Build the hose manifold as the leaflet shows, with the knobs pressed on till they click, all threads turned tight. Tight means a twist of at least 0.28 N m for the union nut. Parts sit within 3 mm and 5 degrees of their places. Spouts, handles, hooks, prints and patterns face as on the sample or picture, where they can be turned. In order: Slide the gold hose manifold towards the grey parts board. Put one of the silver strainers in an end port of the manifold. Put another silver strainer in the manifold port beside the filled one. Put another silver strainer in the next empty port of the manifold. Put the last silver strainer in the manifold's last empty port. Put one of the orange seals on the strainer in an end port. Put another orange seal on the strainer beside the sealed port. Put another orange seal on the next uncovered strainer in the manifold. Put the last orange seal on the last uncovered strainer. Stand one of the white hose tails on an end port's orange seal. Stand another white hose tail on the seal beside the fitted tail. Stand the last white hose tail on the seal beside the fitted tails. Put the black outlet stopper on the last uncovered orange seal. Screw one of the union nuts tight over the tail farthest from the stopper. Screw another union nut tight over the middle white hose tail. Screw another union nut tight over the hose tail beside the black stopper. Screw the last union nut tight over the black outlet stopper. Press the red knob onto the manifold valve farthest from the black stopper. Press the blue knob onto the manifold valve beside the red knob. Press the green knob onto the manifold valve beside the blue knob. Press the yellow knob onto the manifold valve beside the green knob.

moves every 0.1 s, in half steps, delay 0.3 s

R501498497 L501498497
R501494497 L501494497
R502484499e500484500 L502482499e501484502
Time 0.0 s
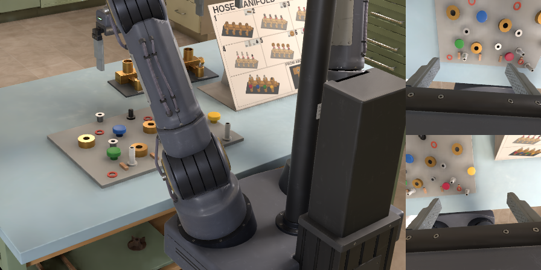C528 R512628652500600500581500559110e580586615 L458648609500600500581500559110e473586532

R502468499e500466500 L502468499e501466502
R501454497e500456500 L502454499e498456501
R501446497e496458501 L501448497e500458500
R502448499e496460501 L501448497e500458500
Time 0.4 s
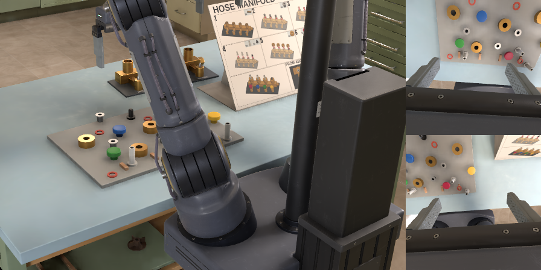C528 R512623652500600500581500559110e580582615 L458643609500600500581500559110e473583532

R502458499e498460501 L501456497e500460500
R501460497e500460500 L501458497e501460502
R501458497e500460500 L502460499e501460502
R501458497e500460500 L502458499e499460503
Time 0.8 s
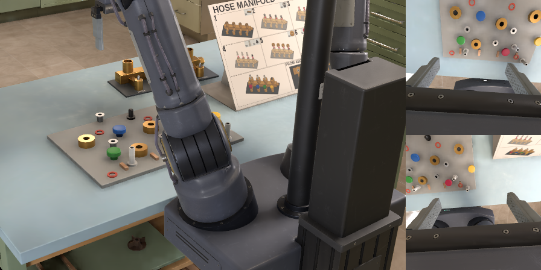C528 R513614652500600500581500559110e580573615 L458633609500600500581500559110e473574532

R501462497e500460500 L501462497e498460501
R501466497e502458499 L501466497e500458500
R502478499e503466501 L501478497e501466502
R502490499
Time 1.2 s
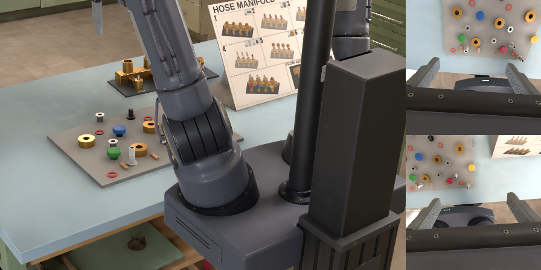C528 R512605652500600500581500559110e580564615 L458625609500600500581500559110e473565532

hold
hold
hold
hold
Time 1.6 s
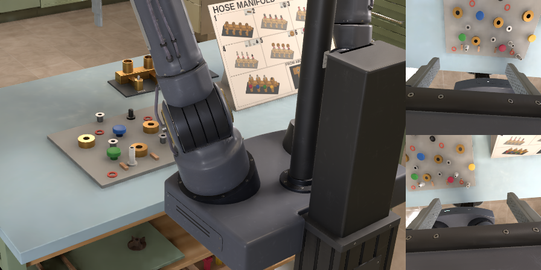C528 R512602652500600500581500559110e580560615 L458622609500600500581500559110e473560532

B495499507
B486497521
B475494537
B466492550
B459490560
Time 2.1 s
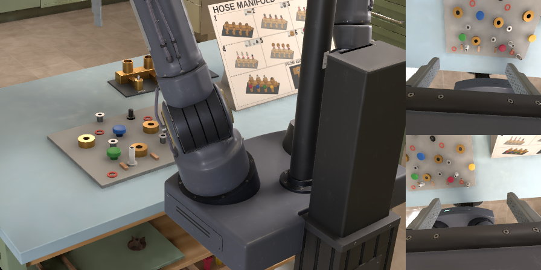C528 R511603651500600500580500560110e580560614 L457622607500600500580500560110e475561528

B455489566
B455489567
B459490562
B464491554
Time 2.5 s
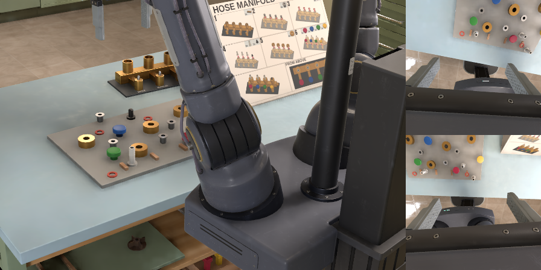C528 R508602629500600500567500574110e582560608 L463622577500600500567500574110e493560505

B473494540
B483496525
B494498511
B499498507
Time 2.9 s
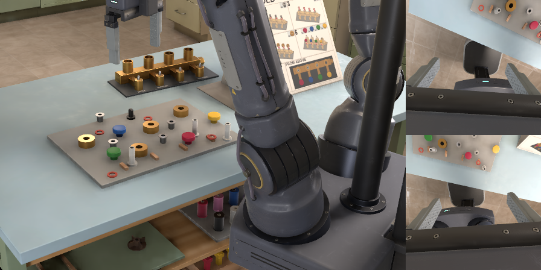C528 R508602612500600500554500584110e584560602 L472622552500600500554500584110e513561486

B499497513
B497495522
B495492531
L506496498 B494490539
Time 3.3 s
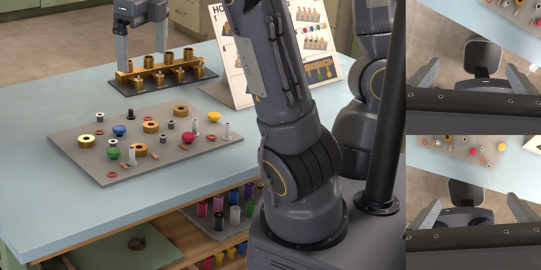C528 R507602610500600500552500586110e583560602 L473622550500600500552500586110e517561484

B493488548
B493486555
R502500499 B492484561
B491483565
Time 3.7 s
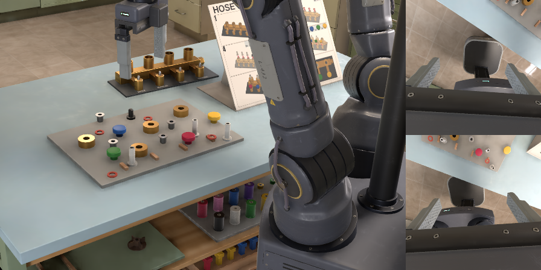C528 R503602603500600500543500590110e579560604 L475622540500600500543500590110e527561479

B490482570
B490480575
B490479580
B490479581
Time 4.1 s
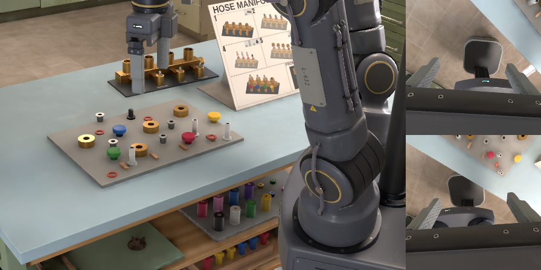C528 R496602590500600500522500598110e571560607 L482622522500600500522500598110e544561473

B489479581
B489479581
B490479580
B490480578
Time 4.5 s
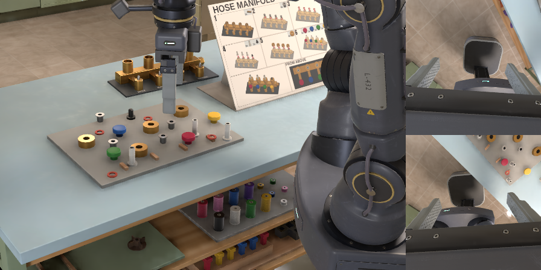C528 R491602572500600500497500600110e560560607 L495622503500600500497500600110e567561472

B490480578
B490482571
B490482570
B492484562
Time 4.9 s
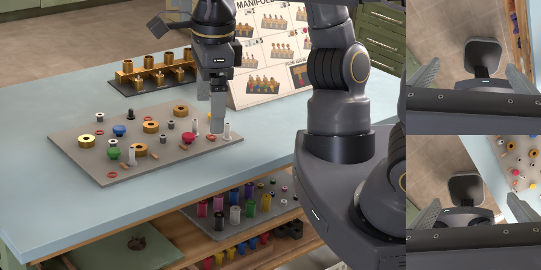C528 R491602557500600500476500597110e550560605 L509622490500600500477500597110e588561475

B493485557
B493487551
B494489542
B495491536
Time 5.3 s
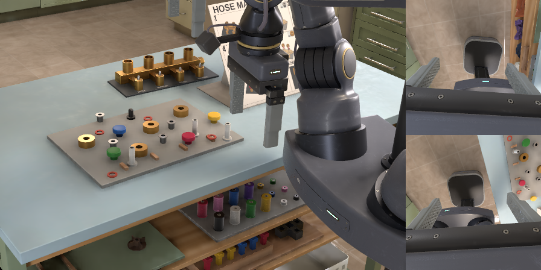C528 R494602541500600500455500589110e542560602 L527622480500600500455500590110e605561482

B496493526
B497496518
B499498509
hold
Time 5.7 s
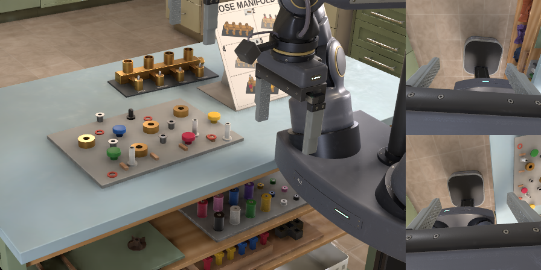C528 R497602534500600500446500584110e538560599 L536622477500600500446500584110e614561487

hold
hold
hold
hold
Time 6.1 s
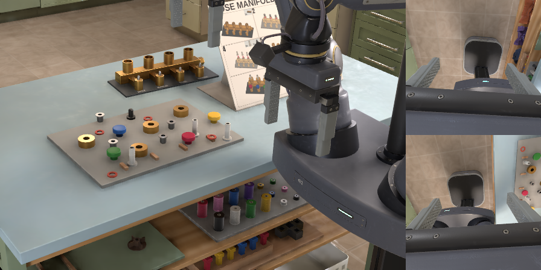C528 R498602533500600500444500583110e537560599 L538622476500600500444500583110e615561488

Re490504503
Re481506506
Re478508509
Re479508507
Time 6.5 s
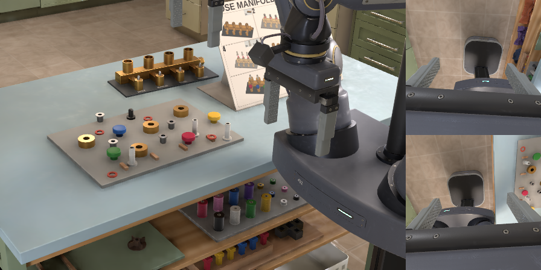C528 R498602533500600500444500583110e536560599 L538622476500600500445500583110e615561488

Re479508507
Re477510507
Re477510505
Re477510505
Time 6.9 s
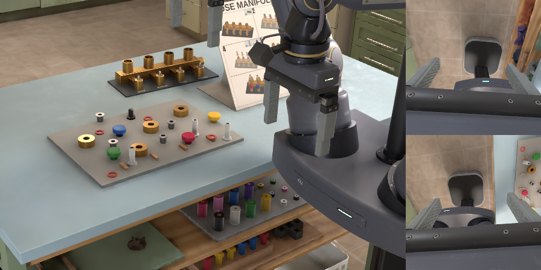C528 R498602533500600500445500583110e532562601 L538622476500600500445500583110e615561488

hold
hold
R502502506498510501500
R500506515499524503500
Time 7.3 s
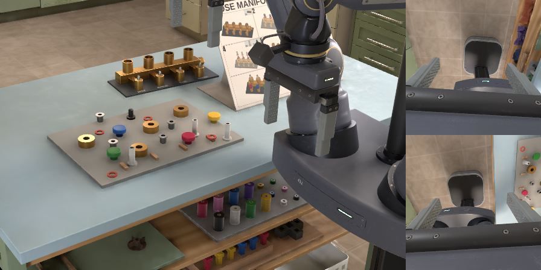C528 R498602533500600500445500583110e528564603 L538622476500600500445500583110e615560488

R498512528499544504500
R496516539497562505500
R495520550498574507500
R496522554500576506500
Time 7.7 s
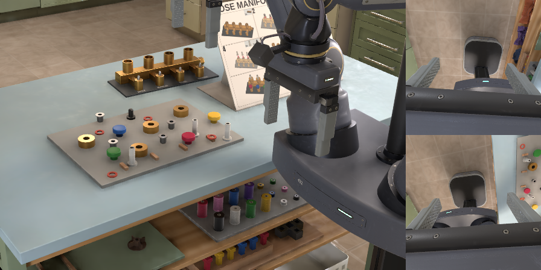C528 R498603535499600500455500589110e530563606 L538622476500600500445500583110e615560488

R495524556501578508500
R495526558501576508500
R495528564502578508500
R495530571504578507500
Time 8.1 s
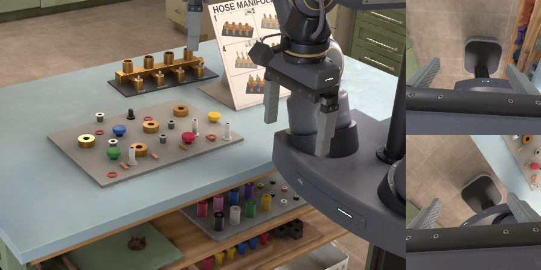C528 R496608546494600501509500600110e538561614 L538622477500600500445500583110e615560488

R494534582504576505500
R495538592504572505500
R495542596503550503500
R495544596503526501500
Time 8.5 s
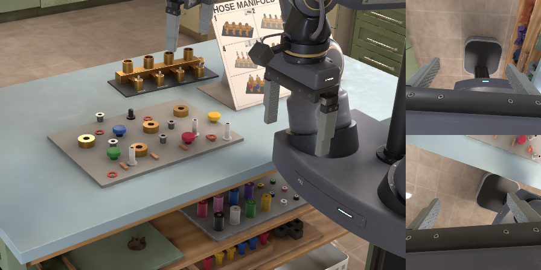C528 R494616562491599508568500573110e545561621 L538622476500600500445500583110e615560488

R493544597
R493544597
R493544597
R493544599
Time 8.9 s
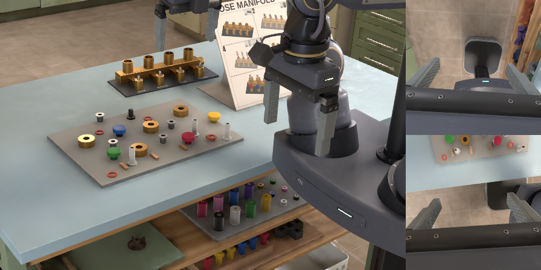C528 R493625581492599512584500554110e555561628 L538622477500600500445500583110e615560488

R495542596
R495544596
R493544597
R493544597
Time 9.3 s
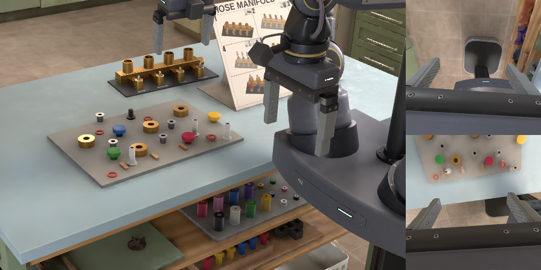C528 R490636604492599512584500554110e564562631 L538622477500600500445500583110e615560488

R494544594
R495544596
R493544597
R493544597
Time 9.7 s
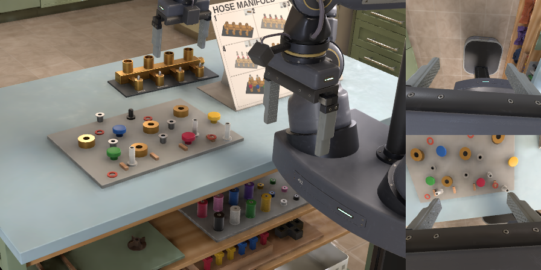C528 R488646625492599512584500555110e566561629 L538622477500600500445500583110e615560488

R493544597
R493542597
R491544597
R492544595
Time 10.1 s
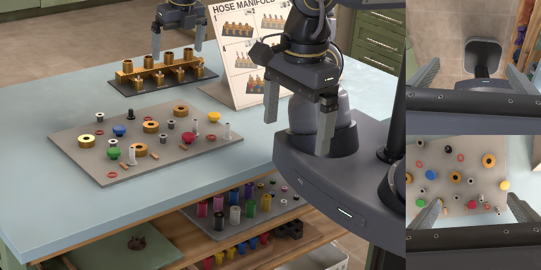C528 R487655644492599512584500554110e558560626 L538622477500600500445500583110e615560488

R492544595
R492542595
R493544599
R493544597
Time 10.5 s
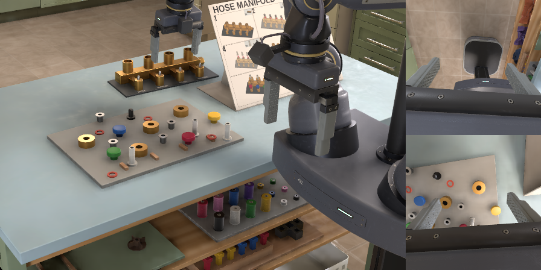C528 R485665665492599512584500554110e540562622 L537622477500600500445500583110e615560488

R494544592
R494544594
R494544594
R493544590
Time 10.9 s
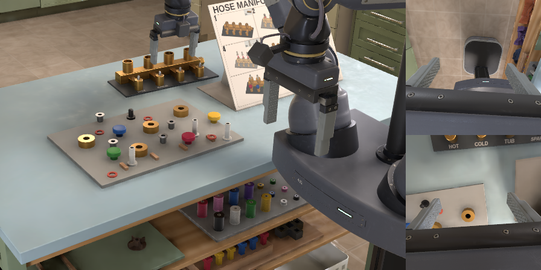C528 R482676688492599512584500554110e522573628 L537622477500600500445500583110e615560488

R495540577
R497534564
R498524540
R498516521
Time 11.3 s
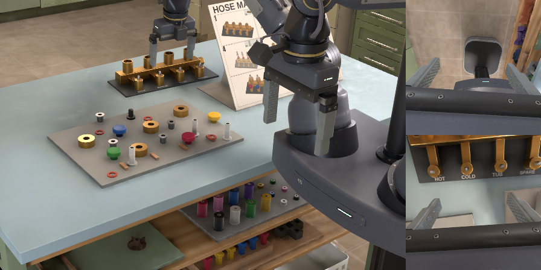C528 R480686708492599512584500554110e512587640 L537622477500600500445500583110e615560488

R500508506
hold
hold
hold
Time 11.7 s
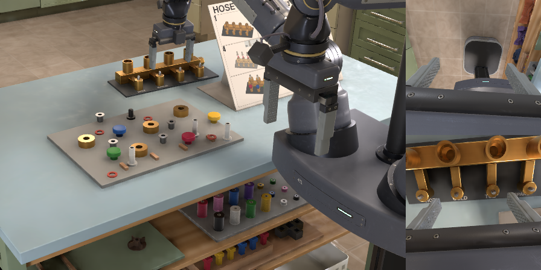C528 R480690714492599512584500554110e510593644 L537622477500600500445500583110e615560488

hold
R504496499
hold
R504496499
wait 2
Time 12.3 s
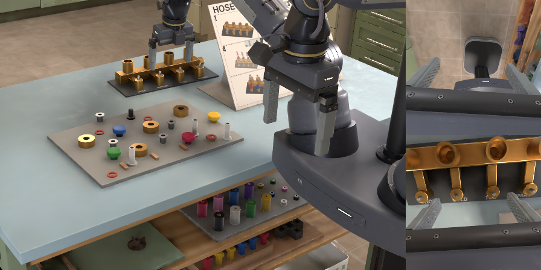C528 R480690714492599512584500554110e510593644 L537622477500600500445500583110e615560488

hold
R503504501
R503514501500502500500
R502528506
R501534508501502502500
R502538506
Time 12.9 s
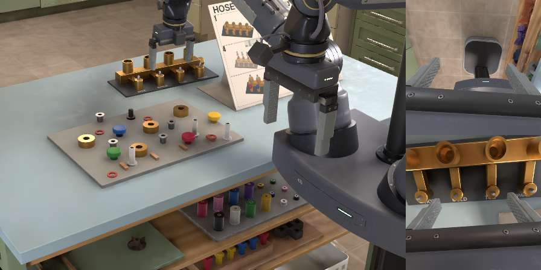C528 R480693714492599512584500554110e510594645 L537622477500600500445500583110e615560488

R503534501
R502524499
R504512499
R504504499
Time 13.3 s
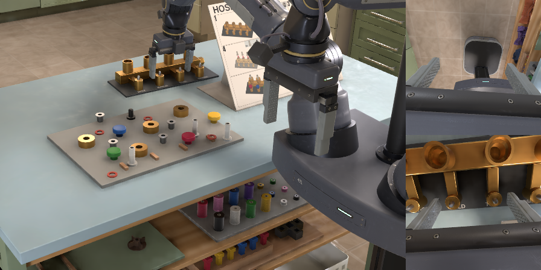C528 R480701715492599512585500553110e508598647 L537622477500600500445500583110e615560488

hold
hold
R502498499500500500460
R502498499500500500460
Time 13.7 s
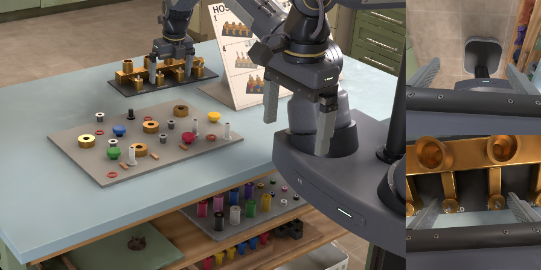C528 R480702715492599512585500553110e508599648 L537622477500600500445500583110e615560488

R502498499500500500460
R504498499500500500460
R502498499500500500460
R502498499500500500490
R502498499500500500490
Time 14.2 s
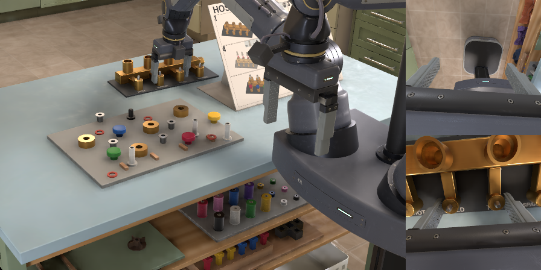C528 R480702715492599512585500553096e508599648 L537622477500600500445500583110e615560488

R502498499500500500490
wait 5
R496498495
R491498490
R477498480
R463498470500498500500
R452496461
R446496456501492502500
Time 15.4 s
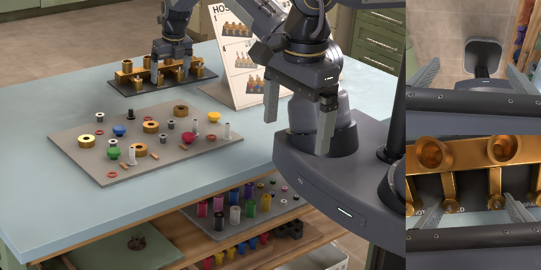C528 R478702714493599513585500552096e507599647 L538622477500600500445500583110e615561488

R449496453501490502500
R451494452499488503500
R456494449
R458492446499488503500
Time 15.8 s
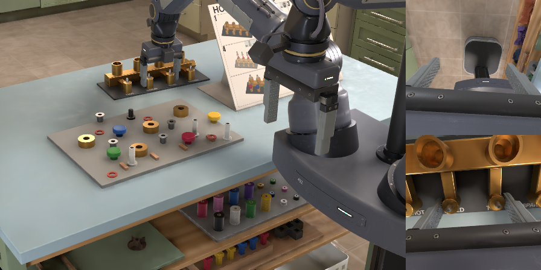C528 R470702707492599513585500553096e504599642 L538622477500600500445500583110e615561488

R462492445499488503500
R465492444
R471492442499490503500
R474492439
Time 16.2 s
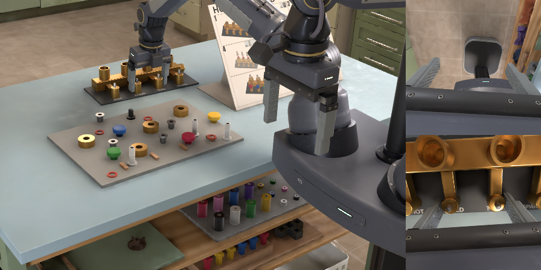C528 R462703698492599512583499556096e501598637 L537622477500600500445500583110e615561488

R481492439499492503500
R485492440
R489492447
R492490454
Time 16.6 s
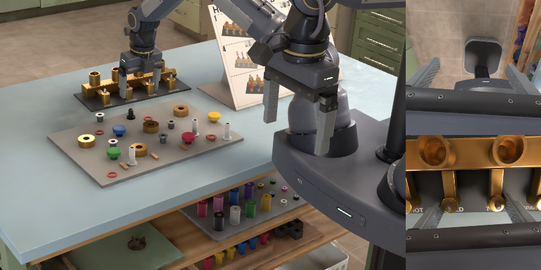C528 R458703687492599512581499559096e500595631 L537622477500600500445500583110e615560488

R494490468
R497490478
R498490486
hold
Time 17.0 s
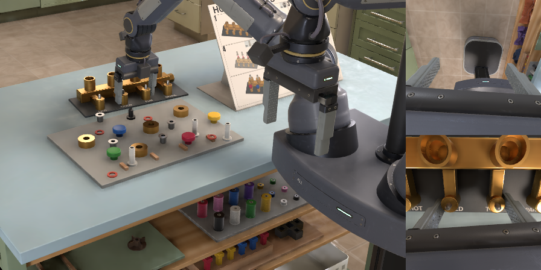C528 R456703679491599512580500560095e500593627 L537622477500600500445500583110e615561488

hold
hold
hold
hold
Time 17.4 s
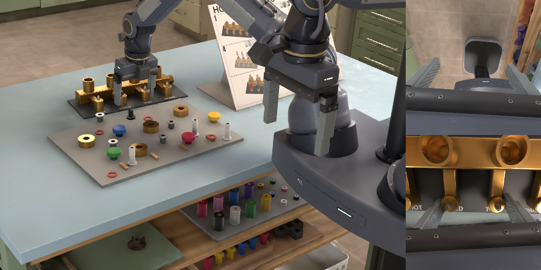C528 R456703678491599512580500560095e500592626 L537622477500600500445500583110e615560488

R501492497500498500515
R501494497
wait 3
R504496499500498500500
R503498501
hold
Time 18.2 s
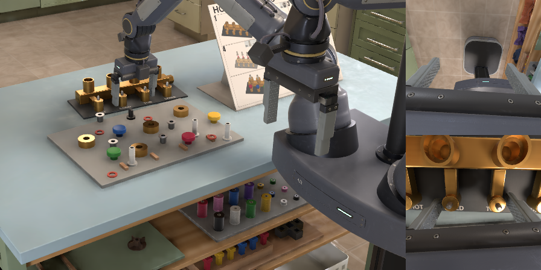C528 R456702677491599512580500560110e500592626 L537622477500600500444500583110e615560488

hold
hold
R504484499
R504470499
R501454497
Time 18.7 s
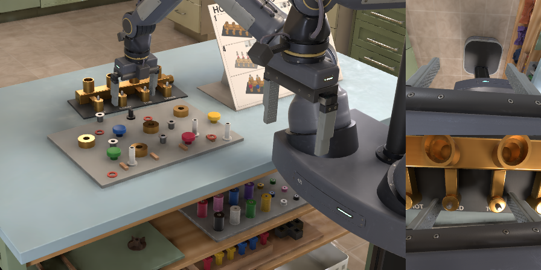C528 R456702678491599512579500561110e500592626 L537622477500600500445500583110e615560488

R500446494500498500460
R491444486500494500460
R486454475500490500460
R480470462500488500460
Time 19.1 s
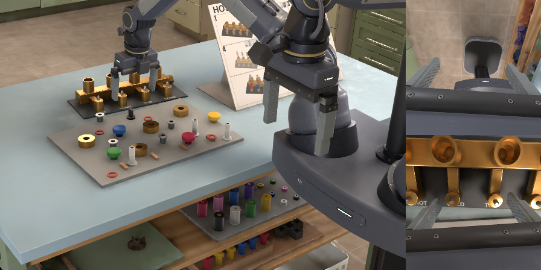C528 R456694677491599512579500561110e503587625 L537622477500600500445500583110e615560488

R475484455500484500460
R472496452500482500468
R470502453500482500500
R470504453500482500500
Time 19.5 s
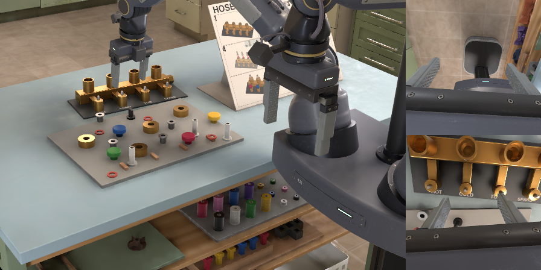C528 R452687671490599511574500567070e505584621 L537622477500600500445500583110e615560488

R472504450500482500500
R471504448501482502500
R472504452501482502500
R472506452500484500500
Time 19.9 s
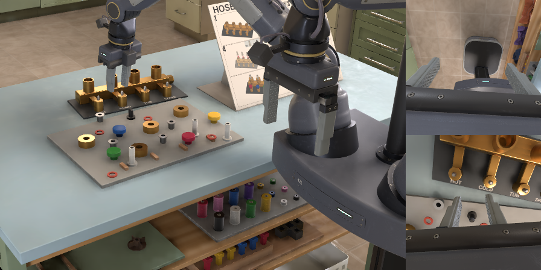C528 R445688661489599509564500577039e503584617 L537622477500600500445500583110e615560488

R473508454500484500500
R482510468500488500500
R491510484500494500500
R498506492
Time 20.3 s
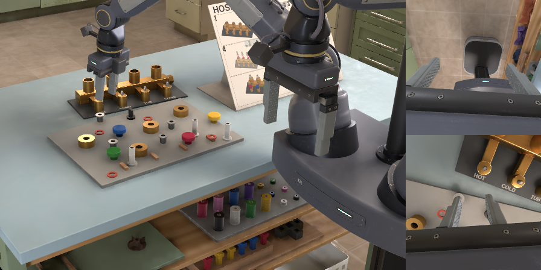C528 R438689650487599508554500584039e501586614 L537622477500600500445500583110e615560488

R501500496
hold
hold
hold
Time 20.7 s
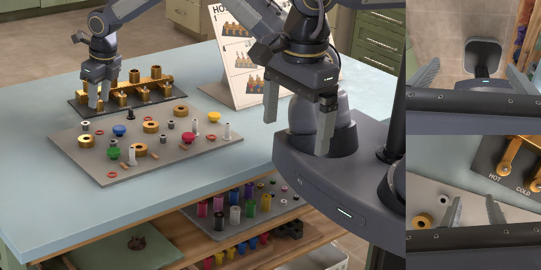C528 R436692647487599508550500587039e500587613 L537622477500600500445500583110e615560488

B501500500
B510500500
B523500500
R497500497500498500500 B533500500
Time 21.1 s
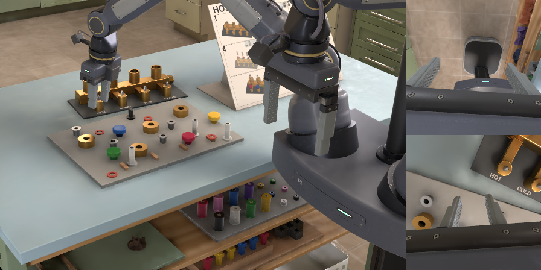C528 R436691646487599508550500586039e500587613 L537622477500600500445500583110e615560488

B532500500
R499500498500500500500 B518500500
hold
hold
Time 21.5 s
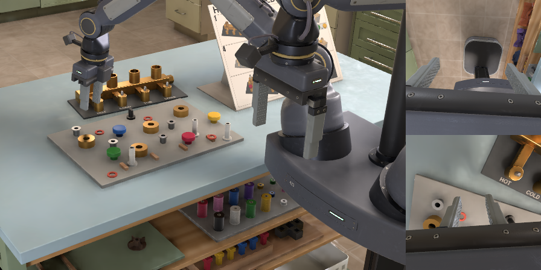C528 R427692640487599507549500587039e490587607 L529622471500600500445500583110e605560481

hold
hold
hold
hold
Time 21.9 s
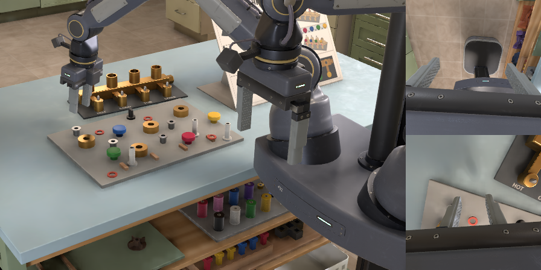C528 R426691640487599507550500587039e489587606 L528621470500600500445500583110e605560481

hold
R504496501
hold
hold
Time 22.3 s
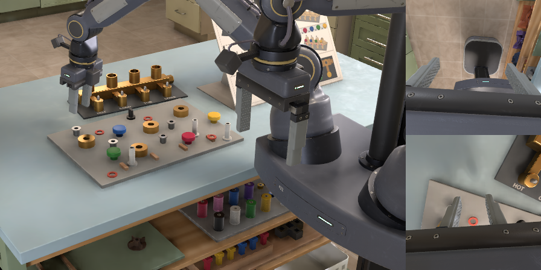C528 R425692639487599507550500587039e489587606 L527622469500600500445500583110e604560481

R502498493499506498500
R501498485499512496500
R501498470496524493500
R503500455491538490500
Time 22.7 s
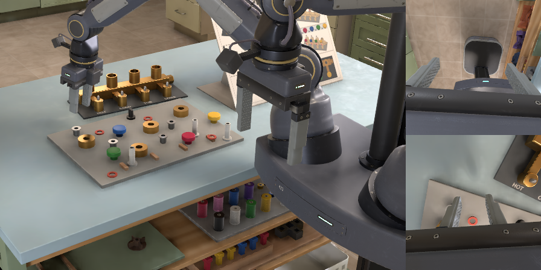C528 R425692639488599507551500586039e489587606 L527622470500600500445500583110e604560481

R501500451491540490500
R502498453491538490500
R502498466491528492500
R502498479494518495500
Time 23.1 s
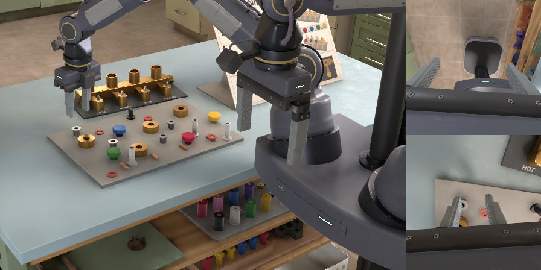C528 R425692630496600504570500571039e486589600 L527622469500600500445500583110e604560481

R503498489497510499500
hold
hold
R503498501500500500500
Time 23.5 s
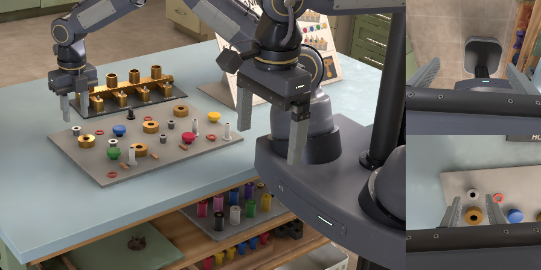C528 R425692625500600500581500559039e485590598 L527622469500600500445500583110e604560481

hold
R502500499
R502506499
R502516499
R503526501
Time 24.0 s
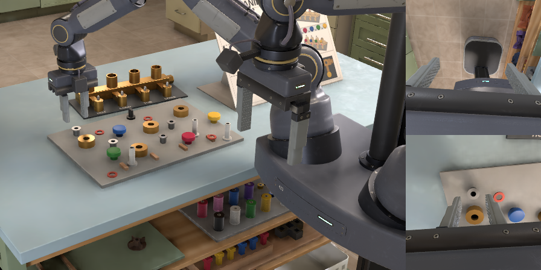C528 R425692625500600500581500559039e485591598 L527622469500600500445500583110e604560481

R503528501
R502522499
R502512499
hold
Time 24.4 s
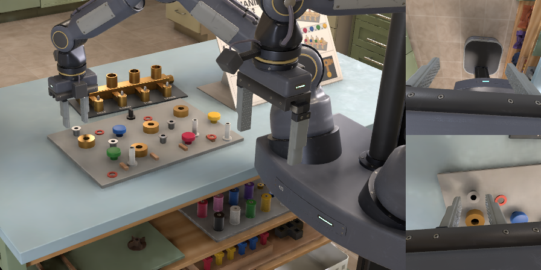C528 R425698625500600500581500559039e483593598 L527622469500600500445500583110e604560481

hold
R504498499500500500481
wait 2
R502498499
hold
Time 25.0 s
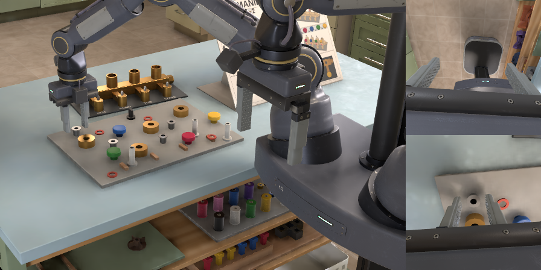C528 R425699625500600500581500559039e482594598 L527622469500600500445500583110e604560481

hold
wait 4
R502486499
R503472503
R502454520
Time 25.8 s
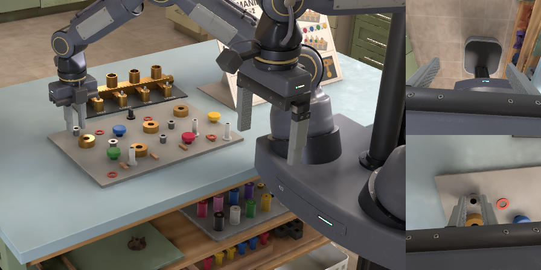C528 R425699625500600500581500559022e482594598 L527622469500600500445500583110e604560481

R503446541
R502450566
R504462585
R502472594
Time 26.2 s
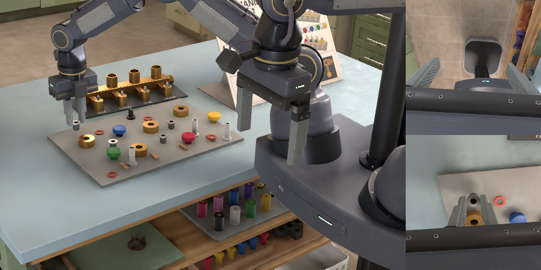C528 R425691630500600500581500559022e485591600 L527622469500600500445500583110e604560481

R503478596
R504482597
R503484596
R503484596
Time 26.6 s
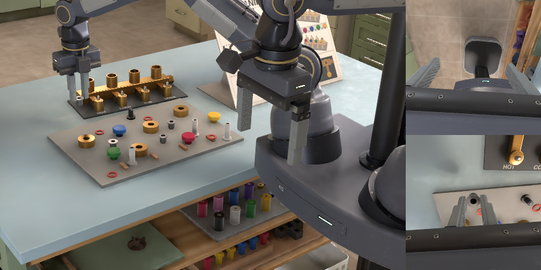C528 R425685647500600500581500559022e485594610 L527622470500600500445500583110e604560481

R503488589
R503492575
R502498560
R503504535
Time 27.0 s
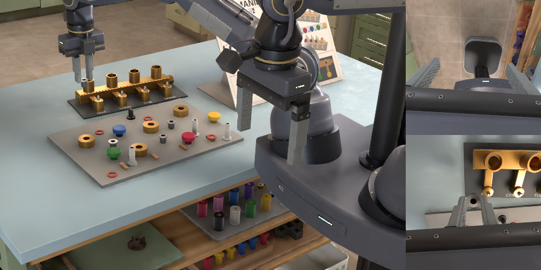C528 R425682670500600500581500559022e484603622 L527622470500600500445500583110e604560481

R504508518
R502504506
hold
hold
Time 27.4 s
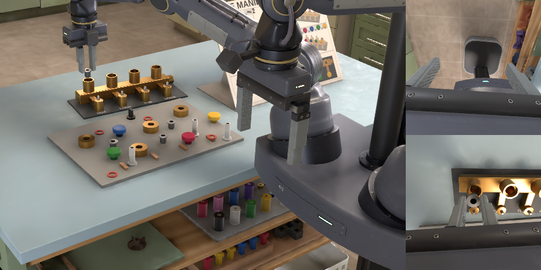C528 R425682679500600500581500559022e483610629 L527622470500600500445500583110e604560481

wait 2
R502502499
R502506499
R504514499
R504518499
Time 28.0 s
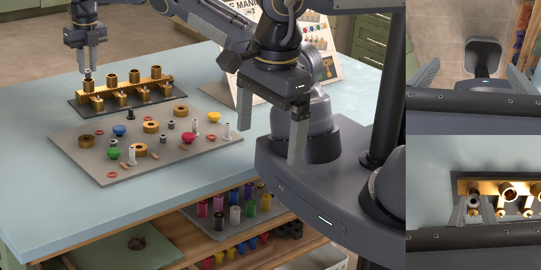C528 R425683679500600500581500559022e483610629 L527622470500600500445500583110e604560481

R504518499
R502514499
R502510499
R504504499
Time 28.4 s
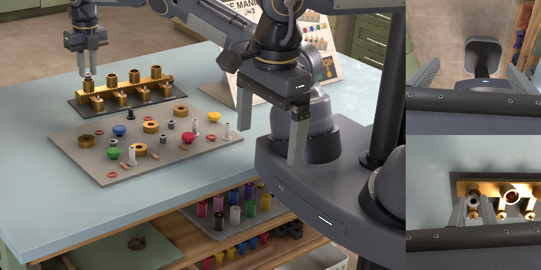C528 R425687679500600500581500559022e483611629 L527622470500600500445500583110e604560481

R504500499
hold
hold
hold
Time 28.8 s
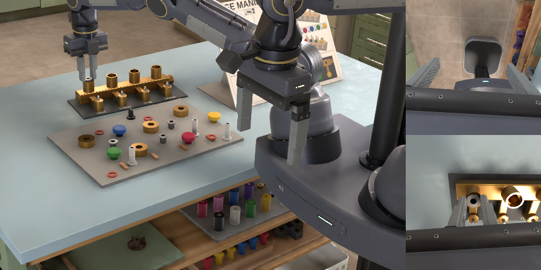C528 R425689679500600500581500559022e483612629 L527622470500600500445500583110e604560481

R504498499500500500510
hold
hold
hold
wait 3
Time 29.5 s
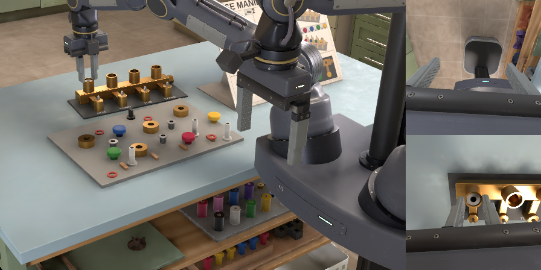C528 R425689679500600500581500559032e483612629 L527622470500600500445500583110e604560481

hold
R506488498
R511478494500498500507
R531478480500492500500
R556484464500486500500
R574492449500482500500
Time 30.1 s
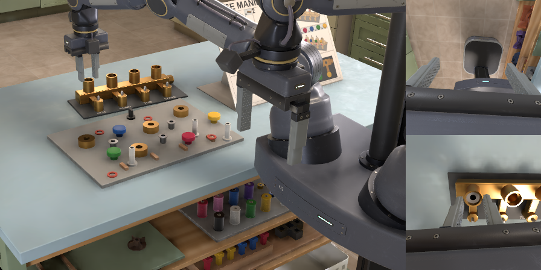C528 R425687679500600500580500560032e483610629 L527622470500600500445500583110e604560481

R582500442500480500500e539416458
R586504439500480500500e543424463
R586506441500480500500e548432472
R586508441499478498500
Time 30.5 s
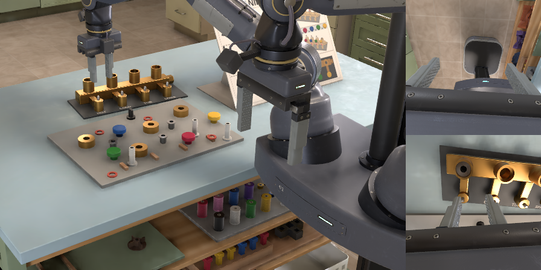C528 R439685669500600500572500569039e490591620 L527622469500600500445500583110e604561481

R586508441499480498500
R588506441499480498500
R586506441498480501500
R582508442498480501500
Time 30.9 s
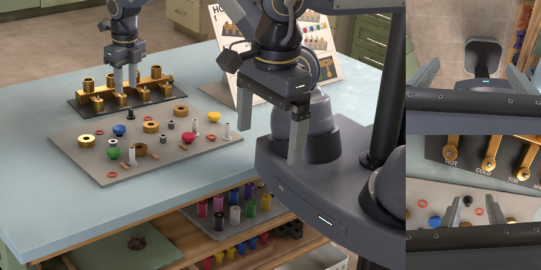C528 R460687654500600501559500581039e502577615 L527622470500600500445500583110e604561481

R581510445499480498500
R571510452499482498500
R557508461500486500500
R538508475500492500500
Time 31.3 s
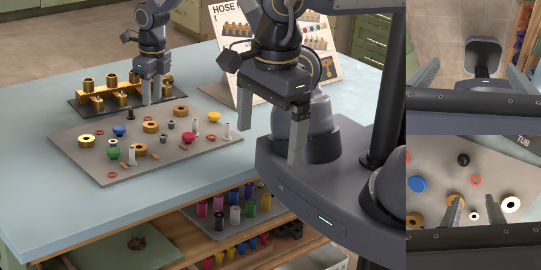C528 R475689644500600500547500588039e514569614 L527622469500600500445500583110e604561481

R521510487499496498500
R509506495
hold
hold
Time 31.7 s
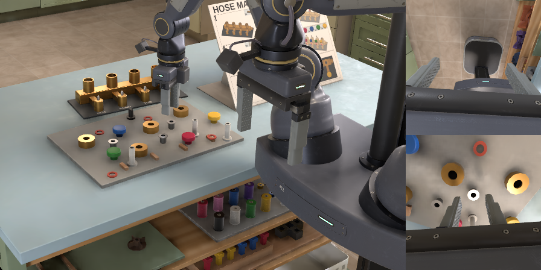C528 R484692638500600500540500591039e518567614 L527622469500600500445500583110e604561481

hold
hold
R503500501
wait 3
R502506499
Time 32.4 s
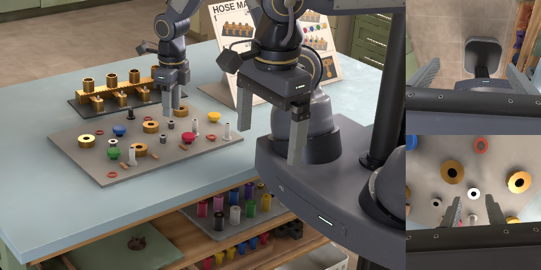C528 R484692638500600500541500591039e518567614 L527622469500600500445500583110e604561481

R503516501
R503524501
R503528501
R502524499
R504516499
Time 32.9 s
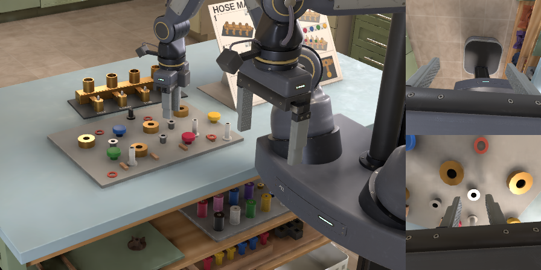C528 R484695638500600500540500591039e514569614 L527622469500600500445500583110e604561481

R504506501
hold
R502498499
R502498499500500500481
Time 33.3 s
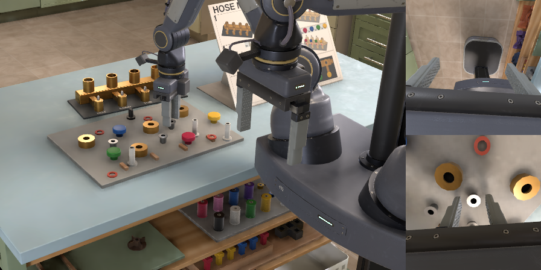C528 R484699638500600500540500591039e511571615 L527622469500600500445500583110e604561481

hold
R502500499
hold
hold
hold
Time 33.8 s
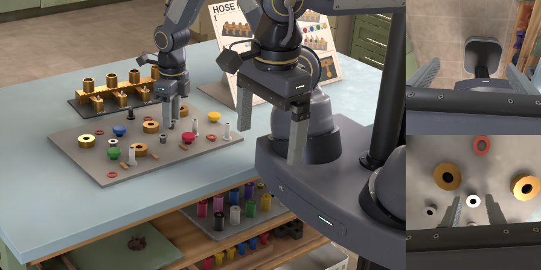C528 R484699638500600500540500591034e511571615 L527622469500600500445500583110e604561481

hold
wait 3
R502486499
R499470503
R488454516
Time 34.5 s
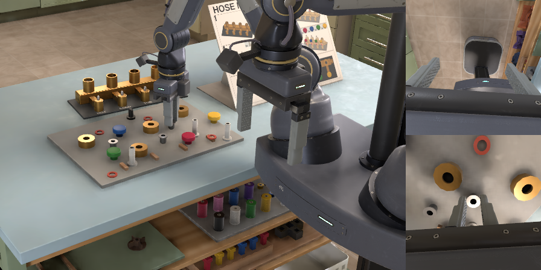C528 R484699638500600500541500591022e511571615 L527622469500600500445500583110e604561481

R473446534
R456454554
R446466568
R439476574
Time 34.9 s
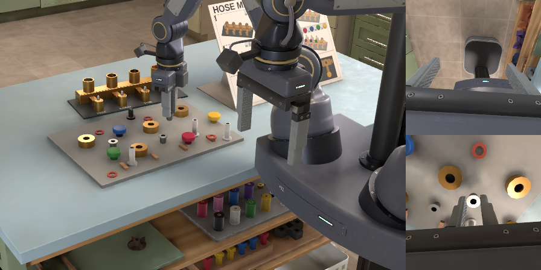C528 R481691641500600500540500591022e516568614 L527622469500600500445500583110e604561481

R436482575
R436486577
R438486574
R436486577
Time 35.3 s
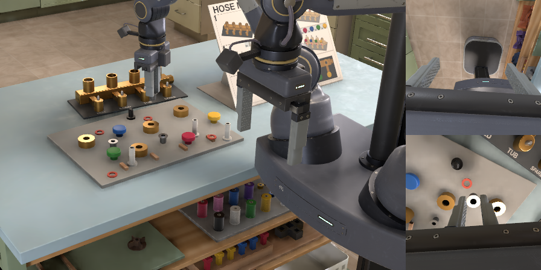C528 R466685659501600500540500591022e508573617 L527622469500600500445500583110e604561481

R438486574
R438488574
R441490571
R451494557
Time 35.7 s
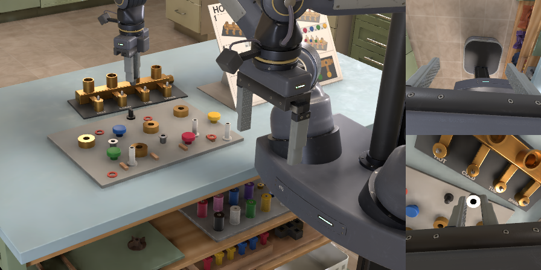C528 R453683673501600500540500591022e498584623 L527622470500600500445500583110e604561481

R460496546
R476502529
R490508514
hold
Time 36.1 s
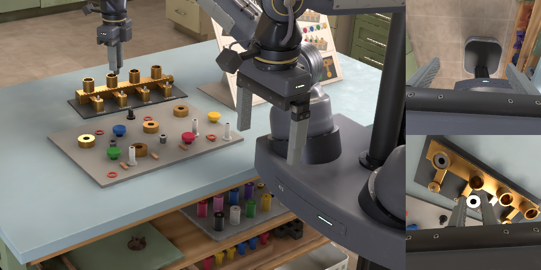C528 R441682687501600500540500591022e491598631 L527622470500600500445500583110e604561481

R502500499501500502500
R502498499
hold
hold
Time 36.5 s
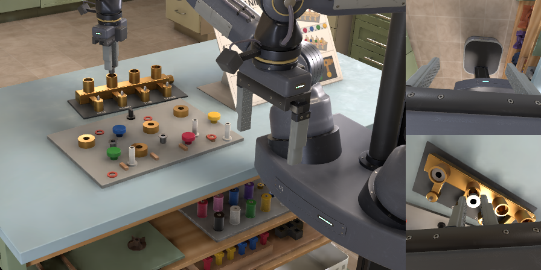C528 R440683688500600500541500591022e490601633 L527622469500600500445500583110e604561481

hold
R504502499
R504506499
R502512499
R502518499
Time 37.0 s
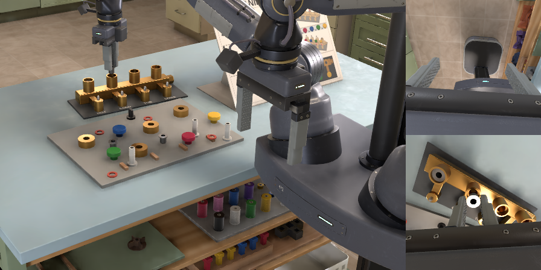C528 R440684688500600500541500591022e490601633 L527622470500600500445500583110e604561481

R504516499
R504512501
R503508501
R502504499
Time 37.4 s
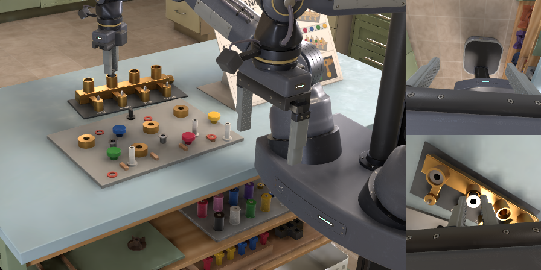C528 R440687688500600500541500591022e490602633 L527622470500600500445500583110e604561481

hold
hold
hold
hold
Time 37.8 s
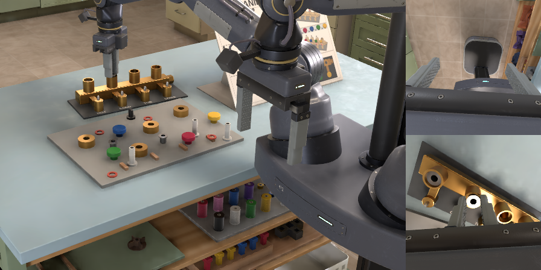C528 R440689688500600500540500591022e489603633 L527622470500600500445500583110e604561481

R502498499500500500510
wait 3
R504498499
hold
hold
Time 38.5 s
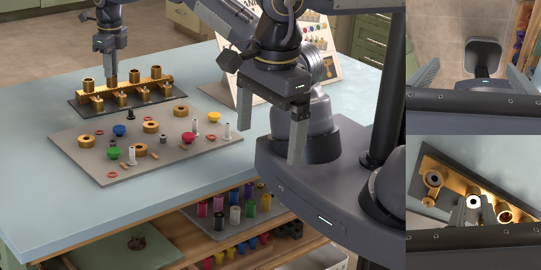C528 R440689688500600500540500591032e489603633 L527622470500600500445500583110e604561481

hold
R505488496
R510478486500502500507
R525478461500508500500
R540484433500514500500
R551492415500518500500
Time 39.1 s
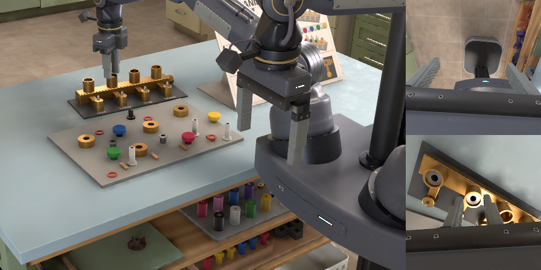C528 R441687687500600500541500591032e490601632 L527622470500600500445500583110e604561481

R555500409500520500500e529432445
R556504407500520500500
R558506404500520500500
R558506404500522500500
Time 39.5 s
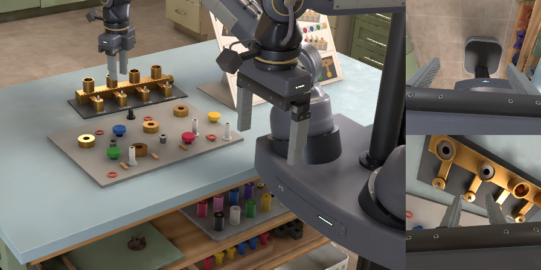C528 R449685673500600500550500586039e496585621 L527622469500600500445500583110e604560481

R557508402497522499500
R556508405497520499500
R556508405500520500500
R556506405500520500500
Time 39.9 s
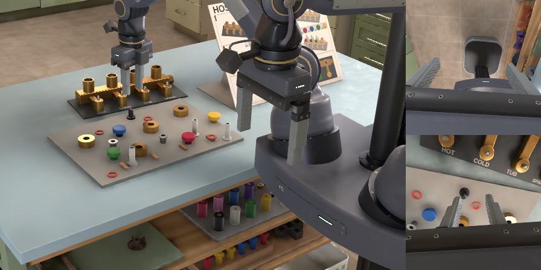C528 R460687652499600501564500577039e505574612 L527622469500600500445500583110e604560481

R555506409499520498500
R550508419499518498500
R540510435500514500500
R527510458498508501500
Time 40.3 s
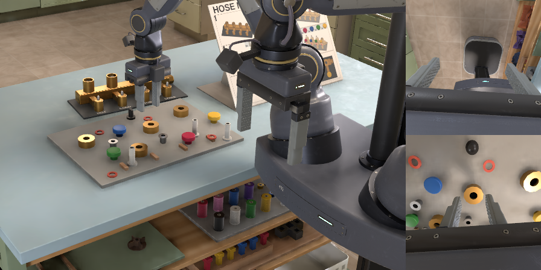C528 R472689631499600500575500567039e514567607 L527622469500600500445500583110e604560481

R514510477498504501500
R506506492
hold
hold
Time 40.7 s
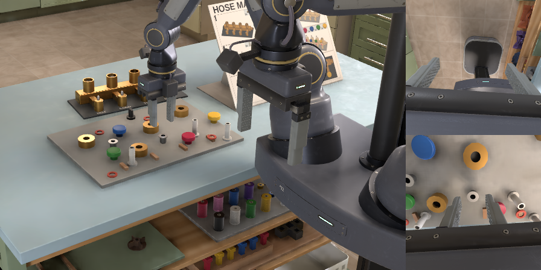C528 R479691619499600500580500560039e516565604 L527622469500600500445500583110e604560481

R502498499
R502500499
R502506499
R503514501500502500500
R503524501
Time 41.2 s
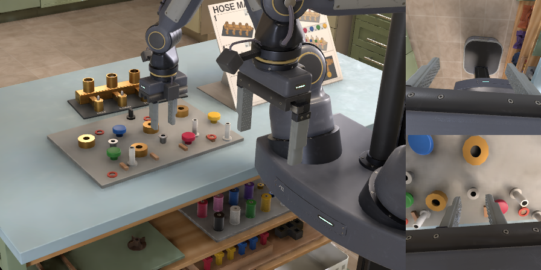C528 R480692618500600500580500559039e516565604 L527622469500600500445500583110e604560481

R502530499
R502526499
R503514501
R504506501
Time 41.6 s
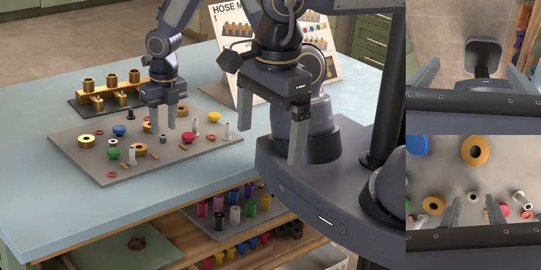C528 R480698618500600500581500559039e511568604 L527622469500600500445500583110e604560481

R502500499
hold
R502498499500500500481
hold
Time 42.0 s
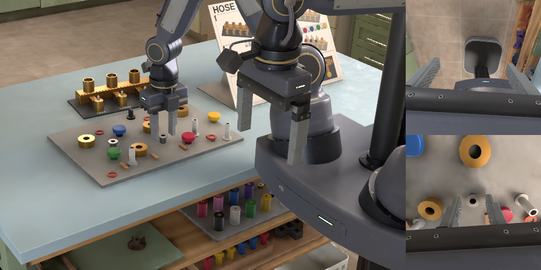C528 R480699618500600500581500559039e509569604 L527622469500600500445500583110e604560481

R503500501
hold
hold
R502498499
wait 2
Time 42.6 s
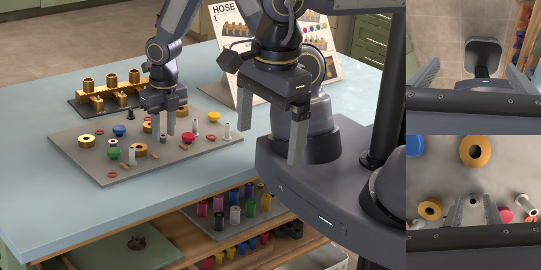C528 R480699618500600500581500559023e509569604 L527622469500600500445500583110e604560481

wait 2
R502486499
R499470504
R495452525
R488446548
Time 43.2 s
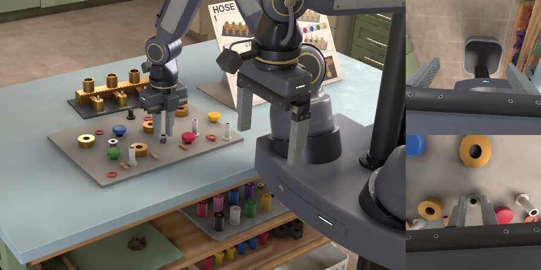C528 R480697618500600500581500559023e510569604 L527622469500600500445500583110e604560481

R479454574
R474468590
R472480597
R473486599
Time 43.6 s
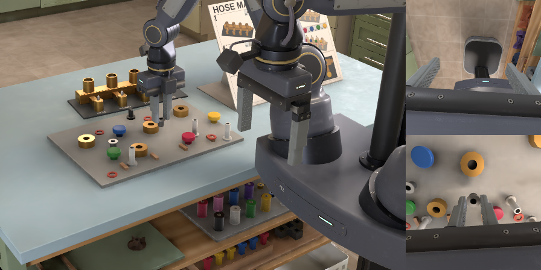C528 R476688631500600500581500559023e517565607 L527622469500600500445500583110e604560481

R473488599
R471488600
R470488598
R471488601
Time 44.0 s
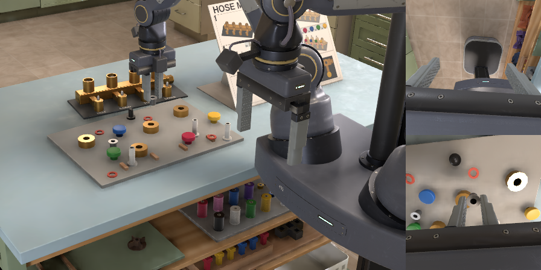C528 R470685650500600500581500559023e510570612 L527622469500600500445500583110e604560481

R473488599
R473488599
R472490597
R473492594
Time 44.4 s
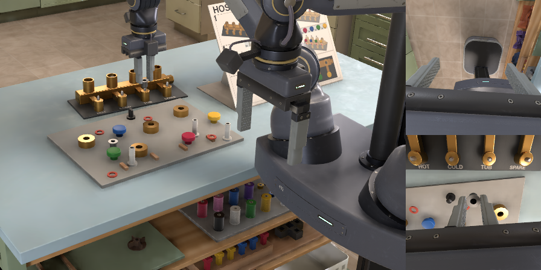C528 R463683671500600500581500559023e501579619 L527622470500600500445500583110e604560481

R477496579
R483498564
R490504541
R496508520
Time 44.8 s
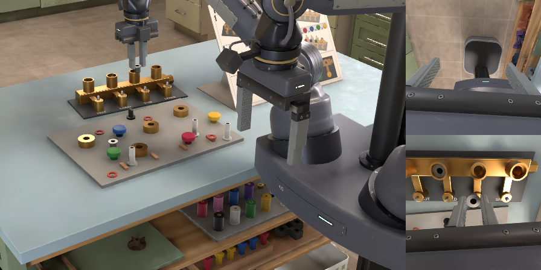C528 R457681691500600499581500559023e495592630 L527622470500600500445500583110e604560481

R500506506
hold
hold
hold
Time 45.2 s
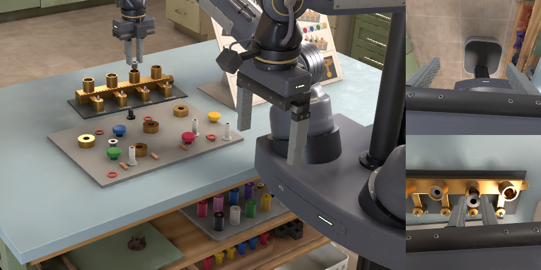C528 R455683697500600500581500559023e494597634 L527622469500600500445500583110e604560481

hold
hold
hold
R501496497
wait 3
R504502501
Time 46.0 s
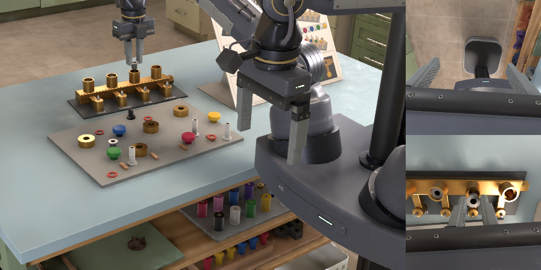C528 R455683697500600500581500559023e494597634 L527622470500600500445500583110e604560481

R504508501
R504514499
R502518499
R502518499
R504514499
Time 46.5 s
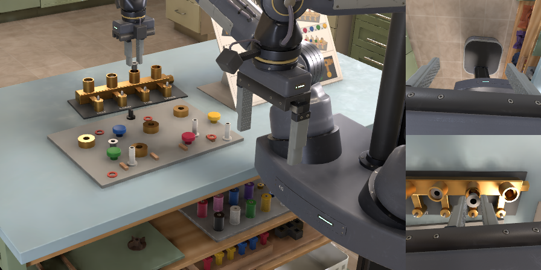C528 R455684697500600500581500559023e493598634 L527622470500600500445500583110e604560481

R504510499
hold
R502502499
hold
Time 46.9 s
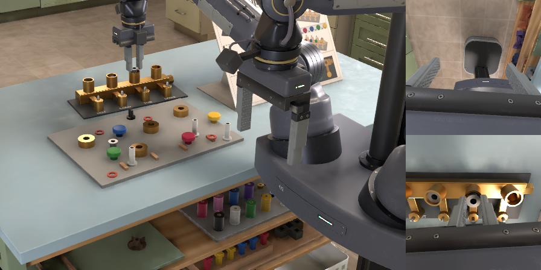C528 R455688697500600500581500559023e493599635 L527622470500600500445500583110e604560481

hold
R503498501500500500510
hold
hold
R504498499
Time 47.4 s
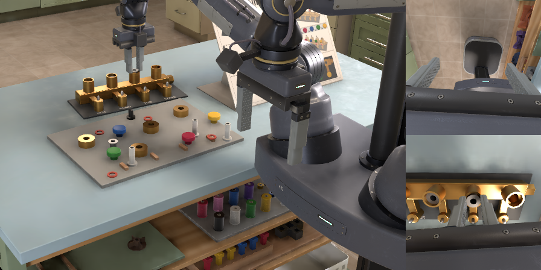C528 R455689697500600500581500559023e492600635 L527622469500600500445500583110e604560481

hold
hold
R503486495
R501478485500500500507
R499478458e498470467
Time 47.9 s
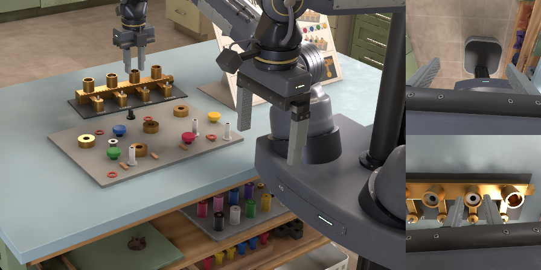C528 R455689697500600500581500559033e493600635 L527622470500600500445500583110e604560481

R497484430e499458450
R496492409
R498498400
R496502396
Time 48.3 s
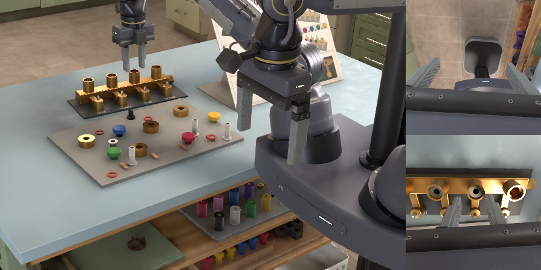C528 R455686691500600500581500559040e493593628 L527622470500600500445500583110e604560481

R496504396
R495506397
R494506395
R496504396
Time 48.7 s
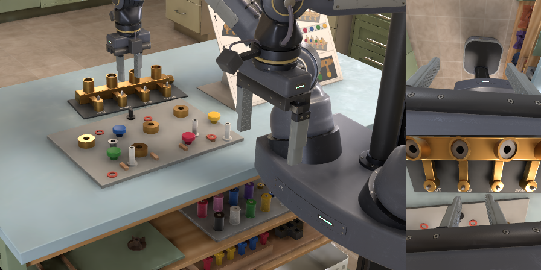C528 R453686666500600500581500559040e496583616 L527622469500600500445500583110e604560481

R496504394
R496506394
R495506397
R495506397
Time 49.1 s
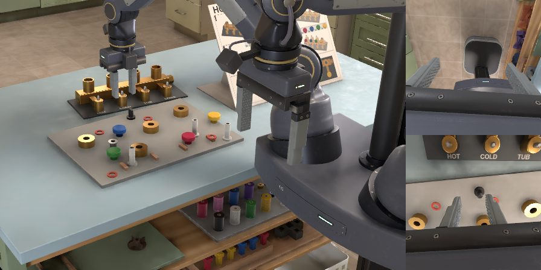C528 R452687646500600500581500559040e498577606 L527622470500600500445500583110e604560481

R496506403
R498508413
R499508429
R498508454
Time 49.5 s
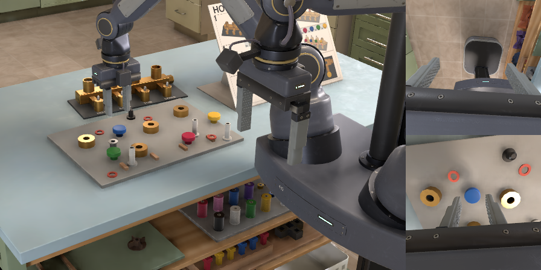C528 R451689623500600500581500559040e500575597 L527622469500600500445500583110e604560481

R501510477
R501506491
hold
hold
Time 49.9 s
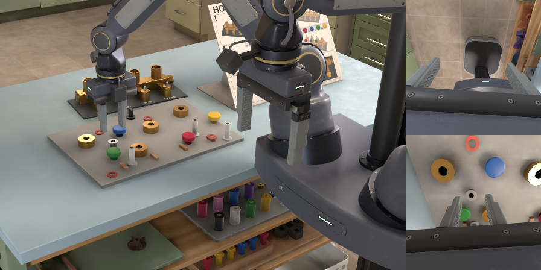C528 R450692610500600500581500559040e499575592 L527622469500600500445500583110e604560481

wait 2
R502506499
R502514499
R503524501
R504530501
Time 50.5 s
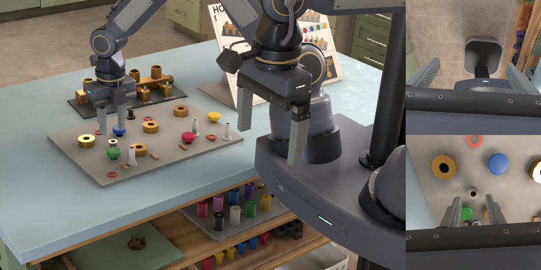C528 R450692609500600500581500559040e499575592 L527622469500600500445500583110e604560481

R504524499
R502514499
hold
hold
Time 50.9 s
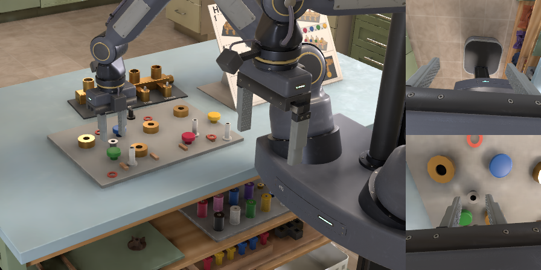C528 R450698609500600500581500559040e496578592 L527622469500600500445500583110e604560481

R502498499
R502500499500500500480
hold
hold
hold
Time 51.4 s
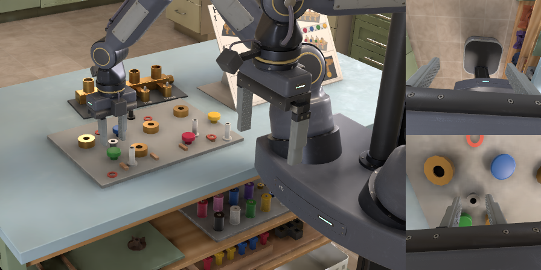C528 R450699609500600500581500559040e495579592 L527622469500600500445500583110e604560481

hold
hold
hold
hold
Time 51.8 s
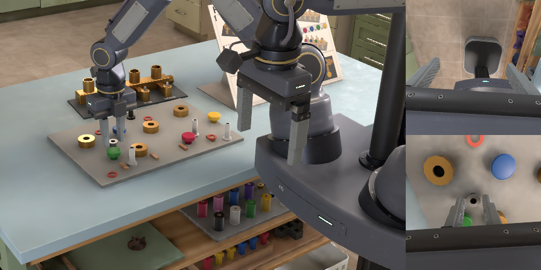C528 R450699609500600500581500559022e495579592 L527622469500600500445500583110e604560481

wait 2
R503484501
R504468505
R508452527
R515446554
R520454582e525482532
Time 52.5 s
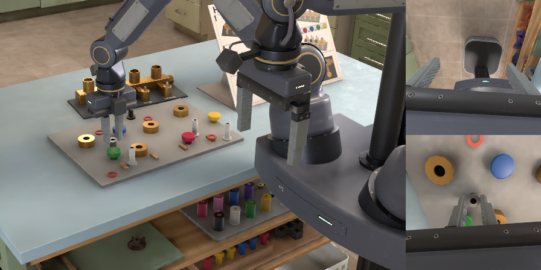C528 R450695610500600500581500559022e497577592 L527622469500600500445500583110e604560481

R522470596
R525480605
R526486607
R524490603
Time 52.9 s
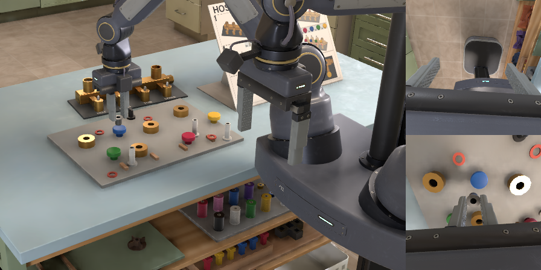C528 R454686629500600500581500559022e502573599 L527622469500600500445500583110e604560481

R525490605
R525490605
R524490603
R525490605
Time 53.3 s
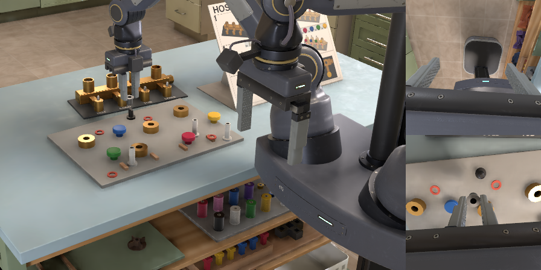C528 R458685649500600499581500559022e502575609 L527622469500600500445500583110e604560481

R525490605
R527490605
R524490603
R525490605
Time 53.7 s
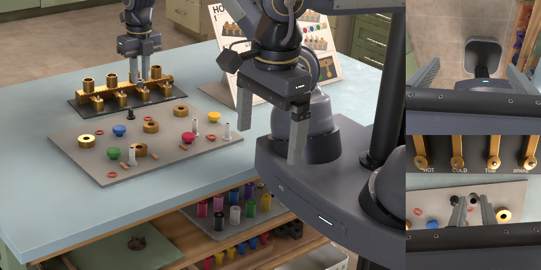C528 R463683672501600500581500559022e500580619 L527622469500600500445500583110e604560481

R525492599
R523496587
R517500568
R512506544
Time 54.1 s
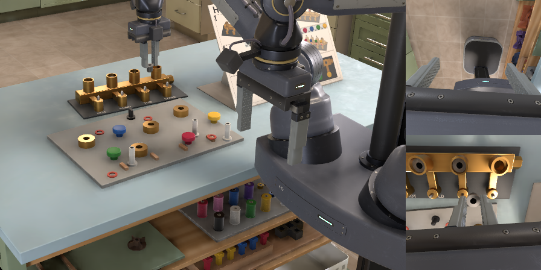C528 R469681697501600499581500559022e498589631 L527622470500600500445500583110e604560481

R507510521
hold
R503500501
hold
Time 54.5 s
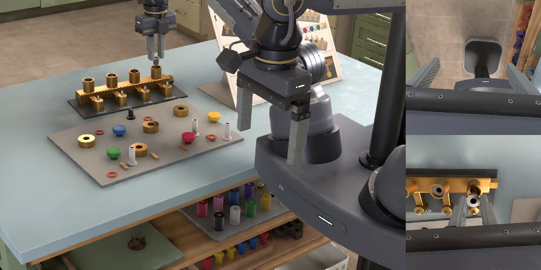C528 R470683706500600499581500559022e498596638 L527622470500600500445500583110e604560481

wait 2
R504502499
R504506499
R502514499
R502518499
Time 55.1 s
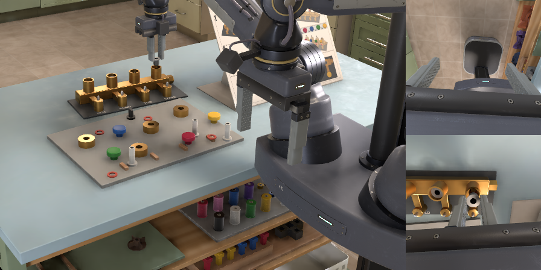C528 R470683706500600500581500559022e498596638 L527622470500600500445500583110e604560481

R504518499
R504514499
R502508499
R502504499
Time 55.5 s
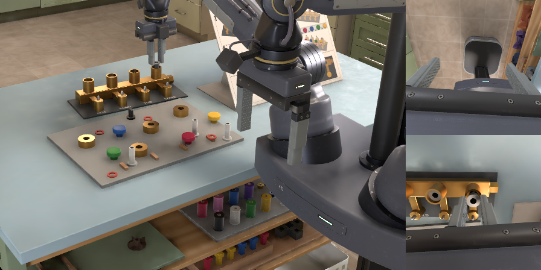C528 R470687706500600500581500559022e497598639 L527622470500600500445500583110e604560481

hold
hold
hold
R502498499501500502511
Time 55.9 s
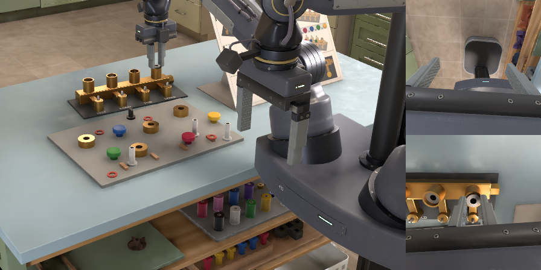C528 R470689706500600500581500559022e497598639 L527622470500600500445500583110e604560481

hold
R504498499500500500500
hold
R502498499
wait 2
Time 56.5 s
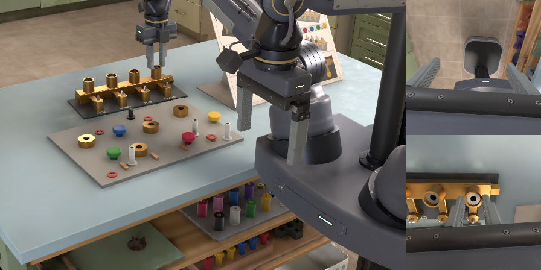C528 R470689706500600500581500559033e497598639 L527622470500600500445500583110e604560481

hold
R503488495
R501480485500500500507
R501482456
R499492425
R500504406
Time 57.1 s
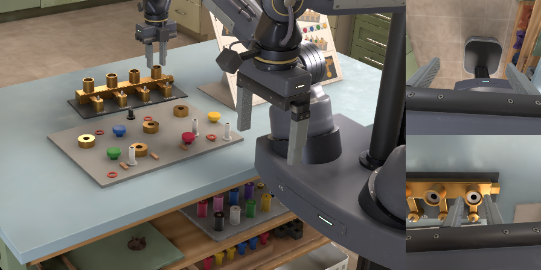C528 R470686703500600500581500559033e497597638 L527622470500600500445500583110e604560481

R498512396
R497516392e505458442
R497518392
R498518394
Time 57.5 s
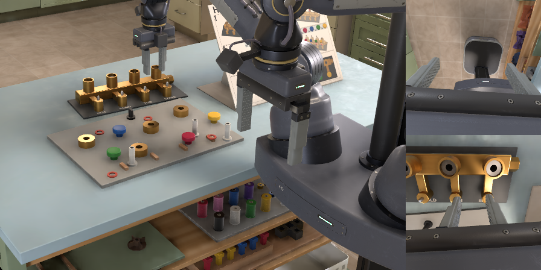C528 R469688685500600500581500559040e499586627 L527622469500600500445500583110e604560481

R499518398
R500518408
R501516424
R501514451
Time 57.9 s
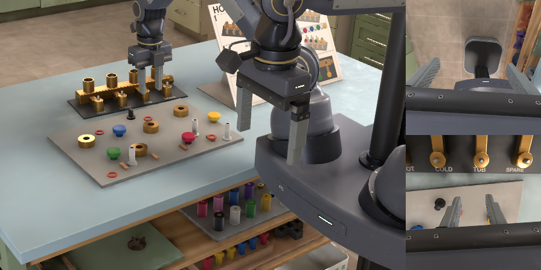C528 R468692662500600500581500559040e500578616 L527622469500600500445500583110e604560481

R500512475
R501508489
hold
hold
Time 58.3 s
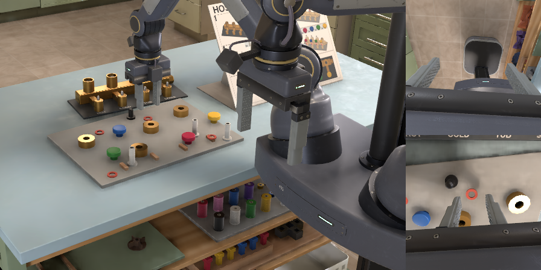C528 R468696651500600500581500559040e501577612 L527622469500600500445500583110e604560481

hold
R502506499
R502514499
R503524501
R503530501
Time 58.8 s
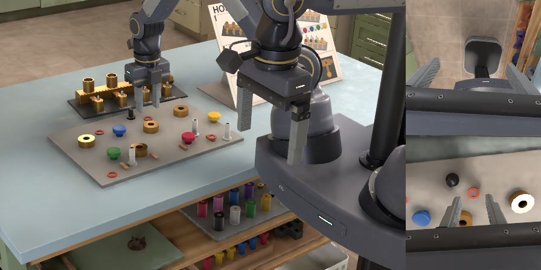C528 R468696650500600500581500559040e500578612 L527622469500600500445500583110e604560481

R503524501
R502514499
hold
R504500499
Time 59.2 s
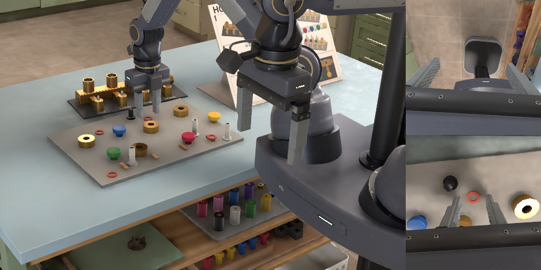C528 R468702650500600500581500559040e497581613 L527622469500600500445500583110e604560481

R504500499501500502481
hold
hold
hold
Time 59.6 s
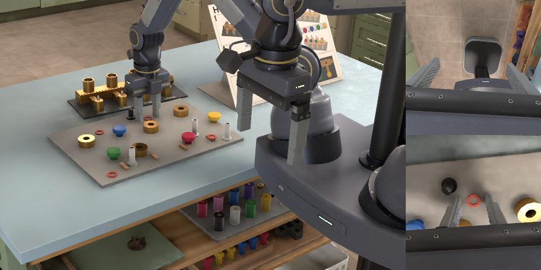C528 R468704650500600500581500559040e496581614 L527622469500600500445500583110e604560481

hold
hold
hold
hold
R503486501
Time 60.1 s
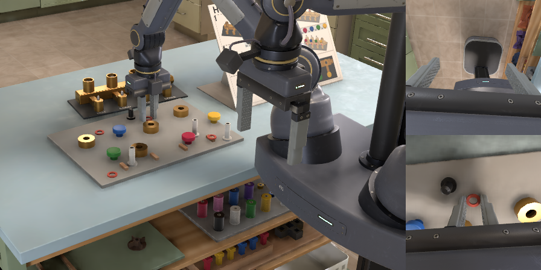C528 R468704650500600500581500559023e496581614 L527622469500600500445500583110e604560481

R501472502
R490452507
R474440519
R453444532
R437454545
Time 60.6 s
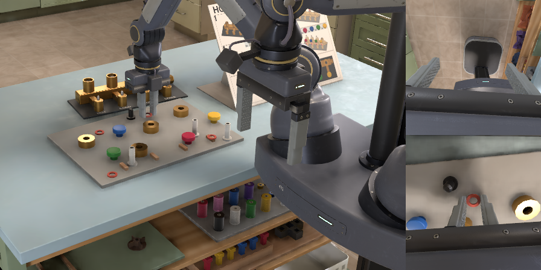C528 R466696651499600500581500559023e499579613 L527622469500600500445500583110e604560481

R426468553
R423478554
R421482554
R421484554
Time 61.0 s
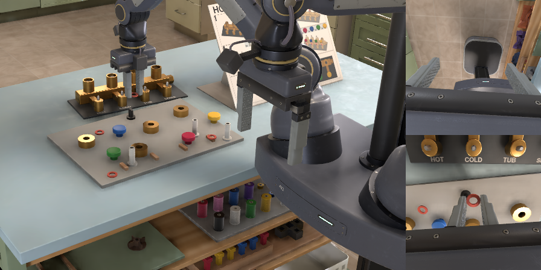C528 R454688660500600500581500559023e496582614 L527622469500600500445500583110e604560481

R422486552
R428488550
R438492543
R452496534
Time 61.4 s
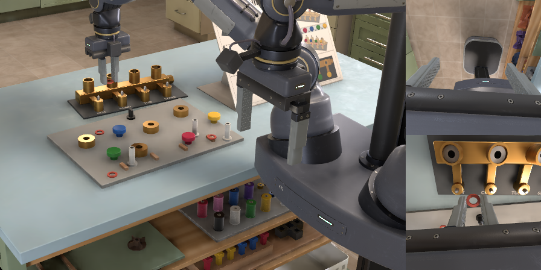C528 R434685673500600500581500559023e487596620 L527622470500600500445500583110e604560481

R473502521
R488506508
R496504501
R500500500
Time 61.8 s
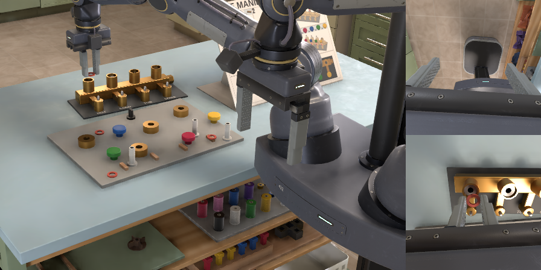C528 R426685679500600500581500559023e483609627 L527622470500600500445500583110e604560481

hold
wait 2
R502500499
R502504499
R502508499
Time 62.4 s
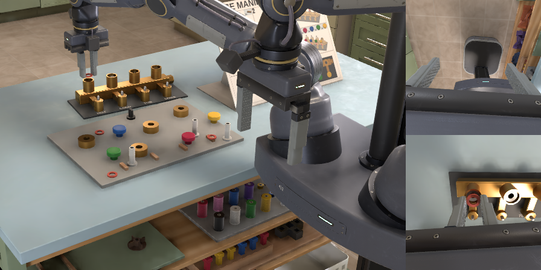C528 R425686679500600500581500559023e482611628 L527622470500600500445500583110e604560481

R502510499
R504508499
R504504499
hold
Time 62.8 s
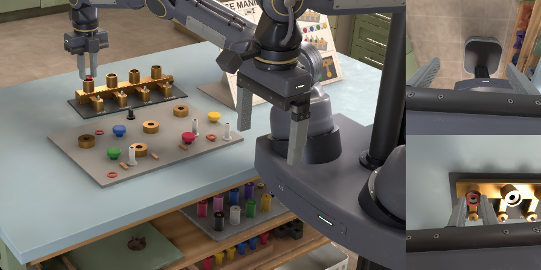C528 R425688679500600500581500559023e482612628 L527622470500600500445500583110e604560481

hold
hold
R502498499500500500510
hold
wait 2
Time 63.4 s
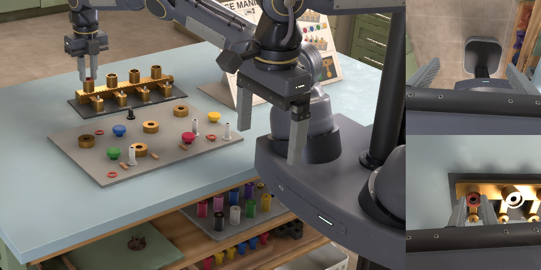C528 R425689679500600500581500559023e482612628 L527622470500600500445500583110e604560481

hold
hold
hold
hold
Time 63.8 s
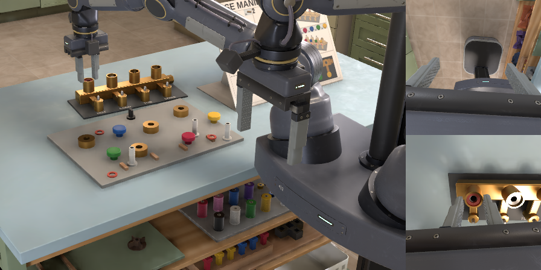C528 R425689679500600500581500559033e482612628 L527622470500600500445500583110e604560481

R505486496
R507478487500500500507
R513482462
R519494435e503444444
R527502414
R531510404
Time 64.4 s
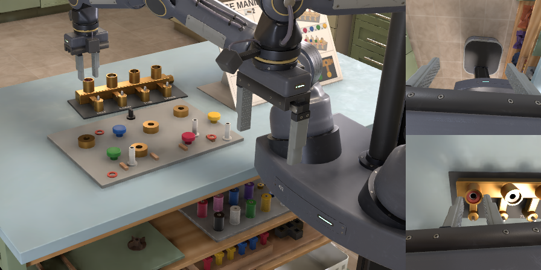C528 R425686677500600500581500559033e483607625 L527622470500600500445500583110e604560481

R531516398
R529518399
R530518402
R529520407
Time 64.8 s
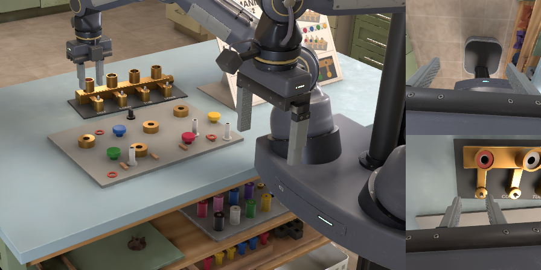C528 R431688658499600500581500559040e485593611 L527622469500600500445500583110e604560481

R527518418
R521516433
R513514456
R509512476
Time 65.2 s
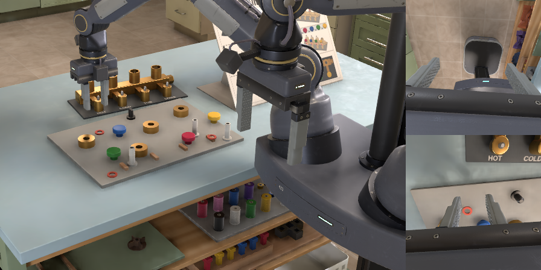C528 R437693637500600500581500559040e489586601 L527622469500600500445500583110e604560481

hold
hold
R502498499
hold
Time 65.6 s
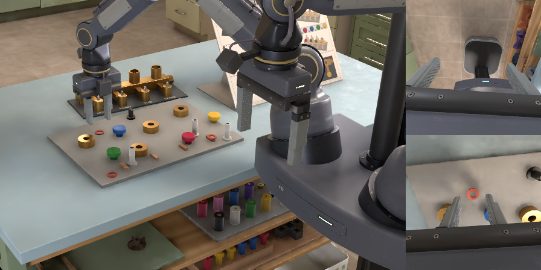C528 R439696629500600500581500559040e489585598 L527622469500600500445500583110e604560481

R502500499
R503506501
R503514501
R502524499
R500530500
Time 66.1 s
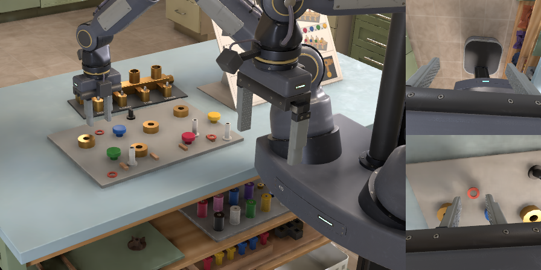C528 R439697629500600500581500559040e489586598 L527622469500600500445500583110e604560481

R503526501
R503514501
R502506499
hold
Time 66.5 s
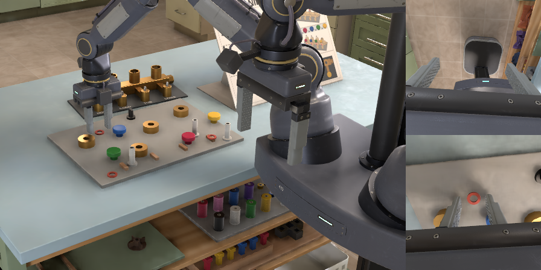C528 R439703629500600500581500559040e486589599 L527622469500600500445500583110e604560481

hold
R504498499500500500481
hold
R502500499
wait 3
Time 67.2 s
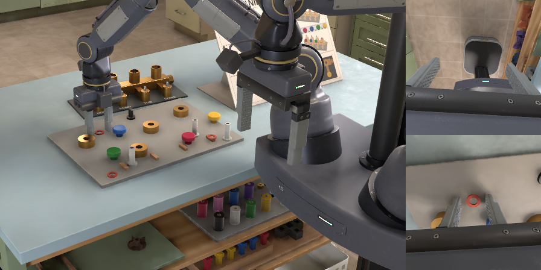C528 R439704629500600500581500559040e486590599 L527622469500600500445500583110e604560481

hold
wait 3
R502486499
R503470503
R504450526
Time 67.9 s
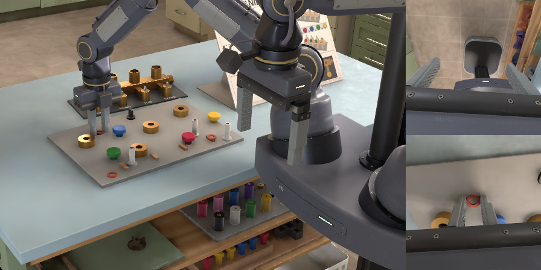C528 R439704629500600500581500559023e486590599 L527622469500600500445500583110e604560481

R506442551e515482514
R505450576
R502460592
R504472599
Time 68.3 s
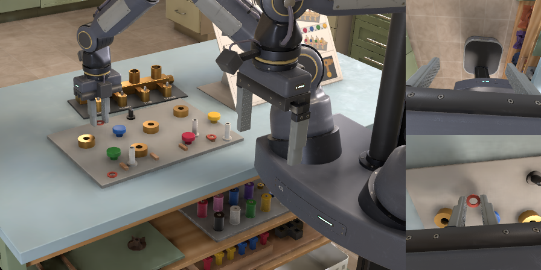C528 R439693636500600500581500559023e489586600 L527622469500600500445500583110e604560481

R505478603
R505482603
R505482601
R504482599
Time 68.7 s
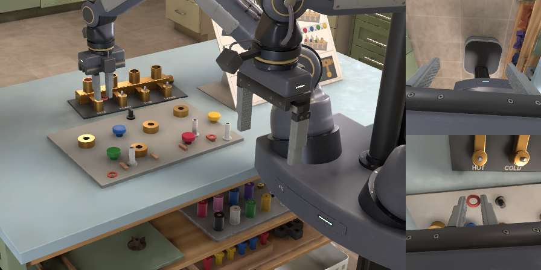C528 R439688656500600500581500559023e489588611 L527622470500600500445500583110e604560481

R506484597
R506490584
R504496566
R502504539
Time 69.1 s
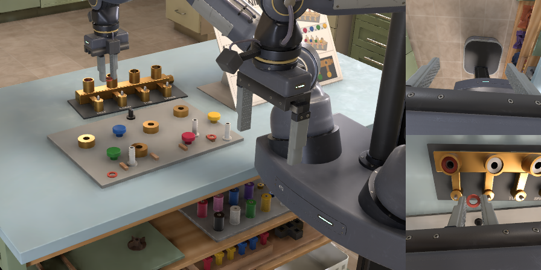C528 R440685678500600500581500559023e487597623 L527622470500600500445500583110e604560481

R502508520
R504506507
hold
hold
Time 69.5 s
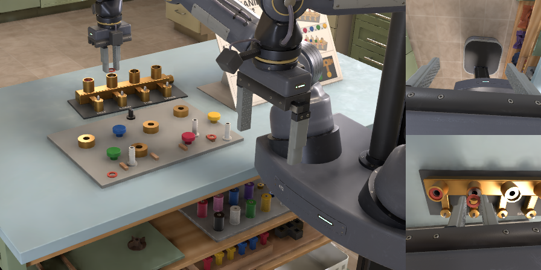C528 R440686688500600500581500559023e487603630 L527622470500600500445500583110e604560481

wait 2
R502500499
R502504499
R502508499
R502510499
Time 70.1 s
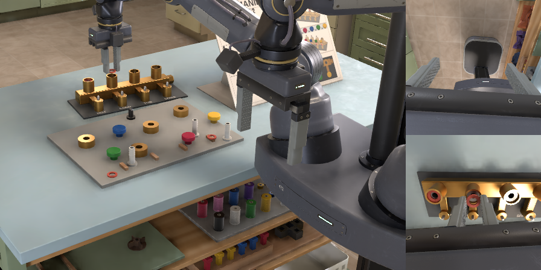C528 R440686688500600500581500559023e487603630 L527622470500600500445500583110e604560481

R502508499
R504506499
hold
hold
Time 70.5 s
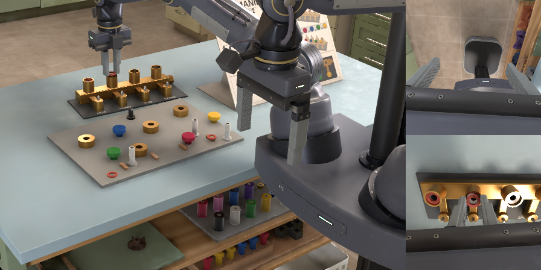C528 R440688688500600500581500559023e487605630 L527622470500600500445500583110e604560481

hold
R502498499500500500510
hold
hold
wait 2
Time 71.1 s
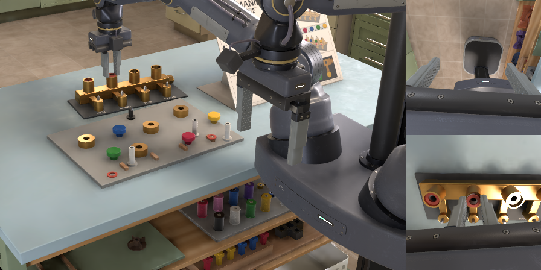C528 R440689688500600500581500559023e486605630 L527622470500600500445500583110e604560481

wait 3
R506486498
R512476492500498500507
R531476471500492500500
R552482452500488500500
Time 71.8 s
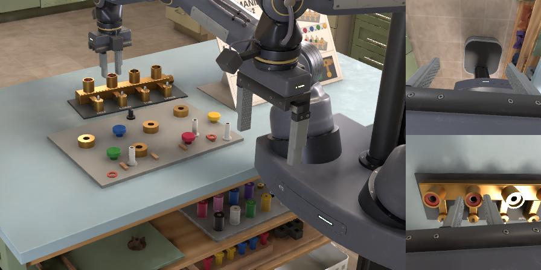C528 R440688688500600500581500559033e487604630 L527622470500600500445500583110e604560481

R568490436500486500500
R576496430500484500500
R578500429500484500500
R580502428500484500500e550438465
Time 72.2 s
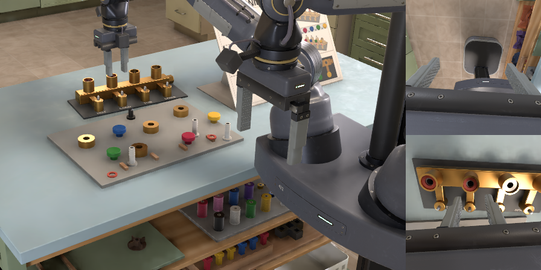C528 R448685681500600500577500564040e492590623 L527622469500600500445500583110e604560481

R580504428500484500500
R581504426499484498500
R578504429499484498500
R578504429499484498500
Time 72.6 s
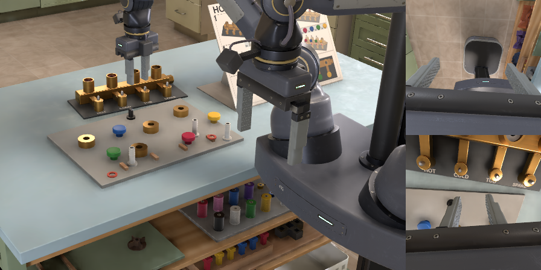C528 R464685665499600501568500573040e504576616 L527622470500600500445500583110e604561481

R580504428499484498500
R580504428498484501500
R578504429498484501500
R578504427499484498500
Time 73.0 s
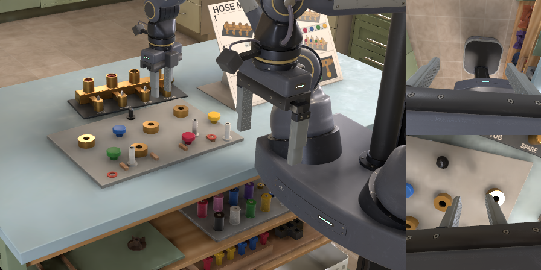C528 R481686650500600501559500581040e518566613 L527622470500600500445500583110e604561481

R576506430499484498500
R573510433500484500500
R566518443500488500500
R547522458500490500500
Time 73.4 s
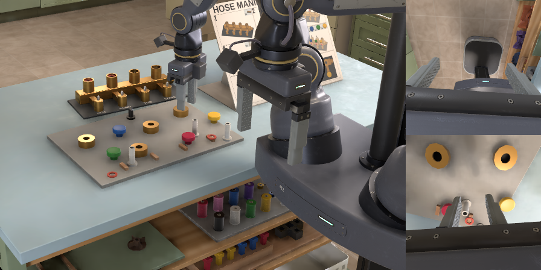C528 R497688634500600500549500587040e534561615 L527622469500600500445500583110e604561481

R528524474
R510520493
R504512501
hold
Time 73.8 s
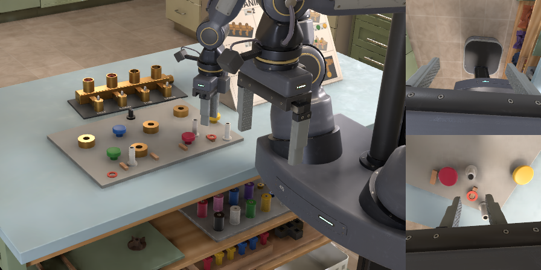C528 R510693623499600500540500591040e537561616 L527622469500600500445500583110e604561481

R502498499
hold
hold
hold
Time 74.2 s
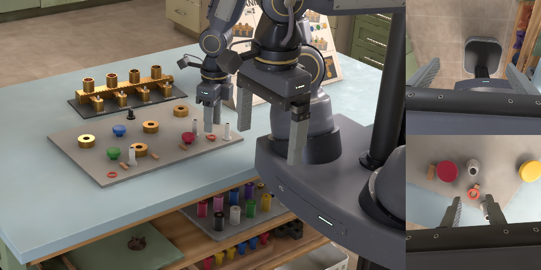C528 R510694623500600500541500591040e534561615 L527622469500600500445500583110e604561481

hold
R503500501
hold
R501500502
hold
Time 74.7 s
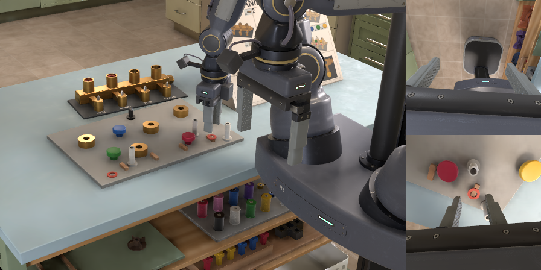C528 R510694623500600500541500591040e534561615 L527622469500600500445500583110e604561481

hold
hold
R502506499500502500500
R502516499500506500500
R502524499500508500500
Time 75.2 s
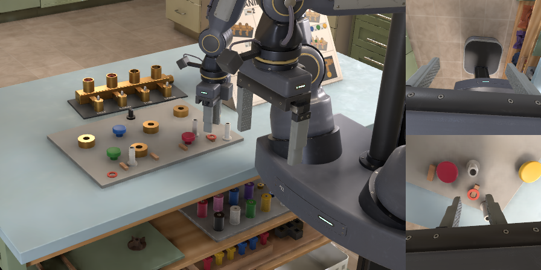C528 R510694623500600500541500591040e533561615 L527622469500600500445500583110e604561481

R503528501500506500500
R504524501
R504516501
R502506499
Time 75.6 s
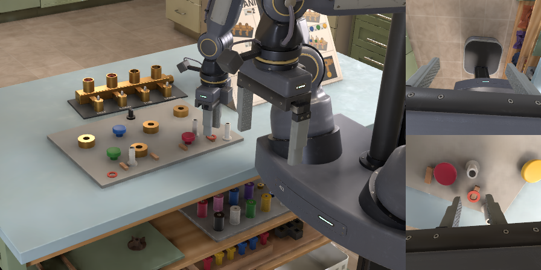C528 R510699623500600500545500589040e524564614 L527622469500600500445500583110e604561481

hold
hold
R503498501500500500481
R503500501
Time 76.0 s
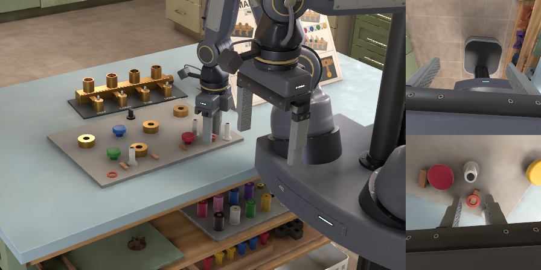C528 R510702623500600500545500589040e520566615 L527622469500600500445500583110e604561481

hold
hold
hold
hold
hold
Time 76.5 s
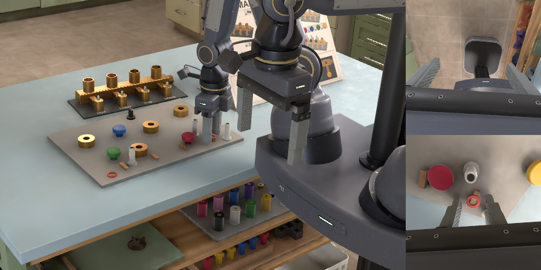C528 R510702623500600500545500589027e520566615 L527622469500600500445500583110e604561481

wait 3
R502486499
R501468502
R490450514
R477442533
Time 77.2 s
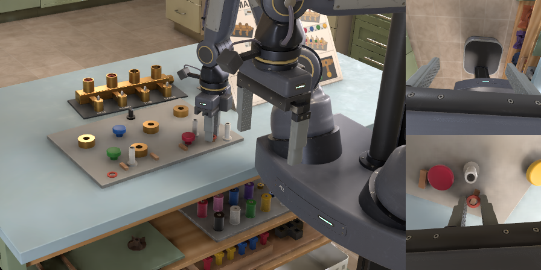C528 R510702623500600500545500589022e522565615 L527622469500600500445500583110e604561481

R462450558
R450466575
R440478582
R439488584
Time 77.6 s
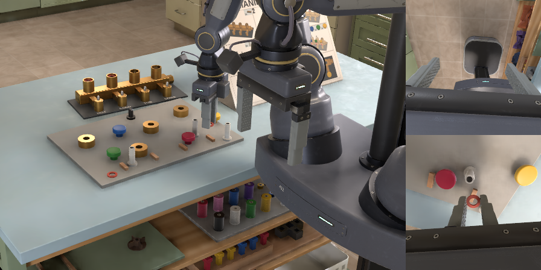C528 R506691628500600500545500589022e536561616 L527622469500600500445500583110e604561481

R439492584
R439494584
R442494583
R442492583
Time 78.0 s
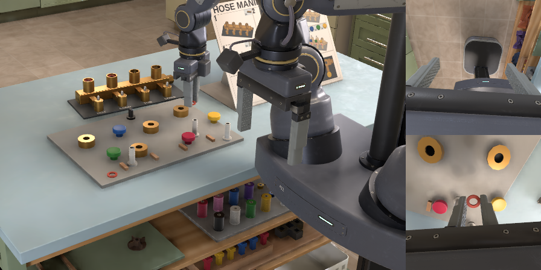C528 R493687646500600500545500589022e522565613 L527622469500600500445500583110e604561481

R442492583
R441492584e438552524
R439492584
R442492581
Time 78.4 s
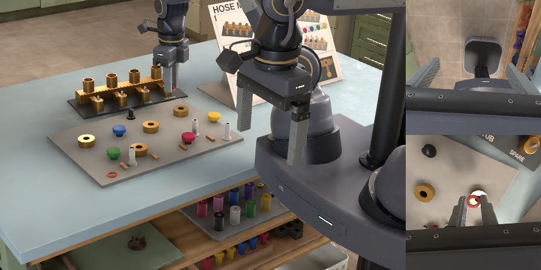C528 R478685666500600500545500589022e508574617 L527622469500600500445500583110e604561481

R442494583
R444494581
R452498568
R463502554
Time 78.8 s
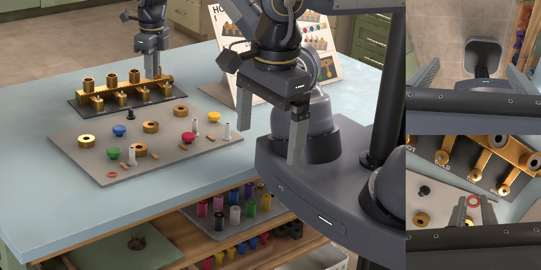C528 R466684682500600500545500589022e496587625 L527622469500600500445500583110e604560481

R477506534
R490508516
R497506505
hold
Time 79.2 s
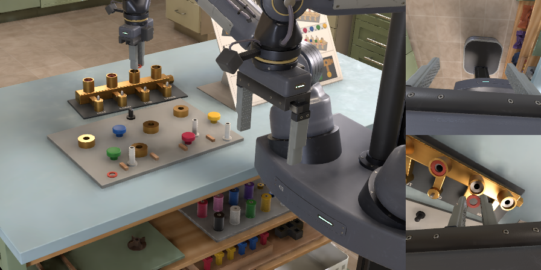C528 R456685696500600500545500589022e492599633 L527622470500600500445500583110e604560481

hold
hold
hold
hold
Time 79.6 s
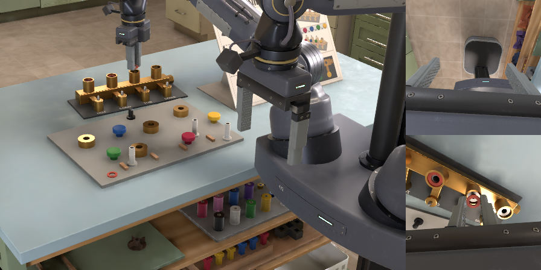C528 R455686697500600500545500589022e491600633 L527622470500600500445500583110e604560481

hold
R504496499
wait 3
R502500499
R502504499
R504508499
R504510499
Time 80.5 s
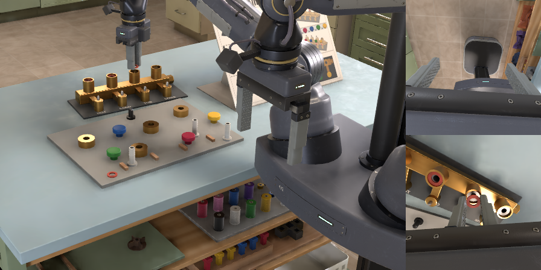C528 R455686697500600500545500589022e491600633 L527622470500600500445500583110e604560481

R502508499
R502504499
hold
R504500499
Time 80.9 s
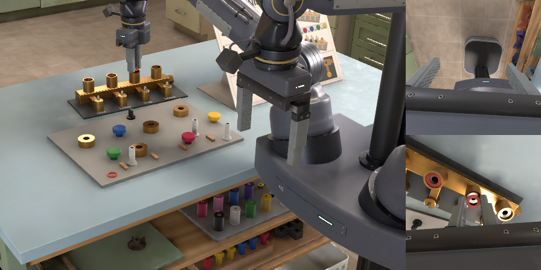C528 R455688697500600500545500589022e491601634 L527622470500600500445500583110e604560481

hold
hold
R502498499500500500511
hold
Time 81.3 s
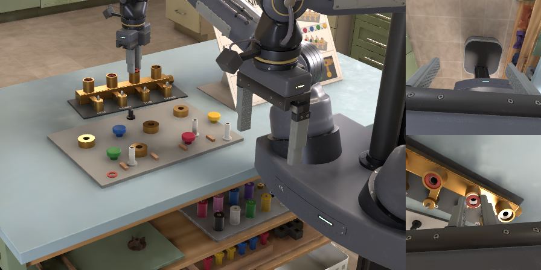C528 R455689697500600500545500589022e491601634 L527622470500600500445500583110e604560481

hold
hold
hold
hold
R503488497500506500500
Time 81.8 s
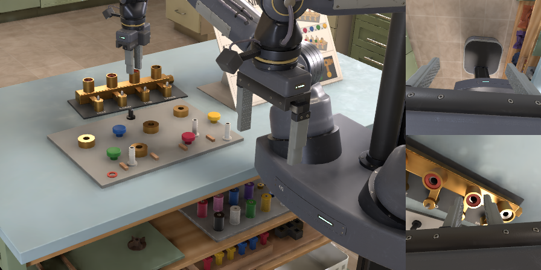C528 R455689697500600500545500589033e491601634 L527622470500600500445500583110e604560481

R503478491500514500507
R502478472500534500500
R501482456500554500500
R500488441500570500500
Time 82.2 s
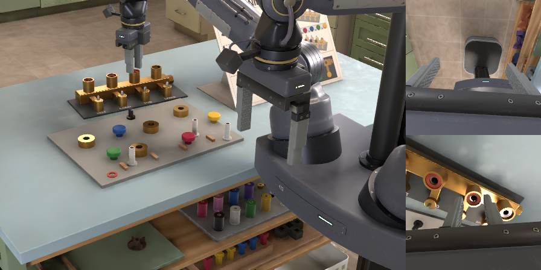C528 R455687696500600500549500587033e491599633 L527622470500600500445500583110e604560481

R501492430501580502500e491468440
R502498422500582500500e490472434
R501498416500584500500e493472433
R501500410500580500500e499472431
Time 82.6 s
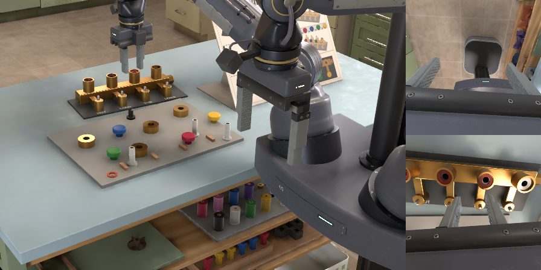C528 R455684682500600500589500546040e490593622 L527622469500600500445500583110e604560481

R501502403500570500500e503472430
R502502399500548500500e509470430
R500502395498528501500e514470433
R500502395498512501500
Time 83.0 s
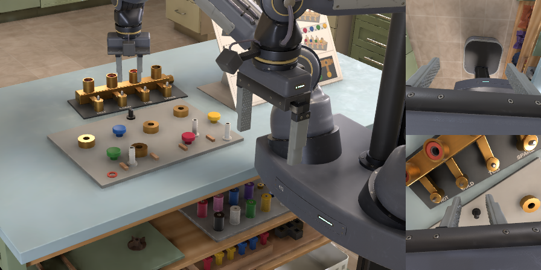C528 R454685662500600501600500493040e490586607 L527622469500600500445500583110e604561481

R501502397
R500502395
R499502398
R500502399
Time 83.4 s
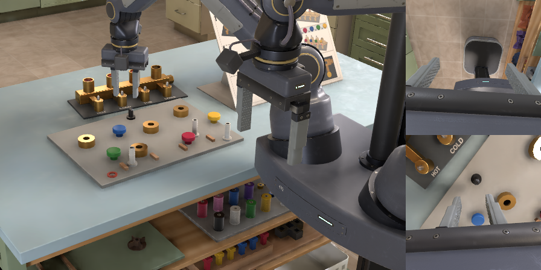C528 R454686639500600500599500484040e494580593 L527622469500600500445500583110e604560481

R500502395
R500502395
R500502395
R500502395
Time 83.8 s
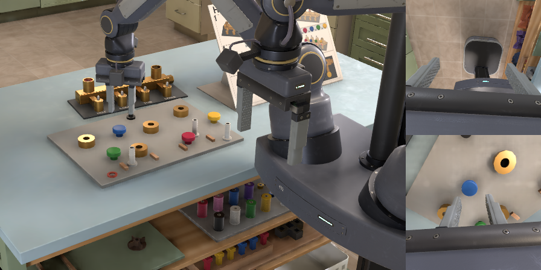C528 R453687616500600500599500485040e499576582 L527622469500600500445500583110e604560481

R501504397
R498508402e515512436
R499516404e512518438
R500526420
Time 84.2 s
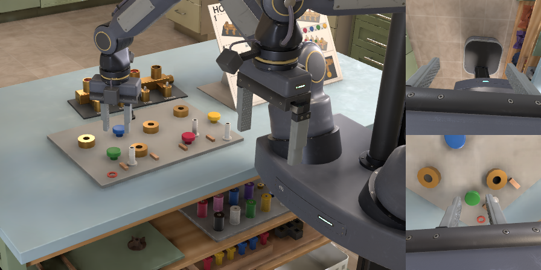C528 R453688596500600500599500485040e504575569 L527622469500600500445500583110e604560481

R500532448
R502530472
R502522493
R503510501
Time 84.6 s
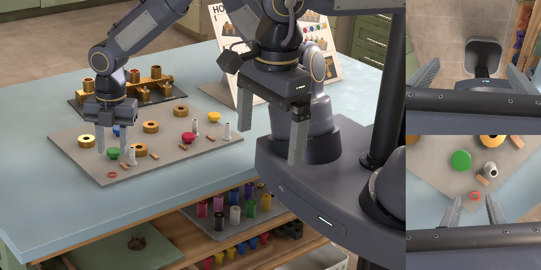C528 R453694578500600500599500485040e505580558 L527622469500600500445500583110e604561481

hold
hold
R500506500
R500516500
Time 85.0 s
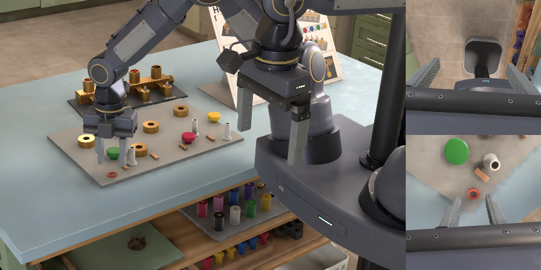C528 R453696578500600500599500485040e504581558 L527622469500600500445500583110e604561481

R503524501
R503530501
R502524499
R503516501
R503506501
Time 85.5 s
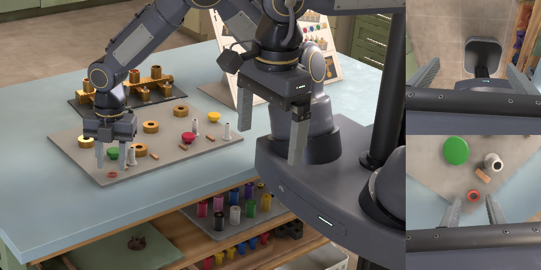C528 R453700578500600500599500485040e501584557 L527622469500600500445500583110e604561481

hold
hold
R502498499500500500480
hold
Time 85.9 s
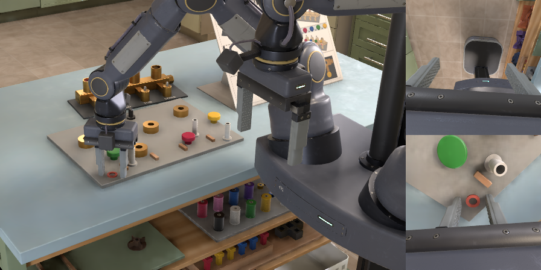C528 R453704578500600500599500485040e499585558 L527622469500600500445500583110e604561481

hold
R501500502
hold
hold
hold
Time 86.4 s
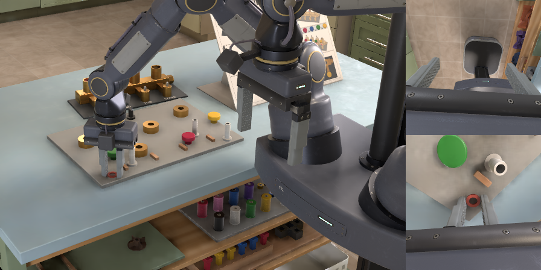C528 R453703578500600500599500485022e499585557 L527622469500600500445500583110e604561481

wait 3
R503486501
R501468504
R504446518
R508432537
R512442565
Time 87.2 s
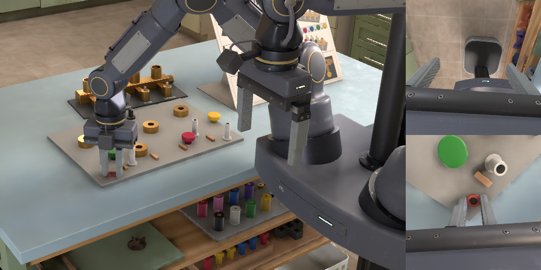C528 R453700578500600500599500485022e501583558 L527622469500600500445500583110e604561481

R514460590
R516478602
R517486606
R517492606
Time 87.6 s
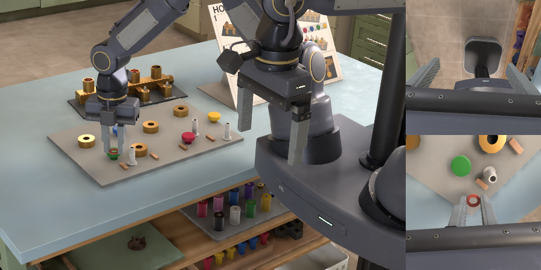C528 R454689589500600500599500485022e505576566 L527622469500600500445500583110e604561481

R517494608
R517494606
R516494604
R516494604
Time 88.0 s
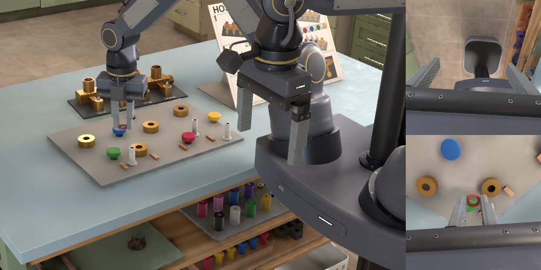C528 R458687612500600500599500485022e502574580 L527622469500600500445500583110e604561481

R515494606e480514548
R517494606
R517494608
R517492606
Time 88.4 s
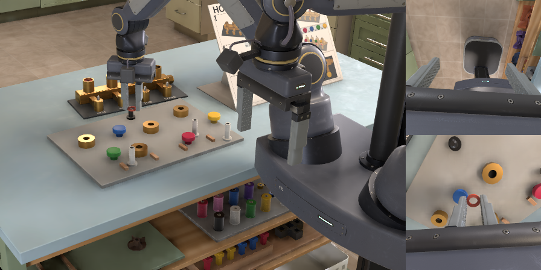C528 R461686635500600500599500485022e499576593 L527622469500600500445500583110e604560481

R517492606
R517494606
R517494606
R517494606
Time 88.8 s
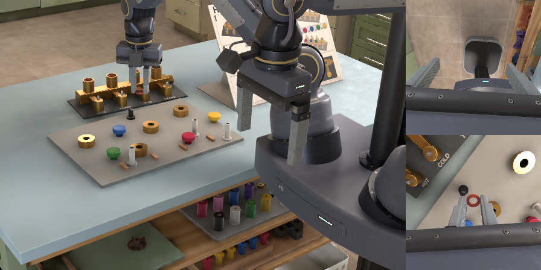C528 R464685658500600500599500485022e495580605 L527622470500600500445500583110e604560481

R516494604
R516494602
R517496600
R515500588
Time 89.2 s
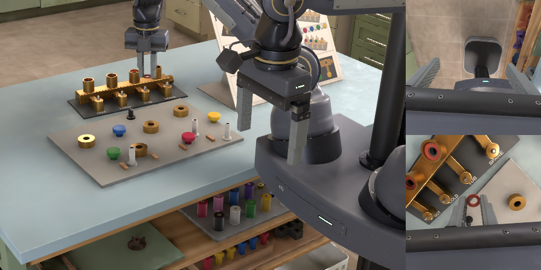C528 R467684681500600499599500485022e492589619 L527622470500600500445500583110e604560481

R514504569
R508508539
R504510520
hold
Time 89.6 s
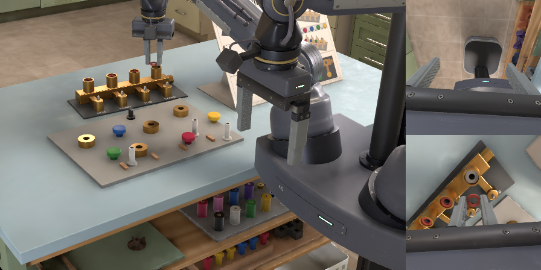C528 R470684703500600499599500485022e492599633 L527622470500600500445500583110e604560481

hold
R504498499
hold
hold
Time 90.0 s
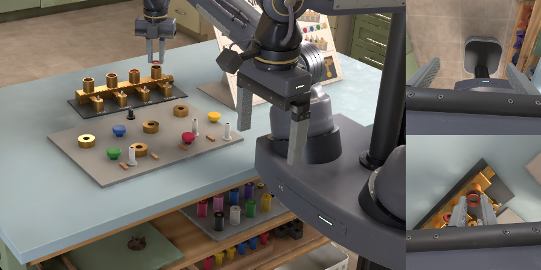C528 R470686706500600500599500485022e492601635 L527622469500600500445500583110e604560481

hold
R502502499
R502506499
R504510499
R504510499
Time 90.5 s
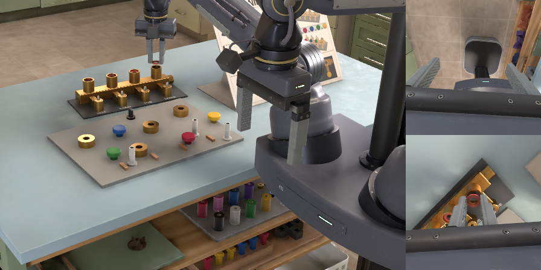C528 R470686706500600500599500485022e491601635 L527622470500600500445500583110e604560481

R502508499
R502504499
hold
R504500499
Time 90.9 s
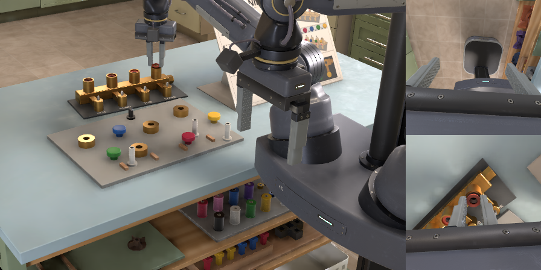C528 R470689706500600500599500485022e491603635 L527622470500600500445500583110e604560481

hold
hold
R503498501500500500511
hold
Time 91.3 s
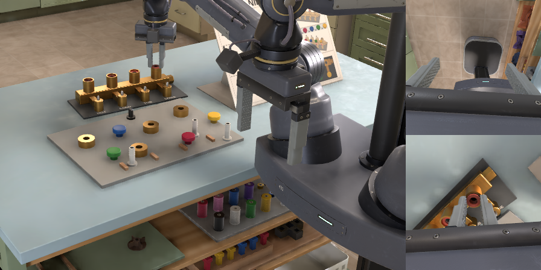C528 R470689706500600500599500485022e491603635 L527622470500600500445500583110e604560481

R504498499
hold
hold
hold
R503488497500494500500
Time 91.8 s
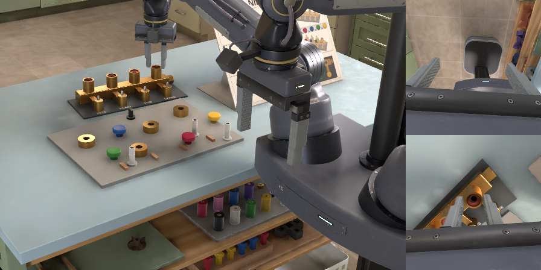C528 R470689706500600500599500485033e491603635 L527622470500600500445500583110e604560481

R506478494500482500500e501488489
R512478484501460502500
R517484474501436502497
R523490466500420500500
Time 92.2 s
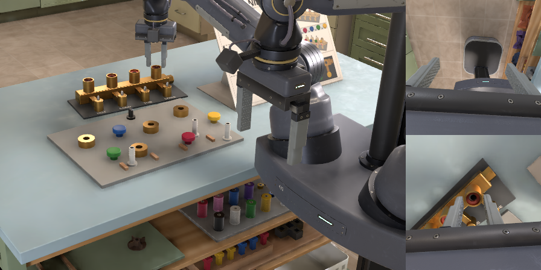C528 R471686705500600500600500494033e491601635 L527622470500600500445500583110e604560481

R526492462499412498500
R525494461500410500500
R527496460500410500500
R528498457500410500500
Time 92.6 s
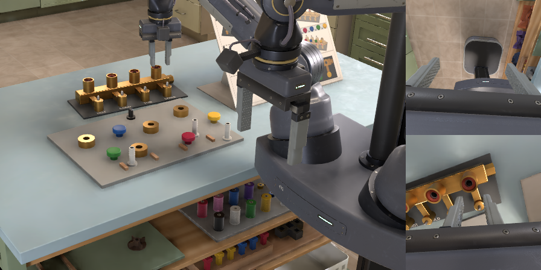C528 R474685699500600500589500545030e495592631 L527622469500600500445500583110e604560481

R530498455500410500500
R530498450500410500500
R534500447499410498500
R539500439499412498500
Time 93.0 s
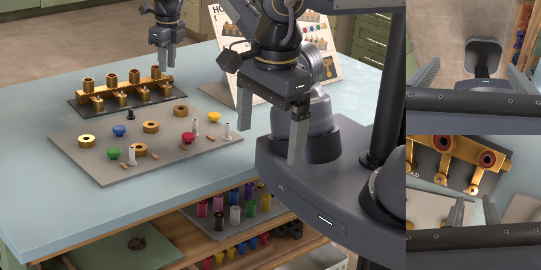C528 R481685688499600500533500594030e503582628 L527622470500600500445500583110e604560481

R547500429500416500500
R555500415500440500500
R559502408500470500500
R558502406500490500500
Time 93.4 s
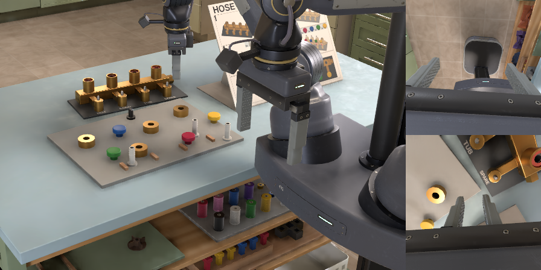C528 R488685676500600500477500597030e513573625 L527622470500600500445500583110e604560481

R560502403
R562502403
R562502405
R562504405
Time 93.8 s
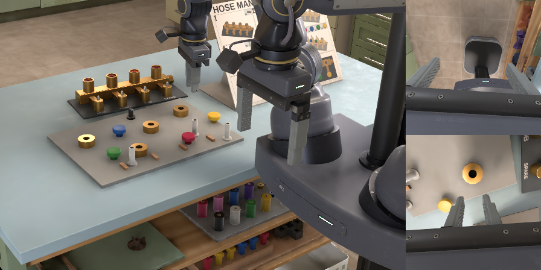C528 R500686656500600501464499593030e528564618 L527622469500600500445500583110e604560481

R557504409
R550504419
R544506434
R530508457
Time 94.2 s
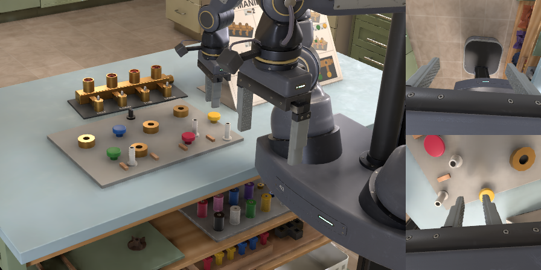C528 R515687633500600501464499593030e545559615 L527622469500600500445500583110e604560481

R516510476
R507506489
hold
hold
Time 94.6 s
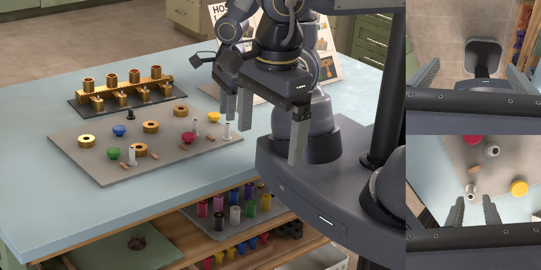C528 R520689625500600501464499593030e550559614 L527622469500600500445500583110e604560481

hold
hold
R501500502
R499502503
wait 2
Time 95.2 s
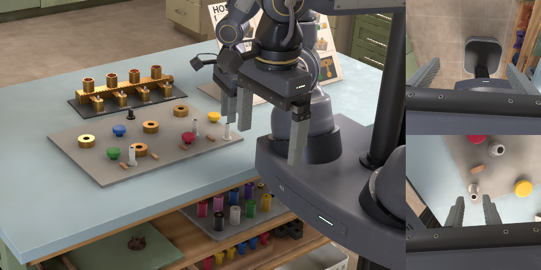C528 R520689625500600500464500593030e550559614 L527622469500600500445500583110e604560481

hold
R504510499
R504520499
R502530499
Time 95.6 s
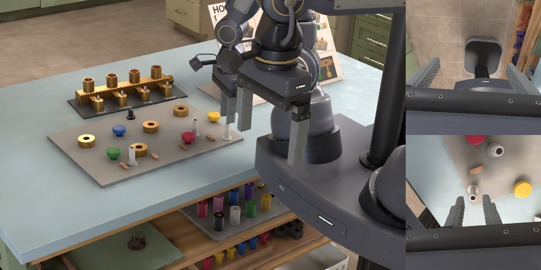C528 R519689625500600500464500593030e549559614 L527622469500600500445500583110e604560481

R503536501
R503532501
R503520501
R503508501
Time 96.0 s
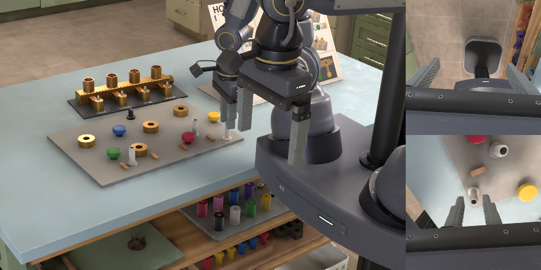C528 R520696625500600500464500593030e537561616 L527622469500600500445500583110e604560481

hold
hold
R500498500500500500480
R500500500
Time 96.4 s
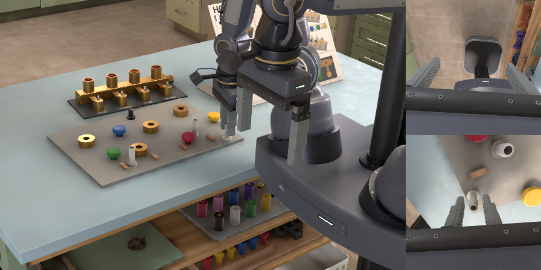C528 R520698625500600500464500593030e531562617 L527622469500600500445500583110e604560481

hold
hold
hold
hold
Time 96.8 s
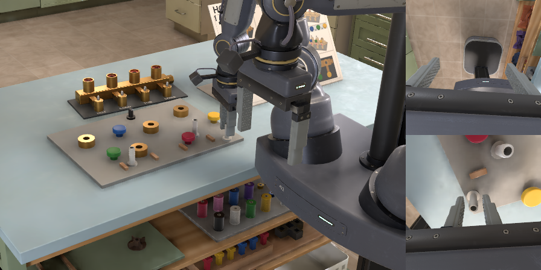C528 R520698625500600500464500593021e531563617 L527622469500600500445500583110e604560481

hold
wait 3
R502484499
R499468503
R480454515
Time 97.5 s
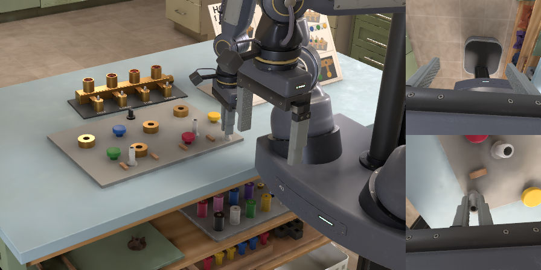C528 R520698625500600500464500593012e531563617 L527622469500600500445500583110e604560481

R457448528
R433456540
R416468547
R408480552
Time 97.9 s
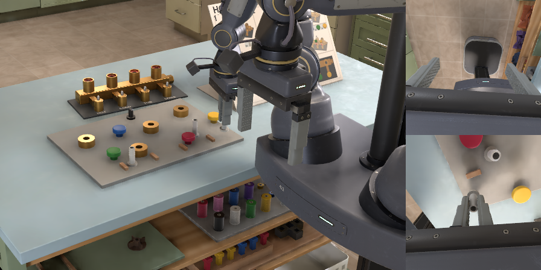C528 R515689628500600501464500593012e544559615 L527622469500600500445500583110e604560481

R406486555
R410490554
R410488554
R408488554
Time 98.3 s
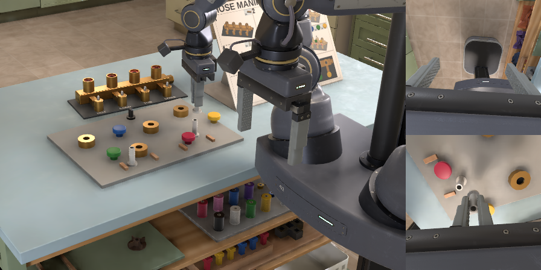C528 R495684639501600500464500593012e534561616 L527622469500600500445500583110e604560481

R410488554
R411488556
R409488556501502502500
R408488554501512502500
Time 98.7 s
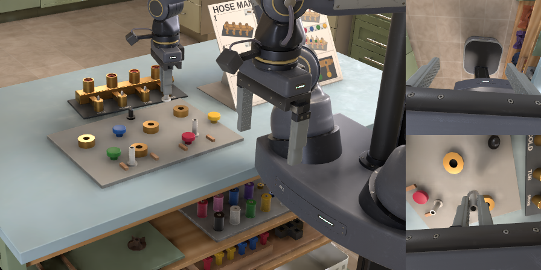C528 R472682652501600500464500593012e519567617 L527622469500600500445500583110e604560481

R408488554501526502500e429554508
R412488553501550502500
R413488551501572502500
R425488547501582502500
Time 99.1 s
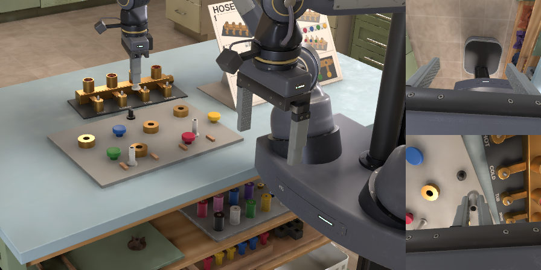C528 R455680662501600500473500596012e504578620 L527622469500600500445500583110e604560481

R432490543501586502500
R437494539503586501500
R442498535503584501500
R454502527501572502500
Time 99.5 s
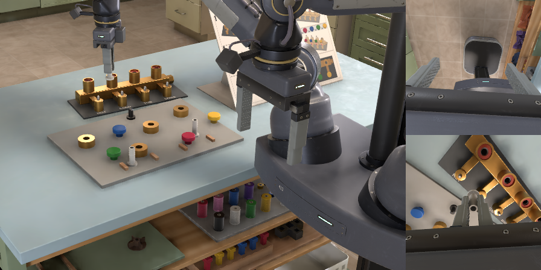C528 R437678672500600499531500595012e490592622 L527622470500600500445500583110e604560481

R465506522501558502500
R479512513501536502500
R494516506501516502500
hold
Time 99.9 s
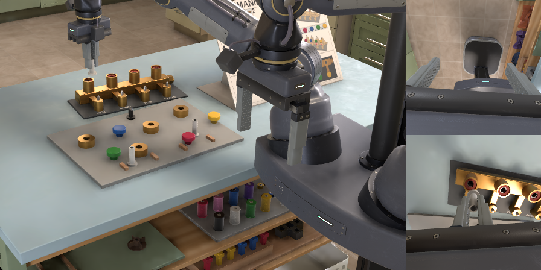C528 R426679679500600500576500565012e484607627 L527622470500600500445500583110e604561481

R502500499
hold
R502498499500500500500
hold
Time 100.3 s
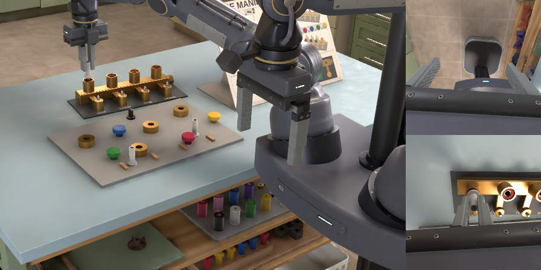C528 R425681680500600500581500559012e483610628 L527622469500600500445500583110e604560481

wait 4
R506496498
R506494498
hold
hold
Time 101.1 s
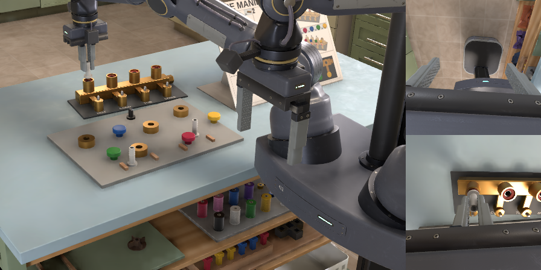C528 R425682680500600500581500559012e483610628 L527622470500600500445500583110e604561481

hold
R501502497
R499506498
R501510497
R502512499
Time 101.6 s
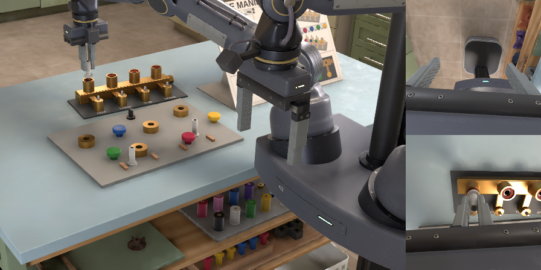C528 R425681679500600500581500559012e483610628 L527622470500600500445500583110e604561481

R502508499
R503504501
R504502501
R504500499
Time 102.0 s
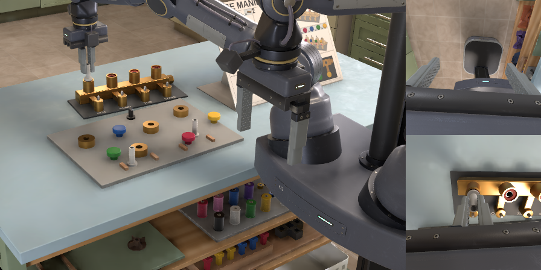C528 R424684679500600500581500559012e482611628 L527622470500600500445500583110e604561481

hold
hold
R504498499500500500514
hold
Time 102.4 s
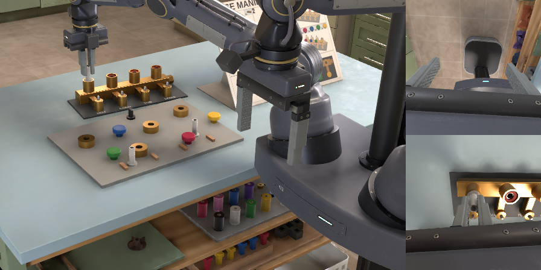C528 R425685679500600500581500559012e482611628 L527622470500600500445500583110e604561481

hold
hold
hold
hold
hold
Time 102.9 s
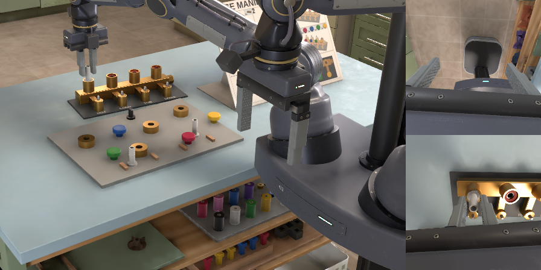C528 R425685679500600500581500559026e482611628 L527622470500600500445500583110e604561481

hold
R502482499
R505468494500500500504
R514458477
R523460453
R533472426
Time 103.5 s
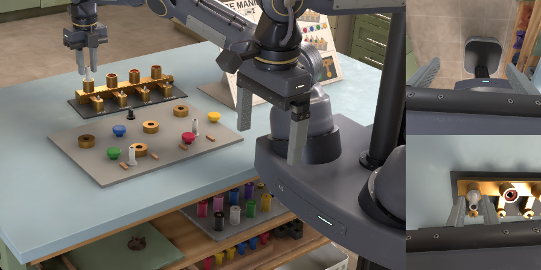C528 R425682679500600500581500559026e483610628 L527622470500600500445500583110e604560481

R542490409
R546502401e531424432
R547508403
R544512402
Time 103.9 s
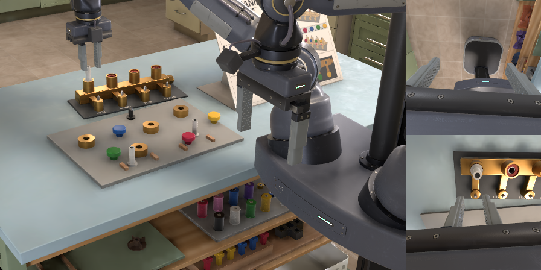C528 R432676662500600500581500559030e488592616 L527622469500600500445500583110e604561481

R544514402
R546514401
R544512402
R543512405
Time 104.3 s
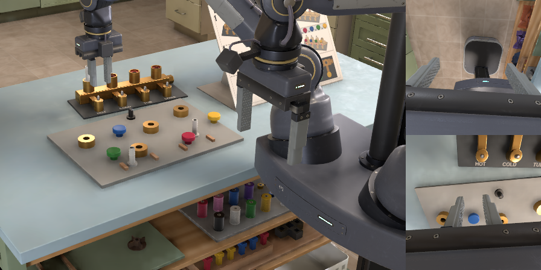C528 R440679643500600500581500559030e496580605 L527622470500600500445500583110e604560481

R545512404
R544512402
R543514405
R543514405
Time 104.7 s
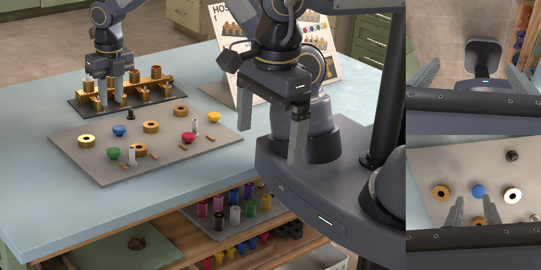C528 R450682622500600500581500559030e504572597 L527622469500600500445500583110e604560481

R542514407
R538514421
R531514433
R520512458
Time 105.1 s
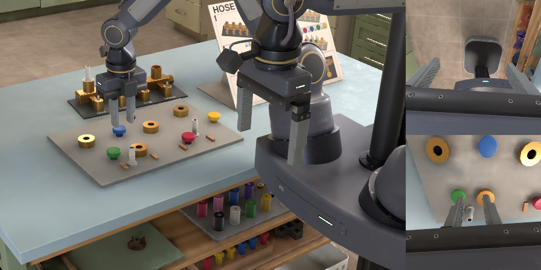C528 R459686601500600500581500559030e509568590 L527622469500600500445500583110e604560481

R510510478
R506506492
R503502497
hold
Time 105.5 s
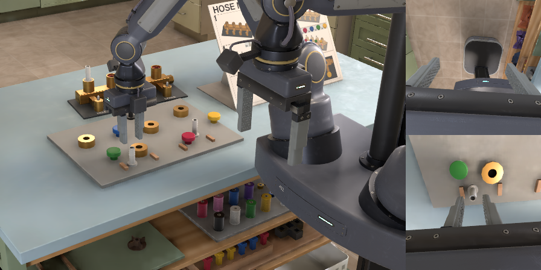C528 R463689591500600500581500559030e510568586 L527622469500600500445500583110e604560481

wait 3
R501498502
hold
R501500502
hold
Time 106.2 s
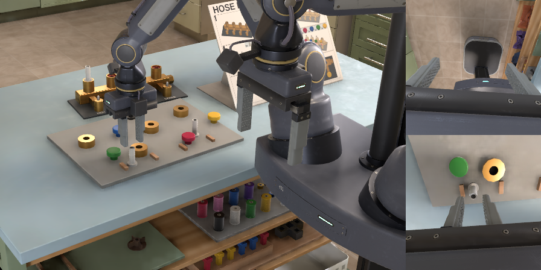C528 R463689590500600500581500559030e510568586 L527622469500600500445500583110e604560481

hold
hold
R502508499
R503518501
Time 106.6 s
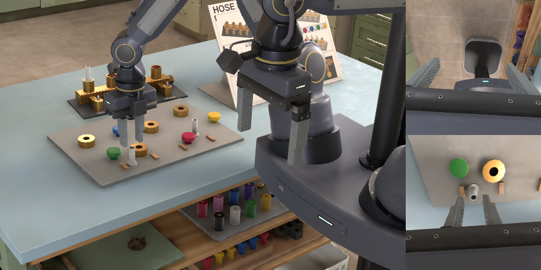C528 R463689591500600500581500559030e510568586 L527622469500600500445500583110e604560481

R503530501
R504536501
R502530499
R502518499
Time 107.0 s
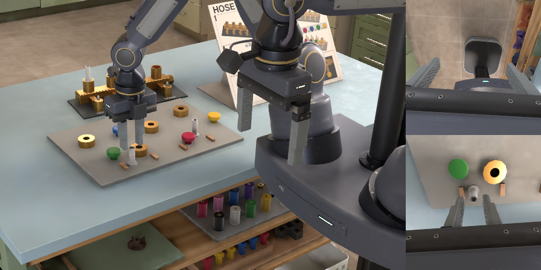C528 R463693591500600500581500559030e507570585 L527622469500600500445500583110e604560481

hold
R503500501
hold
R503500501500500500479
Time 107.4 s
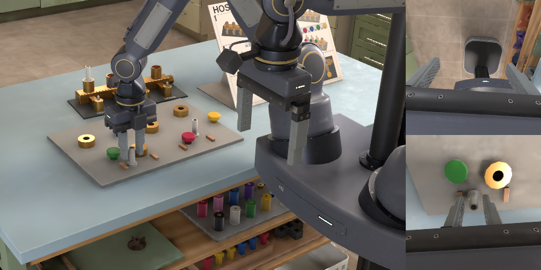C528 R463698591500600500581500559030e503572584 L527622469500600500445500583110e604560481

hold
hold
hold
hold
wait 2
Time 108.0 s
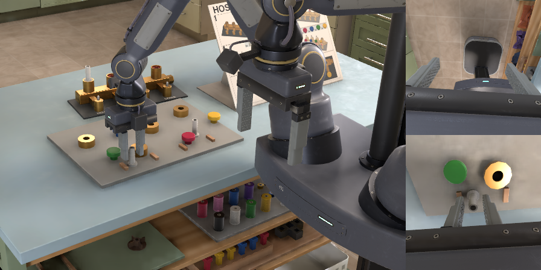C528 R463698591500600500581500559017e503572584 L527622469500600500445500583110e604560481

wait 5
R500484500
R500466506
R496452528
R488448556
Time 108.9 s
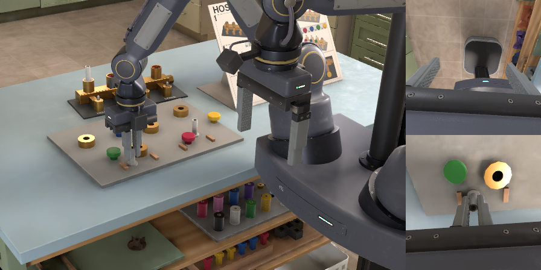C528 R463697591500600500581500559012e504572584 L527622469500600500445500583110e604560481

R482454581e514490538
R479470599e499500536
R478480608
R477488606
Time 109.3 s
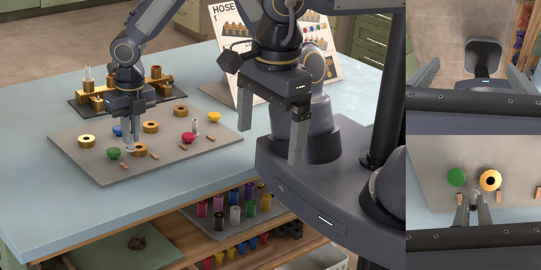C528 R460687601500600500581500559012e509568591 L527622469500600500445500583110e604560481

R478488608
R479490605
R478488608
R477488606
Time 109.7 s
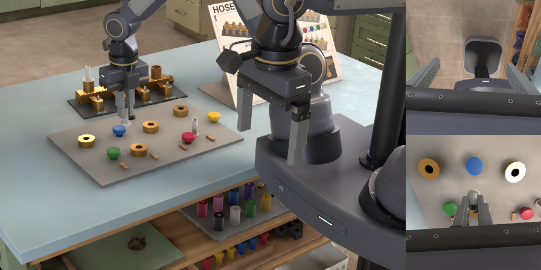C528 R455684625501600500581500559012e505571599 L527622469500600500445500583110e604560481

R478488608
R479490605
R476490604501500502500
R476488604
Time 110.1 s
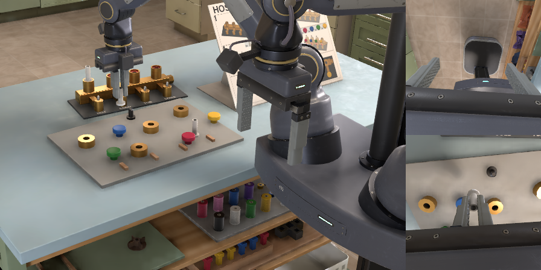C528 R449682648501600500581500559012e499578608 L527622469500600500445500583110e604560481

R478490603
R480492601
R482496588
R486498569
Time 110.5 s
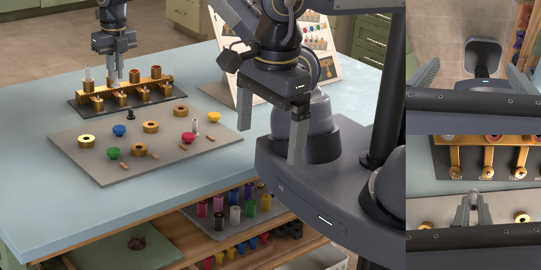C528 R444680669500600500581500559012e492589619 L527622470500600500445500583110e604560481

R493504544
R497508522
R501506508
hold
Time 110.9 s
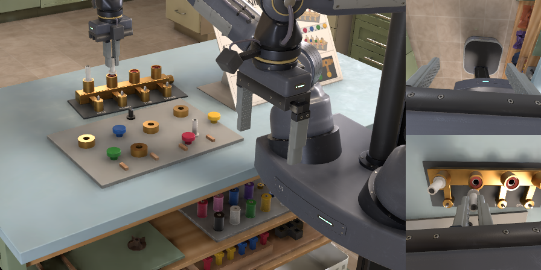C528 R440680686500600500581500559012e489600629 L527622470500600500445500583110e604560481

hold
hold
R502498499
hold
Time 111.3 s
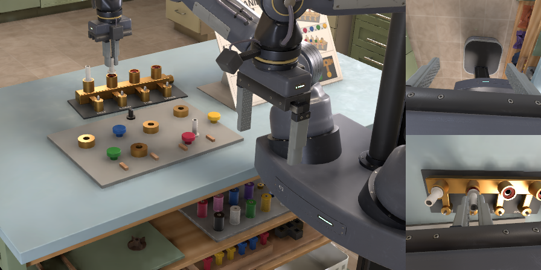C528 R440681688500600500581500559012e488601630 L527622470500600500445500583110e604560481

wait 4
R504496499
hold
hold
hold
R502502499
R502506499
R502510499
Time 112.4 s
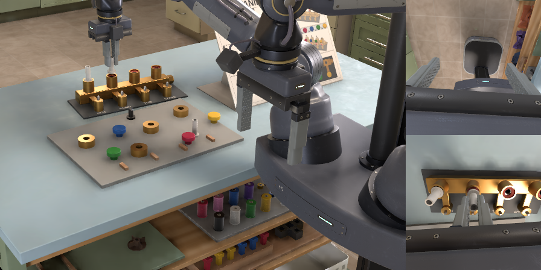C528 R440681688500600500581500559012e488601630 L527622470500600500445500583110e604560481

R504512499
R504510499
R504504499
R502500499
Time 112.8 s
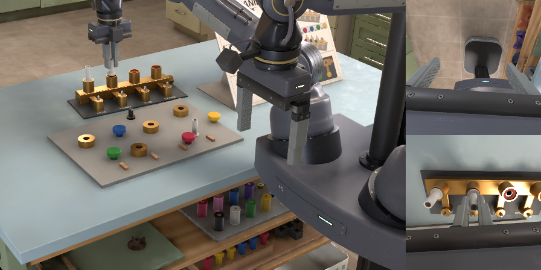C528 R440683688500600500581500559012e488602630 L527622470500600500445500583110e604560481

hold
hold
hold
R504498499500500500514
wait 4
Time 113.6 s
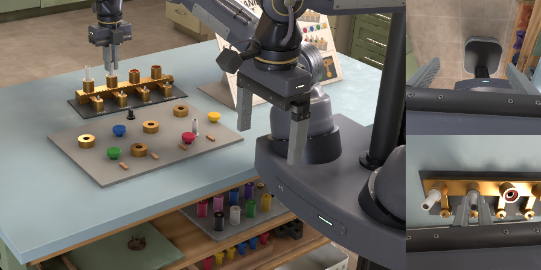C528 R440684688500600500581500559012e488602630 L527622470500600500445500583110e604560481

hold
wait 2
R504486499
R510476493500502500504
R528476474500504500500
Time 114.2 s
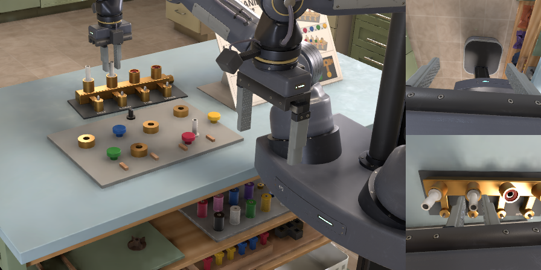C528 R440684688500600500581500559026e488602630 L527622470500600500445500583110e604560481

R546484454500506500500
R564494438500508500500e528428449
R573502431500508500500
R574506428500508500500
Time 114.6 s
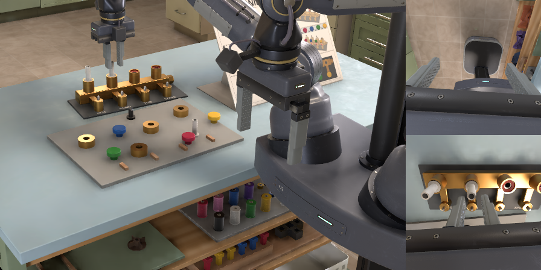C528 R445680683500600500582500557030e491593625 L527622470500600500445500583110e604560481

R576508428500508500500
R577508425499510498500
R577508425499510498500
R573508426500510500500
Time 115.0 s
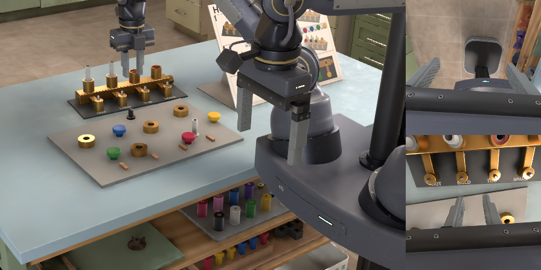C528 R460682667499600500586500552030e500579616 L527622469500600500445500583110e604560481

R573508426498508501500
R574508428497508499500
R576508428499510498500
R574508428500510500500
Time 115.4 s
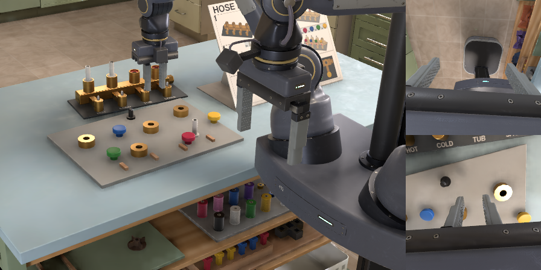C528 R478684649499600500589501545030e513568611 L527622469500600500445500583110e604560481

R571508431500508500500
R563508440499508498500
R548508451499506498500
R532510469500504500500
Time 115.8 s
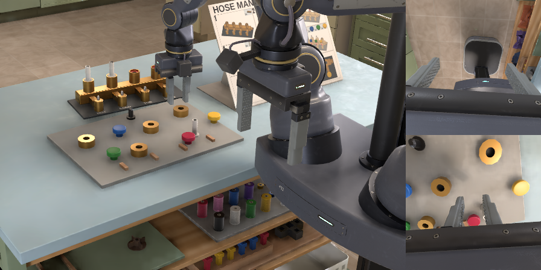C528 R494686634500600500592500539030e528562612 L527622469500600500445500583110e604560481

R519512486
R509508495
hold
hold
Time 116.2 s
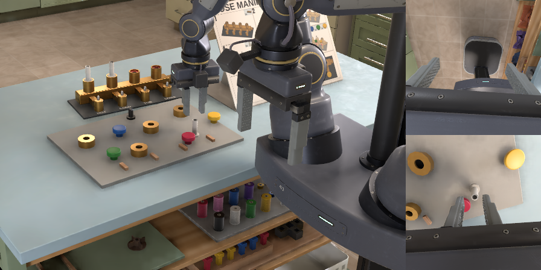C528 R499689629500600500593500537030e534561614 L527622469500600500445500583110e604560481

hold
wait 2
R501500502
hold
hold
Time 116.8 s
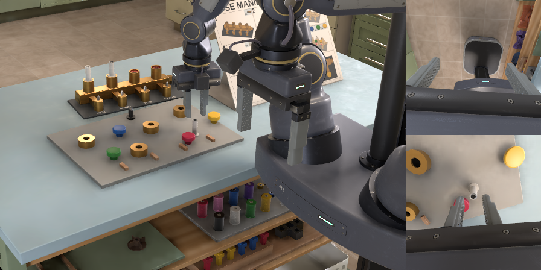C528 R499689628500600500593500537030e533561614 L527622469500600500445500583110e604560481

hold
R502506499
R502518499
R502530499
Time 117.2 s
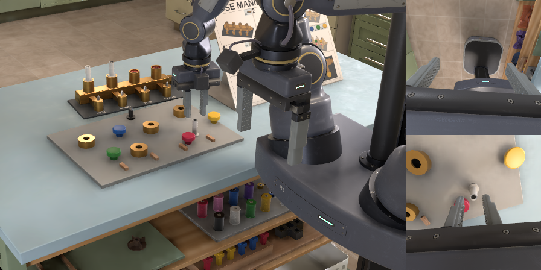C528 R499689629500600500593500537030e533561614 L527622469500600500445500583110e604560481

R501538502
R503532501
R504518501
R504506499
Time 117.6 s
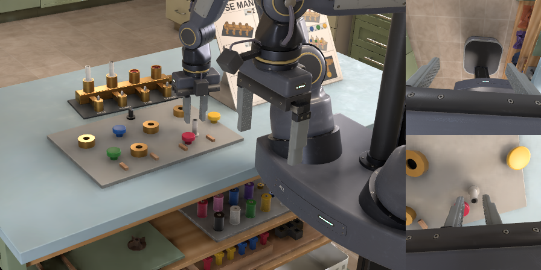C528 R499695629500600500593500536030e522564611 L527622469500600500445500583110e604560481

hold
R502500499
R503500501500500500479
hold
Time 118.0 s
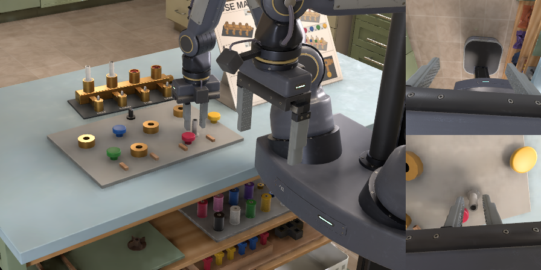C528 R499698629500600500593500536030e519565611 L527622469500600500445500583110e604560481

hold
hold
hold
hold
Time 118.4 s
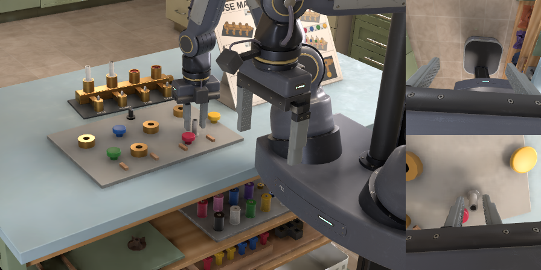C528 R499698629500600500593500536022e518566611 L527622469500600500445500583110e604560481

hold
hold
R502500499500500500507
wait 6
R502486499
R499470504
R488454521
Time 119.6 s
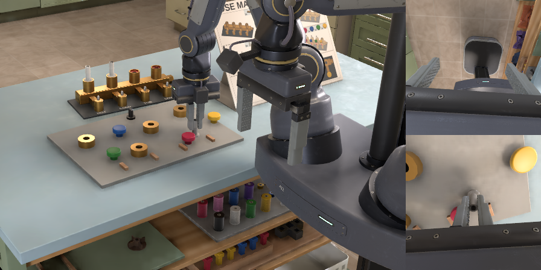C528 R499698629500600500593500536012e518566611 L527622469500600500445500583110e604560481

R475446541
R463454562
R453468578
R447478586
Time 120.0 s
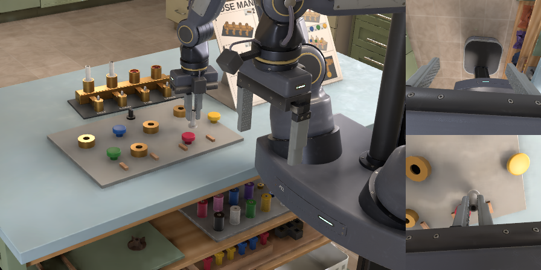C528 R495688635500600500593500537012e528562612 L527622469500600500445500583110e604560481

R444484587
R444488589
R446488588
R447488586
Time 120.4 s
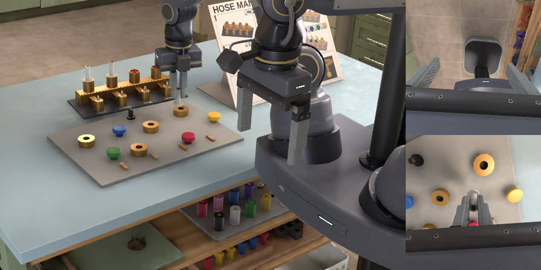C528 R483684653500600500593500536012e518566612 L527622469500600500445500583110e604560481

R449488585
R447488586e444554528
R446486586
R446488586
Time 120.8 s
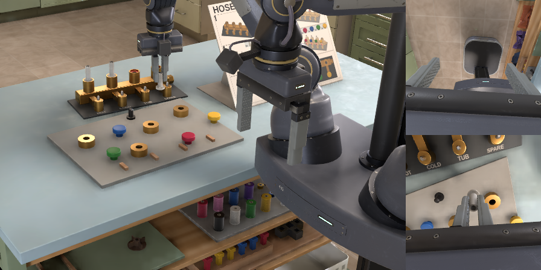C528 R471681672500600500593500536012e504576616 L527622469500600500445500583110e604560481

R449490583
R457494570
R465498555
R479504534
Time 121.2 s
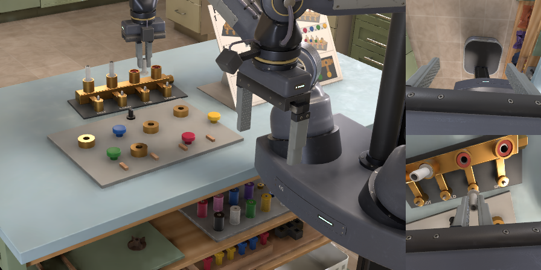C528 R460680688501600500593499537012e494589625 L527622470500600500445500583110e604560481

R493508517
R500504506
hold
hold
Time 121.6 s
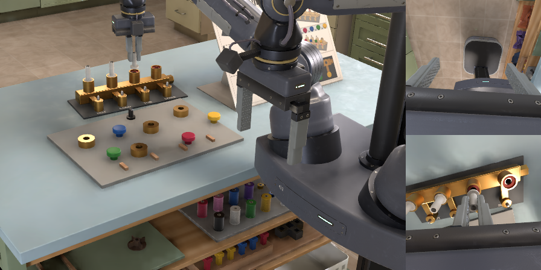C528 R455681697500600500593500536012e492598632 L527622470500600500445500583110e604560481

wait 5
R504498499
hold
hold
R504500499
R504504499
R502508499
R502512499
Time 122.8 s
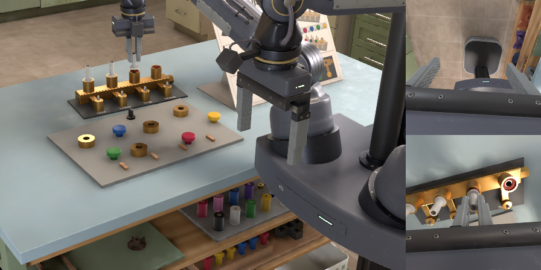C528 R455681697500600500593500536012e492598632 L527622470500600500445500583110e604560481

R502510499
R502506499
hold
hold
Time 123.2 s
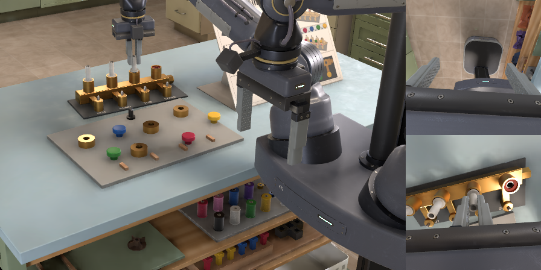C528 R455684697500600500593500536012e491599632 L527622470500600500445500583110e604560481

hold
R504496499500500500514
hold
hold
R502498499
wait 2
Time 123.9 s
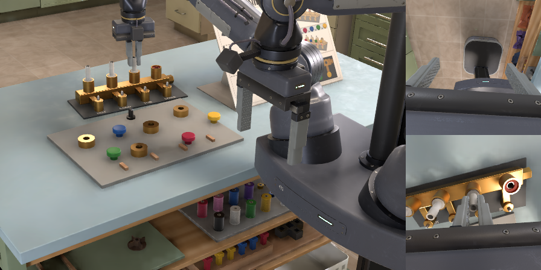C528 R455684697500600500593500536015e491599632 L527622470500600500445500583110e604560481

hold
hold
R504484499
R503470495500500500503
R502460480500498500500
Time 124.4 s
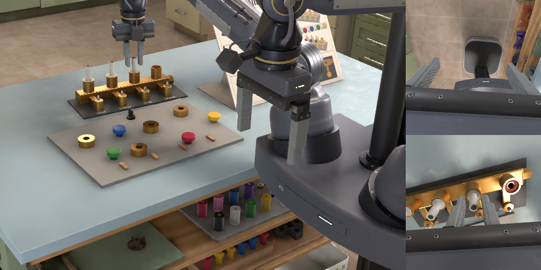C528 R455684697500600500593500536026e491599632 L527622470500600500445500583110e604560481

R504464459500494500500
R505482429500488500500
R506508408500484500500
R506528400498484501500
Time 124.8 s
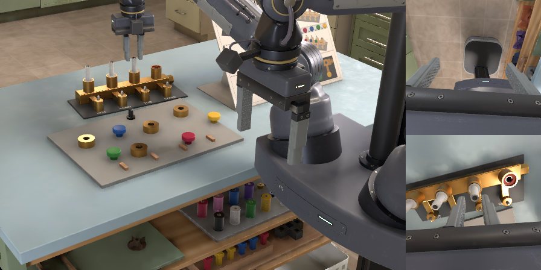C528 R455677691500600500592500539029e493593628 L527622470500600500445500583110e604560481

R506536400498484501500
R505540404500484500500
R505542404500484500500e501482458
R506536418500488500500
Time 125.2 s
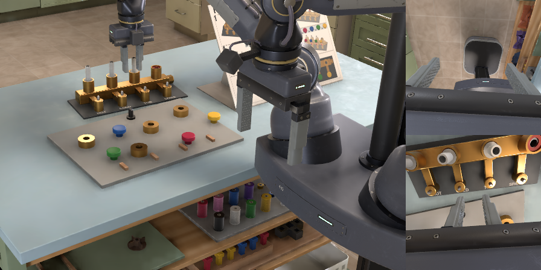C528 R456682672500600500587500549029e496584618 L527622469500600500445500583110e604560481

R506532433500490500500
R503524457500492500500
R503516476
R503508491
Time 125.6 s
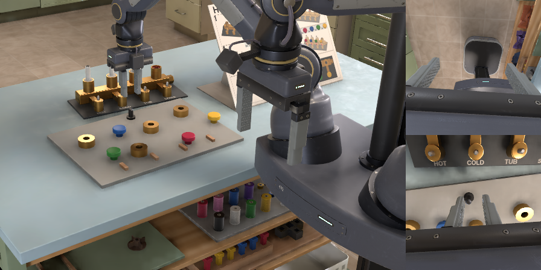C528 R456691654500600500582500557029e496580610 L527622469500600500445500583110e604560481

R503502497
hold
hold
R503506501
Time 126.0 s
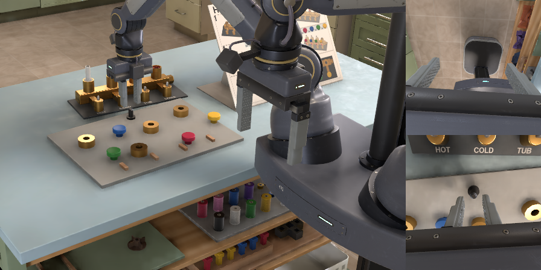C528 R457693651500600500581500559029e496581609 L527622470500600500445500583110e604560481

R503516501
R503526501
R503532501
R502526499
R502514499
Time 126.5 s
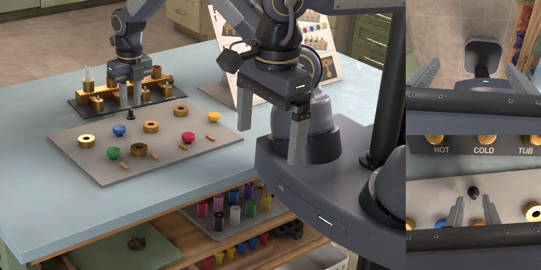C528 R457697651500600500581500559029e494583610 L527622469500600500445500583110e604560481

R503506501
hold
hold
R502496499500500500480
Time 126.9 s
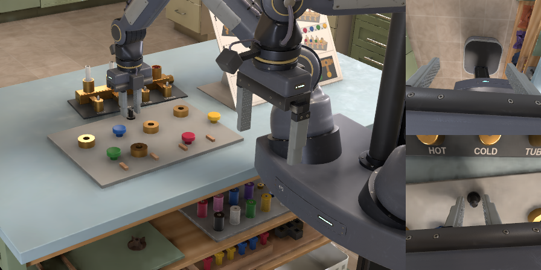C528 R457701651500600500581500559029e492585611 L527622469500600500445500583110e604560481

R502498499
hold
hold
hold
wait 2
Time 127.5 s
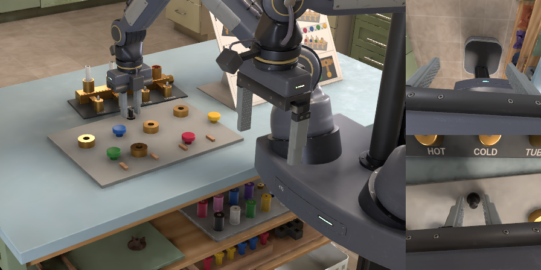C528 R456701651500600500581500559018e492585611 L527622469500600500445500583110e604560481

R504498499500500500497
hold
hold
R502498499
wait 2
R502484499
R503470503
R509454520
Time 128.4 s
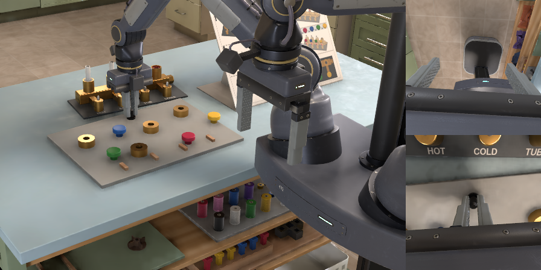C528 R457701651500600500581500559012e492585611 L527622469500600500445500583110e604560481

R514444544
R520448569
R523460587
R526474595
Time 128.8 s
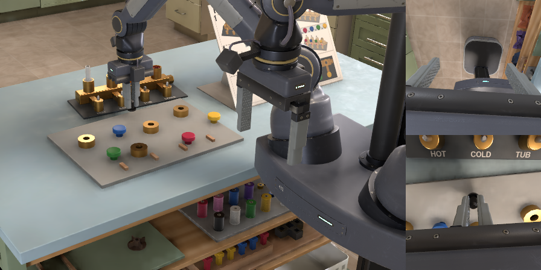C528 R458691658500600500581500559012e496581612 L527622469500600500445500583110e604560481

R526480595
R527482598
R526482597
R526484597
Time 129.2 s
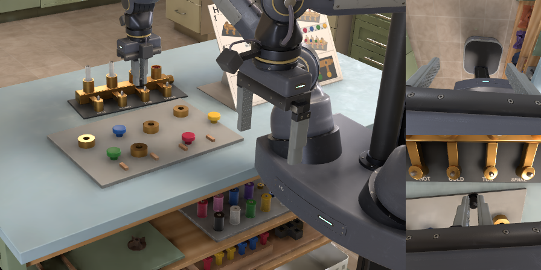C528 R462686676500600500581500559012e497584621 L527622470500600500445500583110e604560481

R526486590
R522490577
R517496560
R512504538
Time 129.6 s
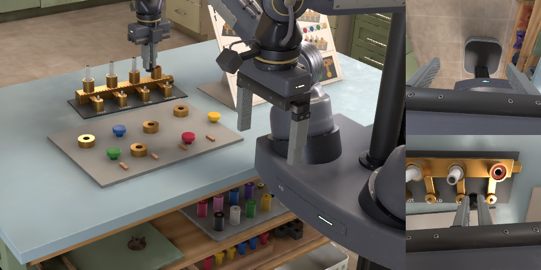C528 R468683697500600500581500559012e497591632 L527622470500600500445500583110e604560481

R508508518
R504506505
hold
hold
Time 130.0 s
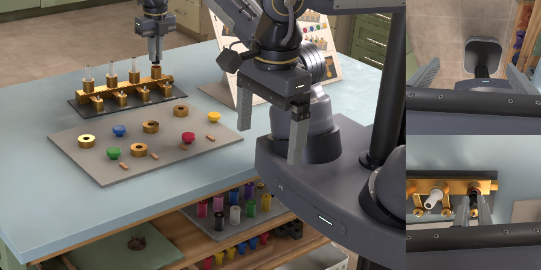C528 R470684706500600500581500559012e497597638 L527622470500600500445500583110e604560481

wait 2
R502500499
R502504499
R504510499
R504512499
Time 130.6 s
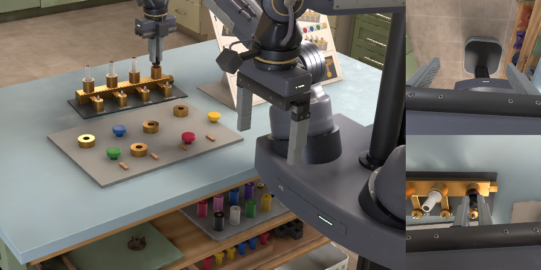C528 R470684706500600500581500559012e497597638 L527622470500600500445500583110e604560481

R504510499
R503506501
hold
R502498499
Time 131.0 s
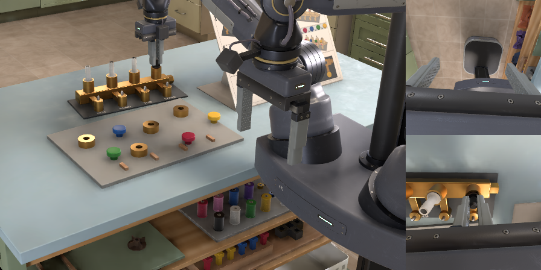C528 R470687706500600500581500559012e497598639 L527622470500600500445500583110e604560481

hold
hold
R504498499500500500513
hold
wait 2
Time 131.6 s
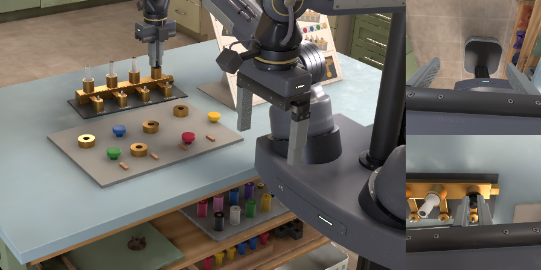C528 R470688706500600500581500559012e497598639 L527622470500600500445500583110e604560481

hold
hold
R502484499
R503470495500500500532
R503462476
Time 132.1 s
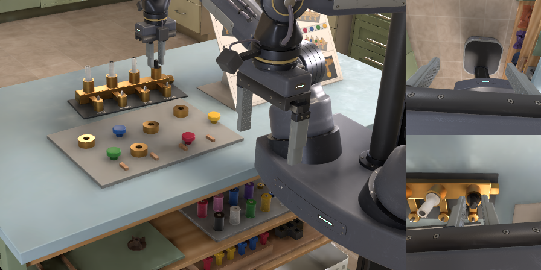C528 R470687706501600500581500559025e497598639 L527622470500600500445500583110e604560481

R505464448
R502478422e508446445
R503498403e510444438
R503512398e513450443
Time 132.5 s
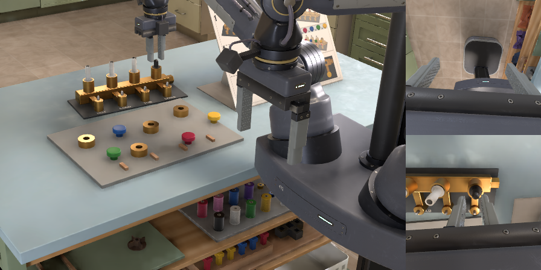C528 R470681701500600500581500559029e498592634 L527622470500600500445500583110e604560481

R505518396e515456449
R504522394e517462453
R505522396e518468457
R503522398e517472461
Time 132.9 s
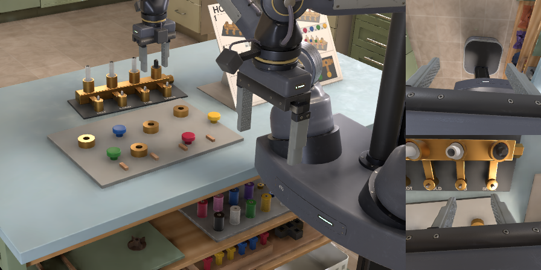C528 R470683679500600500581500559057e501580622 L527622470500600500445500583110e604560481

R503522396e516476464
R503522398e514480464
R504522400e508484466
R504520413e503488470
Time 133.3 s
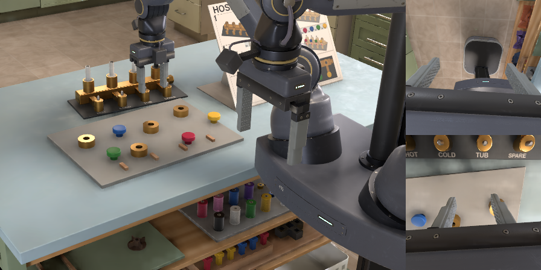C528 R471688656500600500581499559057e505574613 L527622469500600500445500583110e604560481

R504520432e498494475
R504518455e495500483
R503512476
R503506489
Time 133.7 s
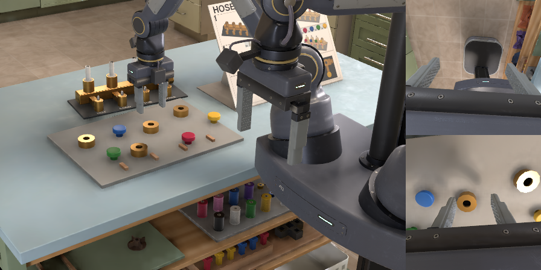C528 R471693637501600500581499559057e506572606 L527622469500600500445500583110e604560481

hold
hold
hold
R501506502
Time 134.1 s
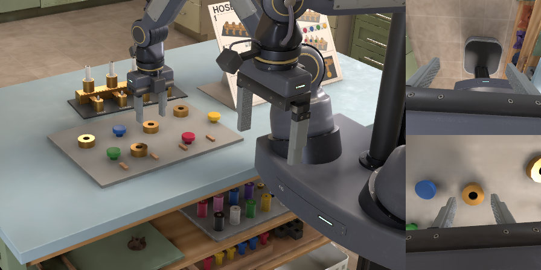C528 R471695634501600500581499559057e505572605 L527622469500600500445500583110e604560481

R501516502501502502500
R503526501
R503530501500504500500
R502524499
R502514499
R502506499
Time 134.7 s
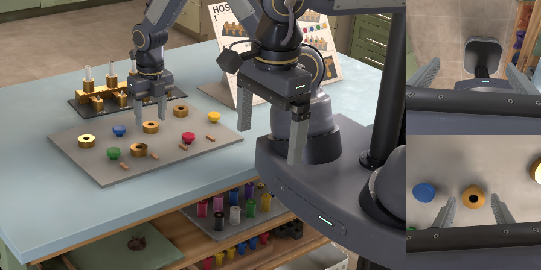C528 R471699635500600500582500558057e501575606 L527622469500600500445500583110e604560481

hold
hold
R502498499500500500479
hold
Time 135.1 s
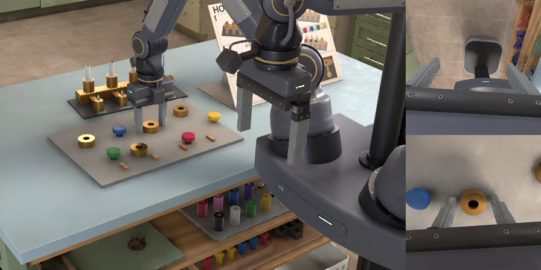C528 R471703634500600500582500557057e499577606 L527622469500600500445500583110e604560481

hold
hold
hold
hold
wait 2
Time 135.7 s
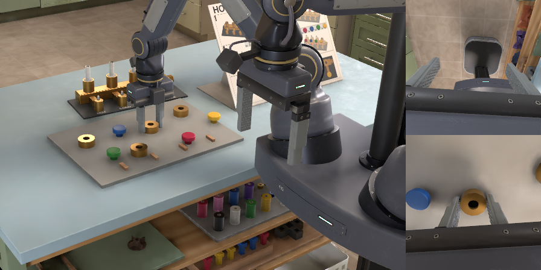C528 R471703634500600500582499557041e499577606 L527622469500600500445500583110e604560481

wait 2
R503484501
R499468504
R485448517
R465436536
R447440552
R436450564500498500500
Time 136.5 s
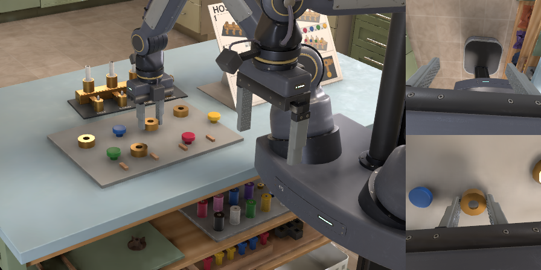C528 R469696636500600500582500557041e503574606 L527622469500600500445500583110e604560481

R434462569500490500500
R433468567501478502500
R444474555501454502500
R454476546501428502500
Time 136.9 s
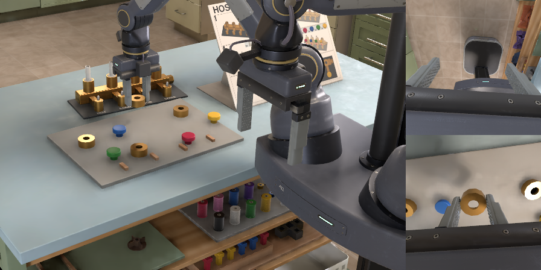C528 R458686647501600500581499558041e500577608 L527622469500600500445500583110e604560481

R464480539500418500500
R469484533500416500500
R472486530501414502500
R474486529501412502500
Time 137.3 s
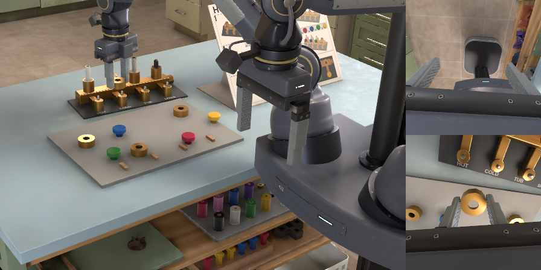C528 R446681659500600500551500586041e496583615 L527622470500600500445500583110e604560481

R475486527500412500500
R474488525500412500500
R478488522500414500500
R480488523500412500500e490526520
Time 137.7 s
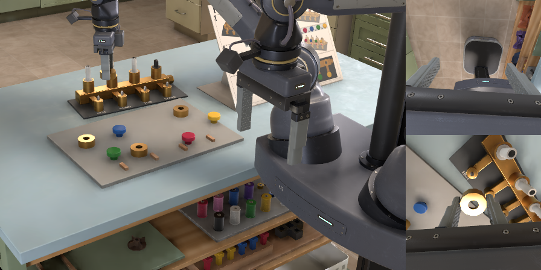C528 R438678666500600500480500598041e494587622 L527622470500600500445500583110e604560481

R480488523501412502500
R479490521501414502500
R481490521500414500500
R481492521500412500500
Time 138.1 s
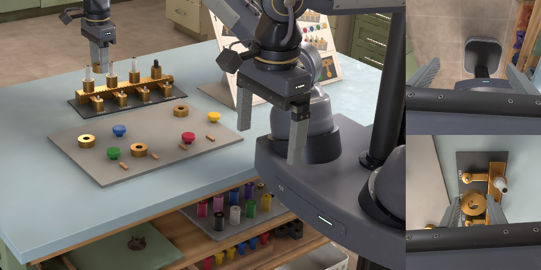C528 R433676671501600500430500571041e492593627 L527622470500600500445500583110e604560481

R481492519501414502500
R483492518501416502500
R486494515500426500500
R490498514500436500500
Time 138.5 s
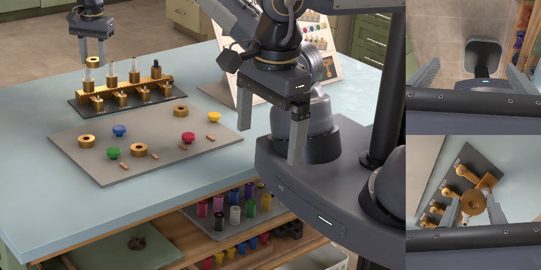C528 R429675676500600500401500513041e491599632 L527622470500600500445500583110e604560481

R495508510500456500500
R497516505500474500500
R500520500500488500500
R502520499
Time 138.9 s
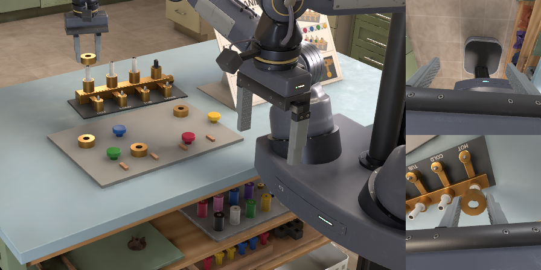C528 R425675679500600500407500462041e489606635 L527622470500600500445500583110e604560481

hold
R502502499
hold
hold
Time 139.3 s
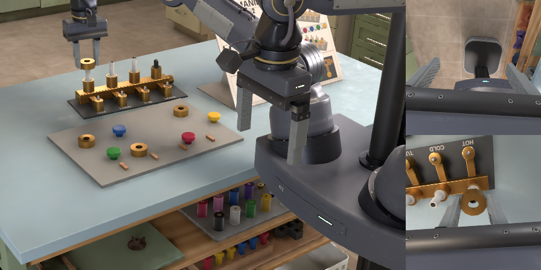C528 R425680679500600500411500455041e489608636 L527622470500600500445500583110e604560481

R504496499
hold
hold
hold
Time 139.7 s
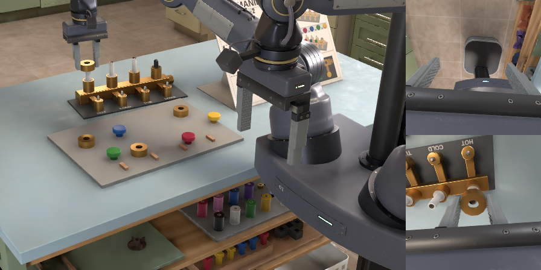C528 R425680679500600500411500455041e489608636 L527622470500600500445500583110e604560481

R504498499
R504502499
R504504499
R504506499
R504508499
R504508499
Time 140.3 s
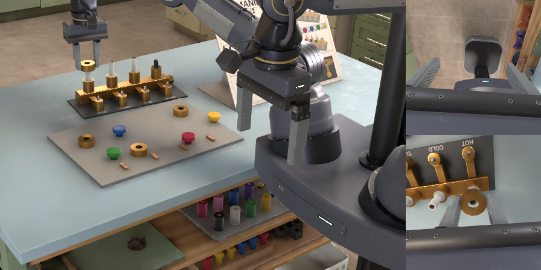C528 R425681679500600500411500455041e489608636 L527622470500600500445500583110e604560481

R504508499
R502508499
R502508499
R502506499
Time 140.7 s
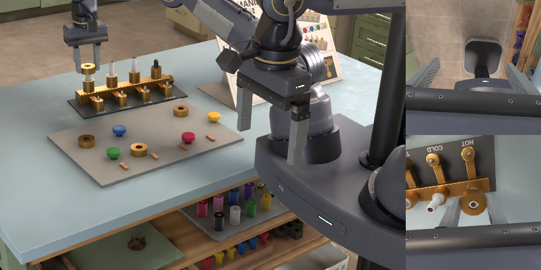C528 R425683679500600500411500455041e488608636 L527622470500600500445500583110e604560481

R504506499
R504508499
R502508499
R502508499
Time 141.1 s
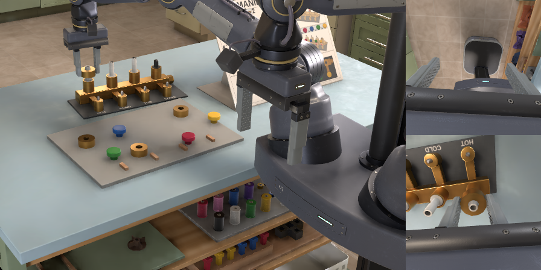C528 R425685679500600500411500455041e488609636 L527622470500600500445500583110e604560481

R504506499
R504506499
R502506499
R502506499
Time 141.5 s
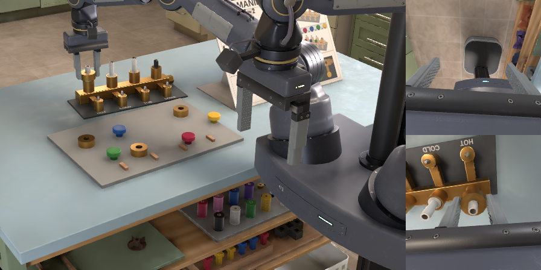C528 R425687679500600500411500455041e488610636 L527622470500600500445500583110e604560481

hold
R504500499
hold
hold
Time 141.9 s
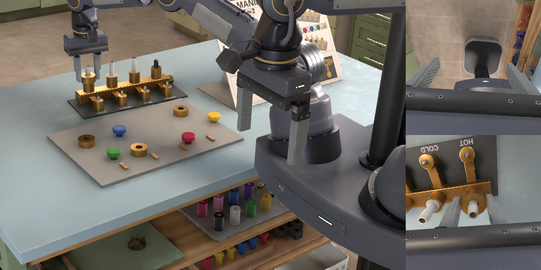C528 R425689679500600500411500455041e488611637 L527622470500600500445500583110e604560481

hold
R502498499500528500500
R502500499501560502500
R504500499501588502500
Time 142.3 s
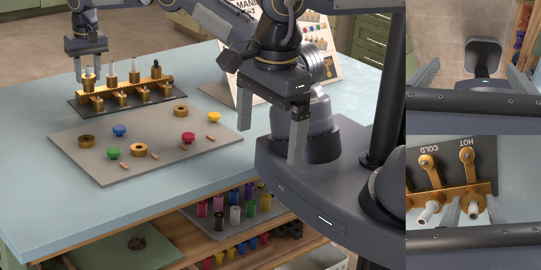C528 R425689679500600500411500455041e488611637 L527622470500600500445500583110e604560481

R504498499500604500500
R504498499500612500500
R504498499500614500500
R504498499500614500500
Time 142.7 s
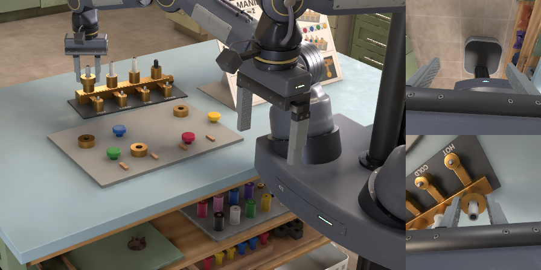C528 R425690679500600500403500524041e487610635 L527622470500600500445500583110e604560481

R504498499500614500500
R504498499500616500500e489506487
R504498499500616500500
R504496499500616500500
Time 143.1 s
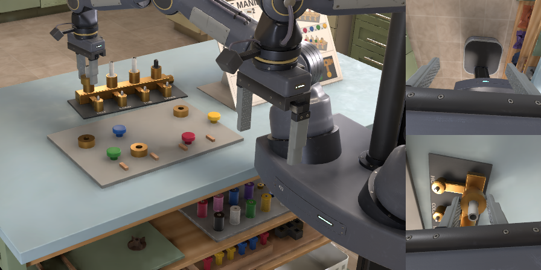C528 R425690679500600500445500584041e485611633 L527622470500600500445500583110e604560481

R504496499500616500500
R504496499500614500500
R504496499500616500500
R504496499500616500500
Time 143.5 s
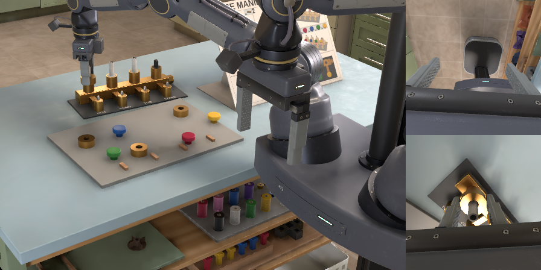C528 R425690679500600500529500596041e484612631 L527622470500600500445500583110e604560481

R504496499500612500500
R504496499500616500500
R504496499500618500500
R504496499500614500500
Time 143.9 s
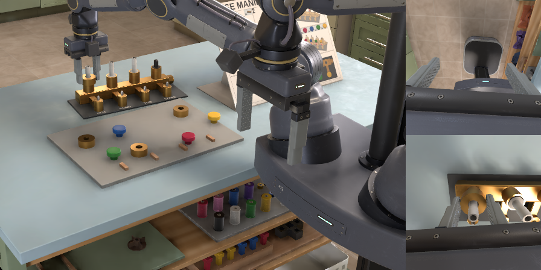C528 R425690679500600500595500530041e483613629 L527622470500600500445500583110e604560481

R504496499500614500500e489510487
R504496499500616500500
R503496497500616500500
R504496499500614500500
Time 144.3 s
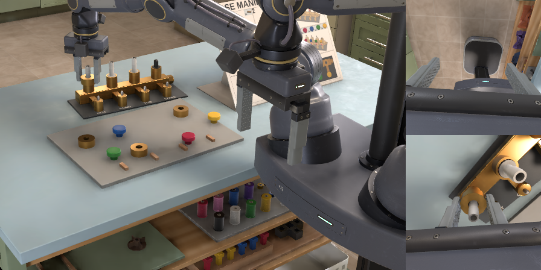C528 R425690679500600500590500457041e481614627 L527622470500600500445500583110e604560481

R504496499500614500500
R504496499500614500500
R502496499500612500500
R502496499500598500500
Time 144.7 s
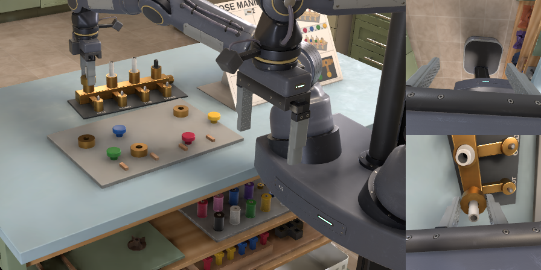C528 R425690679500600500526500403041e480615625 L527622470500600500445500583110e604560481

R502496499500576500500
R502496499500540500500
R502496499500514500500
hold
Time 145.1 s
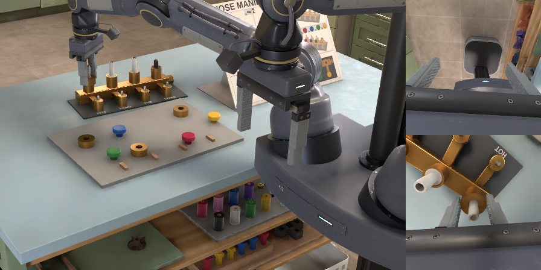C528 R425690679500600500453500412041e479616624 L527622469500600500445500583110e604560481

hold
R502496499500500500510
R502496499500500500508
hold
hold
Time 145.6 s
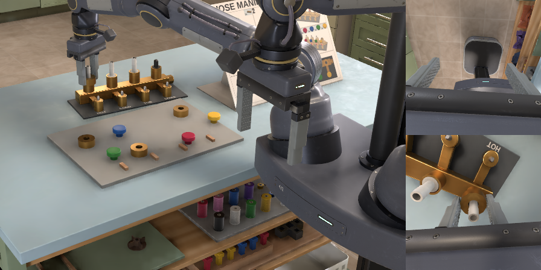C528 R425690679500600500450500414041e479616624 L527622470500600500445500583110e604560481

hold
hold
hold
hold
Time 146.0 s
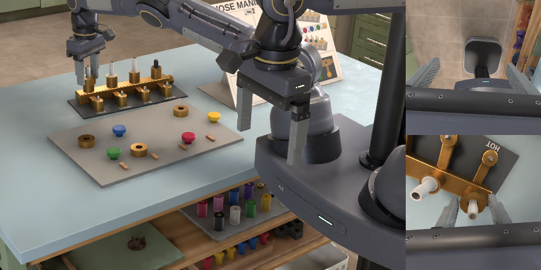C528 R425690679500600500450500413049e479616624 L527622470500600500445500583110e604560481

R504498501500494500500
R504498499500470500500
R504498499500442500500
R502498499500414500500
R502498499500394500500
R502496499500388500500
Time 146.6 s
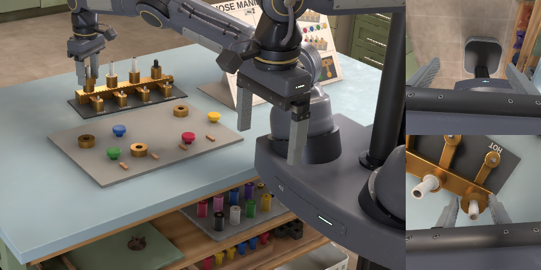C528 R425690679500600500470500404049e479616625 L527622470500600500445500583110e604560481

R504496499500382500500e501498504
R504496499500384500500
R502498499498384501500
R503498501498384501500
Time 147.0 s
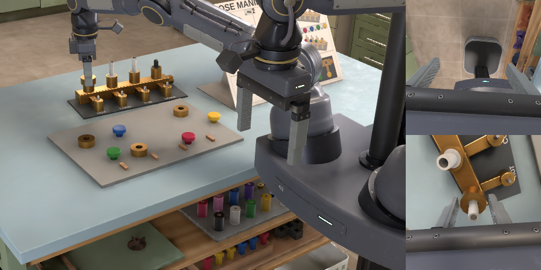C528 R425690679500600500540500408049e480615626 L527622470500600500445500583110e604560481

R504498501500384500500
R503496497501386502500
R503498497500384500500
R502498499500382500500
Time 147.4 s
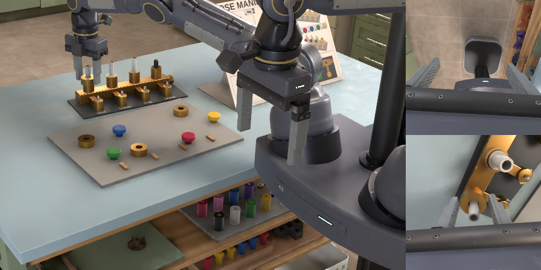C528 R425690679500600500598500483049e481614628 L527622470500600500445500583110e604560481

R503498501500384500500
R503496501500386500500
R504496499500386500500
R504498499500384500500
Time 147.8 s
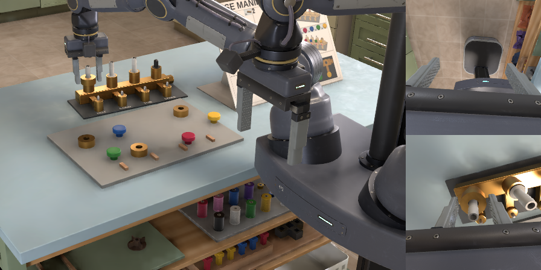C528 R425690679500600500583500556049e483612630 L527622469500600500445500583110e604560481

R504498499500384500500
R502498499500386500500e501502504
R502498499500384500500
R502498499500384500500
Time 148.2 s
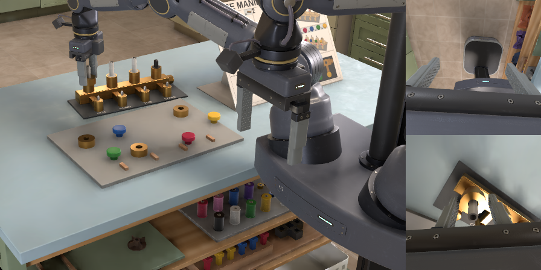C528 R425690679500600500512500599049e484612632 L527622469500600500445500583110e604560481

R504496501500384500500
R504496499501384502500
R504498499501386502500
R502498499500386500500
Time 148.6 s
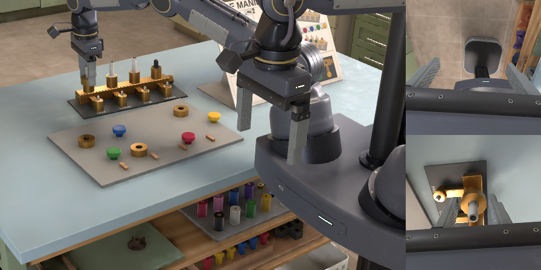C528 R425690679500600500432500573049e485611634 L527622469500600500445500583110e604560481

R502498499500386500500
R502498499500406500500
R504496501500426500487
R504498499500456500500
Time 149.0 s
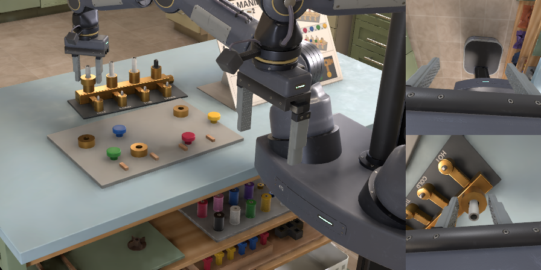C528 R425690679500600500401500485049e487611636 L527622470500600500445500583110e604560481

R504498499500480500500
hold
R502496499
hold
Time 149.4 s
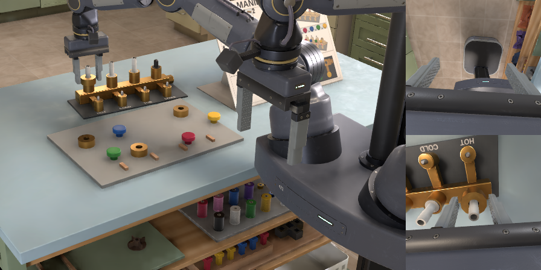C528 R425690679500600500413500450047e488611637 L527622470500600500445500583110e604560481

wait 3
R502496499500528500500
R502496499500562500500
R502496499500588500500
R502496499500606500500
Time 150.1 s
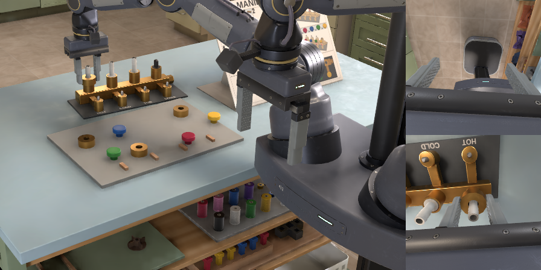C528 R425690679500600500410500457040e488611637 L527622470500600500445500583110e604560481

R504496499500616500500
R504496499500616500500
R504496499500614500500e489504485
R504496499500618500500
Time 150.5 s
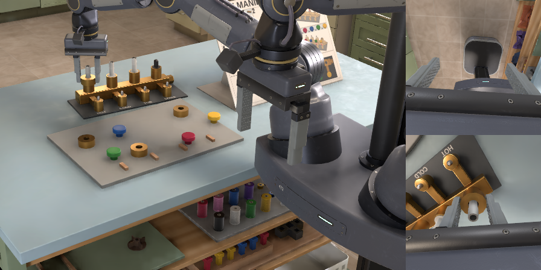C528 R425690679500600500402500520040e486611635 L527622470500600500445500583110e604560481

R504496499500618500500
R504496499500618500500
R504496499500614500500
R504496499500618500500
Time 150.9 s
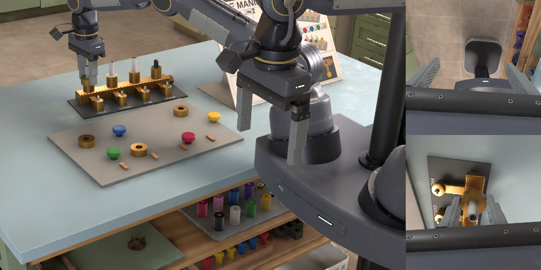C528 R425690679500600500462500593040e485611632 L527622470500600500445500583110e604561481

R504496499500614500500
R504496499500614500500
R504496499500616500500
R504496499500616500500
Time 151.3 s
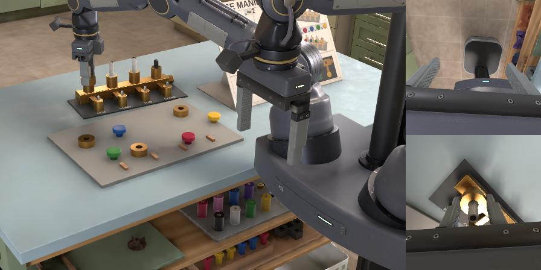C528 R425690679500600500546500589040e483612630 L527622470500600500445500583110e604561481

R504496499500616500500
R504496499500616500500
R504496499500618500500
R504496499500614500500
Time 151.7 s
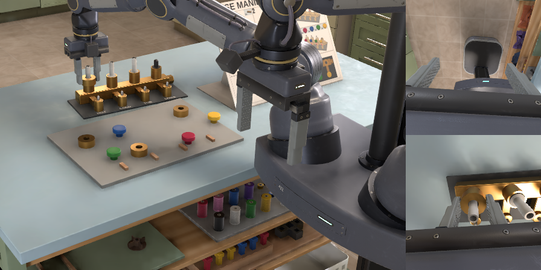C528 R425690679500600500594500533040e482613629 L527622470500600500445500583110e604561481

R504496499500616500500
R504496499500616500500
R504496499500618500500e490512488
R502496499500618500500
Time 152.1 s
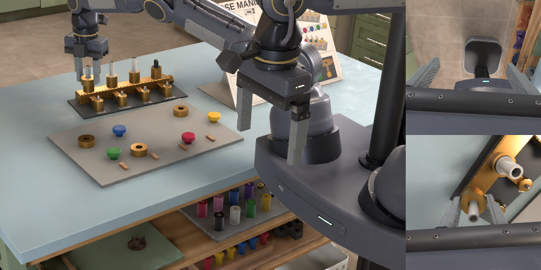C528 R425691679500600500580500440040e481614627 L527622470500600500445500583110e604561481

R502496499500616500500
R502496499500614500500
R502496499500596500500
R502496499500576500500
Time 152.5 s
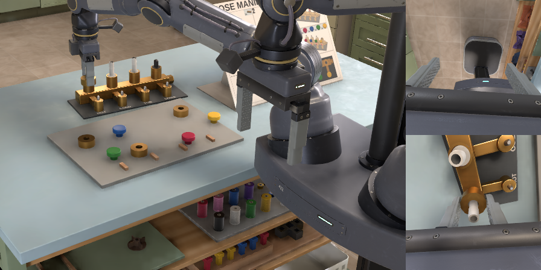C528 R425691679500600500515500401040e479616625 L527622469500600500445500583110e604560481

R502496499500544500500
hold
hold
hold
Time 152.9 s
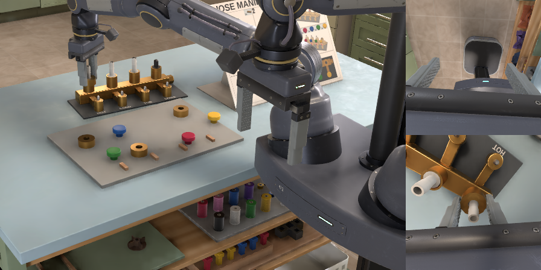C528 R425691679500600500451500413040e479616624 L527622470500600500445500583110e604560481

R502496499500500500510
R502496499500500500509
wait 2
R504496501500498500500
hold
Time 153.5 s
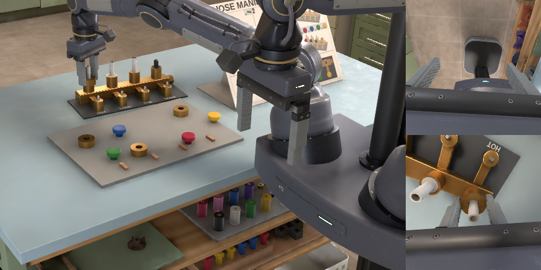C528 R425691679500600500450500414043e479617624 L527622470500600500445500583110e604560481

hold
hold
R504498499500484500500
R504498499500456500500
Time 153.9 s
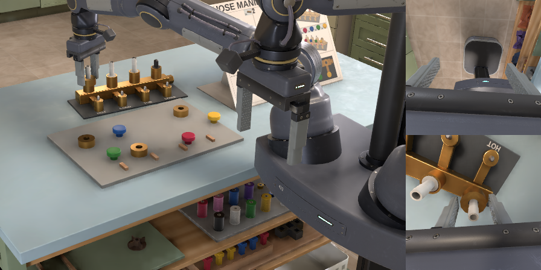C528 R425690679500600500450500413049e479616624 L527622470500600500445500583110e604560481

R502498499500428500500
R502498499500404500500
R502498499500388500500
R504498499500386500500
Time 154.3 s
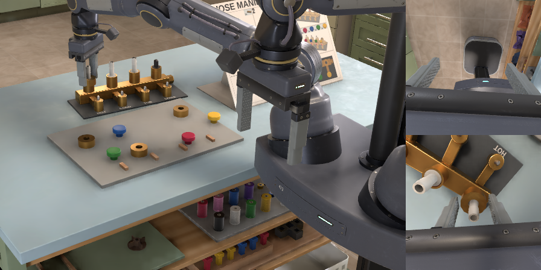C528 R425690679500600500479500402049e479616625 L527622470500600500445500583110e604560481

R504496499500384500500
R504496499498386501500e503498503
R502498499498384501500
R502498499500384500500
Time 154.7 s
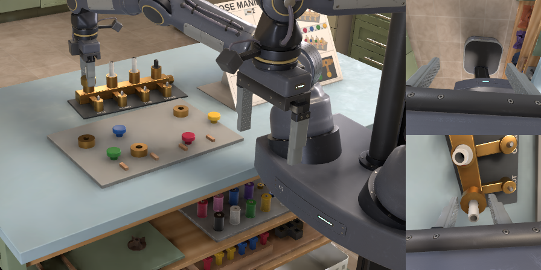C528 R425690679500600500559500419049e480614627 L527622470500600500445500583110e604560481

R502496499500386500500
R504496499500384500500
R504498499500384500500
R504498499500384500500
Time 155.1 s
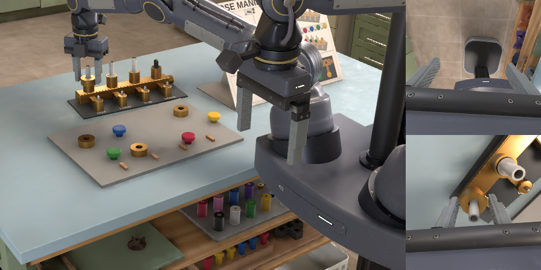C528 R425690679500600500600500504049e481614628 L527622469500600500445500583110e604560481

R502498499500382500500
R502498499500386500500
R503496501500386500500
R504496501500386500500
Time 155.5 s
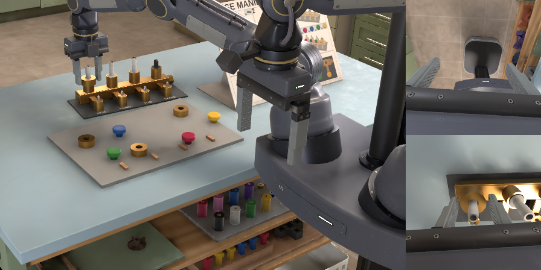C528 R425690679500600500569500572049e483612630 L527622470500600500445500583110e604560481

R504498499500384500500
R504498499500386500500
R502498499500386500500
R502498499500382500500e502504506
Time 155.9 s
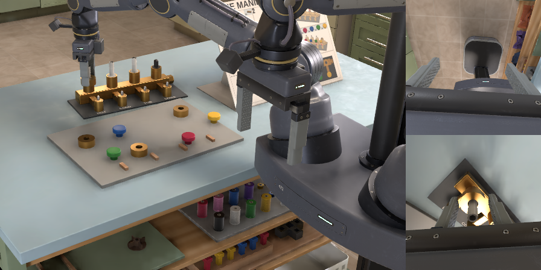C528 R425690679500600500490500600049e484611632 L527622470500600500445500583110e604560481

R502498499500384500500
R504496499500382500500
R504496499500384500500
R504498499500386500500
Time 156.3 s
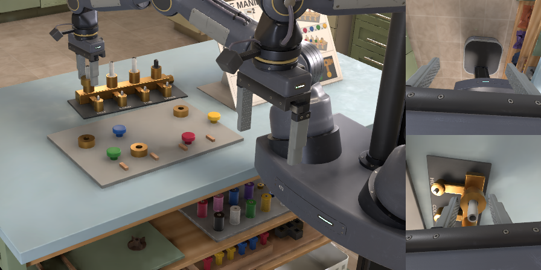C528 R425691679500600500412500547049e485612634 L527622469500600500445500583110e604561481

R502498499500394500500
R502498499500414500500
R503498501500440500487
R504498501500468500500
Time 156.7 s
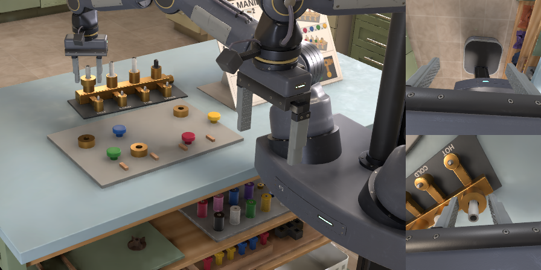C528 R425690679500600500405500469049e487611636 L527622470500600500445500583110e604560481

hold
R501496497499498503500
hold
R504498499500500500500
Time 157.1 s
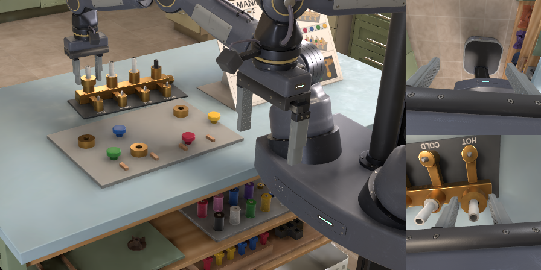C528 R425690679501600500414501450049e487611637 L527622470500600500445500583110e604560481

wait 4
R504498499500526500500
R504498499500556500500
R502498499500580500500
R502498499500596500500
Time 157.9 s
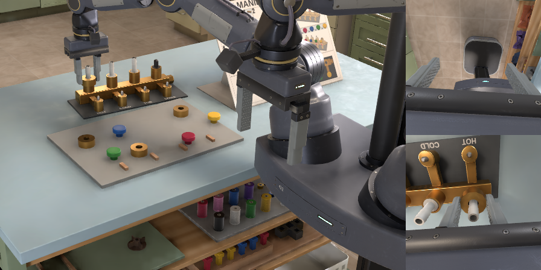C528 R425690679500600500413500451040e488611637 L527622470500600500445500583110e604560481

R502498499500604500500
R502498499500606500500
R502498499500604500500
R502498499500604500500
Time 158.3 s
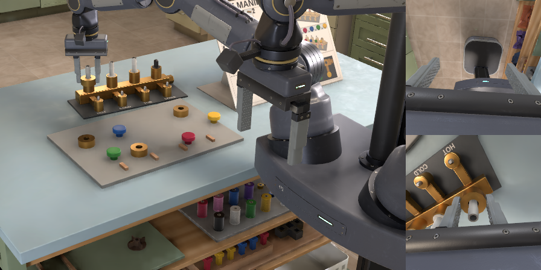C528 R425690679500600500401500513040e486611635 L527622469500600500445500583110e604560481

R502498499500604500500
R502498499500606500500e489506487
R502498499500606500500
R502498499500606500500
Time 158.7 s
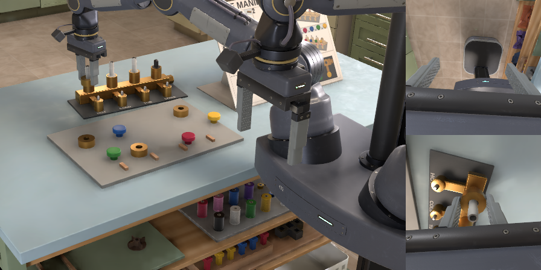C528 R425691679500600500447500585040e485612633 L527622470500600500445500583110e604560481

R502498499500606500500
R502496499500604500500
R502496499500604500500
R502496499500604500500
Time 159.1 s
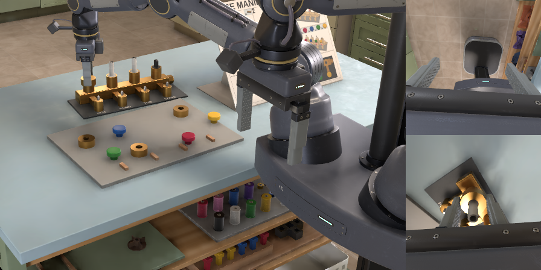C528 R425691679500600500514500599040e484612631 L527622469500600500445500583110e604560481

R502496499500588500500
R502496499500570500500
R502496499500552500500
R502496499500542500500
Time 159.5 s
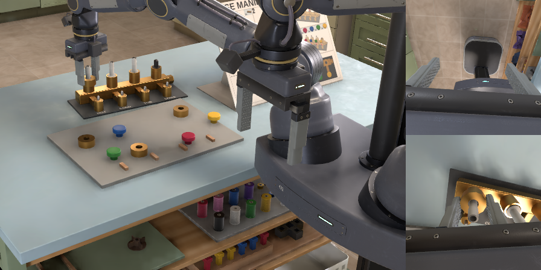C528 R425691679500600500583500556040e483613630 L527622470500600500445500583110e604560481

R502496499500536500500
R502496499500534500500
R502496499500534500500
R502496499500534500500
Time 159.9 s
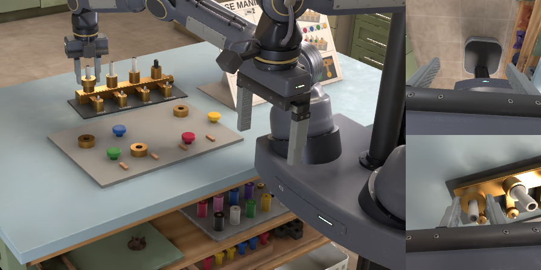C528 R425691679500600500596500529040e482613629 L527622470500600500445500583110e604560481

R502496499500536500500
R502496499500536500500
R502496499500534500500
R502496499500534500500
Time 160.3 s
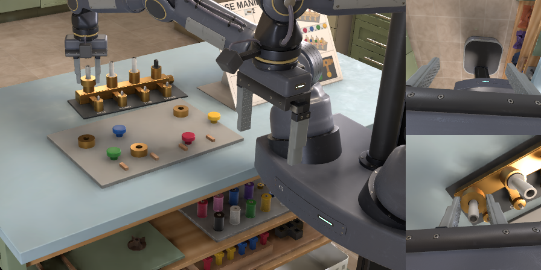C528 R425691679500600500600500503040e482613628 L527622470500600500445500583110e604560481

R502496499500534500500
R502496499500536500500
R502496499500534500500
R502496499500534500500
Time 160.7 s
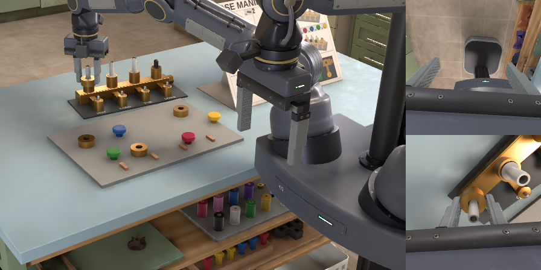C528 R425691679500600500596500473040e481614628 L527622470500600500445500583110e604560481

R502496499500534500500
R502496499500534500500e494508494
R502496499500534500500
R502496499500534500500
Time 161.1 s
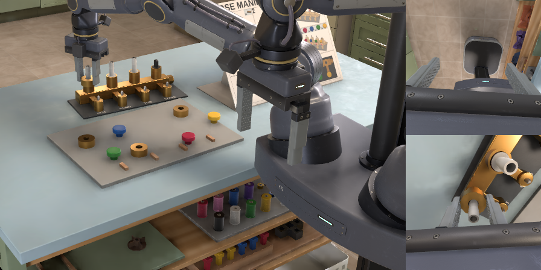C528 R425691679500600500586500449040e481614628 L527622469500600500445500583110e604560481

R502496499500536500500
R504496499500536500500
R504496499500536500500
R504496499500534500500
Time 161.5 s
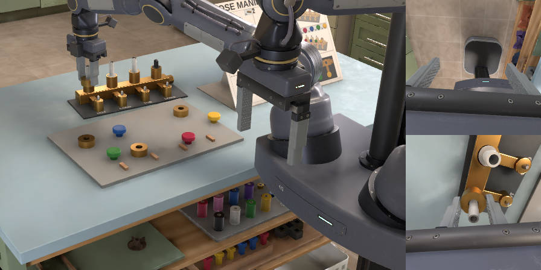C528 R425691679500600500570500428040e480615626 L527622470500600500445500583110e604560481

R502496499500534500500
R502496499500536500500
R502496499500538500500
R502498499500498500500
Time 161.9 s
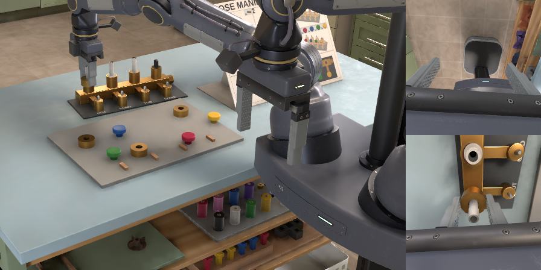C528 R425691679500600500549500413040e480615626 L527622470500600500445500583110e604560481

hold
hold
hold
hold
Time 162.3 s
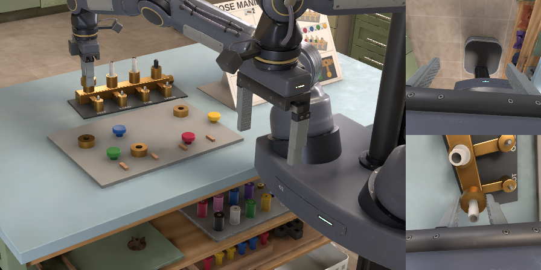C528 R425691679500600500542500409040e480615626 L527622469500600500445500583110e604560481

R504498499500496500510
hold
hold
hold
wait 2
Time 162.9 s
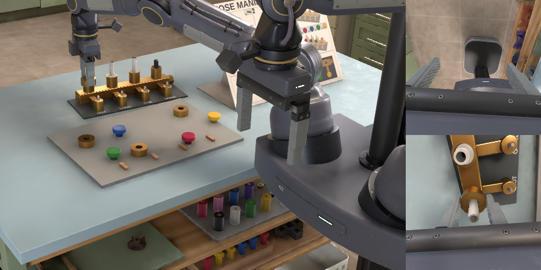C528 R425691679500600500543500410047e480615626 L527622470500600500445500583110e604560481

R503482501
R504464499500498500506
R510438497501488502500
R517424495501474502500
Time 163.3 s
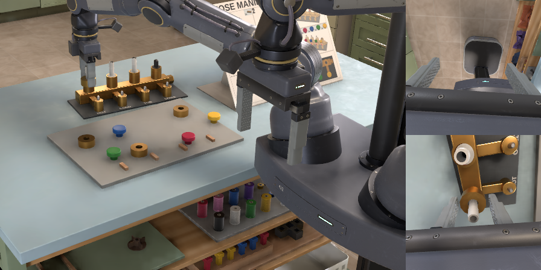C528 R425690679500600500545500410050e480615626 L527622470500600500445500583110e604560481

R529436491500452500500
R541460489499430498500
R548486487500418500500
R552502486500414500500
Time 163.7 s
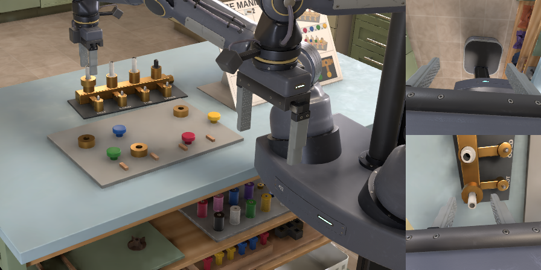C528 R428677678500600500562500421056e483605624 L527622469500600500445500583110e604560481

R555512482500412500500
R558516484500412500500
R563518480500412500500
R569518480500412500500
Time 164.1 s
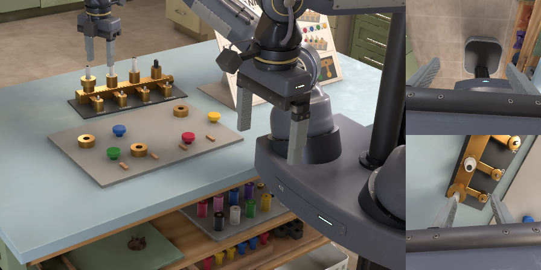C528 R438676675500600500596500473056e490593621 L527622469500600500445500583110e604560481

R579522477500414500500
R591526475502420499500
R596528472502446499500
R600530470499474498500
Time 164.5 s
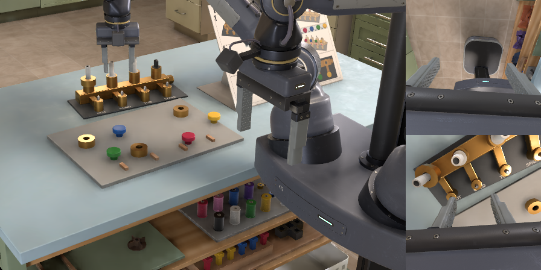C528 R451680672499600500595501530056e499582621 L527622470500600500445500583110e604560481

R600530470
R598530471
R588528474500500500500
R571524480
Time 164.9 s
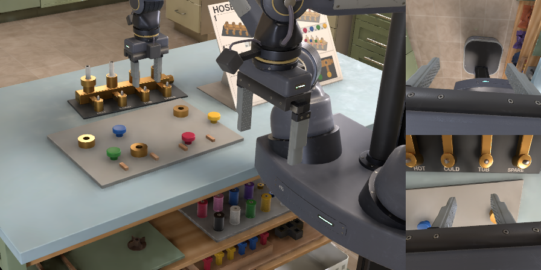C528 R471687666500600500579500561056e509574621 L527622469500600500445500583110e604560481

R548522487
R525516494
R512508498
hold
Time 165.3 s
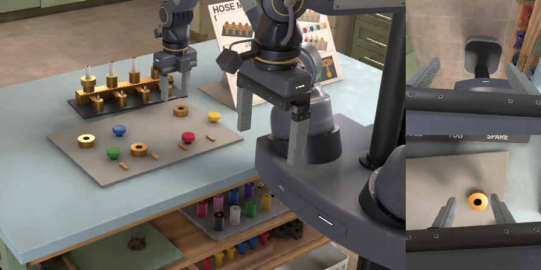C528 R488693661500600500579500561056e514572622 L527622469500600500445500583110e604560481

hold
hold
R499504498500496500500
R499508496500490500500
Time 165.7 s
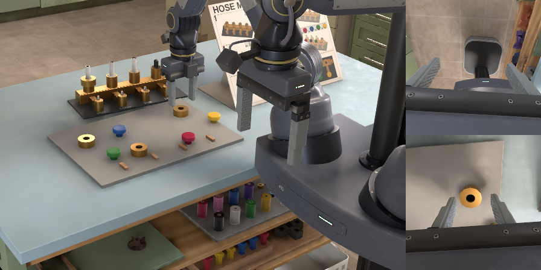C528 R490695660500600500579500561056e514572623 L527622469500600500445500583110e604560481

R500510494500482500500
R500512494500476500500
R501520496500480500500
R501524497498490501500
R501520497498496501500
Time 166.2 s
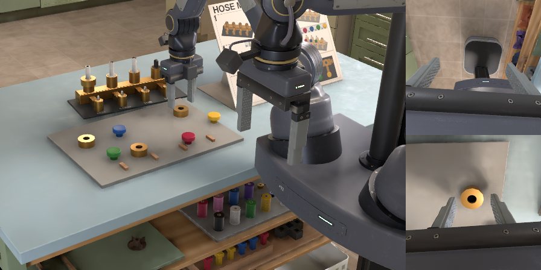C528 R490698659500600500571500570056e512573624 L527622469500600500445500583110e604560481

R502512499
R502504499
hold
hold
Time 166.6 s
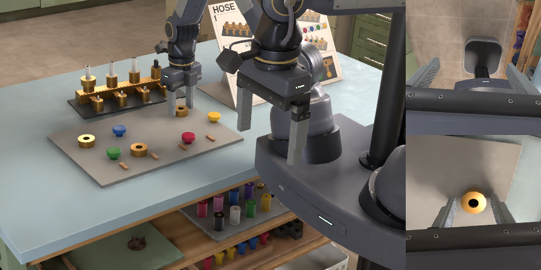C528 R489702659500600499568500574056e510576626 L527622470500600500445500583110e604560481

R503498501500500500480
R503500501
hold
hold
hold
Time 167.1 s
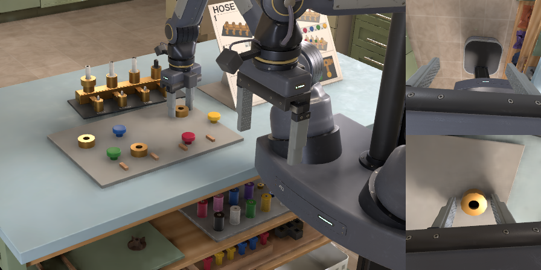C528 R489702659500600499568500574056e510576626 L527622469500600500445500583110e604560481

hold
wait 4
R502484499
R498466501
R481448512
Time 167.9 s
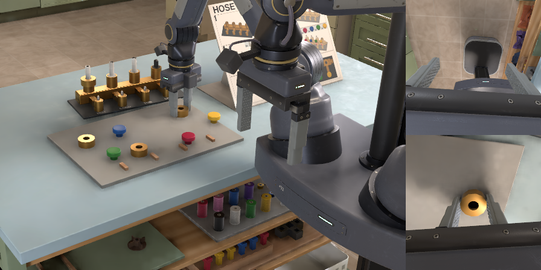C528 R489703659500600499568500574040e509576626 L527622469500600500445500583110e604560481

R460436525
R438436536
R428448544500494500500
R426460544500468500500
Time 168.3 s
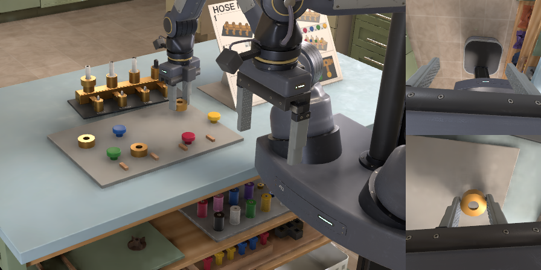C528 R484693662500600499568500574040e513572623 L527622469500600500445500583110e604560481

R432468543501438502500
R443474537501422502500
R455480529501416502500
R460482525501414502500
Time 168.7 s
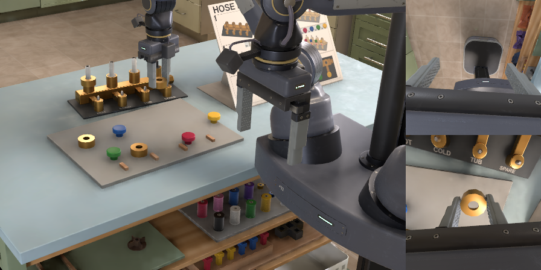C528 R470684670501600499555500584040e509576625 L527622469500600500445500583110e604560481

R465484522501414502500
R469484520500414500500
R470484518500414500500
R472486517501416502500
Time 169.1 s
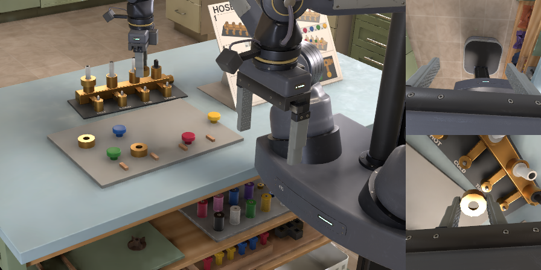C528 R459680677500600499487501599040e506581629 L527622470500600500445500583110e604560481

R472486517501412502500
R474488519501412502500
R474490517501414502500
R474488517501414502500
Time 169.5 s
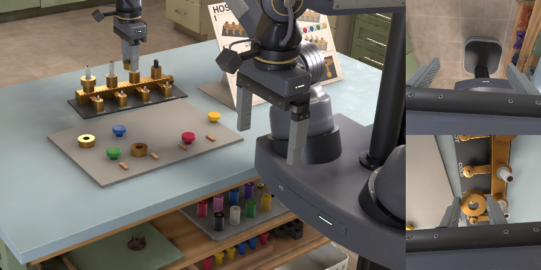C528 R453678681500600499435501576040e504585634 L527622470500600500445500583110e604560481

R475488514500416500500
R477490514500414500500
R480494515501418502500
R481494512501426502500
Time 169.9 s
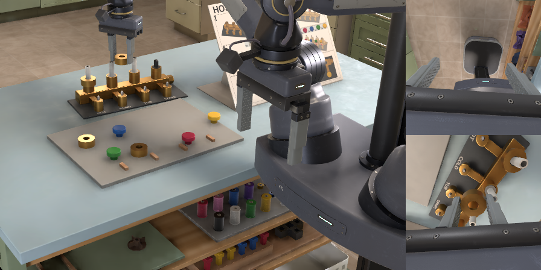C528 R445675685500600499401500513040e503590638 L527622470500600500445500583110e604560481

R485496511501436502500
R491506505501458502500
R497518503500476500500
R501522502500488500500
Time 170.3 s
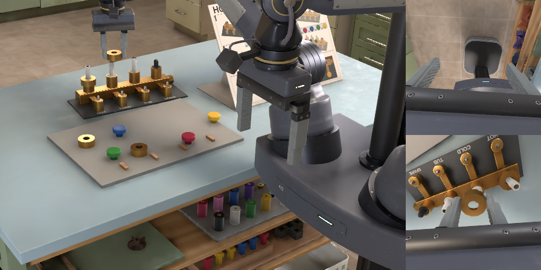C528 R441675687500600500409500459040e501595642 L527622470500600500445500583110e604560481

R502518499
R504510499
R504502499
hold
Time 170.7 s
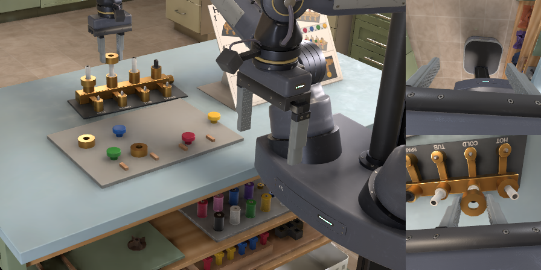C528 R440679688500600499414500449040e500598643 L527622470500600500445500583110e604560481

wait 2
R502498499
R501502497
R501506497
R504506499
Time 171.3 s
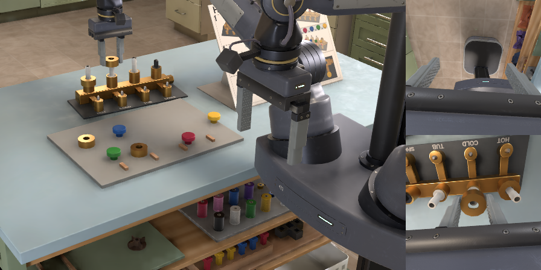C528 R440680688500600500414500449040e500598643 L527622470500600500445500583110e604560481

R504506501
R502506499
R502508499
R502508499
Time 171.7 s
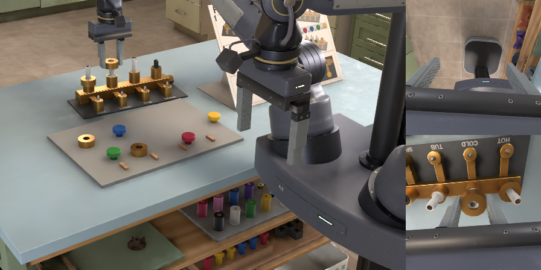C528 R440682688500600500414500449040e500599643 L527622470500600500445500583110e604560481

R504508499
R504506499
R504506499
R502508499
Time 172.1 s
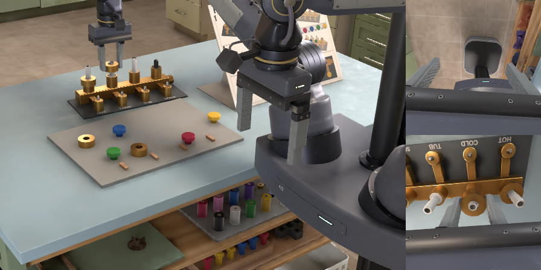C528 R440685688500600499414500449040e499600643 L527622470500600500445500583110e604560481

R502508499
R502508499
R504506499
R504506501
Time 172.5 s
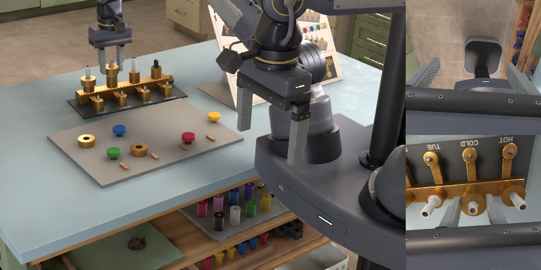C528 R440687688500600499414500449040e499601644 L527622470500600500445500583110e604560481

R503506501
R502506499
hold
R504500499
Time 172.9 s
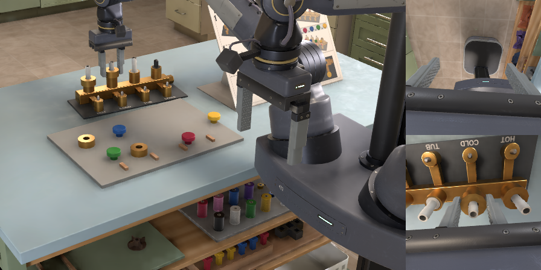C528 R440689688500600499414500449040e499602644 L527622470500600500445500583110e604560481

hold
hold
hold
R502498499500528500500
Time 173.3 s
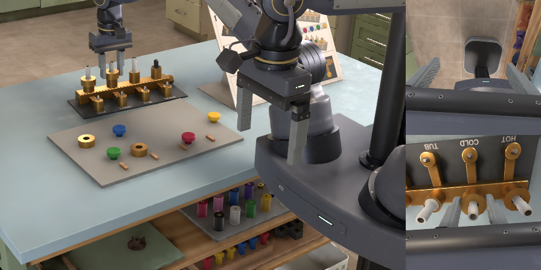C528 R440689688500600500414500449040e499602644 L527622470500600500445500583110e604560481

R502500499500560500500
R502502499500586500500
R504500499500602500500
R504498499500608500500
R504498499500612500500
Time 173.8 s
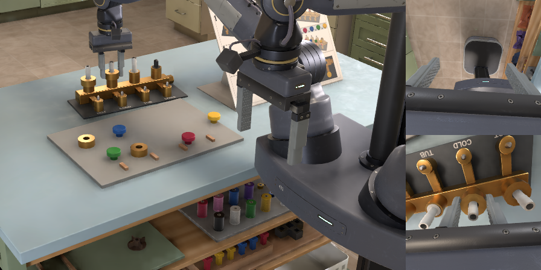C528 R440690688500600500403500477041e497602643 L527622470500600500445500583110e604560481

R504498499500612500500
R504498499500612500500e481504481
R506498498500614500500
R506498498499614498500
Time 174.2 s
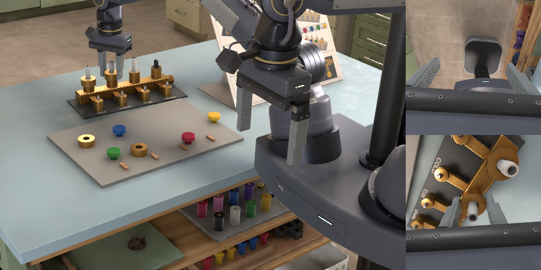C528 R440690688500600500417500555040e495602640 L527622470500600500445500583110e604560481

R506498498499612498500
R506498498500614500500
R507498496500612500500
R507498496497614499500
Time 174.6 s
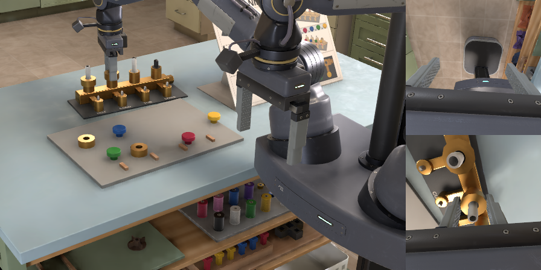C528 R439690688500600500497500600040e492603636 L527622470500600500445500583110e604561481

R507498496498614501500
R505498496498612501500
R505498496498612501500
R503498497498614501500
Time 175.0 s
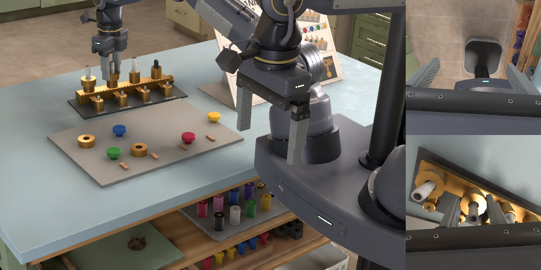C528 R440690688500600500565500576040e490603634 L527622470500600500445500583110e604561481

R503498495498614501500
R503498495498612501500
R503498495498612501500
R501498496498610501500
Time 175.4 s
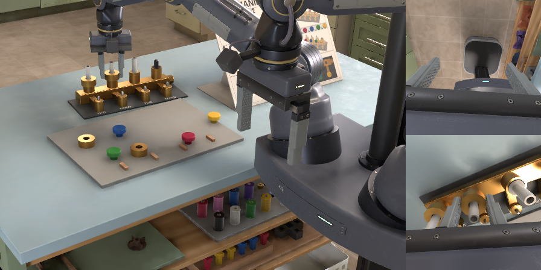C528 R440690688500600500600500491040e487605631 L527622470500600500445500583110e604561481

R501498496498612501500
R501498496500614500500
R501498496500612500500
R499498498501612502500
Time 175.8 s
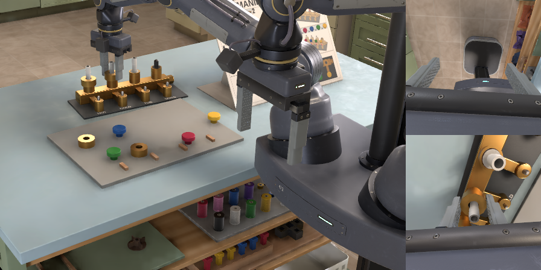C528 R440690688500600500559500419040e485606629 L527622469500600500445500583110e604561481

R499498498501610502500e485514486
R499498498500608500500
R499498498500592500500
R499498498501572502500
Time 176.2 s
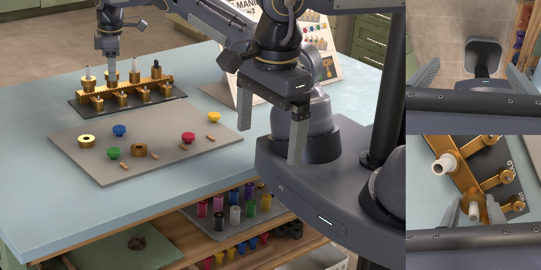C528 R440690688500600500489500401040e483608626 L527622469500600500445500583110e604561481

R500496500501540502500
R500496500500514500500
hold
hold
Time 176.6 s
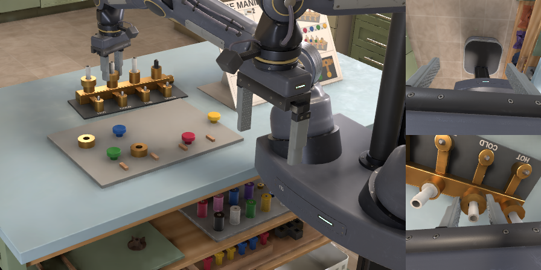C528 R440690688500600500433500425040e481610625 L527622470500600500445500583110e604560481

R502498499500500500500
hold
hold
hold
hold
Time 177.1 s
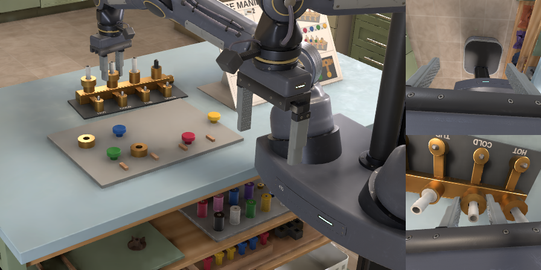C528 R440690688500600500431500428040e481610625 L527622470500600500445500583110e604560481

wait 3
R502498499500500500510
R502498499500498500509
R500496500
hold
R504498501502494499500
R504498501503470501500
R504496499501442502500
R504496499500414500500
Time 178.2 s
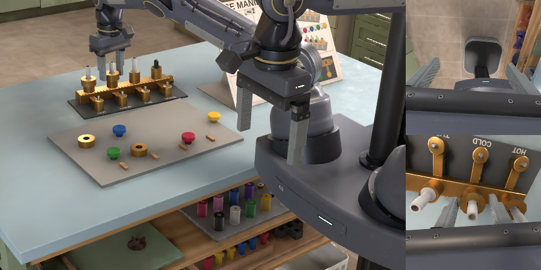C528 R440690688501600500433500426049e481610625 L527622470500600500445500583110e604560481

R502498499500394500500
R502498499500386500500
R502498499500386500500
R504498499500386500500
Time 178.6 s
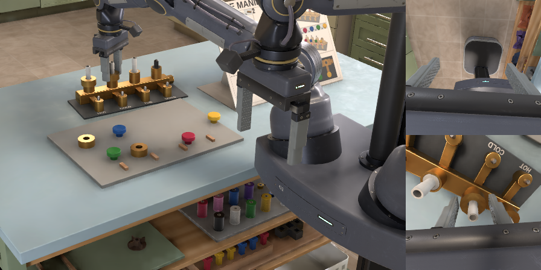C528 R440690688500600500486500401049e483608626 L527622470500600500445500583110e604560481

R504498499500382500500
R504496499500386500500
R503496501500386500500
R502498499500386500500
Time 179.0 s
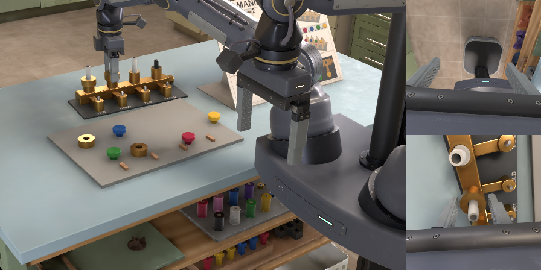C528 R440690688500600500558500419049e485605629 L527622470500600500445500583110e604560481

R502498499500384500500e505498509
R504498499500384500500
R504498499500384500500
R504498501500384500500
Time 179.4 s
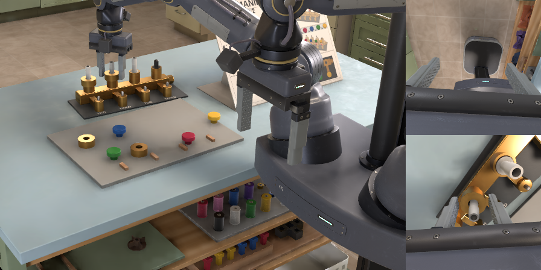C528 R440690688500600500600500491049e488604631 L527622470500600500445500583110e604560481

R503496501500384500500
R502498499500384500500
R502498499500384500500
R504498499500386500500
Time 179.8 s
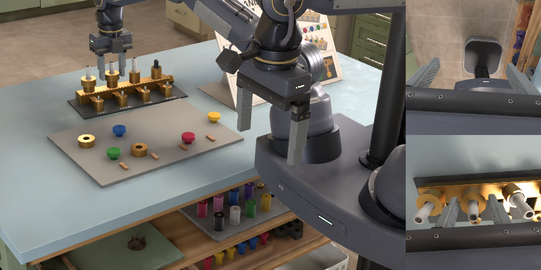C528 R440690688500600500571500571049e490603634 L527622470500600500445500583110e604560481

R504496499500384500500
R502498499500384500500
R502498499500382500500
R504498499500384500500
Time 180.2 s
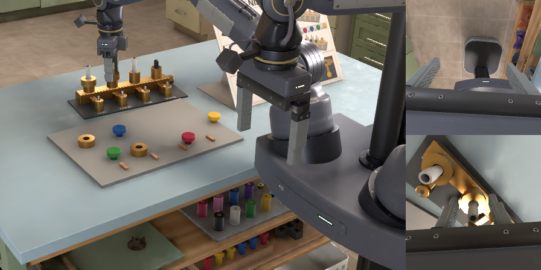C528 R440690688500600500493500600049e493602637 L527622470500600500445500583110e604560481

R502496499501386502500
R502498499501384502500
R504498499500390500500
R504498499500404500500
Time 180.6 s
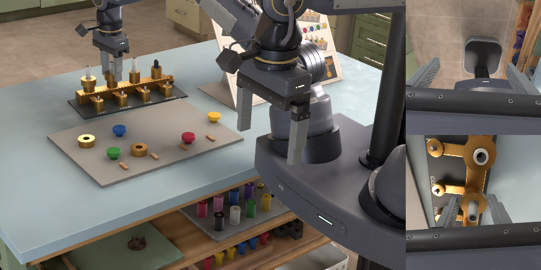C528 R440690688500600500418500558049e495602641 L527622470500600500445500583110e604560481

R502498499500424500487
R502498499500456500500
R502498499500480500500
R504498499500494500500
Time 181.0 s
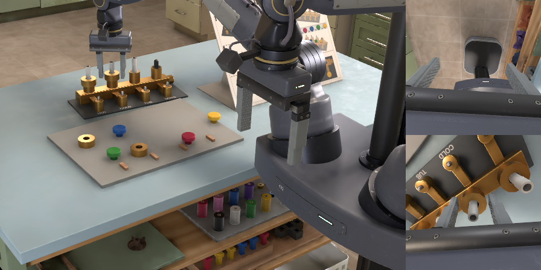C528 R440690688500600500401500486049e497602643 L527622470500600500445500583110e604560481

hold
hold
R502498499500530500500
R502498499500562500500
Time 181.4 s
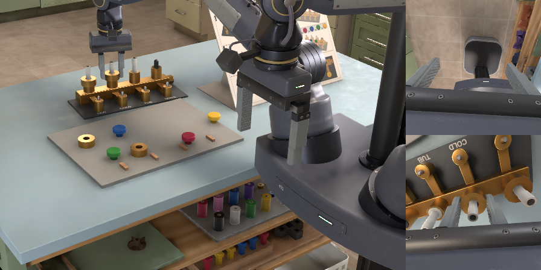C528 R440690688500600500404500471040e498602643 L527622470500600500445500583110e604560481

R504498499500590500500
R504498499500606500500
R504498499500614500500
R504498499500616500500
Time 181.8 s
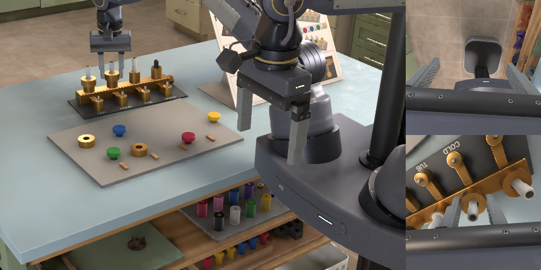C528 R440690688500600500400500501040e497602642 L527622470500600500445500583110e604560481

R504498499500616500500
R504498499500616500500
R504498499500616500500
R504498499500618500500
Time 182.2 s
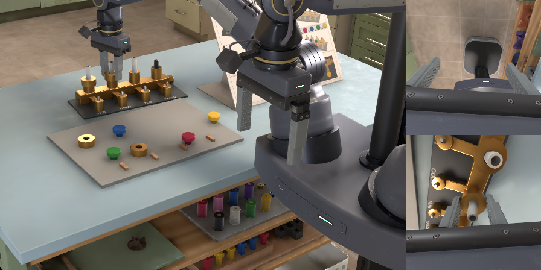C528 R440690688500600500444500583040e494602639 L527622470500600500445500583110e604560481

R504498499500616500500e483506480
R504498499500616500500
R504498499500616500500
R503498497500616500500
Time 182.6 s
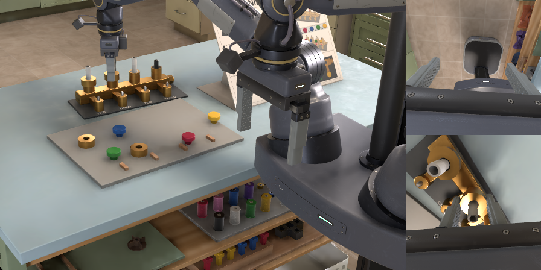C528 R440690688500600500516500599040e491603636 L527622470500600500445500583110e604560481

R503498497500618500500
R503498497500616500500
R503498497500618500500
R503498497500618500500
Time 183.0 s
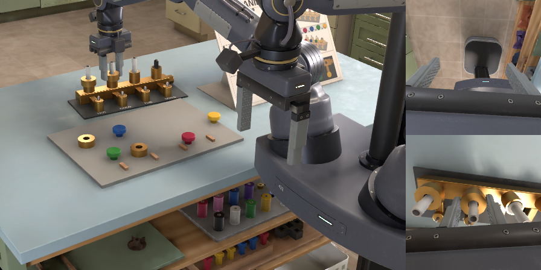C528 R440690688500600500586500551040e489604633 L527622470500600500445500583110e604560481

R503498497500614500500
R503496497500618500500
R503496497500616500500
R503496497500618500500
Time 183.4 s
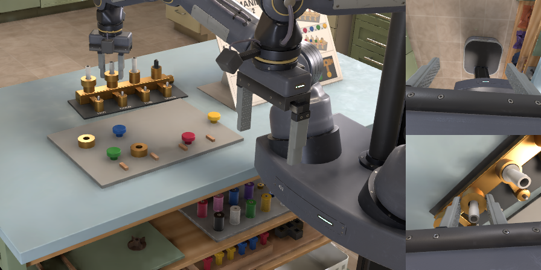C528 R440691688500600500594500467040e486605630 L527622470500600500445500583110e604560481

R503496497500618500500
R501496497500616500500
R501496497500616500500
R501496497500614500500
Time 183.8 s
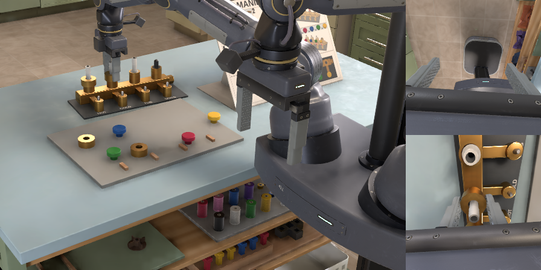C528 R440691688500600500535500406040e484607627 L527622470500600500445500583110e604560481

R501496497500596500500
R502496499500576500500e492512488
R502496499500542500500
R502496499500514500500
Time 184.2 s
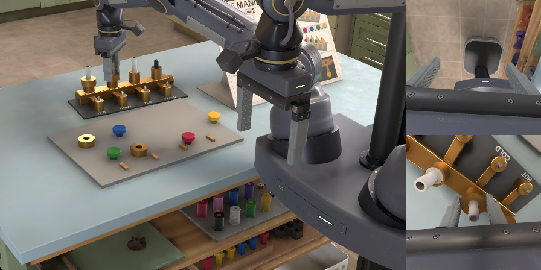C528 R440691688500600500447500415040e482609625 L527622470500600500445500583110e604560481

hold
hold
R502496499500500500510
R502496499500500500509
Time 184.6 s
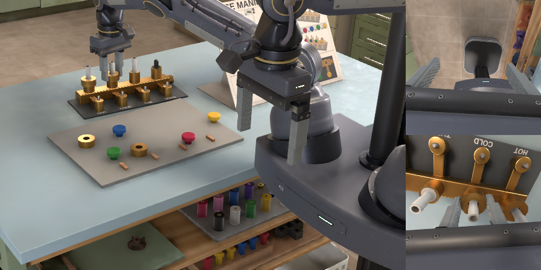C528 R440691688500600500432500427040e481610625 L527622470500600500445500583110e604560481

hold
hold
hold
hold
R504498499500484500500
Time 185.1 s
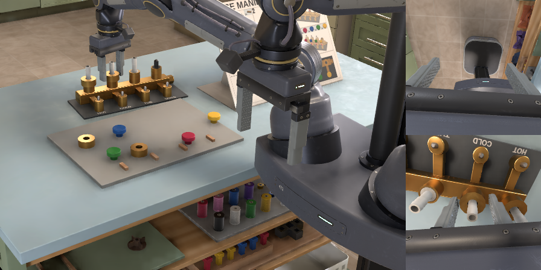C528 R440690688500600500432500427049e481610625 L527622469500600500445500583110e604560481

R504498499500458500500
R504498499500428500500
R503498501500406500500
R502498499500390500500
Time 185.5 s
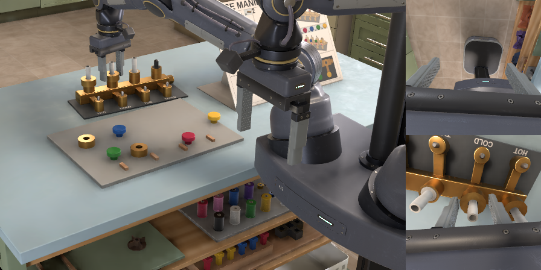C528 R440691688500600500443500418049e481610625 L527622470500600500445500583110e604560481

R502498499500388500500
R504498499500388500500
R504496499498386501500
R502496499498384501500
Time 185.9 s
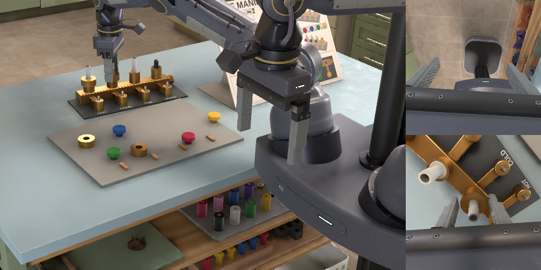C528 R440691688501600500506500400049e484607627 L527622470500600500445500583110e604560481

R503498501500386500500
R502498499500388500500
R502498499500388500500e506496506
R504498499500388500500
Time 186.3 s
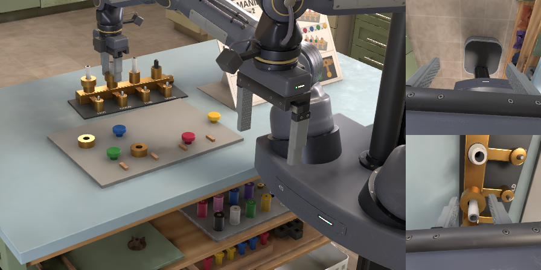C528 R440691688500600500586500448049e486605630 L527622470500600500445500583110e604560481

R503498497500384500500
R502498499500388500500
R503496501500386500500
R502496499500388500500
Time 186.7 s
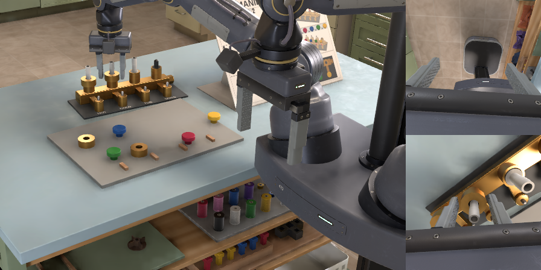C528 R440691688500600500598500519049e488604632 L527622470500600500445500583110e604560481

R504498499500386500500
R504498499500386500500
R502498499500386500500
R502498499500386500500
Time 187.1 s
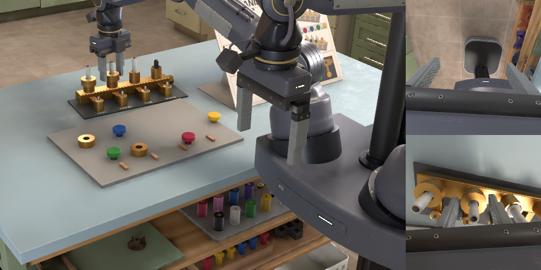C528 R440691688500600501550500587049e491603635 L527622470500600500445500583110e604560481

R504498501500388500500
R504496499500388500500
R502496499500386500500
R502498499500396500500
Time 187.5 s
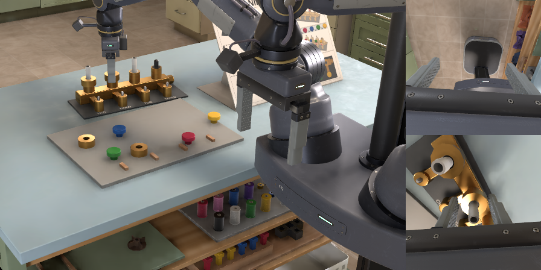C528 R440691688500600500458500591049e494602638 L527622470500600500445500583110e604560481

R504500501500414500500
R504498499500440500487
R502496499500468500500
hold
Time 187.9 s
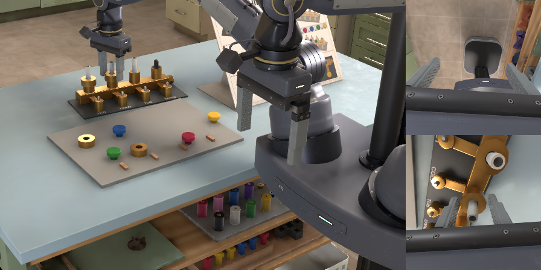C528 R440691688500600500407500537049e496602641 L527622470500600500445500583110e604560481

R502498499500498500500
hold
hold
hold
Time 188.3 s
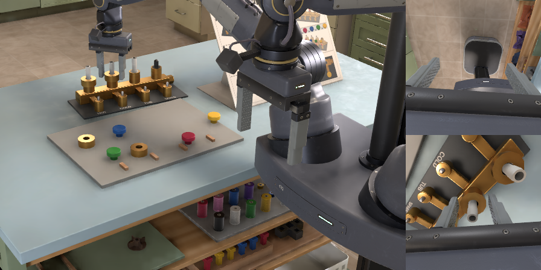C528 R440691688500600500403500523040e496602642 L527622469500600500445500583110e604560481

hold
R502498499501530502500
R502498499501562502500
R504498499501588502500
R504498499501606502500
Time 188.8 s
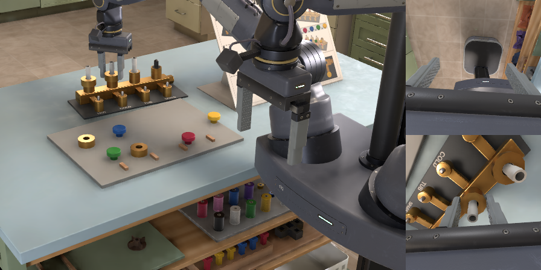C528 R440691688500600500405500531040e496602641 L527622470500600500445500583110e604560481

R504498499500614500500
R504498499502616499500
R504498499502620499500
R504498499502618499500e483506480
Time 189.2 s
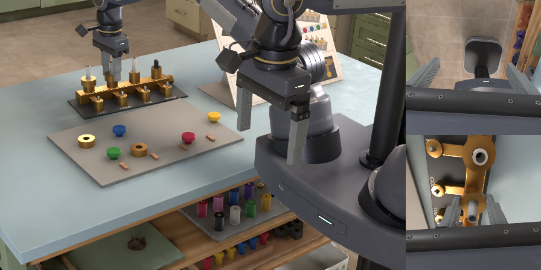C528 R440691688500600500461500592040e494602639 L527622470500600500445500583110e604560481

R504498499502618499500
R504498499502618499500
R504498499500618500500
R504498499500618500500
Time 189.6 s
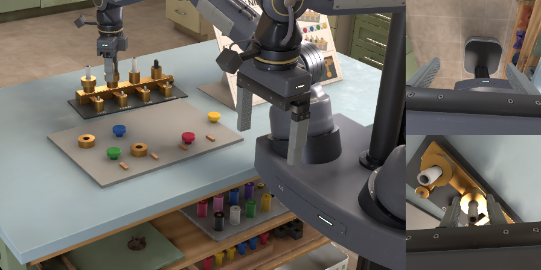C528 R440691688500600500536500593040e491603636 L527622469500600500445500583110e604561481

R504498499500618500500
R503498497500616500500
R503498497500616500500
R503498497500616500500
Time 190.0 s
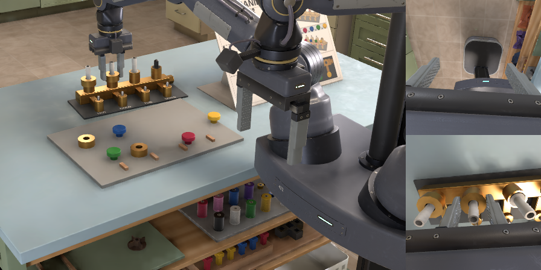C528 R440691688500600500595500531040e489604633 L527622470500600500445500583110e604561481

R503498497500616500500
R503498497500614500500
R501498497500596500500
R501498497500578500500
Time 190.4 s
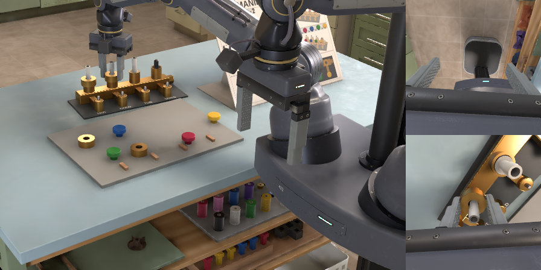C528 R440691688500600500584500446040e486605630 L527622470500600500445500583110e604561481

R501498497500558500500
R502498499500540500500
R502498499500536500500
R502498499500536500500
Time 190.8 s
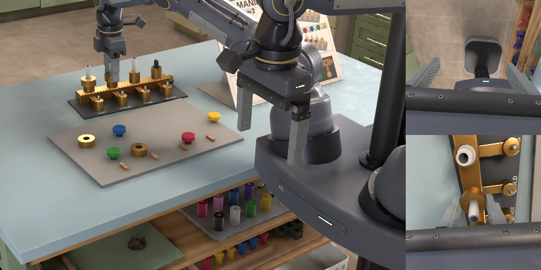C528 R440691688500600500536500407040e484607628 L527622470500600500445500583110e604561481

R501498497500534500500e491508492
R501498497500534500500
R501498497500534500500
R502498499500536500500
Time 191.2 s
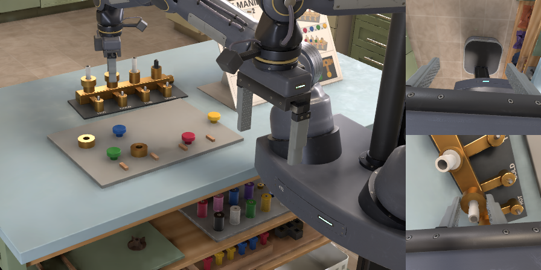C528 R440691688500600500510500400040e483608627 L527622470500600500445500583110e604561481

R502498499500536500500
R502498499500536500500
R502498499500488500500
hold
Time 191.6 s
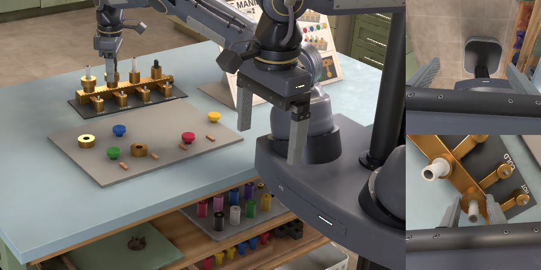C528 R440691688500600500487500401040e483609626 L527622469500600500445500583110e604560481

hold
hold
hold
R504498499500496500510
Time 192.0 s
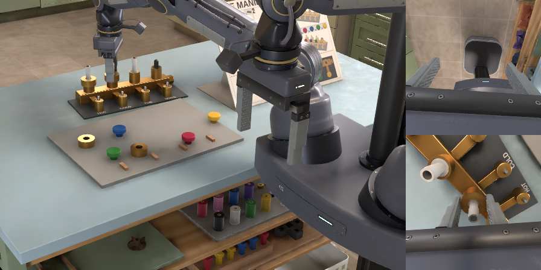C528 R440691688500600500492500400040e483609627 L527622470500600500445500583110e604560481

hold
hold
hold
hold
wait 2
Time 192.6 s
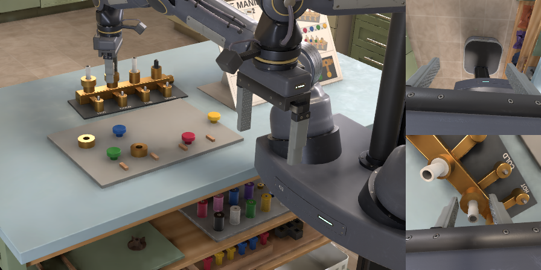C528 R440691688500600500494500400050e483608627 L527622469500600500445500583110e604560481

R502482499
R502464499501498502506
R503440495501488502500
R502428487500472500500
R501436477500448500500
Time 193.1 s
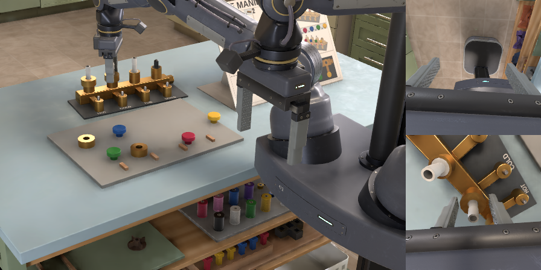C528 R440689688500600500494500400050e484607626 L527622470500600500445500583110e604560481

R500458468500428500500
R499480465500418500500
R500494460500414500500
R499504458500414500500
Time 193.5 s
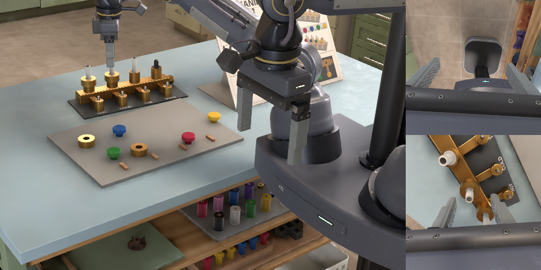C528 R440676684500600500523500403056e487598623 L527622469500600500445500583110e604560481

R499508456500410500500
R499510456500412500500
R498510454500412500500
R499512450500412500500
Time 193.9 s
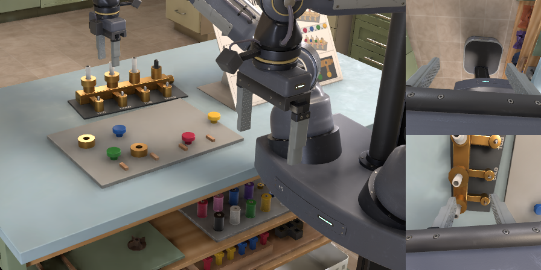C528 R439676675500600500582501443056e490592620 L527622469500600500445500583110e604560481

R500512446500412500500
R498514440500412500500
R496516434500416500500
R495520418500428500500
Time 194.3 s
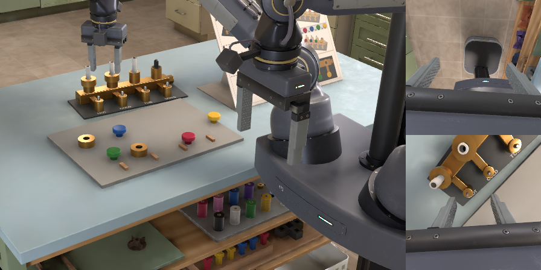C528 R438679665499600500600501498056e493587617 L527622470500600500445500583110e604560481

R495524405500444500500
R495526397500468500500
R494528395
R494528395
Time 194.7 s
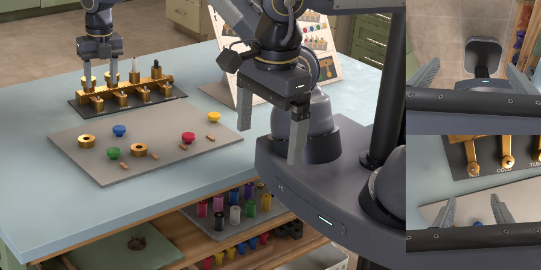C528 R437683650499600500585501553056e495583613 L527622470500600500445500583110e604560481

R496528401
R496524413500500500500
R496522428
R498520454
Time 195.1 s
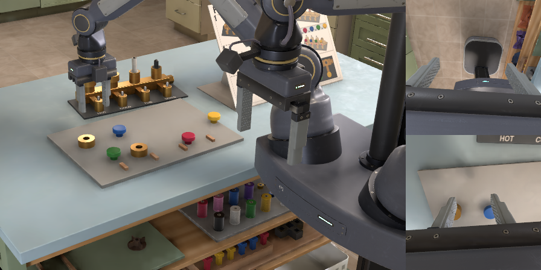C528 R435690624500600500580500561056e493582604 L527622469500600500445500583110e604560481

R501514477
R503508491
hold
hold
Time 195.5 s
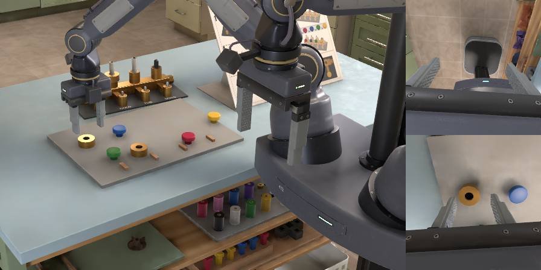C528 R434695613500600500579500561056e491583599 L527622469500600500445500583110e604560481

hold
R501502502500496500500
R498506501500490500500
R496510501500480500500
R494512502500476500500
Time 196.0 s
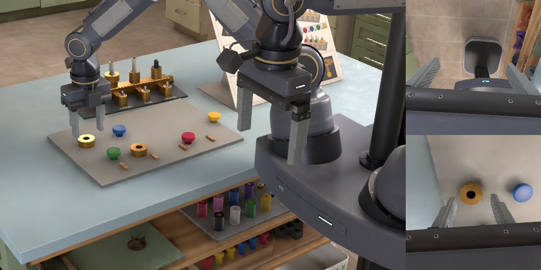C528 R434695613500600500579500561056e491584599 L527622469500600500445500583110e604560481

R496518501500482500500
R500522500500488500500
R502520499
R503512501
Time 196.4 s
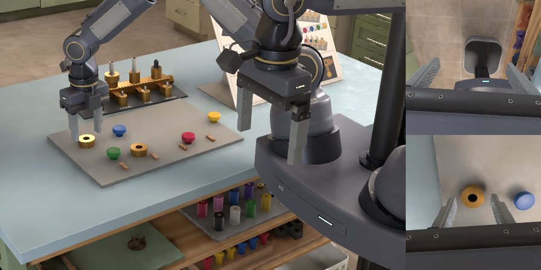C528 R433698613500600500570500571056e489586601 L527622469500600500445500583110e604560481

R503506501
hold
hold
R502498499500500500480
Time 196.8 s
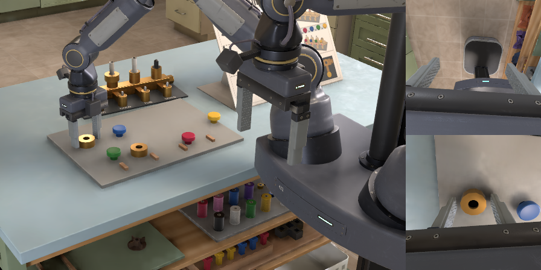C528 R433702613500600500567500574056e487588601 L527622469500600500445500583110e604560481

hold
hold
hold
hold
hold
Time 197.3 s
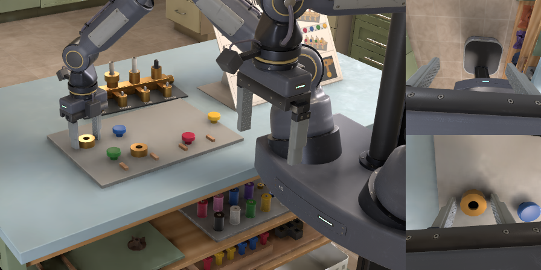C528 R433703613500600500567500574048e487588601 L527622469500600500445500583110e604560481

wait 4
R502484499
R504468505
R510450524
R518440549
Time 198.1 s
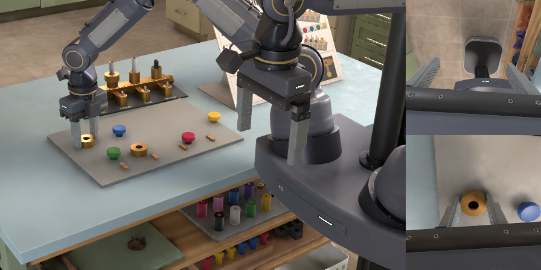C528 R433702613500600500567500574041e487588601 L527622469500600500445500583110e604560481

R523446572
R528458590
R529468598
R530474600
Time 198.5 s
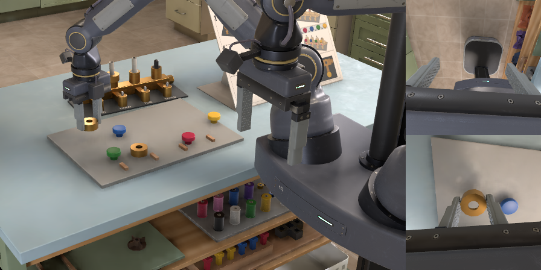C528 R435691623500600500567500574041e493582605 L527622469500600500445500583110e604560481

R529476598
R530478600500498500500
R530478600500486500500
R529478592502470499500
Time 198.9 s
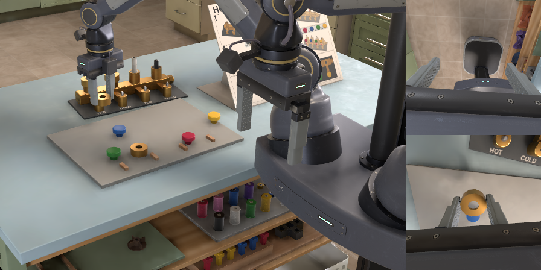C528 R441685645500600500567500574041e497581614 L527622470500600500445500583110e604560481

R525480580503448501500
R521484565501426502500
R519488555500416500500
R518488549502414499500
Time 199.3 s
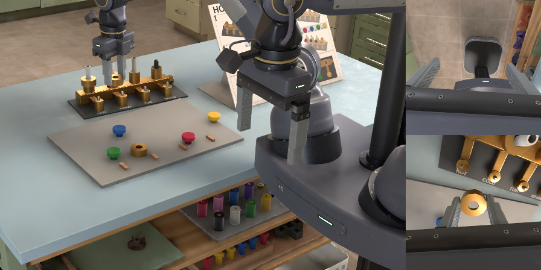C528 R447681665500600500549500587041e500582623 L527622470500600500445500583110e604560481

R514490544500414500500
R513488540500414500500
R514490538500412500500
R513490536501412502500
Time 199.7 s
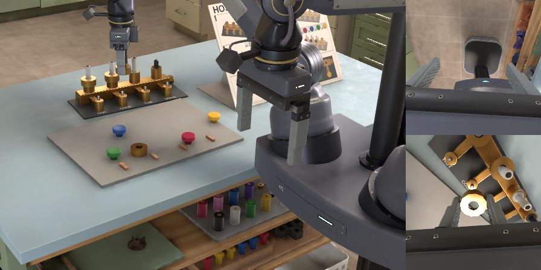C528 R450679676500600500488500599041e503584630 L527622469500600500445500583110e604560481

R513490534500414500500
R513490534502414499500
R510492532500416500500
R512492532500414500500
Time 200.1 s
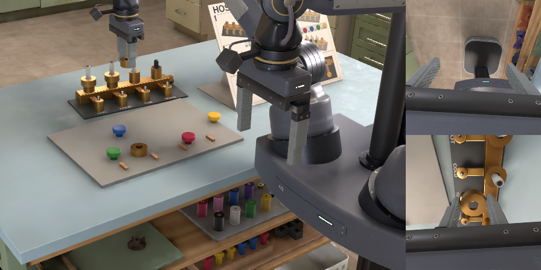C528 R452677685500600500424500565041e505586636 L527622470500600500445500583110e604560481

R512492530501414502500
R511492528501416502500
R510494526500424500500
R509496520500436500500
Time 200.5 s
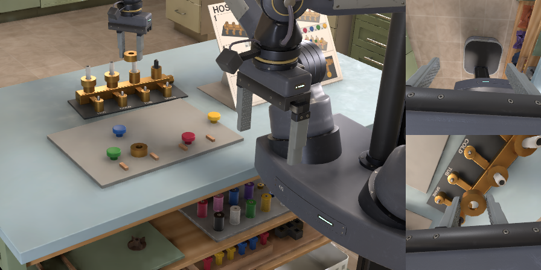C528 R454676691500600500401500515041e507589641 L527622470500600500445500583110e604560481

R507504515500454500500
R504510507500472500500
R503516503
R503518501
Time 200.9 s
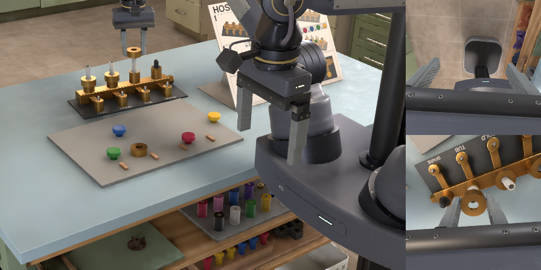C528 R455676696500600500406500466041e509591645 L527622470500600500445500583110e604560481

R504512499
hold
R502496499501498502500
hold
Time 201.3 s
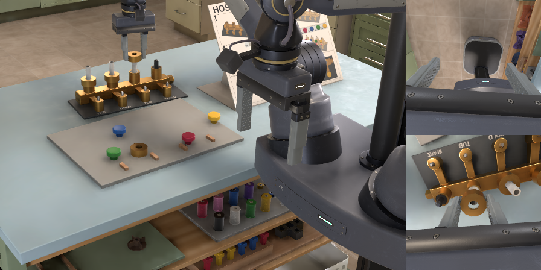C528 R455680696500600500407500463041e508593646 L527622470500600500445500583110e604560481

R502496499500500500500
hold
hold
hold
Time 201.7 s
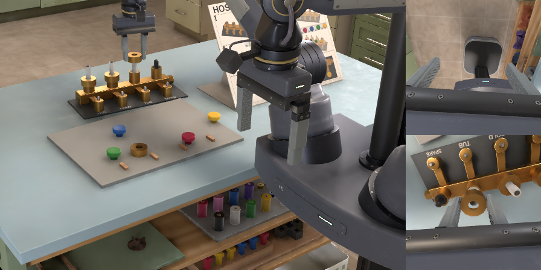C528 R455680696500600500407500462041e508593646 L527622470500600500445500583110e604560481

R504500499
R504502499
R502504499
R502508499
R502508499
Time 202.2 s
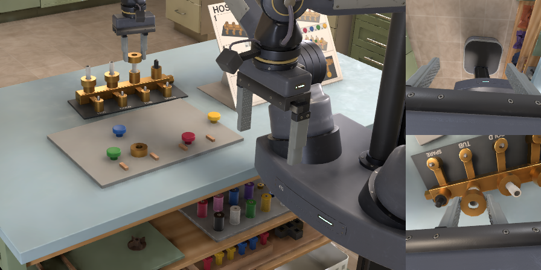C528 R455680696500600500407500462041e508593646 L527622470500600500445500583110e604560481

R504508499
R504508499
R504508501
R503508501
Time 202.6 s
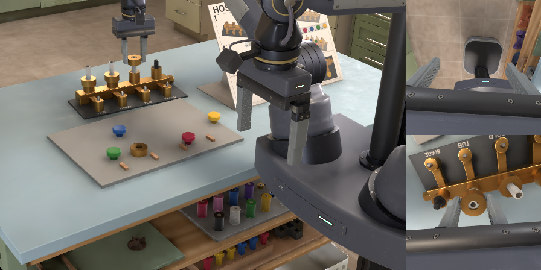C528 R455682696500600500407500462041e508594646 L527622470500600500445500583110e604560481

R502508499
R502508499
R504508499
R504508499
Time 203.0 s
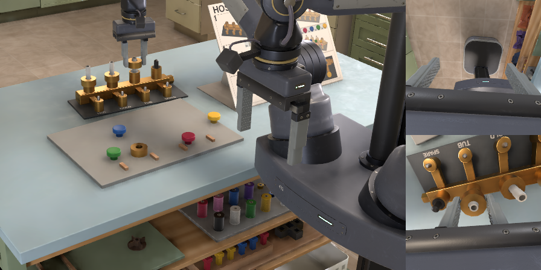C528 R455685697500600500407500462041e507595647 L527622470500600500445500583110e604560481

R504506499
R502506499
R502508499
R502508499
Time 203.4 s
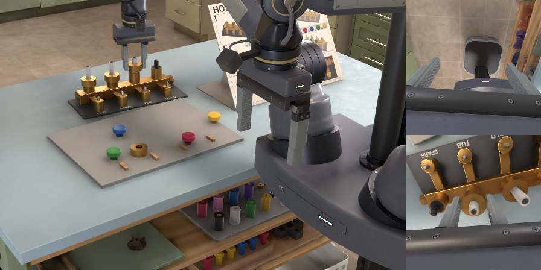C528 R455687696500600500407500462041e507596647 L527622470500600500445500583110e604560481

R502506499
R504502499
hold
hold
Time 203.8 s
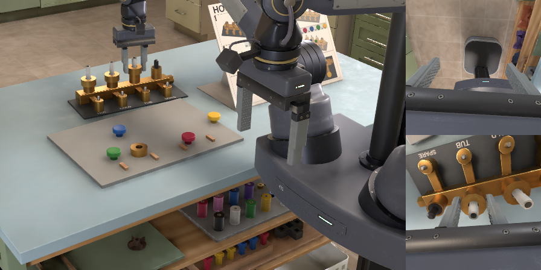C528 R455689696500600500407500462041e507597648 L527622470500600500445500583110e604560481

R502500499500528500500
R502502499500560500500
R502500499500584500500
R504498501500602500500
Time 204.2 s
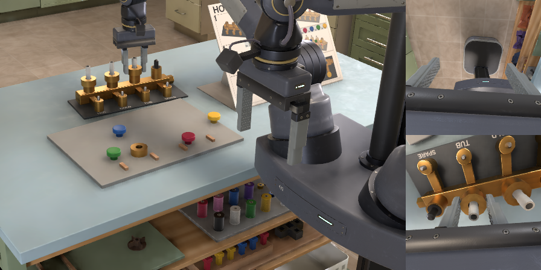C528 R455690696500600500405500470041e506597647 L527622470500600500445500583110e604560481

R504498501500612500500
R504498501500612500500
R506498500500614500500
R506498500500614500500e479502481
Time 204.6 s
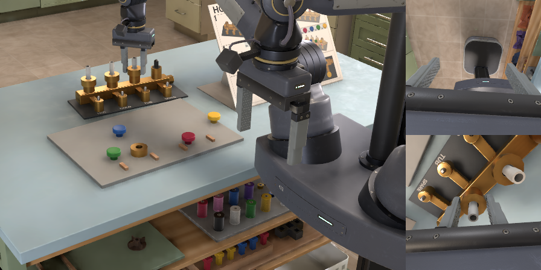C528 R455690696500600500408500540041e504597645 L527622469500600500445500583110e604560481

R506498498500614500500
R508498498500612500500
R508498498500612500500
R508498498500614500500
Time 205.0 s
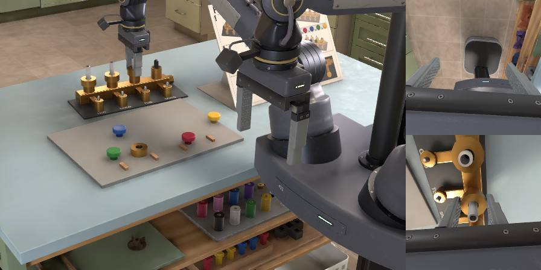C528 R455690697500600500469500595041e500597641 L526622470500600500445500583110e604560481

R506498498500614500500
R506498498499612498500
R505498496499612498500
R505498496500612500500
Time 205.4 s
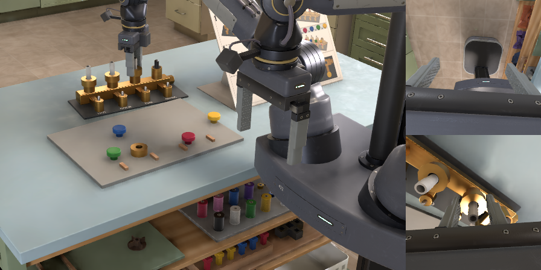C528 R455690697499600500552500586041e497598638 L527622470500600500445500583110e604560481

R505498496500614500500
R505498494498614501500
R505498494498612501500
R503498495498612501500
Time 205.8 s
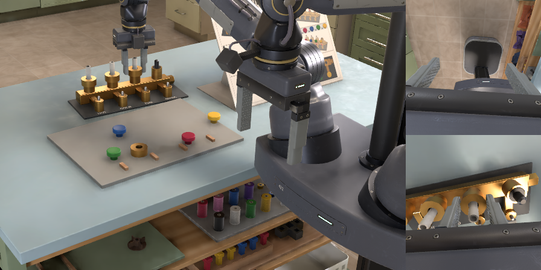C528 R455690697500600501598500519041e493599636 L527622470500600500445500583110e604560481

R503498495498612501500
R501498496500612500500
R501498496500614500500
R501498496501612502500
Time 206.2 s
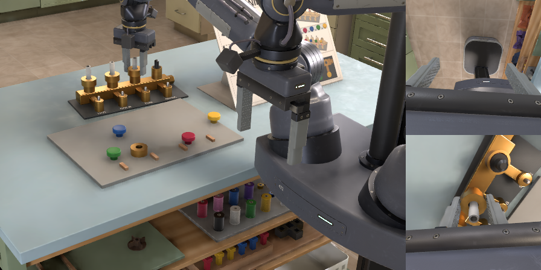C528 R456690697500600500580500439041e490601633 L527622470500600500445500583110e604560481

R499498496501612502500
R499498498501612502500e483518485
R499498498501614502500
R499498498501610502500
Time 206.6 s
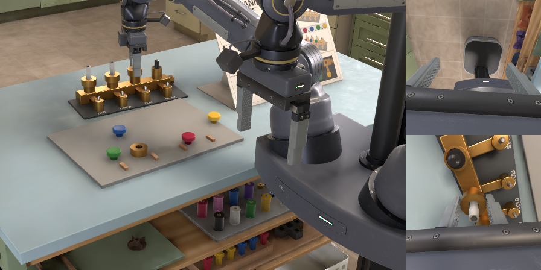C528 R456690697501600500508500400041e487603631 L527622470500600500445500583110e604560481

R499498498501592502500
R500498500500572500500
R500498500500540500500
hold
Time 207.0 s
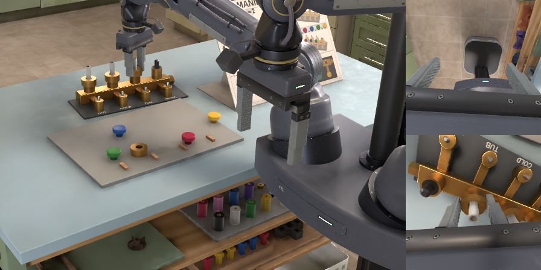C528 R456690696500600500430500429041e485607628 L527622469500600500445500583110e604561481

hold
R502498499500500500500
hold
hold
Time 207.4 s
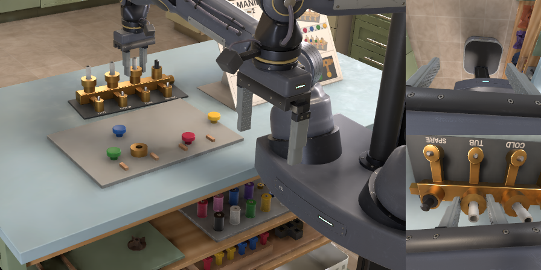C528 R456690696500600499422500438041e484607628 L527622469500600500445500583110e604561481

hold
R504496499500500500500
hold
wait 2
R502496499500500500510
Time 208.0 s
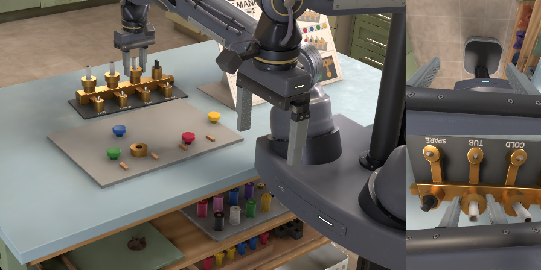C528 R456690696500600499421500438041e484607628 L526622470500600500445500583110e604561481

R502498499500500500508
R503498501501498502500
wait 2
R502498499500500500500
hold
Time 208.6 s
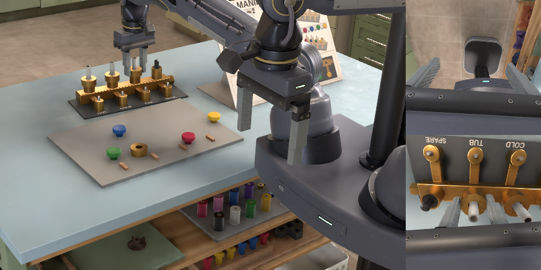C528 R456690696500600500422500438049e484607628 L527622469500600500445500583110e604561481

hold
hold
R504498499500482500500
R504498499500454500500
R502496499500424500500
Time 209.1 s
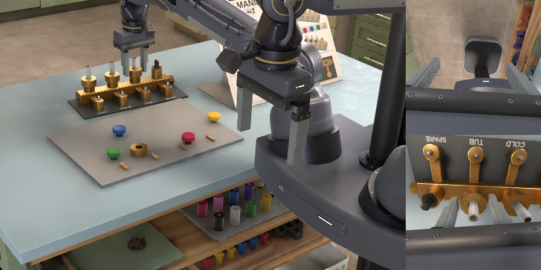C528 R455690696500600500422500438049e484607628 L527622470500600500445500583110e604561481

R502498499500400500500
R503498501501388502500
R504498501501386502500
R504496499500384500500
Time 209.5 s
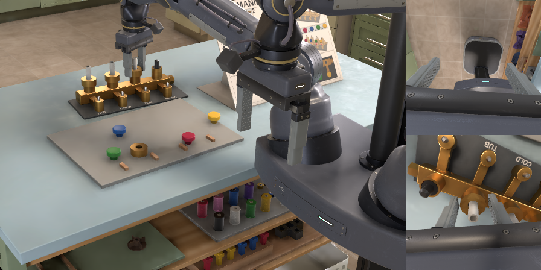C528 R455690696500600500463500407049e486605629 L527622470500600500445500583110e604561481

R502496499500386500500
R502498499500386500500
R502498499500386500500
R502498499500384500500
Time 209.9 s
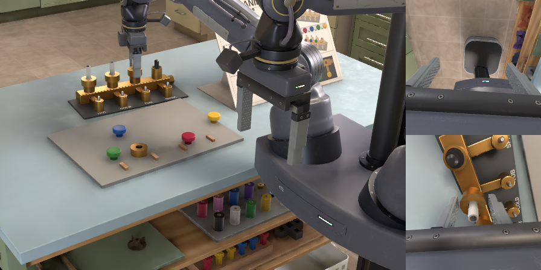C528 R455690696500600500548500412049e489602632 L527622470500600500445500583110e604561481

R504498499500384500500
R504498499500382500500e511494509
R502496499500384500500
R502498499500386500500
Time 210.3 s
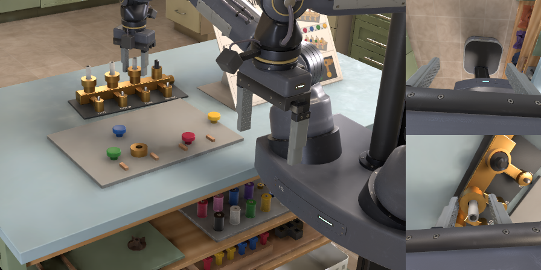C528 R455690696500600500600500491049e493600635 L527622470500600500445500583110e604561481

R504498499500386500500
R504498499500386500500
R502498499500386500500
R503498501500384500500
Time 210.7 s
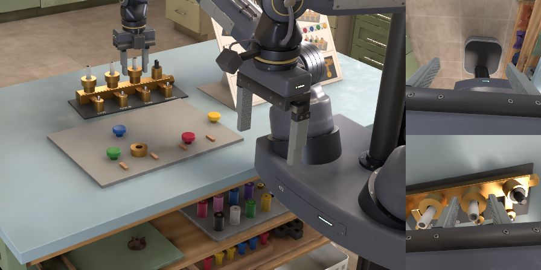C528 R456690696500600500579500562049e495598637 L527622470500600500445500583110e604561481

R504498501500386500500
R504498499500386500500
R501498497500384500500
R502496499500384500500
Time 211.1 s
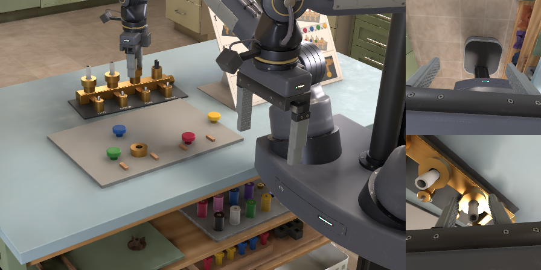C528 R456690697500600500505500600049e499597641 L527622470500600500445500583110e604561481

R502496499500384500500
R502498499500386500500
R502498499501388502500
R502498499501396502500
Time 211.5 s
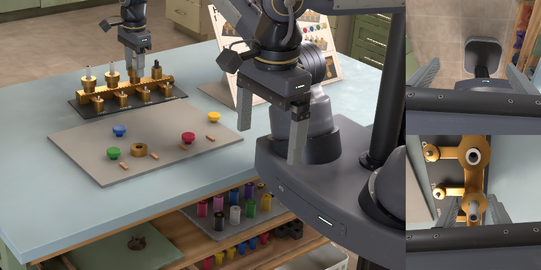C528 R455690696500600500426500567049e502597644 L527622470500600500445500583110e604561481

R504498501500416500487
R504498499500442500500
R502498499500472500500
R502498499500490500500
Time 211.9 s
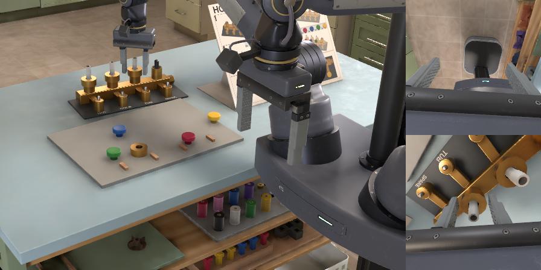C528 R456690696500600500400500499049e505597646 L527622469500600500445500583110e604561481

hold
hold
R504498499500530500500
R504498499500562500500
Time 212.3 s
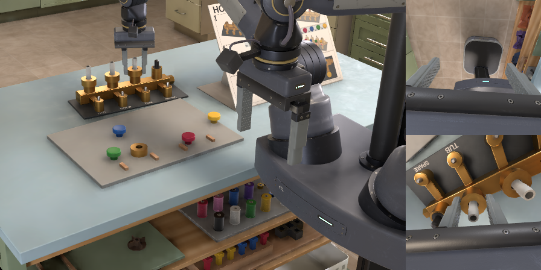C528 R455690696500600500401500485041e506597647 L527622469500600500445500583110e604561481

R504498499500588500500
R504498499500606500500
R504498499500614500500
R504498499500616500500
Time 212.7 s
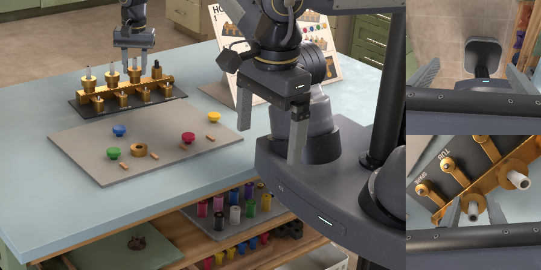C528 R455690696500600500403500525041e504597645 L527622470500600500445500583110e604561481

R504498499500616500500
R506498498500616500500
R506498498500616500500
R506498498500616500500
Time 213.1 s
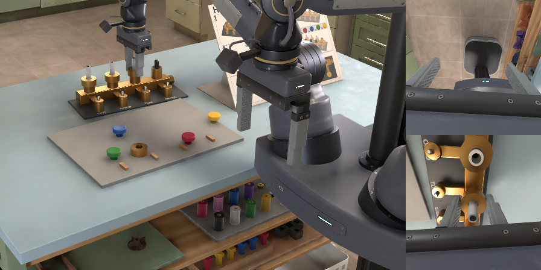C528 R455690697500600500457500590041e501597643 L527622470500600500445500583110e604561481

R506498498500618500500
R506498498500618500500e479506481
R506498498500618500500
R505498496498616501500
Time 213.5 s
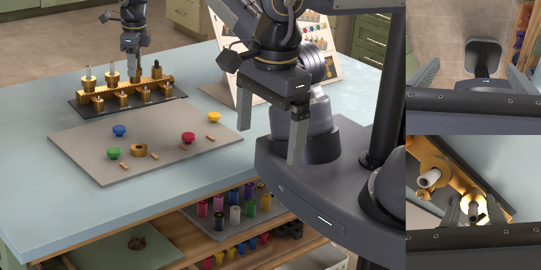C528 R455690697500600500551500586041e498598640 L527622470500600500445500583110e604561481

R505498496498618501500
R505498496500616500500
R505498496500616500500
R503498497498614501500
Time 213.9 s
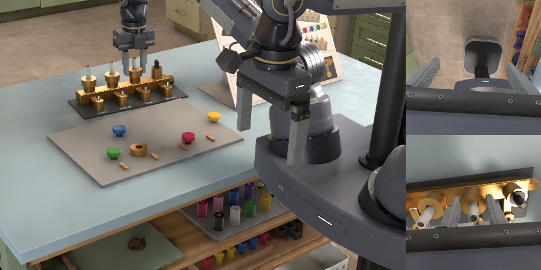C528 R455691697500600500596500527041e494599636 L527622470500600500445500583110e604561481

R503498497498614501500
R503498497500616500500
R503498497500618500500
R503498497500616500500
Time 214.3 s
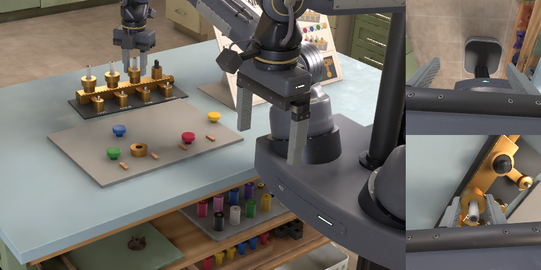C528 R456691697500600500576500435041e491601634 L527622470500600500445500583110e604561481

R503496497500614500500
R501496497500616500500
R501496497500616500500e483518485
R501496497500612500500
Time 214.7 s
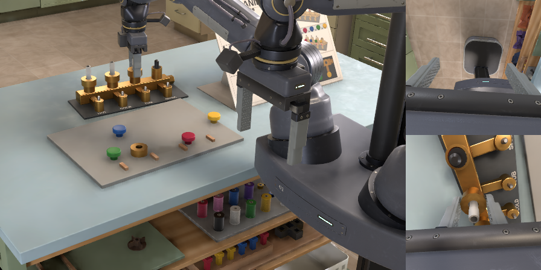C528 R456691697500600500499500400041e488603631 L527622470500600500445500583110e604561481

R502496499500598500500
R502496499500576500500
R502496499500540500500
R502496499500514500500
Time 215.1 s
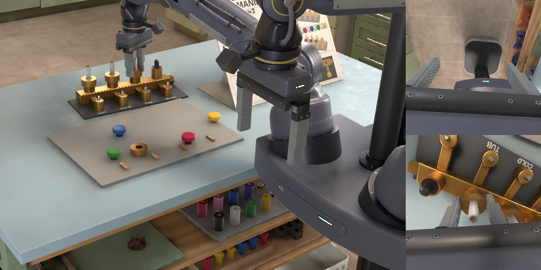C528 R456691696500600500430500429041e485607628 L527622469500600500445500583110e604561481

hold
hold
R502496499500500500510
R502496499500500500509
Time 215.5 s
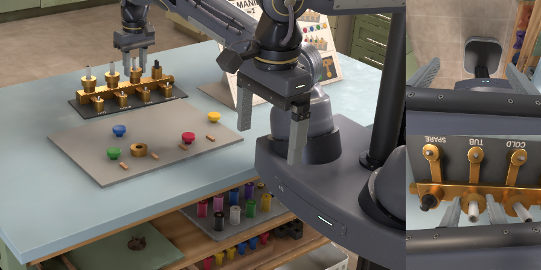C528 R456691696500600500422500438041e484607628 L527622470500600500445500583110e604561481

hold
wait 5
R504498499500484500500
R504498499500458500500
R504498501501428502500
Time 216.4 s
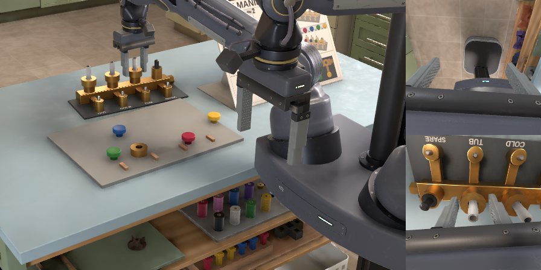C528 R455691696500600500422500438050e484607628 L527622470500600500445500583110e604561481

R504498501501406502500
R502498499500392500500
R502498499500388500500
R502498499500386500500e509492508
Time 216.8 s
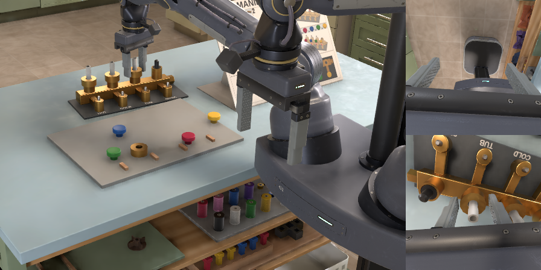C528 R456691696500600500452500412050e486605629 L527622470500600500445500583110e604561481

R504496499500388500500
R502498499500386500500
R503498501500388500500
R502498499500386500500
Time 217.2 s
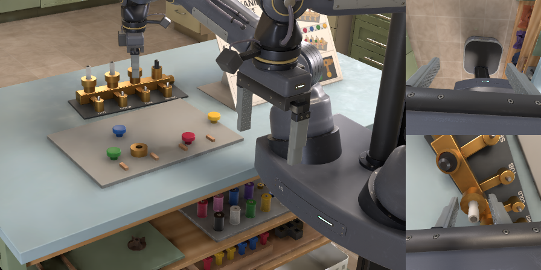C528 R456691696500600500543500410050e488603631 L527622470500600500445500583110e604560481

R502496499501386502500
R504498499500386500500
R504498499500388500500
R502498499500386500500
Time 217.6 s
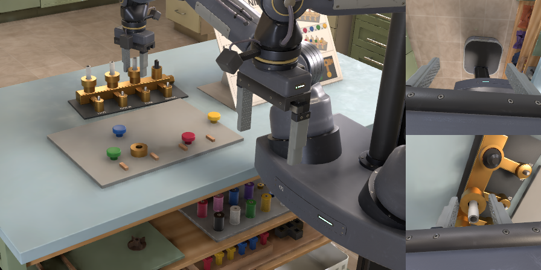C528 R455691696500600500593500464050e492600634 L527622470500600500445500583110e604561481

R502498499500386500500
R504498499500388500500
R504496499500388500500
R504496499500386500500
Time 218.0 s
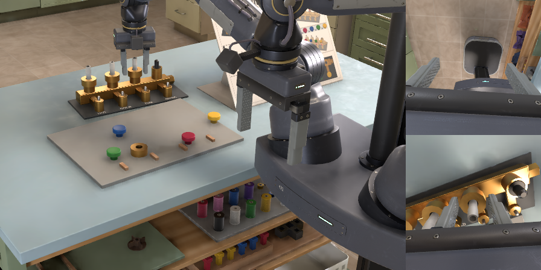C528 R455691697500600500583500556050e495599637 L527622470500600500445500583110e604561481

R502498499500386500500
R502498499500388500500
R503498501500386500500
R502498499500386500500
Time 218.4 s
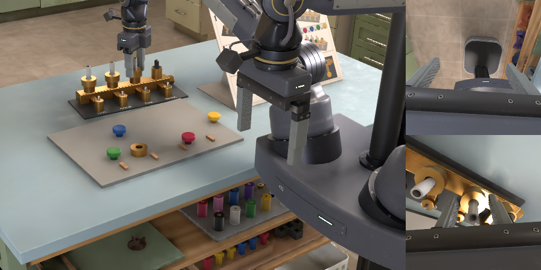C528 R456690696500600500524500597050e499597641 L527622470500600500445500583110e604561481

R502498499500388500500
R504498499500396500500
R504498499501414502500
R502498499501440502486
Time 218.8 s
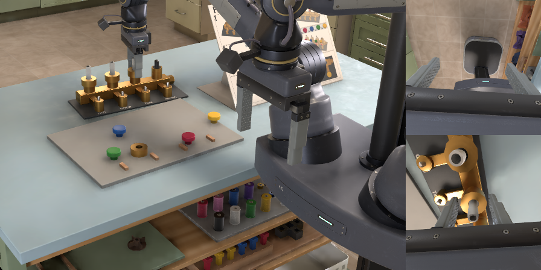C528 R455691696500600500435500576050e502597644 L527622470500600500445500583110e604561481

R503496501500470500500
R502498499500488500500
hold
hold
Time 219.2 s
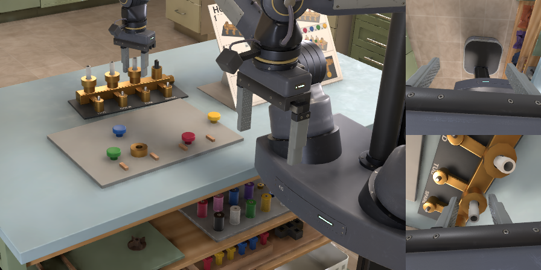C528 R456691697500600500407500538050e504597645 L527622470500600500445500583110e604561481

hold
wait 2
R504498499500528500500
R504498499500556500500
R504498499500580500500
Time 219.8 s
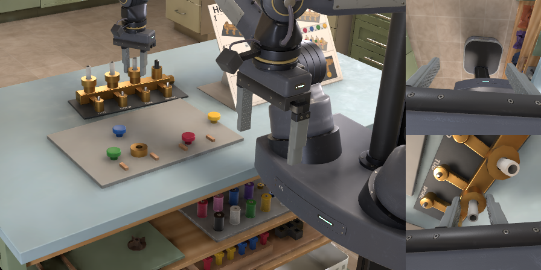C528 R455691697500600500407500536041e504597645 L527622470500600500445500583110e604561481

R504498499500598500500
R504498499500604500500
R504498499500606500500e480504483
R504498499500606500500
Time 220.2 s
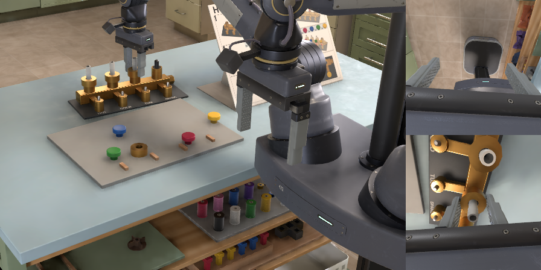C528 R455691697500600500449500586041e502597643 L527622470500600500445500583110e604561481

R504498499500606500500
R504498499500606500500
R504498499500604500500
R504498499500606500500
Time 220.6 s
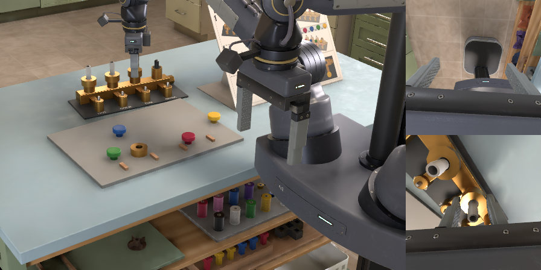C528 R455691697500600500525500597041e498598640 L527622470500600500445500583110e604560481

R504498499500604500500
R504498499500604500500
R504498499500604500500
R504498499500608500500
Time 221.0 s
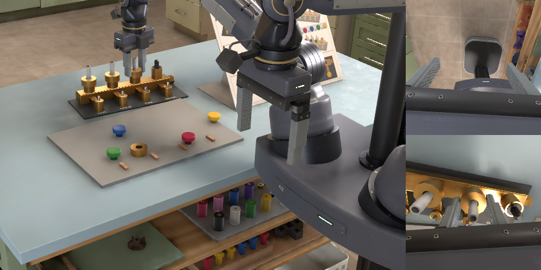C528 R455691697500600500582500558041e495599637 L527622470500600500445500583110e604560481

R504498499500606500500
R504498499500606500500
R504498499500606500500
R504498499500608500500
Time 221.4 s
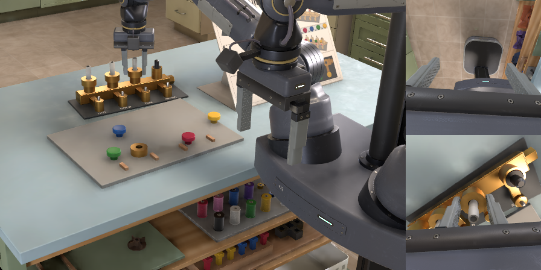C528 R455691697500600500599500483041e492600635 L527622470500600500445500583110e604560481

R504498499500602500500
R504498499500588500500
R504498499500570500500
R504498499500552500500e491510490
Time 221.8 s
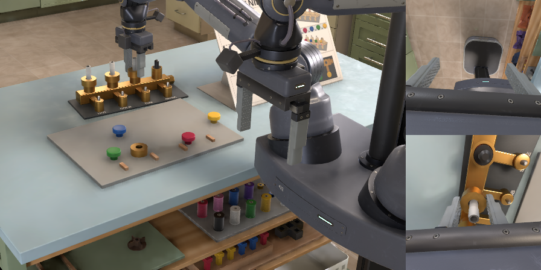C528 R455691697500600500550500414041e489602632 L527622470500600500445500583110e604560481

R504498499500540500500
R504498499500536500500
R504498499500534500500
R504498499500534500500
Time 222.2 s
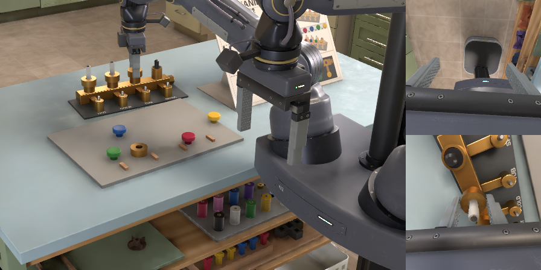C528 R455691697500600500518500402041e487604631 L527622469500600500445500583110e604561481

R504498499500534500500
R506498498500536500500
R506498498500536500500
R502498499500492500500
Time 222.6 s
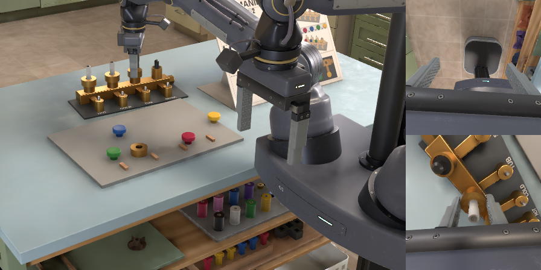C528 R455691697500600500490500401041e487605630 L527622470500600500445500583110e604561481

hold
hold
hold
hold
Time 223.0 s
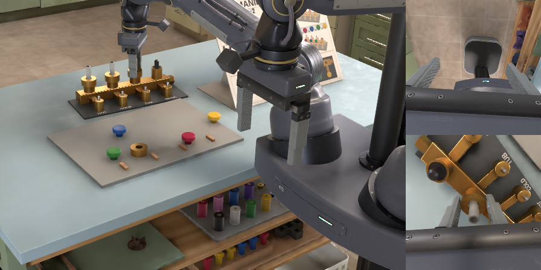C528 R456691697500600500489500401041e487605630 L527622469500600500445500583110e604561481

R500498500501498502490
R500498500501500502500
R500498500500502500500
R500498500500504500500
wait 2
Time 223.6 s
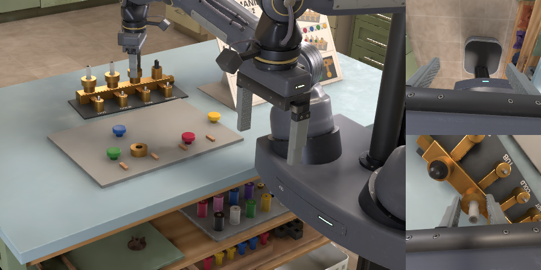C528 R456691697500600500489500401041e487605630 L527622470500600500445500583110e604561481

hold
R500498500501504502500
R500498500501506502500
hold
R500498500501506502500
hold
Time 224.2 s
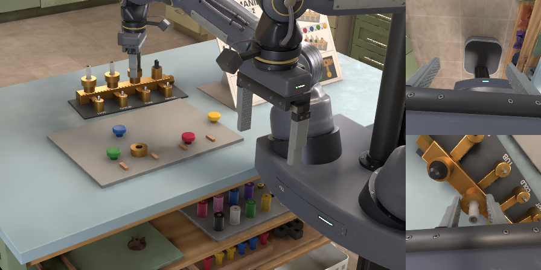C528 R456691697500600500487500401041e487605630 L527622470500600500445500583110e604561481

hold
R500498500500504500500
hold
hold
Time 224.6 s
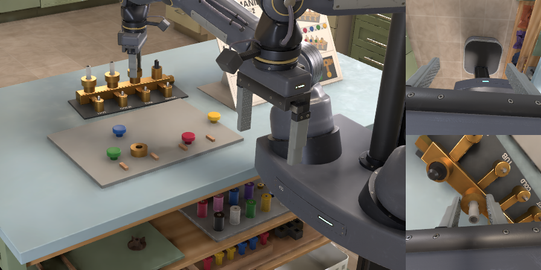C528 R456691697500600500485500401041e487605630 L527622470500600500445500583110e604561481

R502498499500500500500
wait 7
R502498499500500500510
hold
hold
hold
hold
hold
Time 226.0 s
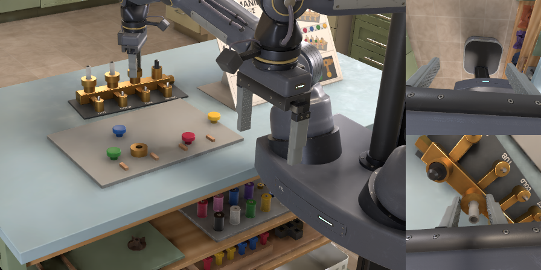C528 R456691697501600500485500401047e486605630 L527622470500600500445500583110e604561481

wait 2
R502482499501502502500
R502466499501502502506
R503442495501490502500
R503426489500472500500
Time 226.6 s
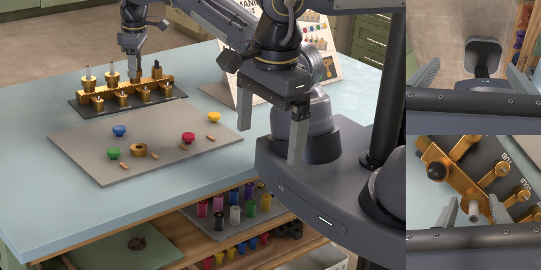C528 R455690697500600500484500401051e487604630 L527622470500600500445500583110e604561481

R505436477500448500500
R505458471500430500500
R506476465500418500500
R507490464500414500500
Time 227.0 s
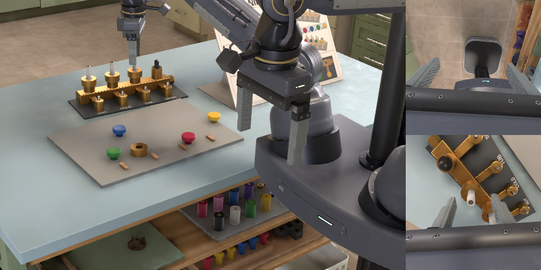C528 R456676693500600500512500401057e490596627 L527622469500600500445500583110e604561481

R507500462500414500500
R506504460500414500500
R508506458500414500500
R509508457500412500500
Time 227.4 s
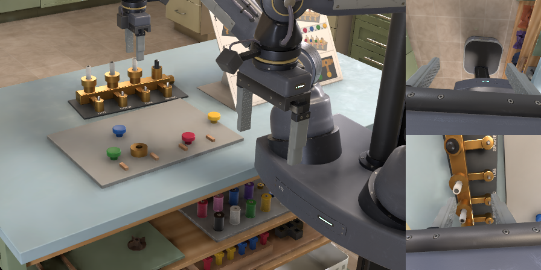C528 R457674686500600500563500423057e495588624 L527622470500600500445500583110e604561481

R509508455500414500500
R508508453500414500500
R508510447500412500500
R509512443500414500500
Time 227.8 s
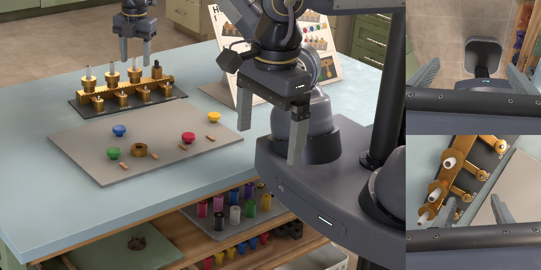C528 R458676677500600500597500476057e500582621 L527622470500600500445500583110e604561481

R509514430500416500500
R511516417500422500500
R514518405500450500500
R515520401500480500500
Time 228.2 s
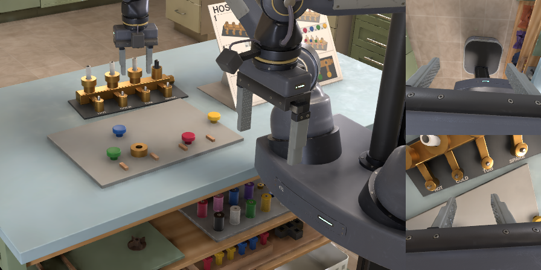C528 R459680662499600500588500547057e506576619 L527622470500600500445500583110e604561481

R514522397
R515522396
R514522399
R515522395
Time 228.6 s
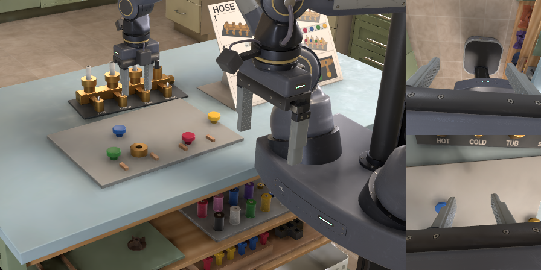C528 R462684643499600500580500560057e510571614 L527622469500600500445500583110e604561481

R515522396
R515522401
R513520414
R509518430
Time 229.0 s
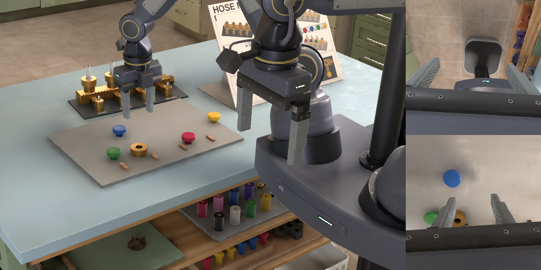C528 R465690620499600501580500560057e511569608 L527622469500600500445500583110e604561481

R507518456
R505516477
R504508492
R501500497
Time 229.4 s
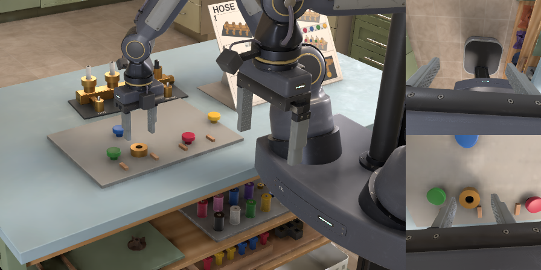C528 R466694605499600501580500560057e509569602 L527622469500600500445500583110e604561481

R502498499
hold
hold
R502502499500496500500
R500506500500490500500
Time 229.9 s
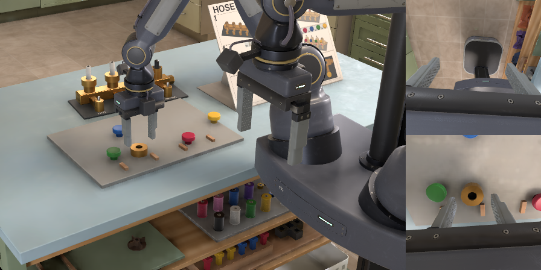C528 R467695604500600500580500560057e508570601 L527622469500600500445500583110e604561481

R500508500500484500500
R501508502500478500500
R501508502500474500500
R500510500500476500500
R500516500500486500500
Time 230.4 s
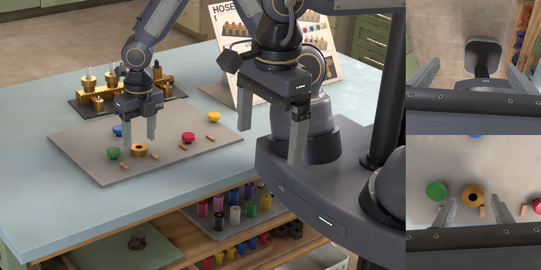C528 R466697604500600500574500567057e506571602 L527622469500600500445500583110e604561481

R502520499500492500500
R502518499
R502512499
hold
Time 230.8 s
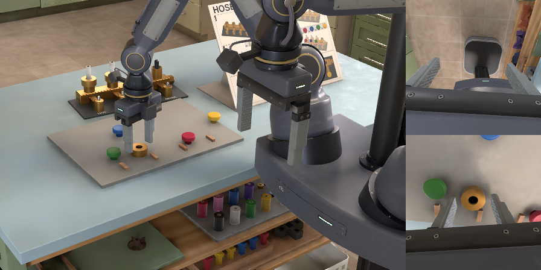C528 R466700604500600500564500577057e503573602 L527622469500600500445500583110e604561481

hold
R503498501500500500479
hold
R502500499
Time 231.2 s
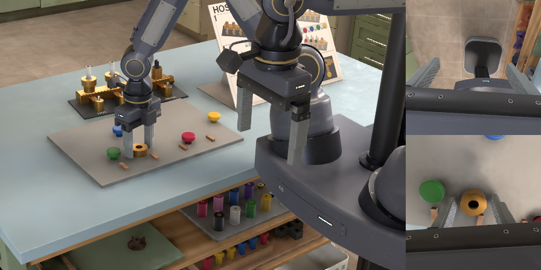C528 R466702604500600500563500578057e502574602 L527622469500600500445500583110e604561481

hold
hold
hold
hold
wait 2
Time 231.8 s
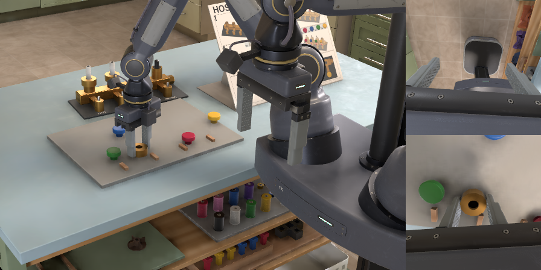C528 R466703604500600500563500578040e502574602 L527622469500600500445500583110e604561481

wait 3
R503484501
R502468506
R503454524
R505446549
R505452576
R507464594
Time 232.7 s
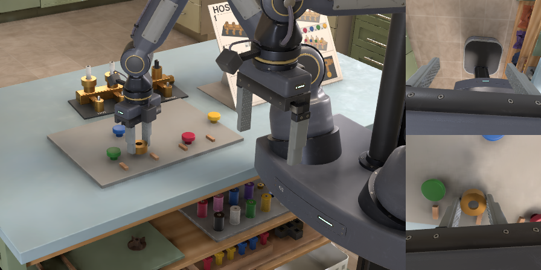C528 R466698605500600500563500578040e506571604 L527622469500600500445500583110e604561481

R507476603
R505482603
R506486605
R508486604
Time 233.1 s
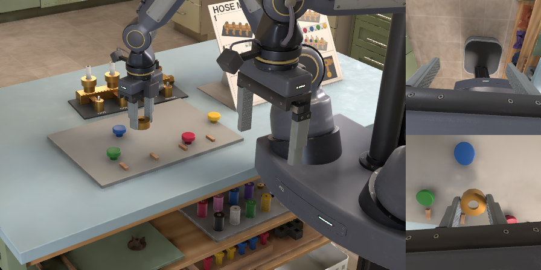C528 R467689625500600500563500578040e513568611 L527622469500600500445500583110e604561481

R508486604
R506486605
R508486604500498500500
R508486604500492500500
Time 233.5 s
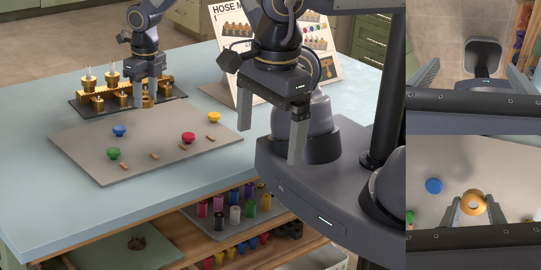C528 R468687645500600500563500578040e512571617 L527622469500600500445500583110e604561481

R506486592501464502500
R507488582503434501500
R506490565502420499500
R505492555500416500500
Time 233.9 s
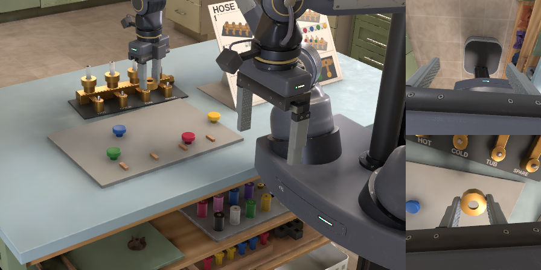C528 R469684668500600499558500582040e509576625 L527622470500600500445500583110e604561481

R506492551500414500500
R506492546501414502500
R505490542501414502500
R504492541500414500500
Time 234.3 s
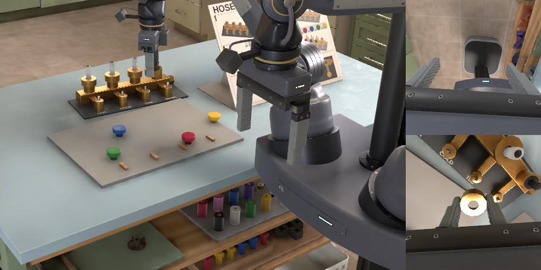C528 R469682682500600500502500600040e509580632 L527622470500600500445500583110e604561481

R503494537502416499500
R505494536503414501500
R505494536501414502500
R505494534500416500500
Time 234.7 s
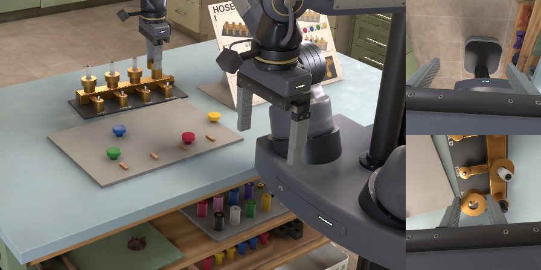C528 R470681692500600500436500577040e511583638 L527622470500600500445500583110e604561481

R505494534500414500500
R503494530500416500500
R505496528501426502500
R505498522500438500500
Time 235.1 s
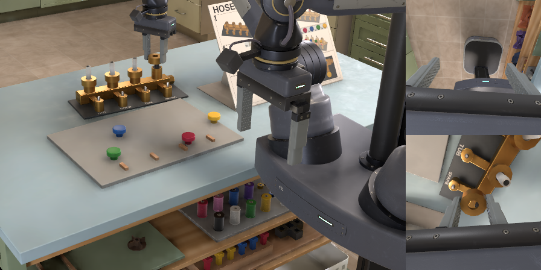C528 R470680699500600500405500530040e512587644 L527622470500600500445500583110e604561481

R503504516500456500500
R502512508500474500500
R503518503501488502500
R503516501
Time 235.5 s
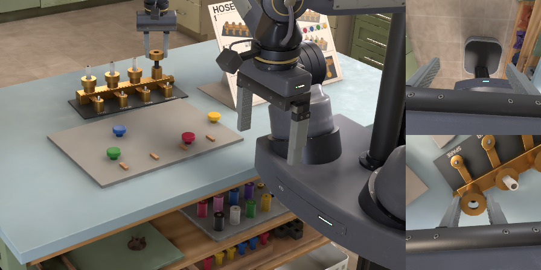C528 R470681705500600500403500477040e514590648 L527622470500600500445500583110e604561481

R502510499500500500500
hold
hold
hold
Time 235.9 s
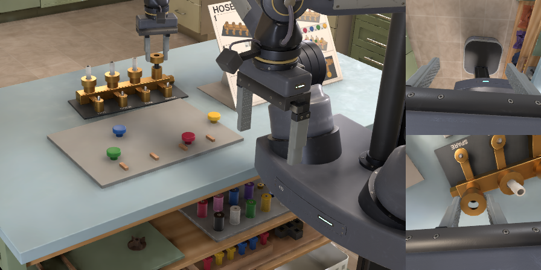C528 R470684706500600500404500471040e513592649 L527622470500600500445500583110e604561481

hold
R504500499
R506502498
R506506498
R504506499
R502508499
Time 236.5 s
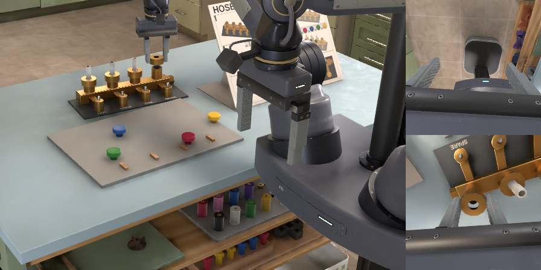C528 R471685705500600500404500471040e513592649 L527622470500600500445500583110e604561481

R502508499
R502508499
R502506499
R502506499
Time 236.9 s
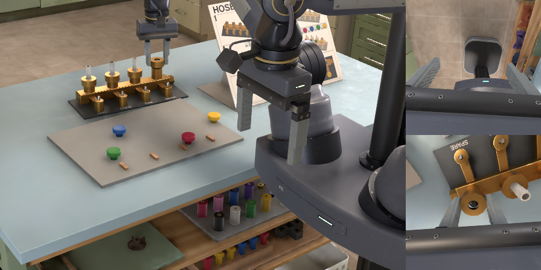C528 R471687705500600500404500471040e513593649 L527622470500600500445500583110e604561481

R504506499
R504504499
hold
R504498499
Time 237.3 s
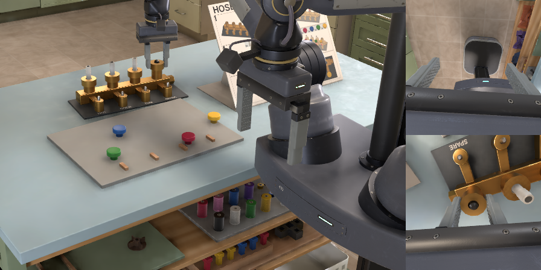C528 R471689705500600500404500471040e513594650 L527622470500600500445500583110e604561481

hold
hold
hold
hold
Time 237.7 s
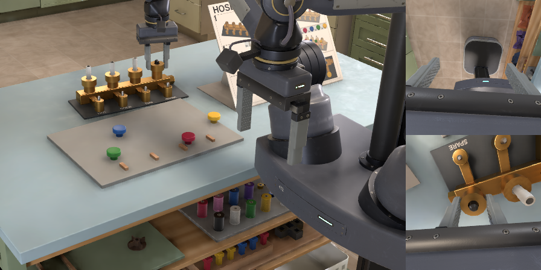C528 R471689705500600500404500471040e513594650 L527622470500600500445500583110e604561481

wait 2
R502500499500528500500
R502500499500560500500
R502500499500586500500
R502498499500604500500
R502498499500616500500
R504498499500616500500
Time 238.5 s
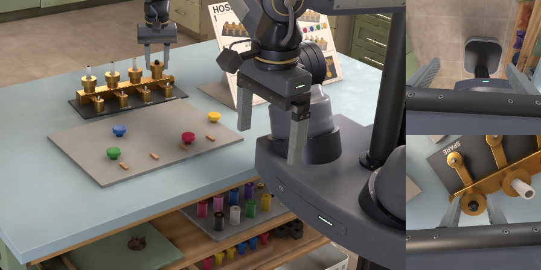C528 R471690705500600500400500500040e511594649 L527622470500600500445500583110e604561481

R504498499500614500500
R504498499500614500500
R504498499500614500500
R504498499500614500500
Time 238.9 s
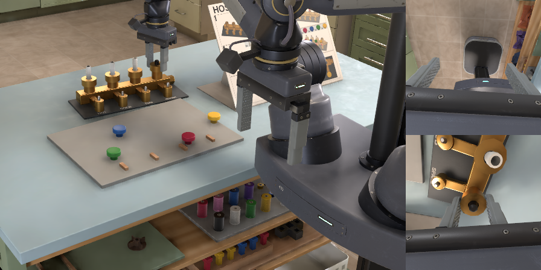C528 R471690705500600500435500576040e507595646 L527622470500600500445500583110e604561481

R504498499500616500500
R504498499500616500500
R503498497500616500500
R503498497500616500500
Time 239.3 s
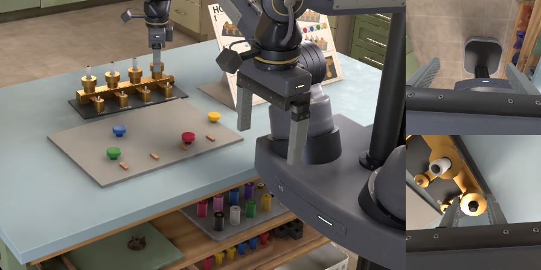C528 R470690705500600500515500599040e504595644 L527622470500600500445500583110e604561481

R503498497500616500500
R503498497500616500500
R503498497500616500500
R503498497500616500500
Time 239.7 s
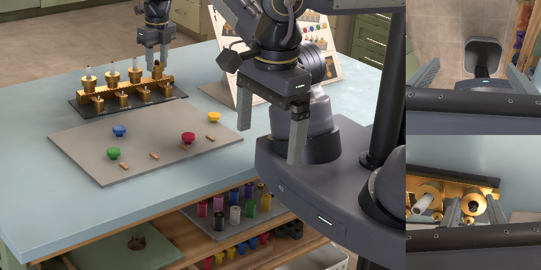C528 R471690706500600500585500553040e500597641 L527622470500600500445500583110e604561481

R503498497500614500500
R503498497500616500500
R503498497500616500500
R501498497500614500500
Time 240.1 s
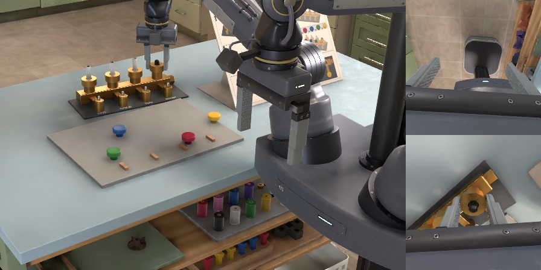C528 R471690706500600500595500469040e496599639 L527622470500600500445500583110e604561481

R501498497500616500500e477520486
R501498497500616500500
R501498497500616500500
R501498497500614500500
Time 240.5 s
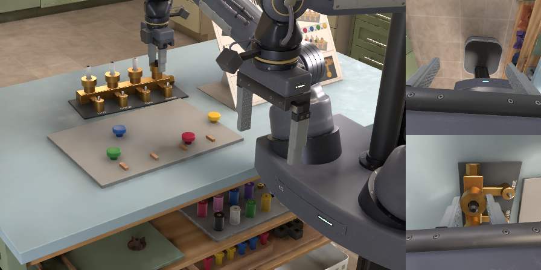C528 R471690705500600500539500408040e492602636 L527622470500600500445500583110e604561481

R501496497500616500500
R501496497500612500500
R502496499500596500500
R502496499500574500500
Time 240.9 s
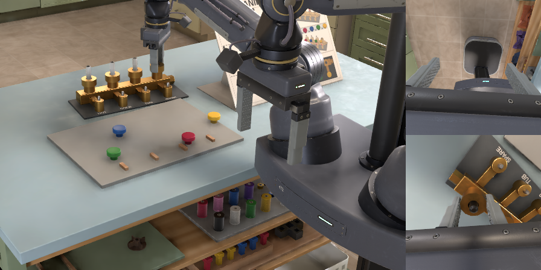C528 R471690705500600500445500416040e489605634 L527622470500600500445500583110e604561481

R502496499500544500500
hold
hold
hold
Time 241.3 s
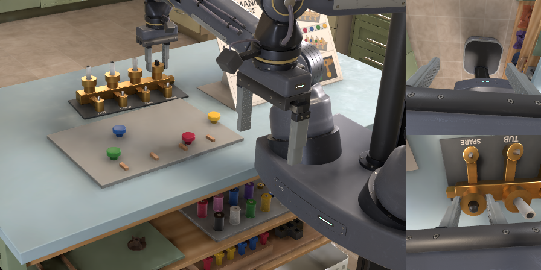C528 R471690705500600500410500456040e487607633 L527622469500600500445500583110e604561481

R502496499500500500510
R502496499500500500509
hold
R502496499500496500500
R504498499500472500500
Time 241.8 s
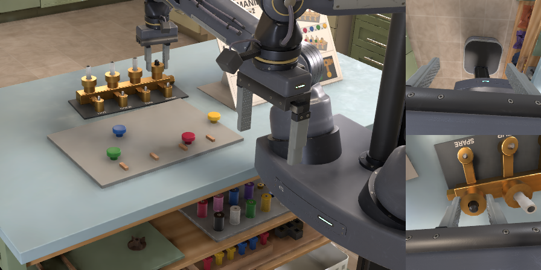C528 R471690705500600500409500459041e487607633 L527622470500600500445500583110e604561481

R504498499500442500500
R504498501500414500500
R504498501500394500500e508492506
R504498499500386500500
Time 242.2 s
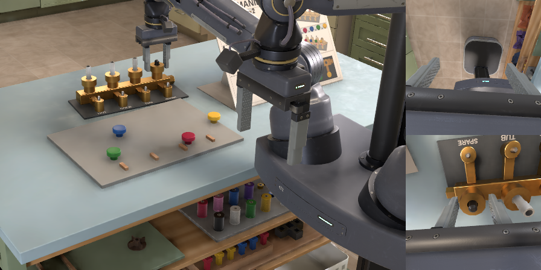C528 R471690705500600500420500440049e488606633 L527622470500600500445500583110e604561481

R502498499500386500500
R502498499501386502500
R502498499501384502500
R504498499500384500500
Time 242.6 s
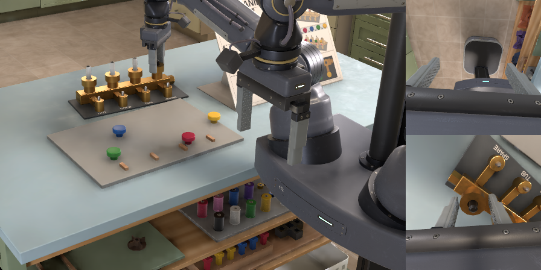C528 R471690705500600500490500400049e490603635 L527622469500600500445500583110e604561481

R504498499500384500500
R502498499500384500500
R502498499500384500500
R504498501500386500500
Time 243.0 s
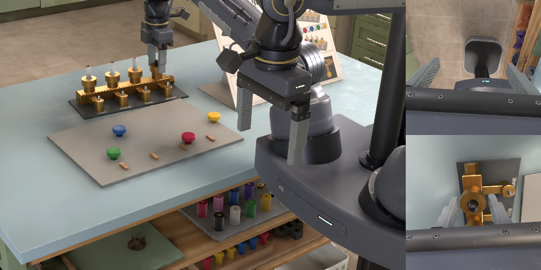C528 R471690705500600500577500436049e494600637 L527622470500600500445500583110e604561481

R504496499500384500500
R502496499500384500500
R502498499500382500500
R502498499500386500500
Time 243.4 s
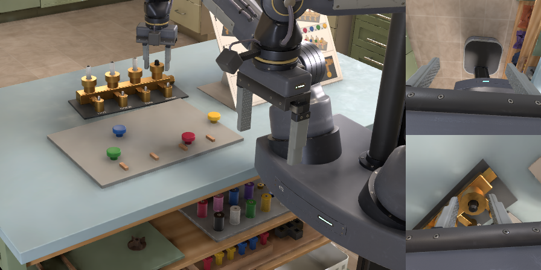C528 R471690705500600500598500517049e498597640 L527622470500600500445500583110e604561481

R504498499500384500500
R504498499500382500500
R504498499500384500500
R502498499500384500500
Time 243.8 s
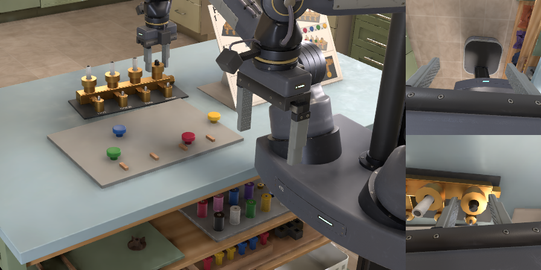C528 R471690705500600500559500580049e502596643 L527622470500600500445500583110e604561481

R502498499500384500500
R502498499500384500500
R503498501501384502500
R503498501501382502500e513498508
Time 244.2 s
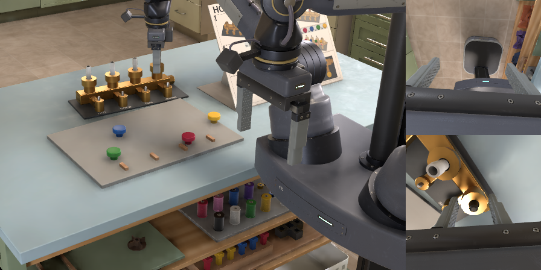C528 R471690705500600500477500597049e506595646 L527622470500600500445500583110e604561481

R504498499500388500500
R501498497500406500500
R502498499500426500487
R502498499500454500500
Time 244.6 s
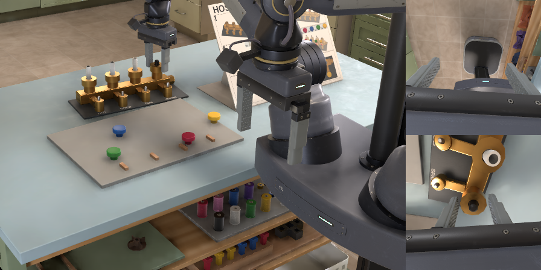C528 R471690705500600500411500546049e509595648 L527622470500600500445500583110e604561481

R502498499500482500500
hold
R502498499501498502500
hold
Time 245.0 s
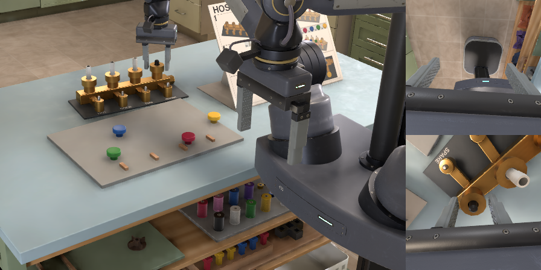C528 R471690705500600500401500510042e511595649 L527622470500600500445500583110e604561481

hold
R502498499501530502500
R502498499501562502500
R502498499500590500500
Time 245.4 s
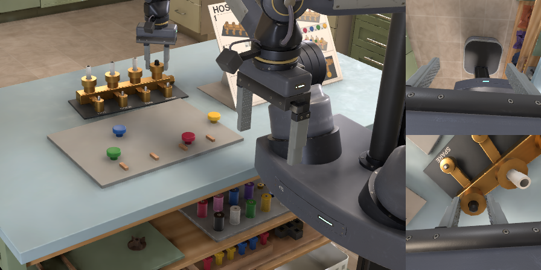C528 R471690705500600500401500511041e511594649 L527622470500600500445500583110e604561481

R502498499500608500500
R504498499501616502500
R504498499500616500500
R504498499500614500500
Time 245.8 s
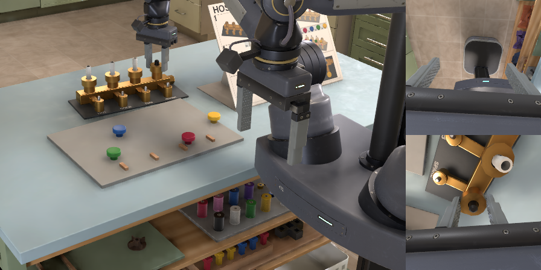C528 R471690705500600500424500565041e508595647 L527622470500600500445500583110e604561481

R504498499502618499500
R504498499500616500500
R504498499500614500500
R504498499500618500500
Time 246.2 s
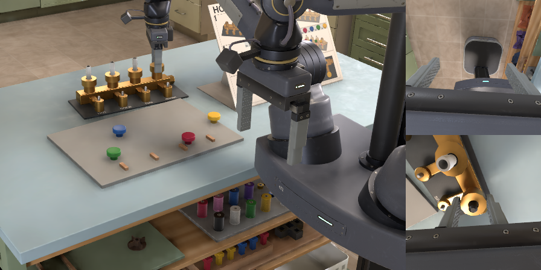C528 R470690705500600500512500599041e504595645 L527622470500600500445500583110e604561481

R503498497500616500500
R503498497500618500500
R503498497500616500500
R503498497500616500500
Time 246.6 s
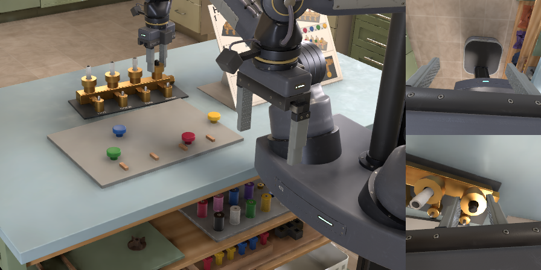C528 R471690706500600500578500563041e501597642 L527622470500600500445500583110e604561481

R503498497500614500500
R503498497500616500500
R503498497500618500500
R503498497498616501500
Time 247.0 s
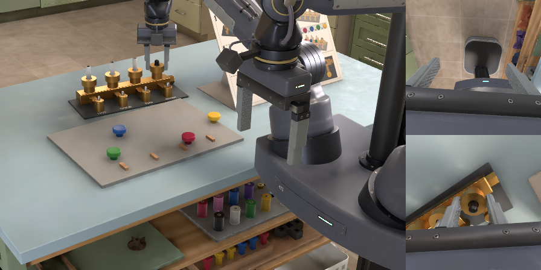C528 R471690706500600501596500471041e497598639 L527622470500600500445500583110e604561481

R501498497498616501500e479518486
R501498497500618500500
R501498497500614500500
R501496497500614500500
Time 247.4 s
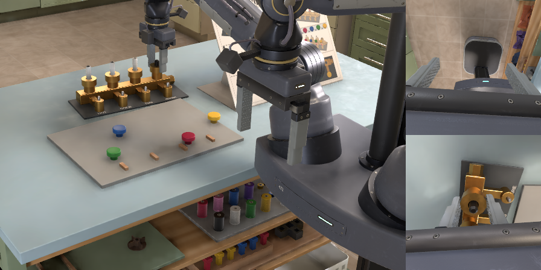C528 R471691705500600500538500408041e493601637 L527622470500600500445500583110e604561481

R501496497500616500500
R501496497500618500500
R502496499500612500500
R502496499501596502500
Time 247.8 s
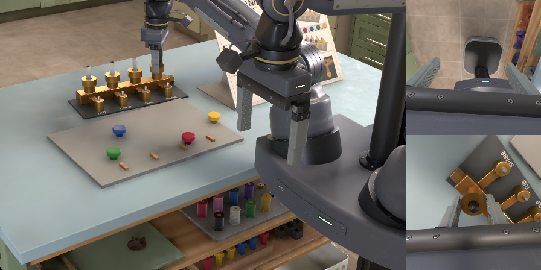C528 R471691705500600500464500407041e489604634 L527622470500600500445500583110e604561481

R502496499501576502500
R502496499500540500500
R502496499500514500500
hold
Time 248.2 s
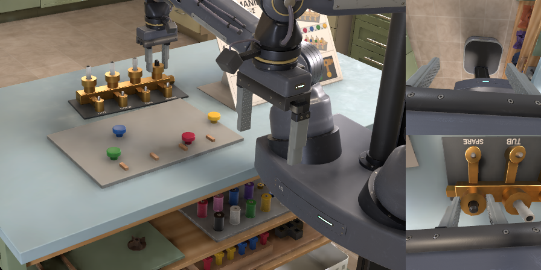C528 R471691705500600500412500453041e487607633 L527622469500600500445500583110e604561481

hold
R502496499500500500510
R502496499500500500508
hold
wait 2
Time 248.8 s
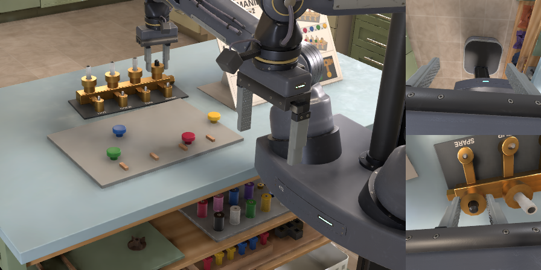C528 R471691705500600500409500458044e487607633 L527622470500600500445500583110e604561481

hold
hold
hold
R504498499500486500500
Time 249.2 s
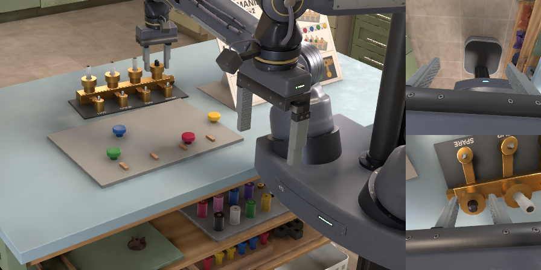C528 R471690705500600500409500458049e487607633 L527622470500600500445500583110e604561481

R504500499500458500500
R502500499500428500500e506496505
R502498499500404500500
R502498499500392500500
R504496501500388500500
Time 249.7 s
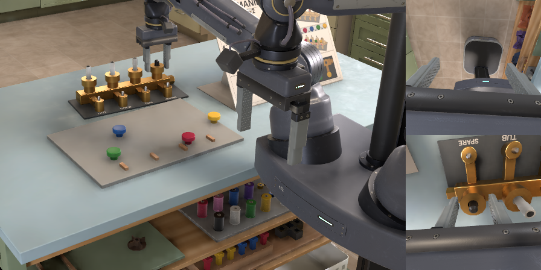C528 R471691705500600500420500440049e488606633 L527622470500600500445500583110e604561481

R504498501500388500500
R502498499500388500500
R502498499500384500500
R502496499500386500500e511490509
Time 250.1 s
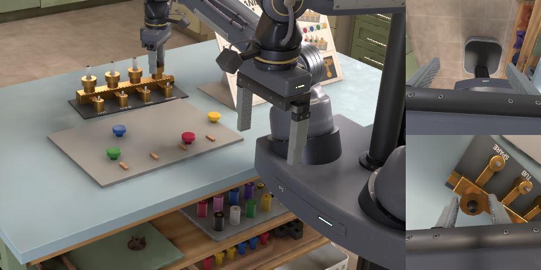C528 R471691705500600500488500401049e491603635 L527622470500600500445500583110e604561481

R504498499498386501500
R504498499498386501500
R502498499500386500500
R502498499500386500500
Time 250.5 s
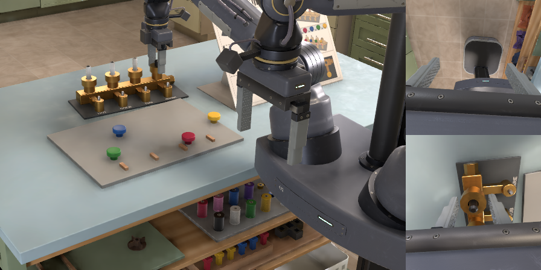C528 R471691705500600500567500426049e494600637 L527622470500600500445500583110e604561481

R502498499500386500500
R504496501500388500500
R504498499500388500500
R502498499500386500500
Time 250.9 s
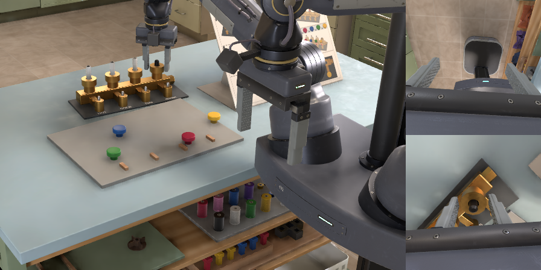C528 R471691705500600500600500503049e498598640 L527622469500600500445500583110e604561481

R502498499500386500500
R502498499500388500500
R504498499500388500500
R504498499500388500500
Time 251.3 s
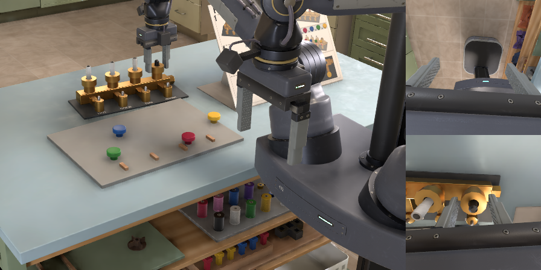C528 R471691705500600500555500583049e502596643 L527622470500600500445500583110e604561481

R502498499500388500500
R502498499500388500500
R502498499500396500500
R502498499500416500500
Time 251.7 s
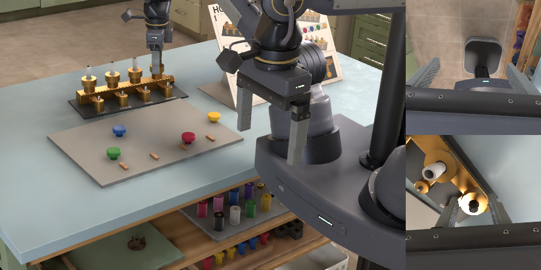C528 R471691705500600500474500597049e506595646 L527622470500600500445500583110e604561481

R502496499501440502487
R504496501501470502500
R504498499500488500500
hold
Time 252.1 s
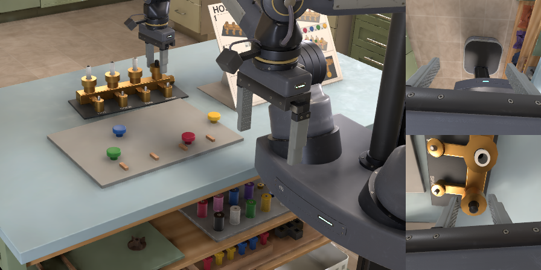C528 R471691705500600500422500562049e509595648 L527622470500600500445500583110e604561481

hold
hold
R504500499500528500500
R504500499500560500500
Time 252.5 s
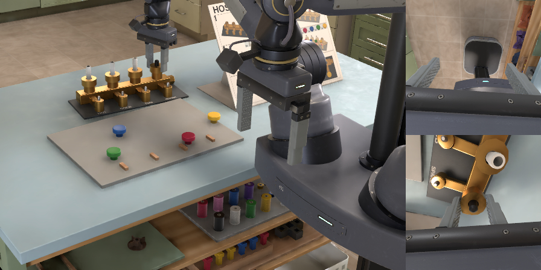C528 R471690705500600501418499558040e509594648 L527622470500600500445500583110e604561481

R504500499498586501500
R503500497498604501500
R503500497498614501500
R503500497498612501500e476508484
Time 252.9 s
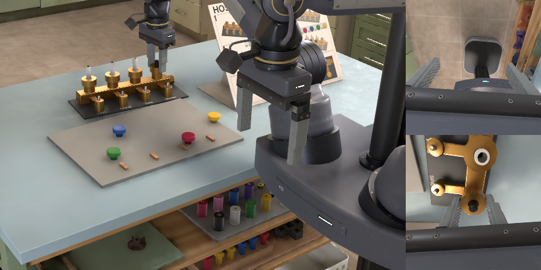C528 R471690705500600501455499590040e508595647 L527622469500600500445500583110e604561481

R503500497498614501500
R503500497498614501500
R503500497498612501500
R503500497498614501500
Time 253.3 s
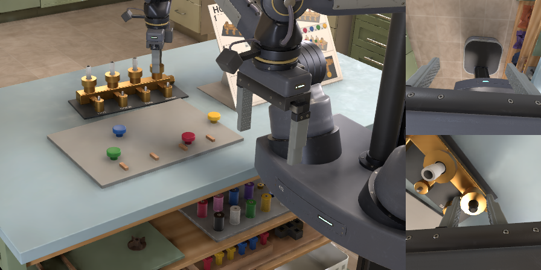C528 R471691705500600501538500593040e503596643 L527622470500600500445500583110e604561481

R503500497498614501500
R503500497501616502500
R503500497501614502500
R503500497499614503500
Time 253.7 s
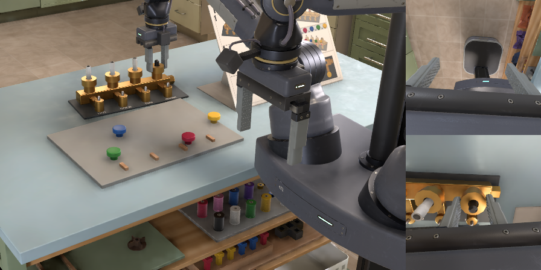C528 R471691705500600500590500543040e499597641 L527622470500600500445500583110e604561481

R503500497499614503500
R503500497499612503500
R501500497501616502500
R501500497501610502500
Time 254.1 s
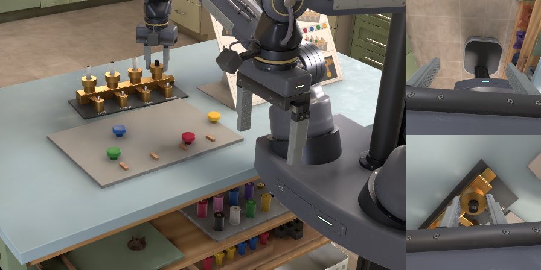C528 R471691705501600500587500451040e496599638 L527622470500600500445500583110e604561481

R501498497501596502500
R501498497501576502500
R501498497501558502500
R501498497501544502500
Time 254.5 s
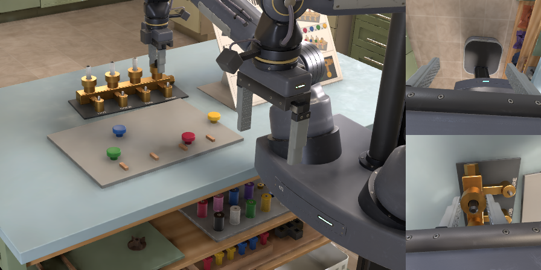C528 R471691705501600500537500407040e493602637 L527622470500600500445500583110e604561481

R501498497501536502500
R501498497501534502500
R501498497503536501500
R501498497503536501500
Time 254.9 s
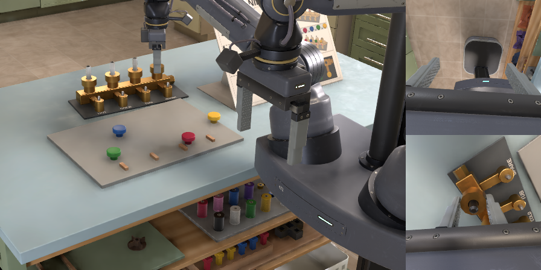C528 R471691705500600500498500400040e491603636 L527622470500600500445500583110e604561481

R501498497503536501500
R502498499502536499500
R502498499500498500500
hold
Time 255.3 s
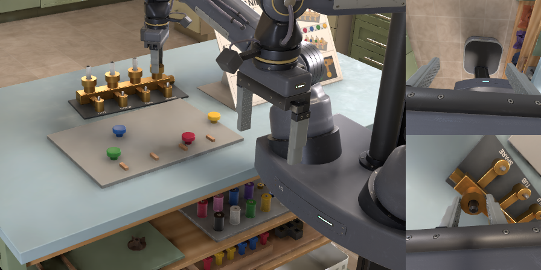C528 R471691705500600500474500404040e490604635 L527622470500600500445500583110e604561481

hold
hold
hold
R502498499500498500490
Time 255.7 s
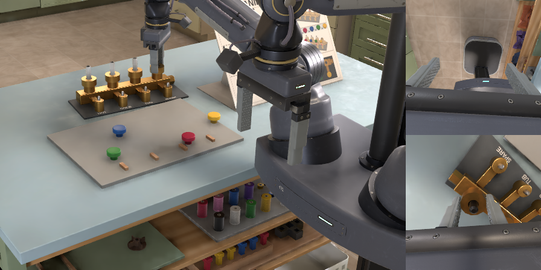C528 R471691705500600500475500403040e490604635 L527622470500600500445500583110e604561481

hold
R502498499500502500500
hold
R502498499501504502500
hold
R502498499500506500500
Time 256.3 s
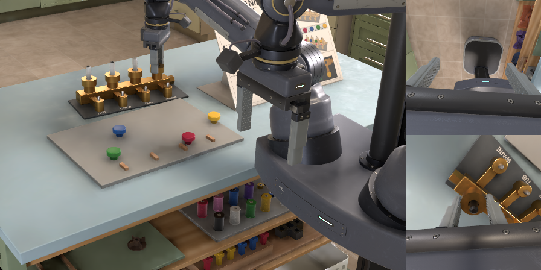C528 R471691705500600500475500403040e490604635 L527622470500600500445500583110e604561481

hold
hold
R502498499500504500511
hold
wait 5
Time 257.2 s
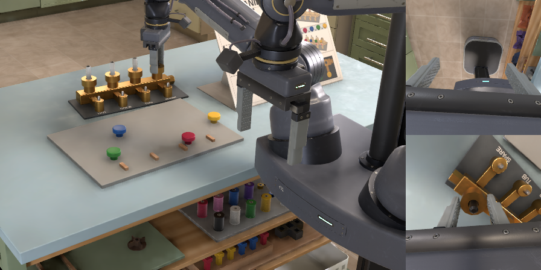C528 R471691705500600500474500403051e490604635 L527622470500600500445500583110e604561481

hold
R502484499
R503470497501498502500
R505454490501482502500
R510448480500462500500
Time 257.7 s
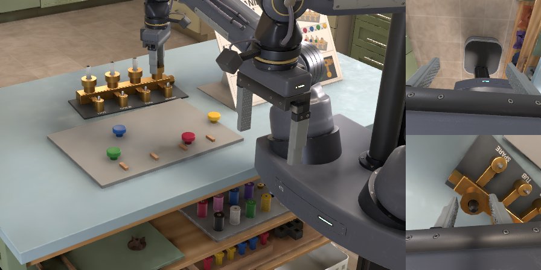C528 R471691705500600500473500404051e490603635 L527622470500600500445500583110e604561481

R513458467500442500500
R514472458500426500500
R517486453500420500500
R518492450500418500500
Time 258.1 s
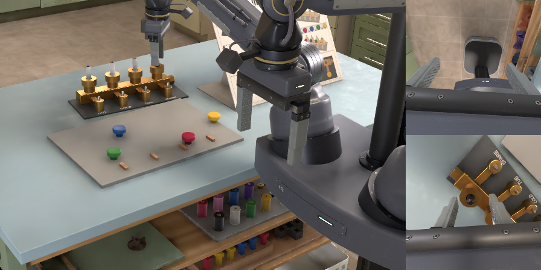C528 R472681701500600500499500400051e494594631 L527622469500600500445500583110e604561481

R519498446500418500500
R520502443500416500500
R520506437499414498500
R521510433499418498500
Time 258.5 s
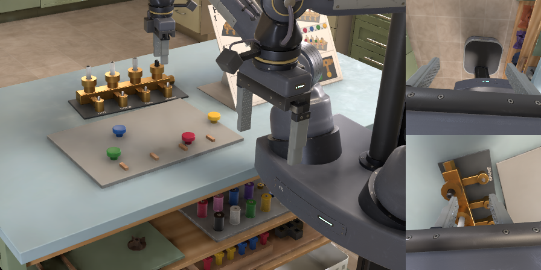C528 R475679692500600500550500414051e500584625 L527622470500600500445500583110e604561481

R526512423500424500500
R529512413500432500500
R532514404500454500500
R533516406500482500500
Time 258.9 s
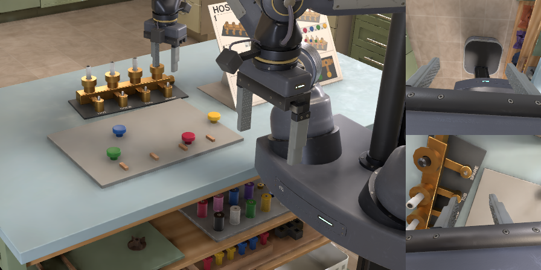C528 R480681676500600500594500466051e509575621 L526622470500600500445500583110e604561481

R532516402
R532516402
R532516402
R531516406
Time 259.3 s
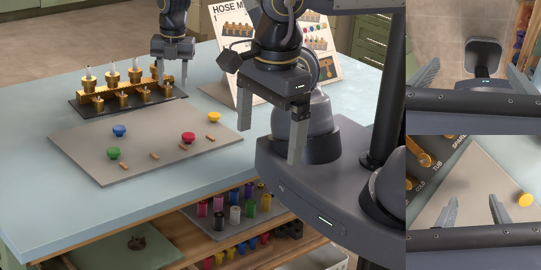C528 R486685655500600501599500487051e519567616 L527622469500600500445500583110e604561481

R531516406
R531518406
R527516418
R521516435
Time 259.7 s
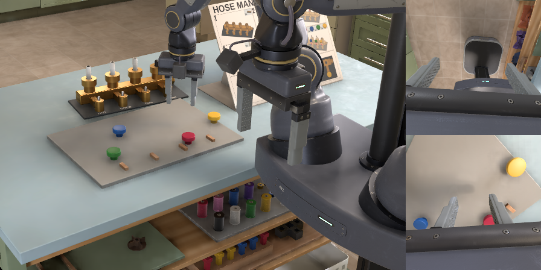C528 R492689636500600501599500487051e527563614 L527622469500600500445500583110e604561481

R515514460
R510512478
R504506492
hold
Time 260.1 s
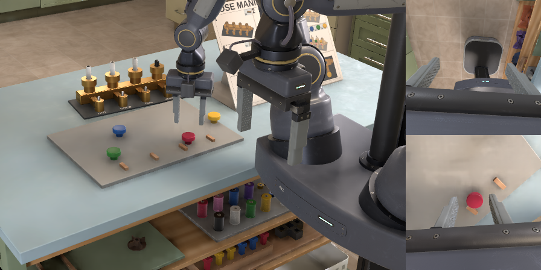C528 R497693620500600501599500487051e527562612 L527622469500600500445500583110e604561481

hold
hold
hold
hold
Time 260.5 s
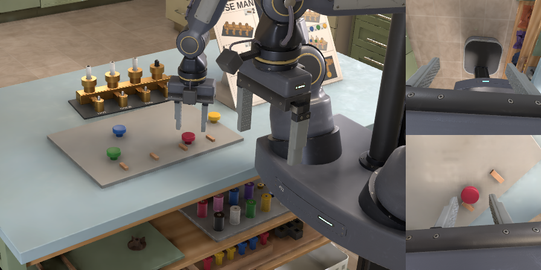C528 R497694619500600500599500486051e526563612 L527622469500600500445500583110e604561481

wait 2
R498506501
R494516502498502501500
R494526502
R496530501500502500500
R498524501
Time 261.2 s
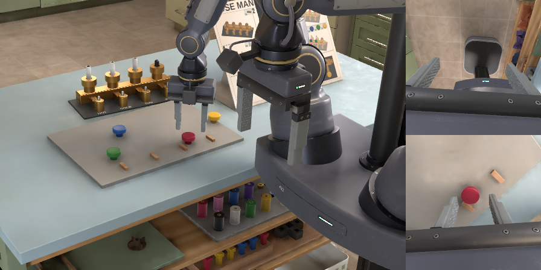C528 R496695619500600500599500486051e523564611 L527622469500600500445500583110e604561481

R501514502
R503506501
hold
hold
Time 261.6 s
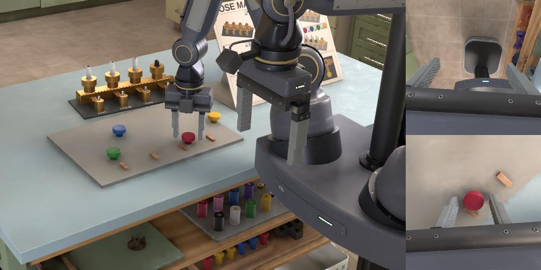C528 R495701619500600500599500485051e516567610 L527622469500600500445500583110e604561481

R503498501500500500471
hold
hold
R502500499
hold
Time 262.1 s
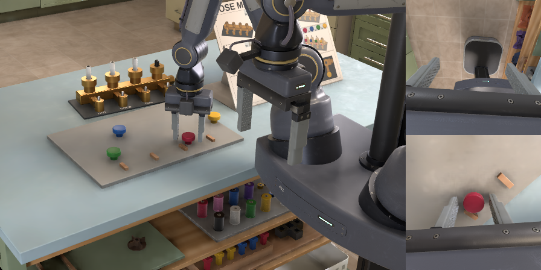C528 R495701619500600500599500485047e515567611 L527622469500600500445500583110e604561481

hold
hold
hold
hold
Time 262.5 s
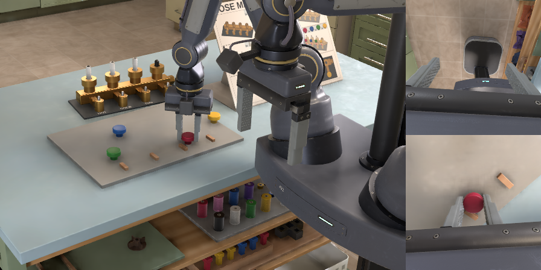C528 R495701619500600500599500485031e515567610 L527622469500600500445500583110e604561481

hold
R502484499
R497468503
R478452517
R456446535
R435454552
R421472561
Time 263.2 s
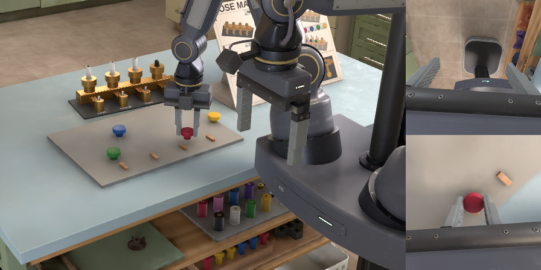C528 R493695620500600500599500485031e522564611 L527622469500600500445500583110e604561481

R416484565
R412488566
R416490565
R416488565
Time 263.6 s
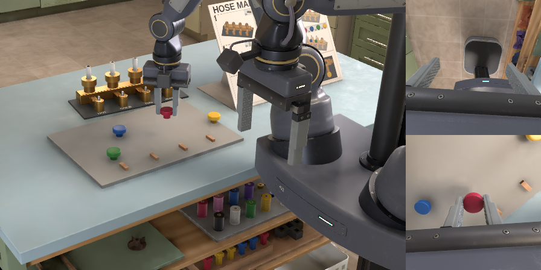C528 R474688635501600500599499485031e517566611 L527622469500600500445500583110e604561481

R414488567
R414490565
R414490565
R416490565
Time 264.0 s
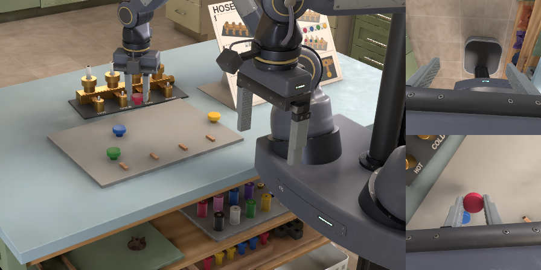C528 R457686647501600500599499485031e504575612 L527622469500600500445500583110e604561481

R428494556
R443500545
R463506529
R483508514
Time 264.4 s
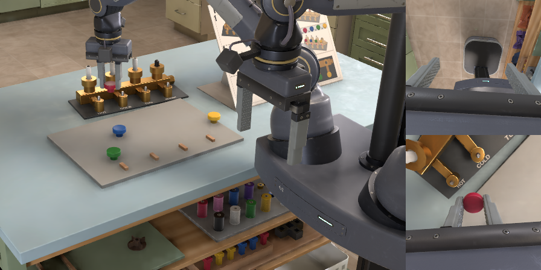C528 R439685660501600500599499485031e492588617 L527622470500600500445500583110e604561481

R495504504
hold
hold
hold
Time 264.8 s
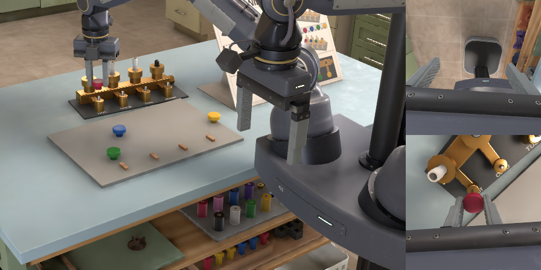C528 R434687664500600500599500485031e488594619 L527622469500600500445500583110e604561481

hold
hold
hold
R504496499
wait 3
R504504501
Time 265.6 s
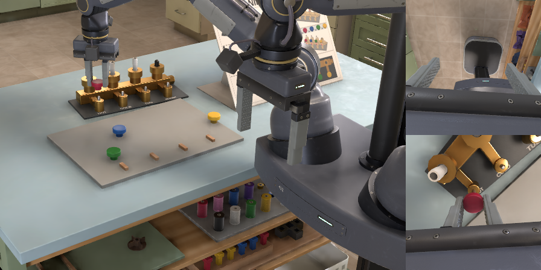C528 R434686664500600500599500485031e488594619 L527622470500600500445500583110e604561481

R504510501
R503516501
R502520499
R502520499
R504516499
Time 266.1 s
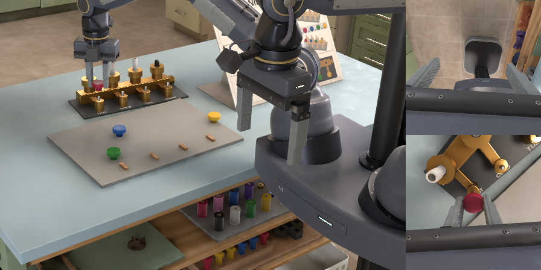C528 R434688664500600500599500485031e488595620 L527622470500600500445500583110e604561481

R502514499
R502514499
R503512501
R504512501
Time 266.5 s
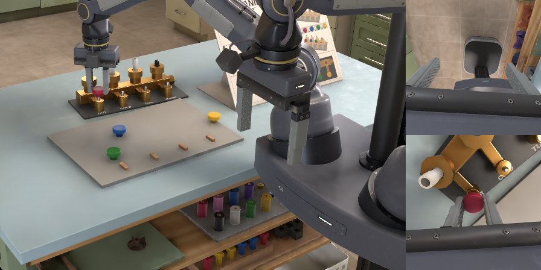C528 R434693664500600500599500485031e487597620 L527622470500600500445500583110e604561481

R504514499
R504520499
R504524499
R504528499
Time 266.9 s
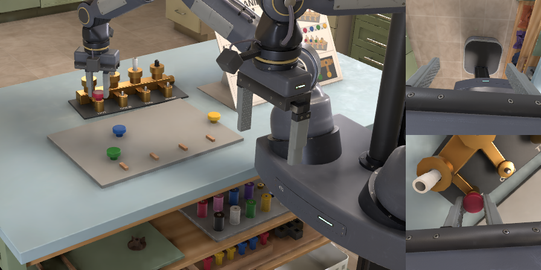C528 R434694664500600500599500485031e486597620 L527622469500600500445500583110e604561481

hold
hold
hold
R504532499
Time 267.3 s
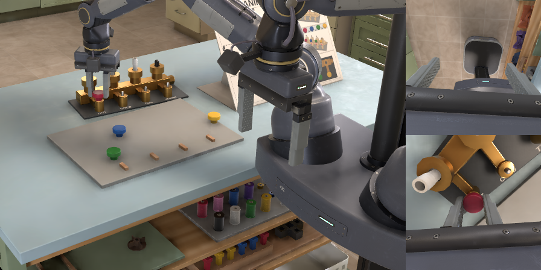C528 R434694664499600500599501485031e486598621 L527622469500600500445500583110e604561481

R504536499
R504542499
R504544499
R502544499
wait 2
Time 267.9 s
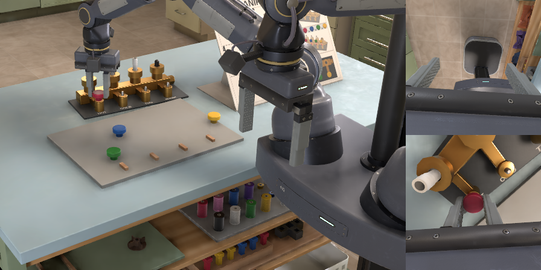C528 R434695664499600500599501485031e486598621 L527622469500600500445500583110e604561481

R504522499
R504502499
R504496499
R504494499
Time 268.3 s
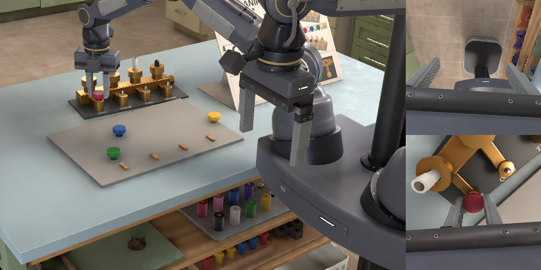C528 R434695664500600500599500485031e486598621 L527622469500600500445500583110e604561481

hold
hold
hold
R502496499500500500512
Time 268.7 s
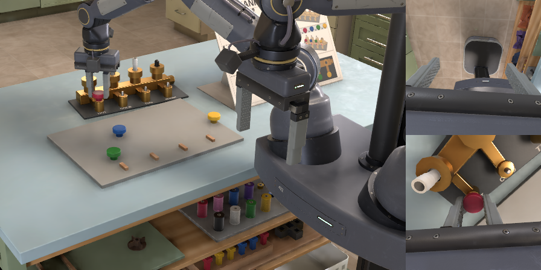C528 R434695664500600500599500485031e486597620 L526622470500600500445500583110e604561481

R502498499
hold
hold
hold
hold
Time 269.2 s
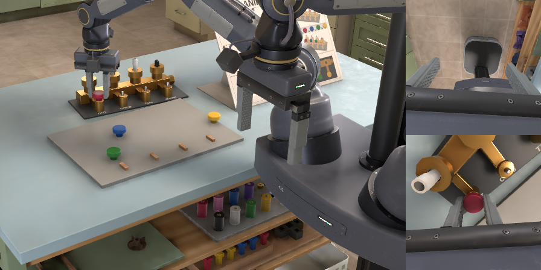C528 R434695664500600500599500485043e486597620 L527622469500600500445500583110e604561481

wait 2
R506486498
R508474491500496500507
R518470465500480500500
R531478438500464500500
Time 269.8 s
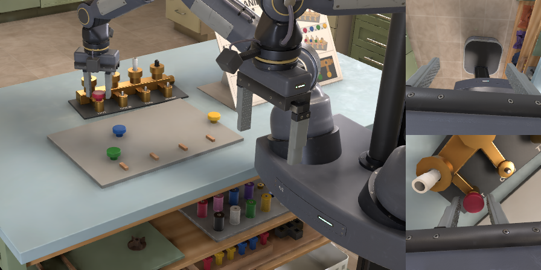C528 R434695664500600500599500485043e486597620 L527622470500600500445500583110e604561481

R540488416500452500500
R546498406500444500500
R546504406500444500500
R546508406500444500500
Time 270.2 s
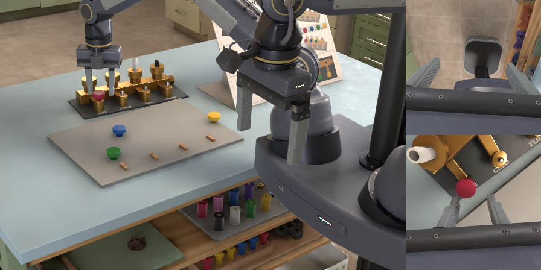C528 R438689655500600500600500504050e493586615 L527622469500600500445500583110e604561481

R540510416500452500500
R533510433500462500500
R522510455497474499500
R514510477497486499500
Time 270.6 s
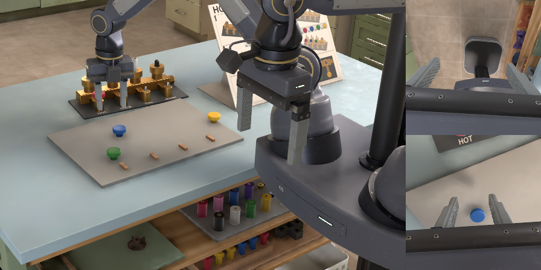C528 R448691635500600500589500545050e500577610 L527622469500600500445500583110e604561481

R508508491
hold
hold
hold
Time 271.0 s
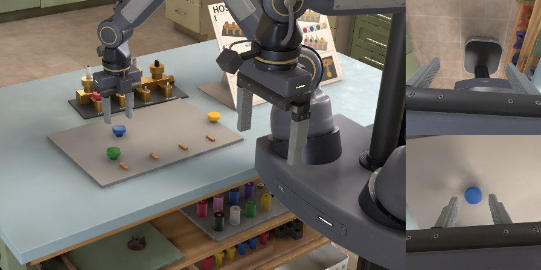C528 R452694626500600500581500559050e501576609 L527622469500600500445500583110e604561481

R502506499
R502514499
R502524499
R502530499
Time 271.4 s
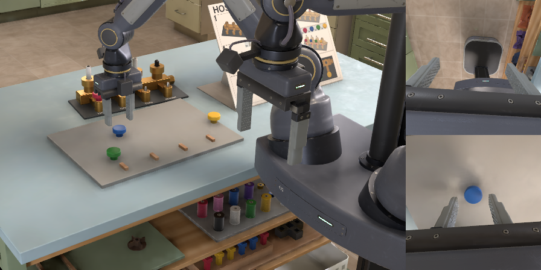C528 R452695626500600499581500559050e501577609 L527622469500600500445500583110e604561481

R501524502
R503514501
R502504499
hold
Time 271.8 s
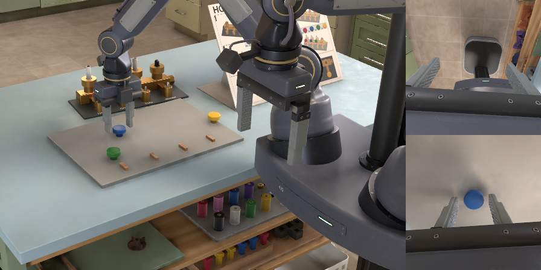C528 R452700626500600499581500559050e497580610 L527622469500600500445500583110e604561481

hold
R503498501501500502472
R503500501
hold
hold
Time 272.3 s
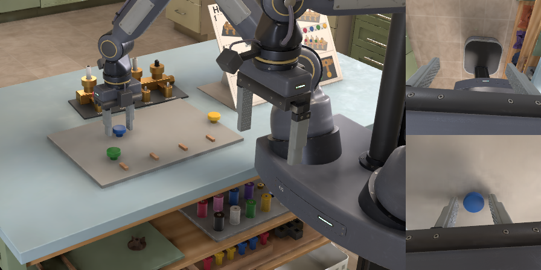C528 R452701626500600499581500559050e497580610 L527622469500600500445500583110e604561481

hold
hold
hold
hold
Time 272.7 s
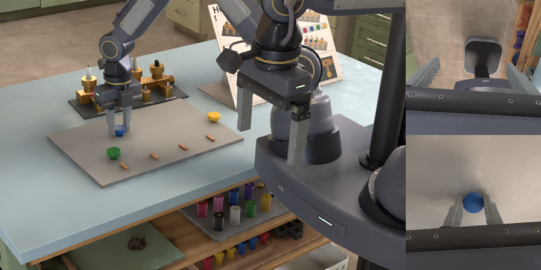C528 R452701626499600500581501559031e497580610 L527622469500600500445500583110e604561481

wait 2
R502484499
R501468504
R501452523
R501446548
R501450575
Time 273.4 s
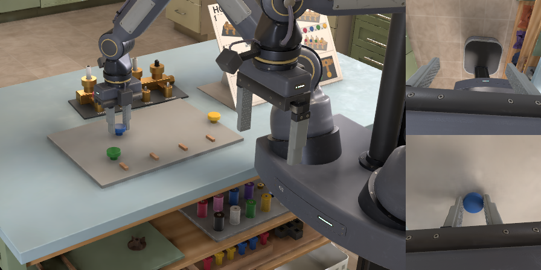C528 R451697627499600500581501559031e498578610 L527622469500600500445500583110e604561481

R497464591
R496474600
R497482602
R498486601502500499500
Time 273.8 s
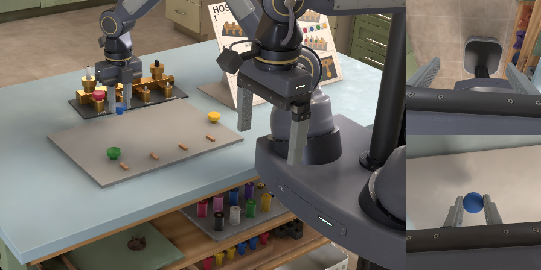C528 R451688641499600499581501559031e502577615 L527622469500600500445500583110e604561481

R499488597
R499492582
R498496568
R500504540
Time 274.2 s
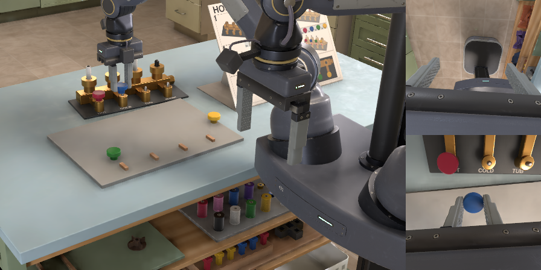C528 R450685663500600500581500559031e500582622 L527622470500600500445500583110e604561481

R501508516
R502504506
R503500501
hold
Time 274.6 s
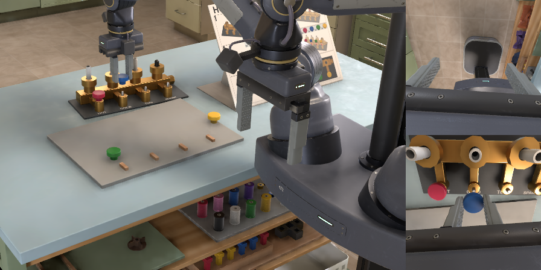C528 R449686673500600500581500559031e498587626 L527622470500600500445500583110e604561481

hold
R502504499
R502510499
R502516499
R502520499
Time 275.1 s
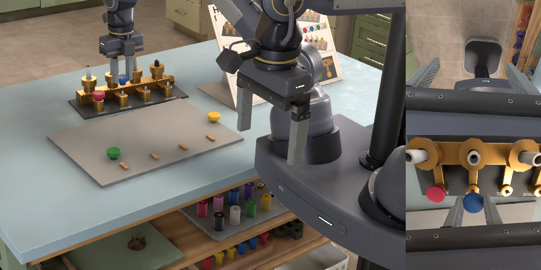C528 R449686673500600500581500559031e497587627 L527622470500600500445500583110e604561481

R502520499
R502516499
R502514499
R504514499
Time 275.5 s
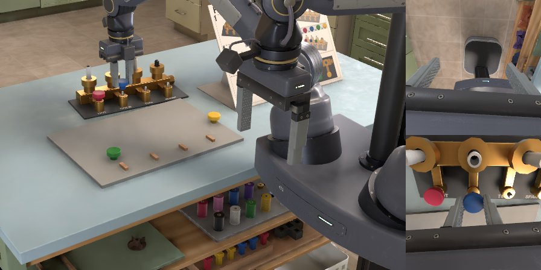C528 R449691673500600500581500559031e496589627 L527622470500600500445500583110e604561481

R504514499
R502512499
R502516499
R502524499
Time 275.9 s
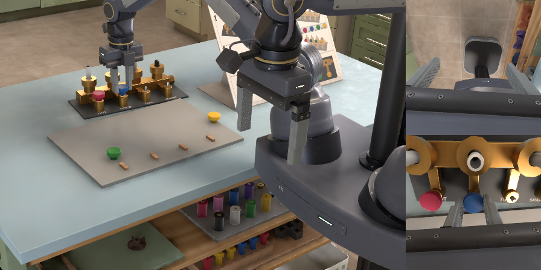C528 R449694673500600500581500559031e495591628 L527622470500600500445500583110e604561481

R502530499
R502536499
R504540499
R502542499
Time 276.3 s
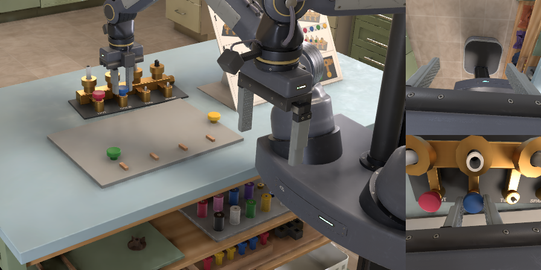C528 R449694673499600500581500559031e495591628 L527622469500600500445500583110e604561481

R502542499
hold
hold
R502520499
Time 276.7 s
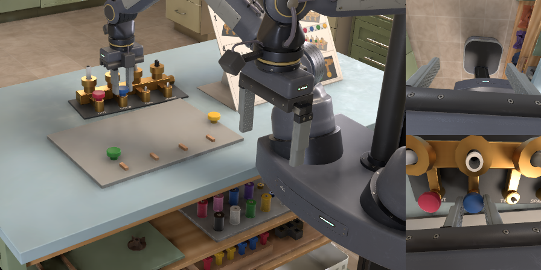C528 R449695673499600500581501559031e494592628 L527622469500600500445500583110e604561481

R504502499
R504496499
R504494499
hold
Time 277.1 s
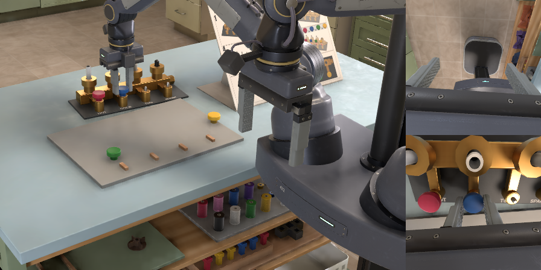C528 R449695673500600500581500559031e495591628 L526622470500600500445500583110e604561481

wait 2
R502496499500500500512
hold
R502498499
hold
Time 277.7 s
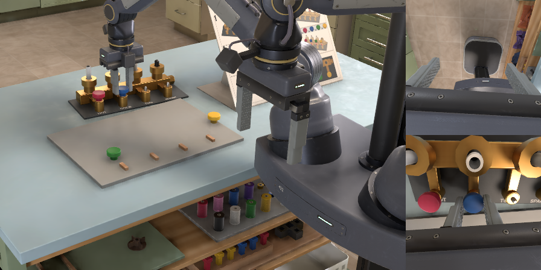C528 R449695673499600500581500559031e495591628 L527622470500600500445500583110e604561481

hold
hold
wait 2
R504484499
R504470492500500500507
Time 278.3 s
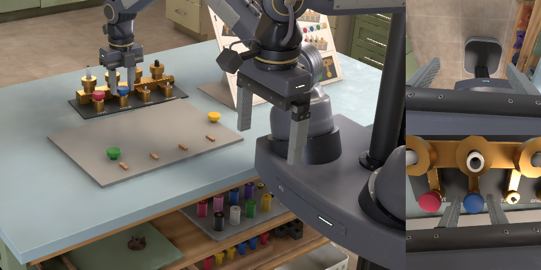C528 R449695673500600500581500559043e495591628 L527622470500600500445500583110e604561481

R504464467
R505468437
R504478415
R504490400
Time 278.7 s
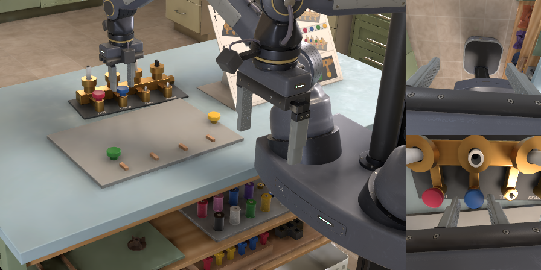C528 R449689668500600500581500559043e497587626 L527622470500600500445500583110e604561481

R506500393
R505504391
R506506393
R507506395
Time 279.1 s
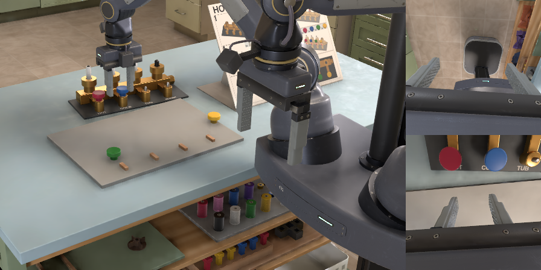C528 R450688646500600500581500559050e501579617 L527622469500600500445500583110e604561481

R506508393
R506508393
R506506393
R507508395
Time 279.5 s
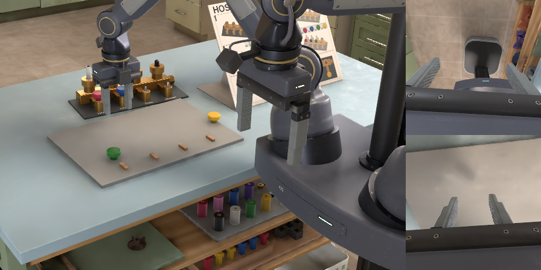C528 R451690623500600500581500559050e503575608 L527622469500600500445500583110e604561481

R505508410
R504510427
R502510453
R503510476
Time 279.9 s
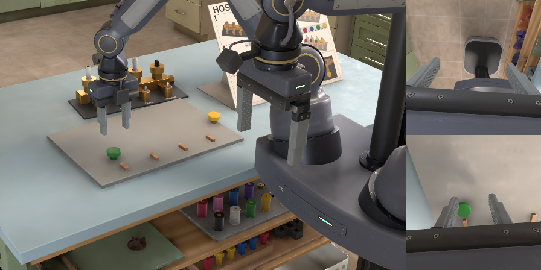C528 R452691604500600500581500559050e503573600 L527622469500600500445500583110e604561481

R503506489
hold
R503498501
hold
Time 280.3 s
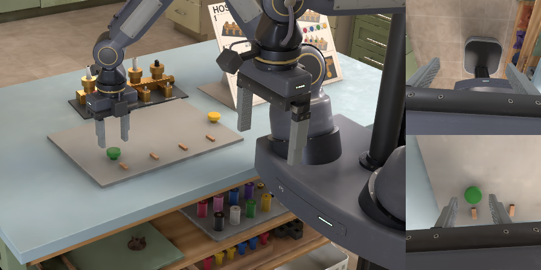C528 R452694597500600500581500559050e501574596 L527622469500600500445500583110e604561481

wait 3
R501500502
hold
hold
R502498499
hold
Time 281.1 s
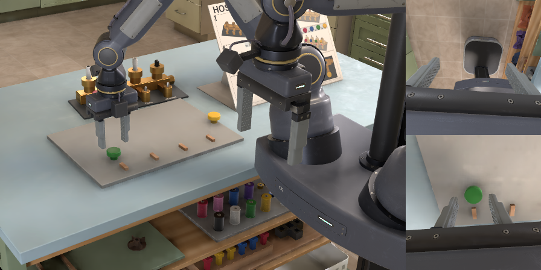C528 R451694597500600500581500559050e501574597 L527622469500600500445500583110e604561481

R502502499
R502510499
R504520499
R504528499
R502526499
R502520499
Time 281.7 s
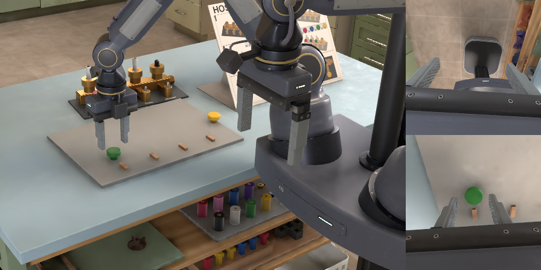C528 R451696597500600500581500559050e499575596 L527622469500600500445500583110e604561481

R503510501
R503502501
hold
R502498499500500500472
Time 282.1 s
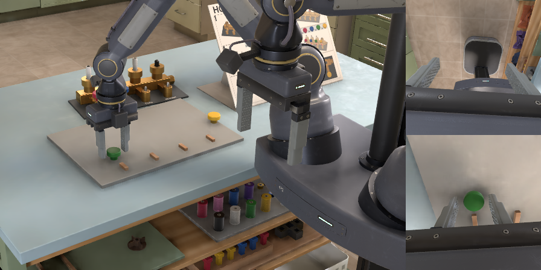C528 R452701597500600500581500559050e497578595 L527622469500600500445500583110e604561481

hold
hold
hold
hold
hold
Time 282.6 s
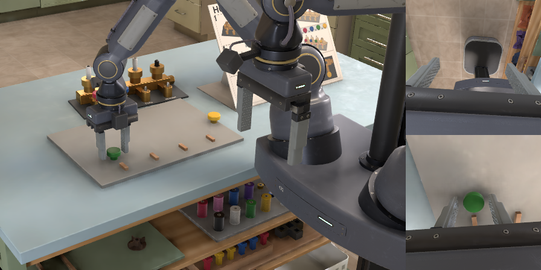C528 R452701597500600500581500559039e496578595 L527622469500600500445500583110e604561481

hold
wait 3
R503484501
R502468506
R507454527
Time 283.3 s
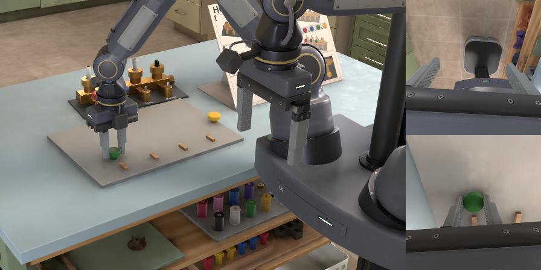C528 R452701597500600500581500559032e496578595 L527622469500600500445500583110e604561481

R511446553
R515454581
R518470597
R519482605
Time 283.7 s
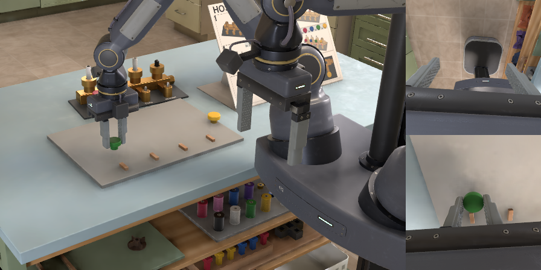C528 R453691605500600500581500559032e503573600 L527622469500600500445500583110e604561481

R519488605
R517490606
R517490608
R519490605
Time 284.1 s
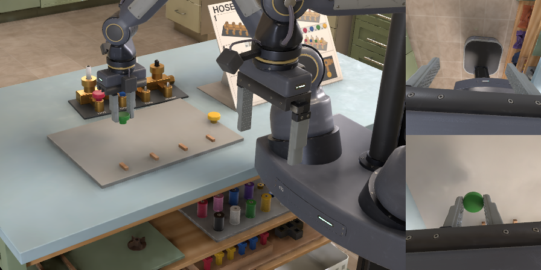C528 R456688625500600500581500559032e507572609 L527622469500600500445500583110e604561481

R519490607
R519490607
R518492603
R518492603
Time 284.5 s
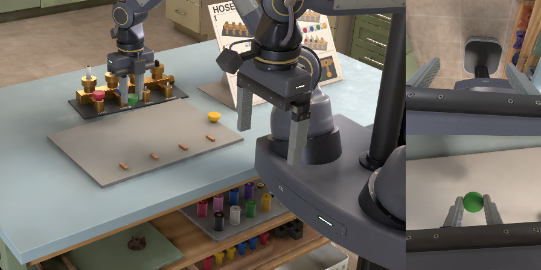C528 R459686648500600500581500559032e507574616 L527622469500600500445500583110e604561481

R517492601
R518496589
R514502571
R509506541
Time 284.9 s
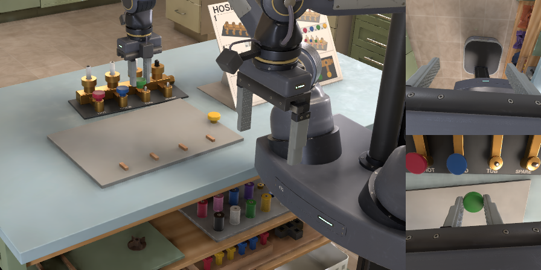C528 R462684671500600500581500559032e505579624 L527622470500600500445500583110e604561481

R507510521
hold
hold
hold
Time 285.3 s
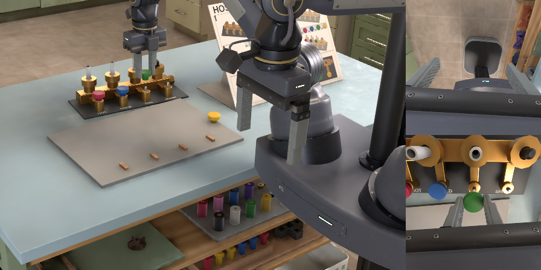C528 R464686681500600500581500559032e503583629 L527622470500600500445500583110e604561481

hold
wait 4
R504504499
R504510499
R502516499
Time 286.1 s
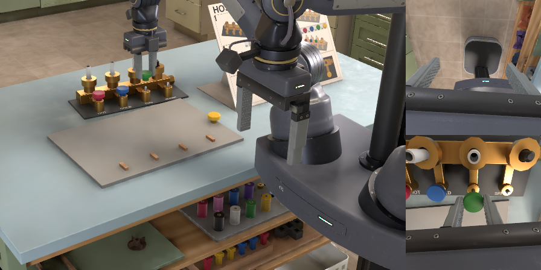C528 R464686682500600500581500559032e503584629 L527622470500600500445500583110e604561481

R502520499
R502520499
R504516499
R504514499
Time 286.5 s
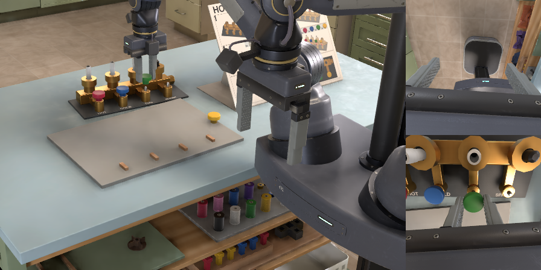C528 R464690682500600500581500559032e502585630 L527622470500600500445500583110e604561481

R502512499
R504514499
R504514499
R504516499
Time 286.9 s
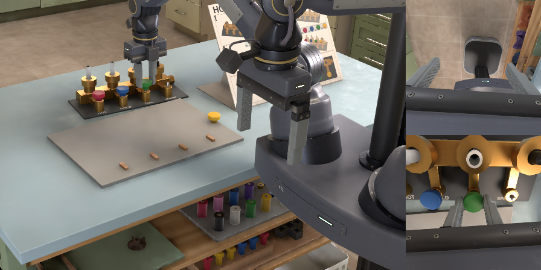C528 R464694682500600500581500559032e500587631 L527622470500600500445500583110e604561481

R504524499
R504530499
R504536499
R504540499
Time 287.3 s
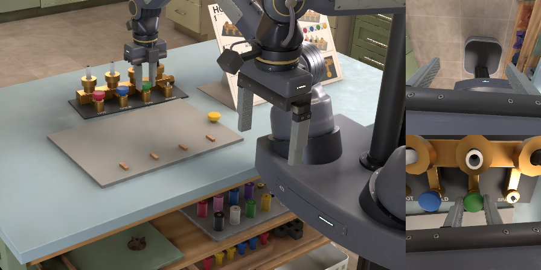C528 R464694682499600501581500559032e500588631 L527622469500600500445500583110e604561481

R503542497
hold
hold
R503522497
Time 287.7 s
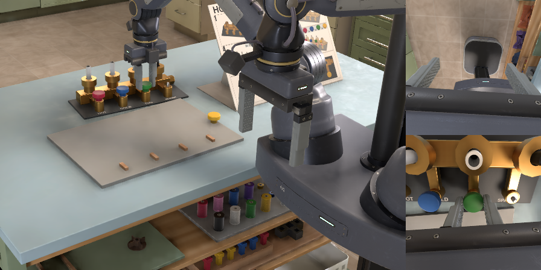C528 R464695682499600501581500559032e500588632 L527622469500600500445500583110e604561481

R503502497
R503496497
R504494499
hold
hold
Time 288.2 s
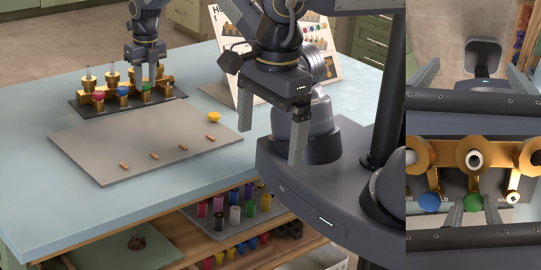C528 R464695682500600500581500559032e500587631 L526622470500600500445500583110e604561481

R504496499500500500511
R504498499
hold
hold
R502498499
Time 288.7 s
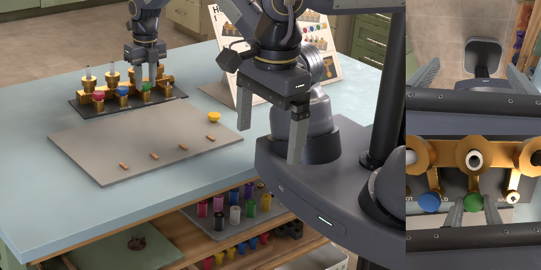C528 R464695682500600500581500559037e500587631 L527622470500600500445500583110e604561481

hold
hold
hold
R504488499
R509476495500500500507
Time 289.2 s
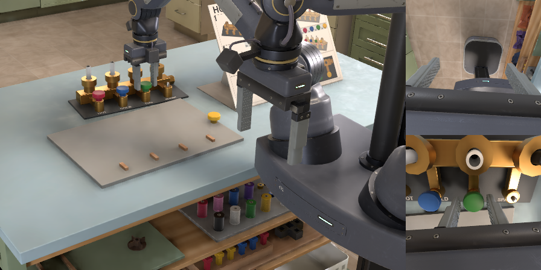C528 R464695682500600500581500559043e500588631 L527622470500600500445500583110e604561481

R527472481
R549474468
R565482454
R577494446
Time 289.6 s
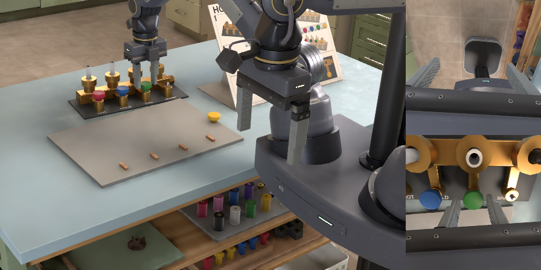C528 R467691680500600500581500559043e503584629 L527622470500600500445500583110e604561481

R582502442
R584504442
R582504442
R584506442
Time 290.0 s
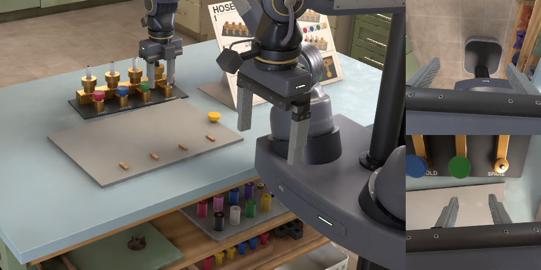C528 R482689669500600500581500559050e513574625 L527622469500600500445500583110e604561481

R582506447
R580506447
R565508454
R554508464
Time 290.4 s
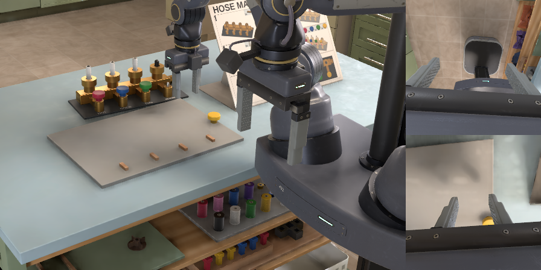C528 R498691658500600500581500559050e524567621 L527622469500600500445500583110e604561481

R536510476
R519510488
hold
hold
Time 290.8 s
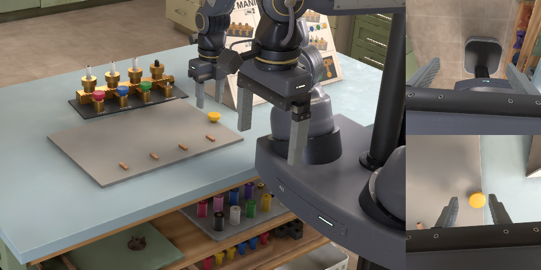C528 R511692649500600500581500559050e529564619 L527622469500600500445500583110e604561481

hold
hold
hold
R503500501
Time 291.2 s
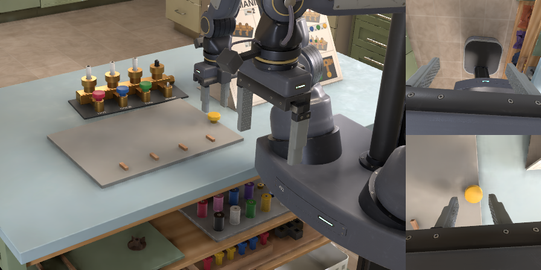C528 R512694648500600500581500559050e529564619 L527622469500600500445500583110e604561481

hold
hold
R500500500
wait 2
R502506499
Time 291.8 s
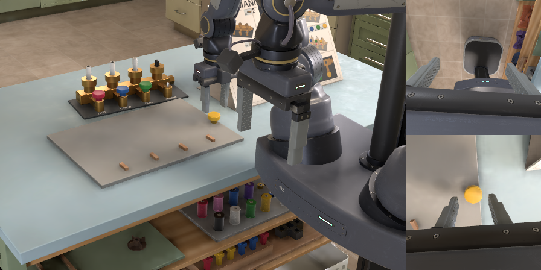C528 R512694648500600500581500559050e529564619 L527622469500600500445500583110e604561481

R503516501
R503526501
R503530501
R502524499
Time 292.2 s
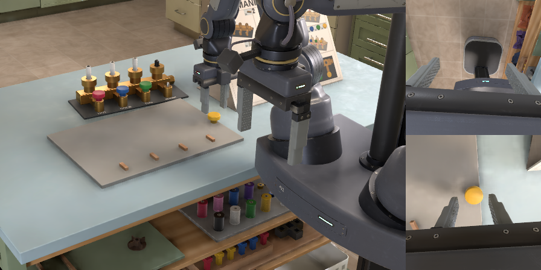C528 R512696649500600500581500559050e526565620 L527622469500600500445500583110e604561481

R502514499
hold
hold
hold
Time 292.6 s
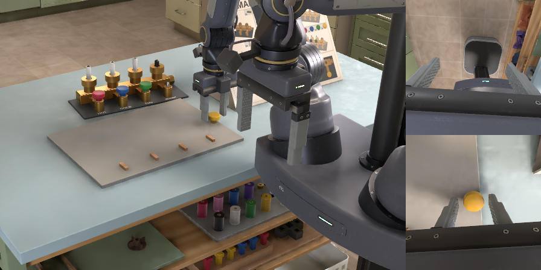C528 R512701649500600500581500559050e521569624 L527622469500600500445500583110e604561481

R502500499500500500472
hold
hold
hold
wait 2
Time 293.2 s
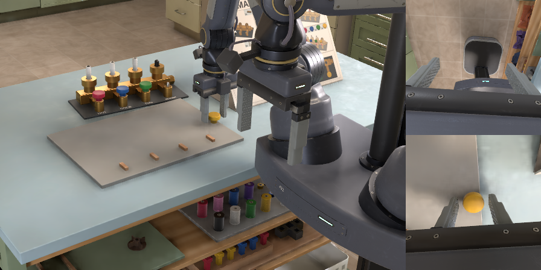C528 R512701648500600500581500559041e521569624 L527622469500600500445500583110e604561481

hold
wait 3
R502484499
R499466504
R484450524
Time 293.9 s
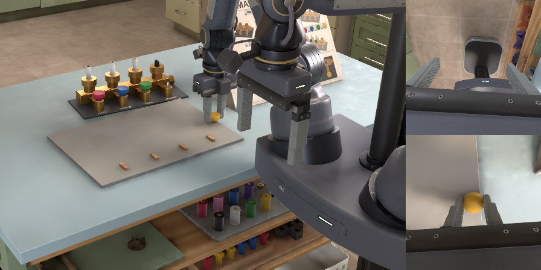C528 R512701648500600500581500559031e521569624 L527622469500600500445500583110e604561481

R467444548
R450454568
R439466580
R435478588
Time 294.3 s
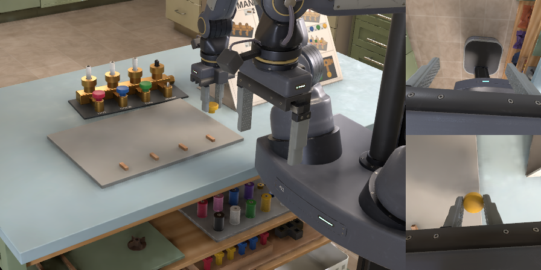C528 R507691655500600500581500559031e527565620 L527622469500600500445500583110e604561481

R434484588
R435488588
R437488585
R446492574
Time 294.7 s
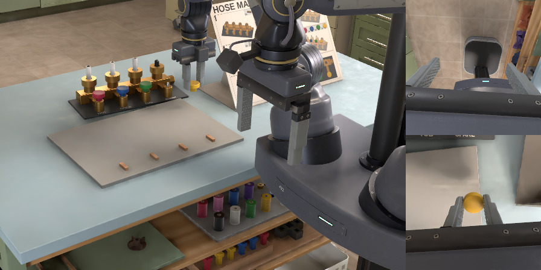C528 R494686672501600500581500559031e518571624 L527622469500600500445500583110e604561481

R457498558
R474504538
R489508518
R497504505
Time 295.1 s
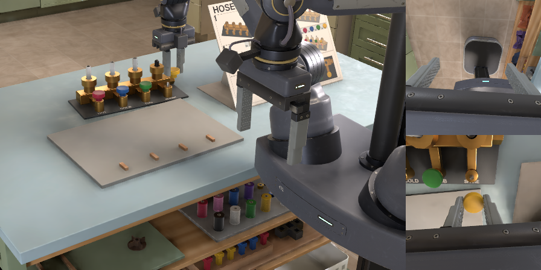C528 R481685688501600500581500559031e508580631 L527622470500600500445500583110e604561481

hold
hold
hold
hold
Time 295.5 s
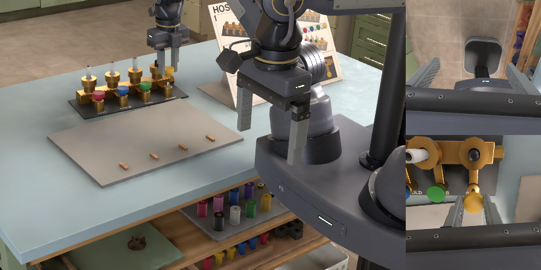C528 R479686690500600500581500559031e506583632 L527622470500600500445500583110e604561481

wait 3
R504502501
R504510501
R504518499
R502522499
R502520499
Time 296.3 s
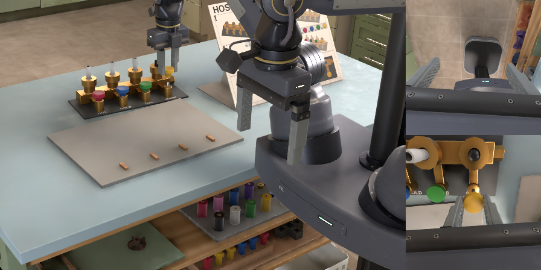C528 R479687691500600500581500559031e506583633 L527622470500600500445500583110e604561481

R502516499
R504514499
R504512499
R504514499
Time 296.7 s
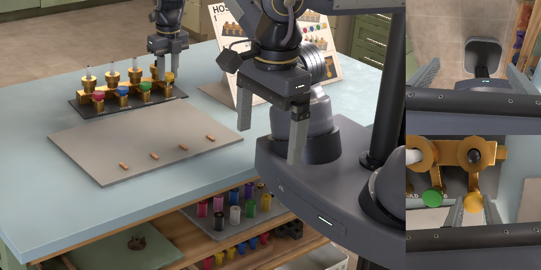C528 R479692691500600500581500559031e505585634 L527622470500600500445500583110e604561481

R504514499
R504516499
R504524499
R504530499
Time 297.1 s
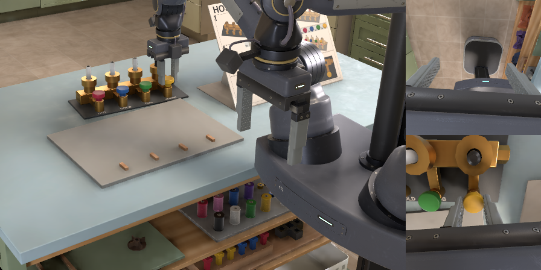C528 R479695691500600500581500559031e504587635 L527622469500600500445500583110e604561481

R504536499
R504540499
R504542499
R504542499
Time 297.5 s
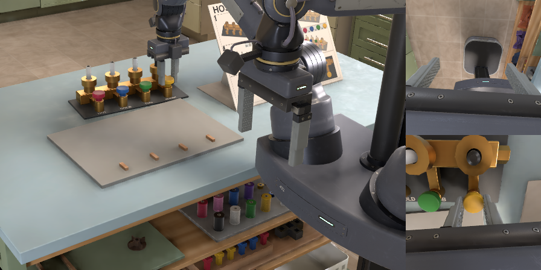C528 R479695691499600501581500559031e504587635 L527622469500600500445500583110e604561481

hold
hold
R504520499
R506502498
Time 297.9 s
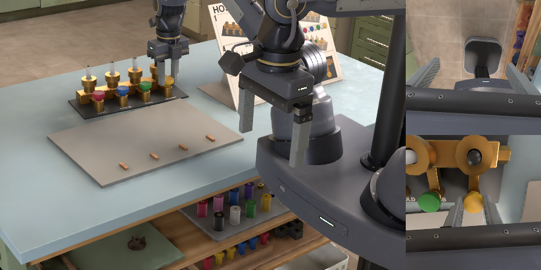C528 R479695691499600501581500559031e504587635 L527622469500600500445500583110e604561481

R506496498
R506494498
hold
hold
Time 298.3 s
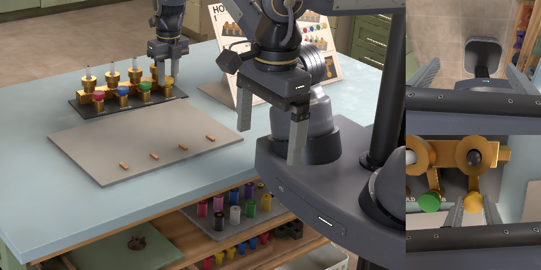C528 R479695691500600500581500559032e504587635 L526622470500600500445500583110e604561481

hold
R504496499500500500511
hold
R504498499
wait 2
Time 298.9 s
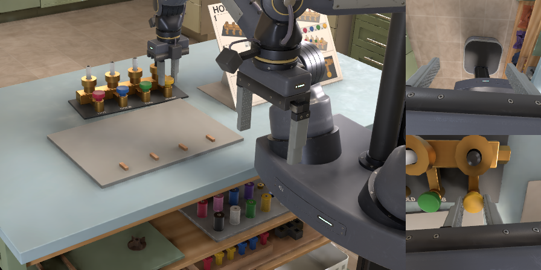C528 R479695691499600500581500559036e504586635 L527622470500600500445500583110e604561481

hold
hold
hold
hold
R502484499
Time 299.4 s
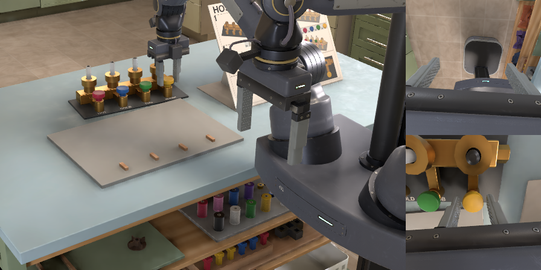C528 R479695691500600500581500559043e504587635 L527622470500600500445500583110e604561481

R501468497
R496444487506496505500
R487428473511492509500
R475426453517486514500
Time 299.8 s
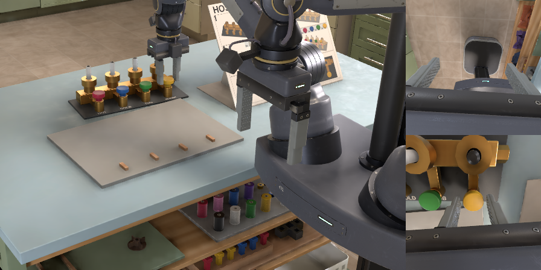C528 R479692690500600500581500559043e505585634 L527622470500600500445500583110e604561481

R467436441521482519540
R467452441521484519540
R472462450517486515540
R480474464512490511540
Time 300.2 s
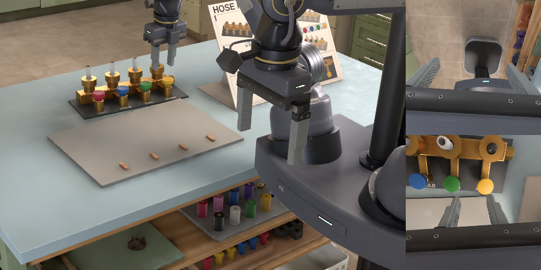C528 R474677681489599512575501566043e516571623 L527622469500600500445500583110e604561481

R489484478507494508536
R497492490
R501496497500498500500
hold
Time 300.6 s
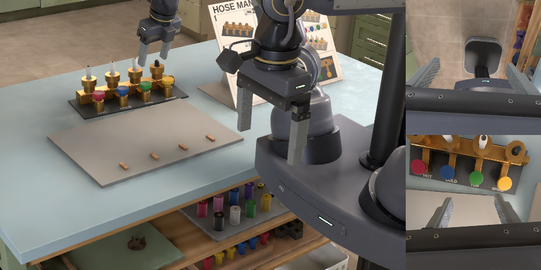C528 R469671673479596520569500572083e524566618 L527622469500600500445500583110e604561481

hold
hold
hold
hold
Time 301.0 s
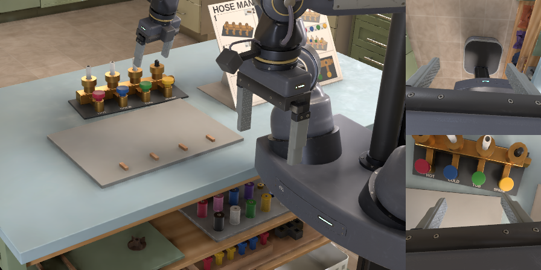C528 R469671673479596520569500573090e525565618 L527622469500600500445500583110e604561481

hold
hold
hold
hold
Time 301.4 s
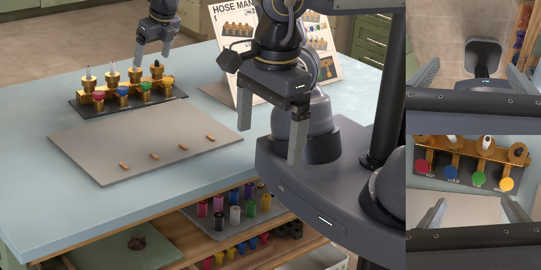C528 R469671673479596520569500573090e524565618 L527622469500600500445500583110e604561481

hold
hold
hold
hold
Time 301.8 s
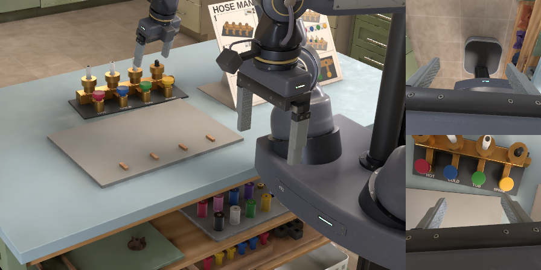C528 R469671673479596520569500573090e524565618 L527622469500600500445500583110e604561481

done
